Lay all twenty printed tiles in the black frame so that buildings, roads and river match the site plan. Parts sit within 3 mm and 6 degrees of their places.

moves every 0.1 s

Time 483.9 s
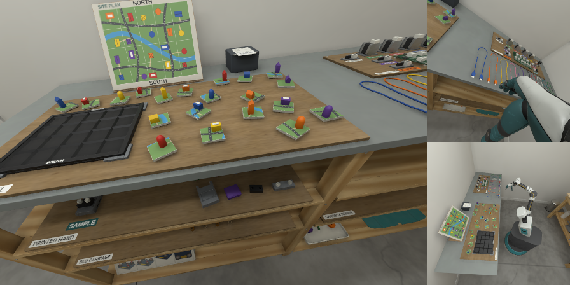C542 R637521283500600500520500598096t515488623i521606624m504606625r487607622l472604602e592489193 E512520

R498498499
Rm500498500
Ri498500500m500481499r500489501l500498501
Ri496500500m500456485r500458494l502476507
Ri495500500m502444462r502436467l506446496
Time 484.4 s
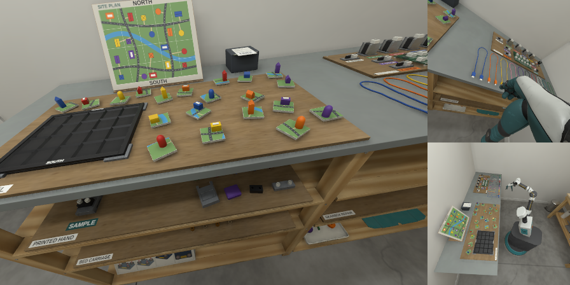C542 R637521283500600500520500598087t515488623i518605624m504574618r487579621l473590608e592489193 E512520

Rm502458456r503448447l507438468
Ri498500500m502481468r502475456l504461454
Rl502488462
Rm500499493
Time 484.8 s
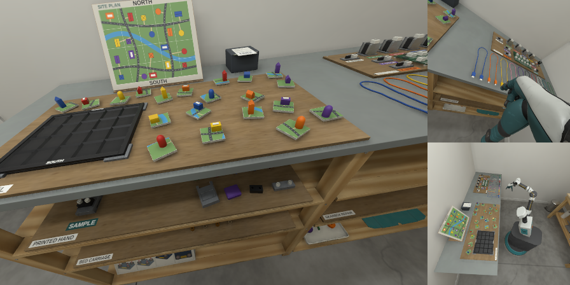C542 R637521283500600500520500598072t515488623i516605624m506543579r490539571l478539563e592489193 E512520

Rm500500495r500501495l501501494
R499497499r500500498l500500498
R499493498r500500498e501497501
R498489497r500500498e501491500
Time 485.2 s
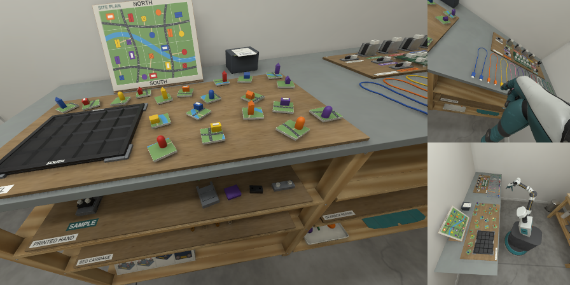C542 R637520284500600500520500598072t515488623i516605624m506544574r490539568l478539560e592490193 E512520

R498484497501500500500r500500498e501485499
R498481498r500501499e501481500
R499478498r500501499e500477501
R499476499e499474502
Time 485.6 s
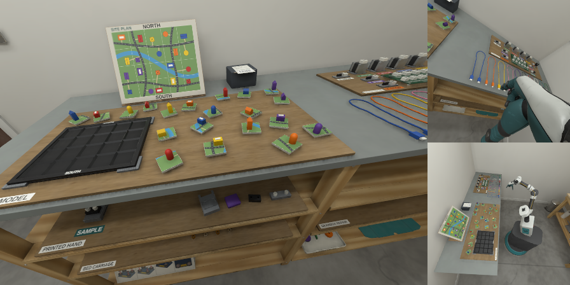C539 R639523288500600501520499598072t515488623i516605624m506544574r490540566l478539560e593492198 E512520

R499473499500500499500e498472503
R498469499e496470504
R498470499e497471504
R498473499e498473503
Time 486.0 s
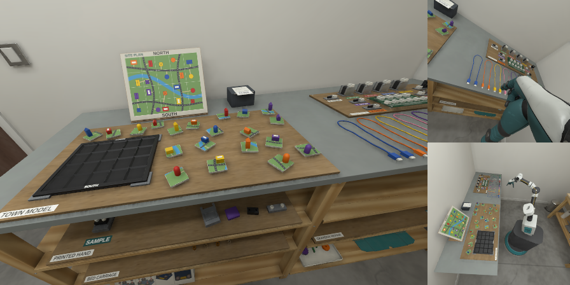C536 R640525295500600501520499598072t515488623i516605624m506544574r490540566l478539560e592493205 E512520

R499477499e500475502
R499477499e500475502
R499476500e499475502
R498475500501500500500e499475503
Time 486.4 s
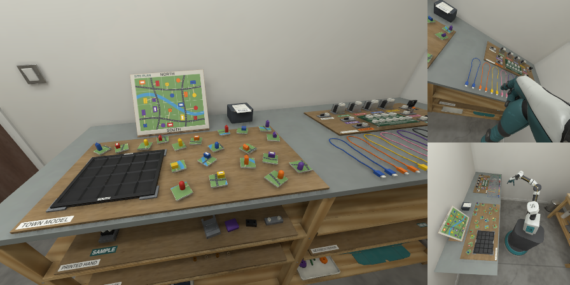C533 R642529301500600501521499598072t515488623i516605624m506544574r490540566l478539560e592495213 E512520

R498477499e500476502
R498476499e499476503
R499477499e499477503
R499477500e499478504
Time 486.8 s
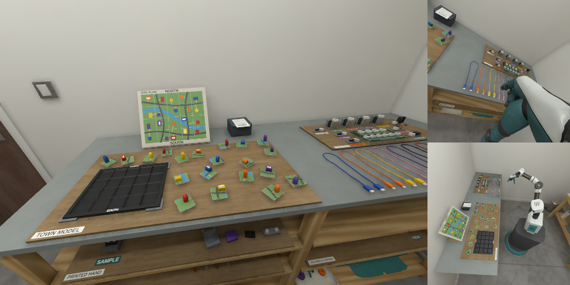C530 R643531307500600501521499598072t515488623i516605624m506544574r490540566l478539560e592496219 E512520

R498478500e499478503
R498476499e499478504
R499477499e499478503
R499477499e499478504
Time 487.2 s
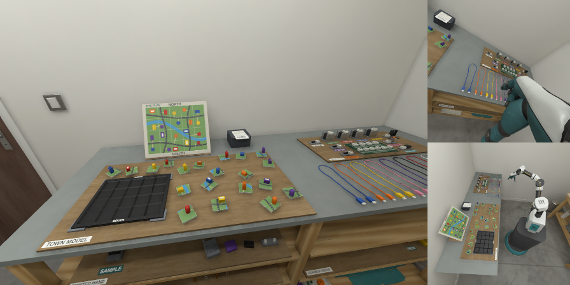C528 R644533312500600501521499598072t515488623i516605624m506544574r490540566l478539560e592498225 E512520

R499477500e499478504
R498475500e499478504
R498476499e499479504
R498478499e500480503
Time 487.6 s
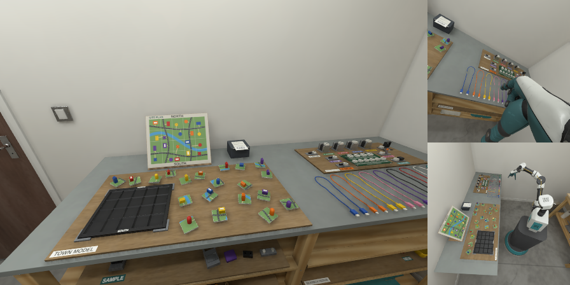C526 R645535317500600501521499598072t515488623i516605624m506544574r490540566l478539560e592499230 E512520

R498478499499500500500e500480504
R499476500e500479504
R498472498e500477501
R497471496501500500500e500476496
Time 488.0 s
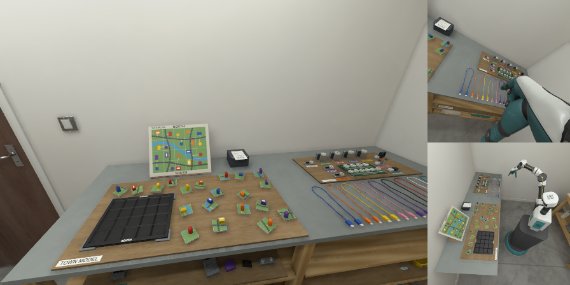C524 R646536320500600500521500598072t515488623i516605624m506544574r490540566l478539560e592500235 E512520

R497468494502500499500e501476493
R498469494e501477493
R498468494502500500500e501477494
R497468495e501476495
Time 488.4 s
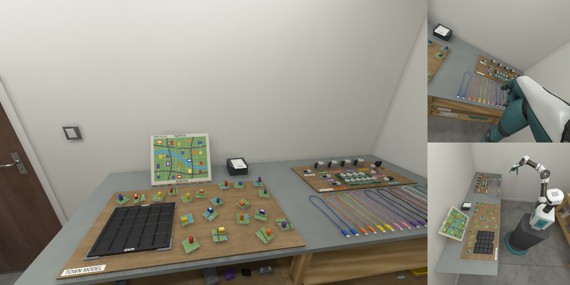C523 R646534322500600503521497598072t515488623i516605624m506544574r490540566l478539560e592500236 E512520

R497469495501500500500e501476494
R497470495501500499500e501476495
R498471496e501477496
R498472496e501477497
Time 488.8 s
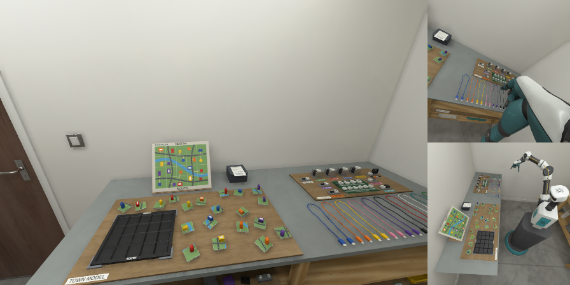C522 R646533322501600504521496598072t515488623i516605624m506544574r490540566l478539560e592500236 E512520

R498473497501500500500e502477497
R498476498e502478496
R498480498e504479496
R498484499e503484497
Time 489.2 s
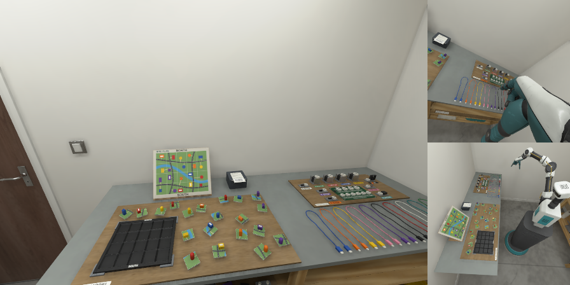C521 R646533323501600505521495598072t515488623i516605624m506544574r490540566l478539560e592500236 E512520

R498488499e502490498
R498494499
hold
hold
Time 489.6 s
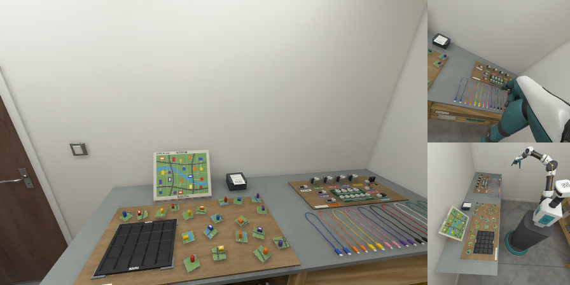C521 R646534323501600505521495598072t515488623i516605624m506544574r490540566l478539560e593499235 E512520

E493504
E471519
E439540
E406562
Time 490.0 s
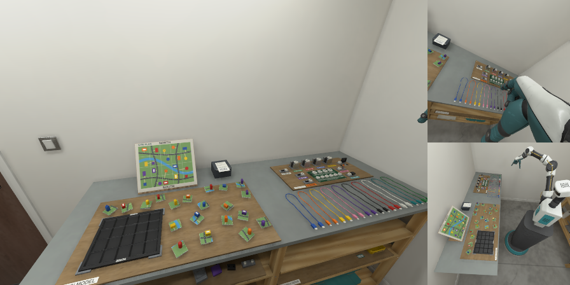C527 R631531343500600505506495600072t515488623i516605624m506544574r490540566l478539560e590497249 E504526

E385576
E379580
E393571
E423551
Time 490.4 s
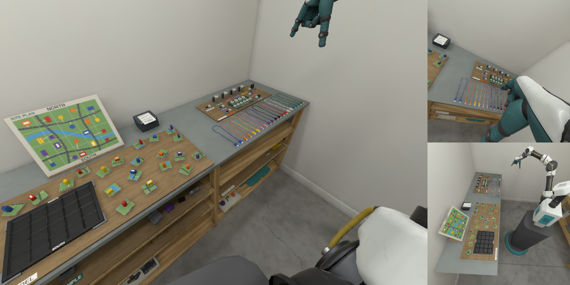C545 R561524392498600505459495591072t515488623i516605624m506544574r490540566l478539560e569489290 E476544

hold
hold
hold
hold
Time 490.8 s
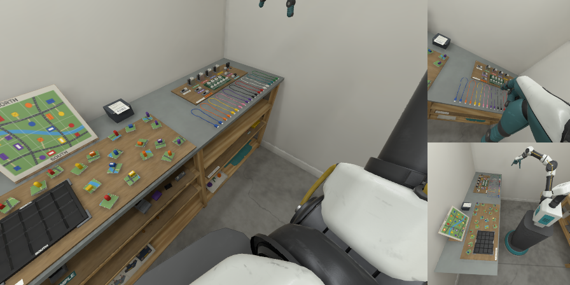C549 R544522398497600504450495587072t515488623i516605624m506544574r490540566l478539560e562488298 E470548

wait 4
R500499498
R502501498500500498500
R504503498500500497500
R506506499500499496500
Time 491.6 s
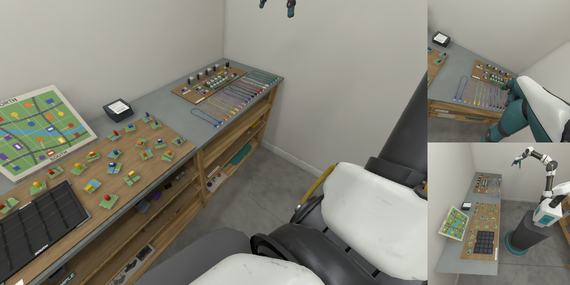C549 R546523398499600504450496587072t515488623i516605624m506544574r490540566l478539560e563488297 E470548

R508508499500498495500
R510510499500498493500
R512512498500498492500
R513513498500497491500
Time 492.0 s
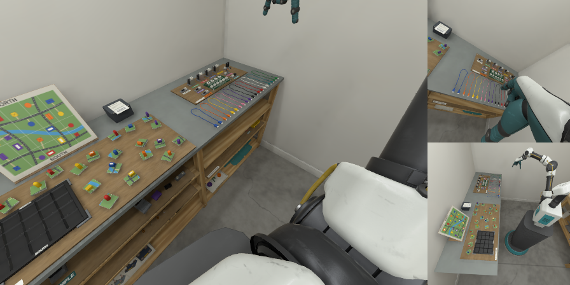C549 R550528398508600504448501585072t515488623i516605624m506544574r490540566l478539560e565489298 E470548

R515515498499496490500
R516516499499495489500
R517518499499495488500
R517519498500494487500
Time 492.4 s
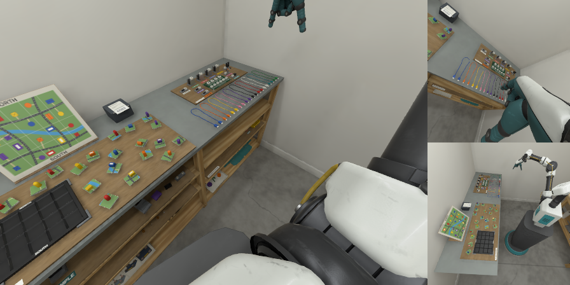C549 R557535399522598504443510582072t515488623i516605624m506544574r490540566l478539560e568491299 E470548

R517519498500493486500
R517519498500492485500
R517520499500491484500
R516520499501490484500
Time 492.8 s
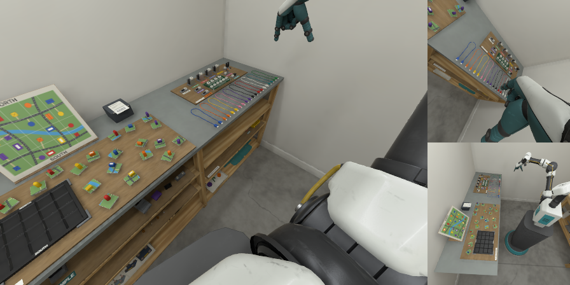C549 R565543399540591507438522576072t515488623i516605624m506544574r490540566l478539560e573494299 E470548

R515520500501488484500
R513519501501487483500
R511518501501486483500
R508518501502485483500
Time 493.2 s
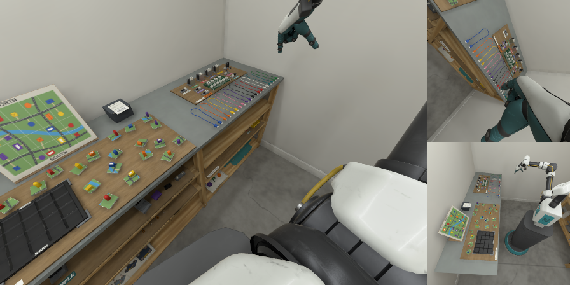C549 R572551400558580516433536565072t515488623i516605624m506544574r490540566l478539560e578499300 E470548

R504518502503485484500
R501518502504484485500
R498518502504484486500
R494518501505485489500
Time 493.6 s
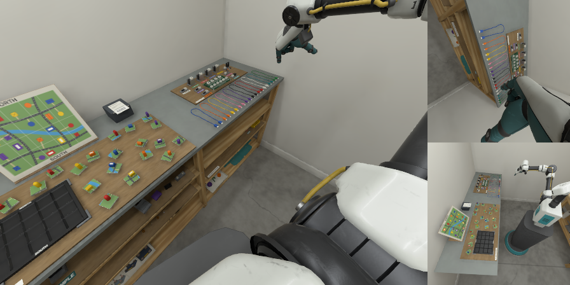C549 R573558402568566533429548551072t515488623i516605624m506544574r490540566l478539560e586506300 E470548

R490520501507486493500
R486521499508489499500
R485521498508494505500
R484520496507499511500
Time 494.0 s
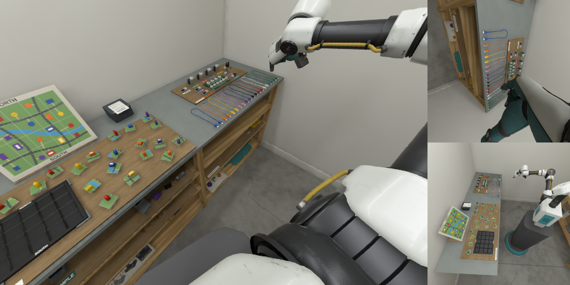C549 R569566402564559549423545545072t515488623i516605624m506544574r490540566l478539560e596520300 E470548

R483520495506503517500
R482520495504507521500
R480521496502510525500
R478521496499512527500
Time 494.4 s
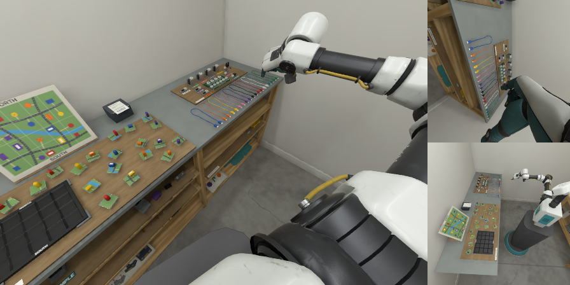C549 R561575401550572548418520554072t515488623i516605624m506544574r490540566l478539560e603541301 E470548

R475521496497513530500
R473521496494514531500
R469522497491514533500e491556507
R468521498489514532500
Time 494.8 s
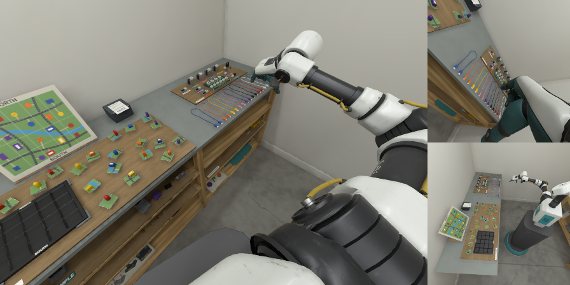C549 R550585399522591535427491568072t515488623i516605624m506544574r490540566l478539560e602563303 E470548

R467520500489513530500
R467518502489511527500
R469518505491509522500
R471518507493507517500
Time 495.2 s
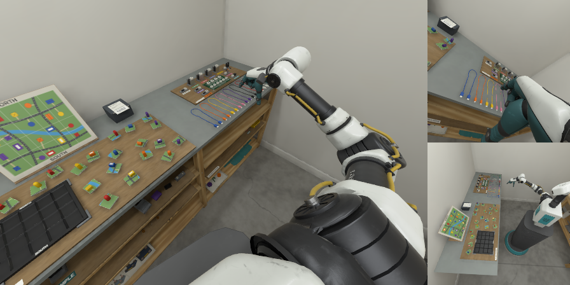C549 R536594399490597520446478581072t515488623i516605624m506544574r490540566l478539560e592583306 E470548

R473520509495505512500
R474521510496504508500
R475523511497502504500
R474524510
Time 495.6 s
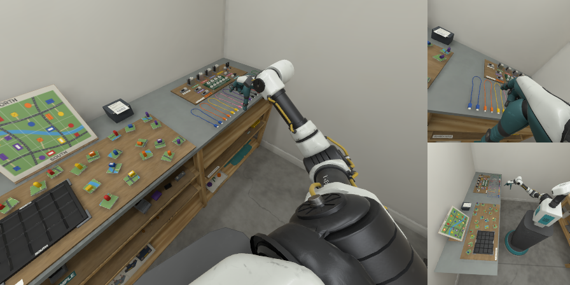C549 R526603403479597515453476585072t515488623i516605624m506544574r490540566l478539560e577598310 E470548

R472525508499499499500
R470525506499498498500
R468523503499498497500
R465522501499497497500
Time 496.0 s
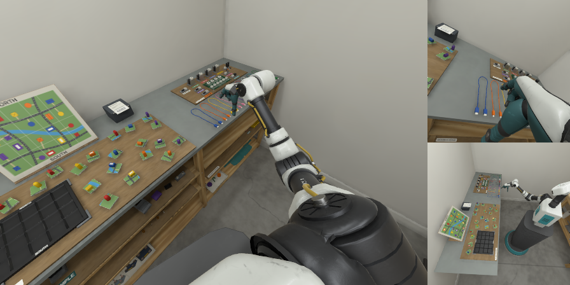C549 R515613406480597513451479585072t515488623i516605624m506544574r490540566l478539560e559607312 E470548

R462519498498496496500
R461517496498495496500
R460515493498495496500
R459513491498494496500
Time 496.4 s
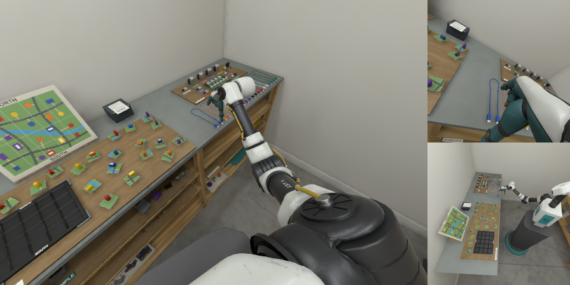C549 R500621406484598508445484582072t515488623i516605624m506544574r490540566l478539560e541611313 E470548

R458510490498494496500
R459508489498494496500
R460506488498494496500
R462503487498493496500
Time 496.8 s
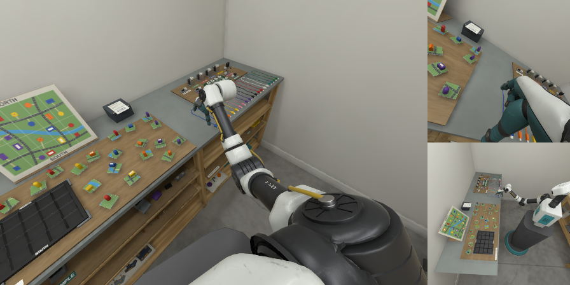C549 R484626402489599504437490577072t515488623i516605624m506544574r490540566l478539560e525612312 E470548

R463502486499493496500
R465500486499493497500
R468500485499494497500
R470498486499494497500
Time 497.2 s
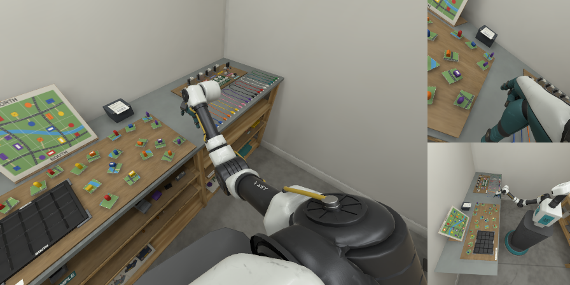C549 R470627397494600501430495571072t515488623i516605624m506544574r490540566l478539560e513610310 E470548

R473498487499494497500
R476497488500495497500
R479497488500496497500
R481497489500496498500
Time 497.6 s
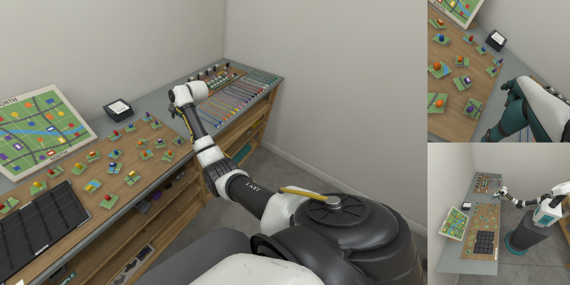C549 R461627392498600500425498566072t515488623i516605624m506544574r490540566l478539560e505608308 E470548

R484497491500496499500
R488497492500497499500
R491497494500498499500
R495497496
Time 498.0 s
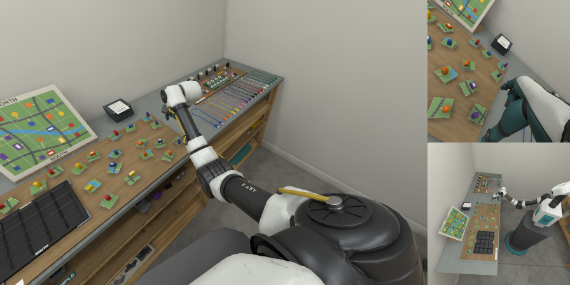C549 R455626390500600500422500563072t515488623i516605624m506544574r490540566l478539560e501607307 E470548

R498498497
hold
hold
hold
R499498499
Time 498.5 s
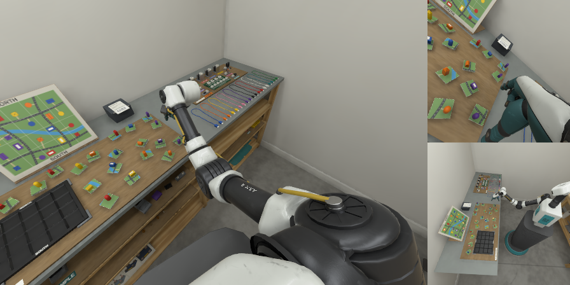C549 R455626389500600500422500563072t515488623i516605624m506544574r490540566l478539560e501607307 E470548

Rt500501500i500499500
R499502498t500512501i499489501
R500508498500499500500
R501519497500498500500t500515501i500485501
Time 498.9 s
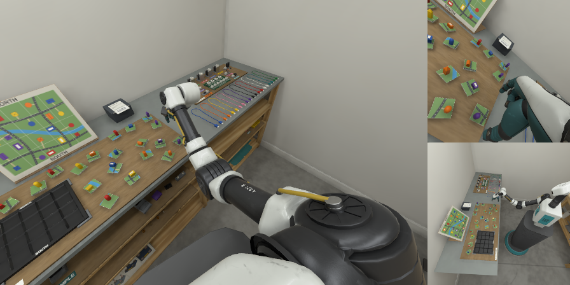C549 R455629389500600500421500562056t515499624i515595625m506544574r490540566l478539560e501607307 E470548

R501527497500498500500t500513500i500486500
R501531496500498499500t500513500i500487500
R501527497500498500500t500513500i500488500
R500517498t500512500i500487500
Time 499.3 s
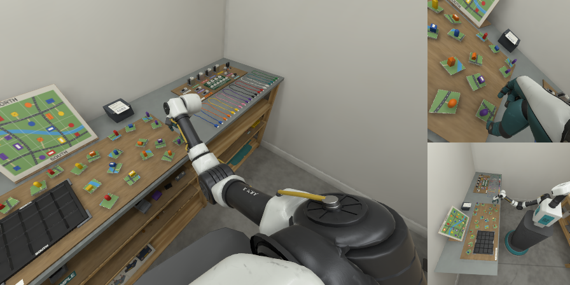C549 R455640389500600499420500560032t515514624i515579625m506544574r490540566l478539560e503610304 E470548

R500509498500499500500t500510500i500488500
R500502498t500509500i500495500
Rt500503500i500496500
Rt500507498i501489498m500500499r500500499l501500499
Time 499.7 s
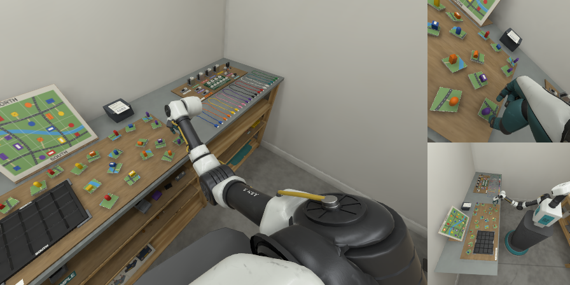C549 R455642388500600499419500559019t515523624i515570625m506543574r490540566l478539560e503611304 E470548

Rt500502500i500497500m500500501r501500500l501500500
Rt501512497i501489497m500500499r500500499l500500499
Rt500497501i499503501m500500501r500500501l500500501
Rt501507499i501493499m500500499r500500499l500500499
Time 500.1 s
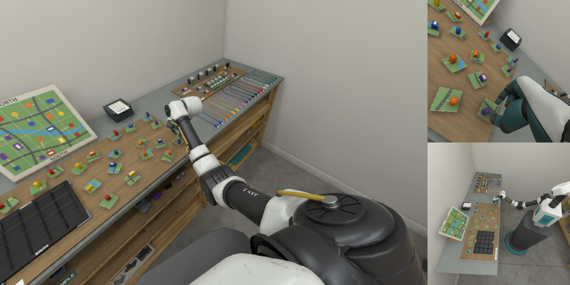C549 R455642388500600499419500559010t516529623i516563624m506543574r490540566l479539559e503611304 E470548

R499497498t499495502i499506502m500500501r500500501l500500501
R499496498
hold
Rt500498500
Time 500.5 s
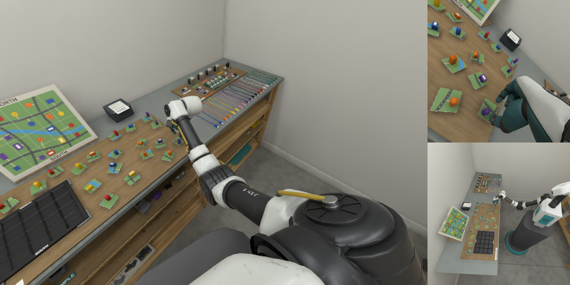C549 R455641388500600500419500559015t515526625i515567626m506543574r490540566l478539560e503611304 E470548

hold
hold
R500507498
R501516499501501500500
R501524499
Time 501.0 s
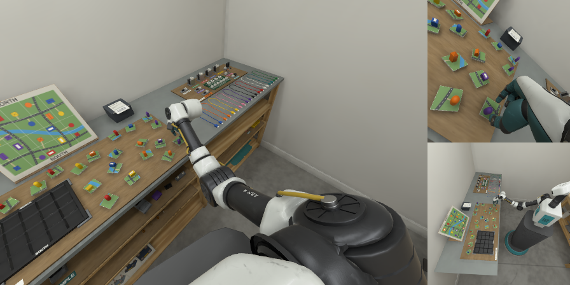C549 R456646388500600500420500560015t515525624i515567626m506543574r490540566l478539560e504612303 E470548

R501523499t500506500i500494500
R500520498
R500513498i500494500
R500505499t500504500i501493500
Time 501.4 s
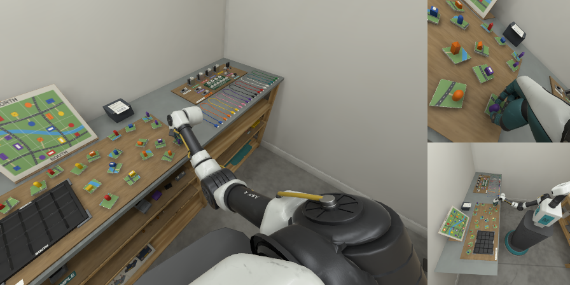C549 R456653388500600500420500560006t515531624i515561626m506543574r490540566l478539560e504613302 E470548

Rt500504500i501494500
Rt499500500i501497499
Rt500505498i501494497m500500499r500500499l501500499
Rt501510497i502490496m500500497r500500497l501500497
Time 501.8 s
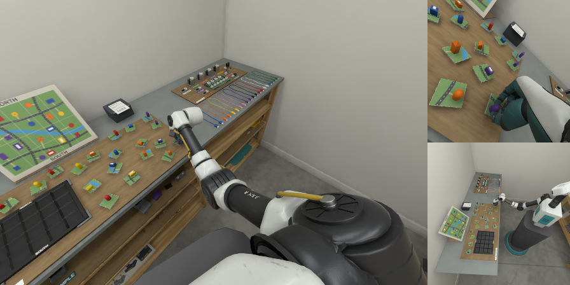C549 R456653388500600500420500560005t515531624i516558625m506543574r490540566l479539560e505613302 E470548

Rt502515496i502488496
Rt502514496m500500497r500500497l501500497
R499494498i501488496m500500497r500500497l501500497
R499487498t502512496m500500497r500500497
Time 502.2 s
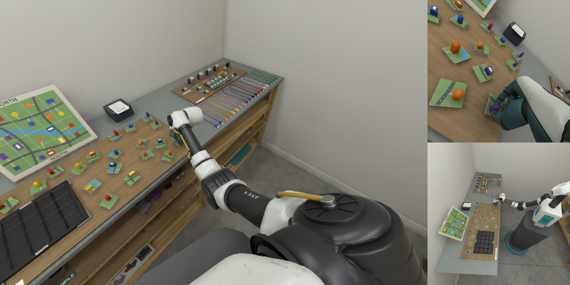C549 R456653388500600500420500560003t515533624i516559625m506544570r490540562l479539556e505613302 E470548

R497478495500498500500m500500497r500500497l500500498
R494470490500496500500m500500497r500500497l500500498
R489466482500491500500
R483467473500486500500m500500497r500501497l500501498
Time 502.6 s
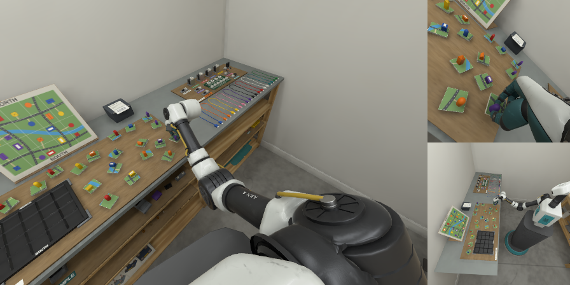C549 R453642384500600500415500553004t515533624i516559625m506544567r491540559l479539553e503613302 E470548

R478476466500482500500
R477488463500480500500m500500497
R479498465499481500500
R483502472499485500500m500501498r499501499l500501499
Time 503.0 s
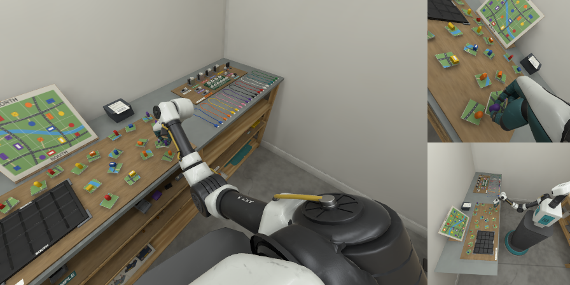C549 R445638371500600500405500530004t515533624i516559625m506544564r491541557l479540552e498613297 E470548

R488502481499490500500
R493501489500495500500
R497499494500498500500r500502499l500501499
R499499497
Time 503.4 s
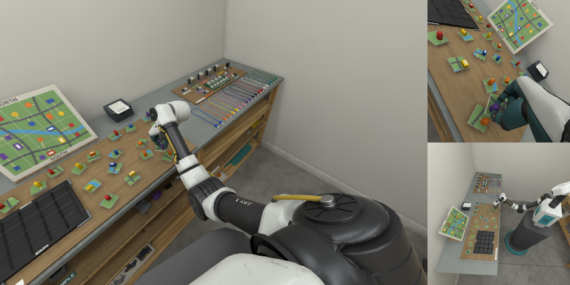C549 R442639367500600500403500523004t515533624i516559625m506545563r490542556l478542551e496613295 E470548

hold
hold
B500500502
B501499508
B502498517
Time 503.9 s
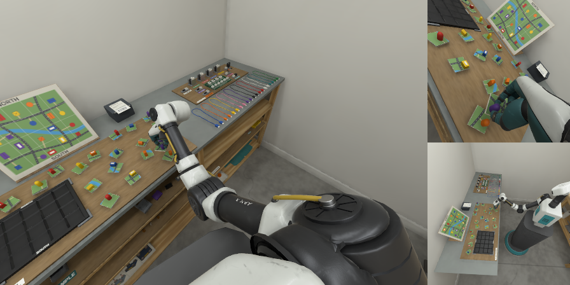C549 R442639367500600500403500523004t515533624i516559625m506545563r490543556l478542551e496613295 E470548

B502497527
B503496536
B504495545
B505494552
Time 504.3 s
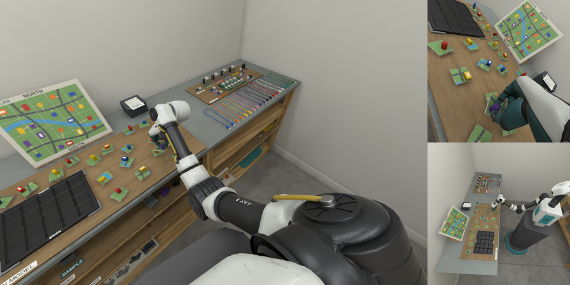C549 R442639367500600500403500523004t515533624i516559625m506545563r490543556l478542550e496613295 E470548

B506493559
B506492565
B507492571
B507492575
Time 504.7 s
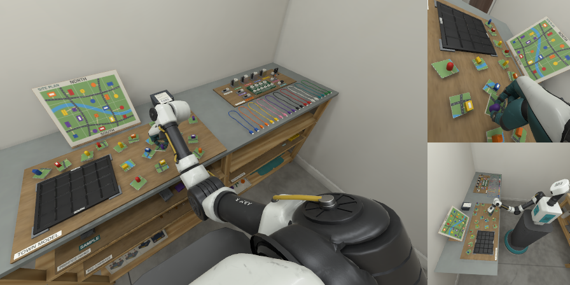C549 R442639367500600500403500523004t515533624i516559625m506545563r490543556l478542551e495613295 E470548

B508492579
B508491581
B508491583
B508491582
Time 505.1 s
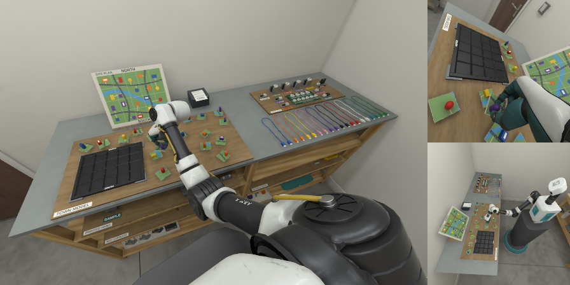C549 R442639367500600500403500523004t515533624i516559625m506545563r490543556l478542551e495613295 E470548

B508491582
B508491581
B507491579
B507492574
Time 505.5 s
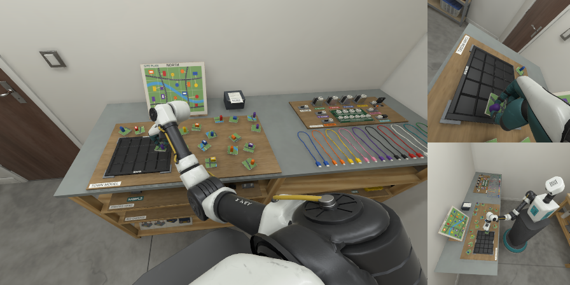C549 R442639367500600500403500523004t515533624i516559625m506545563r490543556l478542550e495613295 E470548

B506493568
B506493563
B505493556
Rt503512496 B505494549
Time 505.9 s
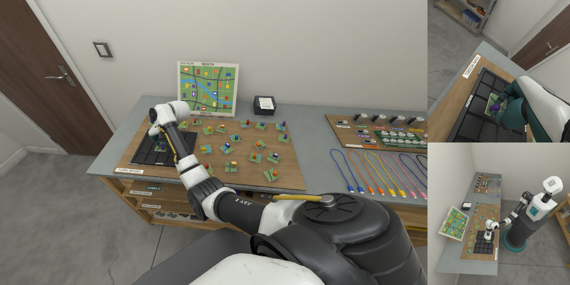C549 R442639367500600500403500523004t515533624i516559625m506545563r490543556l478542550e496613295 E470548

B504496540
B503497532
B502497523
B501498513
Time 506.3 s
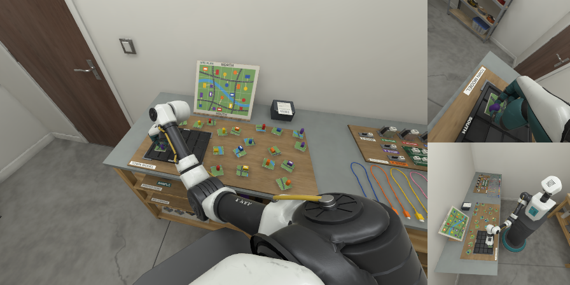C549 R442639367500600500403500523004t516533624i516559625m506545563r490543556l478542550e496613295 E470548

hold
hold
hold
hold
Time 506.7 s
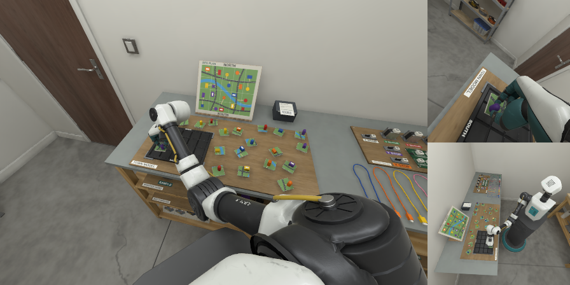C549 R442639367500600500403500523004t516533624i516559625m506545563r490543556l478542550e495613295 E470548

hold
R502500500500505500500
R504503500500509500500
R503510499
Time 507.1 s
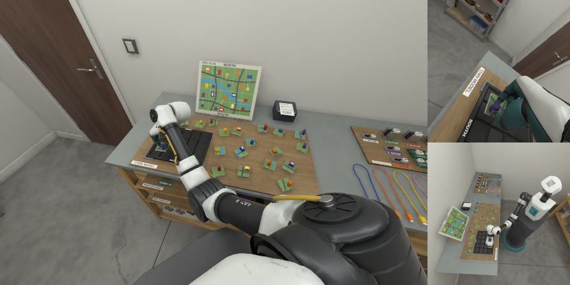C549 R443639367500600500404500529004t516533624i516559625m506545563r490543556l478542551e496614294 E470548

R501516499
R500521499
R500523499
R500520499
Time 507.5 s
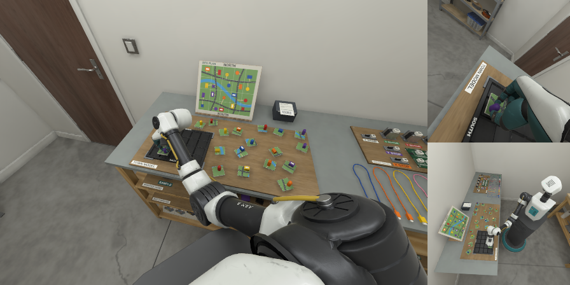C549 R443647368500600500405500531004t516533624i516559625m506545563r490543556l478542550e497616292 E470548

R500515498t501509497i501491497
R500508498t500503499i500497499
Rt500499500i500501500
R499499499t500497500i499503500
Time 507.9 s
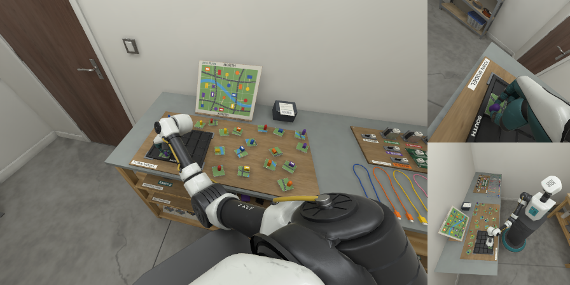C549 R443652367500600500405500531006t516532624i516560626m506545563r490543556l478542550e498617291 E470548

Rt500495500i499505500
hold
Rt500499500i500504500m500500502r500499502l500499501
Rm500500504r500496503l501498505
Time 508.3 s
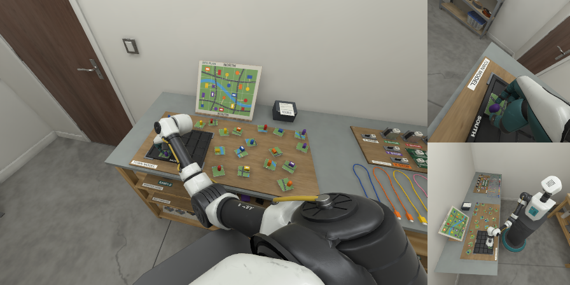C549 R443652367500600500405500531012t516527624i515564626m506545563r490543556l478542551e498617291 E470548

R500496499m500499504r500499505l500498504
R500491499t500500501i500501500m500499507r500499504l501498504
R500484499m500500504r500501505l500499504
R500479499t499499500m500501504r500499505l501500504
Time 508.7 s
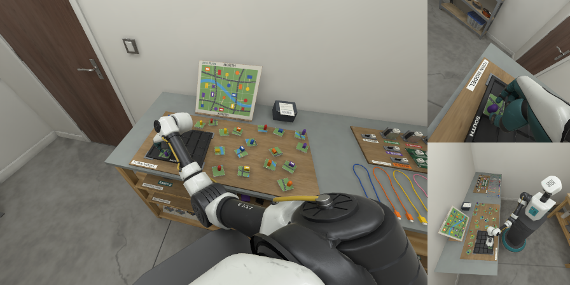C549 R443650368500600500405500531012t516528625i515566626m506544570r490541562l478539556e498616292 E470548

R504477497500502500500t499498500i499502500m500500502
R511478495500506500500i500501500m500500502r500500502
R523481493500511500500i500501500m500500502r500500501l500500501
R536486490500516500500
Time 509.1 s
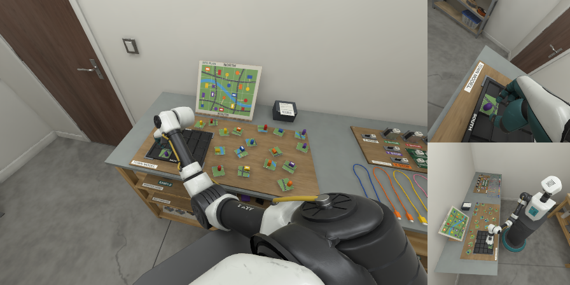C549 R448642366499600500407499538015t515526625i515568626m507544572r490540565l479539559e499618290 E470548

R549490488500521499500m500500502
R558493486500526499500
R562493485500528500500
R564495484500529500500
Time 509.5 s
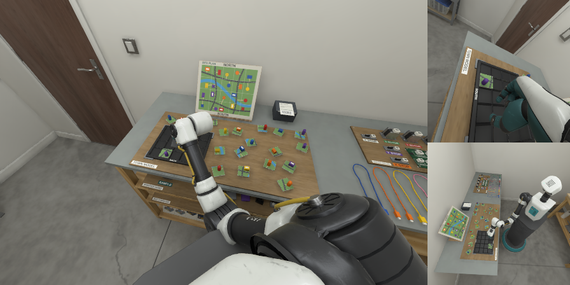C549 R469639362499600500425499566015t515526625i515568626m507544574r490540566l479539559e509627281 E470548

R565496485500529499500
R565497485499529499500
R565498485499529499500
R565500485500529499500
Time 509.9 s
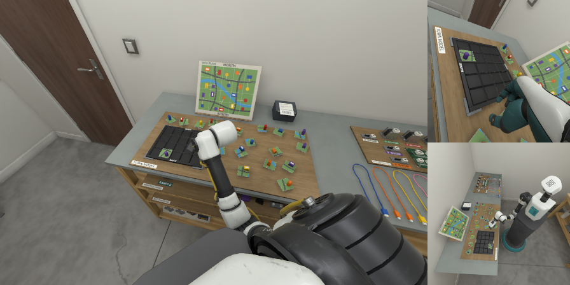C549 R494638356500600500456500590015t515526625i515568626m507544574r490540566l479539559e526634273 E470548

R565502484500529499500
R564503484500529499500
R562504485500528500500
R556505487500526500500
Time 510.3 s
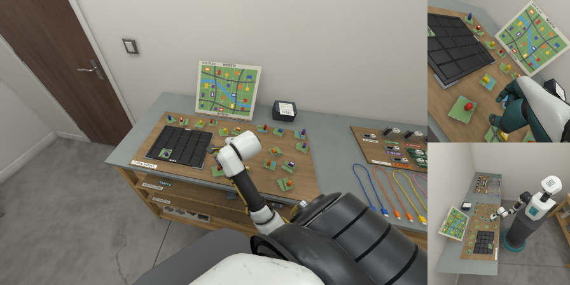C549 R520639350500600501494499600015t515526625i515568626m507544574r490540566l479539559e554633266 E470548

R547505489500522500500
R536504492500517499500
R523502495500511499500
R512501497499506500500
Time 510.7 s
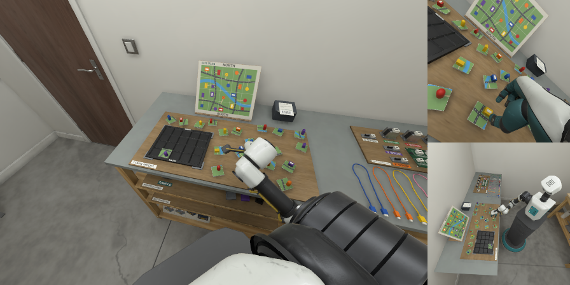C549 R536641346500600501519499598015t515526625i515568626m507544574r490540566l479539559e577624264 E470548

R504500499499503500500
hold
hold
hold
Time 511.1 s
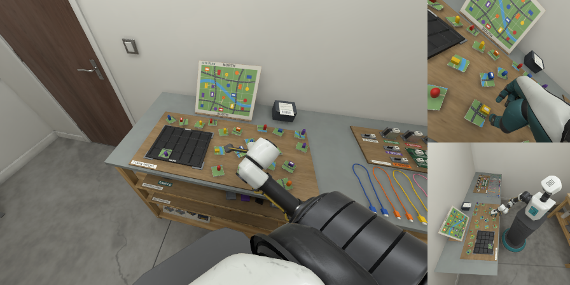C549 R537641346500600500521500598015t515526625i515568626m507544574r490540566l479539559e581622264 E470548

hold
hold
R497500501
hold
hold
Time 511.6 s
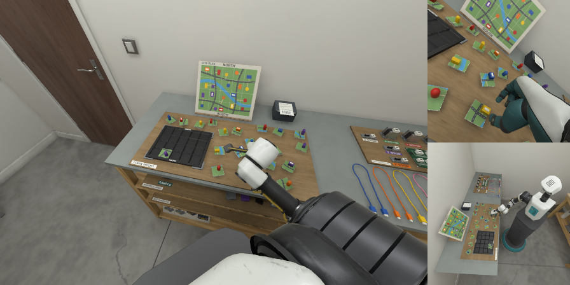C549 R537642346500600500521500598015t515526625i515568626m507544574r490540566l479539559e580622264 E470548

R497499500
hold
R498499500
R499500501
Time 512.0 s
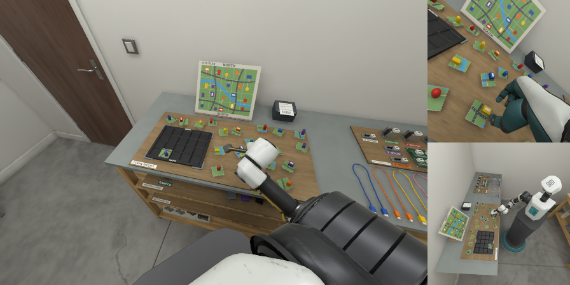C549 R537642346500600500521500598015t515526625i515568626m507544574r490540566l479539559e579623264 E470548

R499502502
R499506503
R498512502
R498519501
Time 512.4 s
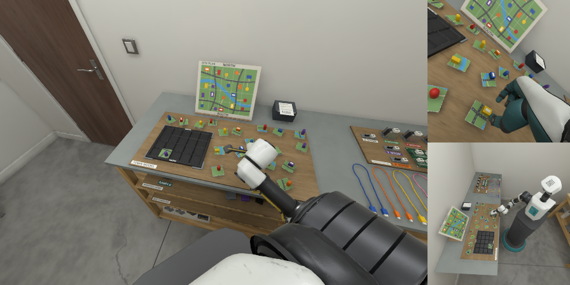C549 R537644347500600500521500598015t515526625i515568626m507544574r490540566l479539559e578624263 E470548

R498523500
R499521499t500506500i500494500
R499516499501500500500
R498509500t500506500i500494500
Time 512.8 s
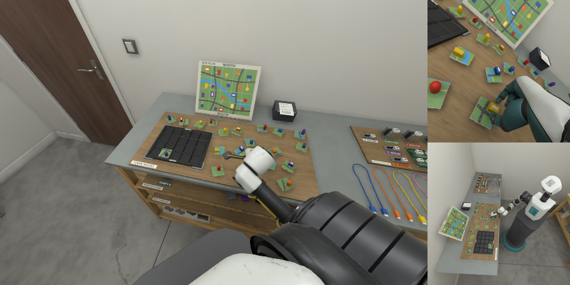C549 R537653347500600500521500598009t515530625i515564626m507544574r490540566l479539559e575626258 E470548

R498504500t500505500i500494500
Rt500505500i501494500
Rt500501499i500497499
Rt501506498i501493498m500500499
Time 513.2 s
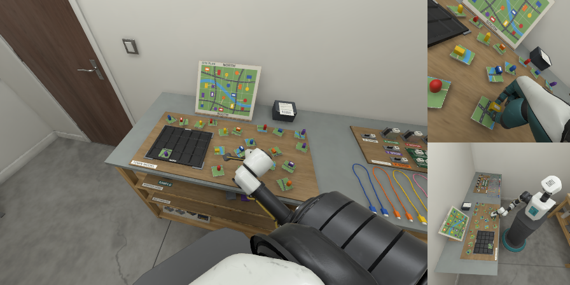C549 R537654347500600501521499598005t515533625i515561626m507544574r490540566l479539559e574627257 E470548

Rt501511496i502489496m500500497r500500497l500500497
Rt501514495i502487495l501500497
R499498500m500500497r500500497
R499492500t501514496i502487496m500500497r500500497l501501498
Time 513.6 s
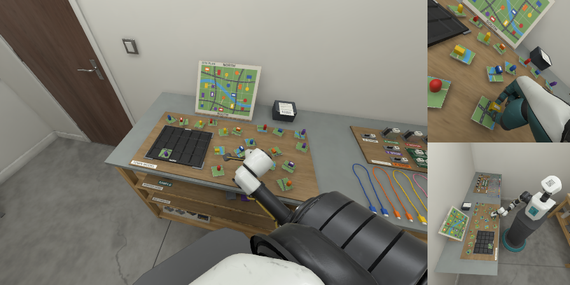C549 R537654347500600501521499598003t515534624i516559625m507544571r490540563l479539557e574627257 E470548

R498484500i502487496m500500497r500500497l501500498
R492474502500496500500m500500497l500500498
R484468505500491500500t502513496m500500497r500500497l500500498
R472465508500484500500
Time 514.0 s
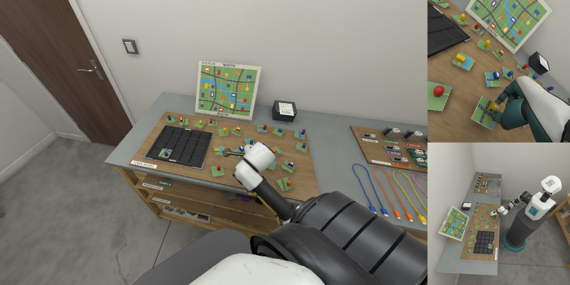C549 R534646348500600501516499599003t515534624i516560626m507544568r490540560l479540554e575626262 E470548

R460467511499478499500m500500497r500501497l500501498
R450476513499472499500
R443486515500467500500m500500497l500501498
R440493516500464500500m500500497r499501499
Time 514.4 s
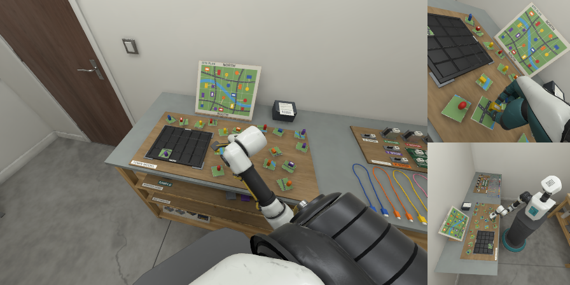C549 R517636353500600500480500598003t515534624i516560626m507544565r491541557l479541552e556632272 E470548

R440496517500464500500
R440498517500465500500
R441500516500465501500m500501500r500502499l500501499
R441502515500465501500
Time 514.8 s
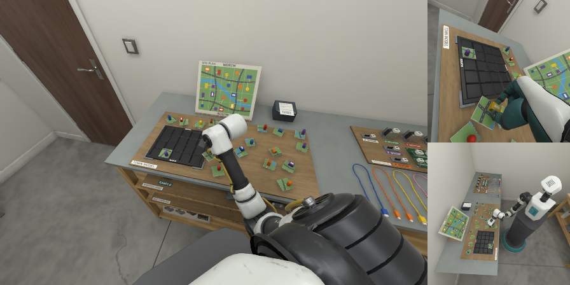C549 R494636360501600500437501577003t515534624i516560626m507545563r490542556l478541551e534632282 E470548

R441503515500465501500
R445505515500467500500
R450506513500470500500
R460505510500476500500
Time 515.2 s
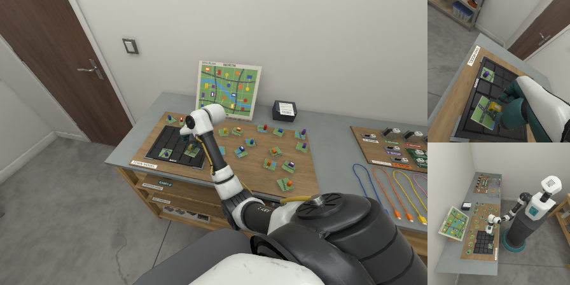C549 R472638366501600499409501541004t515534624i516560626m507545563r490543556l478542550e518625292 E470548

R471504507500482501500
R482502504501489501500
R491501501501494501500
hold
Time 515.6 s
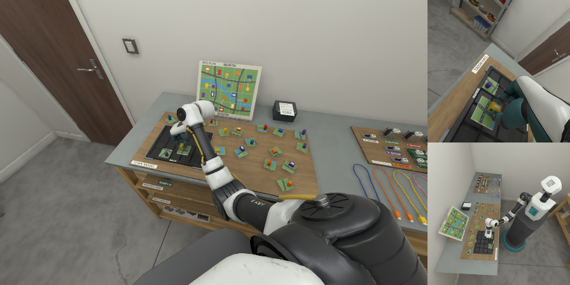C549 R464639368500600500403500524004t515534624i516560626m507545563r490543556l478542550e512620297 E470548

hold
hold
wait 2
R501498498
hold
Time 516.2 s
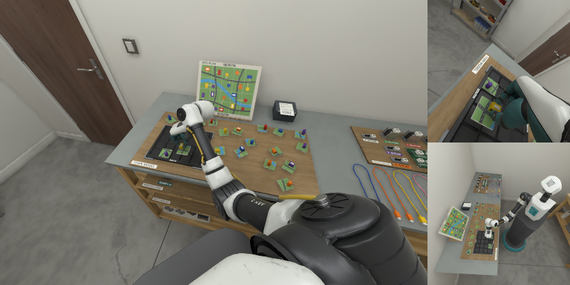C549 R464639368500600500403500524004t515534624i516560626m507545563r490543556l478542550e513621297 E470548

R501498498
hold
hold
hold
R500507498500501499500
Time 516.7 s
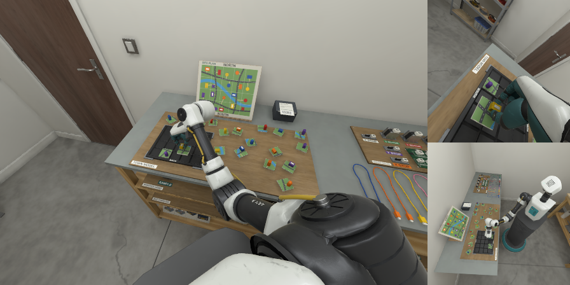C549 R464639368500600500403500524004t515534624i516560626m507545563r490543556l478542550e513621297 E470548

R500516498
R500524497500501500500
R500524498
R500521498
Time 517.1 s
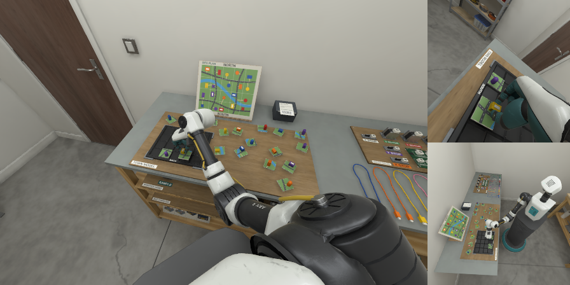C549 R464649368500600499403500525004t515534624i516560626m507545563r490543556l478542550e514623294 E470548

R499516499t501510497i502490496
R499509499t500503499i500496499
R499504498t500499500i500501500
Rt500497500i499503500
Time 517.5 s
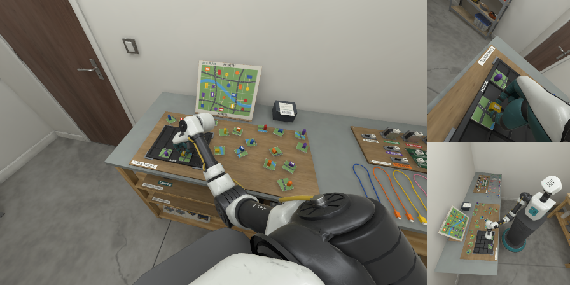C549 R464653368500600500403500525006t515532624i515561626m507545563r490543556l478542550e514623293 E470548

Rt500495500i499505500
Rt500494500i499506500m500498503r500498504l500498504
R500498499t500497500i500504500m500499504r500499503l500499503
Ri500501500m499500506r500498507l501498506
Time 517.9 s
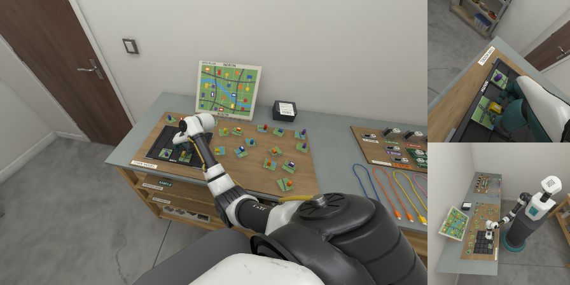C549 R464653368500600500403500525013t515527624i515567626m507544566r490542559l478541553e514623293 E470548

R500495499m499500504r500500504l500499502
R500490499m500498505r500500504l501498503
R500484499m500498504r500500502l501499503
R500479498m500499504r500500502l501500504
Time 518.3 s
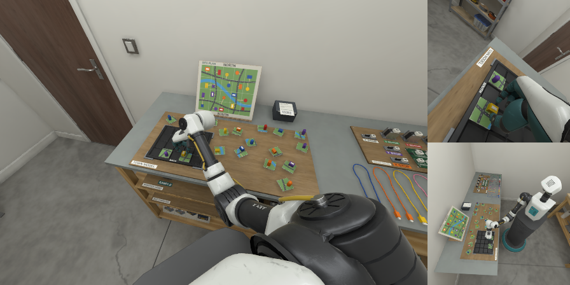C549 R464649368500600500403500525012t515527624i515566626m506542572r490541564l479539558e514623293 E470548

R503476499500503499500t500498500i500502499r500500502l500500502
R510476501500507500500r500499501l500500501
R521480503500512500500m500501501r500499501
R533486506500518500500i500501500m500501501r500499501
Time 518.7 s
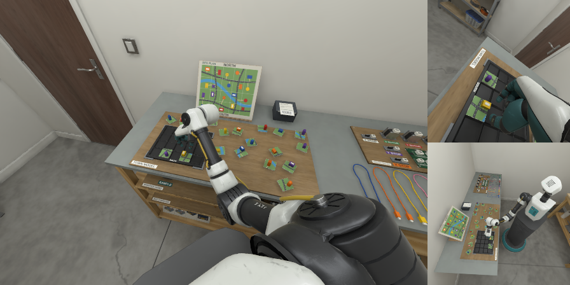C549 R470641369500600500407500536015t515526624i515568625m506543574r490540565l479539559e516623295 E470548

R544490508500525500500
R553492510500531500500
R557493511500533499500
R558493512501533499500
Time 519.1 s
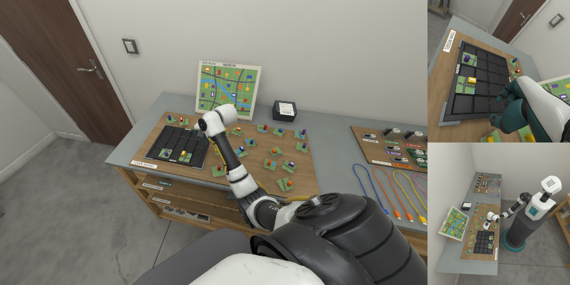C549 R490638373500600500429500571015t515526624i515569625m506543574r490540566l479539559e531627293 E470548

R558495512501534500500
R558497511500534500500
R557498511500534500500
R558499512500534499500
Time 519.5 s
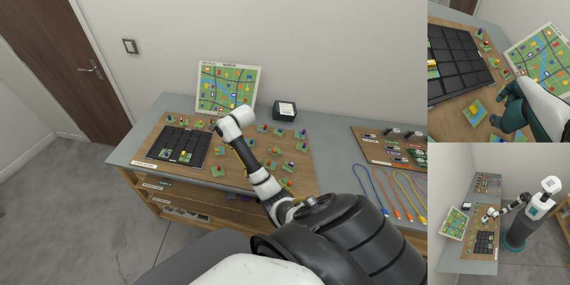C549 R514638378500600500469500595015t515526624i515569625m506543574r490540566l479539559e550626291 E470548

R558501512500534499500
R558503512500534500500
R556504512501533500500
R551504511501530500500
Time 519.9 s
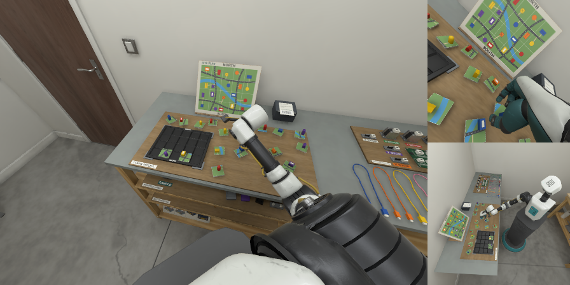C549 R536639383500600500514500599015t515526624i515569625m506543574r490540566l479539559e566621291 E470548

R543504509500525499500
R533504506500520499500
R521502504500514500500
R512501502500508500500
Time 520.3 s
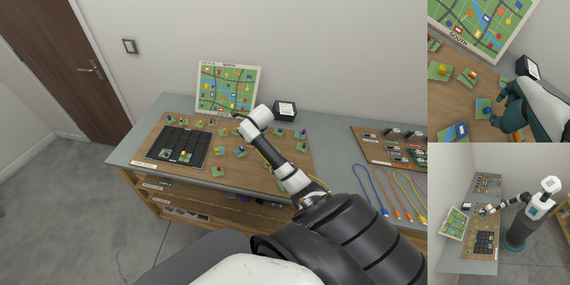C549 R549641386500600500538500592015t515526624i515569625m506543574r490540566l479539559e572617292 E470548

R505499500
R501499499500501499500
hold
hold
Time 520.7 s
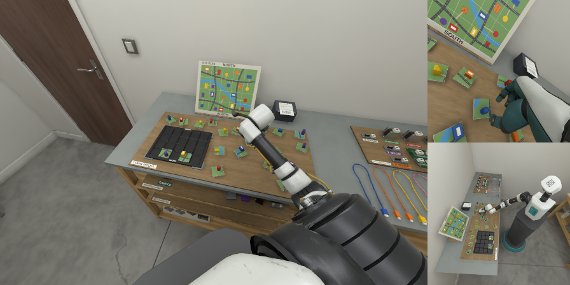C549 R550641386501600500540500592015t515526624i515569625m506543574r490540566l479539559e572617292 E470548

hold
hold
R498498500
hold
hold
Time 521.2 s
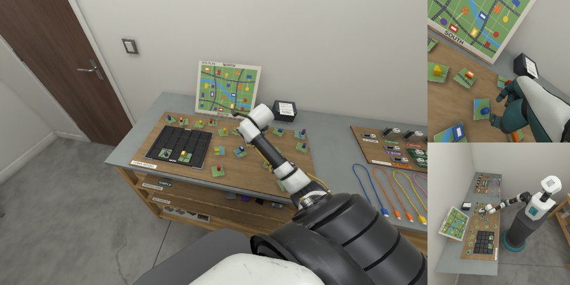C549 R550641386501600500540500592015t515526624i515569625m506543574r490540566l479539559e572617293 E470548

hold
R498508499500499500500
R498517500500499501500
R498524500500499501500
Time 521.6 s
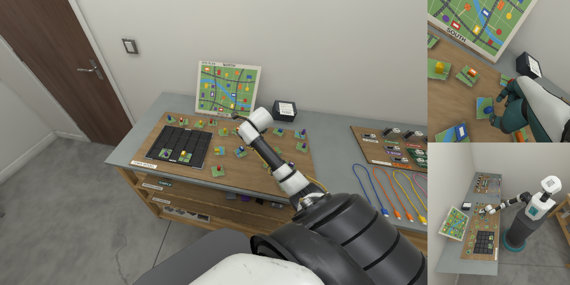C549 R549646386500600500539500592015t515526624i515569625m506543574r490540566l479539559e571618292 E470548

R499524500t501505500i500496500
R499520499
R499513499t500505500
R499505499t500504500i500496500
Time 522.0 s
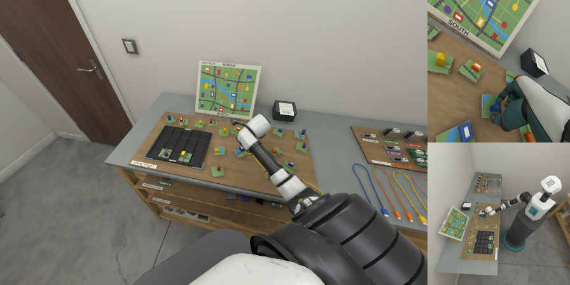C549 R549653386500600500538500592009t515531624i515565625m506543574r490540566l479539559e569621289 E470548

R499501499t500503500i500496500
Rt500504500i500496500
Rt500504500i500496500
Rt500501500i500499500
Rt500505498i501494498m500500499r500500499l500501499
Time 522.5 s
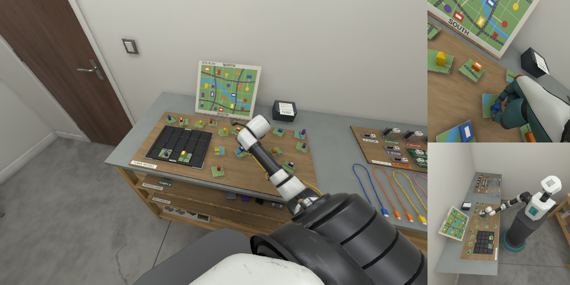C549 R549654386500600500538500592005t515533625i515562626m506543574r490540566l479539559e568621289 E470548

Rt501510496i502489496m500500497r500500497l501500497
R500495499t501512496i502488496
R499488499t501513496m500500497r500500497l501500497
R495478500500498500500m500500497r500500497l501500497
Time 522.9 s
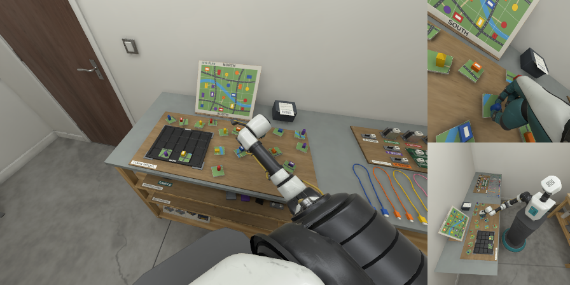C549 R549652386500600500538500592003t515534624i516560625m506544571r490540563l479539556e569620289 E470548

R486469501500495500500m500500497
R473464501500490499500t501512496m500500497r500500497l500500498
R459464502500485499500
R446471502500479500500m500500497r500501497l500501498
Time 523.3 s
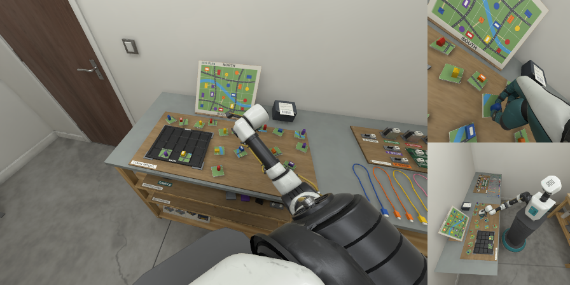C549 R540640387500600500527500596003t515535624i516561625m507544568r491540560l479539554e563620294 E470548

R437482503500475500500
R432491503500473500500
R429495504500473500500m500500497r499501498l500501499
R429496504500473500500
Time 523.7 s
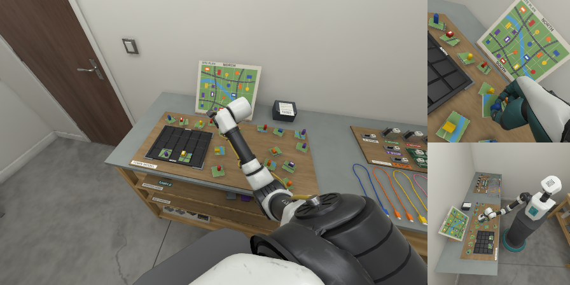C549 R514635389500600500492500600003t516535624i516561625m507544565r490541557l479540552e542623298 E470548

R429498503500473500500
R430500502500472500500m500501499r500502499l500501499
R431502502500472500500
R433504503500474501500
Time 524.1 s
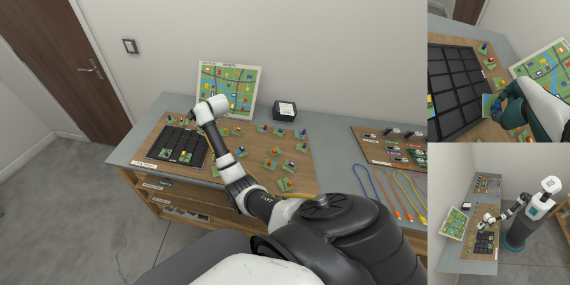C549 R487636390501600499455501589003t516535624i516561625m507545563r490543556l478542551e520620301 E470548

R439505502500476501500
R448505501501480501500
R460504501501484500500
R473503500501490500500
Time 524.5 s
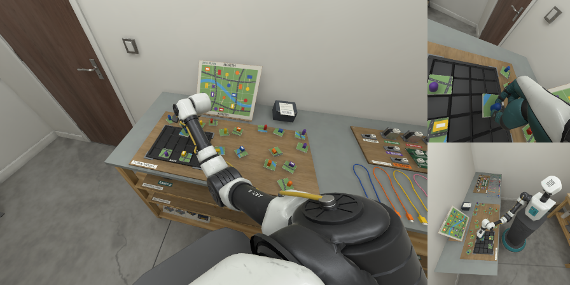C549 R466638392501600500432501573003t516535624i516561625m507545563r490543556l478542551e508613304 E470548

R486501500500494500500
R494499499
hold
hold
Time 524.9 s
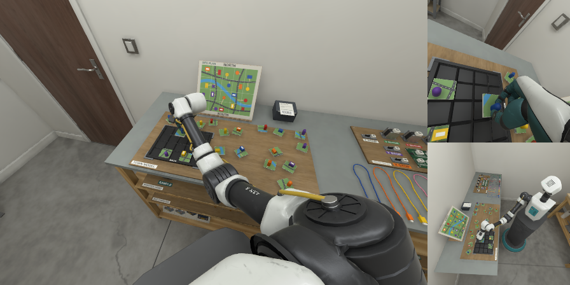C549 R462639392501600499428501569003t516535624i516561625m507545563r490543556l478542551e506611305 E470548

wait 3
R500498498
hold
hold
R500498498
hold
hold
R500500498501497501500
R501503497501495501500
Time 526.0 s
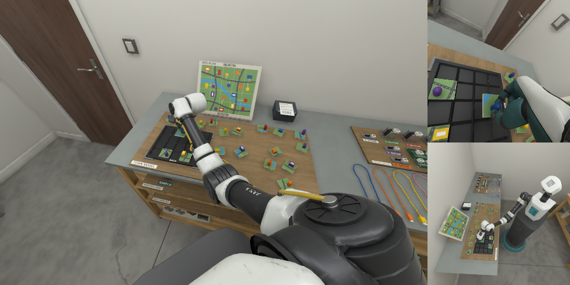C549 R462639392500600500427500568003t516535624i516561625m507545563r490543556l478542551e506612305 E470548

R501510497
R500515497
R499520498
R499522499
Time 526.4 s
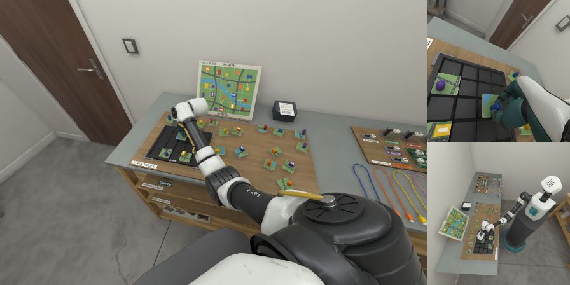C549 R462645391500600500425500566003t516535624i516561625m507545563r490543556l478542551e508613304 E470548

R499520499
R500514498t501508498i501491498
R500507498t500503499i500497499
R500503498t500499500i500501500
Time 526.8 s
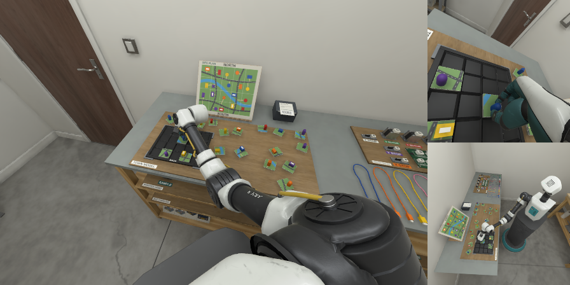C549 R462652391500600500425500566004t516534624i515561625m507545563r490543556l478542551e508614303 E470548

Rt500497500i500503500
Rt500497500i500503500
hold
Rt500497500m500499503r500499502l500499502
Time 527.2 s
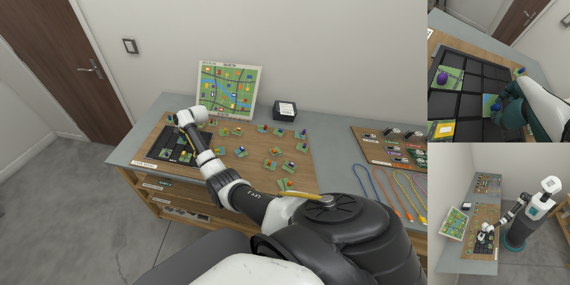C549 R462652391500600500425500566009t515531624i515564625m507545563r490543556l478542551e508614303 E470548

Rt500497500i500501500m500497504r500499504l500499503
R500495499m500499507r500497505l501497504
R500491499m500500504r500499506l501499505
R500484499m500500503
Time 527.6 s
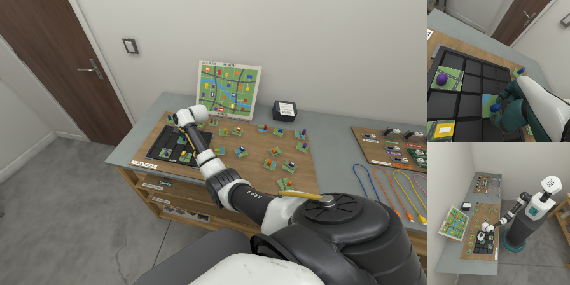C549 R462651391500600500425500566011t515528624i515566625m507543569r490540561l479539555e508614303 E470548

R500480499m500500502r500501504l500500503
R504476498500502500500t500499500i500501500r500500502
R512477496500507500500m499500502r500500502l500500502
R525481494500513500500m499500502r500499501
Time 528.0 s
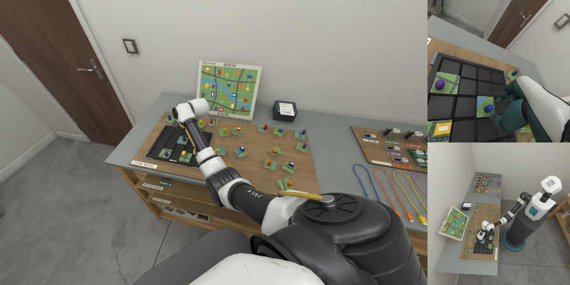C549 R464643391500600500427499569012t515528624i515566625m507543571r490541565l479539558e509614303 E470548

R538487492499520500500m500500502r500499501
R551491491499527500500m500500502
R560493489500532500500m500501502
R567493487500536499500
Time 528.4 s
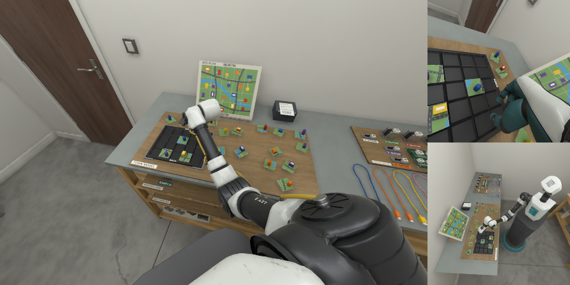C549 R483639388499600500455500589012t515528624i516567625m506543573r490540566l479540559e518622298 E470548

R568493487500536499500
R569495487499537499500
R568496487499537499500
R568497487500537499500
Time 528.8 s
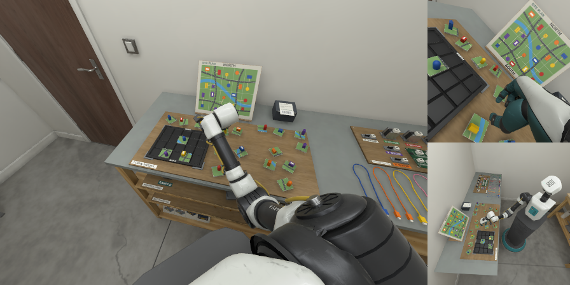C549 R510638383499600500503500600013t515528624i516567625m506543574r490540566l479540559e534627293 E470548

R568498488500537499500
R569500488500537499500
R569501488499537500500
R569502487499537500500
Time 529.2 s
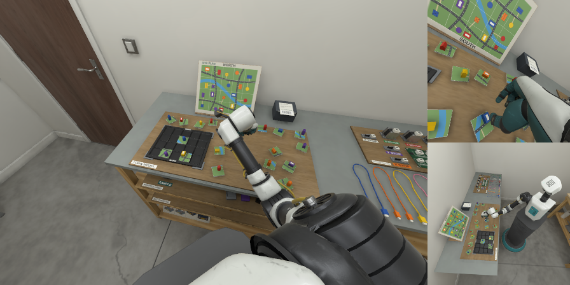C549 R537638378499600500551500586013t515528624i516567625m506543574r490540566l479540559e553626291 E470548

R568503487499536499500
R565504488500535499500
R560504489500533499500
R550503491500527499500
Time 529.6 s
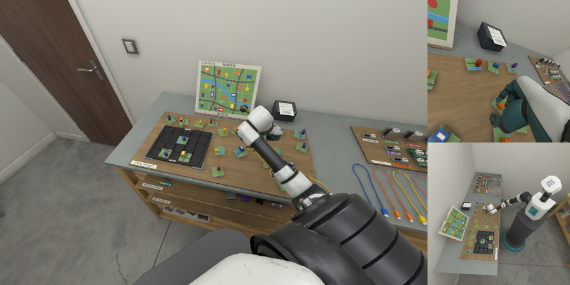C549 R562640374500600500585500553013t515528624i516567625m506543574r490540566l479540559e574617291 E470548

R538502493500521499500
R525502495500515500500
R513501497500508500500
R506499498499504500500
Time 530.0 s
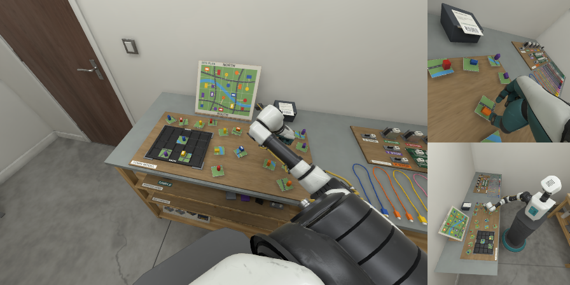C549 R574641372500600500595500532013t515528624i516567625m506543574r490540566l479540559e584610291 E470548

hold
hold
hold
hold
R499499500
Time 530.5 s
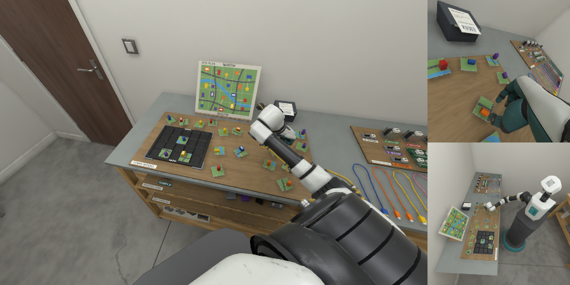C549 R575641371500600499595500531013t515528624i516567625m506543574r490540566l479540559e584609291 E470548

R498499501
hold
hold
hold
R498508499501500500500
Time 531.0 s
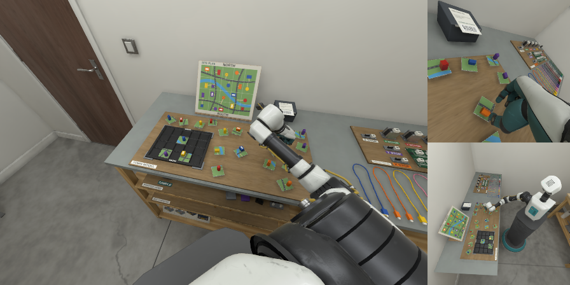C549 R575642372500600499595500531013t515528624i516567625m506543574r490540566l479540559e583610291 E470548

R498517499501501500500
R498524498
R498524499t500503500i500495500
R499519499
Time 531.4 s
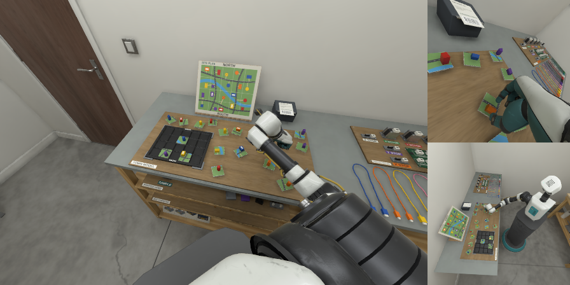C549 R574650371500600500595500531012t515528624i516566625m506543574r490540566l479540559e579614289 E470548

R499513500t500503500i500495500
R499506500t500503501i500495500
Ri500495500
Rt500504500i501495500
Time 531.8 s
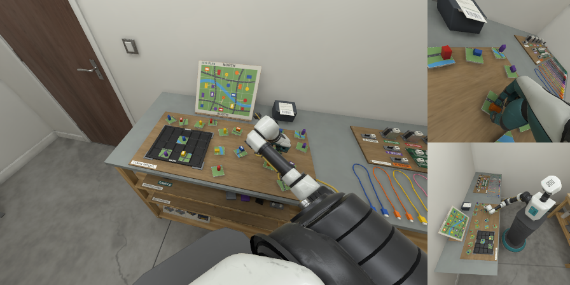C549 R574654372500600500595500531005t515532625i516560626m506544574r490540566l479540559e577616288 E470548

Rt500506500i501494500
Rt500504499i501496499
Rt500508498i501492497m500500498r500500498l500500499
Rt501513495i502487494m500500497r500500497l500500497
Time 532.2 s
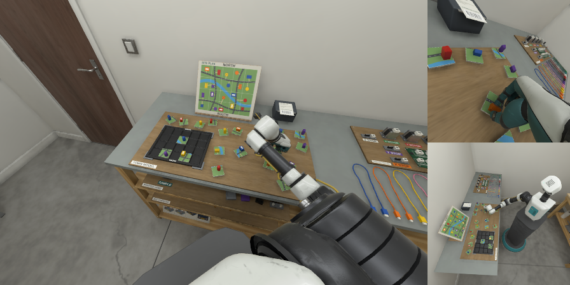C549 R574654372500600500595500531003t515533625i516558626m506544574r490540566l479540559e577616288 E470548

R500495499t501514495m500500497l501500497
R499488499t502515495i502486495m500500497r500500497
R496478500500498500500m500500497r500500497l501501498
R490470501500493500500t502514496m500500497l500500498
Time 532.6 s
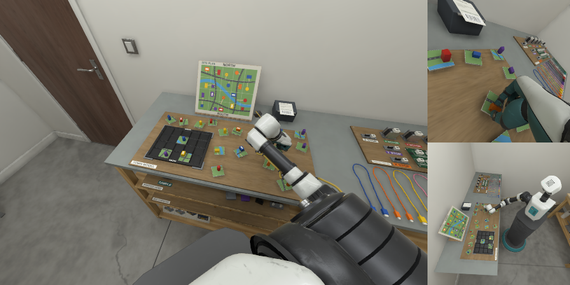C549 R574650372500600500595500531002t515534624i516557625m506544570r490540562l479540556e579615289 E470548

R481467502500486500500m500500497r500500497l500500498
R472467504500480500500m500500497l500500498
R462473506500473500500m500500497r500501497l500501498
R455483507500468500500
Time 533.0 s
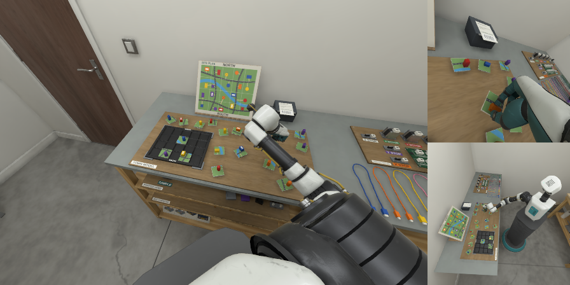C549 R564638373500600500584500554002t515534624i516557625m506544566r491540559l479540553e579614291 E470548

R451491507500464500500m500500497l500501498
R450494508500464500500r499501499
R450495508501464500500
R450496508501464500500m500501498r499501499l500501499
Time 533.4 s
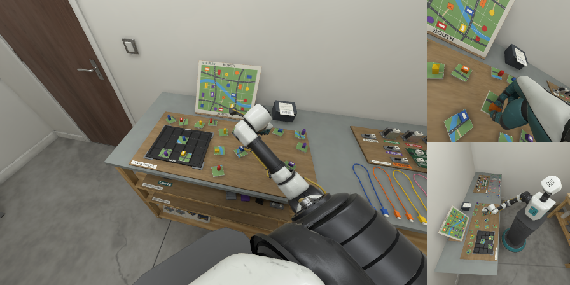C549 R545636377500600500549500587002t515534624i516557625m506544564r490541557l478541551e569620290 E470548

R450497507500463500500
R451497507500463500500
R451498507500463500500r500502499
R451498507500463500500
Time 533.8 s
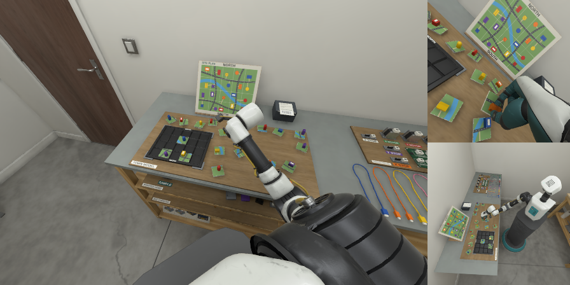C549 R526635380500600500501500600003t515534624i516557625m506545562r490542556l478542551e558624292 E470548

R450499507500464500500
R451500507500464501500
R450501507500463501500
R451501507501463500500
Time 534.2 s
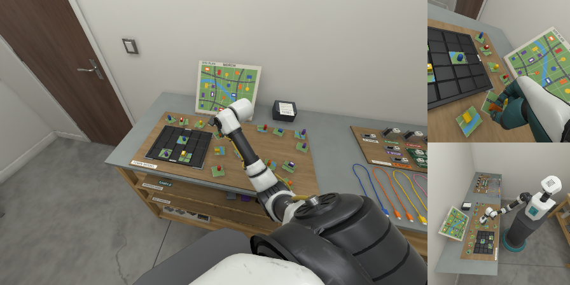C549 R507636383500600500452500588003t515534624i516557625m506545562r490543556l478542551e546623297 E470548

R452502507501464500500
R452503507500464500500
R453503507500465500500
R456503506500468500500
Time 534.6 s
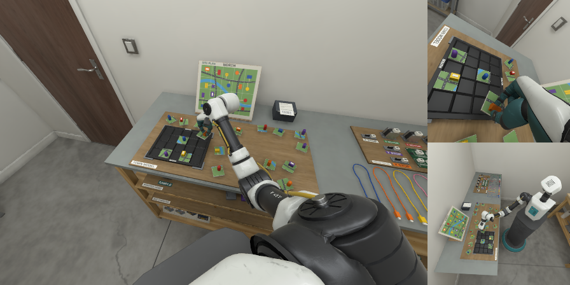C549 R488637387501600500416501555003t515534624i516557625m506545562r490543556l478542551e531618306 E470548

R463503504501473501500
R472502502501479501500
R482500501500485500500
R490499500500492500500
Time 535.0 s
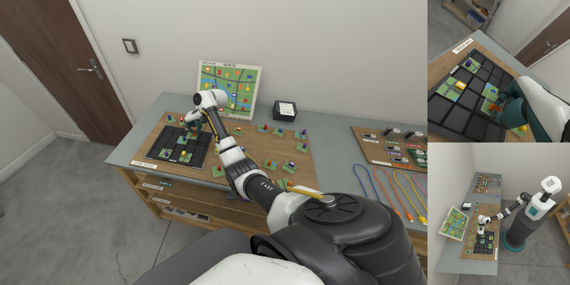C549 R476639388500600500404500527003t515534624i516557625m506545562r490543556l478542551e522611311 E470548

hold
R499499499
hold
hold
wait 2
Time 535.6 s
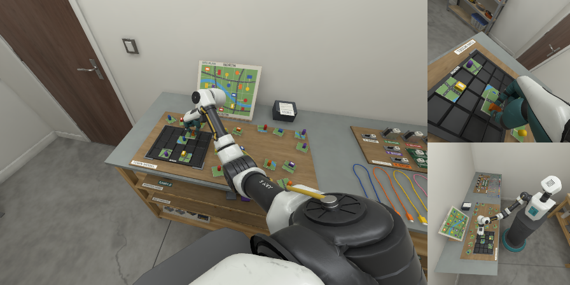C549 R475639389500600500403500524003t515534624i516557625m506545562r490543556l478542551e521610312 E470548

R499498498500499500500
R500498497
hold
hold
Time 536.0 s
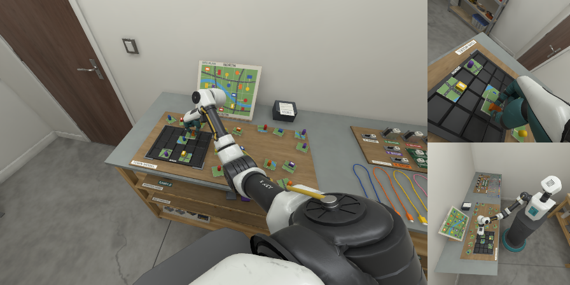C549 R475639388500600500403500523003t515534624i516557625m506545562r490543556l478542551e521610312 E470548

hold
R499500499501503500500
R499503500501504500500
R499509499
R499515499500502500500
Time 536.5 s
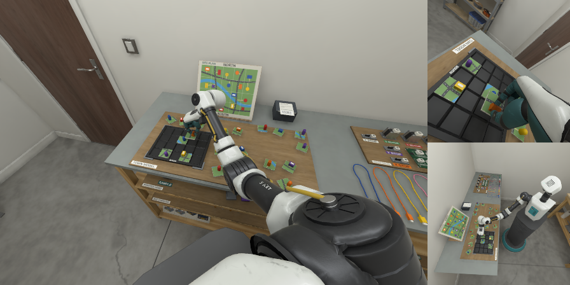C549 R475641389500600500404500527003t515534624i516557625m506545562r490543556l478542551e521611311 E470548

R499521499
R500523499
R500520499
R500514498t502511497i501490497
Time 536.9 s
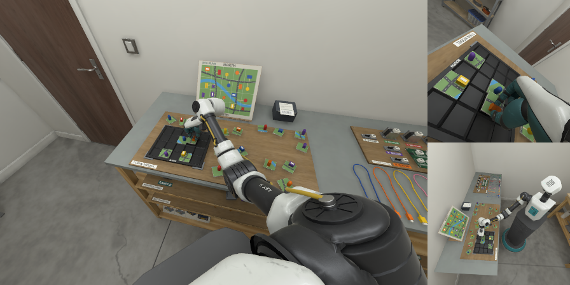C549 R475650389500600500404500528003t515534624i516557625m506545562r490543556l478542551e521613310 E470548

R500507498t501504499i501497499
R500503498t500499500i500501500
Rt500497500i500503500
Rt500495500i499504500
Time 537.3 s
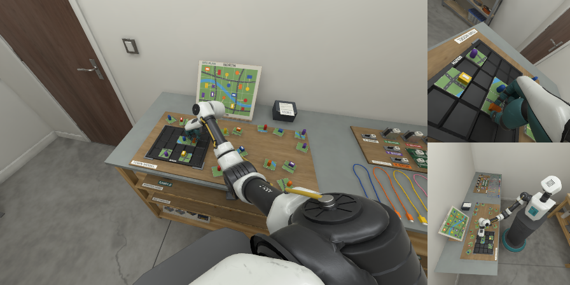C549 R475653389500600500404500528006t515532625i516559626m506545562r490543556l478542551e521614309 E470548

Rt500495500i499506500m500499505r500498504l500498503
Rt500498500m500499504r500499503l500499503
Ri500502500m500499508r500498507l501498506
R500495499m500500505r500499504l501499503
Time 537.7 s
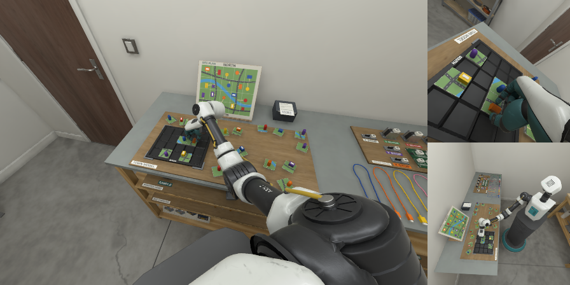C549 R475653389500600500404500528011t515528625i515565626m507544567r490542560l478541554e521614309 E470548

R500490499t500501500m500500504r500500504l501498504
R500484499m500500502r500500502l501499503
R499479499m500500502r500500502
R504477499500502500500t500498500i500502500m500500502r500500502
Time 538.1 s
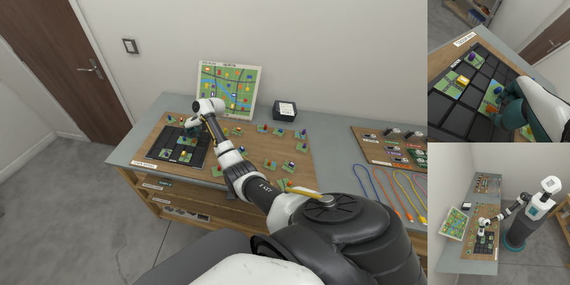C549 R475648389500600501404500528010t515529625i515565626m507544571r490541564l479539559e521613310 E470548

R512478499500505500500m500500502r500500502l500500501
R524484501500511500500m500500502r500499501
R536491502500516500500r500499501
R549497504500522500500
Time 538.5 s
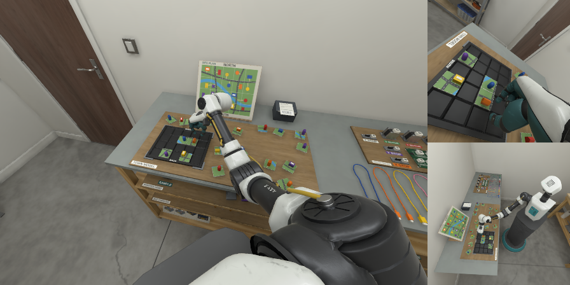C549 R483642390500600501408500540013t515527625i515567626m507544574r490540566l479539559e528615309 E470548

R559498505500526500500
R564498505500527500500
R566498505500527500500
R565499505500526500500
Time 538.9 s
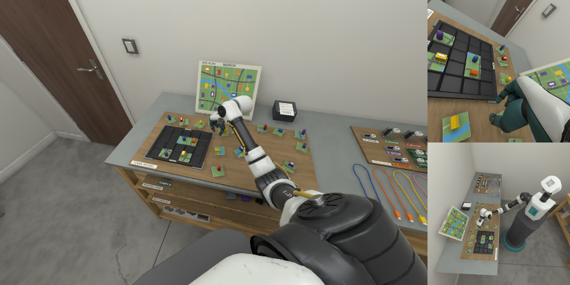C549 R508642392500600501428499570013t515527625i515567626m507544574r490540566l479539559e549618304 E470548

R565498505500526500500
R565498505500525500500
R565498505500524500500
R565498506500524500500
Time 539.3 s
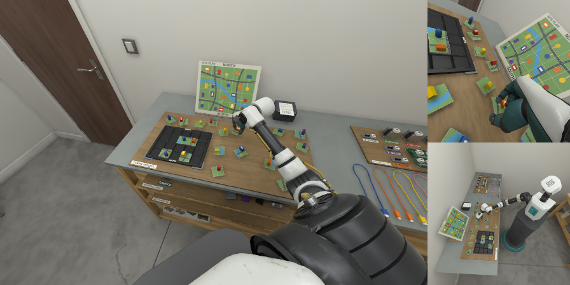C549 R533642394500600501456499590013t515527625i515567626m507544574r490540566l479539559e572612300 E470548

R566498506500523500500
R565498506500522500500
R565498505500521499500
R564498505500521499500
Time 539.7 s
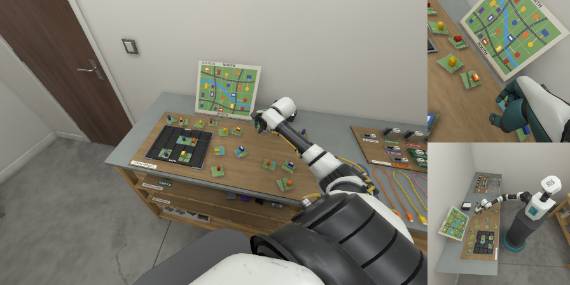C549 R559641397500600500485499599013t515527625i515567626m507544574r490540566l479539559e590599296 E470548

R565499506500520500500
R564498506500519500500
R564498506500518500500
R564498505500517499500
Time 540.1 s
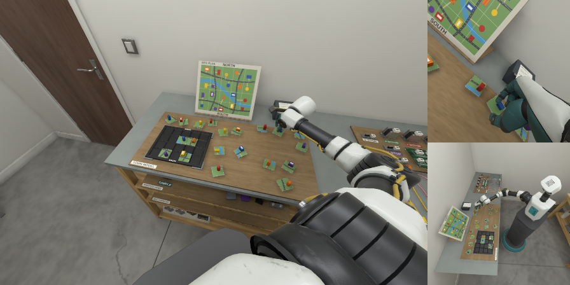C549 R585641400500600500512500599013t515527625i515567626m507544574r490540566l479539559e599586295 E470548

R565498505500517499500
R562498505500515499500
R558498505500514500500
R548498503500511500500
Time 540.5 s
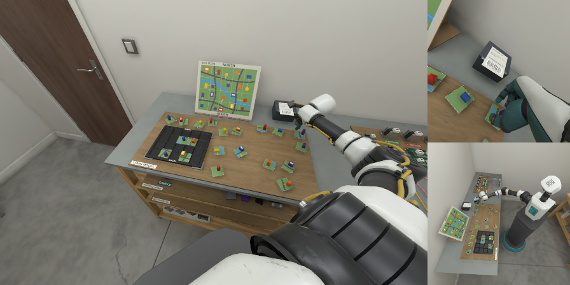C549 R610641402500600500533500594013t515527625i515567626m507544574r490540566l479539559e599583298 E470548

R537498502500508499500
R523499500500505499500
R511499499500503499500
R504498498
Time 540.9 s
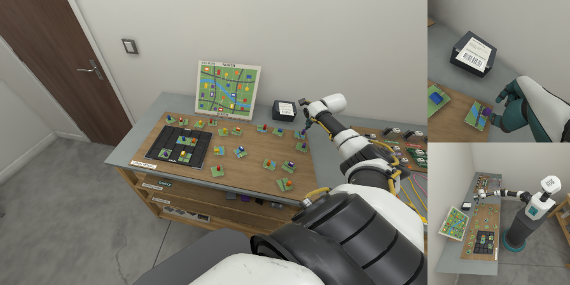C549 R622642403500600500541500591013t515527625i515567626m507544574r490540566l479539559e595585301 E470548

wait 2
R499498498
hold
R499499498
R497505498
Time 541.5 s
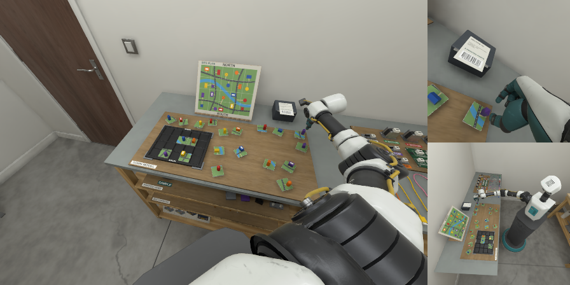C549 R623642403500600500541500591013t515527625i515567626m507544574r490540566l479539559e595586301 E470548

R496513497
R496518497
R498519497t500506500i500493500
R499516498
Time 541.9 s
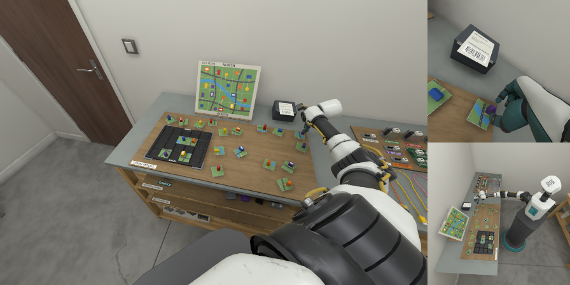C549 R622648403500600500541500591012t515528625i515566626m507544574r490540566l479539559e592590302 E470548

R498511498i500493500
R498504498t500505500i501493500
Rt500505500i501493500
Rt500502499i501495498
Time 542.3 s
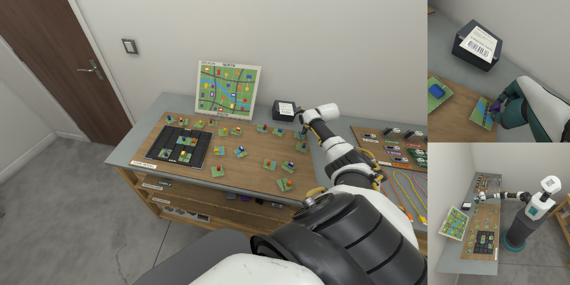C549 R622652403500600500541500591003t515533625i516559627m507544574r490540566l479539559e590592302 E470548

Rt501507497i502491496m500500499r500500498l500501499
Rt501512495i502487494m500500497r500500497l501500497
Rt502515495i502487495
Rm500500497r500500497l501501497
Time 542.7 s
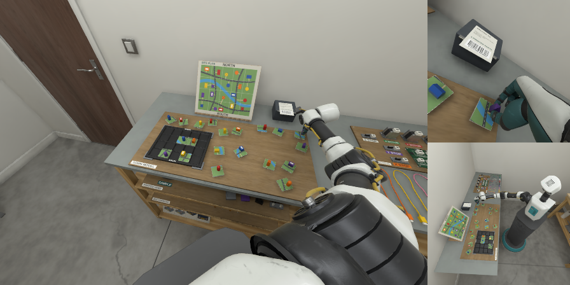C549 R622652403500600500541500591002t515533624i516557625m507544572r490540564l479539557e590592302 E470548

Rt501513496i502488496m500500497r500500497l501500497
Rm500500497
Rm500500497r500500497l500500498
R498496498
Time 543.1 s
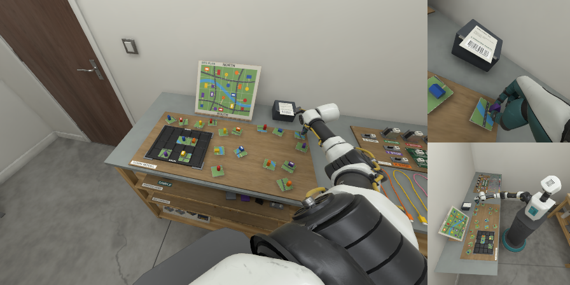C549 R622652403500600500541500591002t515533624i516557626m507544568r490540560l479539554e590592302 E470548

Rt502513496m500500497r500501497l500501498
hold
R499498498
Rm500500497r500501498l500501499
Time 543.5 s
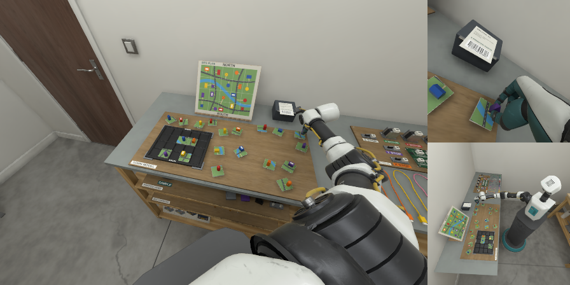C549 R622652403500600500541500591002t515533624i516557626m507544566r490541558l479540552e590592302 E470548

R499494498
R498487498
R495477499500498500500m500501499r499501499l500501499
R489470500500494500500
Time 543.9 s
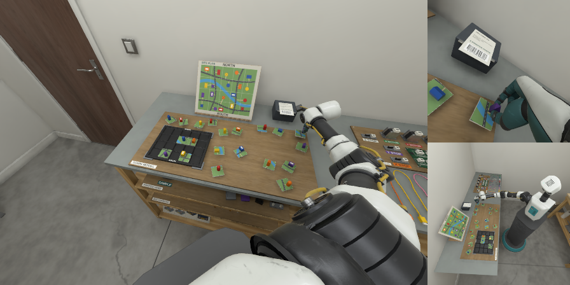C549 R621648403500600500540500592003t515533624i516557626m507544563r490542556l478541551e592590301 E470548

R480466503500487500500
R470466505500480500500
R462473506500474501500
R456482505500469500500
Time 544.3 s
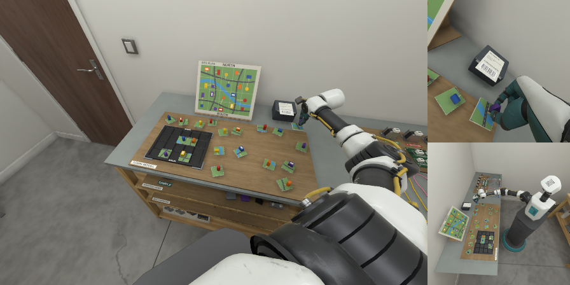C549 R611636405500600500517500599003t515533624i516557626m507545563r490542556l478542551e597582301 E470548

R454490504500466500500
R454493502501464500500
R457494498500464501500
R459495494500464500500
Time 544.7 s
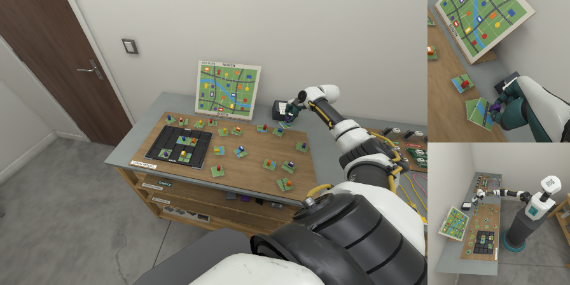C549 R594634407500600500470500595003t515533624i516557626m507545563r490542556l478542551e595583304 E470548

R461495491500464500500
R464497488500465500500
R467497485500464500500
R468498482500464500500
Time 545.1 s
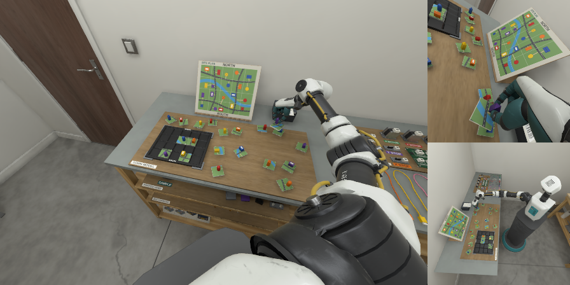C549 R579633403500600500429500570003t515533624i516557626m507545563r490542556l478542551e589585308 E470548

R471498479500464500500
R473498476500465500500
R476499472500465500500
R478500469500465500500
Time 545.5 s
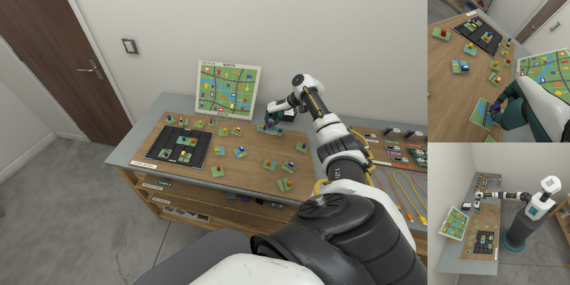C549 R569633395500600501404500528003t515533624i516557626m507545563r490542556l478542551e585587311 E470548

R480501465500464500500
R482501462500464500500
R484502459500464500500
R487503456499465500500
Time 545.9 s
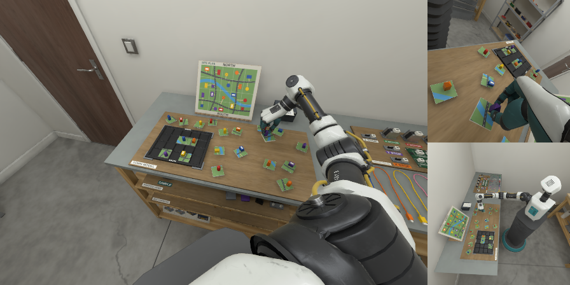C549 R561634381500600501402500479003t515533624i516557626m507545563r490542556l478542551e585589309 E470548

R490503455499467499500
R492503456499469499500
R495503461500474500500
R496503467500479500500
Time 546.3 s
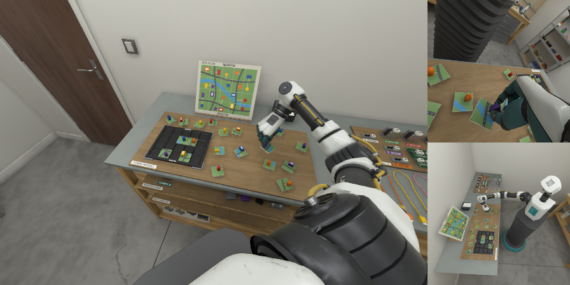C549 R557636365499600501420500440003t515533624i516557626m507545563r490542556l478542551e591588304 E470548

R498501477499486500500
R499500486499492500500
hold
R499499498
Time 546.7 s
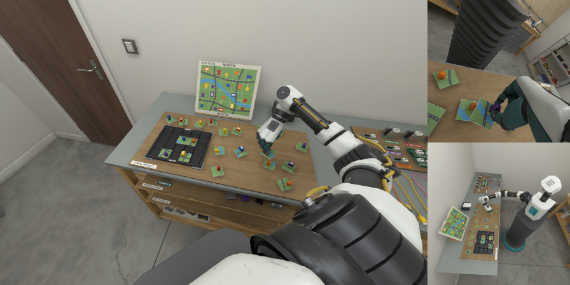C549 R557637359499600501429500430003t515533624i516557626m507545563r490542556l478542551e594587302 E470548

hold
hold
hold
Rt503513496r500501500
R500499499
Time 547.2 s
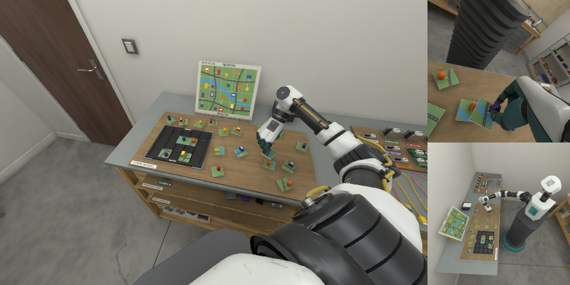C549 R557637358499600500429500430003t516533624i516557626m507545563r490542556l478542551e594587302 E470548

R500500500
hold
hold
hold
B500500501
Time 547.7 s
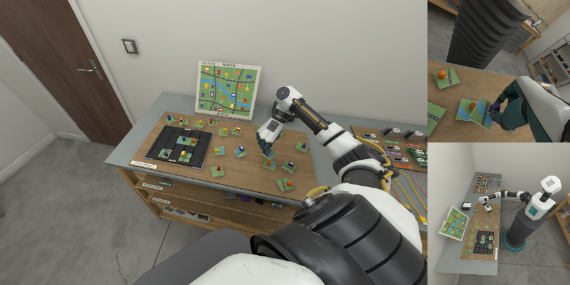C549 R557637359499600500428500430003t516533624i516557626m507545563r490543556l478542551e593587302 E470548

B504501507
B511503520
R498499500500499499500 B519506534
B526508547
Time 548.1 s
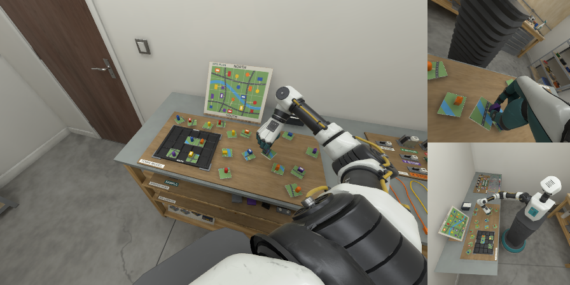C549 R556637359499600501429500430003t516533624i516557626m507545563r490543556l478542551e594588301 E470548

B532510558
B536512566
B539513572
B540513574
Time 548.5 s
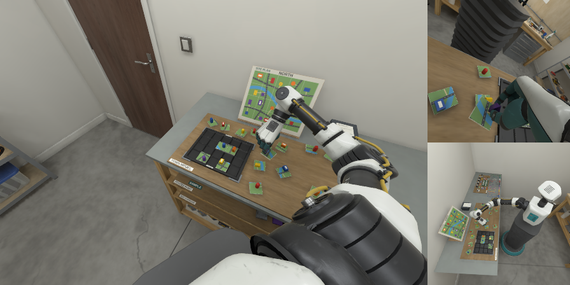C549 R557637358500600500429500430003t516533624i516557626m507545563r490543556l478542551e596588298 E470548

B540514576
B538513572
B535512565
B531510557
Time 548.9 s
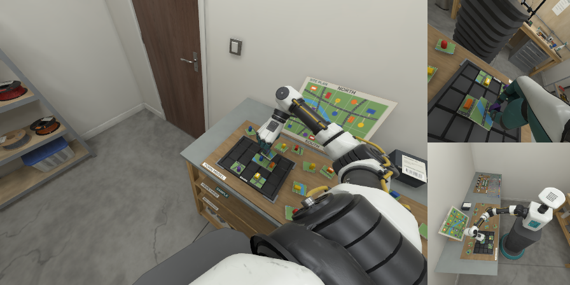C549 R557637358500600500429500429003t516533624i516557626m507545563r490543556l478542551e596588298 E470548

Rt500513496 B524508545
B517505533
B510503518
hold
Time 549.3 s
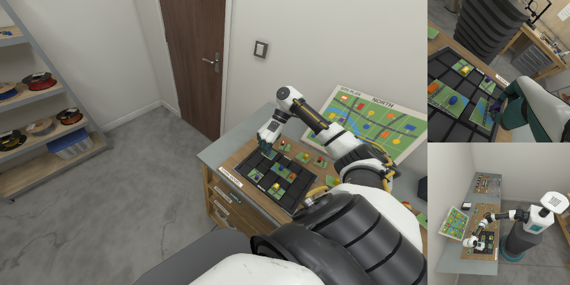C549 R558637358500600500429500429003t515534624i516557626m507545563r490543556l478542551e595587301 E470548

hold
hold
hold
hold
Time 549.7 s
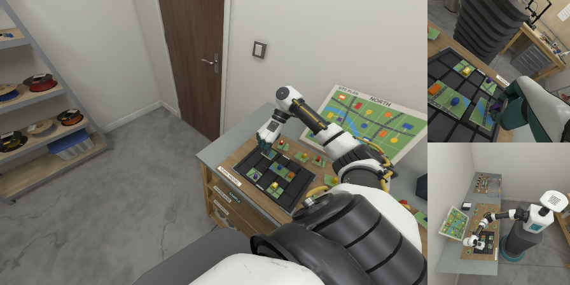C549 R557637359500600500429500430003t515534624i516557626m507545563r490543556l478542551e593588303 E470548

hold
hold
hold
hold
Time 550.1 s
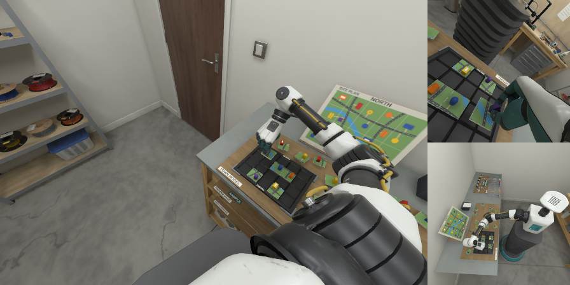C549 R557637359500600500429500429003t515534624i516557626m507545563r490543556l478542551e593588302 E470548

R504500495
R507503493500501500500
R506509494
R502515497
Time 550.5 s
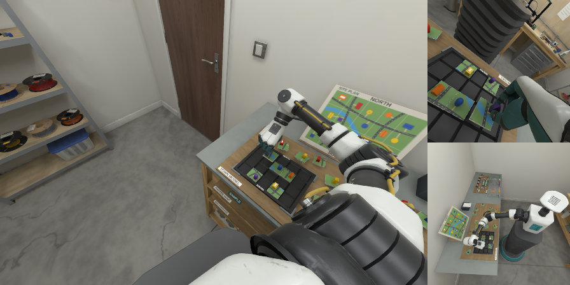C549 R559640357500600500428500430003t515534624i516557626m507545563r490543556l478542551e595585301 E470548

R499521499
R499523499
R498519499
R499514499t501510498i501490497
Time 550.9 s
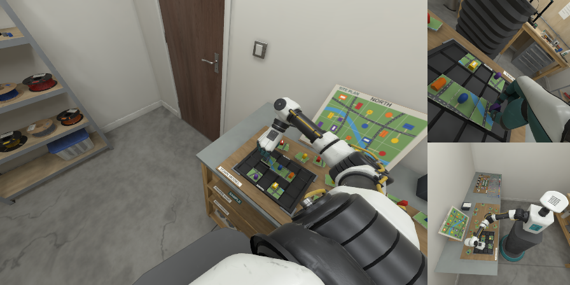C549 R559649357500600500428500430003t515534624i516557626m507545563r490543556l478542551e592592300 E470548

R499507499t500503499i500497499
R500503499t500499500i500501500
Rt500497500i500503500
Rt500495500i499505500
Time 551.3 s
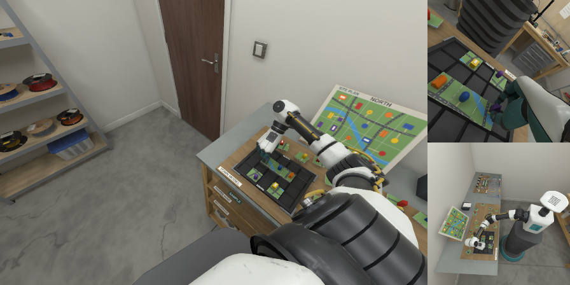C549 R559650357500600500428500430006t515531624i516560626m507545563r490543556l478542551e591594300 E470548

hold
Rt500499500i499504500m500500502r500499502l500499501
Rm500498504r500498504l500498504
R499496499t500501500m499499508r500499503l501497504
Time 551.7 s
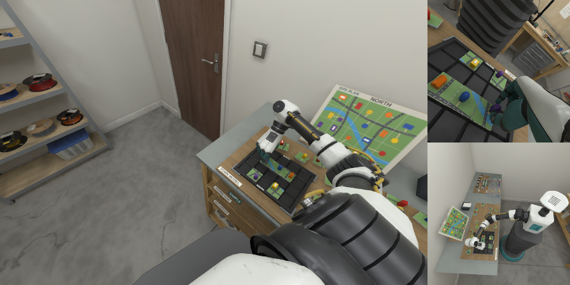C549 R559650357500600500428500430010t515529624i515564626m507544566r490541559l478540553e591594300 E470548

R499492499m499499504r500499506l501499505
R499487499m500500503
R499482499m500500502r500499505l500500503
R496480497500499500500t500496500i500503499l500499502
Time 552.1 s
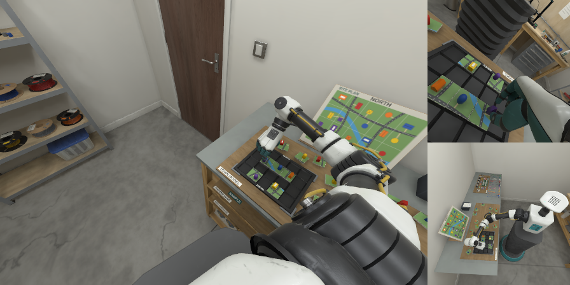C549 R559646357500600500429500430010t515529624i515565626m507543570r490540564l478539558e593591300 E470548

R491480492500498500500m500500502r500500502l500500502
R483483484500496500500m500500502
R475488475500494500500m500500502r500500501
R466493468500491500500m500500502
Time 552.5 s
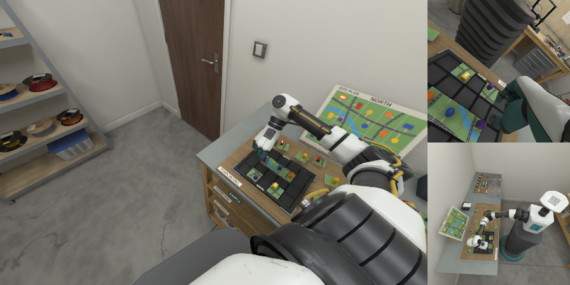C549 R552640350500600501433500426015t515525624i515568625m507543573r490540566l478539559e597585299 E470548

R459496462499489500500m500500502
R457498461499489500500
R460501463500490500500
R466502469500492500500
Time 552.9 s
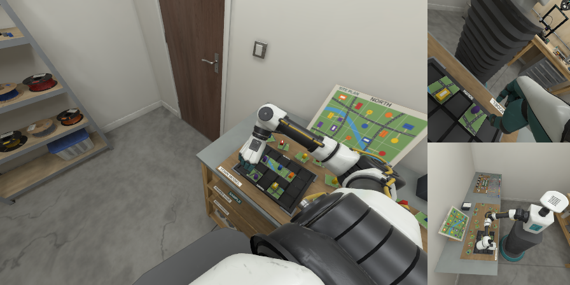C549 R536640336500600501445501417015t515525624i515568625m507543574r490540566l478539559e596591297 E470548

R473503476500494501500
R481502485499496501500
R489501491499497500500
R495500496
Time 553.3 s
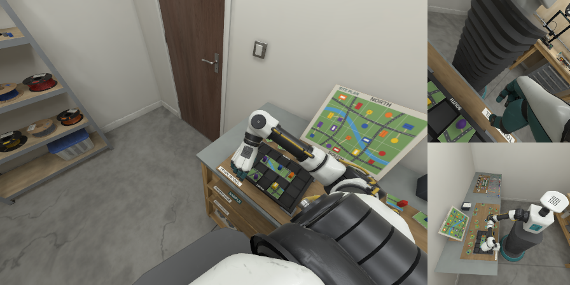C549 R530641330500600500450500414015t515525624i515568625m507543574r490540566l478539559e590601294 E470548

hold
hold
hold
B498499496
B490496484
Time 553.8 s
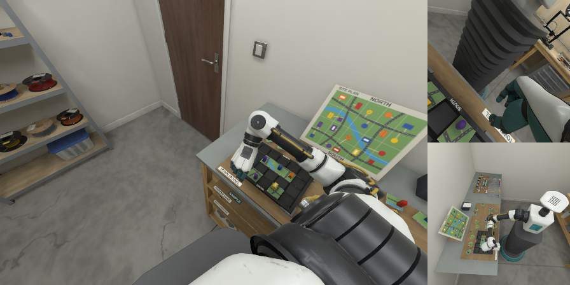C549 R530642330500600500450500414015t515525624i515568625m507543574r490540566l478539559e590601294 E470548

B480492468
B470489452
B463486440
B459485434
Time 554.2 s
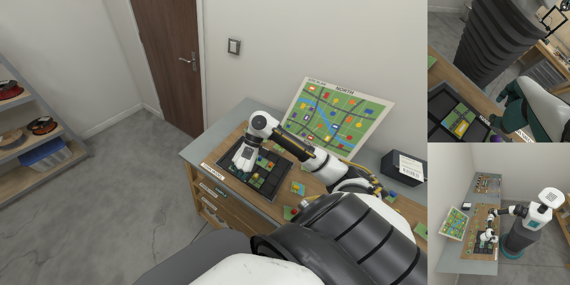C549 R531642329500600499450499414015t515525624i515568625m507543574r490540566l478539559e593600293 E470548

R499498498 B458485432
B459486435
B465488443
B473490456
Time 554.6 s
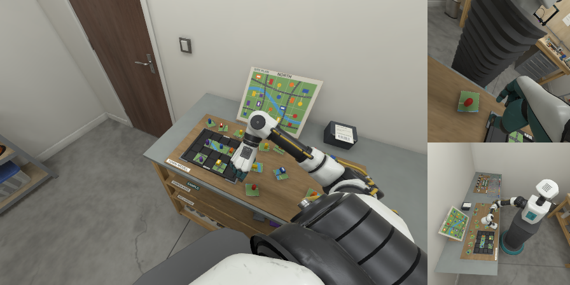C549 R529641330499600500450500414015t515525624i515568625m507543574r490540566l478539559e588602295 E470548

B483493471
B493497487
hold
hold
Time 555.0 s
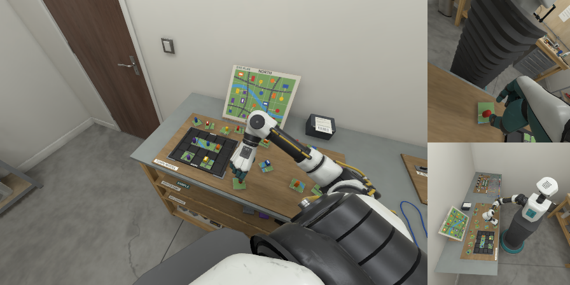C549 R529641331500600500450499414015t515525624i515568625m507543574r490540566l478539559e587603295 E470548

hold
hold
hold
hold
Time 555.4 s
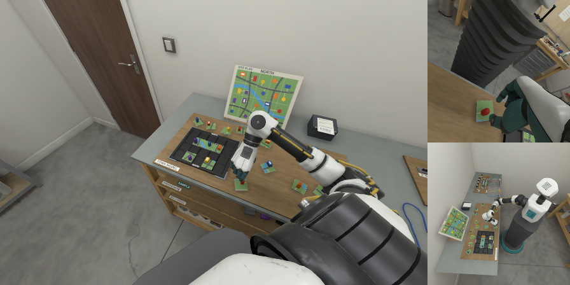C549 R530642330500600500450500414015t515525624i515568625m507543574r490540566l478539559e590601294 E470548

hold
hold
hold
R498507500
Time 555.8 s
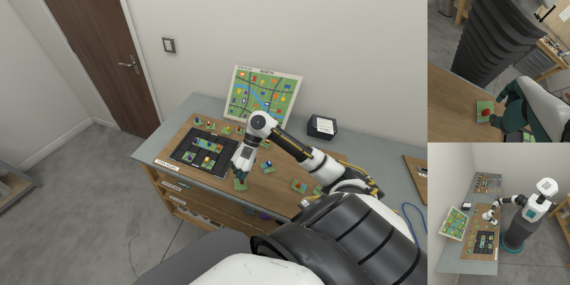C549 R530642330500600500450500414015t515525624i515568625m507543574r490540566l478539559e590601294 E470548

R497516500
R497523500
R498523500t500505500i500496500
R499519500
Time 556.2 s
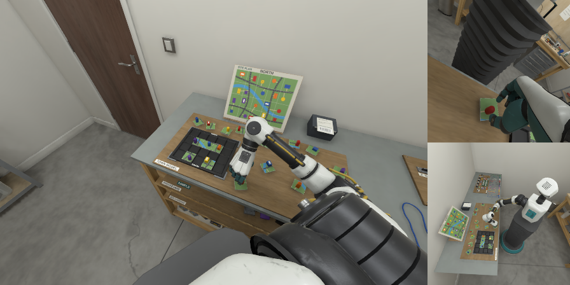C549 R529650330500600499450499414014t515526624i515568625m507543574r490540566l478539559e585609291 E470548

R499513499
Rt500504500i500496500
R499501500t500504500i500496500
hold
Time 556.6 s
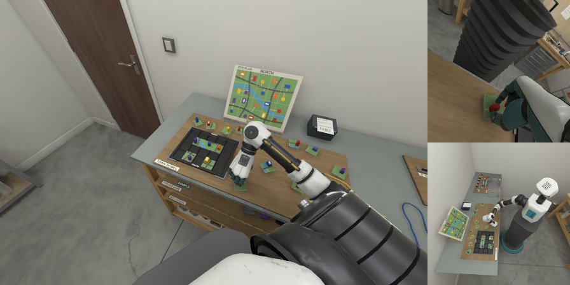C549 R529653330500600500450500414006t515532624i515563625m507543574r490540566l478539559e583611289 E470548

Rt500504500i501496500
Rt500501500i500499500
Rt500505498i501495498m500500499r500500499
Rt500510497i501490497m500500497r500500497l501500497
Rt501512496i502488496
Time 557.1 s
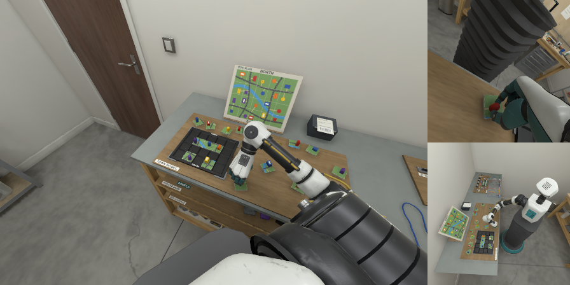C549 R529653330500600500450500414003t515534624i516561625m507543573r490540565l478539559e583612289 E470548

Rm500500497r500500497
Rt502512496m500500497r500500497l501500498
R499499500m500500497l501501498
Rm500500497r500500497l500500498
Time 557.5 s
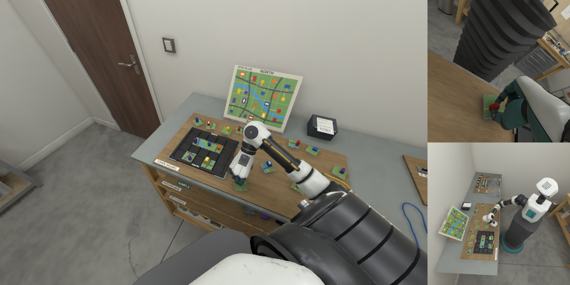C549 R529653330500600500450500414003t515535624i516560625m507544569r490540561l479540555e583612289 E470548

Ri502488496m500500497r500500497l500500498
hold
Rm500500497r500501497l500501498
R499495499
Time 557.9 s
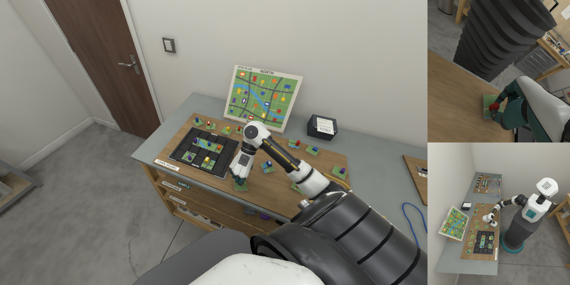C549 R529653330500600500450500414003t516534624i516560625m507544566r490540558l479540553e583612289 E470548

R499488499m500500497l500501498
R497479502500503500500
R494472507500507500500m500501498r499501499l500501499
R490469512500513500500
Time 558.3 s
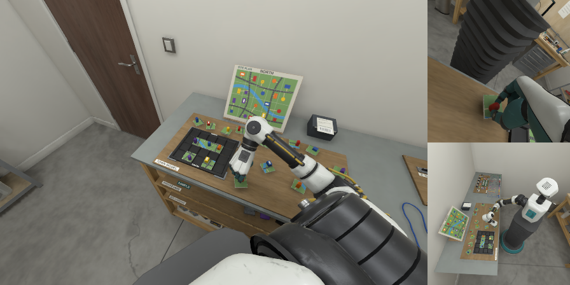C549 R528647331500600500446500416003t516535624i516560625m507544563r490541557l478541551e586607293 E470548

R488471515500520500500
R487479516500527500500r500502499
R487488517500532500500
R488496516500534500500
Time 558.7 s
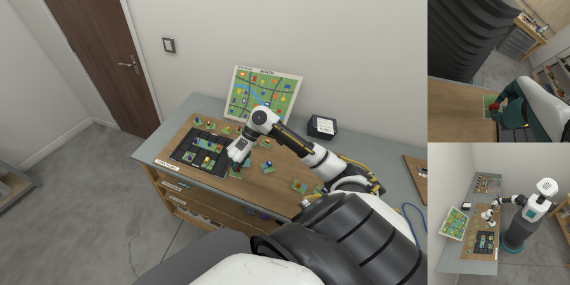C549 R524638338500600499421500438003t516535624i516560625m507545563r490543556l478542551e591598296 E470548

R489499514501536500500
R489499513501537500500
R490499512501536501500
R491499511501536501500
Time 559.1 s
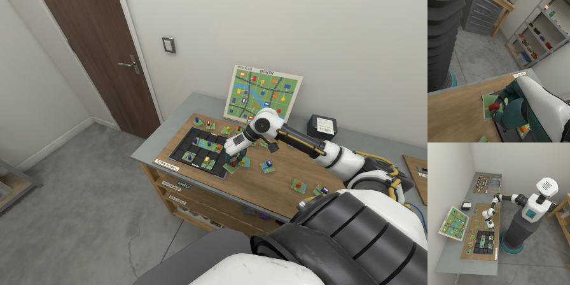C549 R520638343500600500402500483003t516535624i516560625m507545563r490543556l478542551e599589294 E470548

R491500510501536500500
R491500510500536500500
R491500509500536501500
R492499509500537500500
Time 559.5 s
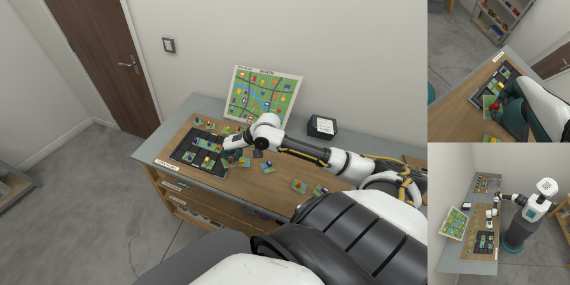C549 R517638348500600500405500532003t516535624i516560625m507545563r490543556l478542551e601588290 E470548

R492499508501536500500
R491499509501537500500
R492499508500537499500
R492499508500537499500
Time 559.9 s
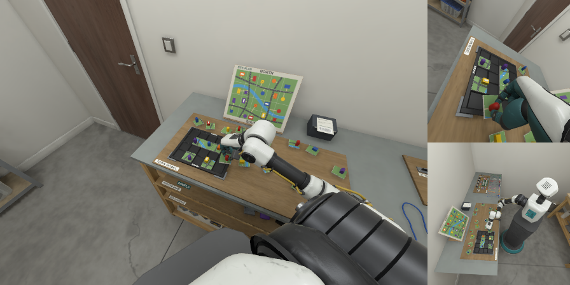C549 R515638351499600500432499573003t516535624i516560625m507545563r490543556l478542551e585615280 E470548

R493499507500536499500
R494500507500536499500
R494500506499536499500
R494500506499537499500
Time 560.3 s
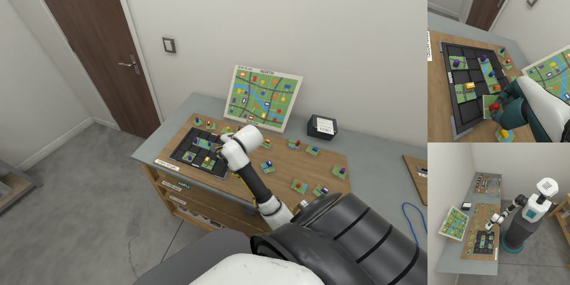C549 R513638354499600501475499597003t516535624i516560625m507545563r490543556l478542551e552633272 E470548

R493500506499536499500
R493500505500535499500
R494499505500536499500
R494499505499536499500
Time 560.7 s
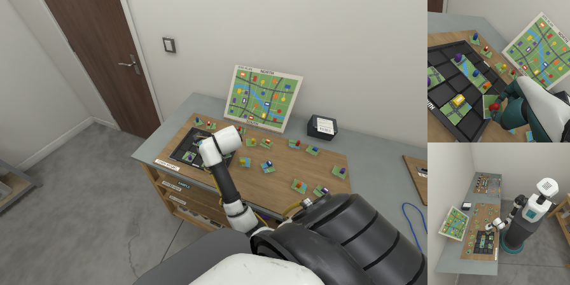C549 R511638357499600501524500597003t516535624i516560625m507545563r490543556l478542551e527634270 E470548

R494499506499536499500
R494499505500534499500
R495499505500532500500
R496499503500527500500
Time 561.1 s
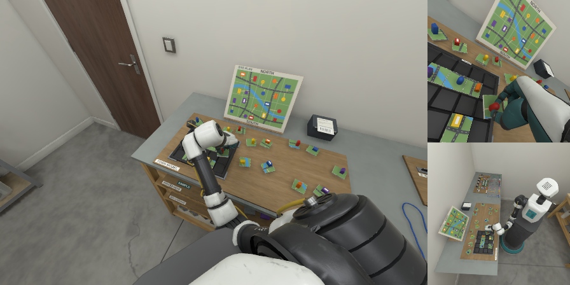C549 R510638359500600500565500576003t516535624i516560625m507545563r490543556l478542551e514631275 E470548

R497498502500521500500
R498498501500514499500
R498498501500508500500
R499499499
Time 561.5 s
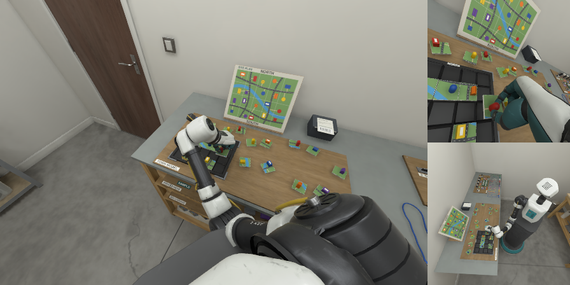C549 R509638360500600500581500559003t516535624i516560625m507545563r490543556l478542551e511628279 E470548

R499499499500501500500
hold
Rt502511497
hold
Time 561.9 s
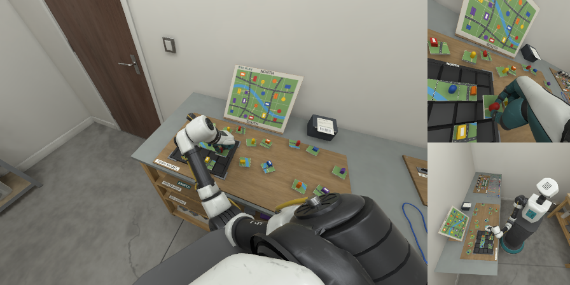C549 R509639360500600500581500558003t516534624i516560625m507545563r490543556l478542551e510628279 E470548

hold
hold
R500498498
hold
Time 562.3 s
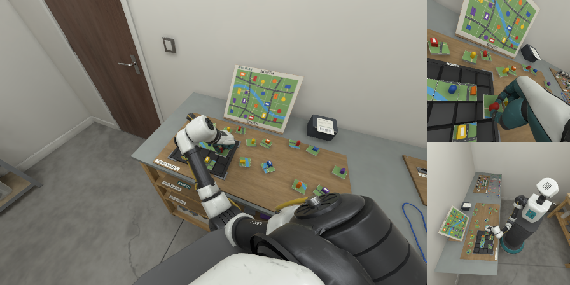C549 R509638360500600500581500559003t516534624i516560625m507545563r490543556l478542551e510628279 E470548

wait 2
R501500497
R503503496500499500500
R503509496
R501516498
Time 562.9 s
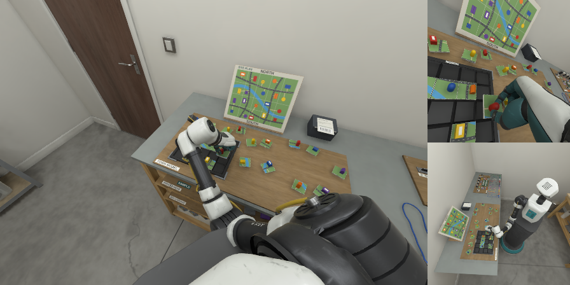C549 R510640359500600500581500559003t516534624i516560625m507545563r490543556l478542551e512629277 E470548

R500521499
R499523499
R499520499
R499515499t502509497i501491497
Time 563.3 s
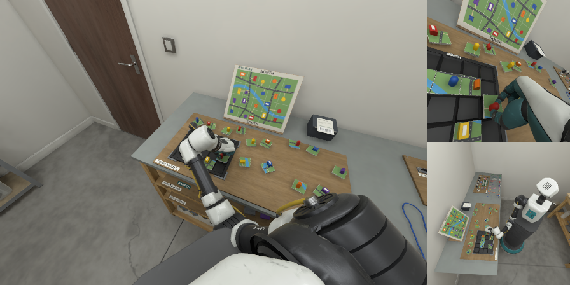C549 R510649359500600500581500559003t516534624i516560625m507545563r490543556l478542551e514631274 E470548

R500508499t500503499i500497499
R500503499t500499500i500501500
Rt500497500i500503500
R499499499t500496500i500504500
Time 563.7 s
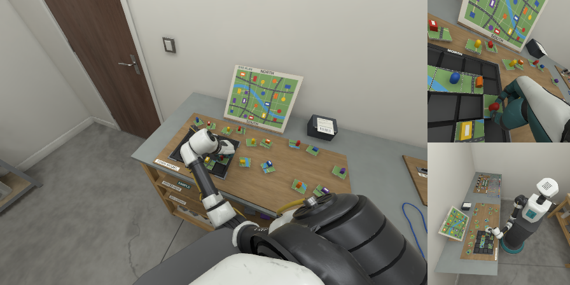C549 R510652359500600500581500559006t516532624i516562625m507545563r490543556l478542551e515631273 E470548

hold
Rt500497500m500499503r500499502l500499501
Rt499498500m500499506r500496503l501497503
R500496499t499498500r500499505l500499504
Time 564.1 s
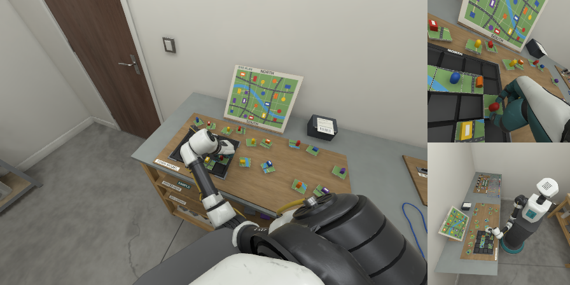C549 R510652359500600500581500559011t516529624i516565625m507544565r490542557l478541552e515631273 E470548

R500491499i499501500r500499504l500499503
R499484499m499500502r500500507l500501504
R499479499m499500502r500499505l501499504
R502478502500501500500t500499500r500500504l501499504
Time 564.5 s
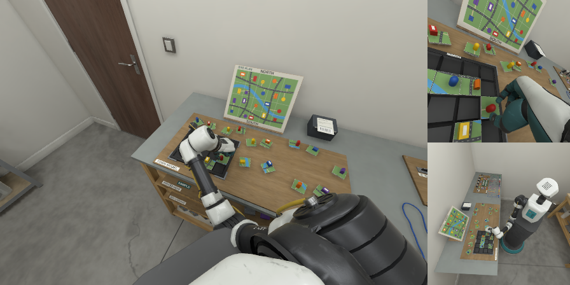C549 R510647359500600500581500559012t515528624i515566625m506543569r490540564l478540557e513630275 E470548

R508480507500503500500m500500502
R517484515500506500500m500500502r500500501
R527492523500509500500m500500502
R537497530500512500500m500500502
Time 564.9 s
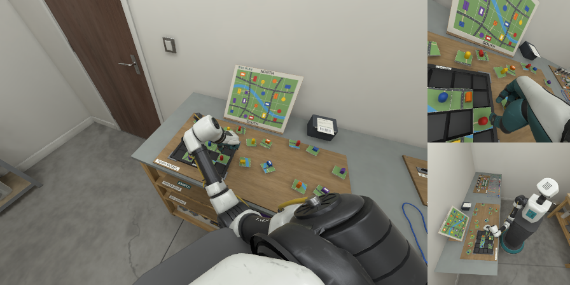C549 R516642365500600500585500553013t515527624i515567625m506543571r490540566l479539559e518629284 E470548

R546499533500515500500m500500502
R551498533500516500500m500500502
R554497531500517500500
R556497527500517500500
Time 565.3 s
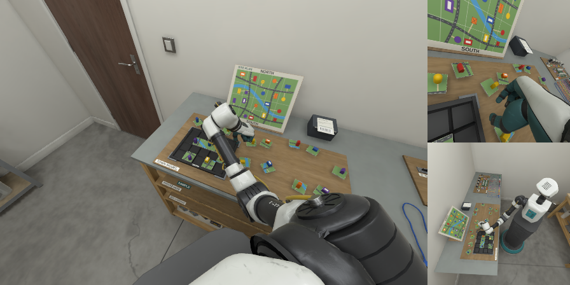C549 R536642378500600500594500534013t515527624i515567625m506543573r490540566l479539559e534624298 E470548

R558498522500518500500m500501501
R561498518500518499500
R562498514500517499500
R562497509501517500500
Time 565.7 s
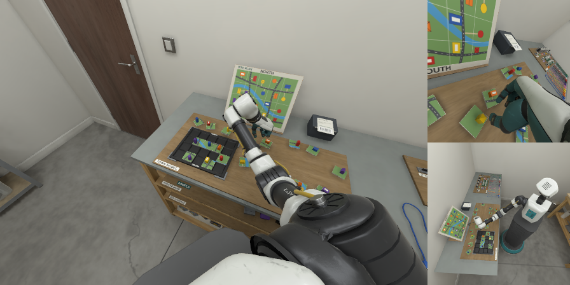C549 R560642386500600499599500510013t515527624i515567625m506544574r490540566l479539559e548616307 E470548

R562497505501517500500
R563498500500517499500
R563498495500517499500
R560498492500516500500
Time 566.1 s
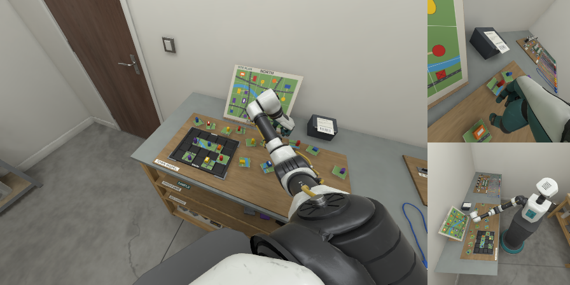C549 R584642387500600499599500487013t515527624i515567625m506544574r490540566l479539559e562608310 E470548

R556497489501515500500
R546497489500512500500
R535497489500509499500
R523498492500506499500
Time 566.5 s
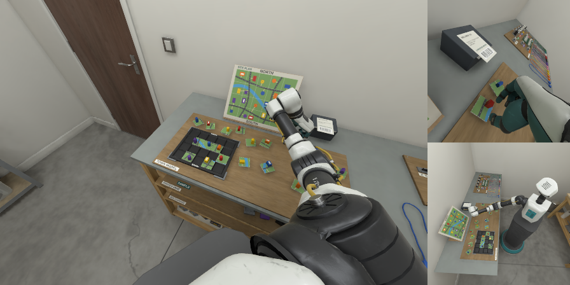C549 R604642383499600499595500469013t515527624i515567625m506544574r490540566l479539559e572602310 E470548

R512498495
R504498497500502500500
hold
hold
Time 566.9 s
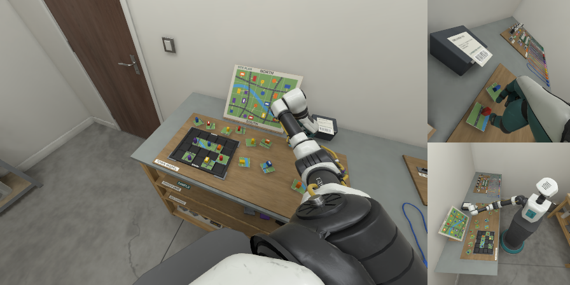C549 R607642382500600500594500466013t515527624i515567625m506544574r490540566l479539559e574600310 E470548

R499506499
R499513498501499499500
R498519498
R499518498t499504500i500496500
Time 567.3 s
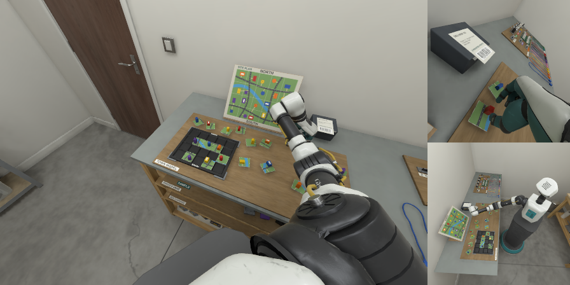C549 R607647382500600500594500467013t515527624i515567625m506544574r490540566l479539559e573602309 E470548

R499515499
R499510499t500504500i501495500
Rt500504500i500495500
R499500498i500495500
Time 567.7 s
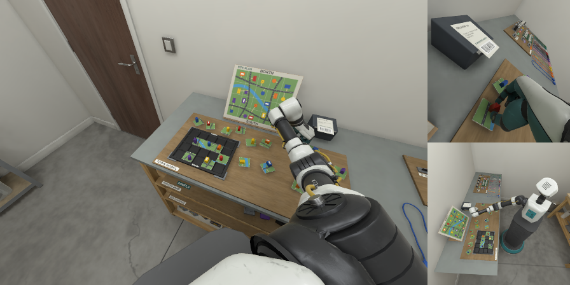C549 R607652382500600500594500467006t515532624i516561625m506544574r490540566l479539559e571604309 E470548

Rt500503500i500495500
Ri500499500
Rt501504499i501495499m500500499r500500499
Rt501509497i502491496m500500497r500500497l500501498
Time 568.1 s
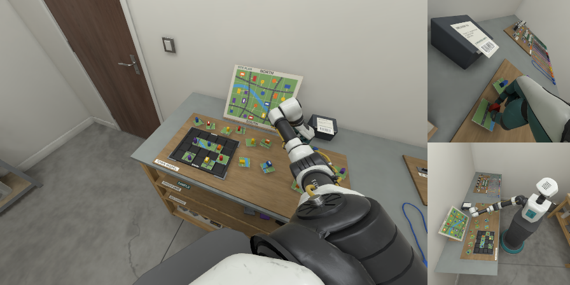C549 R607652382500600500594500467003t515533624i516559626m506544574r490540566l479539559e571604309 E470548

Rt501512496i502487495l501500497
R499494498m500500497r500500497l501501497
R499487498t501512496m500500497r500500497l501501498
R497478499500497500500m500500497r500500497l500500498
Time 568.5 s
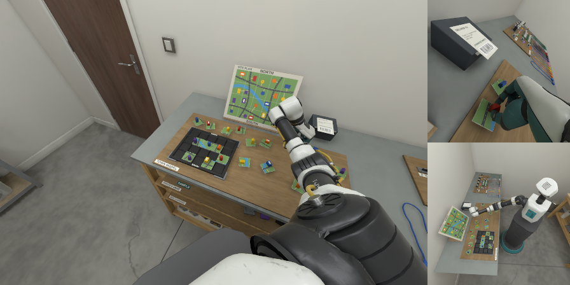C549 R607649382501600500594500467002t515534624i516558625m506544570r490540562l479540556e572603309 E470548

R491470499500493500500m500500497r500500497l500500498
R483466498500487500500
R474466497500480500500m500500497r500501497l500501498
R466473496500474500500
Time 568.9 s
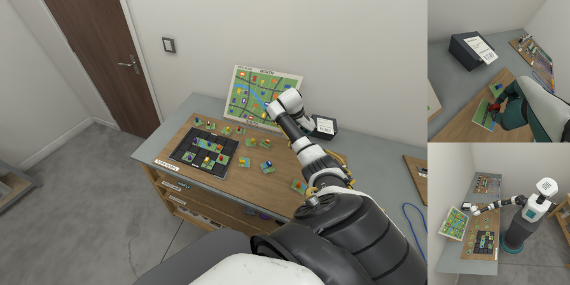C549 R599637382501600501599499487002t515534624i516558625m507544567r490540559l479540553e578602305 E470548

R459483495499468500500
R455491494499465501500m500500497r500501498l500501498
R454494494500464501500
R454495493500464501500
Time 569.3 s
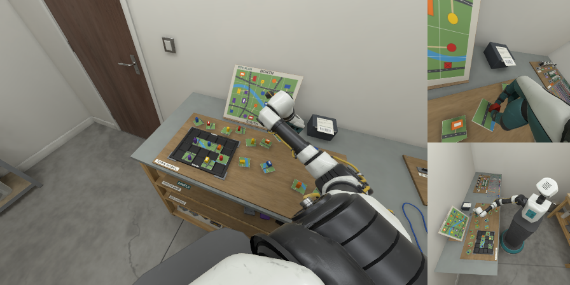C549 R582634380501600500594499534002t515534624i516558625m507544564r490542557l478541551e586602298 E470548

R455496492500464500500m500501498r499501499
R456496492500464500500
R456496491500464501500
R455497490499464501500
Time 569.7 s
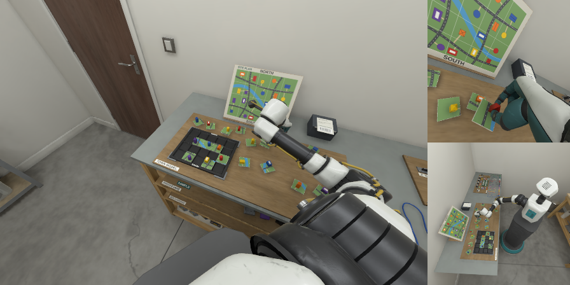C549 R565633377501600500566499575003t515534624i516558625m507545562r490542556l478542551e592601292 E470548

R455498489499464501500
R456498489500464501500
R456498488500464501500
R456499487500464501500
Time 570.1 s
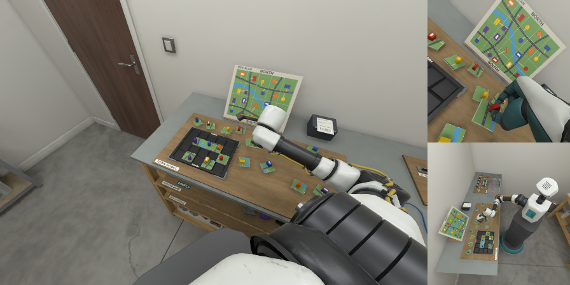C549 R548632372500600500523500597003t515534624i516558625m507545562r490542556l478542551e597597289 E470548

R456500486500465500500
R457501485500465500500
R456501484500464501500
R458502483500464501500
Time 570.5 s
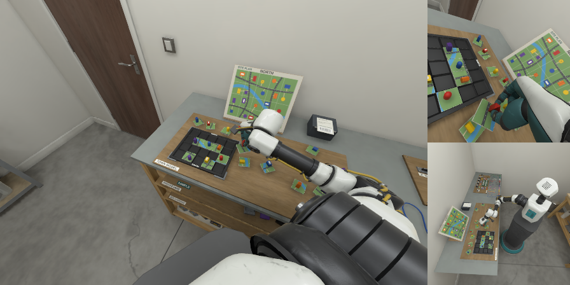C549 R532633366500600500474500597003t515534624i516558625m507545562r490542556l478542551e595600287 E470548

R457502482500464501500
R458502482500464500500
R457503480500463500500
R459503480500465500500
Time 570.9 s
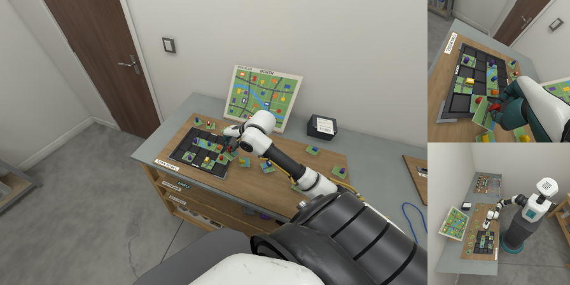C549 R516635358500600500431500573003t515534624i516558625m507545562r490542556l478542551e586611286 E470548

R463503480500468501500
R470503483500473501500
R477503486500478500500
R484501491500486500500
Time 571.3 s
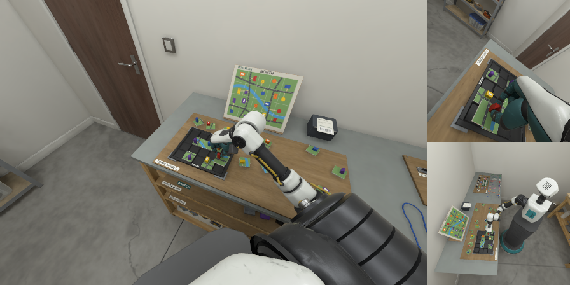C549 R505636352500600500411500545003t515534624i516558625m507545562r490542556l478542551e574620286 E470548

R491500495500492500500
R495500497
hold
hold
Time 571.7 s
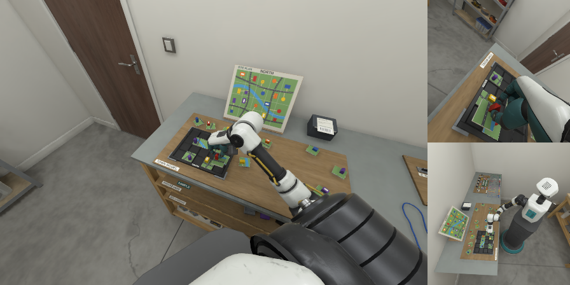C549 R503637351500600500409500541003t515534624i516558625m507545562r490542556l478542551e570621286 E470548

hold
R499500500500502500500
R499503501500503500500
R499510501500503499500
R499517500
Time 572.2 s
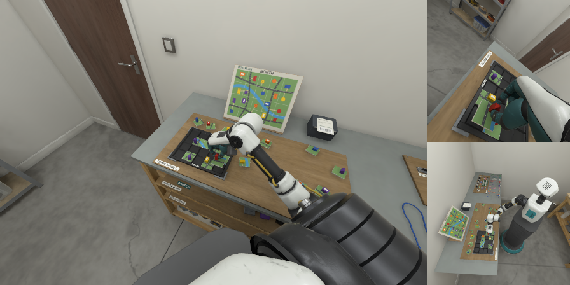C549 R503638352500600500410500544003t515534624i516558625m507545562r490542556l478542551e569623285 E470548

R499522499
R499524499
R499521499
R499516499t501509497i501492497r500501500
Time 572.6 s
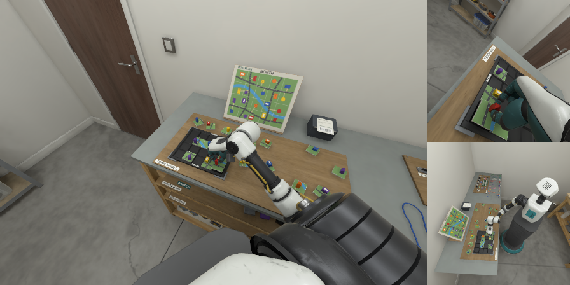C549 R503648352500600500410500544003t515534624i516558625m507545562r490542556l478542551e566626280 E470548

R499509499t500503499i500497499
R499504500t500499500i500501500r500499500
Rt500497500i500503500r500499500
Rt500497500
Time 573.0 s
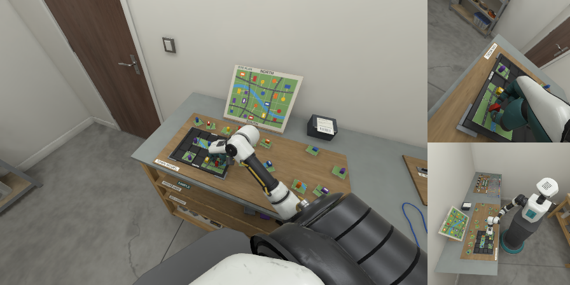C549 R503651352500600500410500544006t515532624i516560625m507545562r490542556l478542551e565627279 E470548

hold
Ri499502500m500500502r500500502l500499501
Ri499503500m500500504r500500504l500499503
R499496499m500498508r500499503l500499503
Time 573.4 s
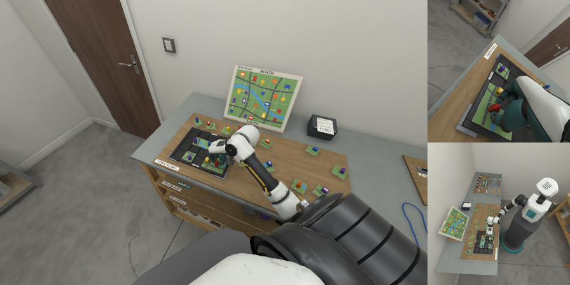C549 R503650352500600500410500544009t515530624i515563625m507545565r490541559l478541553e565627279 E470548

R499492499t500499500m500499504r500499506l501499506
R499487499m500498505r500499505
R499483500m500499504l501499504
R502481503t500494500i500506500r500500502l500500502
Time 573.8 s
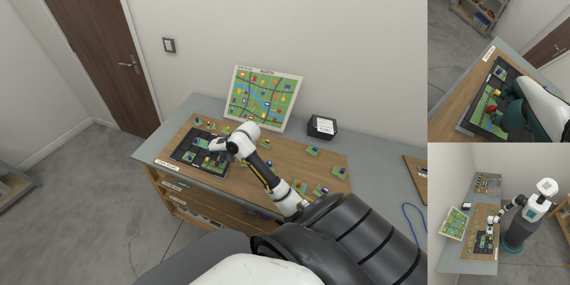C549 R503646352500600500410500544009t515529624i515565625m507542571r490540564l479539558e566626281 E470548

R507481508r500500502
R515483517500501500500m499501502l500500501
R523487526500502501500
R531491534500502500500
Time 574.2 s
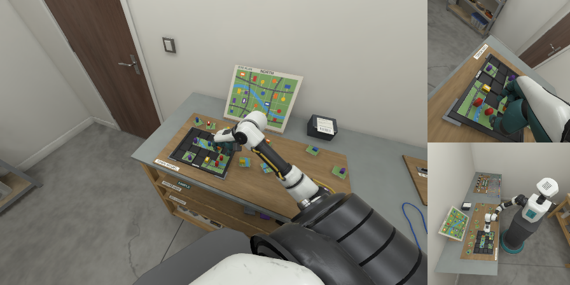C549 R511640360500600500411500545018t515524624i515570625m506543574r490540566l478539559e576617288 E470548

R539493539500503500500
R544493541500503500500
R546494540501503500500
R548495538501503500500
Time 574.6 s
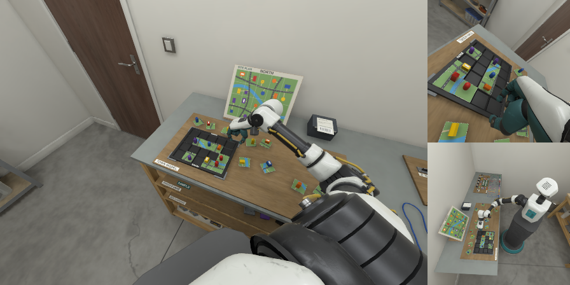C549 R528638376500600500413500549018t515524624i515571625m506543574r490540566l478539559e588601296 E470548

R550497535501503500500
R553498533500503500500
R554500531500503500500
R554501528500503500500
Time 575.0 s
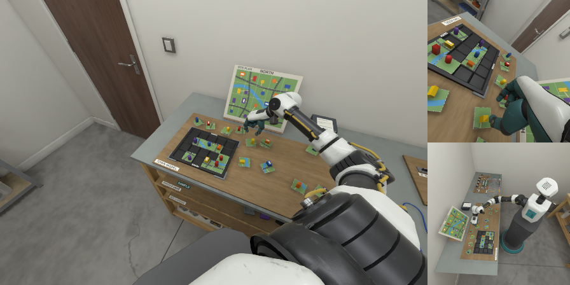C549 R549638389499600500415500552018t515524624i515571625m506543574r490540566l478539559e592591301 E470548

R556503525501504500500
R554504521
R552505518500503499500
R542505514
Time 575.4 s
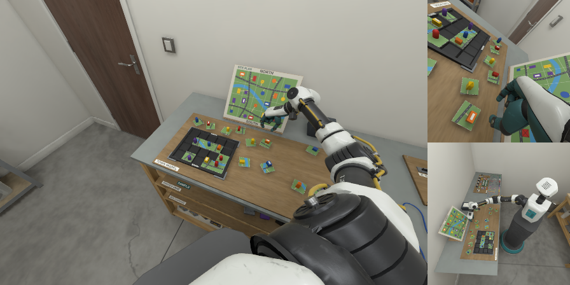C549 R571640397499600500417499556018t515524624i515571625m506543574r490540566l478539559e590589306 E470548

R533504509500502499500
R521502505
R512500501
R505499499
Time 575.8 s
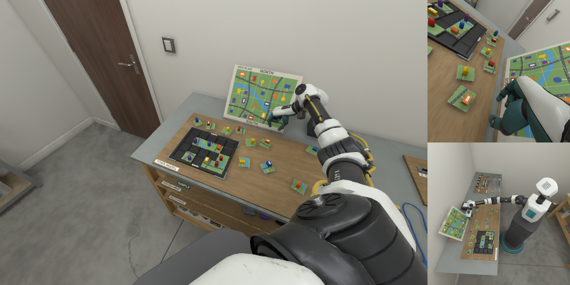C549 R579642400500600500418500557018t515524624i515571625m506543574r490540566l478539559e585588310 E470548

hold
hold
hold
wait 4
B498498496
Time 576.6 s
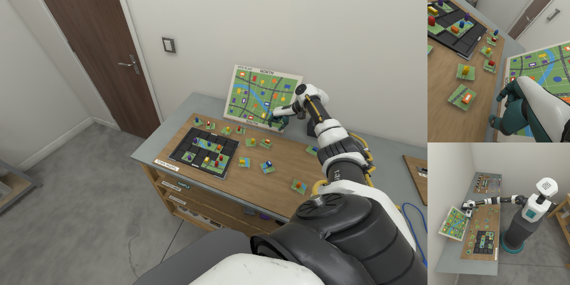C549 R579642400500600500418500557018t515524624i515571625m506543574r490540566l478539559e585588310 E470548

B493493485
R500497497 B486487471
B479482459
B476480454
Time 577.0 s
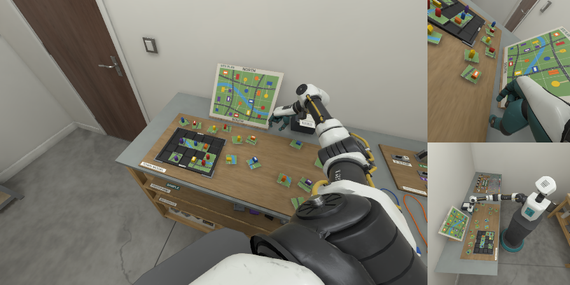C549 R581642399500600500418500557018t515524624i515571625m506543574r490540566l478539560e584588311 E470548

B476480454
B481484463
B487489475
hold
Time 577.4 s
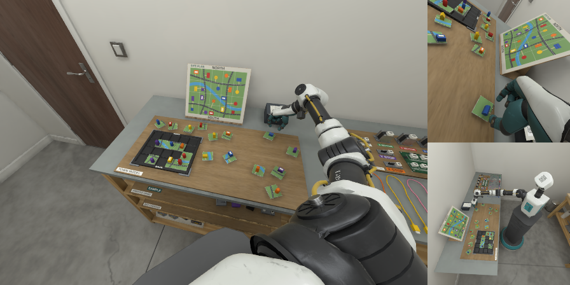C549 R578642400499600500418499557018t515524624i515571625m506543574r490540566l478539560e583588311 E470548

hold
hold
hold
hold
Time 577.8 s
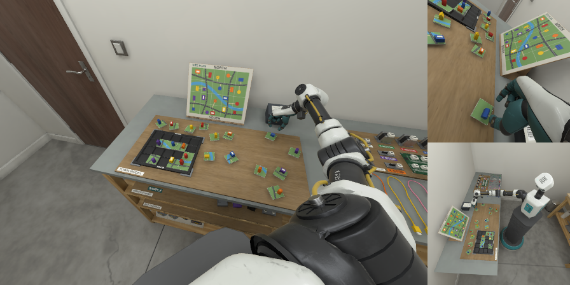C549 R580642399500600500418500557018t515524624i515571625m506543574r490540566l478539560e587588309 E470548

hold
hold
hold
hold
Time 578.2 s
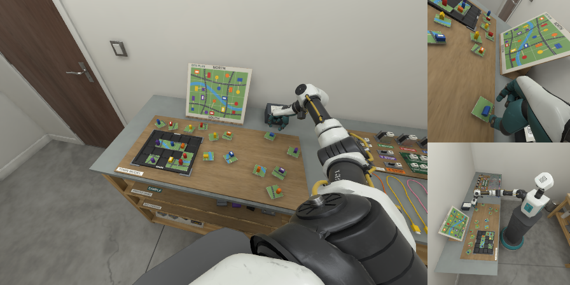C549 R579642400500600500418500557018t515524624i515571625m506543574r490540566l478539560e585588310 E470548

R496500499
R496503499500501500500
R496510499
R498515498
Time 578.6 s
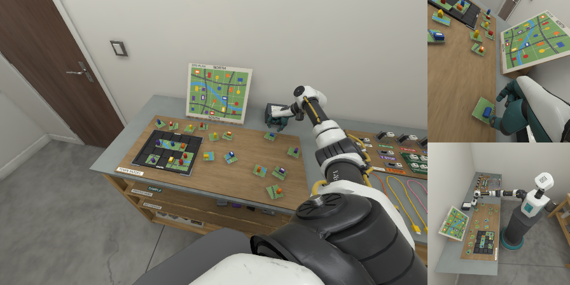C549 R578645400500600500418500557018t515524624i515571625m506543574r490540566l478539560e585589310 E470548

R499520498
R499520498t501504501i500496500
R498517498
R499511498i500496500
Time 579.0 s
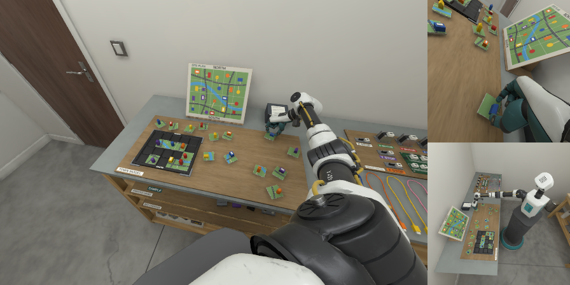C549 R578653400500600500418500557014t515527625i515568625m506543574r490540566l478539560e580592312 E470548

R499504498t500505500i500496500
Rt500505500i500496500
Rt500505500i500496500
Rt500501500i499500500
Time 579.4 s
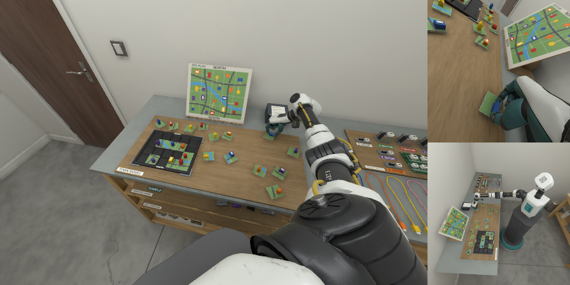C549 R578654400500600500418500557009t515531625i515565626m506543574r490540566l478539560e579592312 E470548

Rt500505498i500495498
Rt500509497i501490497m500500497r500500497l501500497
Rt501513496i502487496
R499494498m500500497r500500497
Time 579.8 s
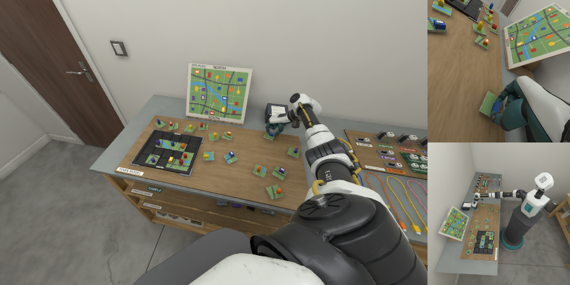C549 R578654400500600500418500557007t515532624i515564625m506544571r490540563l479539557e579592312 E470548

R499487498m500500497r500500497l501500498
R497477497500502499500m500500497l501501498
R492469497500506499500m500500497r500500497l501500498
R485466495500513500500m500500497r500500497l500500498
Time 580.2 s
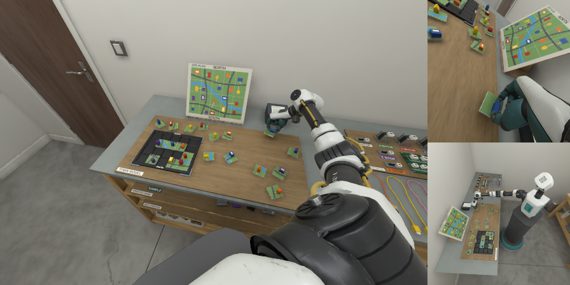C549 R577645400501600500421501562007t515532624i515564625m506544568r490540560l479540555e585591309 E470548

R477467494500519500500
R469473493500523500500m500500497r500501497l500500498
R464483493500526501500
R462491493500528501500m500500497l500501498
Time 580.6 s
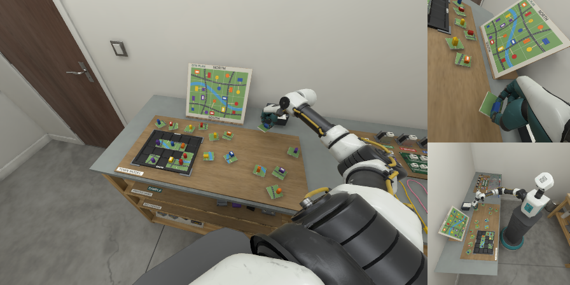C549 R565637398501600500445501583007t515532624i515564625m506544565r490541557l479540552e595586301 E470548

R459495492500531501500
R457495492500533501500m500501498r499501499
R457495493501535500500
R457495494501535500500r500501499l500501499
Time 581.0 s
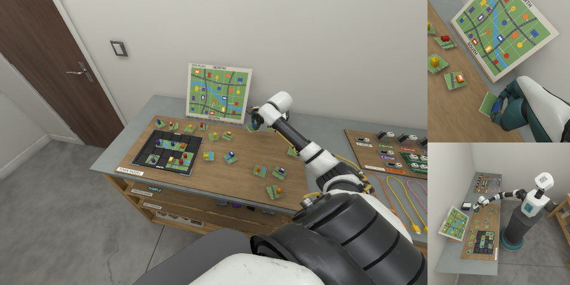C549 R549635395500600500486500599008t515532624i515564625m506545562r490542557l478541551e586601298 E470548

R457497494500535500500
R456498493500535500500
R456500492500535499500
R456501492499535499500
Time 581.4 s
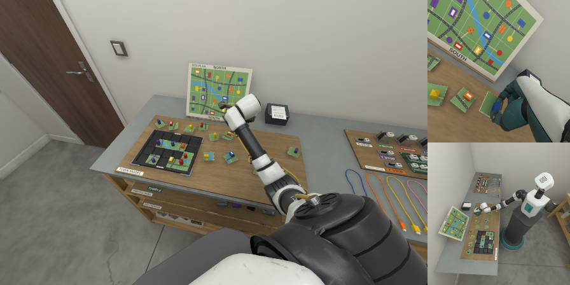C549 R532635393500600501533499594008t515532624i515564625m506545562r490542556l478542551e554620300 E470548

R456502492499534499500
R456503492499534499500
R457504492499534499500
R457504492500534499500
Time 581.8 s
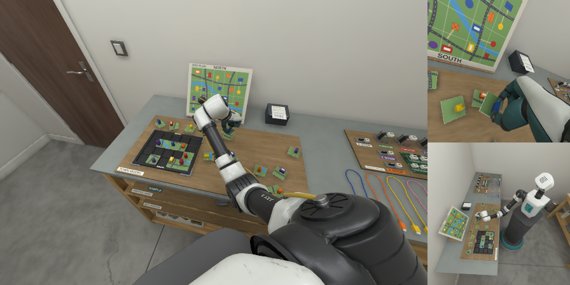C549 R516637390500600500573500569008t515532624i515564625m506545562r490542556l478542551e523620302 E470548

R460504492500532499500
R465503493500528499500
R472502494500523500500
R479502495500517500500
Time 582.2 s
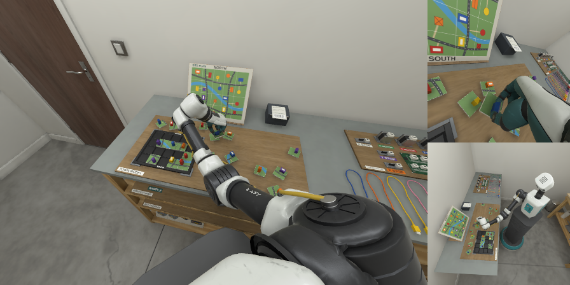C549 R503639388501600500592499538008t515532624i515564625m506545562r490542556l478542551e507612305 E470548

R488501497500510500500
R494499498500505500500
hold
hold
hold
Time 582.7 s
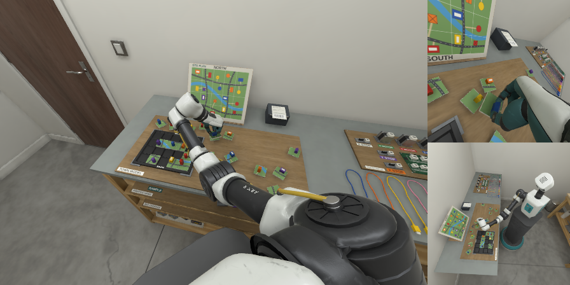C549 R501639388501600500595499532008t515532624i515564625m506545562r490542556l478542551e503609306 E470548

hold
hold
R500499499
hold
hold
R500498499
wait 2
B501502499
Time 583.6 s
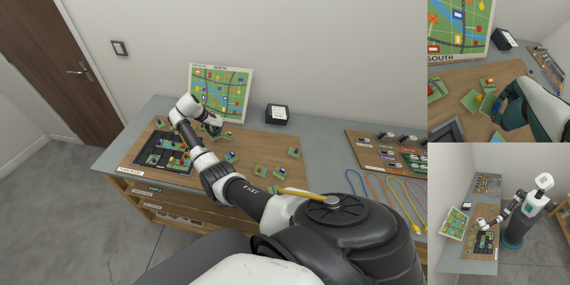C549 R501639388501600500595499532008t515532624i515564625m506545562r490542556l478542551e503609306 E470548

B504507494
B508515488
B512524481
B516531476
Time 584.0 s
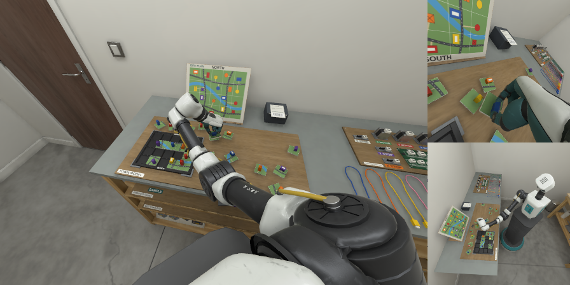C549 R499639388500600499595500532008t515532624i515564625m506545562r490542556l478542551e501609306 E470548

B521538470
B525544465
B527549462
B530554457
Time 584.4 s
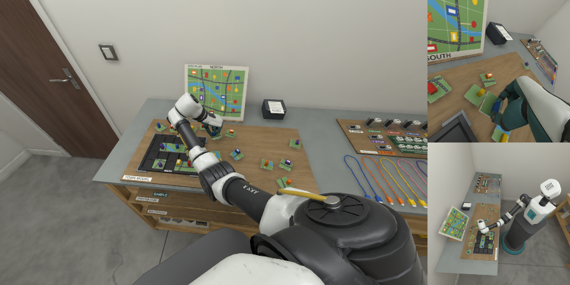C549 R500639388501600500595499532008t515532624i515564625m506545562r490542556l478542551e502609306 E470548

B532557455
B534560452
B535561451
B535561451
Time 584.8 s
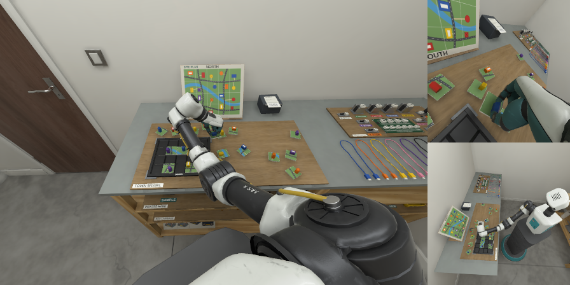C549 R500639388501600500595499532008t515532624i515564625m506545562r490542556l478542551e503609307 E470548

B535560452
B534559452
B532556455
B530554458
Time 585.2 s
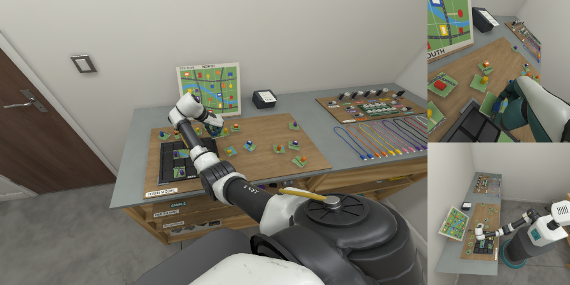C549 R501639388501600500595499532008t515532624i515564625m506545562r490542556l478542551e504609307 E470548

B526548462
B523542466
B520536472
B516530477
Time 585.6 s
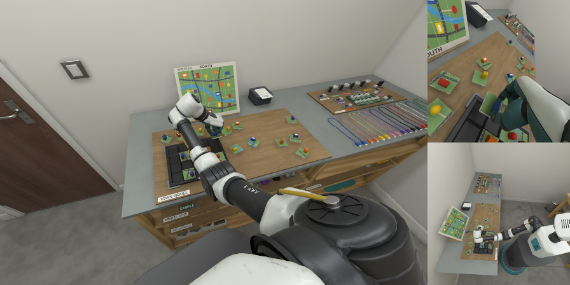C549 R501639388501600500595499532008t515532624i515564625m506545562r490542556l478542551e505609307 E470548

B511522482
B507514488
hold
hold
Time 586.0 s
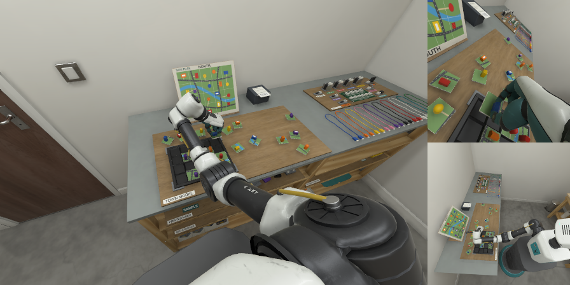C549 R502639388501600500595499532008t515532624i515564625m506545562r490542556l478542551e505609306 E470548

hold
hold
hold
hold
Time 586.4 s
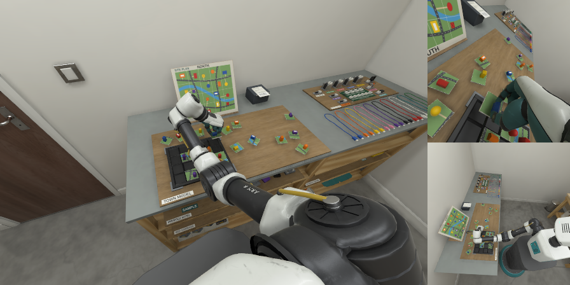C549 R501639388501600499595500532008t515532624i515564625m506545562r490542556l478542551e503609306 E470548

hold
hold
hold
R498500498500501500500
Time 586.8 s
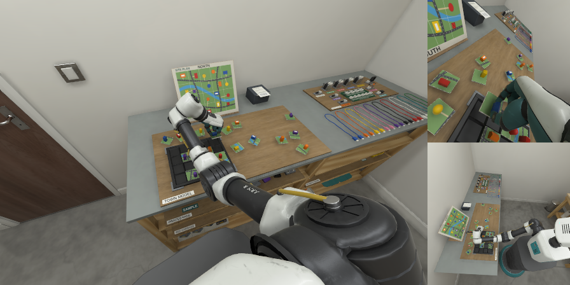C549 R501639388501600500595499532008t515532624i515564625m506545562r490542556l478542551e504609306 E470548

R495503498500502501500
R495509499501502501500
R498515499
R500521498
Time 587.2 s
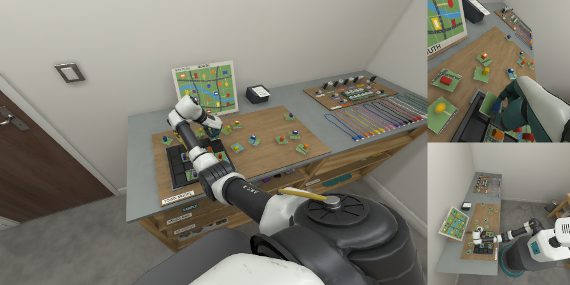C549 R499643388500600500595500530008t515532624i515564625m506545562r490542556l478542551e503609306 E470548

R500522498
R500520499
R500514499500500500500t500509498i501491498r500501500
R500508499t500503499i500497499
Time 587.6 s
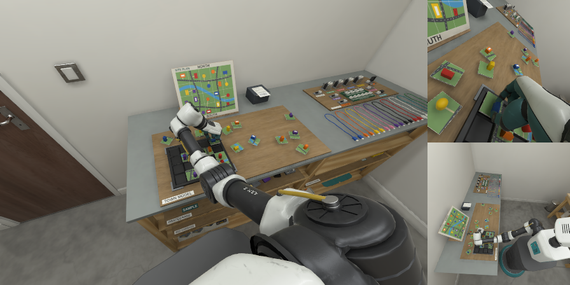C549 R499651388500600500595500530008t515532624i515564625m506545562r490542556l478542551e503610305 E470548

R500503498t500499500i500501500r500499500
Rt500497500i500503500r500499500
Rt500497500i500503500
hold
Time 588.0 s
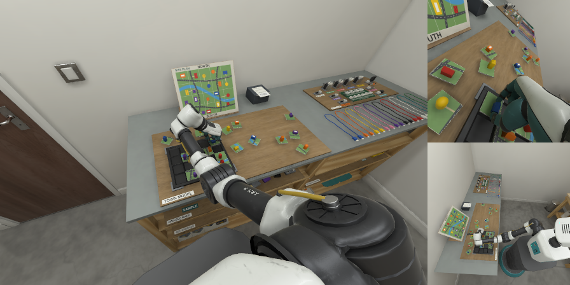C549 R500653388500600500595500530012t515529624i515567625m506545562r490542556l478541551e504610305 E470548

R499498499t500497500i501500500m500499503r500499502l500499501
Ri500500501m500499507r500499504l500499503
Rm500499509l501497504
R500495498t500499500i499501500m500498505r500499506l501499506
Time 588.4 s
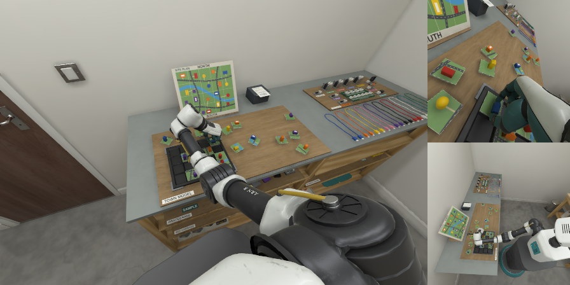C549 R499653388500600500595500530014t515526624i515568626m506543568r491541559l478540553e504610305 E470548

R500490498m500499504l500500504
R500484499m500500502r500500504l500500503
R499479499r500500502l500500502
R504477499m500501502r500500502
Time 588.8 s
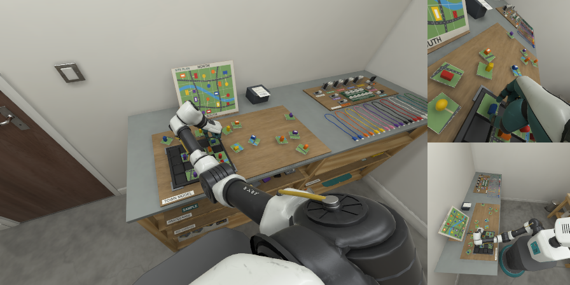C549 R499648388500600500595500530015t515526624i515568625m506542572r491540564l478539558e503610305 E470548

R511478500500502500500l500500502
R524483502500503500500
R535490504500505500500m500501501
R548496505500506500500
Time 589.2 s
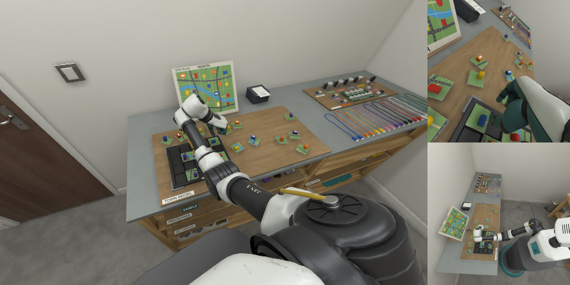C549 R508642389500600500596500527015t515526624i515569625m506543574r491540566l478539560e508610307 E470548

R557498505500508500500
R562498504500508499500
R564498501500508499500
R563498499500508500500
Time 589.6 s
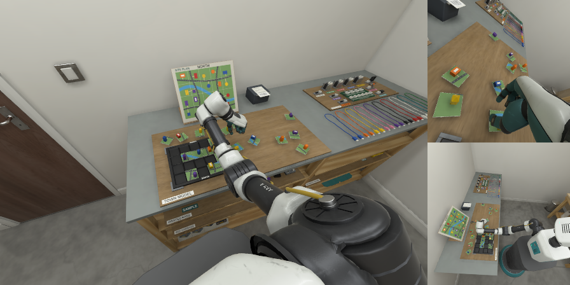C549 R531642391500600500599500516015t515526624i515569625m506544574r491540566l478539560e524613310 E470548

R563498498500509500500
R564497497500509500500
R563497496500509500500
R563498493500508499500
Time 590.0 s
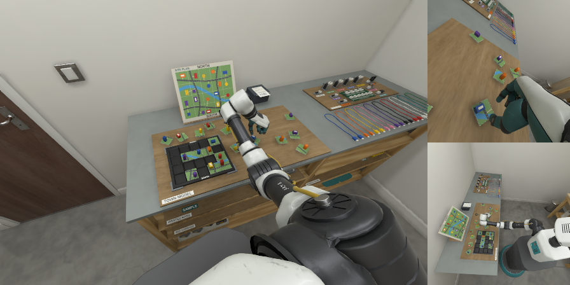C549 R556642390499600500600501504015t515526624i515569625m506544574r491540566l478539560e543613311 E470548

R562498491500508499500
R563498489500508500500
R563497488500509500500
R562497487500509500500
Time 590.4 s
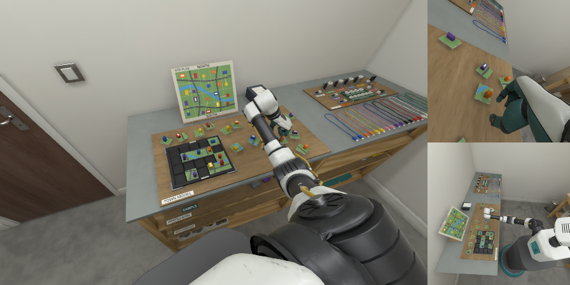C549 R581642387500600500600500493015t515526624i515569625m506544574r491540566l478539560e562609309 E470548

R562497485500509499500
R559498484500508499500
R554498483500507500500
R545497485501506500500
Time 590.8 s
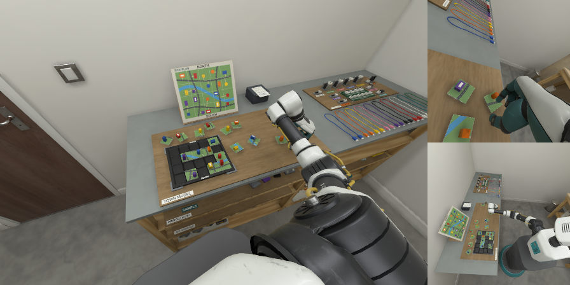C549 R605642381500600500598500482015t515526624i515569625m506544574r491540566l478539560e580601304 E470548

R534497488501505500500
R523497491
R512498494500502500500
R504498497
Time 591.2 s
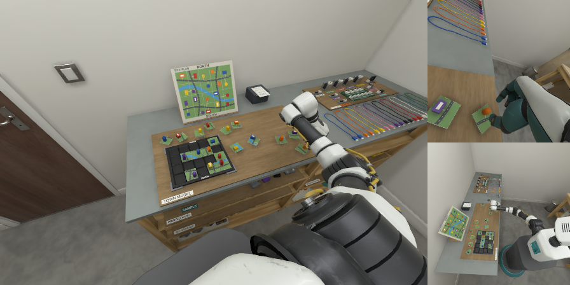C549 R615641378500600501597500477015t515526624i515569625m506544574r491540566l478539560e589595301 E470548

R500499498
hold
hold
R499507498499500499500
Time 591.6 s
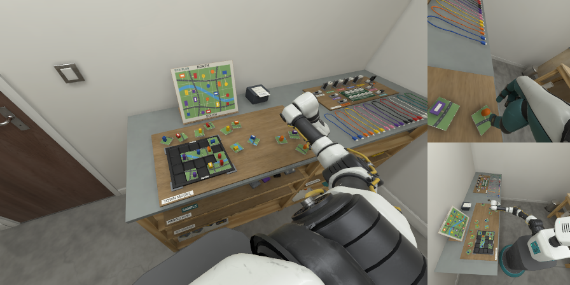C549 R616642377500600500597500476015t515526624i515569625m506544574r491540566l478539560e589595301 E470548

R498516498
R498523498
R499522499t500505500i500495500
R499518498
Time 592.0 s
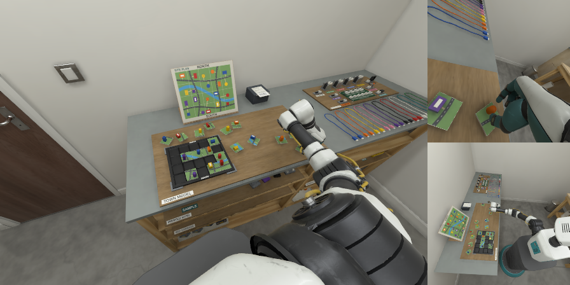C549 R616651377500600499597500476012t515528624i515567625m506544574r491540566l478539560e585600301 E470548

R499512498i500495500
R499505499t500504500i500495500
Rt500504500i500495500
Rt500504500i501495500
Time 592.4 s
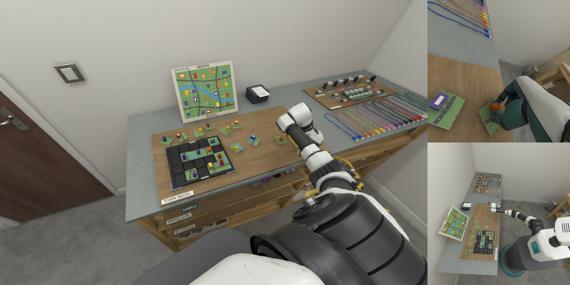C549 R615653377500600499597499477005t515532625i515562626m506544574r491540566l478539560e583602302 E470548

Rt501500500i500498500
Rt501505498i501494498m500500499l501500499
Rt501510497i502489496m500500497r499500498l501500497
Rt501513496i502487496r500500497
R499494498m500500497
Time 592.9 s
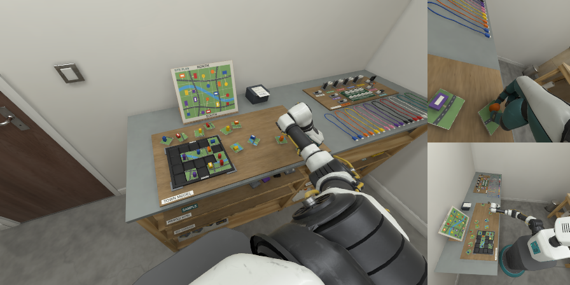C549 R615653377500600499597499476004t515533624i516559625m506544572r490540564l479539557e583602301 E470548

R499487498t501513496i502488496m500500497r500500497l501500497
R496477499500498500500t501511497i502490497m500500497r500500497
R488470500500493500500t501507498i501494498m500500497
R476465500500486500500t501506499i500496499m500500497r500501497l500500498
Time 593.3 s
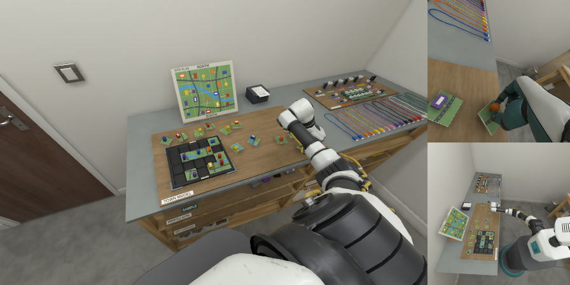C549 R614646377501600500598499480004t515533624i516559626m507544568r491540561l479539555e587599300 E470548

R463466500500479500500m500500497l500501499
R451473501500473501500t501507498i501493498l500501499
R442483502499467501500t501508497i501491497m500500498r499501499l500501499
R437491503499464501500t501509497i501490497m500501498r499501499
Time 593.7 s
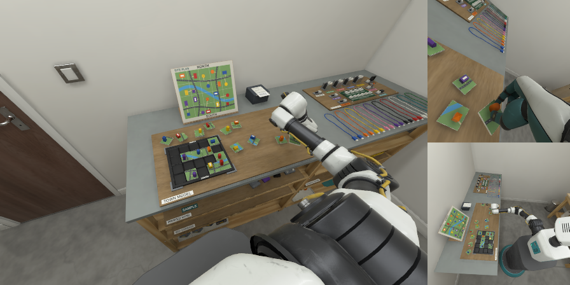C549 R596636378501600500599499515004t515533624i516560626m507544566r490541559l479540553e594594296 E470548

R434494504500462500500t501508498i501492497m500501498r499501498l500501498
R434496504500463501500t501510498i501491497
R434496504500463501500t502511497i502490497m500500499r500501499
R434497504500463501500t502513496i502489496m500500499r500501499l500501499
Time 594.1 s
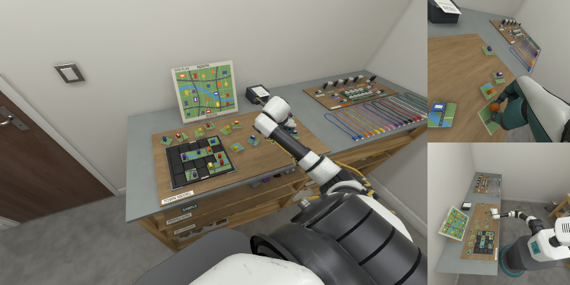C549 R571635380500600499579500561005t515533624i516560625m507545564r490541557l478541551e586605294 E470548

R435497503500463500500t502511497i502490497
R435498503500462500500t501512496i501488496r500501499
R435499504500462500500i502488496
R436500504500463501500t501511496i501489496
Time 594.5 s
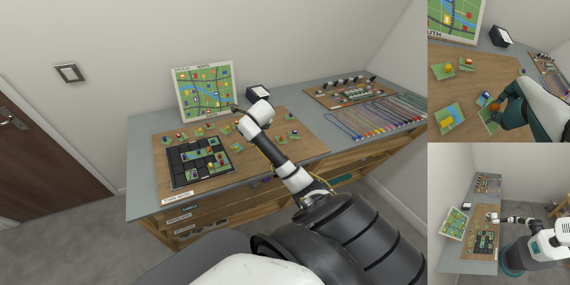C549 R546634382501600499538500592004t515534624i516560625m507545563r490542556l478542551e571617293 E470548

R435500503500463501500t502509497i502490497
R435501503501462501500t502511497i502489496
R435502503501462500500t502512496i502488496
R435503503500462500500
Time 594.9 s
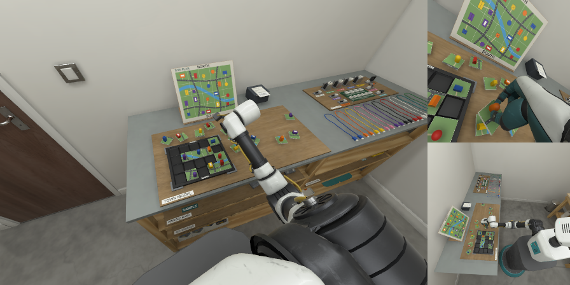C549 R520635384500600500488500599004t515533624i516559625m507545563r490543556l478542551e553624295 E470548

R435503503500463500500
R438503503500464501500
R443503502501467501500
R453503501501472500500
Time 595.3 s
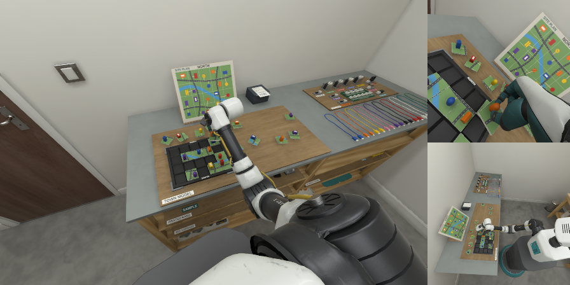C549 R496637385500600500443500582004t515533624i516559625m507545563r490543556l478542551e535623299 E470548

R463502500501478500500
R476501500500485500500
R487500499500492501500t501510497i501490497
R494499499t501507498i501494498
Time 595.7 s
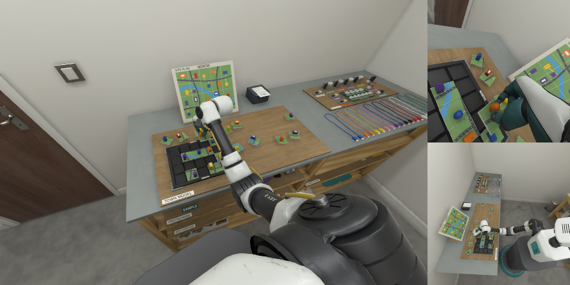C549 R485638386500600500425500567004t515533624i516560625m507545563r490543556l478542551e527620302 E470548

Rt501505499i501495499m500500501r500500501l500499501
R500498499500500500500m500499502r500500502l501499502
R500498499
Rm500499502
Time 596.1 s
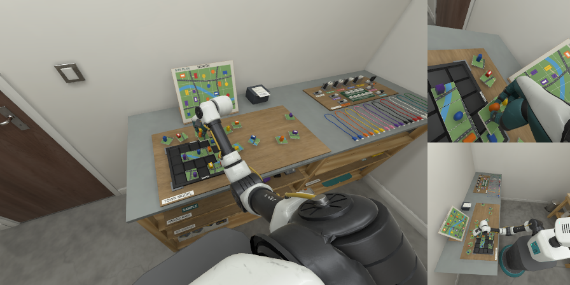C549 R484638386500600500425500566005t515533624i516560626m507544565r490542558l479541553e527620302 E470548

hold
R501500499500503500500
R502503500500505500500
R502510499500504499500
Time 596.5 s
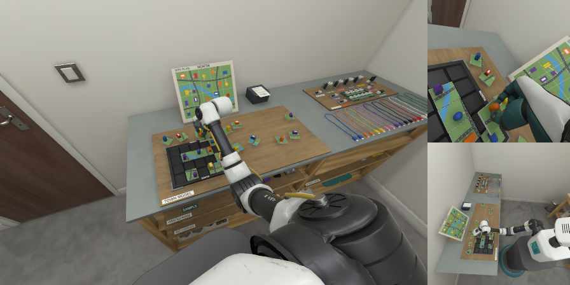C549 R485640386500600500428500569004t515533624i516560626m507544566r490542558l479541553e527621302 E470548

R501516499501502499500
R500521499
R499523499
R500520498500500500500
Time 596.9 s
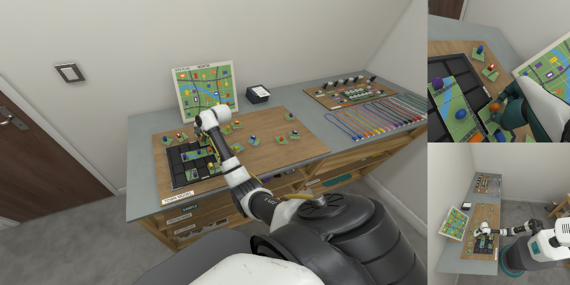C549 R485649386501600500429500570004t515533624i516560626m507544566r490542558l479541553e527623299 E470548

R500515498t500504499i500496499r500500501
R500507499t500501500i500499500r500500501
R499503499t500499500i500501500r500500499
Rt500497500i500503500r500500499
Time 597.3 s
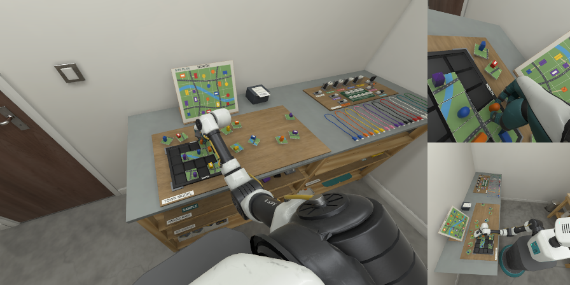C549 R485652386500600500429500570006t515531624i516561626m507544566r490542558l479541553e527623298 E470548

Rt501495500i500505500
Rt500496500
Rt500498500m500500502r500499502l500499502
Rm500498504r500498503l500500503
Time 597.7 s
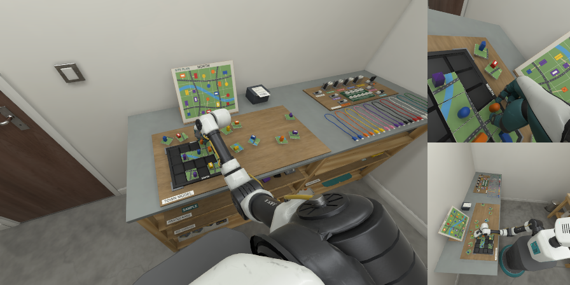C549 R485652386500600500429500570012t515528624i516566626m507544567r490542559l479541554e527623298 E470548

R500495499m500498504r500497504l500500503
R500490499m500498504r500498504l500500503
R500484499m500500502
R500479498m500500502r500500502
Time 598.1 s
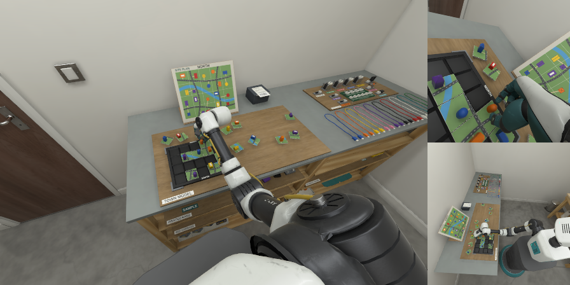C549 R485649386500600500429500570011t515528624i516566626m507542571r490539563l478541557e527623298 E470548

R504477499500501500500t500498500i500502499r500500502l500500501
R512478501500503500500m499501502
R525484503500505500500i499501499
R538492504500508500500r500501501l501499502
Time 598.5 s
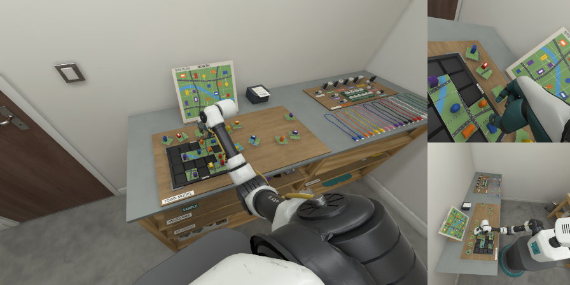C549 R492642387501600500432500573014t515526624i515568625m506543573r490539565l478541558e531622301 E470548

R551497506500511500500m500501501
R560498507500513500500m500501501
R566498508500514500500
R567498508500514500500
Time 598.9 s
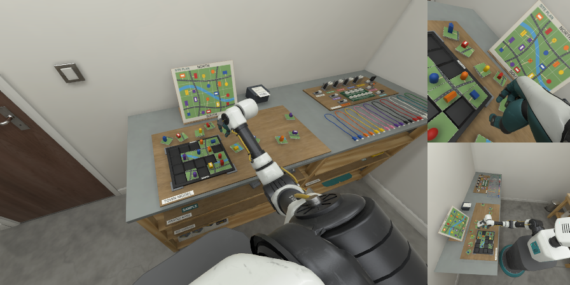C549 R516642391500600500446500584015t515526624i515568625m506543574r490540566l479540560e553620300 E470548

R567498509500514500500
R567498509500514500500
R568498509500515500500
R568498508500515500500
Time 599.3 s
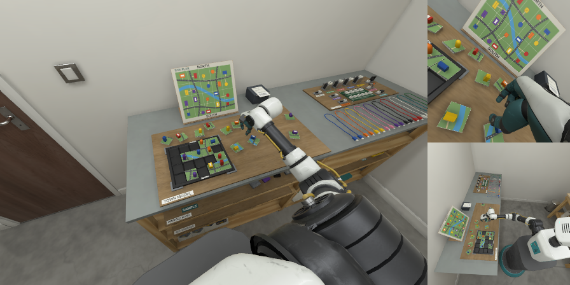C549 R543642394500600500464500593015t515526624i515568625m506543574r490540566l479540560e577609298 E470548

R568498508500515500500
R568498509500514500500
R567498509501514500500
R568498509501514500500
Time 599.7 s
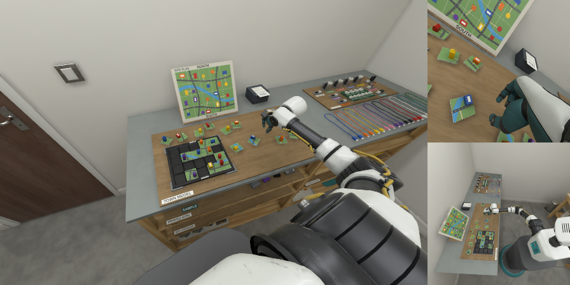C549 R570642398500600500483500599015t515526624i515568625m506543574r490540566l479540560e595593296 E470548

R567498509500515499500
R567498509500515499500
R565499508500514499500
R560499507500513500500
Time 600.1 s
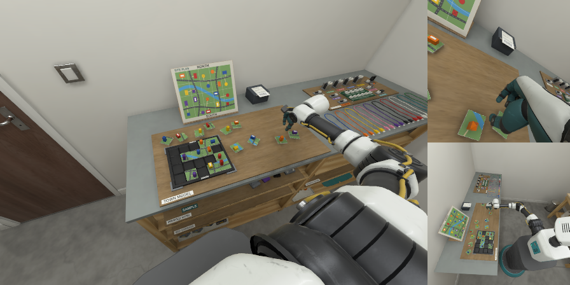C549 R596642402500600500502500600015t515526624i515568625m506543574r490540566l479540560e600582297 E470548

R550498506500511500500
R538498504500508500500
R525498502500505499500
R513498500500503499500
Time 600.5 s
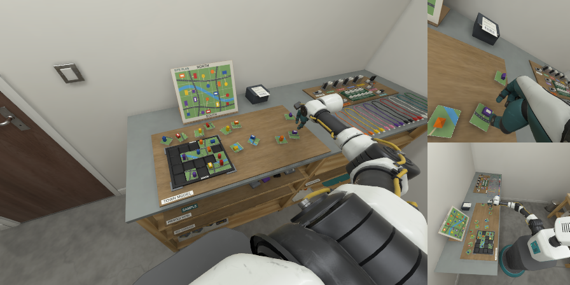C549 R611641404499600500513500599015t515526624i515568625m506543574r490540566l479540560e598583299 E470548

R504498499
hold
R499498498
R499498498
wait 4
R498497498
hold
hold
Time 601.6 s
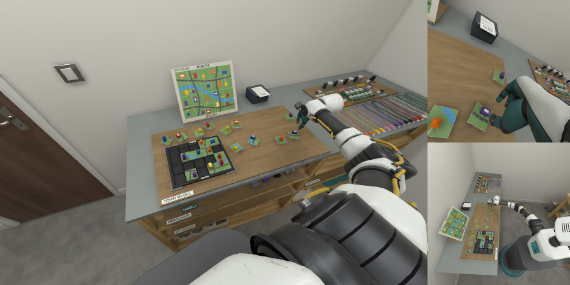C549 R611641404500600500513500599015t515526624i515568625m506543574r490540566l479540560e597584300 E470548

hold
R498507498
R497517498501500500500
R497524498
R498524498t500504500i500496500
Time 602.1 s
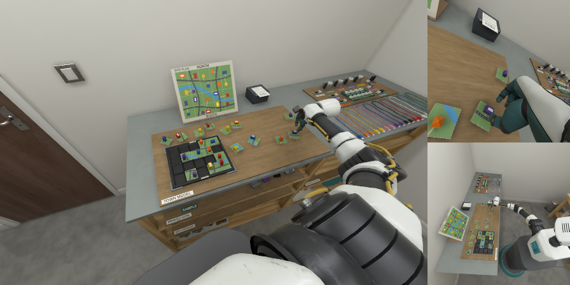C549 R611647404500600500513500599015t515526624i515568625m506543574r490540566l479540560e594588300 E470548

R498519499
R498513498t500504500
R499505498t500504500i500496500
Rt500504500i500496500
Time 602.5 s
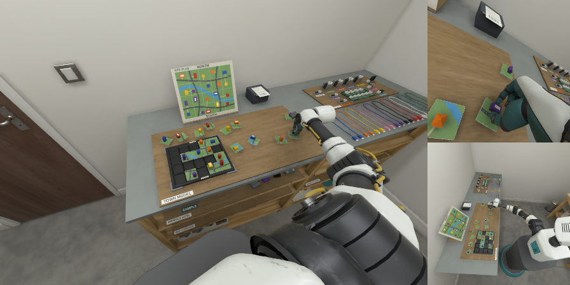C549 R611654404500600500513500599008t515530624i515564625m506543574r490540566l479540560e591593301 E470548

hold
Rt500504500i501496500
Rt500501500i500499500
Rt500505498i501495498m500500499r500500499l500500499
Rt500510497i501490497m500500497r500500497l500500497
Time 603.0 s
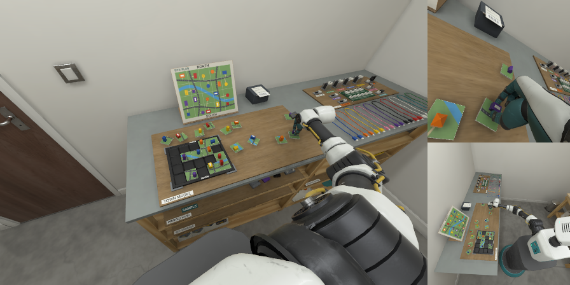C549 R611654404500600500513500599005t515533624i516561625m506544574r490540566l479540559e591593301 E470548

R499494498t501512496i502488496
R499487498m500500497r500500497
R495478499500498500500t502512496m500500497r500500497l501500498
R487471498500495500500m500500497l501501498
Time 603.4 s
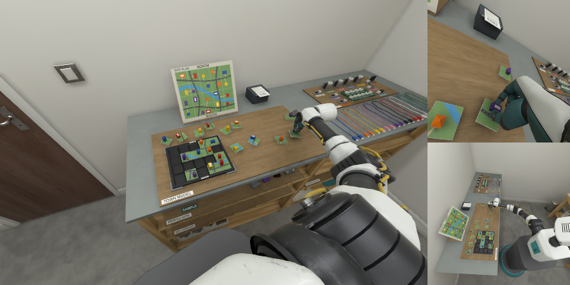C549 R610650404500600500513500599003t515534624i516560625m506544570r491540562l479540556e593590300 E470548

R474468498500491500500m500500497r500500497l500501498
R459470497500486500500m500500497r500500497l500500498
R446478496500481500500
R437488495500478500500m500500497r499501498l500500498
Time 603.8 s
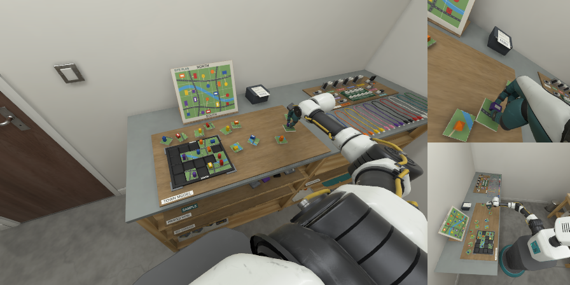C549 R596640404500600501495499600003t516534624i516560625m506544567r491540559l479540554e598583299 E470548

R432496493500475500500
R431498491500474500500
R431498488499474500500m500501498r500501499l500501498
R431498486499474500500
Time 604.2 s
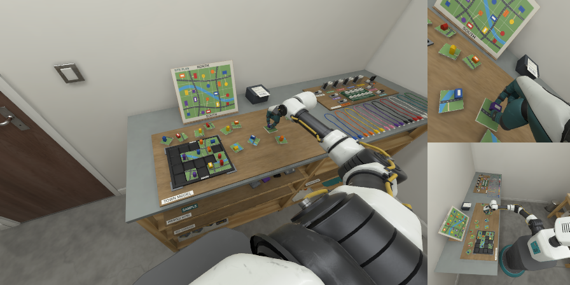C549 R570639401501600500461500592003t516534624i516560625m506544564r490541557l478541552e594589299 E470548

R431499484500474501500
R432499482500474501500i501488496r500501499
R433499480500474500500
R433498478500473500500
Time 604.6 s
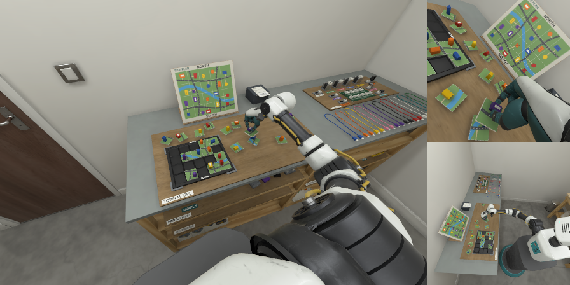C549 R543639394500600500431500573003t516534624i516560625m506545563r490542556l478541551e583601302 E470548

R434498475500473500500
R436498473499474500500
R436499470499474500500
R438499468500474500500
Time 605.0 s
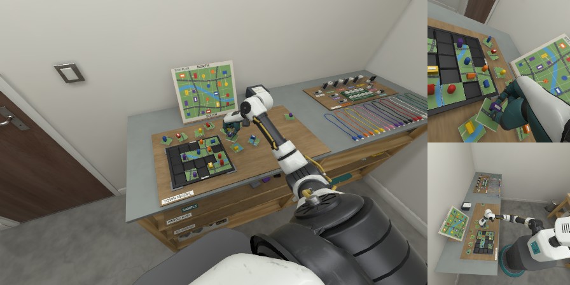C549 R517639384501600500410500543003t516534624i516560625m506545563r490542556l478541551e566612304 E470548

R439499466500474500500
R440498465500474500500
R441498462499474500500
R442498460499474500500
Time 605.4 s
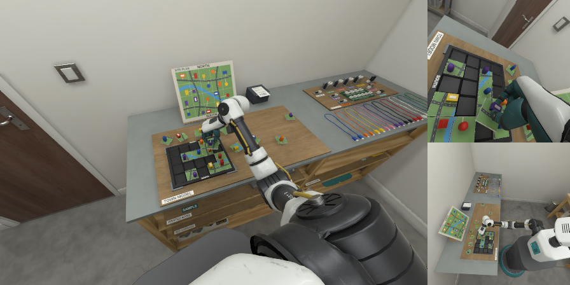C549 R493639371501600500400501508003t516534624i516560625m506545563r490542556l478541551e545619303 E470548

R446498460500476500500
R451498462500478500500
R460498466500481500500
R470498473499485500500
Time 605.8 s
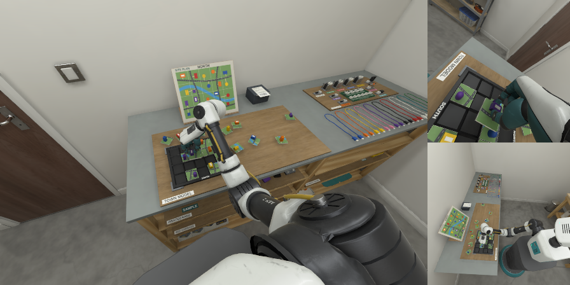C549 R474639357500600501403501477003t516534624i516560625m506545563r490542556l478541551e523622298 E470548

R480499481499490500500
R489499490500495500500
R495499495500498500500
hold
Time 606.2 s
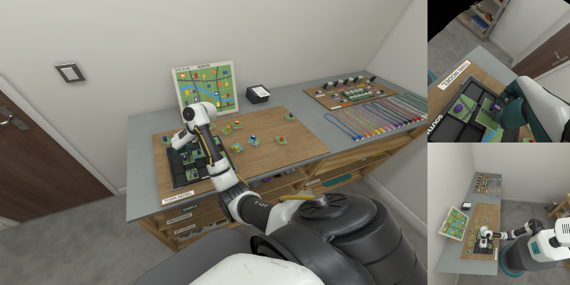C549 R469639352500600500405500468003t516534624i516560625m506545563r490542556l478541551e516622296 E470548

R499498498
hold
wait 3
R500499499
R501499499
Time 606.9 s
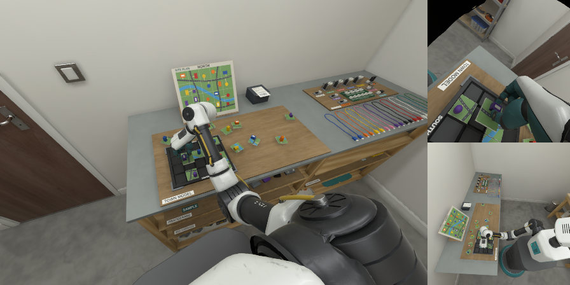C549 R468639352500600500405500468003t516534624i516560625m506545563r490542556l478541551e516622296 E470548

hold
hold
hold
R500507500
R500516500500501501500
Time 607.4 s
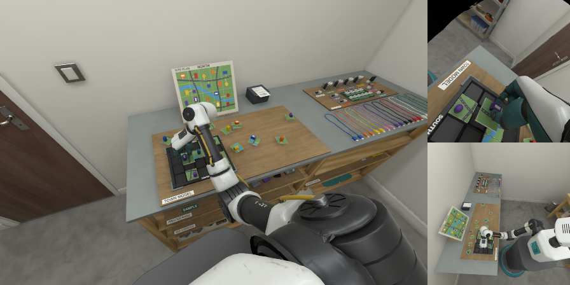C549 R469640352500600500405500468003t516534624i516560625m506545563r490542556l478541551e517622296 E470548

R501524500
R501524500
R500521499
R499515499t501509498i501491498r500501500
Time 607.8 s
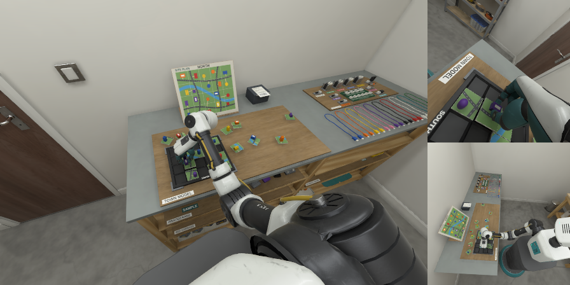C549 R469650352500600500405499469003t516534624i516560625m506545563r490542556l478541551e518624293 E470548

R499509498t500503499i500497499
Rt500499500i500501500r500499500
R500500498t500497500i500503500r500499500
Rt500497500i500503500
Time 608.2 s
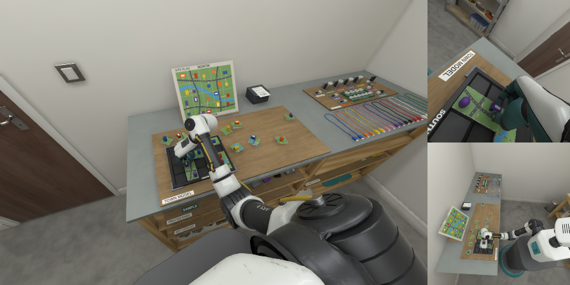C549 R469653352499600500405499469006t515532624i515562625m506545563r490542556l478541551e519625292 E470548

hold
Rt500498500i500502500m500499503r500499502l500499501
Rt500498500m500498504r500499504l500499503
R499495499t500498500m500499507l501498506
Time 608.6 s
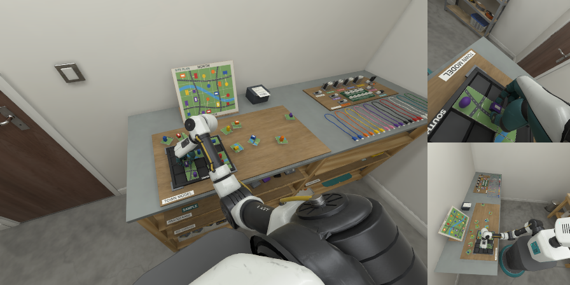C549 R469653352499600500405499469010t515530624i516565625m506544565r490541558l478541552e519625292 E470548

R500490499i500501500m500500505r500499506
R500484499m500500503
R500479499m500500502r500500504l500500502
R501477499500503500500t500495500i499504500m500500502r500500502l500500502
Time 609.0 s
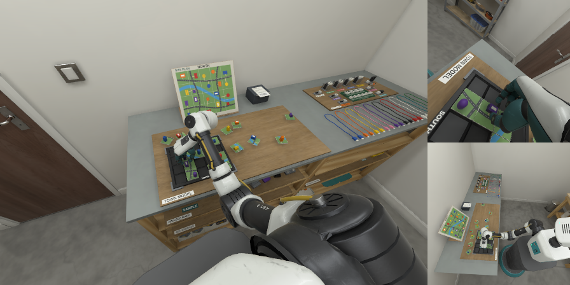C549 R469648352500600500405499469011t515528624i516566625m506543570r490540564l479539557e518624294 E470548

R504477501500507500500m500500502r500500502
R509482503500513500500m500500502l500500502
R514488505500520500500m500500502
R519493506500528500500m500500502
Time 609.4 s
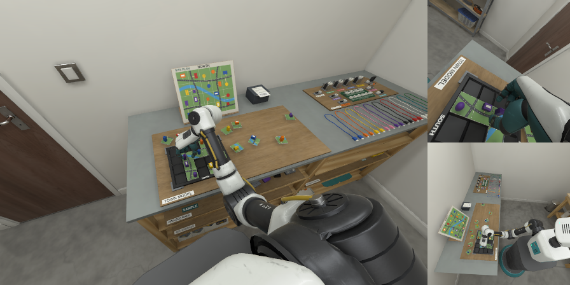C549 R472641354499600500401499485018t515524624i515570625m507543573r490540566l479539559e523625294 E470548

R523495508500533500500
R525495509500536500500
R526495509500537500500
R525495509500537499500
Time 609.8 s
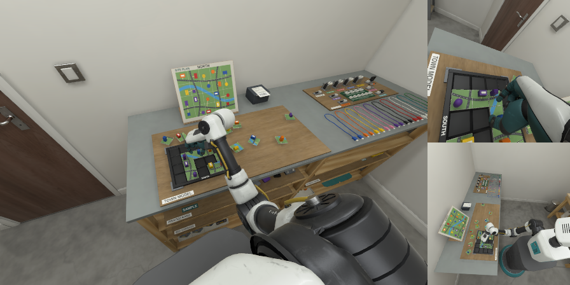C549 R482639358499600500405499532018t515524624i515570626m507543574r490540566l479539560e532629288 E470548

R525496510500537499500
R525497510500537500500
R526497510500537500500
R526497510500537499500
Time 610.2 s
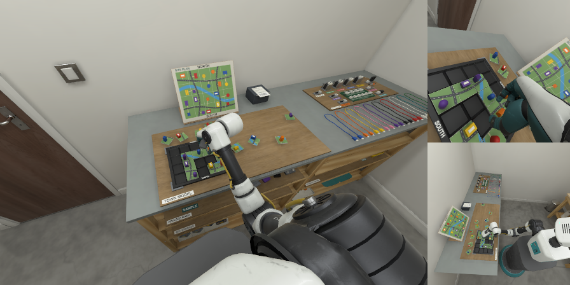C549 R492639362499600500433500574018t515524624i515570626m507543574r490540566l479539560e536631283 E470548

R526498510500537499500
R525499510500537499500
R525500510500537499500
R525500510500537499500
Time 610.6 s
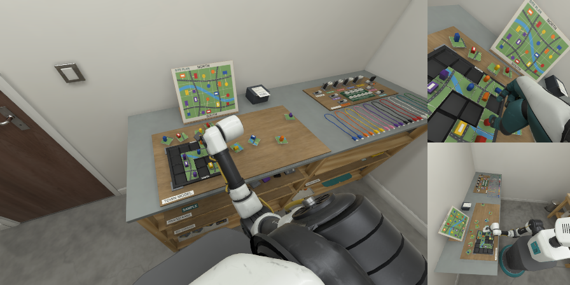C549 R503638366499600500478500597018t515524624i515570626m507543574r490540566l479539560e534632280 E470548

R525501510500537499500
R525501510500538499500
R525502511500538499500
R525502511500537500500
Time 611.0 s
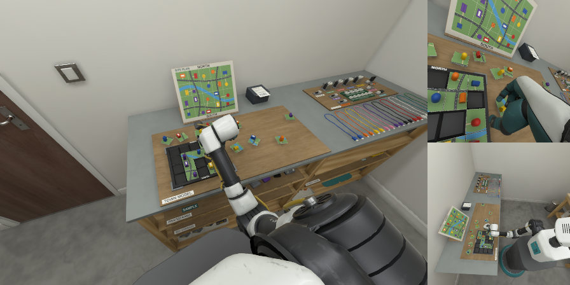C549 R513639371500600500528500596018t515524624i515570626m507543574r490540566l479539560e531631282 E470548

R525502511500537500500
R524502509500536499500
R522502508500533499500
R519502507500527499500
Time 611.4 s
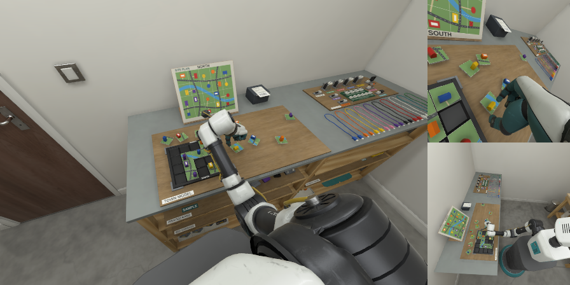C549 R523641375500600500570500571018t515524624i515570626m507543574r490540566l479539560e530628289 E470548

R515501506500521500500
R509500503500515500500
R505499501500509500500
hold
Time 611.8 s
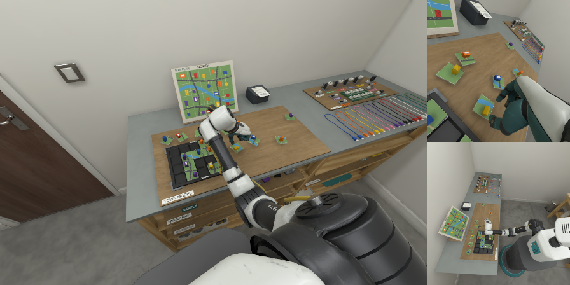C549 R528642376500600500584500554018t515524624i515570626m507543574r490540566l479539560e530626293 E470548

hold
hold
R500508499
R500517499
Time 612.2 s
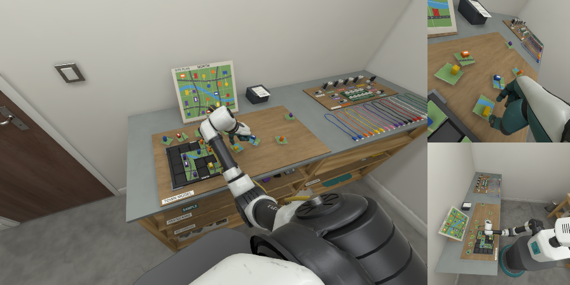C549 R528644377500600500585500553018t515524624i515570626m507543574r490540566l479539560e530626293 E470548

R500524498
R499523499t500504501i500494500
R499520498
R499513499t500504500i500494500
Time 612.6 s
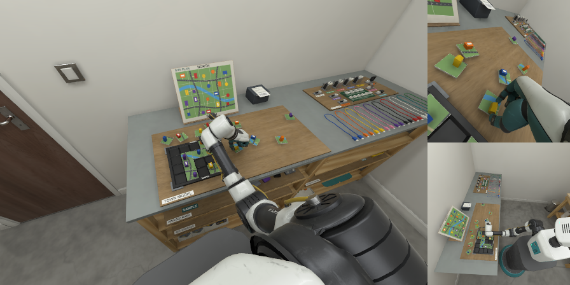C549 R528653377500600500585500553013t515527625i515565626m507543574r490540566l479539560e531628290 E470548

R500506499t500506500i501494500
R500501499t500506500i501494500
Rt500501500i500498500
Rt500505498i500494498l500500499
Rt501510496i502489496m500500497r500500498l500500497
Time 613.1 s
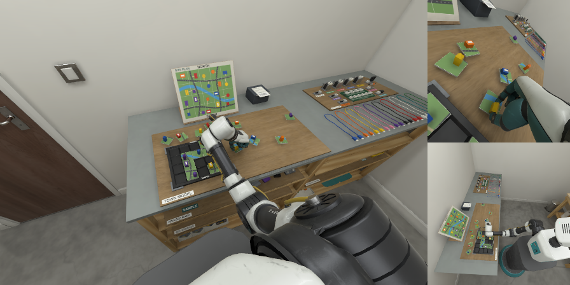C549 R528654377500600500585500553009t515529625i515563626m507543574r490540566l478539559e531628290 E470548

Rt501513496i502487495r500500497l501500497
Rt501513496i502488496m500500497
R499494499t501514496i502488496m500500497r500500497l501501498
R499487499m500500497r500500497l501501498
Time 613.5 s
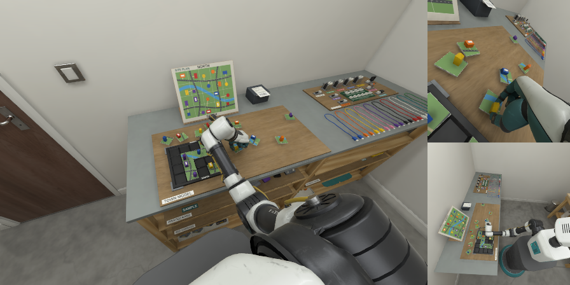C549 R528654377500600500585500553008t515529624i516561625m507543571r491540563l479539556e531628290 E470548

R498478498500497500500m500500497l500500498
R496470495500494500500m500500497r500500497l500500498
R493467492500488500500
R489468488500481500500m500500497r500501497l500501498
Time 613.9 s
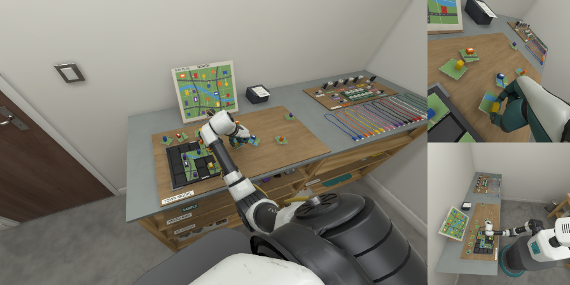C549 R527644375500600500580500560008t515529624i516561625m507543567r491540559l479540554e531628290 E470548

R486477484500475500500
R483487481500470500500m500500497r499501498l500501498
R482496481500469500500
R483499482500470500500
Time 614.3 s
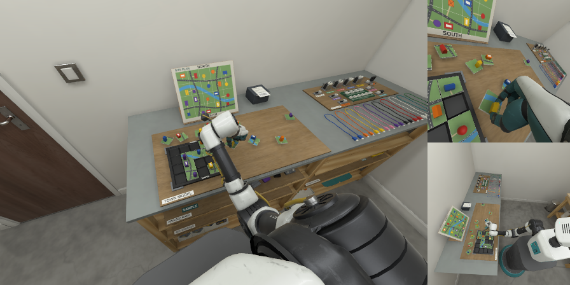C549 R521638369500600500552500585008t515529624i516561625m507544564r490541557l479541552e532631284 E470548

R485500484500475500500m500501499r500502499l500501499
R488501487500480500500
R492501492500487500500
R495500495500493500500
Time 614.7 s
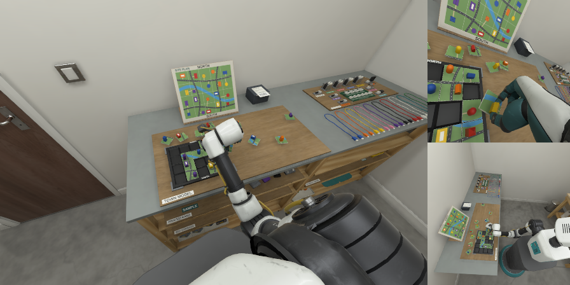C549 R516639364500600500526500597008t515529624i516561625m507544563r490542556l478542551e534633278 E470548

R497499498500497500500
hold
hold
R500498499
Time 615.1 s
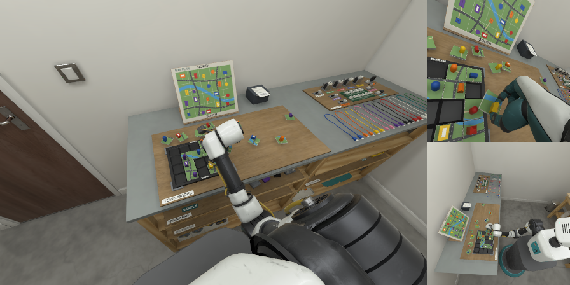C549 R516639364500600500523500597008t515529624i516561625m507544563r490542556l478542551e534633277 E470548

Rt502513496
B500500501
B499499507
B498496519
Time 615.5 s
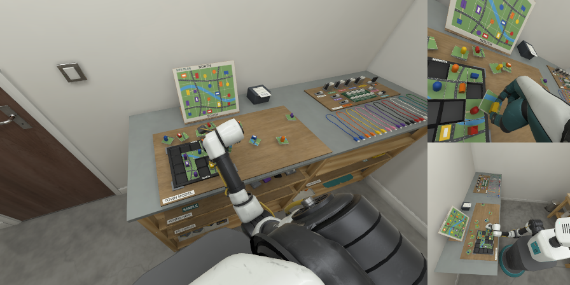C549 R516639364500600500523500597008t516530624i516561625m507544563r490542556l478542551e535633277 E470548

B497493534
B496491547
B495489558
B494487566
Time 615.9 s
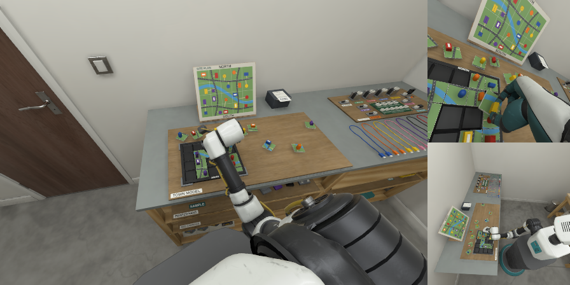C549 R516639364500600500523500597008t516530624i516561625m507544563r490542556l478542551e535633277 E470548

B494486571
B493486575
B493486575
B494487572
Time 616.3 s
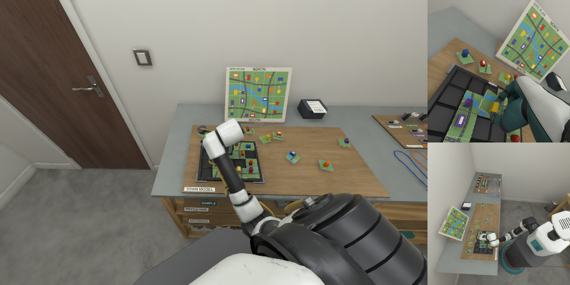C549 R516639364500600500523500597008t516530624i516561625m507544563r490542556l478542551e535633276 E470548

B495487566
B495489557
B496491547
B497494534
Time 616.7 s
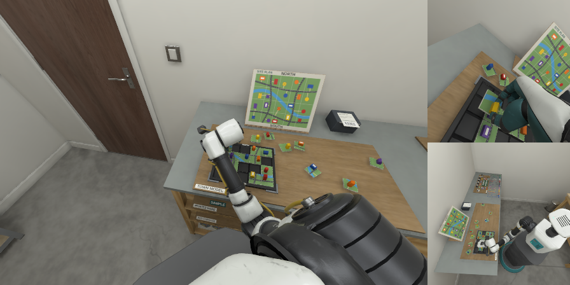C549 R516639364500600500523500597008t516530624i516561625m507544563r490542556l478542551e534633277 E470548

B498496520
hold
hold
hold
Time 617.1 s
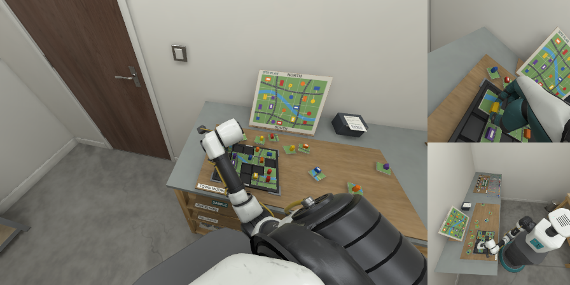C549 R516639364500600500523500597008t516530624i516561625m507544563r490542556l478542551e534633277 E470548

hold
R502501500
R504503500
R503510500
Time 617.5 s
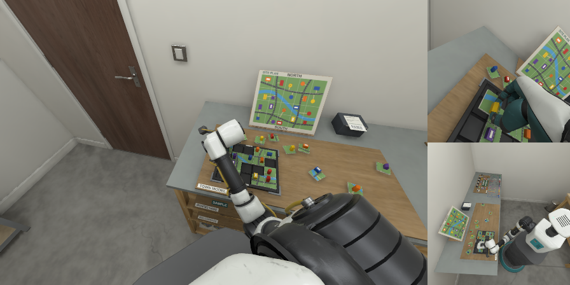C549 R517640364500600500523500597008t516530624i516561625m507544563r490542556l478542551e536633277 E470548

R501516500
R499522499
R499523499
R499521499
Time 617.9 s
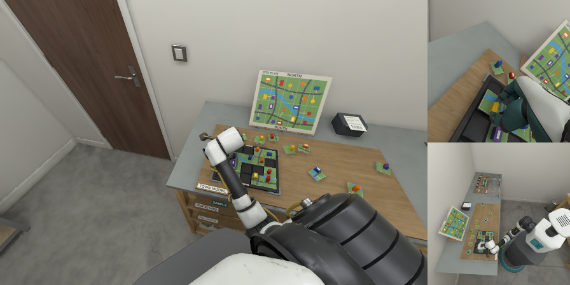C549 R517649364500600500523500597008t516530624i516561625m507544563r490542556l478542551e538634273 E470548

R499515499t502510498i501491498
R499509499t500503499i500497499
Rt500499500i500501500
R499500499t499496500i500503500
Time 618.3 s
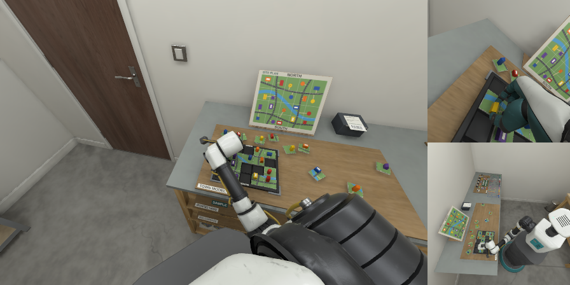C549 R517653364500600500523500597011t516528624i516563625m507544563r490542556l478542551e538634271 E470548

Ri500503500
Rt500497500
Rt500499500i500503500m500499503r500499502l500499502
Rm500499506r500499504l500499503
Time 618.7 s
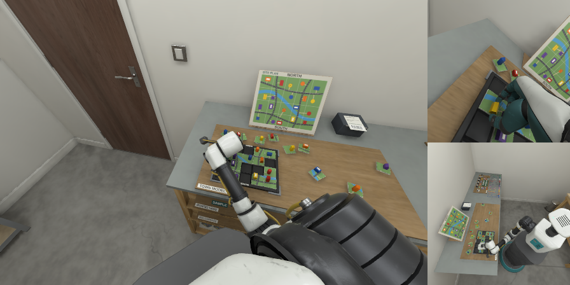C549 R517653364500600500523500597015t515525624i516566626m507544564r490542557l478542552e538634271 E470548

Rr500497505l501498506
Rm499500506r500499506l500499503
R499499500m499500503
Rr500501503l500500502
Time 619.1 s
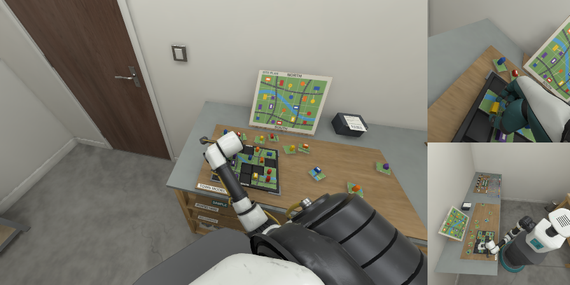C549 R517653364500600500523500597015t515525624i516568626m506543571r490540563l478540556e538634271 E470548

Rm500500502r500500502
R499498500i499500500r500500502
Rm500500502l500500502
Rm500500502
R499496499
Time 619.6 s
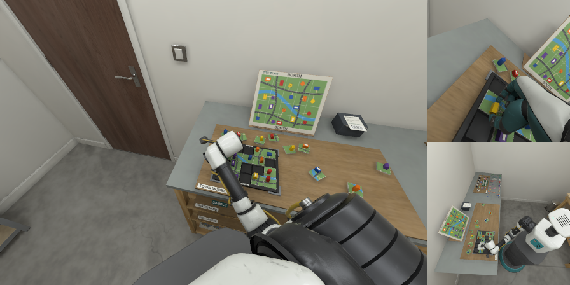C549 R517653365500600500523500597015t515525624i515568626m506543573r490540566l478540559e538634272 E470548

R499491499m500501502l501499501
R499484499
R499478499
R503476501500503500500t500502500i501496499
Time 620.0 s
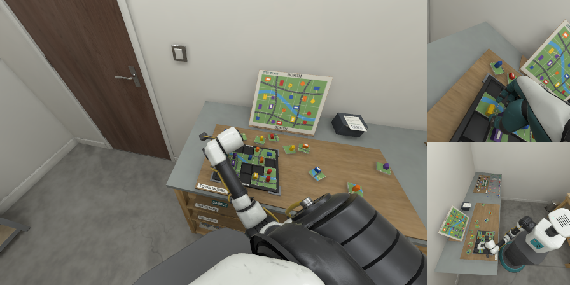C549 R517647364500600500523500597016t515525624i515568626m506544574r490540566l479539560e537634273 E470548

R509476504500506500500t500506499i501492498m500500498r500500499l500500499
R518480509501512500500t500501500i500497499m500500499r499500500l500500499
R527485514500518500500t500505499i500495499m500500499r500500499
R536491519500524500500t499498501i499504501m500500501r500500501l500500501
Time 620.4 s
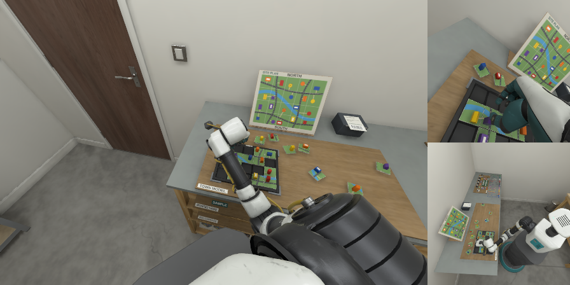C549 R525640369500600500541500591008t515529623i516562624m506544573r490540565l479539559e541632281 E470548

R543492523500529500500
R547494525500532500500t500497501
R548494525500532500500t500499500
R547496525500532500500
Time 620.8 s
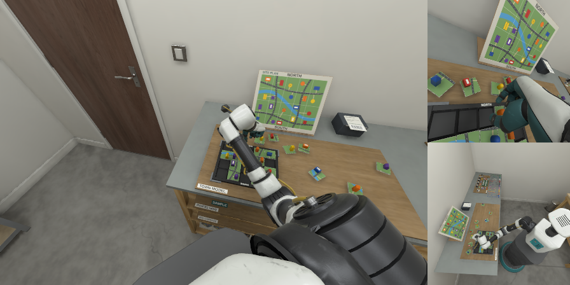C549 R544638378499600500575501566013t515527624i515566625m506544574r490540566l479539560e551625292 E470548

R548498525500533499500
R549500525500533499500
R548501525501532500500
R546502524501531500500
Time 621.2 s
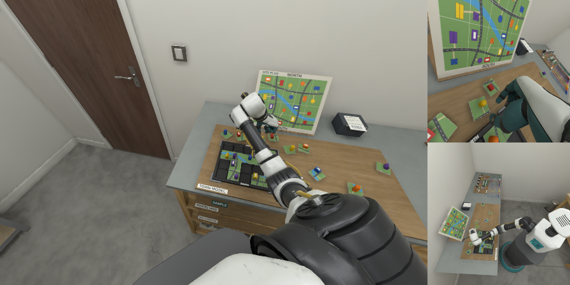C549 R563639389499600500596501527013t515527624i515566625m506544574r490540566l479539560e555616304 E470548

R543504522500529499500
R536504518500524499500
R527503513500518500500
R518502508501513500500
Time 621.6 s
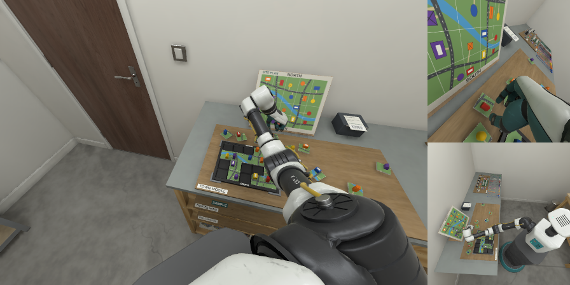C549 R577641396499600500600501496013t515527624i515566625m506544574r490540566l479539560e552606315 E470548

R510500504501507499500
R504499501501503499500
hold
R499498498500500500500
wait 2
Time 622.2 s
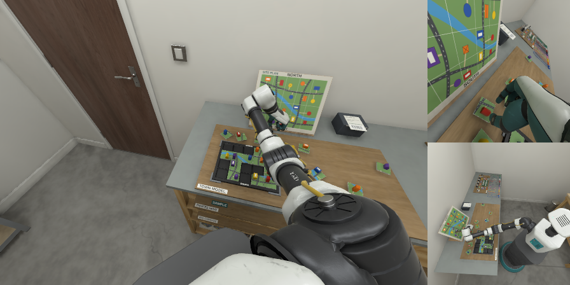C549 R578642397500600500600500491013t515527624i515566625m506544574r490540566l479539560e551604318 E470548

hold
hold
hold
R500497498
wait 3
R499507498
R499516499
R499523499
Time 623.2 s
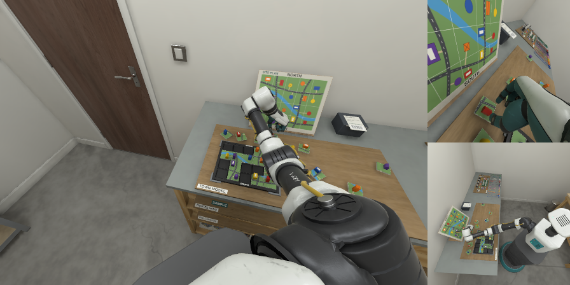C549 R578645397500600500600500491013t515527624i515566625m506544574r490540566l479539560e551605317 E470548

R499523499t500505500i500496500
R499518498
R499511498t500505500i500496500
R500505498t500504500i501495500
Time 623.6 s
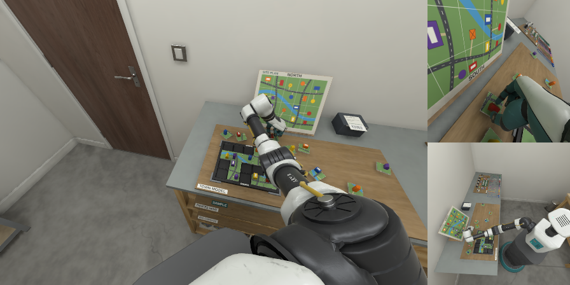C549 R578653397500600500600500491007t515532624i515563625m506544574r490540566l479539560e549605317 E470548

Rt500504500
Rt500504500i501495500
Rt500501499i500498499
Rt501506498i501493498m500500499r500500498l500500499
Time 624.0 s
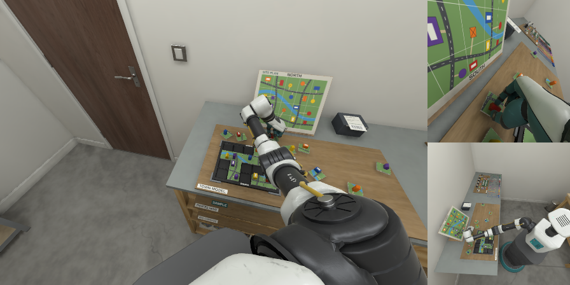C549 R578654397500600500600500491003t515534625i516560626m506544574r490540566l479539560e549606317 E470548

Rt501511496i502489496m500500497r500500497l501500497
Rt501513496i502489496
R499494499i501489496m500500497r500500497
R499487499i501489496m500500497r500500497l501500497
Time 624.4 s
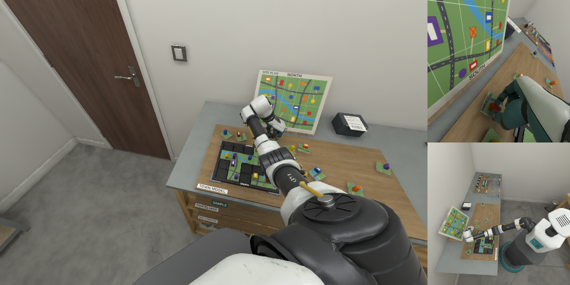C549 R578654397500600500600500491002t515534624i516558625m506544571r490540563l479539557e549606317 E470548

R498477498500498500500m500500497
R497470496500494500500m500500497r500500497
R494467495500487500500m500500497r500500497l500500498
R490468493500480500500
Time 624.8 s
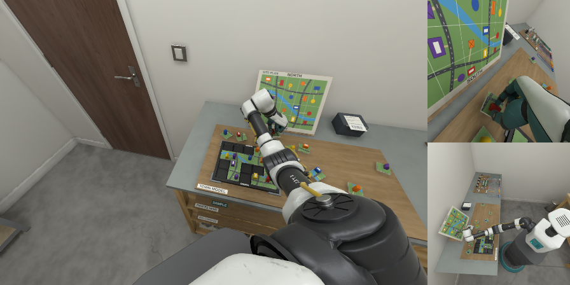C549 R577644396500600500600500499002t515534624i516558625m507544567r491540560l479539554e552607315 E470548

R485475492500474500500m500500497r500501497l500500498
R483485491500469500500
R481493490500466500500
R481495490500465500500m500501498r499501499l500501499
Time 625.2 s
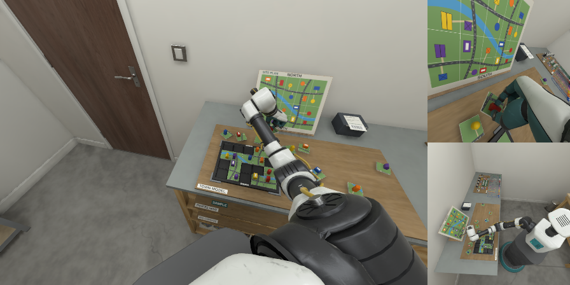C549 R571637393500600500592500539002t515534624i516558625m507544565r491541557l479539552e562612307 E470548

R481496490500465500500
R481496490500465500500
R481497490500465500500t502512496m500500499r500502499l500501499
R481497490500465500500
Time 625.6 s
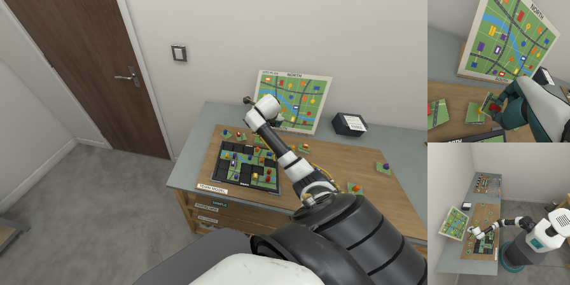C549 R563637390501600500564500577003t515534624i516558625m507545563r490542556l478540551e575611298 E470548

R481497491500465501500
R481497491500465501500
R481498491500465501500
R481499491500465501500
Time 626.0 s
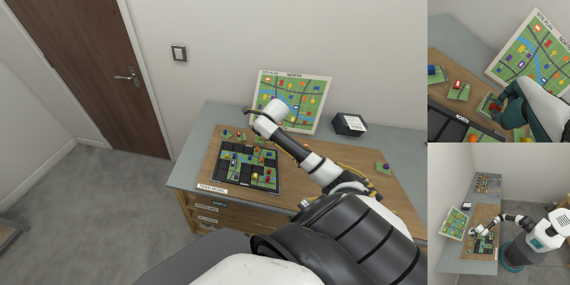C549 R556636386501600500520500598002t515535624i516558625m507545563r490543556l478541551e591601292 E470548

R481499492500465501500
R481498492500465500500
R480499492500465500500
R481499493500466501500
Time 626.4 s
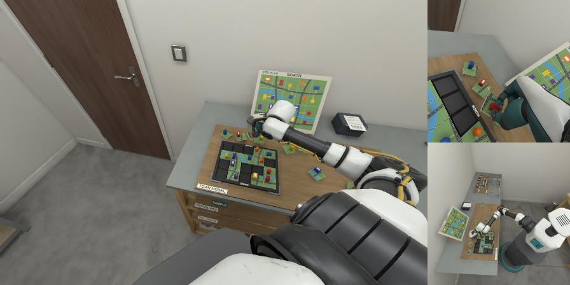C549 R548637383501600500472500596002t515535624i516558625m507545563r490543556l478541551e601585293 E470548

R481500493500466501500
R482500493500465501500
R482500493500465500500
R482501493500465500500
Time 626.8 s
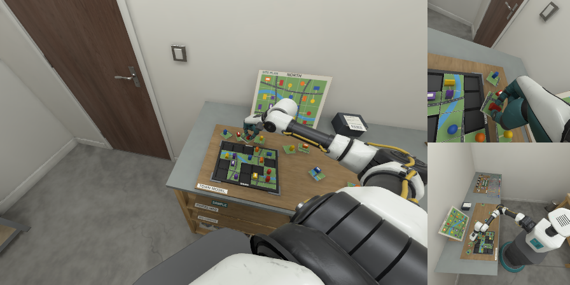C549 R541637380500600500431500572002t515535624i516558625m507545563r490543556l478541551e601583295 E470548

R481501492500466500500
R482501492500468500500
R485501493500473500500
R488501494500479500500
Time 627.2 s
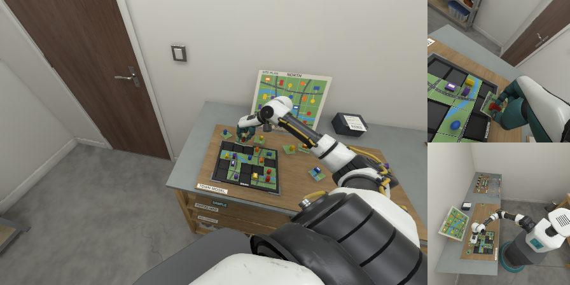C549 R535638377500600500407500537002t515535624i516558625m507545563r490543556l478541551e593594298 E470548

R492500496500486500500
R496499497500492500500
R498498499
hold
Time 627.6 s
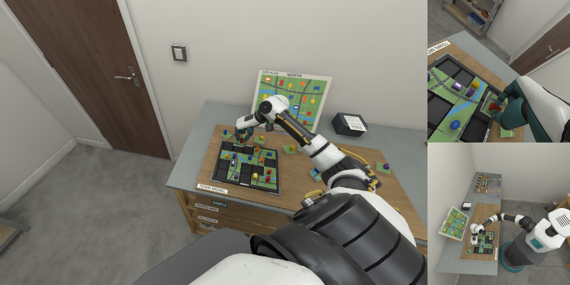C549 R533639376500600500403500524002t515535624i516558625m507545563r490543556l478541551e589597300 E470548

hold
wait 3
R499499500
hold
hold
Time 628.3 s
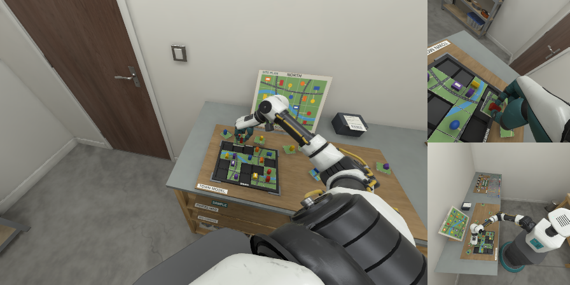C549 R533639376500600500403500524002t515535624i516558625m507545563r490543556l478541551e588597300 E470548

hold
R500507499500499500500
R500516500
R500524500
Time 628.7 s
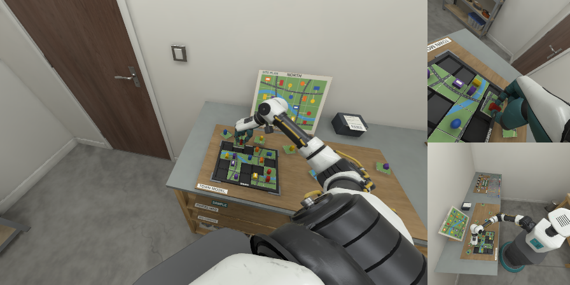C549 R533643376500600500403500523002t515535624i516558625m507545563r490543556l478541551e587599300 E470548

R499525500
R499522499
R499516499t501509497i502491497
R500509499t500503499i500497499
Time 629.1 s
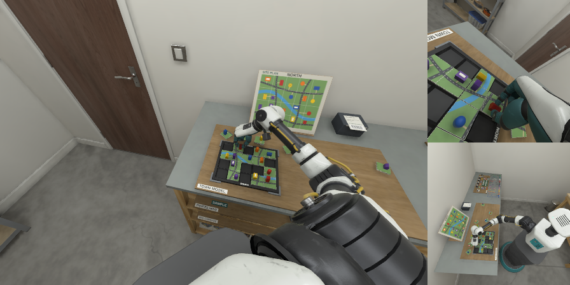C549 R533652376500600499403500523003t515534624i516558625m507545563r490543556l478541551e583604298 E470548

R499504499501499500500t500499500i500501500
Rt500497500i499503500
Rt500497500i500503500
hold
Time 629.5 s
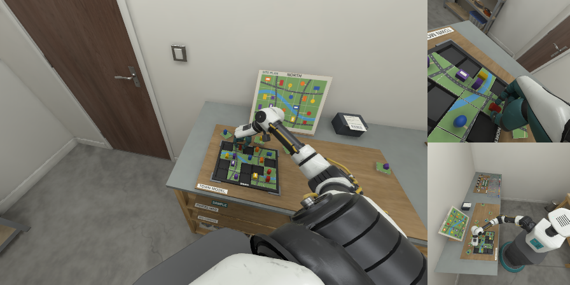C549 R533653377500600500403500522007t515531624i516562625m507545563r490543556l478541551e582605298 E470548

Ri500502500m500500502r500499502l500499501
Rt500499500m500497504r500497503l500498505
R500495499i499502500m500500505r500498506
R500490499t500499500m500498506r500499504
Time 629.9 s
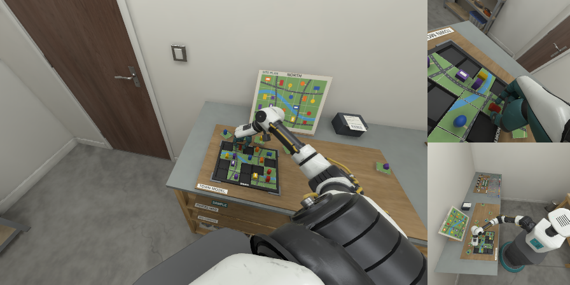C549 R533652376500600500403500522009t515530624i515564625m507544567r490540560l478539555e583605298 E470548

R499484499m499500507l501500502
R499480499r500501504l501500502
R497477502500502500500t500497500i500502500m500501504
R494476507500506500500t500497501r500500502l500500502
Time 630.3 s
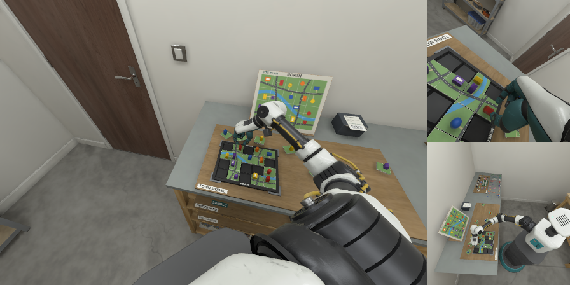C549 R533644377500600500403500524011t515529624i515566625m506543573r490541564l479539557e585602299 E470548

R489480514500511500500r500500502l500500502
R484488522500516500500r500499501
R479494529500521500500
R476497536500525499500r500499501
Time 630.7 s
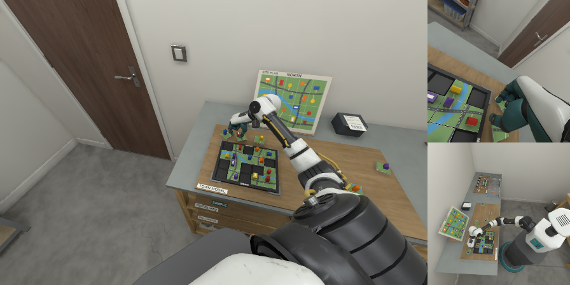C549 R526640387500600500411500546013t515527625i515567625m507544574r490540566l478539559e576606303 E470548

R475499537500527499500
R475501535500526500500
R479502529500522500500
R484501523501517499500
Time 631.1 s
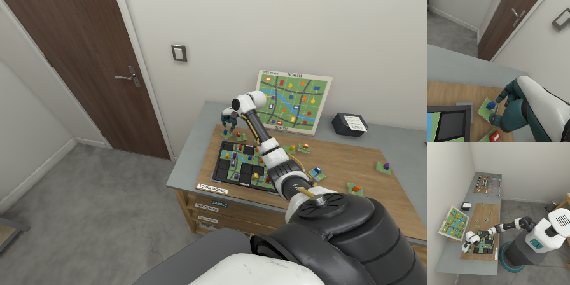C549 R518641400500600499431501572013t515527625i515567625m507544574r490540566l479539559e556612309 E470548

R490501515501511499500
R494500508501507499500
hold
hold
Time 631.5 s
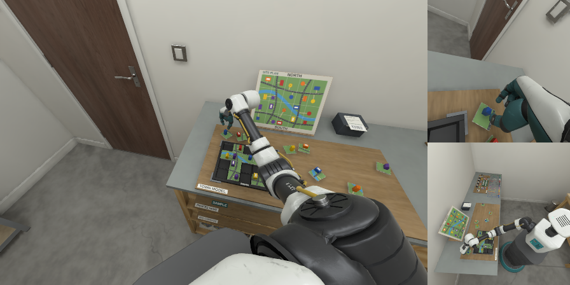C549 R516642404501600499437501578013t515527625i515567625m507544574r490540566l479539559e549612311 E470548

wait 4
R499498498
hold
hold
hold
R500506498
R500513499501500501500
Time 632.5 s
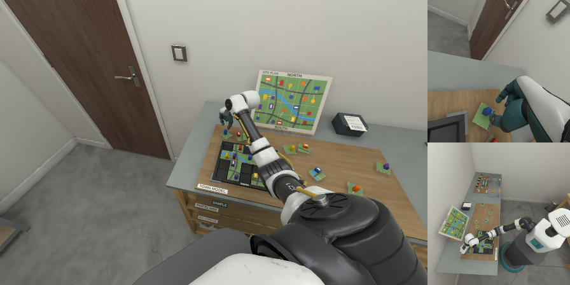C549 R516642403501600500437501578013t515527625i515567625m507544574r490540566l479539559e549613310 E470548

R499519499
R499519499t500506500i500495500
R500515498
R500509498t500506500i500495500
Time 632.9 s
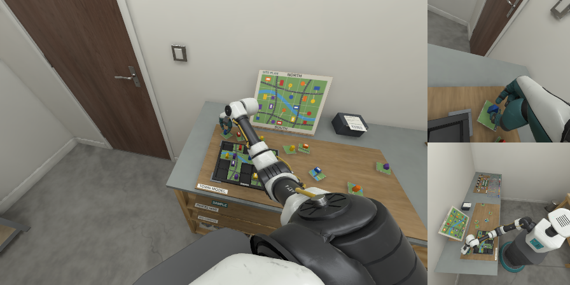C549 R516650404500600500437500578008t515531625i515564625m507544574r490540566l479539559e548614309 E470548

R500504498t500506500i501495500
R499500499t500506500i501495500
Rt500504500i500497500
Rt500505498i500495498r500500499
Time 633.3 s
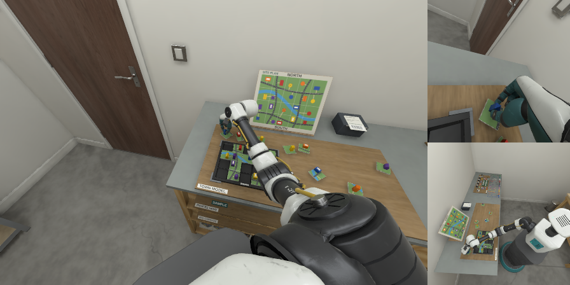C549 R516652404500600500437499578003t515535625i516561626m507544574r490540566l479539559e548615308 E470548

Rt501510496i501491496m500500497r500500497l500501498
Rt501514495i502487495l501500497
Ri502488496m500500497r500500497l501501497
R500494498i502488496m500500497r500500497l501501498
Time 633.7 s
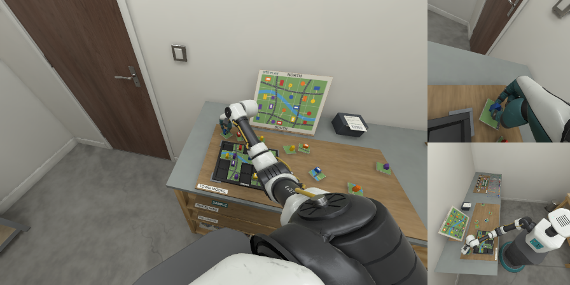C549 R516652404500600500437500578001t515536624i516560625m507544571r490540563l479539557e548615308 E470548

R500487498m500500497r500500497l501500498
R499477494500499500500t502513496m500500497r500500497l500500498
R498468488500497500500
R497465477500494500500m500500497r500500497l500500498
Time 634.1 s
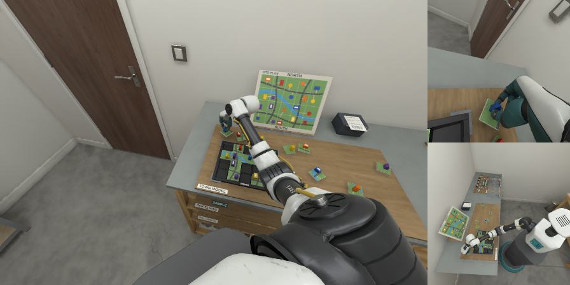C549 R516645402500600500436499577001t515536624i516560625m507544568r491540560l479540554e550614308 E470548

R496465465500490500500
R494473454500487500500m500500497r500501498l500501498
R493482446499484500500
R492492440499482500500m500500497r499501499
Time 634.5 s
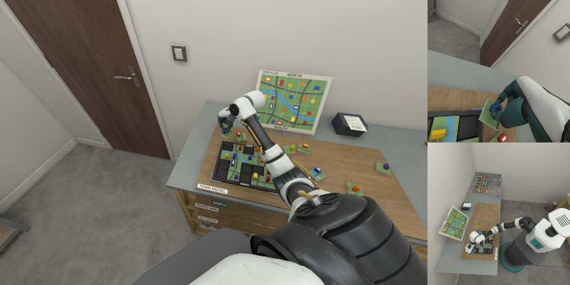C549 R513634386500600501424499566001t515536625i516560625m507544565r491540558l479541552e562615303 E470548

R491496438499482500500
R491499438499482500500m500501498r499501499l500501499
R491501439499482500500
R491504442499482500500
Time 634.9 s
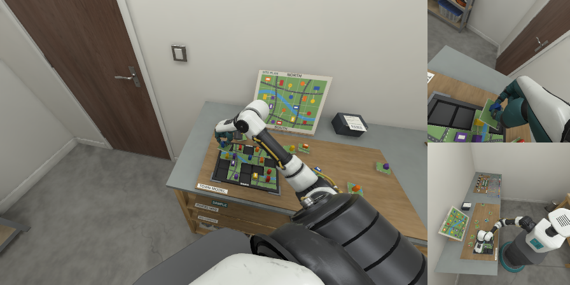C549 R510634362500600501411500545002t515536624i516560625m507545562r490541557l478542551e577613293 E470548

R491505446499484500500r500502499
R493505455499487500500
R494505464499489500500
R496504476499493500500
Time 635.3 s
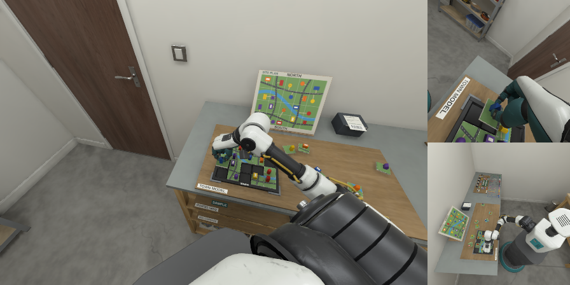C549 R508636344501600501404500528002t515536624i516560625m507545562r490543556l478542551e586611286 E470548

R496502487499496501500
R497500495
R498499499500499500500
hold
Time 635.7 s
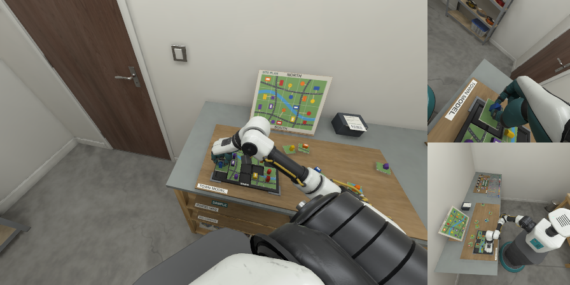C549 R507637341500600500403500524002t515536624i516560625m507545562r490543556l478542551e587610285 E470548

hold
hold
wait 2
R498500500
hold
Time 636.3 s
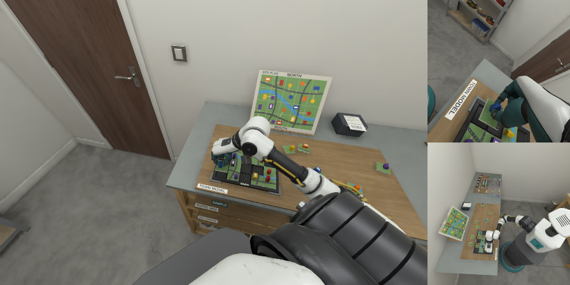C549 R507637341500600500403500524002t515536624i516560625m507545562r490543556l478542551e587611285 E470548

hold
hold
R499507501500501500500
R499517501
R499525500
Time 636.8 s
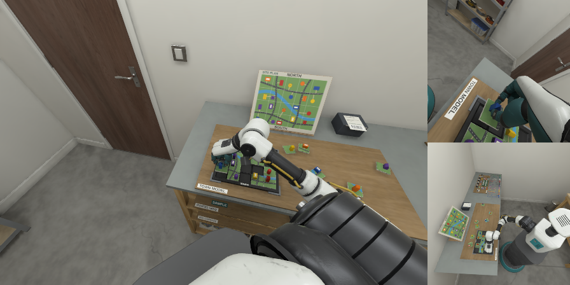C549 R507640341500600500403500525002t515536625i516560625m507545562r490543556l478542551e585613283 E470548

R499526499
R499523499500501499500
R499517500t501510497i501491497
R499509500t500503499i500497499
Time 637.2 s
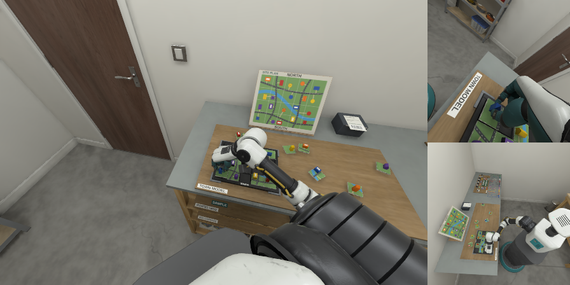C549 R507649341500600500403500525002t515536625i516560625m507545562r490543556l478542551e579620277 E470548

R499503500t500499500i500501500
R499500500t500497500i500503500
Rt500496500i500504500
hold
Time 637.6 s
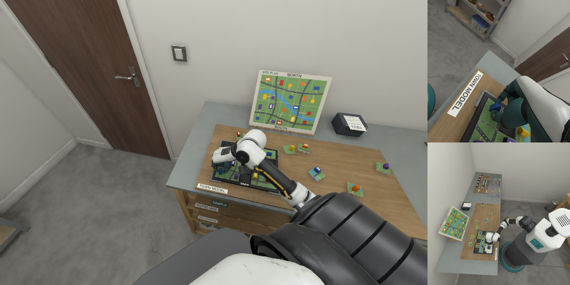C549 R507651341500600500403500525006t515533625i516563625m507545562r490543556l478542551e579620277 E470548

Rt500496500i499501500m500500502r500499502l500499501
Rm500499506r500497503l500500503
R499497500r500498506l500499503
R499493500m499499508r500499504l501498506
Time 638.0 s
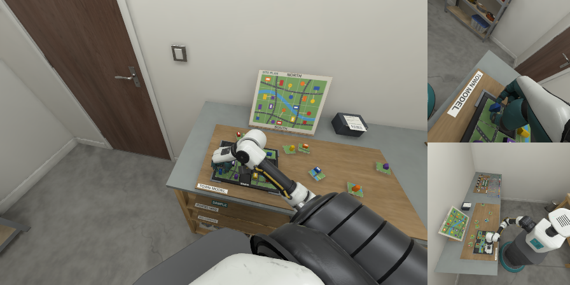C549 R507650341500600500403500525010t515529625i515564625m507544567r490540559l478541553e579620277 E470548

R499487501500502500500
R501482504500506500500m499500505r500501504l500500503
R503479509500513500500t500496500i500504500l500500502
R505479515500520500500m500500502r500500502
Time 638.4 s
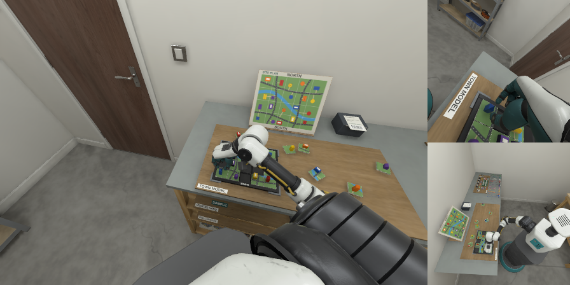C549 R508644343500600500406500533011t515529625i515565625m506543573r490541564l478540558e583617280 E470548

R507483520500526500500i500503500r500500502
R509489524501530500500r500499501
R510494525501534500500l501499501
R510496526500535500500
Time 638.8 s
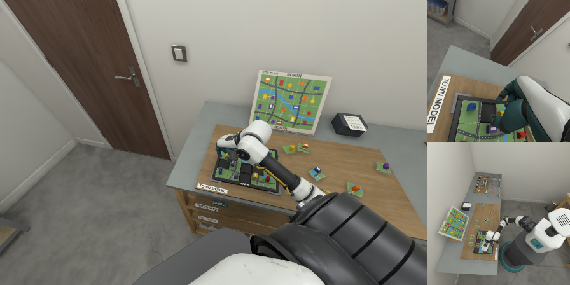C549 R512640352500600500426500567015t515525625i515568625m506543574r490540566l478539559e580618280 E470548

R509496526500535500500
R510497527500535499500
R510498526500535499500
R511498526500535499500
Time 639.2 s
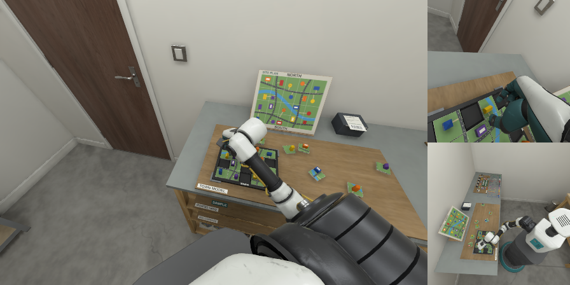C549 R517639363499600500465500594015t515525625i515568625m506543574r490540566l479539560e565626280 E470548

R510498526500535499500
R510499526500535499500
R510499526500535499500
R511499526500535499500
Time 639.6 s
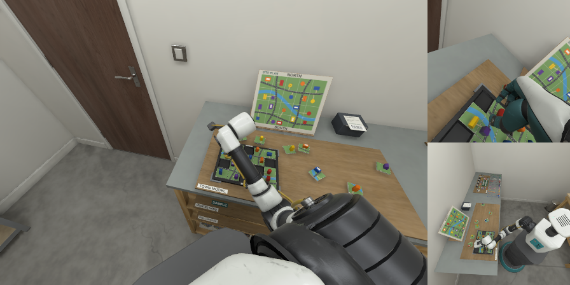C549 R521639373499600500512500599015t515525625i515568625m506543574r490540566l479539560e548629285 E470548

R511500526500536499500
R510501526500535499500
R510501526500535499500
R510501526500535499500
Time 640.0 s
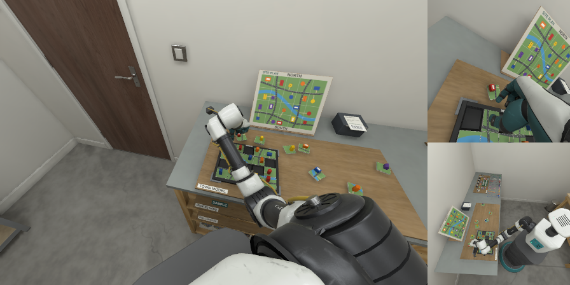C549 R526639384499600500557500582015t515525625i515568625m506543574r490540566l479539560e536626295 E470548

R511502525500535500500
R511502525500535500500
R511502524501533500500
R510501522501531499500
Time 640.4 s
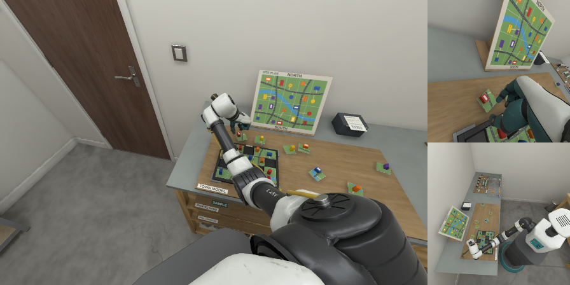C549 R531641394499600500589501546015t515525625i515568625m506543574r490540566l479539560e528616308 E470548

R508502518500526499500
R506500514500521500500
R504500508500514500500
R503499504500508500500
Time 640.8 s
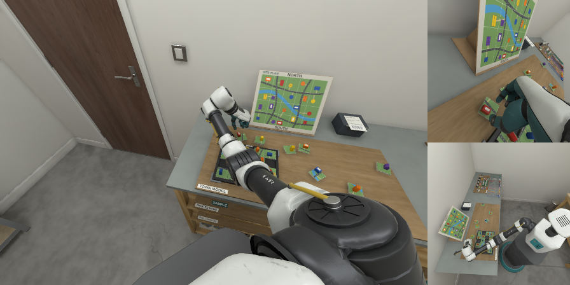C549 R534642400499600500598501518015t515525625i515568625m506543574r490540566l479539560e523606317 E470548

hold
hold
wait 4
R500498498
hold
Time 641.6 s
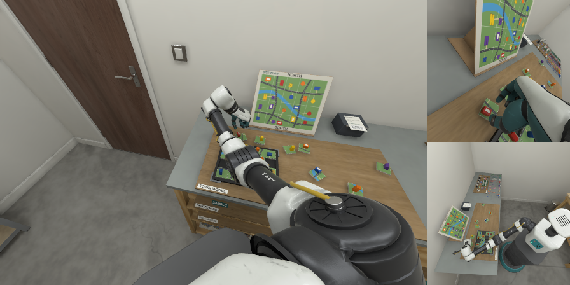C549 R534642401500600500599500516015t515525625i515568625m506543574r490540566l479539560e522605318 E470548

hold
hold
R500506497
R500515497
R500523497
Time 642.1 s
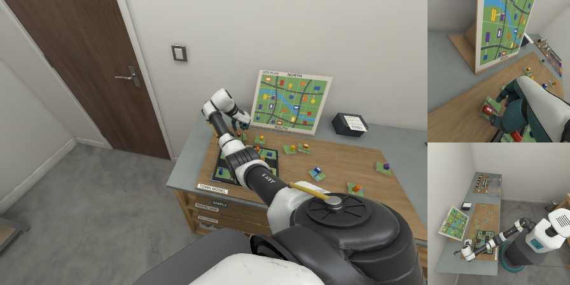C549 R534646400500600500599500516015t515525625i515568625m506543574r490540566l479539560e523606317 E470548

R500523498501500499500t500506500i500496500
R500518498
R500512499i500495500
R500505499t500505500i500495500
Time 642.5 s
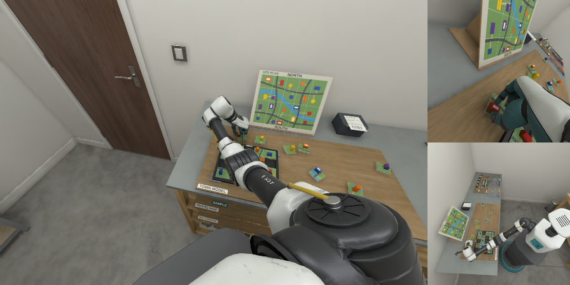C549 R534653400500600500599499516007t515531625i515563625m506543574r490540566l479539560e522607316 E470548

Rt500505500i500495500
Rt500505500i500495500
Rt500502499i500497499
Rt501507497i501493497m500500499r500500499l500501499
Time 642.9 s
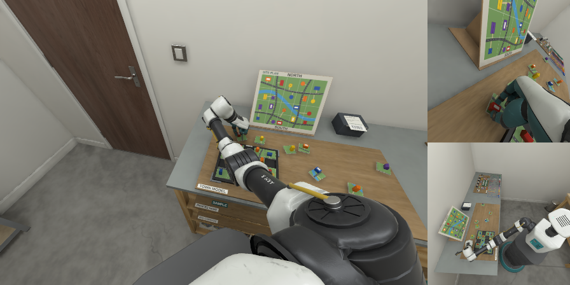C549 R534654401500600500599500516004t515533625i515561626m506543574r490540566l479539560e522607316 E470548

Rt501512496i502488496m500500497r500500497l500500497
Rt501513496i502488496l501500497
R500494498m500500497r500500497l501500497
R500487498m500500497r500500497l501501497
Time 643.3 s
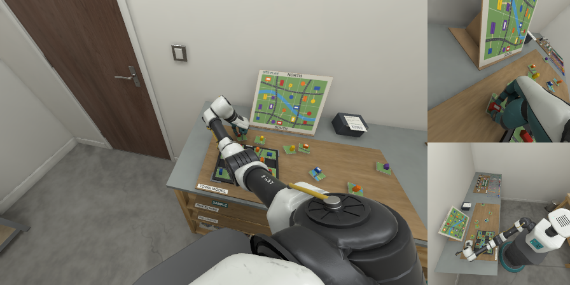C549 R534653400500600500599500516003t515534624i516560625m506544571r490540562l479539556e522607316 E470548

R499478495500498500500m500500497
R499469488500494500500m500500497r500500497l500500498
R499467478500489500500m500500497r500501497l500500498
R499468468500484500500
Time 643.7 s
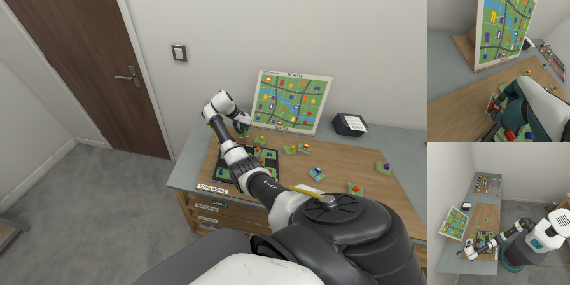C549 R534642395500600501597500526003t515534624i516560625m506544567r490540559l479540553e525611312 E470548

R498474461500481500500t502512496m500500497r500501498l500501498
R498482455500476500500
R497491450499473500500m500500497r499501498
R497497444499470500500
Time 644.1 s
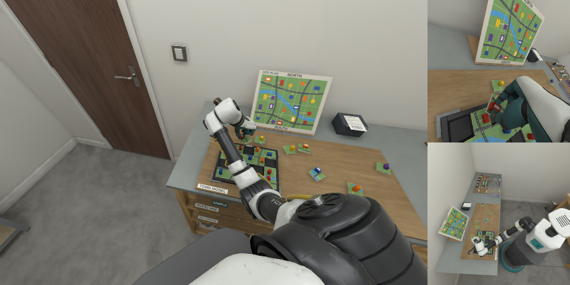C549 R533636377500600500583500556003t515534624i516560625m506544564r490541557l479541552e534624298 E470548

R496499441500469501500m500501498l500501499
R497501442500469501500
R497502446500472500500r500502499
R497503457500477500500
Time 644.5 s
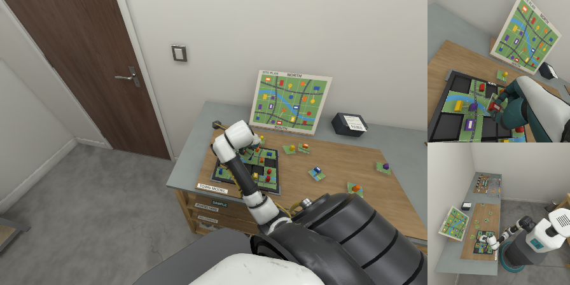C549 R532637356500600501554499584003t515534624i516560625m506545563r490543556l478542551e546632277 E470548

R497503467499482500500
R497502480499489500500
R498501490499494500500
R498500497
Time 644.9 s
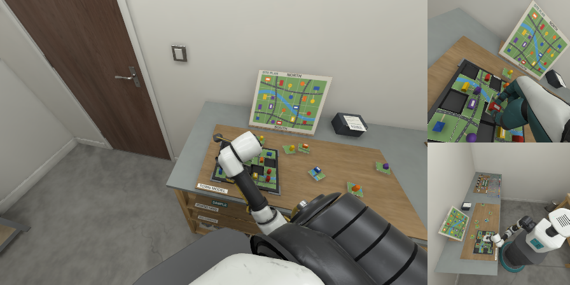C549 R532639349500600500542500591003t515534624i516560625m506545563r490543556l478542551e552634267 E470548

hold
hold
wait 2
R498499500
hold
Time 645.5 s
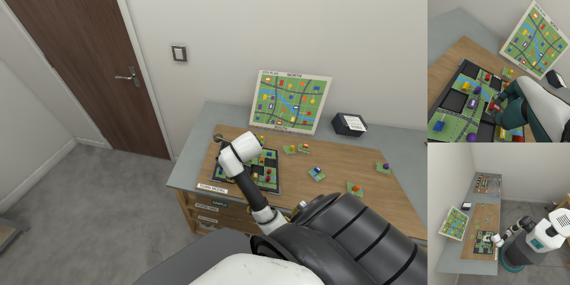C549 R532639349500600500542501591003t515534624i516560625m506545563r490543556l478542551e552634267 E470548

hold
hold
B498499502
B489497511
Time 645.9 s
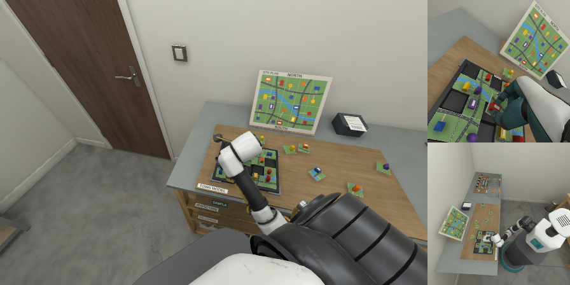C549 R532639348500600499542501591003t515534624i516560625m506545563r490543556l478542551e552634266 E470548

B475493524
B463490536
R504497494501500501500 B456487543
B454486545
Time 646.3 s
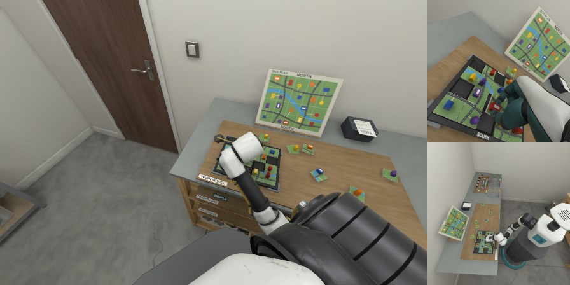C549 R532639348499600500542500591003t515534624i516560625m506545563r490543556l478542551e553633267 E470548

B458488540
B468491531
B482495518
hold
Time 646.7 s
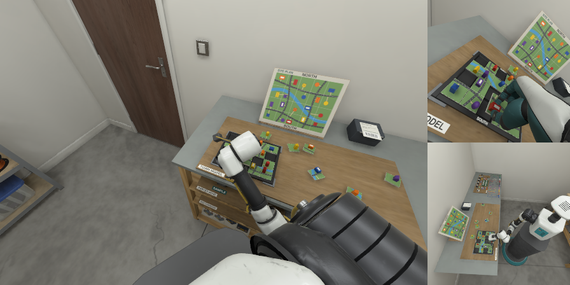C549 R530639350499600500542500591003t515534624i516560625m506545563r490543556l478542551e549634269 E470548

hold
hold
hold
hold
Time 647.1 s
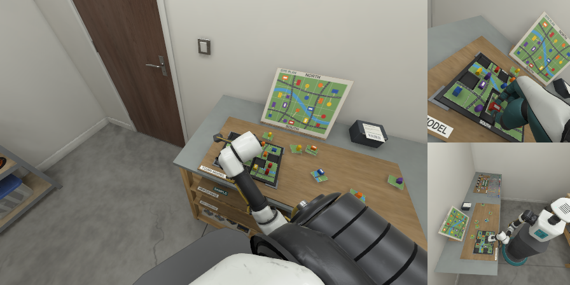C549 R532639348499600500542501591003t515534624i516560625m506545563r490543556l478542551e553634266 E470548

hold
hold
hold
hold
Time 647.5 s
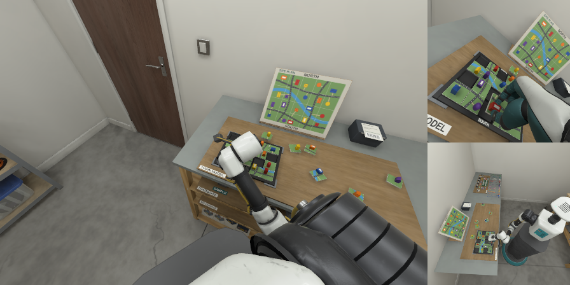C549 R531639349499600500542500591003t515534624i516560625m506545563r490543556l478542551e552634267 E470548

R499508500
R500517500500501499500
R500525499
R500525499
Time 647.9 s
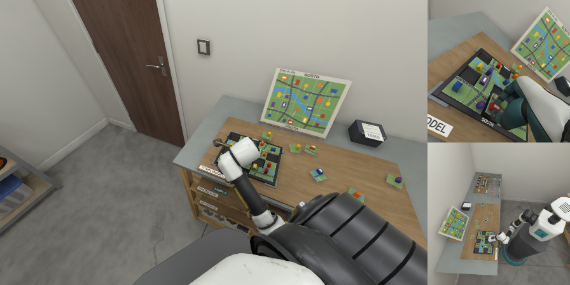C549 R532646349500600500543500590003t515534624i516560625m506545563r490543556l478542551e552634263 E470548

R499522499500501500500
R499516500t501509497i501491497
R499509500t500503499i500497499
R499504500t500499500i500501500
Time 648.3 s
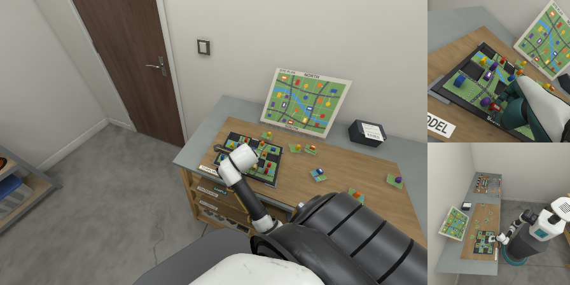C549 R532652349500600499543501590005t515533624i515561625m506545563r490543556l478542551e553634259 E470548

Rt500497500i500503500
Rt500496500i500504500
hold
R499499500m500500502r500499502l500499501
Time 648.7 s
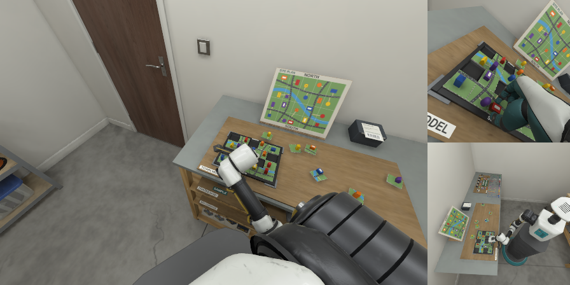C549 R532653349500600500543500590010t515529624i516564625m506545563r490543556l478542551e553634259 E470548

Rt500498500m500497504r500496504l501497503
Ri499501500m500500505r500499505l501498505
Rm500500504r500499503
R500499499i500501500m500502505r500501505l500500502
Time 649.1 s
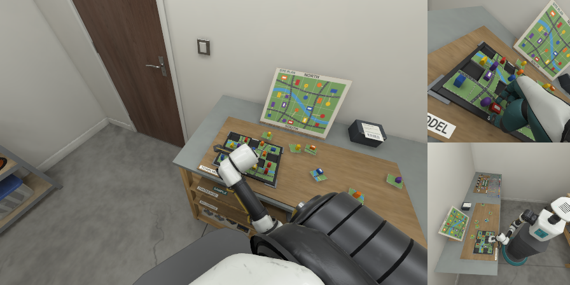C549 R532653349500600500543500590012t515528624i515566625m507544568r490541561l479539556e553634259 E470548

Rm500500506l500500502
hold
Rm500499503r500500502
Rl501500502
Rm500500501
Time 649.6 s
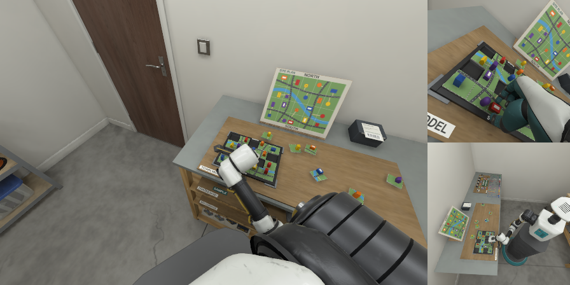C549 R532653349500600500543500590012t515528624i515566625m507543574r490541565l479539558e553634259 E470548

R499496500r500499501
R499491500l500500501
R498484500
R498479500
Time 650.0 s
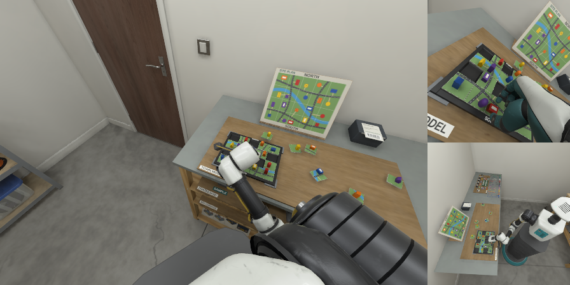C549 R532649349500600500543500590012t515528624i515566625m507544574r490540566l479539559e553634260 E470548

R501477503500501500500t501498500i500502500
R506476509500503500500
R514480518500506499500t500498500
R522485527500510499500
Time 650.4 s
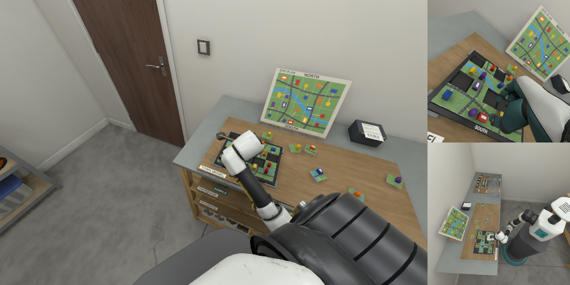C549 R536641354500600500548500588015t515526624i515568625m507544574r490540566l479539559e557632269 E470548

R529491536500513500500
R534493543500515500500
R537493547500517500500
R539495549501518500500
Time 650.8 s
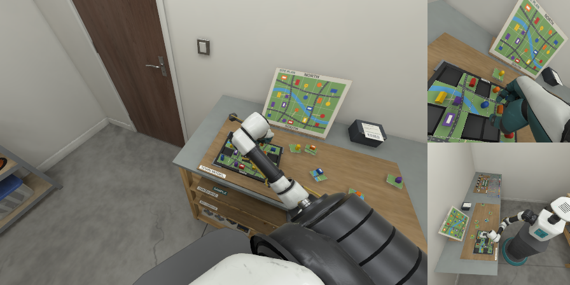C549 R550639370500600499566501575015t515526624i515568625m507544574r490540566l479539559e569623285 E470548

R539497549501518499500
R539500548501517499500
R537502546501517499500
R534504542501515500500
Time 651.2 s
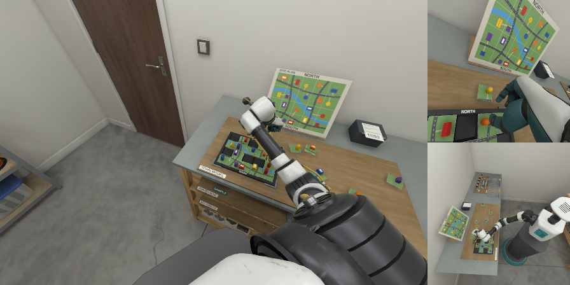C549 R566639389500600500582500558015t515526624i515568625m507544574r490540566l479539559e569615299 E470548

R528505535501513500500
R521505527501510499500
R513503518500506499500
R506501509500503499500
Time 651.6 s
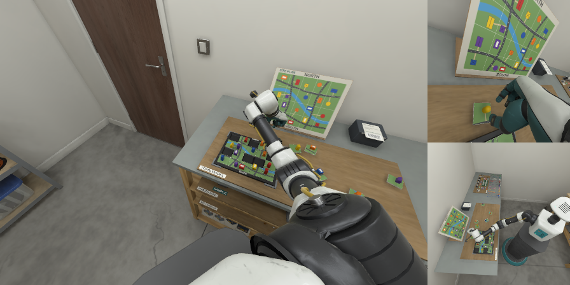C549 R574641399500600499588501547015t515526624i515568625m507544574r490540566l479539559e562610308 E470548

R503499503
hold
hold
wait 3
R499498498
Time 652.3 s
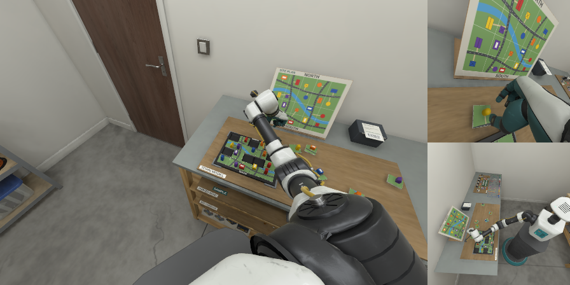C549 R575642400500600500589500546015t515526624i515568625m507544574r490540566l479539559e561610309 E470548

hold
hold
hold
R499507498501501500500
R500516497
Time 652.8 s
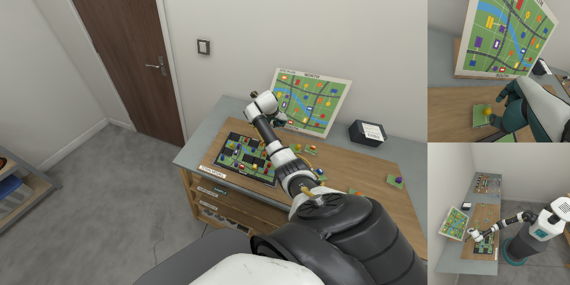C549 R575644400500600500589500546015t515526624i515568625m507544574r490540566l479539559e561610309 E470548

R499523497
R499522498t500505500i500495500
R499518499
R500512499i500495500
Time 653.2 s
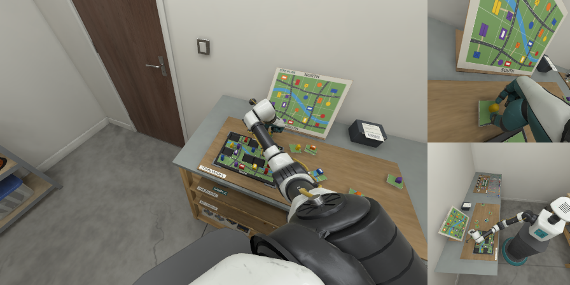C549 R575652400500600500589500546009t515530624i516564625m507544574r490540566l479539559e559613307 E470548

Rt500503500i500495500
Rt500503500i500495500
Rt500503500i500495500
Rt500499500i500498500
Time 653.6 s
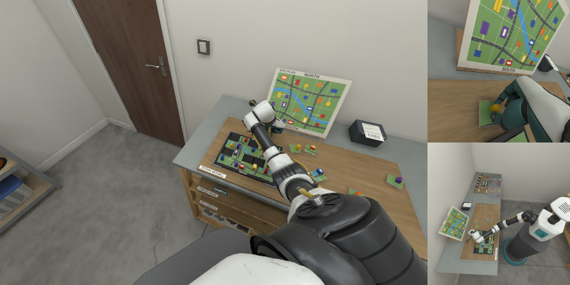C549 R575653400500600501589499546006t515532624i515560626m507544574r490540566l479539559e559613307 E470548

Rt500504499i501495498
Rt501509497i502490496m500500497r500500497l500500498
Rt501513496i502488496l501500497
R499495499t501513496m500500497r500500497
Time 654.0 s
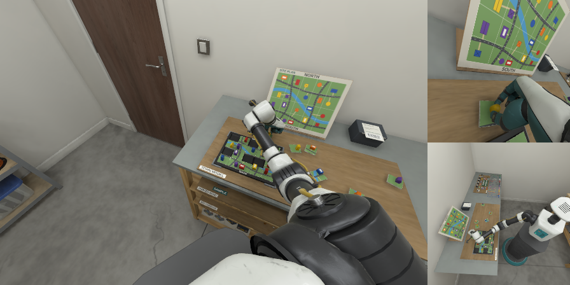C549 R575653399500600500589500546004t515532624i516559625m507544572r490540563l479539557e559613307 E470548

R499488499m500500497r500500497l501501497
R498478499500498500500m500500497r500500497
R495470498500494500500m500500497l500501498
R490468496500487500500m500500497r500500497l500500498
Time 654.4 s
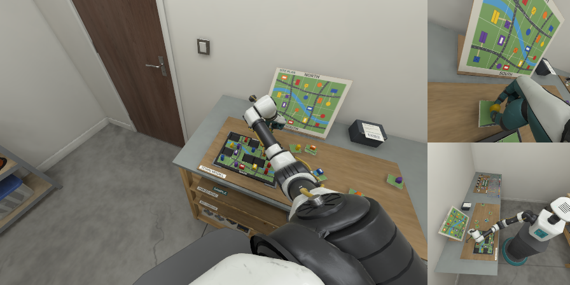C549 R573645399500600500586499550004t515533624i516559625m507544568r490540560l479540554e561612307 E470548

R484470495500480500500
R480477494500474500500m500500497r500501497l500501498
R477486493500469500500
R476493492500466500500m500500497l500501498
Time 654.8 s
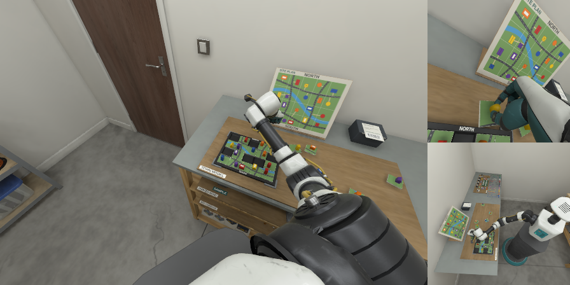C549 R566638397501600500562499578004t515533624i516559625m507544565r490541557l478541552e569611303 E470548

R476496492500464501500r500501499l500501499
R477496491500464501500
R478497491500464501500m500501499r499501499
R480497491500464500500
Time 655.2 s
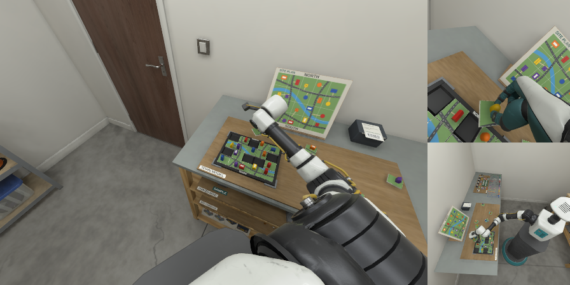C549 R557637394500600500517500598004t515533624i516559625m507545563r490542556l478542551e582607297 E470548

R481497490500464500500
R483497490500464501500
R484497489500465501500
R487497489500464501500
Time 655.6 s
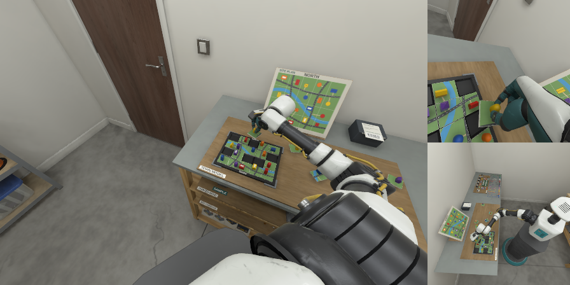C549 R550637390500600500469500595004t515533624i516559625m507545563r490542556l478542551e593596295 E470548

R488497488500464500500
R491497488500464500500
R493497488500465501500
R496498487499465501500
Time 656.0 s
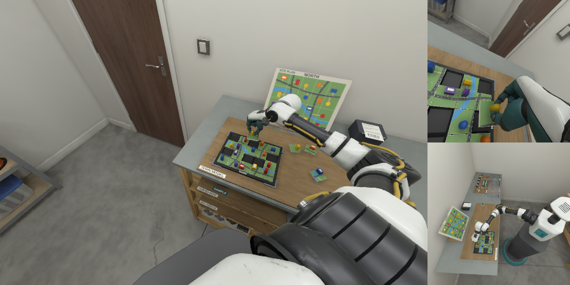C549 R547636385500600500428500569004t515533624i516559625m507545563r490542556l478542551e599586297 E470548

R498498486500464501500
R501498484500464500500
R504499482500464500500
R507499481500464500500
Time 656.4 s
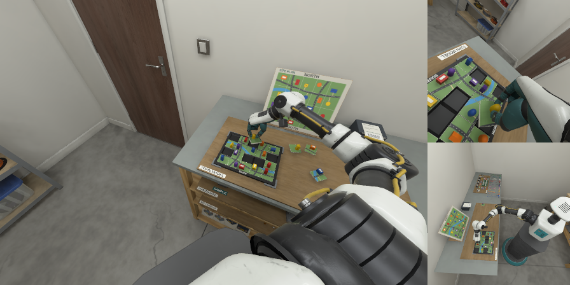C549 R548637379500600500404500527004t515533624i516559625m507545563r490542556l478542551e598584300 E470548

R511499480500464500500
R516500478500464500500
R522500476499463500500
R526501475499465500500
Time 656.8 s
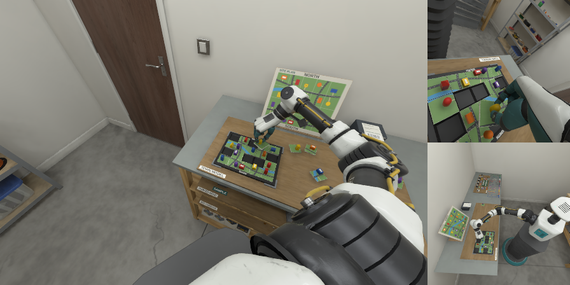C549 R555637371499600500402499478004t515533624i516559625m507545563r490542556l478542551e595585302 E470548

R529501475499468500500
R529501478500474500500
R526501481500479499500
R520500486500486499500
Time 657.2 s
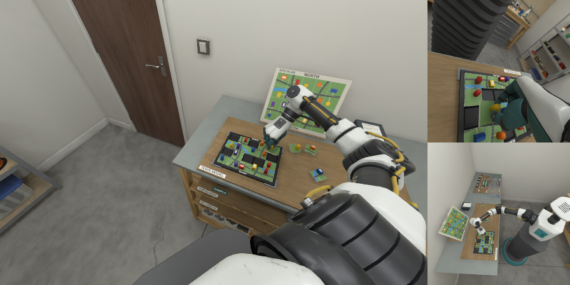C549 R565638363499600500415499447004t515533624i516559625m507545563r490542556l478542551e596582302 E470548

R511500491500492499500
R505499495
R501499497499499499500
hold
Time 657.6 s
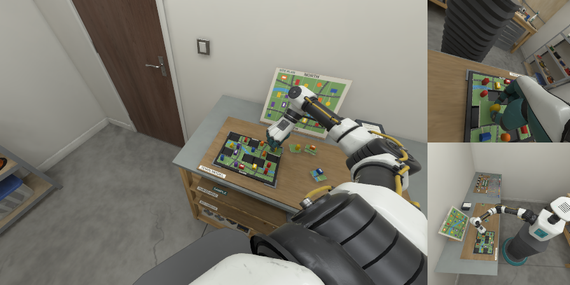C549 R568638362500600500418499443004t515533624i516559625m507545563r490542556l478542551e598581301 E470548

hold
R499498499500500500500
hold
R499500499501497500500
R499503499501494500500
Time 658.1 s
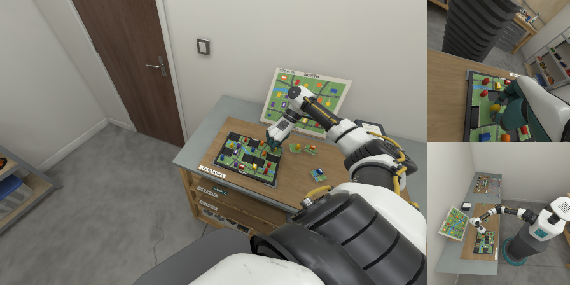C549 R568639362500600500420500440004t515533624i516559625m507545563r490542556l478542551e597582301 E470548

R499510499
R499516499
R499521499
R499522499
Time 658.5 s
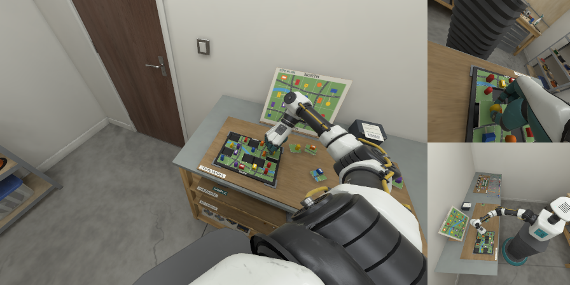C549 R568646362499600500421499438004t515533624i516559625m507545563r490542556l478542551e594588302 E470548

R499520498
R499514498t501508498i502491497r500501499
R499508499t500503499i500497499r500501500
R499503499t500499500i500501500r500499500
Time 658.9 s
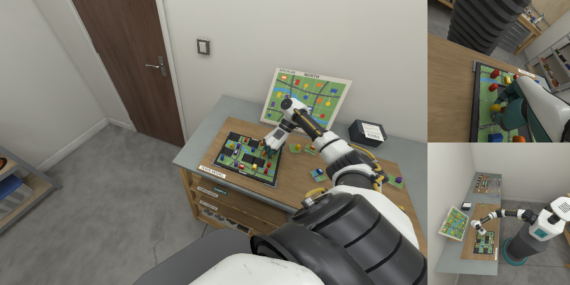C549 R567652362499600500421499438005t515532624i516559625m507545563r490543556l478542551e591592302 E470548

Rt500497500i499503500r500499500
Rt500496500i499504500
hold
Rt500499500i500504500m500500502r500499502l500499501
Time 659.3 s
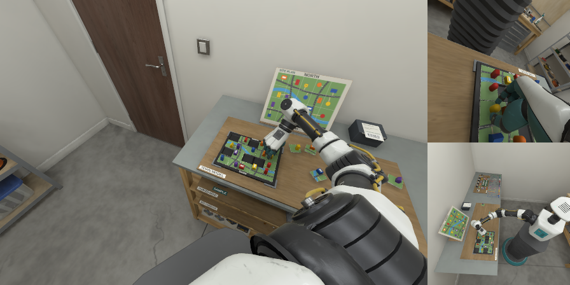C549 R568652362499600500421500438011t515528624i515563625m507545563r490542556l478542551e590593302 E470548

Ri500503500m500501504r500499504l500500503
R499496499t500500501m499500505l500499504
R499491499m499498508r500500506l501497504
R498484502500502499500t500499500m499498506l501498504
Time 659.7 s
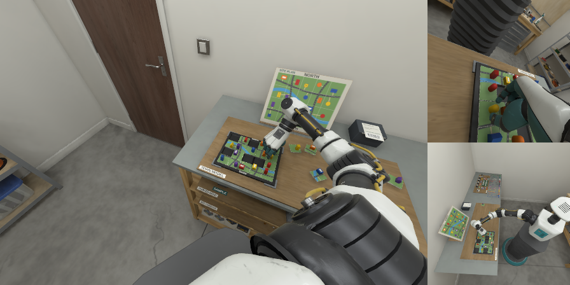C549 R568650362500600500421500438012t515528625i515566626m506544570r490540562l478539556e591592302 E470548

R494478508500506500500m500499504r500500504l501499504
R488475517501512500500i500501500m500500502
R482476527501519500500m500500502r500500502
R478482534500525500500l500500501
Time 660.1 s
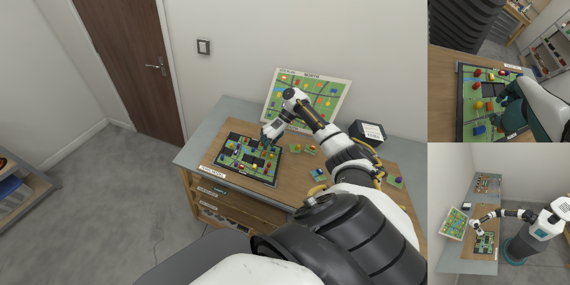C549 R563642370500600501411500455013t515527624i515567626m506543573r490540565l479539559e590590305 E470548

R476491538500527500500
R478498534500525500500
R481501528500520500500
R488501518501514499500
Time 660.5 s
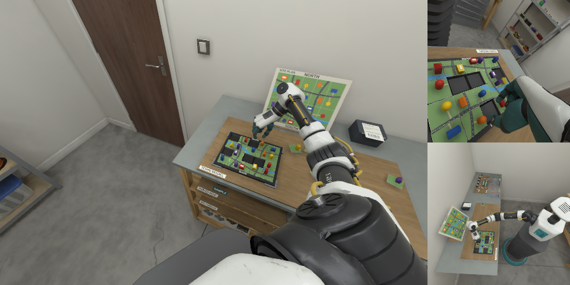C549 R555641383500600499401500485013t515527624i515567626m506543574r490540566l478539560e581594310 E470548

R493501509501508499500
hold
R499499500
R500498499
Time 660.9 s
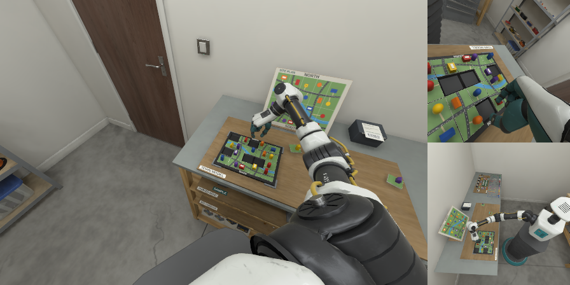C549 R554642385501600500401501489013t515527624i515567626m506543574r490540566l478539560e578595311 E470548

hold
hold
B499498497
B498490488
B496481475
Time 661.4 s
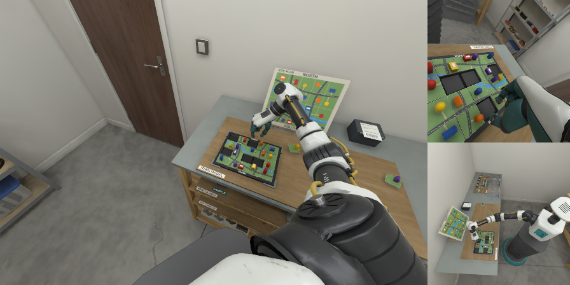C549 R555641385501600500401501489013t515527624i515567626m506543574r490540566l478539560e580595312 E470548

B494472464
B493468458
B492466456
B493469460
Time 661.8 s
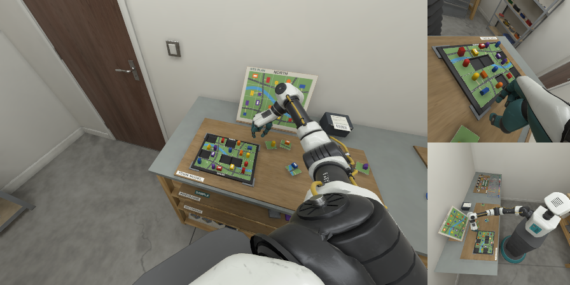C549 R555642385500600500401500489013t515527624i515567626m506543574r490540566l478539560e578595311 E470548

B494476469
B496485480
hold
hold
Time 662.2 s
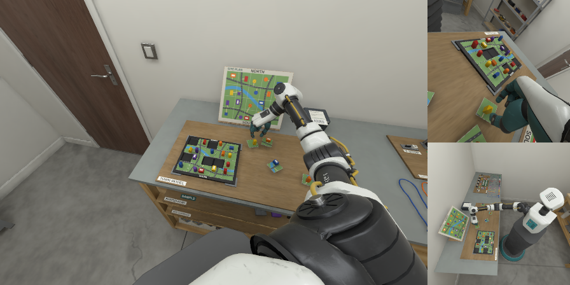C549 R553642384500600500401500489013t515527624i515567626m506543574r490540566l478539560e577595311 E470548

hold
hold
hold
hold
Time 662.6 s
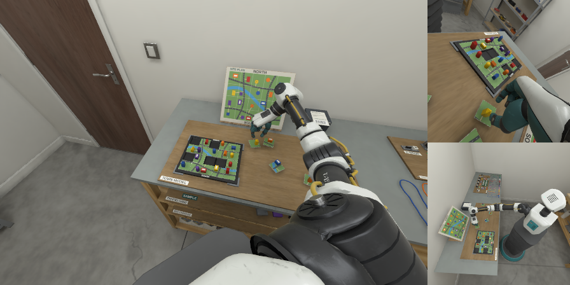C549 R555642385501600500401501489013t515527624i515567626m506543574r490540566l478539560e579595311 E470548

hold
hold
hold
R498505498500500500500
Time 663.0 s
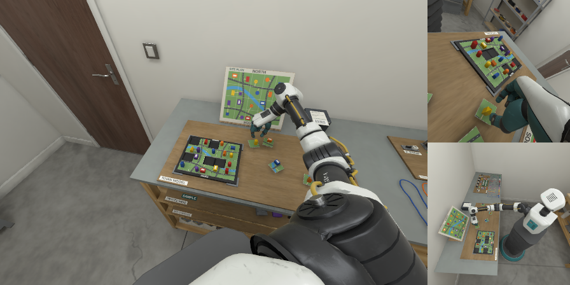C549 R554642385501600500401501489013t515527624i515567626m506543574r490540566l478539560e578595311 E470548

R498513498
R498519498
R498519498500500501500t500504500i500495500
R499515498
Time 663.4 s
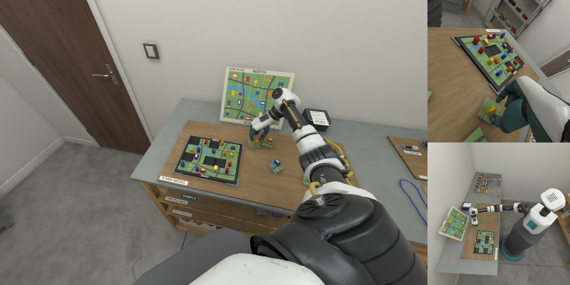C549 R554649385500600500401500489012t515528624i515567626m506543574r490540566l478539560e576597311 E470548

R499509498t500504500i500494500
R499503498t500503500i500494500
Rt500503500i501494500
Rt500503500i501494500
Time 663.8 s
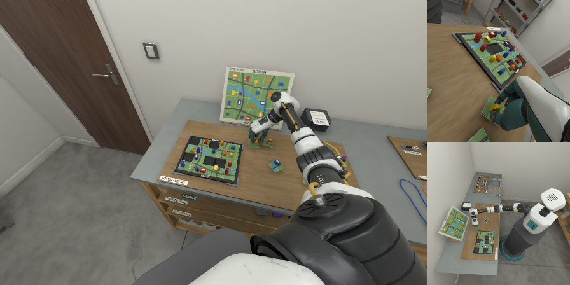C549 R554651384500600500401500489004t515532624i516560626m506543574r490540566l478539560e575598311 E470548

Rt500499500i500498499
Rt500505499i500494498r500500499l501500499
Rt501510497i502490496m500500497r500500497l501500497
Rt501514496i502488496
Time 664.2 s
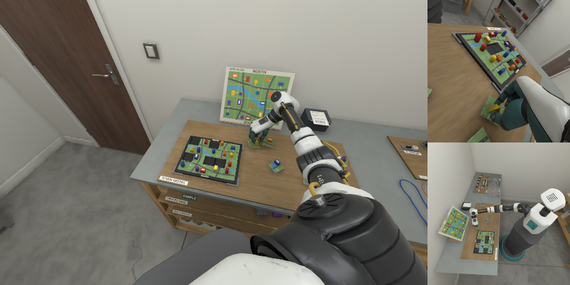C549 R554651384500600500401500489003t515532624i516557625m506543573r490541565l479539558e575598311 E470548

R499494499m500500497r500500497
R499488499i501487496m500500497r500500497l501500497
R497478499500503500500m500500497
R493470498500507500500t502513496m500500497r500500497
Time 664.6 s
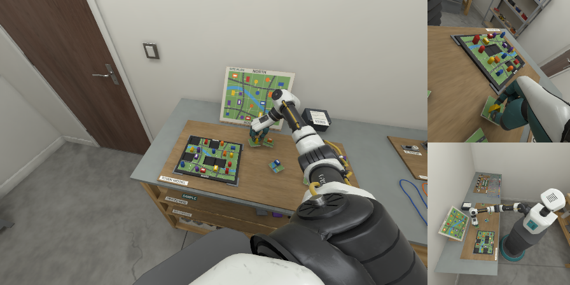C549 R553648385500600500400500490002t515533624i516557626m506544569r490540561l479539555e577597311 E470548

R486467497500514499500i502488495m500500497r500501497l500500498
R479467497500521500500
R471474497500528500500m500500497r500501497l500501498
R466484497500533500500
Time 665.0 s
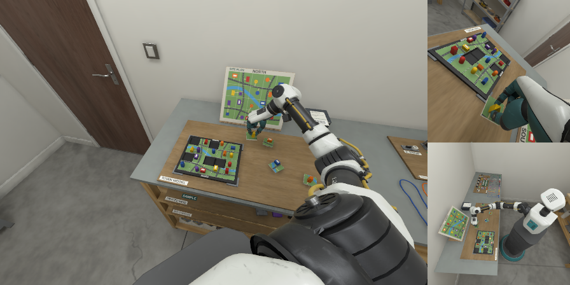C549 R546636384501600500401501517002t515533624i516557625m506544566r490541558l479539553e586593306 E470548

R461493496500536500500i502488496m500500497r500501498
R460496497500538501500
R460497497500538501500m500501498r499501499l500501499
R460498498501539501500
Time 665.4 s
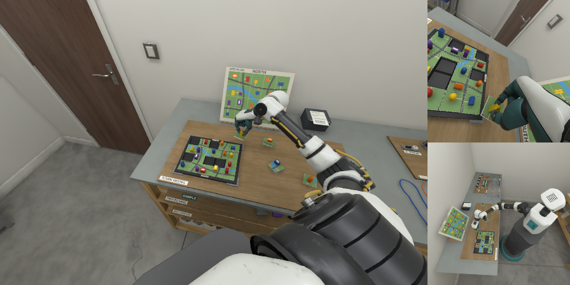C549 R531634384501600499422501562002t515533624i516557626m506544563r490542557l479540552e585601300 E470548

R461499498501538500500
R461499498500539500500
R461500498500539500500
R461502498500539499500
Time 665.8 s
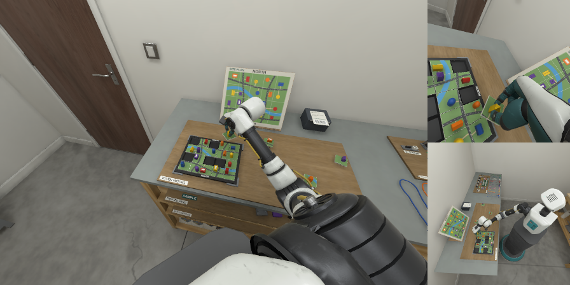C549 R516634383499600500463499593003t515533624i516557626m506545563r490542556l478541551e557621296 E470548

R463504498500537499500
R466504497499534499500
R471504497499528499500
R477502497499522499500
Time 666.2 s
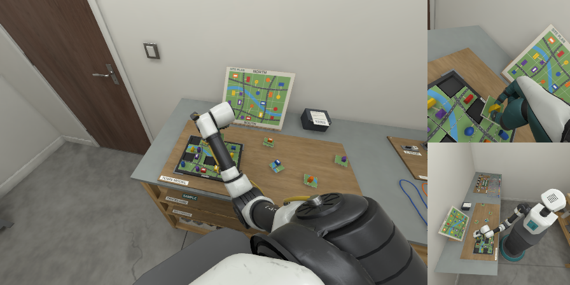C549 R504636383499600500509500600003t515533624i516557626m506545563r490542556l478541551e525626292 E470548

R485501498500515499500
R492500498500508499500
R497500499500503499500
hold
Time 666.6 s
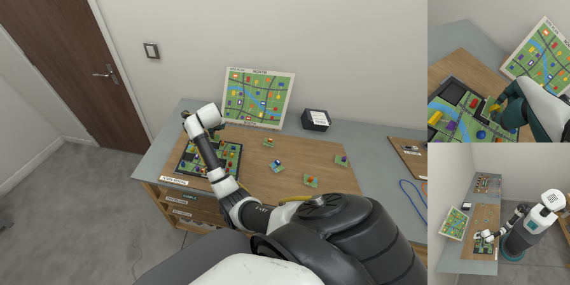C549 R499637383500600500523500597003t515533624i516557626m506545563r490542556l478541551e517625291 E470548

hold
R499498498
hold
R499500498
R500507500500501500500
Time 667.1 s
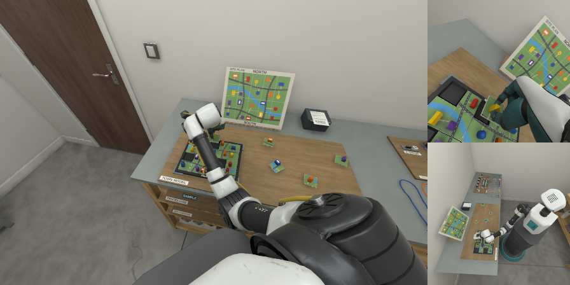C549 R499637383500600500523500597003t515533624i516557626m506545563r490542556l478541551e517625291 E470548

R500516500
R501522500501501500500
R500524500501501500500
R500521499
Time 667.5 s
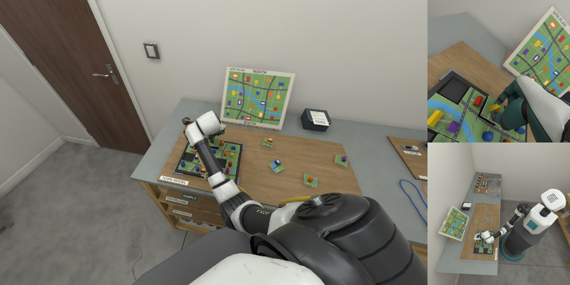C549 R499647383500600500525500597003t515533624i516557626m506545563r490542556l478541551e518627289 E470548

R499515499t502510497i502491497r500501500l500501500
R500508499t501503499i501497499r500501500l500501500
R500504499t500499500i500501500r500499500l500499500
Rt500497500i499503500r500499500l500499500
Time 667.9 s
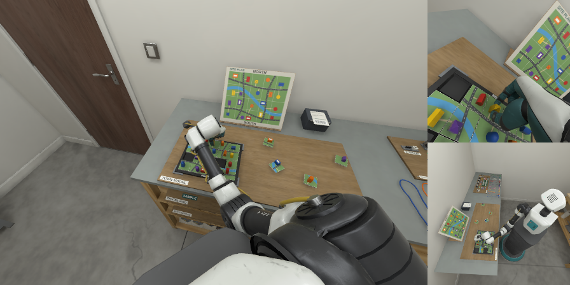C549 R499650383500600500525500597005t515532624i516558626m506545563r490542556l478541551e519627288 E470548

Rt500495500i499505500
hold
Rt500499500i499505500m500500502r500499502l501500501
Rm500497504r500498503l501498503
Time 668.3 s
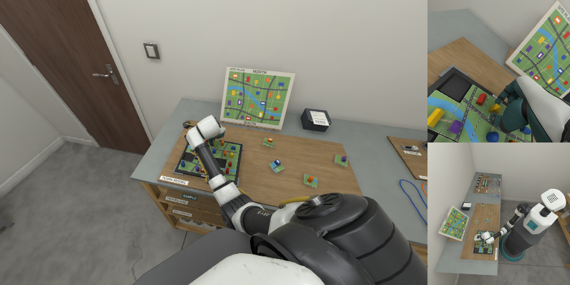C549 R499651383500600500525500597011t515528624i515564626m506545564r490541557l478541552e519627288 E470548

R499496498m500499507r500499506l501499505
R499491498m500500504
R499486499m500500503r500500503l500500502
R500482499m500500502r500500502l500500502
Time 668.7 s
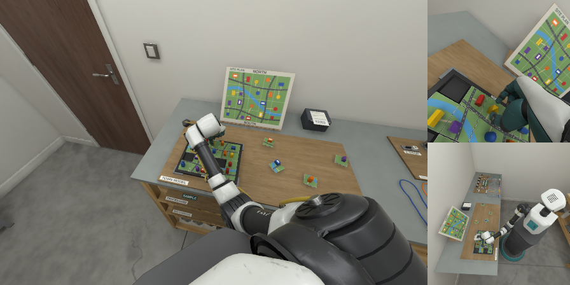C549 R499647383500600500525500597010t515529624i515566626m506543569r490540562l478539556e518627288 E470548

R503481499500498500500t500494500i500505499m500500502r500500502
R508482500500494500500m500500502r500500502
R517486501500487500500i500505500m500500502r500500502l501500502
R527493501500480500500m500500502r500500502
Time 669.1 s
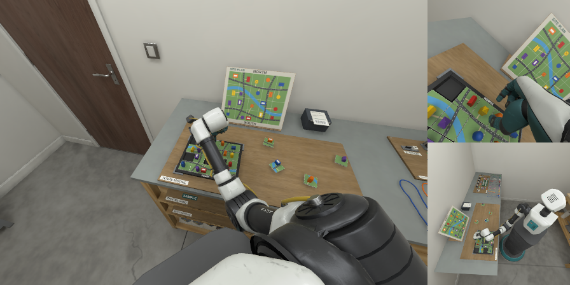C549 R504642384500600500513500599018t515523624i515571625m507543572r490540565l478539558e523627291 E470548

R537497502500474500500m500500502
R544498503500470500500m500500502l500500501
R548498504500468500500m500501502
R549498503500468500500i500499500
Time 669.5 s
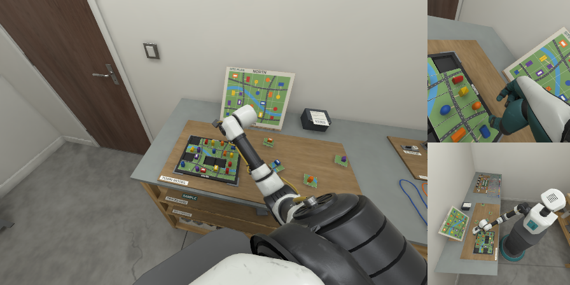C549 R521642385501600500473500596019t515523624i515572626m507543574r490540566l478539560e553624293 E470548

R550498502500469501500
R551498503500469501500
R553498504499470501500
R556498505499471500500
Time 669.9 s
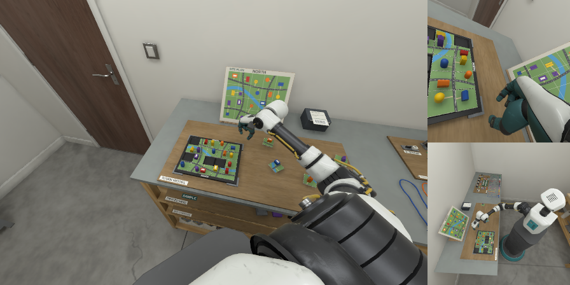C549 R541642387501600499435501576019t515523624i515571626m507544574r490540566l478539560e587603296 E470548

R558497505500472501500
R557497506500474501500
R555497506500477501500
R547498504500481501500
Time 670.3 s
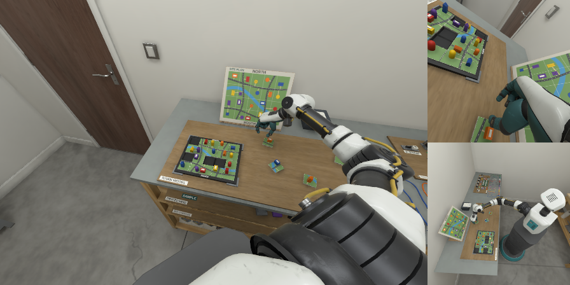C549 R564642389500600500414500551019t515523624i515571626m507544574r490540566l478539560e597585300 E470548

R536498502500485500500
R524498500500490500500
R512498499500494500500
R505499498
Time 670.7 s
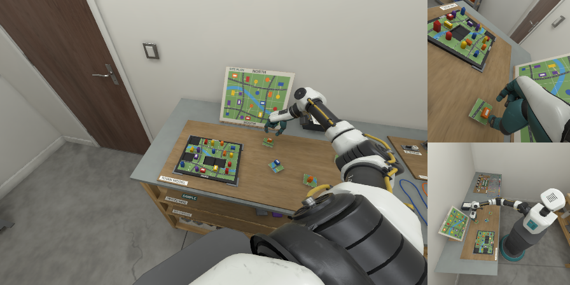C549 R573641390499600500408499539019t515523624i515571626m507544574r490540566l478539560e594585303 E470548

hold
hold
hold
R498507499
R498516499
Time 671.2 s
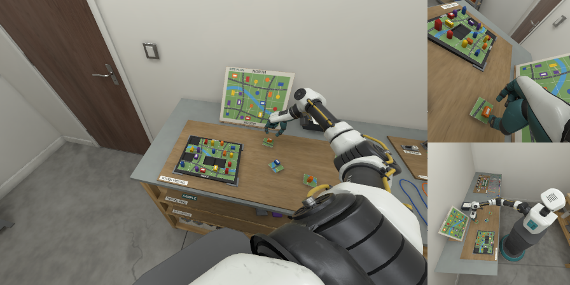C549 R573644390500600500408500539019t515523624i515571626m507544574r490540566l478539560e593585304 E470548

R498523499
R499523499t500504500i500494500
R499519498
R499512498t500504500i500494500
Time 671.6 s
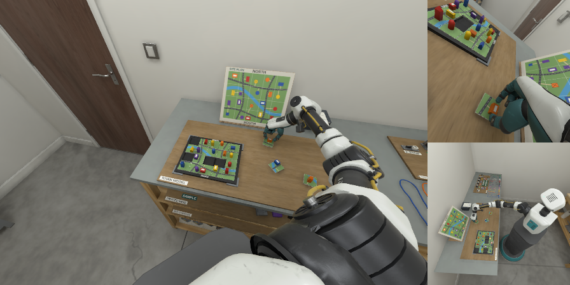C549 R573653390500600500408500539014t515526624i515566626m507544574r490540566l478539560e589591304 E470548

R499505499t499504500i500494500
Rt500503500i501494500
Rt500501500
R499498498500500499500t501504499i501495498m500500499
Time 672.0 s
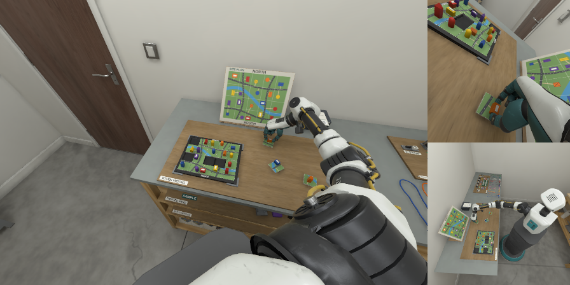C549 R573654390500600500408500539011t515527624i516562626m507544574r490540566l478539560e588592305 E470548

Rt501509498i501491497m500500497r500500497l501500498
Rt501514496i501488495
Rm500500497r500500497l501500497
R499494498i502487496m500500497r500500497l501500497
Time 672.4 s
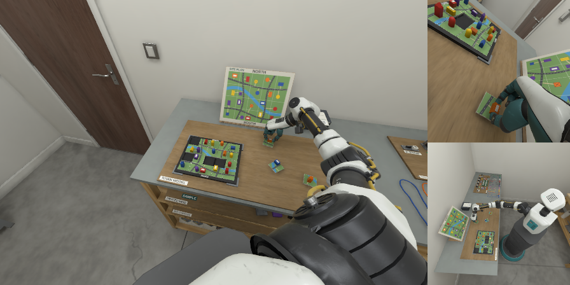C549 R573654390500600500408500539009t515529624i515562625m507544571r490540563l479539557e588592305 E470548

R499487498m500500497
R495478499m500500497r500500497l500500498
R487470499m500500497r500500497l500500498
R475465499501499500500
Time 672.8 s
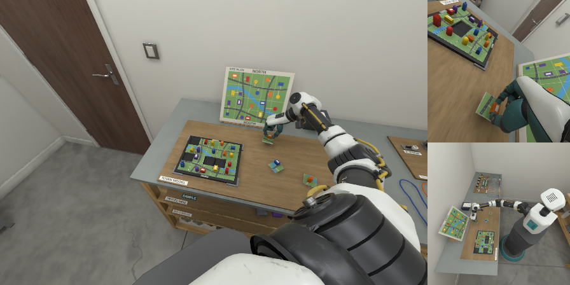C549 R570645390501600500408501539009t515529624i515562625m507544567r490540559l479539554e591589304 E470548

R462465499500498500500m500500497r500501497l500501498
R449471499500497500500
R439482500500497500500m500500497l500501498
R434491500500497501500
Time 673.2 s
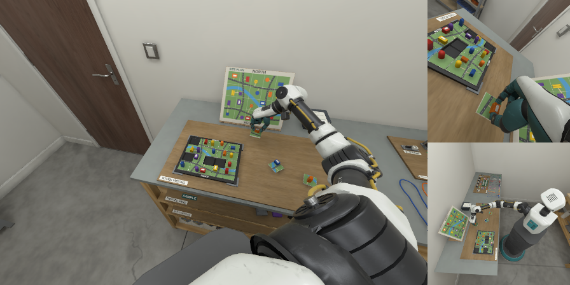C549 R550636390501600500407501536009t515529624i515562625m507544564r490541557l478540552e588591305 E470548

R433494500500497501500m500501498r500501499l500501499
R432495500500496500500
R432496500500496500500
R432498500500497500500r499502499
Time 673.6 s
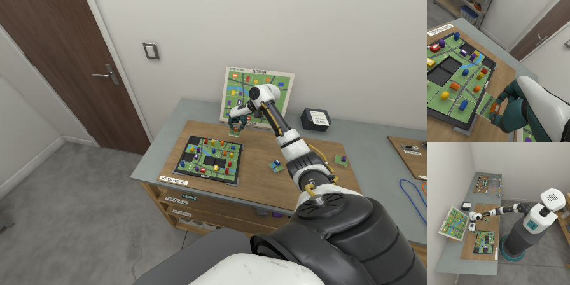C549 R524635391500600500405500531010t515529624i515562625m507545563r490542556l478541551e569604310 E470548

R433500500501497500500
R433502499501497500500
R434503499501496500500
R436503499500497500500
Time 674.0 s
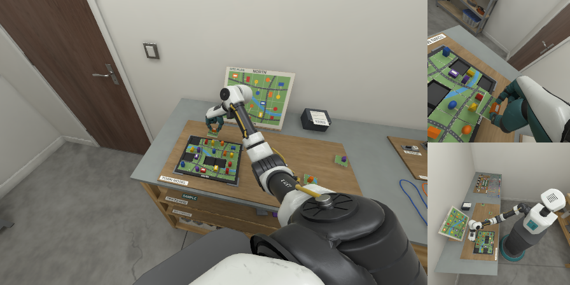C549 R498636391500600500404500527010t515529624i515562625m507545563r490543556l478541551e544611313 E470548

R442504500500497500500
R450504499
R461503499501498500500
R475501499
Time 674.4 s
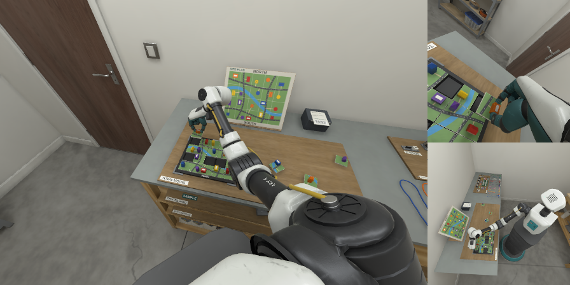C549 R480639392500600500403500524010t515529624i515562625m507545563r490543556l478541551e525609314 E470548

R486500499
hold
R498499498
hold
hold
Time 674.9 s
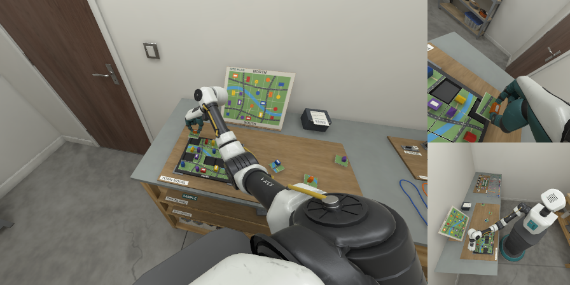C549 R477639392500600501403500524010t515529624i515562625m507545563r490543556l478541551e522609314 E470548

R499507498
R499516498
R499524498
R500525499500500500500
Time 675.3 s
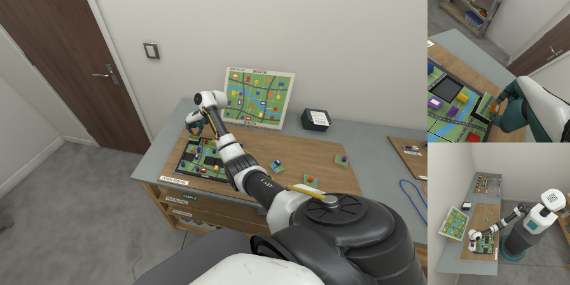C549 R477645392500600500403500524010t515529624i515562625m507545563r490543556l478541551e522610313 E470548

R500522499
R500516498t501510497i502490497
R499509498t500503499i500497499
R499503498500500500500t500499500i500501500
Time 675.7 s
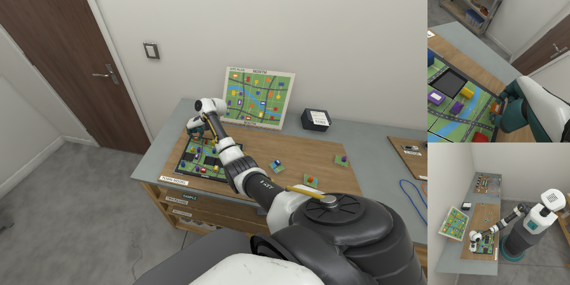C549 R477652391500600500403500524010t515528624i516562625m507545563r490543556l478541551e522611312 E470548

Rt500497500i499503500
R500499499t500496500i500504500
R500499499
Rt500499500i500504500m500500502r500499502l500500502
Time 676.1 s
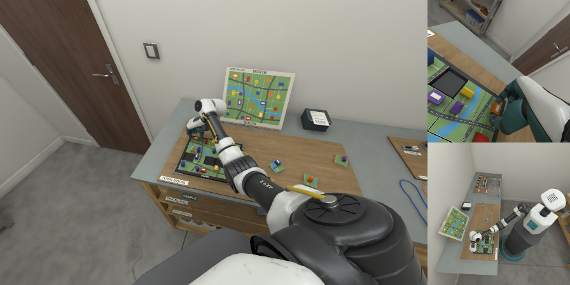C549 R477653392500600500403500524016t515524624i515566625m507545563r490543556l478541551e521610312 E470548

Ri500503500m500499507r501497503l500499504
Rm500498507r500499505l500499503
Rm499499508r500499503l501498505
R500498498m499499504r500501505l501500503
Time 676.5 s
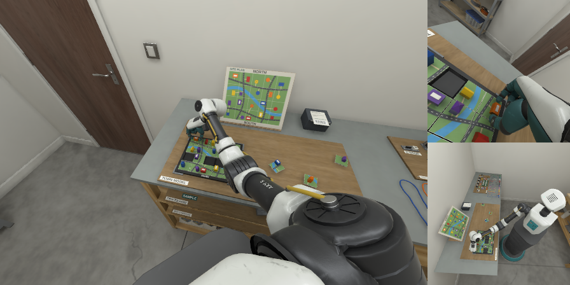C549 R477653392500600500403500524017t515524624i515569625m507543570r490541560l478540555e521610312 E470548

Rr500499505
Rm500500502l500500502
Rr500499503
hold
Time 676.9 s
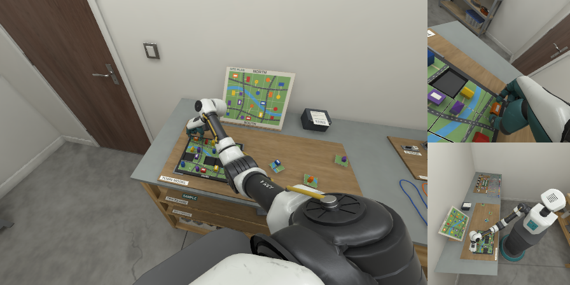C549 R477653391500600500403500524017t515524624i515569625m506543574r490540566l478540559e522611312 E470548

Rl501500501
R500495499
R500490499l501499501
R500483499
R500478498
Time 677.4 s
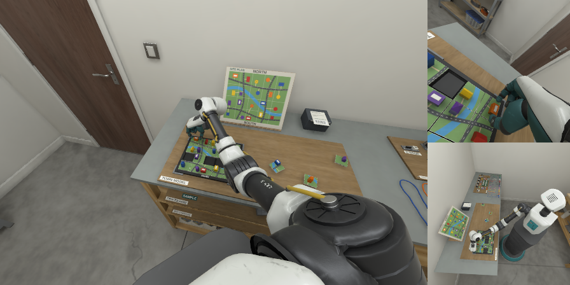C549 R477650391500600500403500524017t515524624i515569625m506543574r490540566l479539560e522610313 E470548

R503475498500501500500t500498501i500502500
R509475497500504500500
R520480496500508500500
R530487494500512500500
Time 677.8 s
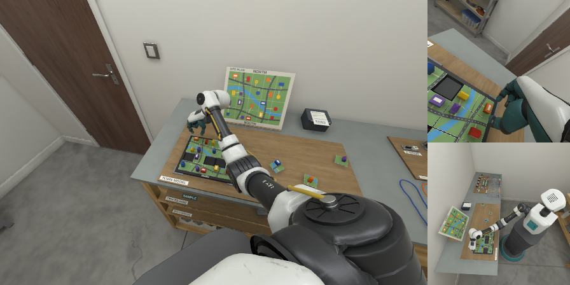C549 R481641391500600500404500529020t515523625i515571626m506543574r490540566l479539560e525611312 E470548

R541493493500516500500
R549496492500519500500
R551498492500520500500
R548500492500519500500
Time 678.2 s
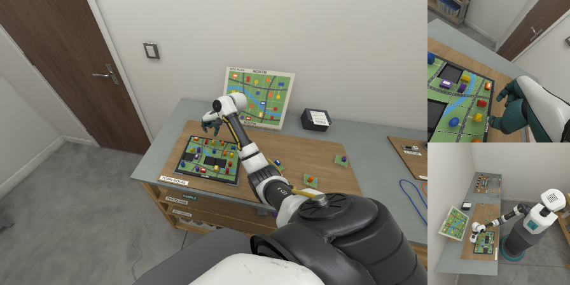C549 R499640388500600500414500551020t515522625i515571626m506543574r490540566l479539560e543617306 E470548

R539502493500516500500
R531503494500513499500
R520502496500508500500
R511500497500505500500
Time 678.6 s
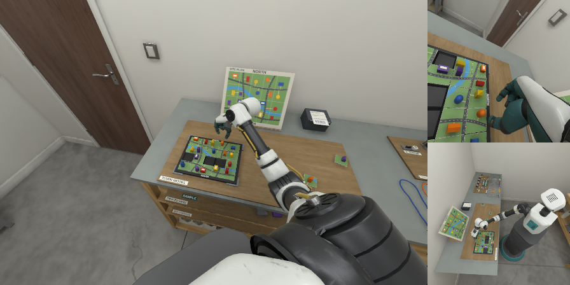C549 R512641387500600501425500566020t515522625i515571626m506543574r490540566l479539560e557618301 E470548

R504499498
R501499499
hold
hold
hold
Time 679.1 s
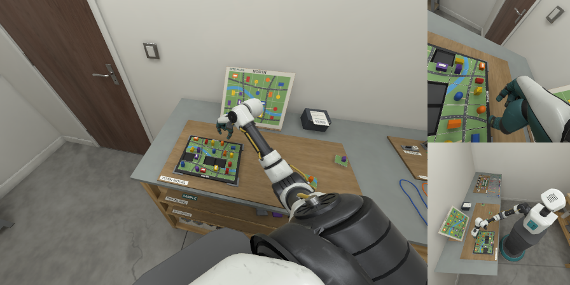C549 R513642386500600500426500567020t515522625i515571626m506543574r490540566l479539560e559618301 E470548

B500500499
B497500491
B493500476
R500497497500500500500 B487501459
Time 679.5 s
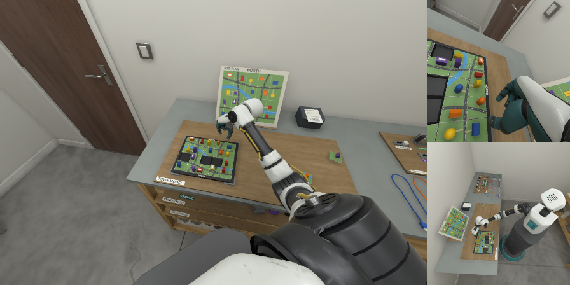C549 R513642386500600500426500567020t515522625i515571626m506543574r490540566l479539560e559618301 E470548

B483501445
B480502436
B479502433
R498499500 B480502433
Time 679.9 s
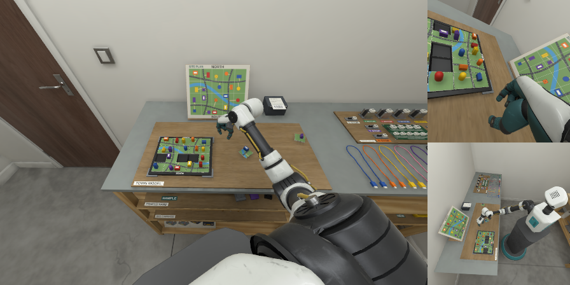C549 R513641386500600500426500567020t515522625i515571626m506543574r490540566l479539560e557618303 E470548

B482501438
B485501448
B489501463
B494500480
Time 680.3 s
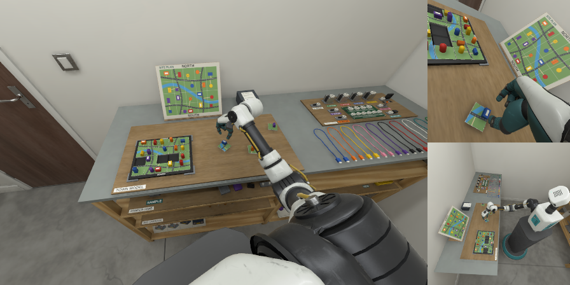C549 R513641387500600500426500567020t515522625i515571626m506543574r490540566l479539560e558618302 E470548

hold
hold
hold
hold
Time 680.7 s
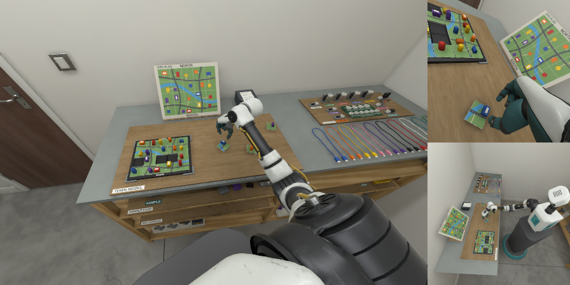C549 R513642386500600500426500567020t515522625i515571626m506543574r490540566l479539560e559618300 E470548

hold
R500499498
R498507498
R497516499
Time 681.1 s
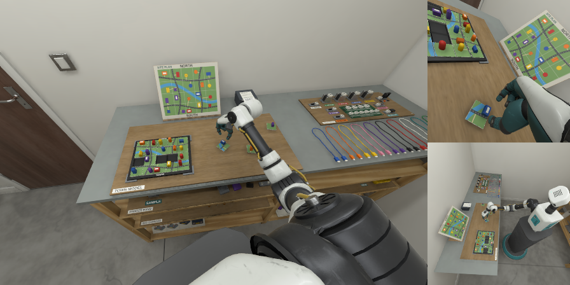C549 R512644386500600500426500567020t515522625i515571626m506543574r490540566l479539560e559618301 E470548

R497523499
R498523499t500507500i500495500
R499519499
R499512499t500507500i500495500
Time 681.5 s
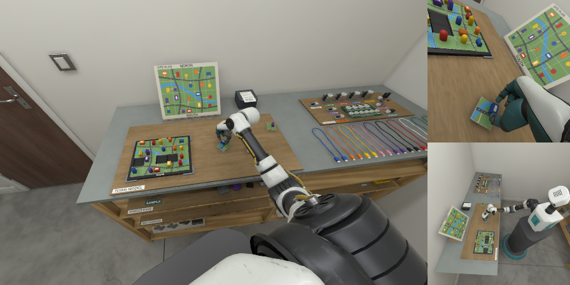C549 R512652386500600500426500567012t515528625i515567626m506543574r490540566l479539560e556620298 E470548

R499506498t500506500i500494500
Rt500506500i500495500
R500499499t500502499i500498499
Rt501507498i501494498m500500499r500500499l500501499
Rt501511496i501489496m500500497r500500497l500500497
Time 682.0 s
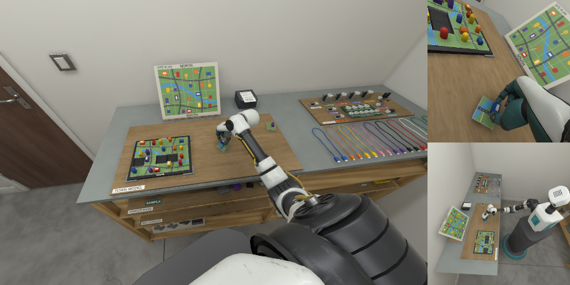C549 R512654386500600500426500567008t515531625i515565625m506543574r490540566l479539559e556621298 E470548

Rt502514496i502487496l501500497
Rt501513496m500500497r500500497l501500497
Rt501513496i502487496m500500497r500500497l501501497
R499498499m500500497r500500497
Rm500500497r500500497l500500498
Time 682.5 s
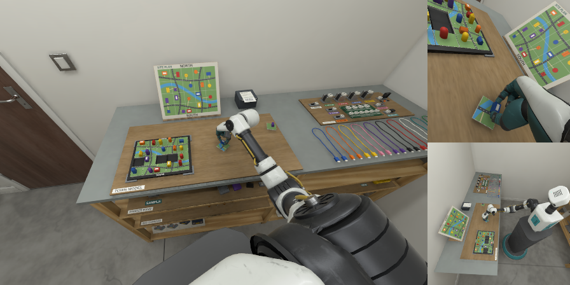C549 R512654386500600500426500567007t515532624i515564625m506544569r490540561l479540555e556621298 E470548

R498498500m500500497r500500497l500500498
hold
R499498499m500500497r500501497l500501498
hold
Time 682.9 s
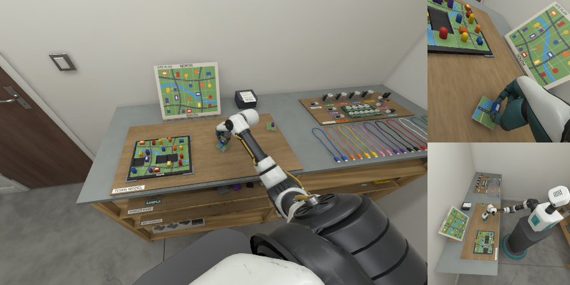C549 R512654387500600500426500567008t515532624i515564625m507544566r490540559l479540553e556621298 E470548

hold
R500491499m500501498r499501499l500501499
R498483498
R492472497500497500500
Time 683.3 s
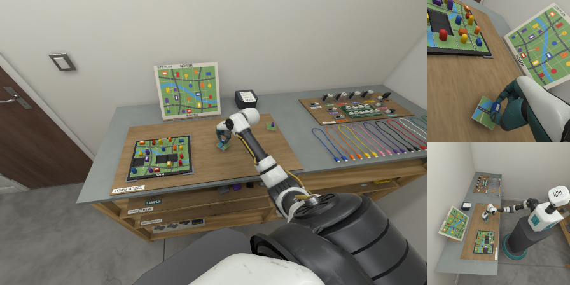C549 R512651387500600500426500567008t515532624i515564625m507544563r490541557l478541551e556620298 E470548

R483467493500494500500m500501499r500502499
R470464490500489500500
R459468485500485500500
R448477482500480500500
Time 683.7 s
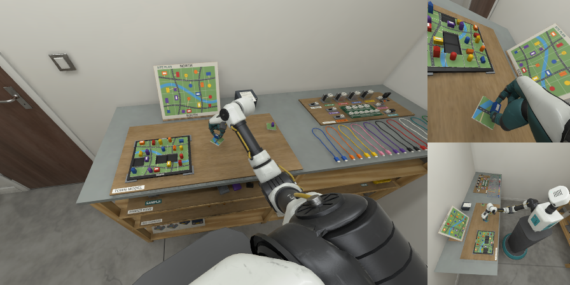C549 R501639383500600500418500557008t515532624i515564625m507545562r490543556l478541551e548620302 E470548

R442487480500477500500
R437494479500476500500
R438496479500476500500
R438499478500476500500
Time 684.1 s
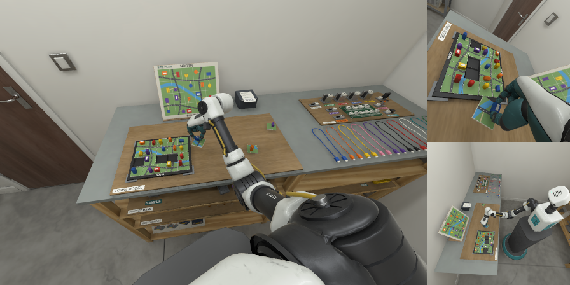C549 R478636376500600500404500528008t515532624i515564625m507545562r490543556l478541551e526619303 E470548

R440501479500477500500
R443503480500478500500
R449504482500480500500
R458504485500484500500
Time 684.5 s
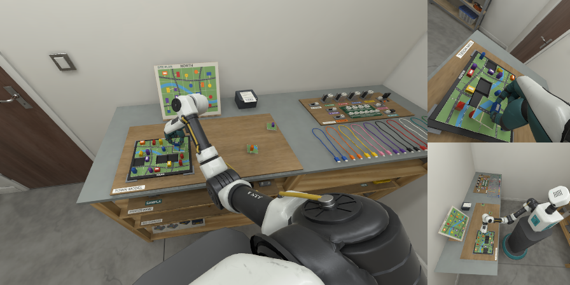C549 R456637368500600500400500498008t515532624i515564625m507545562r490543556l478541551e506614302 E470548

R469503488500489500500
R482502492500493501500
R491500496
hold
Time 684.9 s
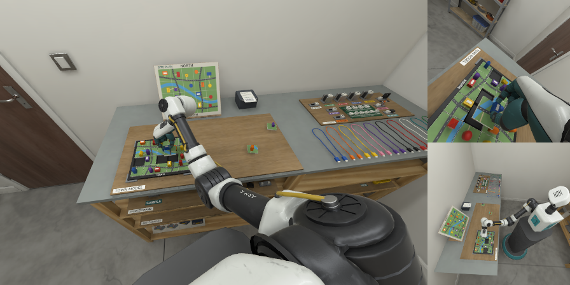C549 R447639365500600500401500486008t515532624i515564625m507545562r490543556l478541551e500611302 E470548

R499498499
hold
hold
hold
R501500497500499499500
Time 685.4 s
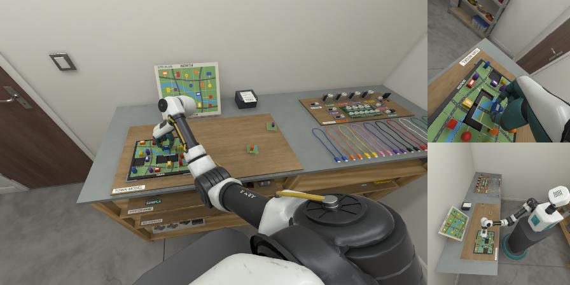C549 R447639365499600500401499486008t515532624i515564625m507545562r490543556l478541551e500611302 E470548

R503503497
R502510497
R501516498
R500522498
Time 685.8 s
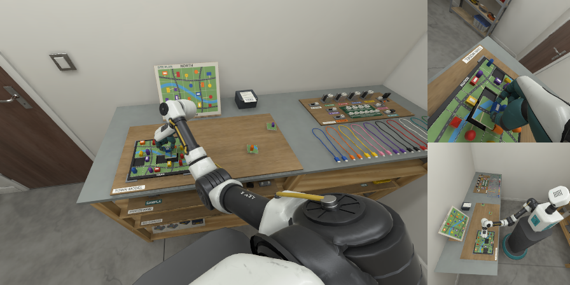C549 R448644365500600499401500485008t515532624i515564625m507545562r490543556l478541551e501612301 E470548

R500523499
R500521499501500500500
R500515499t500510497i502490497
R500508499t500503499i501497499
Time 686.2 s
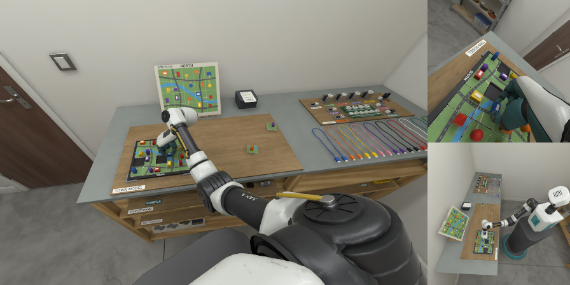C549 R448652365500600500401500485009t515531624i515564625m507545562r490543556l478541551e502613300 E470548

R500503499t500499500i500501500
Rt500497500i499503500
Rt500496500i499504500
Ri500503500
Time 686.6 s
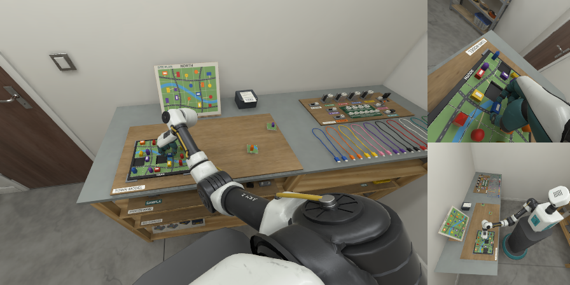C549 R448653365500600500401500485014t515528624i515568625m507545562r490543556l478541551e502613300 E470548

Rt500496500i500501500m500499503r500499502l500499501
Rm500499506r500500504l501497503
R499495498r500499503l500498505
R499490498m500500506r500498506l500499503
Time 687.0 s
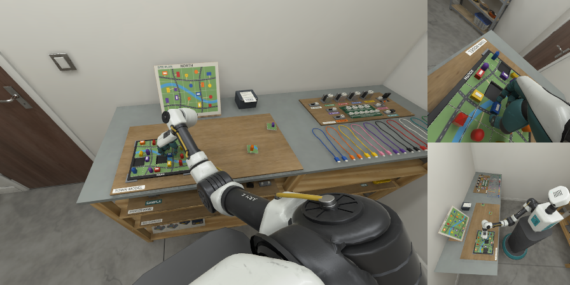C549 R448652365500600500401500486017t515525624i515569625m507544568r490542560l478539555e502613300 E470548

R499484498m500501504r500498505l500500502
R500478499m500500502r500499505l501500502
R504476499t500503500i500498500m500499504r500500503l501500504
R512476500t501508499i501494499m500499502r500500501l501500502
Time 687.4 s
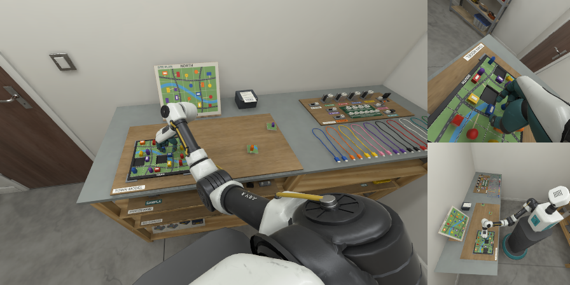C549 R449644365500600500401500485015t515526624i515568625m507544572r490540565l479539558e502613301 E470548

R525480502500501500500t500503500i500498500m500500503r500500501l500500502
R539486503500502500500t501506499i501494499m499500500r500500499l500501500
R552491504499503500500t500497501i500502501m499500501r500500501l500500501
R561493506499504500500t500497500
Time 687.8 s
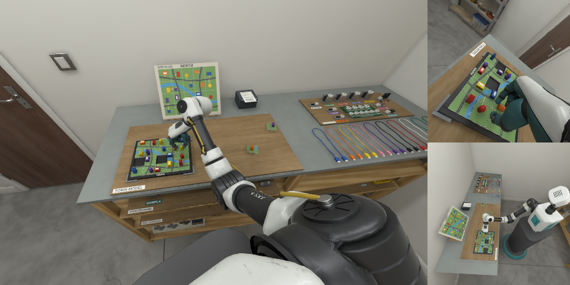C549 R466639367500600500401500489009t515530624i516565625m506543573r490540566l479539559e512616303 E470548

R566493507500504500500i499503501m500500501r500500501
R567494506500504500500
R568496505500504500500
R567497506499504500500
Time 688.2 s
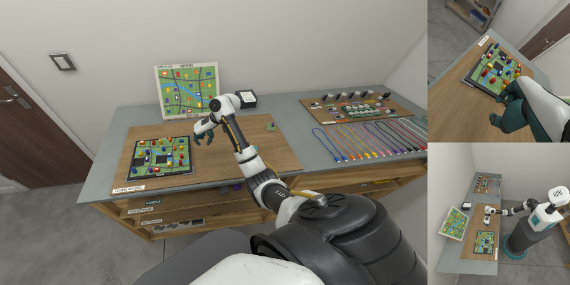C549 R492638370500600501400500494013t515527624i515567626m506543574r490540566l479539559e539619305 E470548

R568499506499504500500
R568500507500504500500
R568501506500504500500
R567502506500504500500
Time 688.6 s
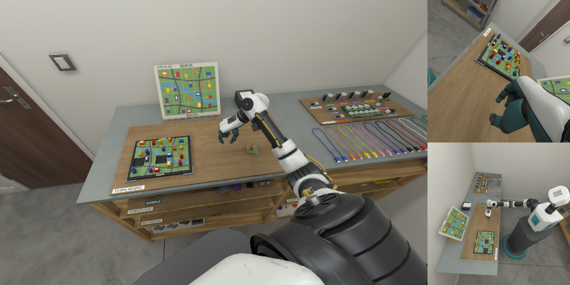C549 R519639372500600500400500500013t515527624i515567626m506543574r490540566l479539559e569610305 E470548

R565504506500504500500
R560505506500504500500
R549504505500503500500
R538503504500502500500
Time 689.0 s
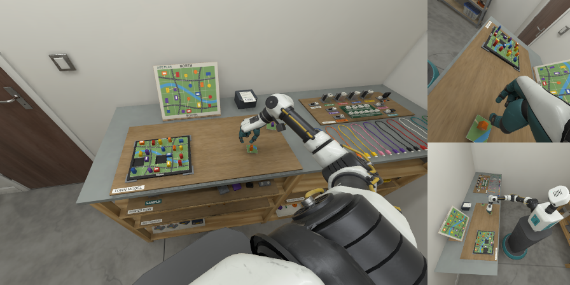C549 R541641375499600500400499505013t515527624i515567626m506543574r490540566l479539559e589595302 E470548

R526502502500502500500
R515501500
R506500500
hold
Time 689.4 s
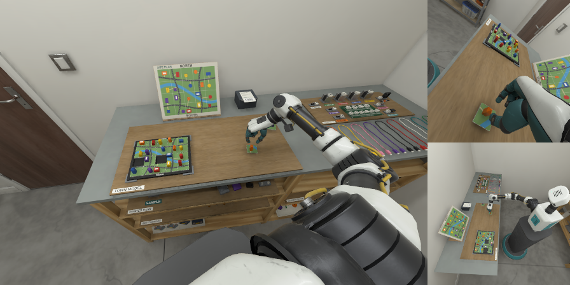C549 R547642376499600500400499506013t515527624i515567626m506543574r490540566l479539559e593590301 E470548

hold
hold
R499506498
R499513498500501499500
R499519498
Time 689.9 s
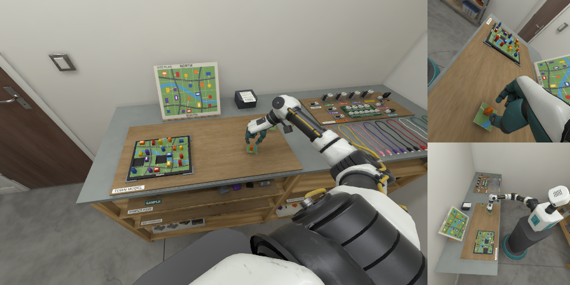C549 R547644375500600500400500506013t515527624i515567626m506543574r490540566l479539559e592592300 E470548

R499519499t500504501i500494500
R499515499
R498510499t500505500i501493499
R499504499t500506500i501493500
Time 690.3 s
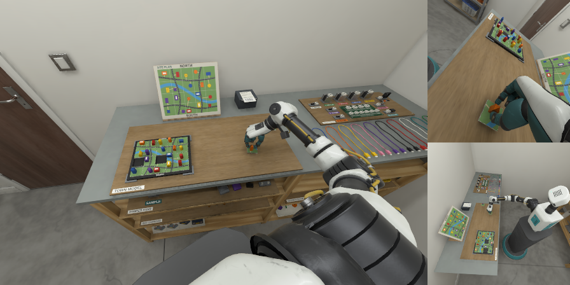C549 R547651375500600500400500507007t515531625i515561626m506543574r490540566l479539559e589596300 E470548

Rt500506500i501494500
Rt500501500i500497500
Rt500505498i500495498r500500499
Rt501510496i502491496m500500497r500500497l500501498
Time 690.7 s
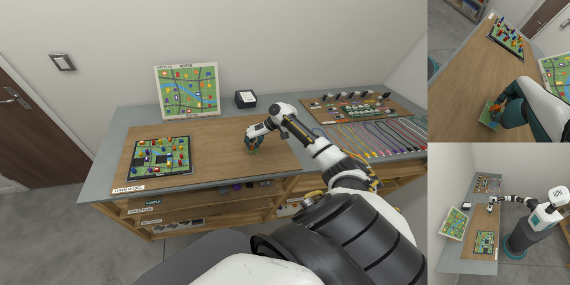C549 R547652375500600500400500507004t515532625i516558626m506543574r490540566l479539559e589597300 E470548

Rt501514495i502488495l501500497
Rm500500497r500500497l501500497
R499494499t501513496i502487495m500500497r500500497l501501498
R499487499m500500497r500500497l500500498
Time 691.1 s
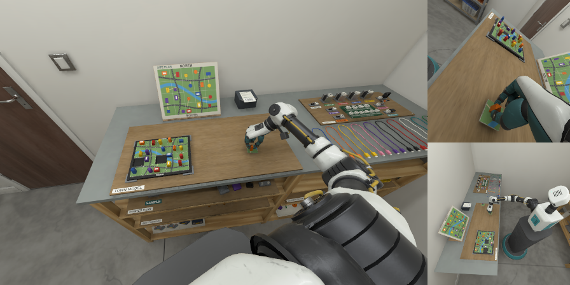C549 R547651375500600500400500507002t515534624i516558625m506544571r490540562l479539556e589597300 E470548

R495478499m500500497r500500497l500500498
R487470497
R474466495500499500500m500500497r500501497l500501498
R462466493500498500500
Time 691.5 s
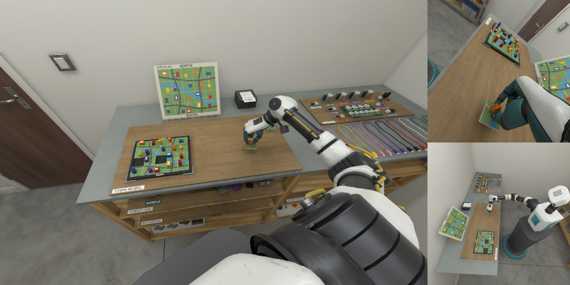C549 R542641375500600500400500507002t515534624i516558625m506544568r490540559l479540554e591593301 E470548

R449473492500497500500
R439482491500496500500t502513496m500500497r500501498l500501498
R433491490500496500500
R431494489500496500500
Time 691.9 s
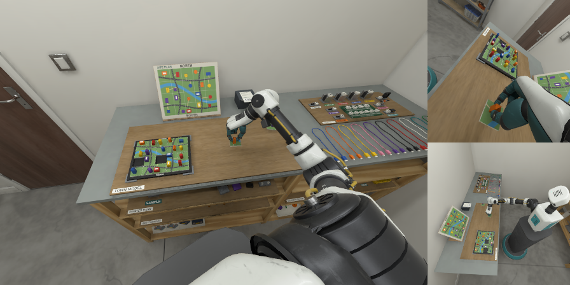C549 R520634371500600500400500502002t515534624i516558625m506544564r490542557l478541552e576605304 E470548

R431495489500497500500m500501498r499501499l500501499
R432496489500497500500
R433497489501496500500
R433498489501496500500
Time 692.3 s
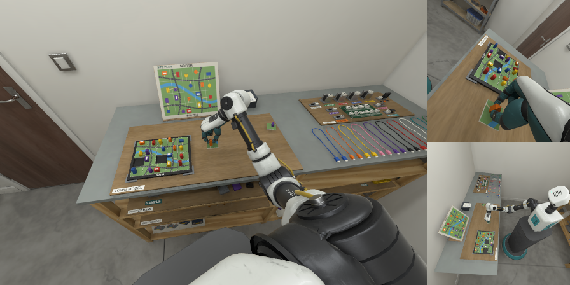C549 R494633368500600500400500497003t515534624i516558625m506545562r490542556l478542551e546618306 E470548

R432500489500496500500
R432501488500497500500
R432502488500496500500
R433502488501496500500
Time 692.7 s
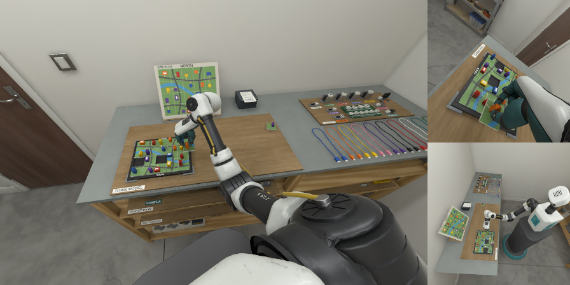C549 R467634364500600500400500492003t515534624i516558625m506545562r490542556l478542551e516618302 E470548

R436503489501496500500
R441504490501497500500
R450504491501498500500
R461503492501498500500
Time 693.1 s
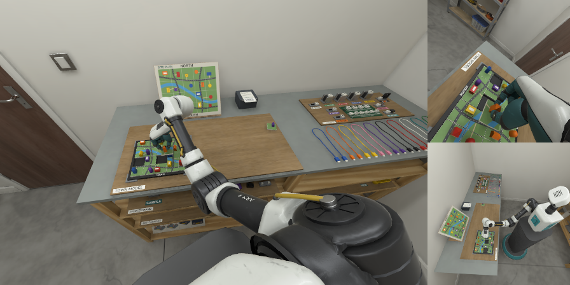C549 R444636361501600500401501487003t515534624i516558625m506545562r490542556l478542551e497611298 E470548

R475502495
R486500497
R493499498500500501500
hold
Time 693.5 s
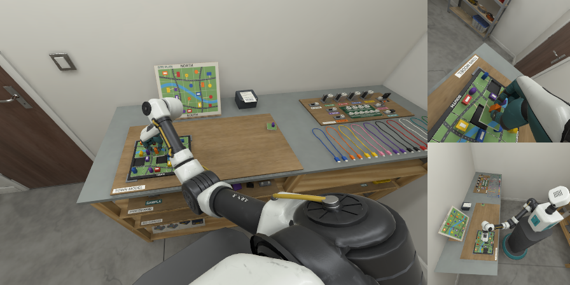C549 R436637360501600500401501486003t515534624i516558625m506545562r490542556l478542551e492609297 E470548

hold
hold
hold
R501500498500502500500
R502503497500504500500
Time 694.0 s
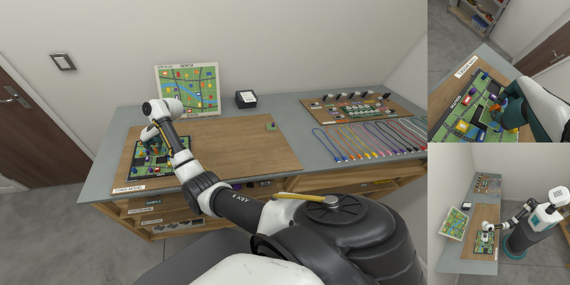C549 R437637359500600500401500488003t515534624i516558625m506545562r490542556l478542551e492609297 E470548

R502510497
R500516497
R500521498
R500523499
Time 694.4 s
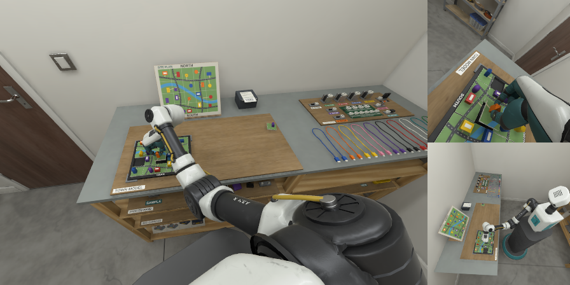C549 R437645359500600500401500490003t515534624i516558625m506545562r490542556l478542551e493611295 E470548

R500520499
R499514499t502510497i501491497r500501500
R499508499t500503499i500497499r500501500
R500503499t500499500i500501500r500499500
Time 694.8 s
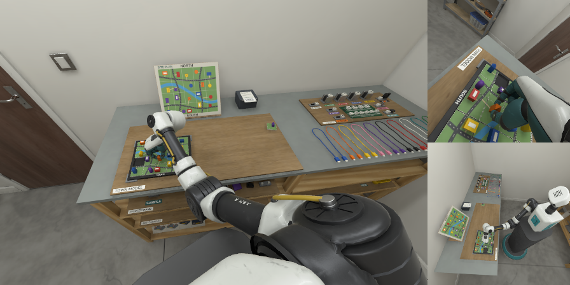C549 R437650359500600500401500489004t515533624i516558625m506545562r490543556l478542551e494612295 E470548

R500500498t500497500i500503500r500499500
Rt500496500i500504500
hold
Ri500503500m500500502r500500502l500499501
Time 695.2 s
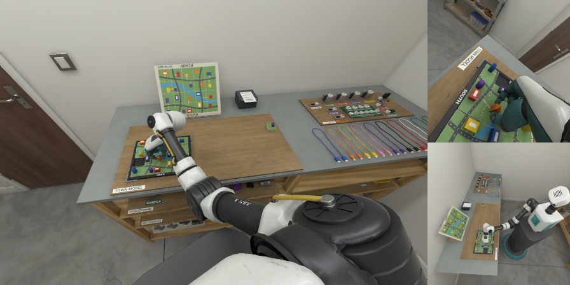C549 R437651359500600500401500490009t515529624i516562625m506545562r490542556l478542551e494613295 E470548

Ri499502500m500499505r500500504l500499503
R500496499m500497506r500497504l501497504
R500492499i499501500m500499507r500499506l501498505
R500487499r500500504l500499502
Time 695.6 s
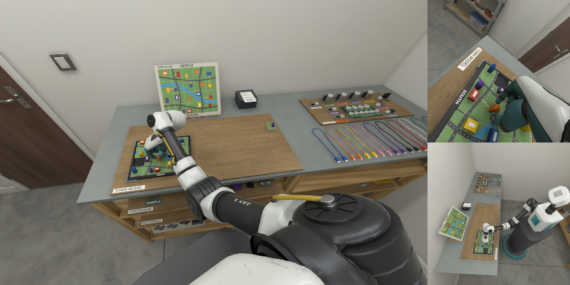C549 R437649359500600500401500490010t515529624i515564625m506543569r490540562l478539556e494612295 E470548

R499483499m500501504r500500504l500500502
R504480500500502500500t500494500i500506500r500500502l500500502
R512480503500505500500m500500502r500500502
R525484509500509500500m500500502r500500502
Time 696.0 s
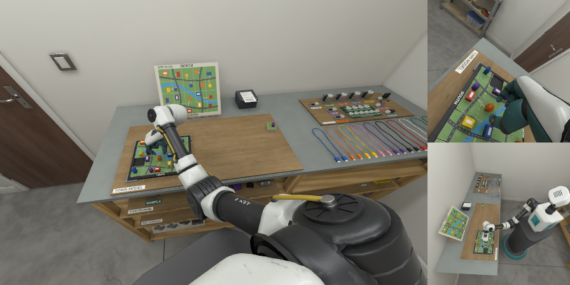C549 R440642360500600500400500494018t515524624i515570625m507543573r490540565l478539558e495612295 E470548

R537490514500513500500l501500502
R549493519500517500500
R558494523500521500500
R564494526500523500500
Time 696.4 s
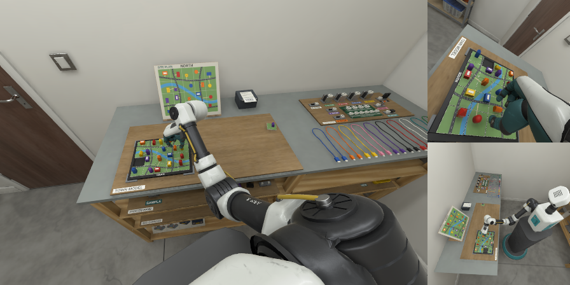C549 R460640369500600500402500519019t515523624i515571625m507543574r490540566l479539559e507618297 E470548

R565494526500524500500
R565494525500524500500
R565495525500524500500
R565496525500523500500
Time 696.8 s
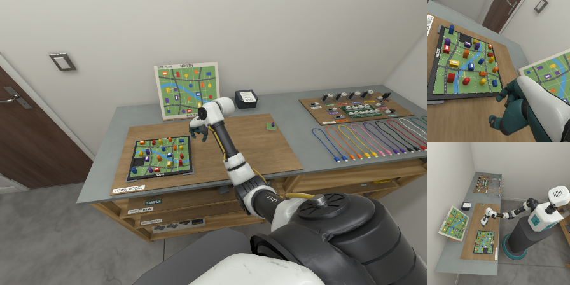C549 R486638379500600500413500550019t515523624i515571625m507543574r490540566l479539559e530622301 E470548

R565497526500523500500
R566498526500524499500
R565498526500524499500
R565498526500524500500
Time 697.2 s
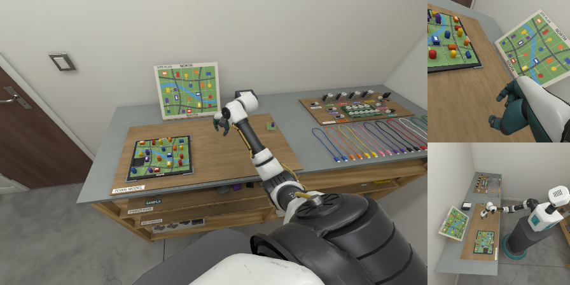C549 R512638390500600500434500575019t515523624i515571625m507543574r490540566l479539559e552618303 E470548

R565499526500524500500
R565500525500523500500
R565500525501524499500
R565500526501524499500
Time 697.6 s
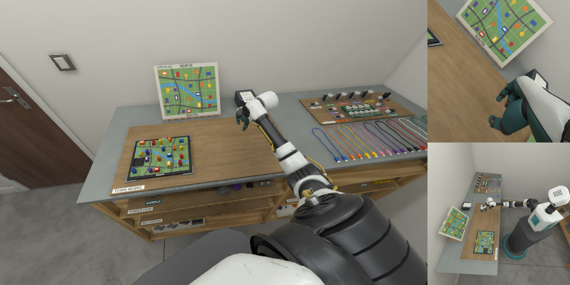C549 R538638400500600500462500592019t515523624i515571625m507543574r490540566l479539559e569610304 E470548

R564502526500524499500
R565502526500523500500
R565502526501524500500
R563503525501523499500
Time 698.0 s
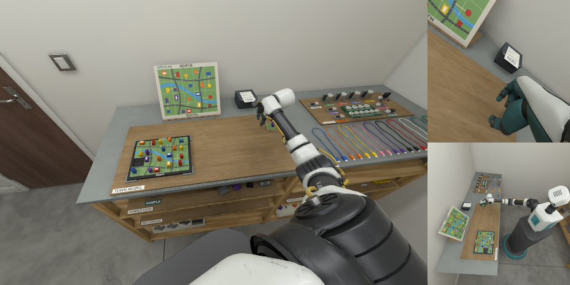C549 R564640411499600500493500600019t515523624i515571625m507543574r490540566l479539559e575603307 E470548

R557504523500521499500
R548503519500518499500
R537502514500514499500
R524501509501509499500
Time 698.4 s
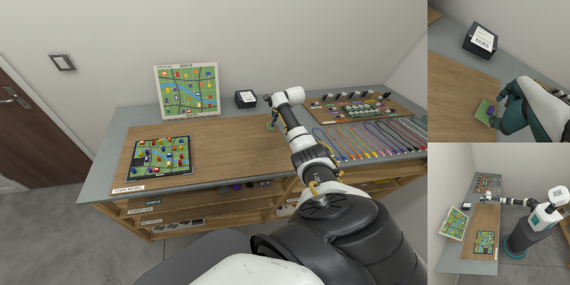C549 R583642418499600499516501599019t515523624i515571625m507543574r490540566l479539559e571598313 E470548

R512500504501505499500
R504499500
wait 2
R499498498500500500500
hold
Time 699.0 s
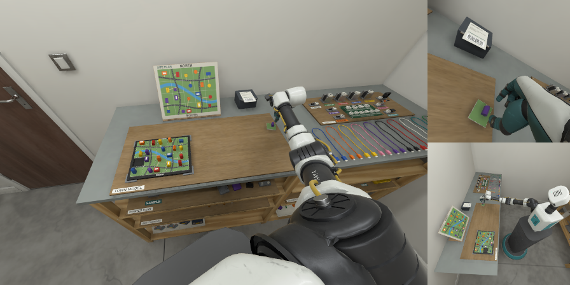C549 R585642419500600500519500598019t515523624i515571625m507543574r490540566l479539559e570597315 E470548

R498499499
R498506499
R497515499
R497521498500501500500
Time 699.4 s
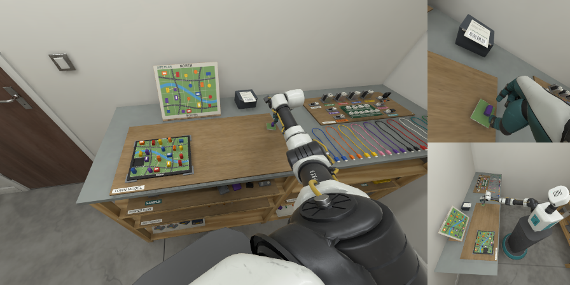C549 R585646420500600500519500598019t515523624i515571625m507543574r490540566l479539559e568598316 E470548

R498522498t500505500i500495500
R499518498
R500512498t500505500i500495500
Rt500504500i500494500
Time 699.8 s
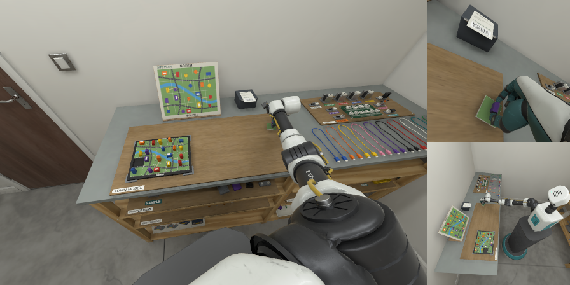C549 R585654420500600500520500598012t515528624i515566626m507543574r490540566l479539559e565599316 E470548

R499500497t500504500i500495500
Rt500504500i500494500
Rt500502499i500496499
Rt501506498i502491497m500500498r500500498l500500499
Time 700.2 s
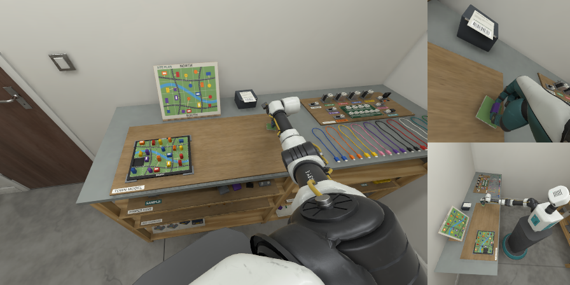C549 R585654420500600500520500598009t515529624i515563626m507543574r490540566l479539559e565599316 E470548

Rt501512496i502487495m500500497r500500497l500500497
Rt501513496m500500497l501500497
Rt501514496m500500497r500500497
Rm500500497r500500497l501501498
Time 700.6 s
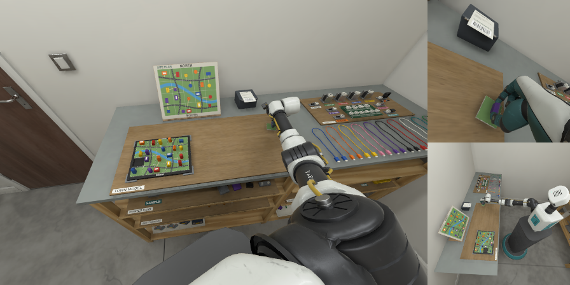C549 R585654419500600500520500598008t515530624i515562625m507544570r490540563l479539556e565599316 E470548

Rt501513497m500500497l500500498
Rm500500497r500500497l500500498
Rm500500497r500500497l500500498
hold
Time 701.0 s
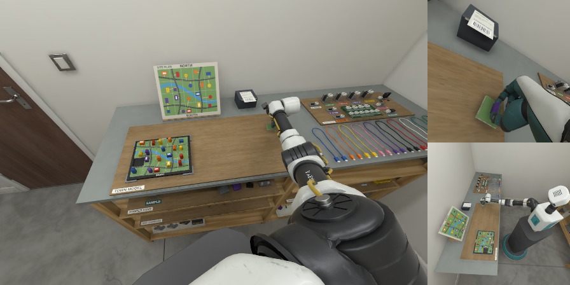C549 R585654419500600500520500598008t515530624i515562625m507544566r490540559l479540553e565599316 E470548

Ri502488496m500500497r500501497l500501498
hold
R499493497
R499486497m500501498r500501499l500501499
R499477496500497500500
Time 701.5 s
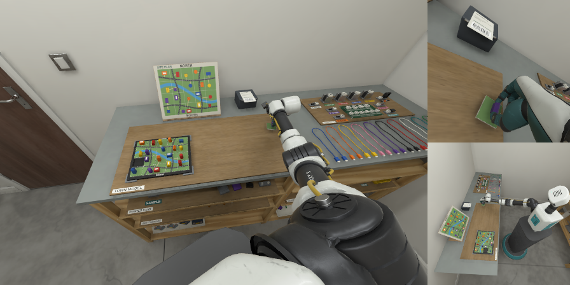C549 R584652419500600500520500598008t515530624i515562625m507544564r490541557l479541552e566599316 E470548

R497470493500493500500
R493466487500487500500r499501499
R489466481500481500500
R485473476500474500500
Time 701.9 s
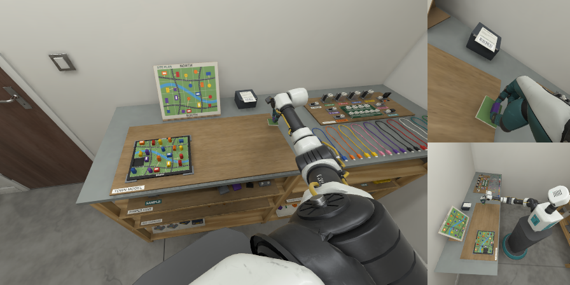C549 R582641415500600500504500600008t515530624i515562625m507545563r490542556l478541551e576598310 E470548

R481482472500468500500
R479490469500465500500
R479493469500464501500
R479495469499464501500
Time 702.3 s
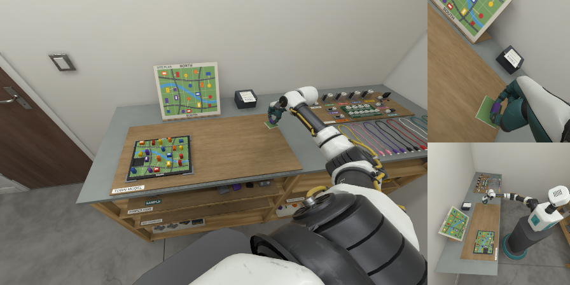C549 R574636405501600500460500592008t515530624i515562625m507545563r490542556l478542551e592589303 E470548

R479495470499464501500
R479496470500463501500
R479496470500463501500
R480497469500464501500
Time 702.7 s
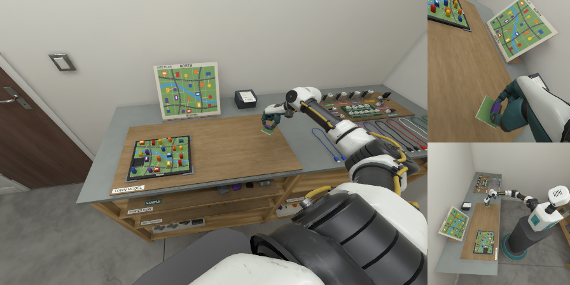C549 R566635393501600500421500561008t515530624i515562625m507545563r490542556l478542551e597581301 E470548

R480498469500464500500
R479499469500464500500
R479500469499464501500
R479500469499464501500
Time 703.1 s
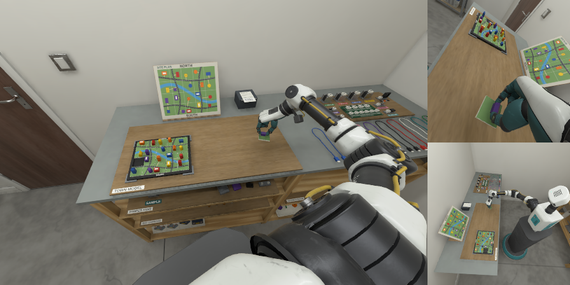C549 R558635381501600500401500517008t515530624i515562625m507545563r490542556l478542551e596582302 E470548

R479501470499464500500
R479502470500464500500
R479503470500464500500
R480503471500466500500
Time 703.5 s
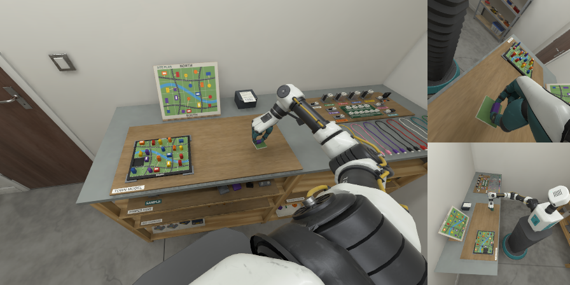C549 R550637370500600500405501468008t515530624i515562625m507545563r490542556l478542551e591589304 E470548

R481503473499469500500
R484502477499473500500
R488502482499479500500
R492501488500486500500
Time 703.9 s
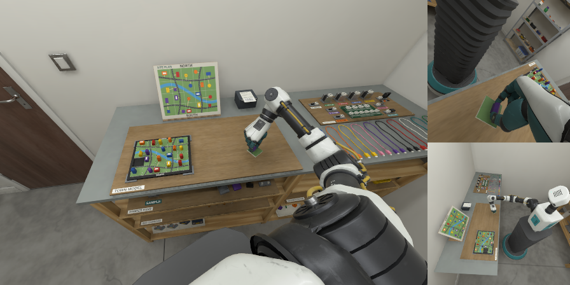C549 R544638361500600500424500435008t515530624i515562625m507545563r490542556l478542551e584597305 E470548

R495500493500493500500
R497499496500497500500
hold
hold
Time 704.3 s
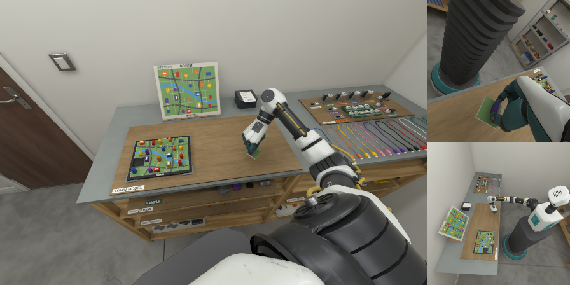C549 R543639359500600500429500430008t515530624i515562625m507545563r490542556l478542551e583598305 E470548

hold
hold
hold
R500499500
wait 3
B500500502
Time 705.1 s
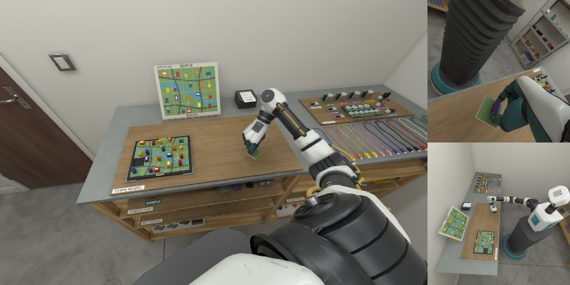C549 R543639359500600500429500430008t515530624i515562625m507545563r490542556l478542551e583599305 E470548

B501500509
B503499520
B504499530
B505499540
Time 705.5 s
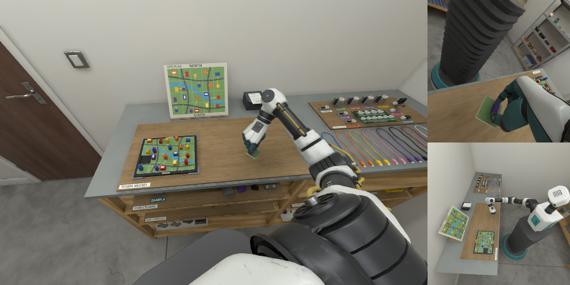C549 R543639359500600500429500430008t515530624i515562625m507545563r490542556l478542551e584598304 E470548

B505499548
B506498557
Rt502513496i502489497r500501499 B507498564
B509498571
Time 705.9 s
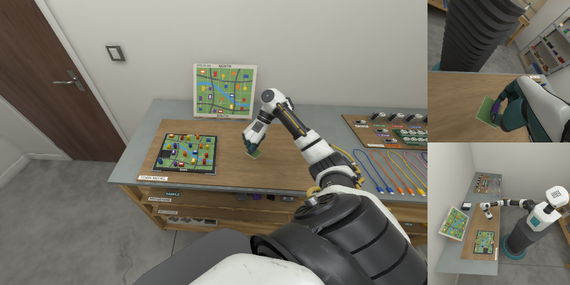C549 R543639359500600500429500430008t515530624i516562625m507545563r490542556l478542551e584599302 E470548

B509498576
B509498578
B509498580
B510498581
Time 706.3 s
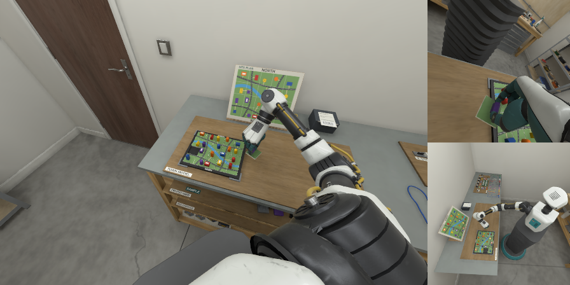C549 R543639359500600500429500430008t516531624i516563626m507545563r490543556l478542551e585599302 E470548

B510498580
B510498579
B509498574
B508499570
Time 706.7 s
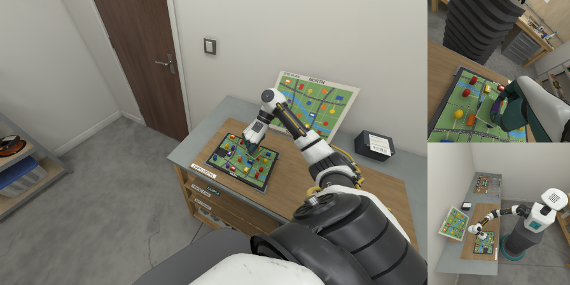C549 R543639359500600500429500430008t516531624i516563626m507545563r490543556l478542551e585599302 E470548

B507499565
R499498498 B506499557
B506498550
B505499541
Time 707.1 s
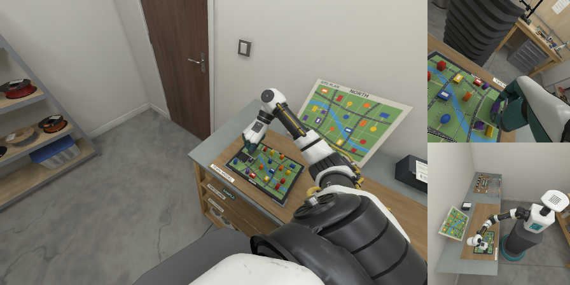C549 R543639359500600500429500430008t516531624i516563626m507545563r490543556l478542551e584599303 E470548

B504499531
B502499521
B501499510
hold
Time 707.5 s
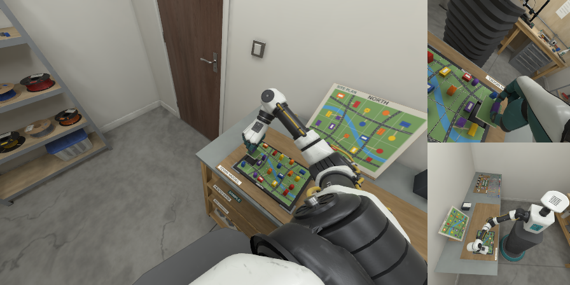C549 R543639359500600500429500430008t516531624i516563626m507545563r490543556l478542551e583599305 E470548

hold
hold
hold
R498507500
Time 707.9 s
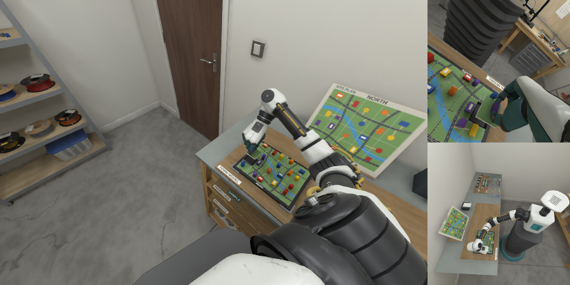C549 R543639359500600500429500430008t516531624i516563626m507545563r490543556l478542551e582599305 E470548

R498516500i502487496
R498524500
R498525500
R499522499
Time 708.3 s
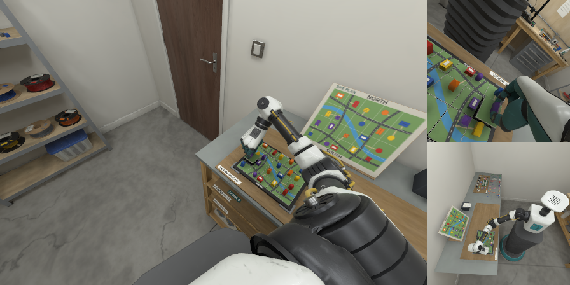C549 R542649360500600500429500430008t516531624i516563626m507545563r490543556l478542551e579603304 E470548

R499516499t501509497i501490497
R500509499t500503499i500497499
R499503499t500499500i500501500
Rt500497500i500503500
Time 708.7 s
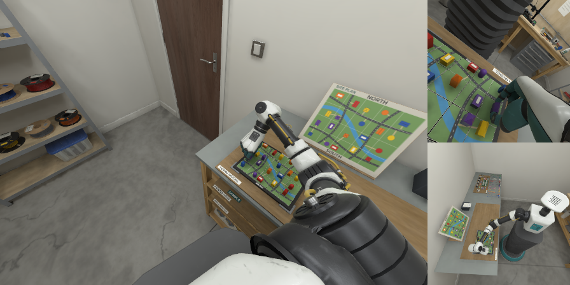C549 R543653360500600500429500430010t515529624i516564626m507545563r490543556l478542551e577606303 E470548

Rt500496500i500504500
hold
Rt500499500i500503500m500499503r500499502l500499502
Rt500499500m500499507r500498506l500499504
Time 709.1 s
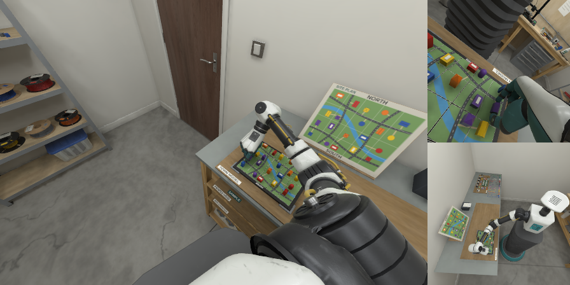C549 R542653360500600500429500430015t515526624i516568626m507544564r490542557l478541552e577606303 E470548

R500496499m499499509r500498506l500499503
R500491499r500497504l501499505
R499484499i499500500m500500502r500500504
R499478499m500500502l501499504
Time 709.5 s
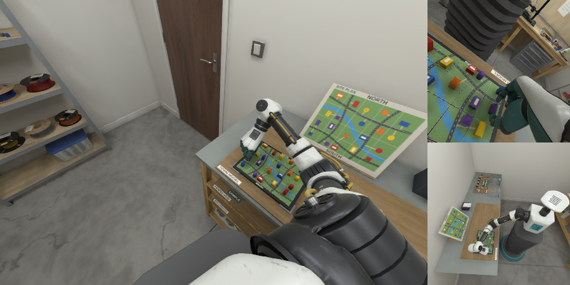C549 R542649360500600500429500430015t515526624i515569626m506543571r490540563l479540557e578605304 E470548

R497476497t500487501i499512500m500500502r500501503
R492476492500502500500t500475501i500524500r500500502
R485479486500504500500t500467500i500533499m500500502l500500501
R478482479500507500500t500473498i500525498
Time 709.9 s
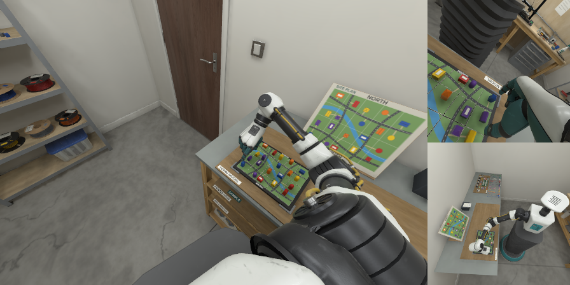C549 R539641356500600500426500432058t515498625i515598626m506543574r490540566l479539559e583600303 E470548

R471483473500508500500i500514497
R465480467500510500500
R463477466500510501500
R465475468499510501500
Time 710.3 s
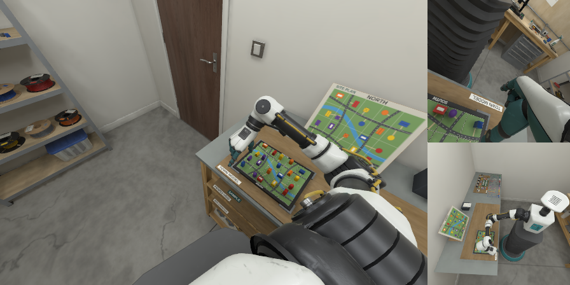C549 R525633344501600501418501443070t515488623i515603624m506543574r490540566l479539560e590596300 E470548

R469477473499508501500
R476481479500507501500
R483486486500505501500
R490491492
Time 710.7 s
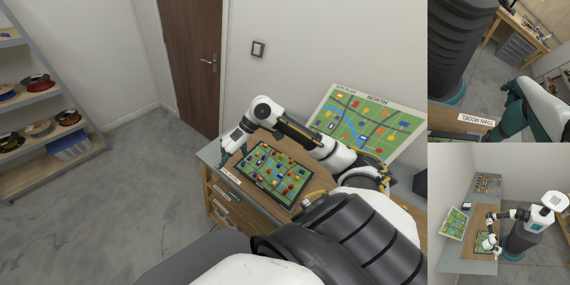C549 R517626337500600500413500450070t515488623i515603624m506543574r490540566l479539560e594592299 E470548

R495495497
hold
hold
hold
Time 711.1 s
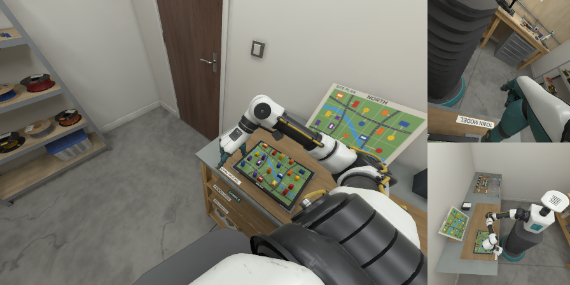C549 R517626336500600500413500450070t515488623i515603624m506543574r490540566l479539560e593592299 E470548

hold
hold
hold
hold
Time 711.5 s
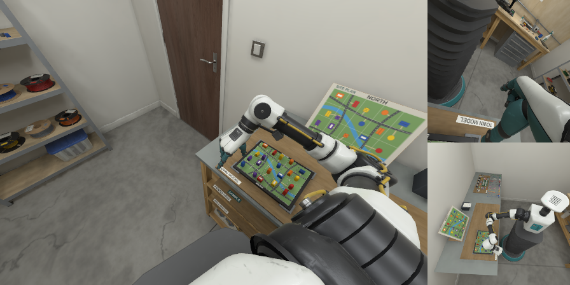C549 R517626337500600500413500450070t515488623i515603624m506543574r490540566l479539560e593592299 E470548

done
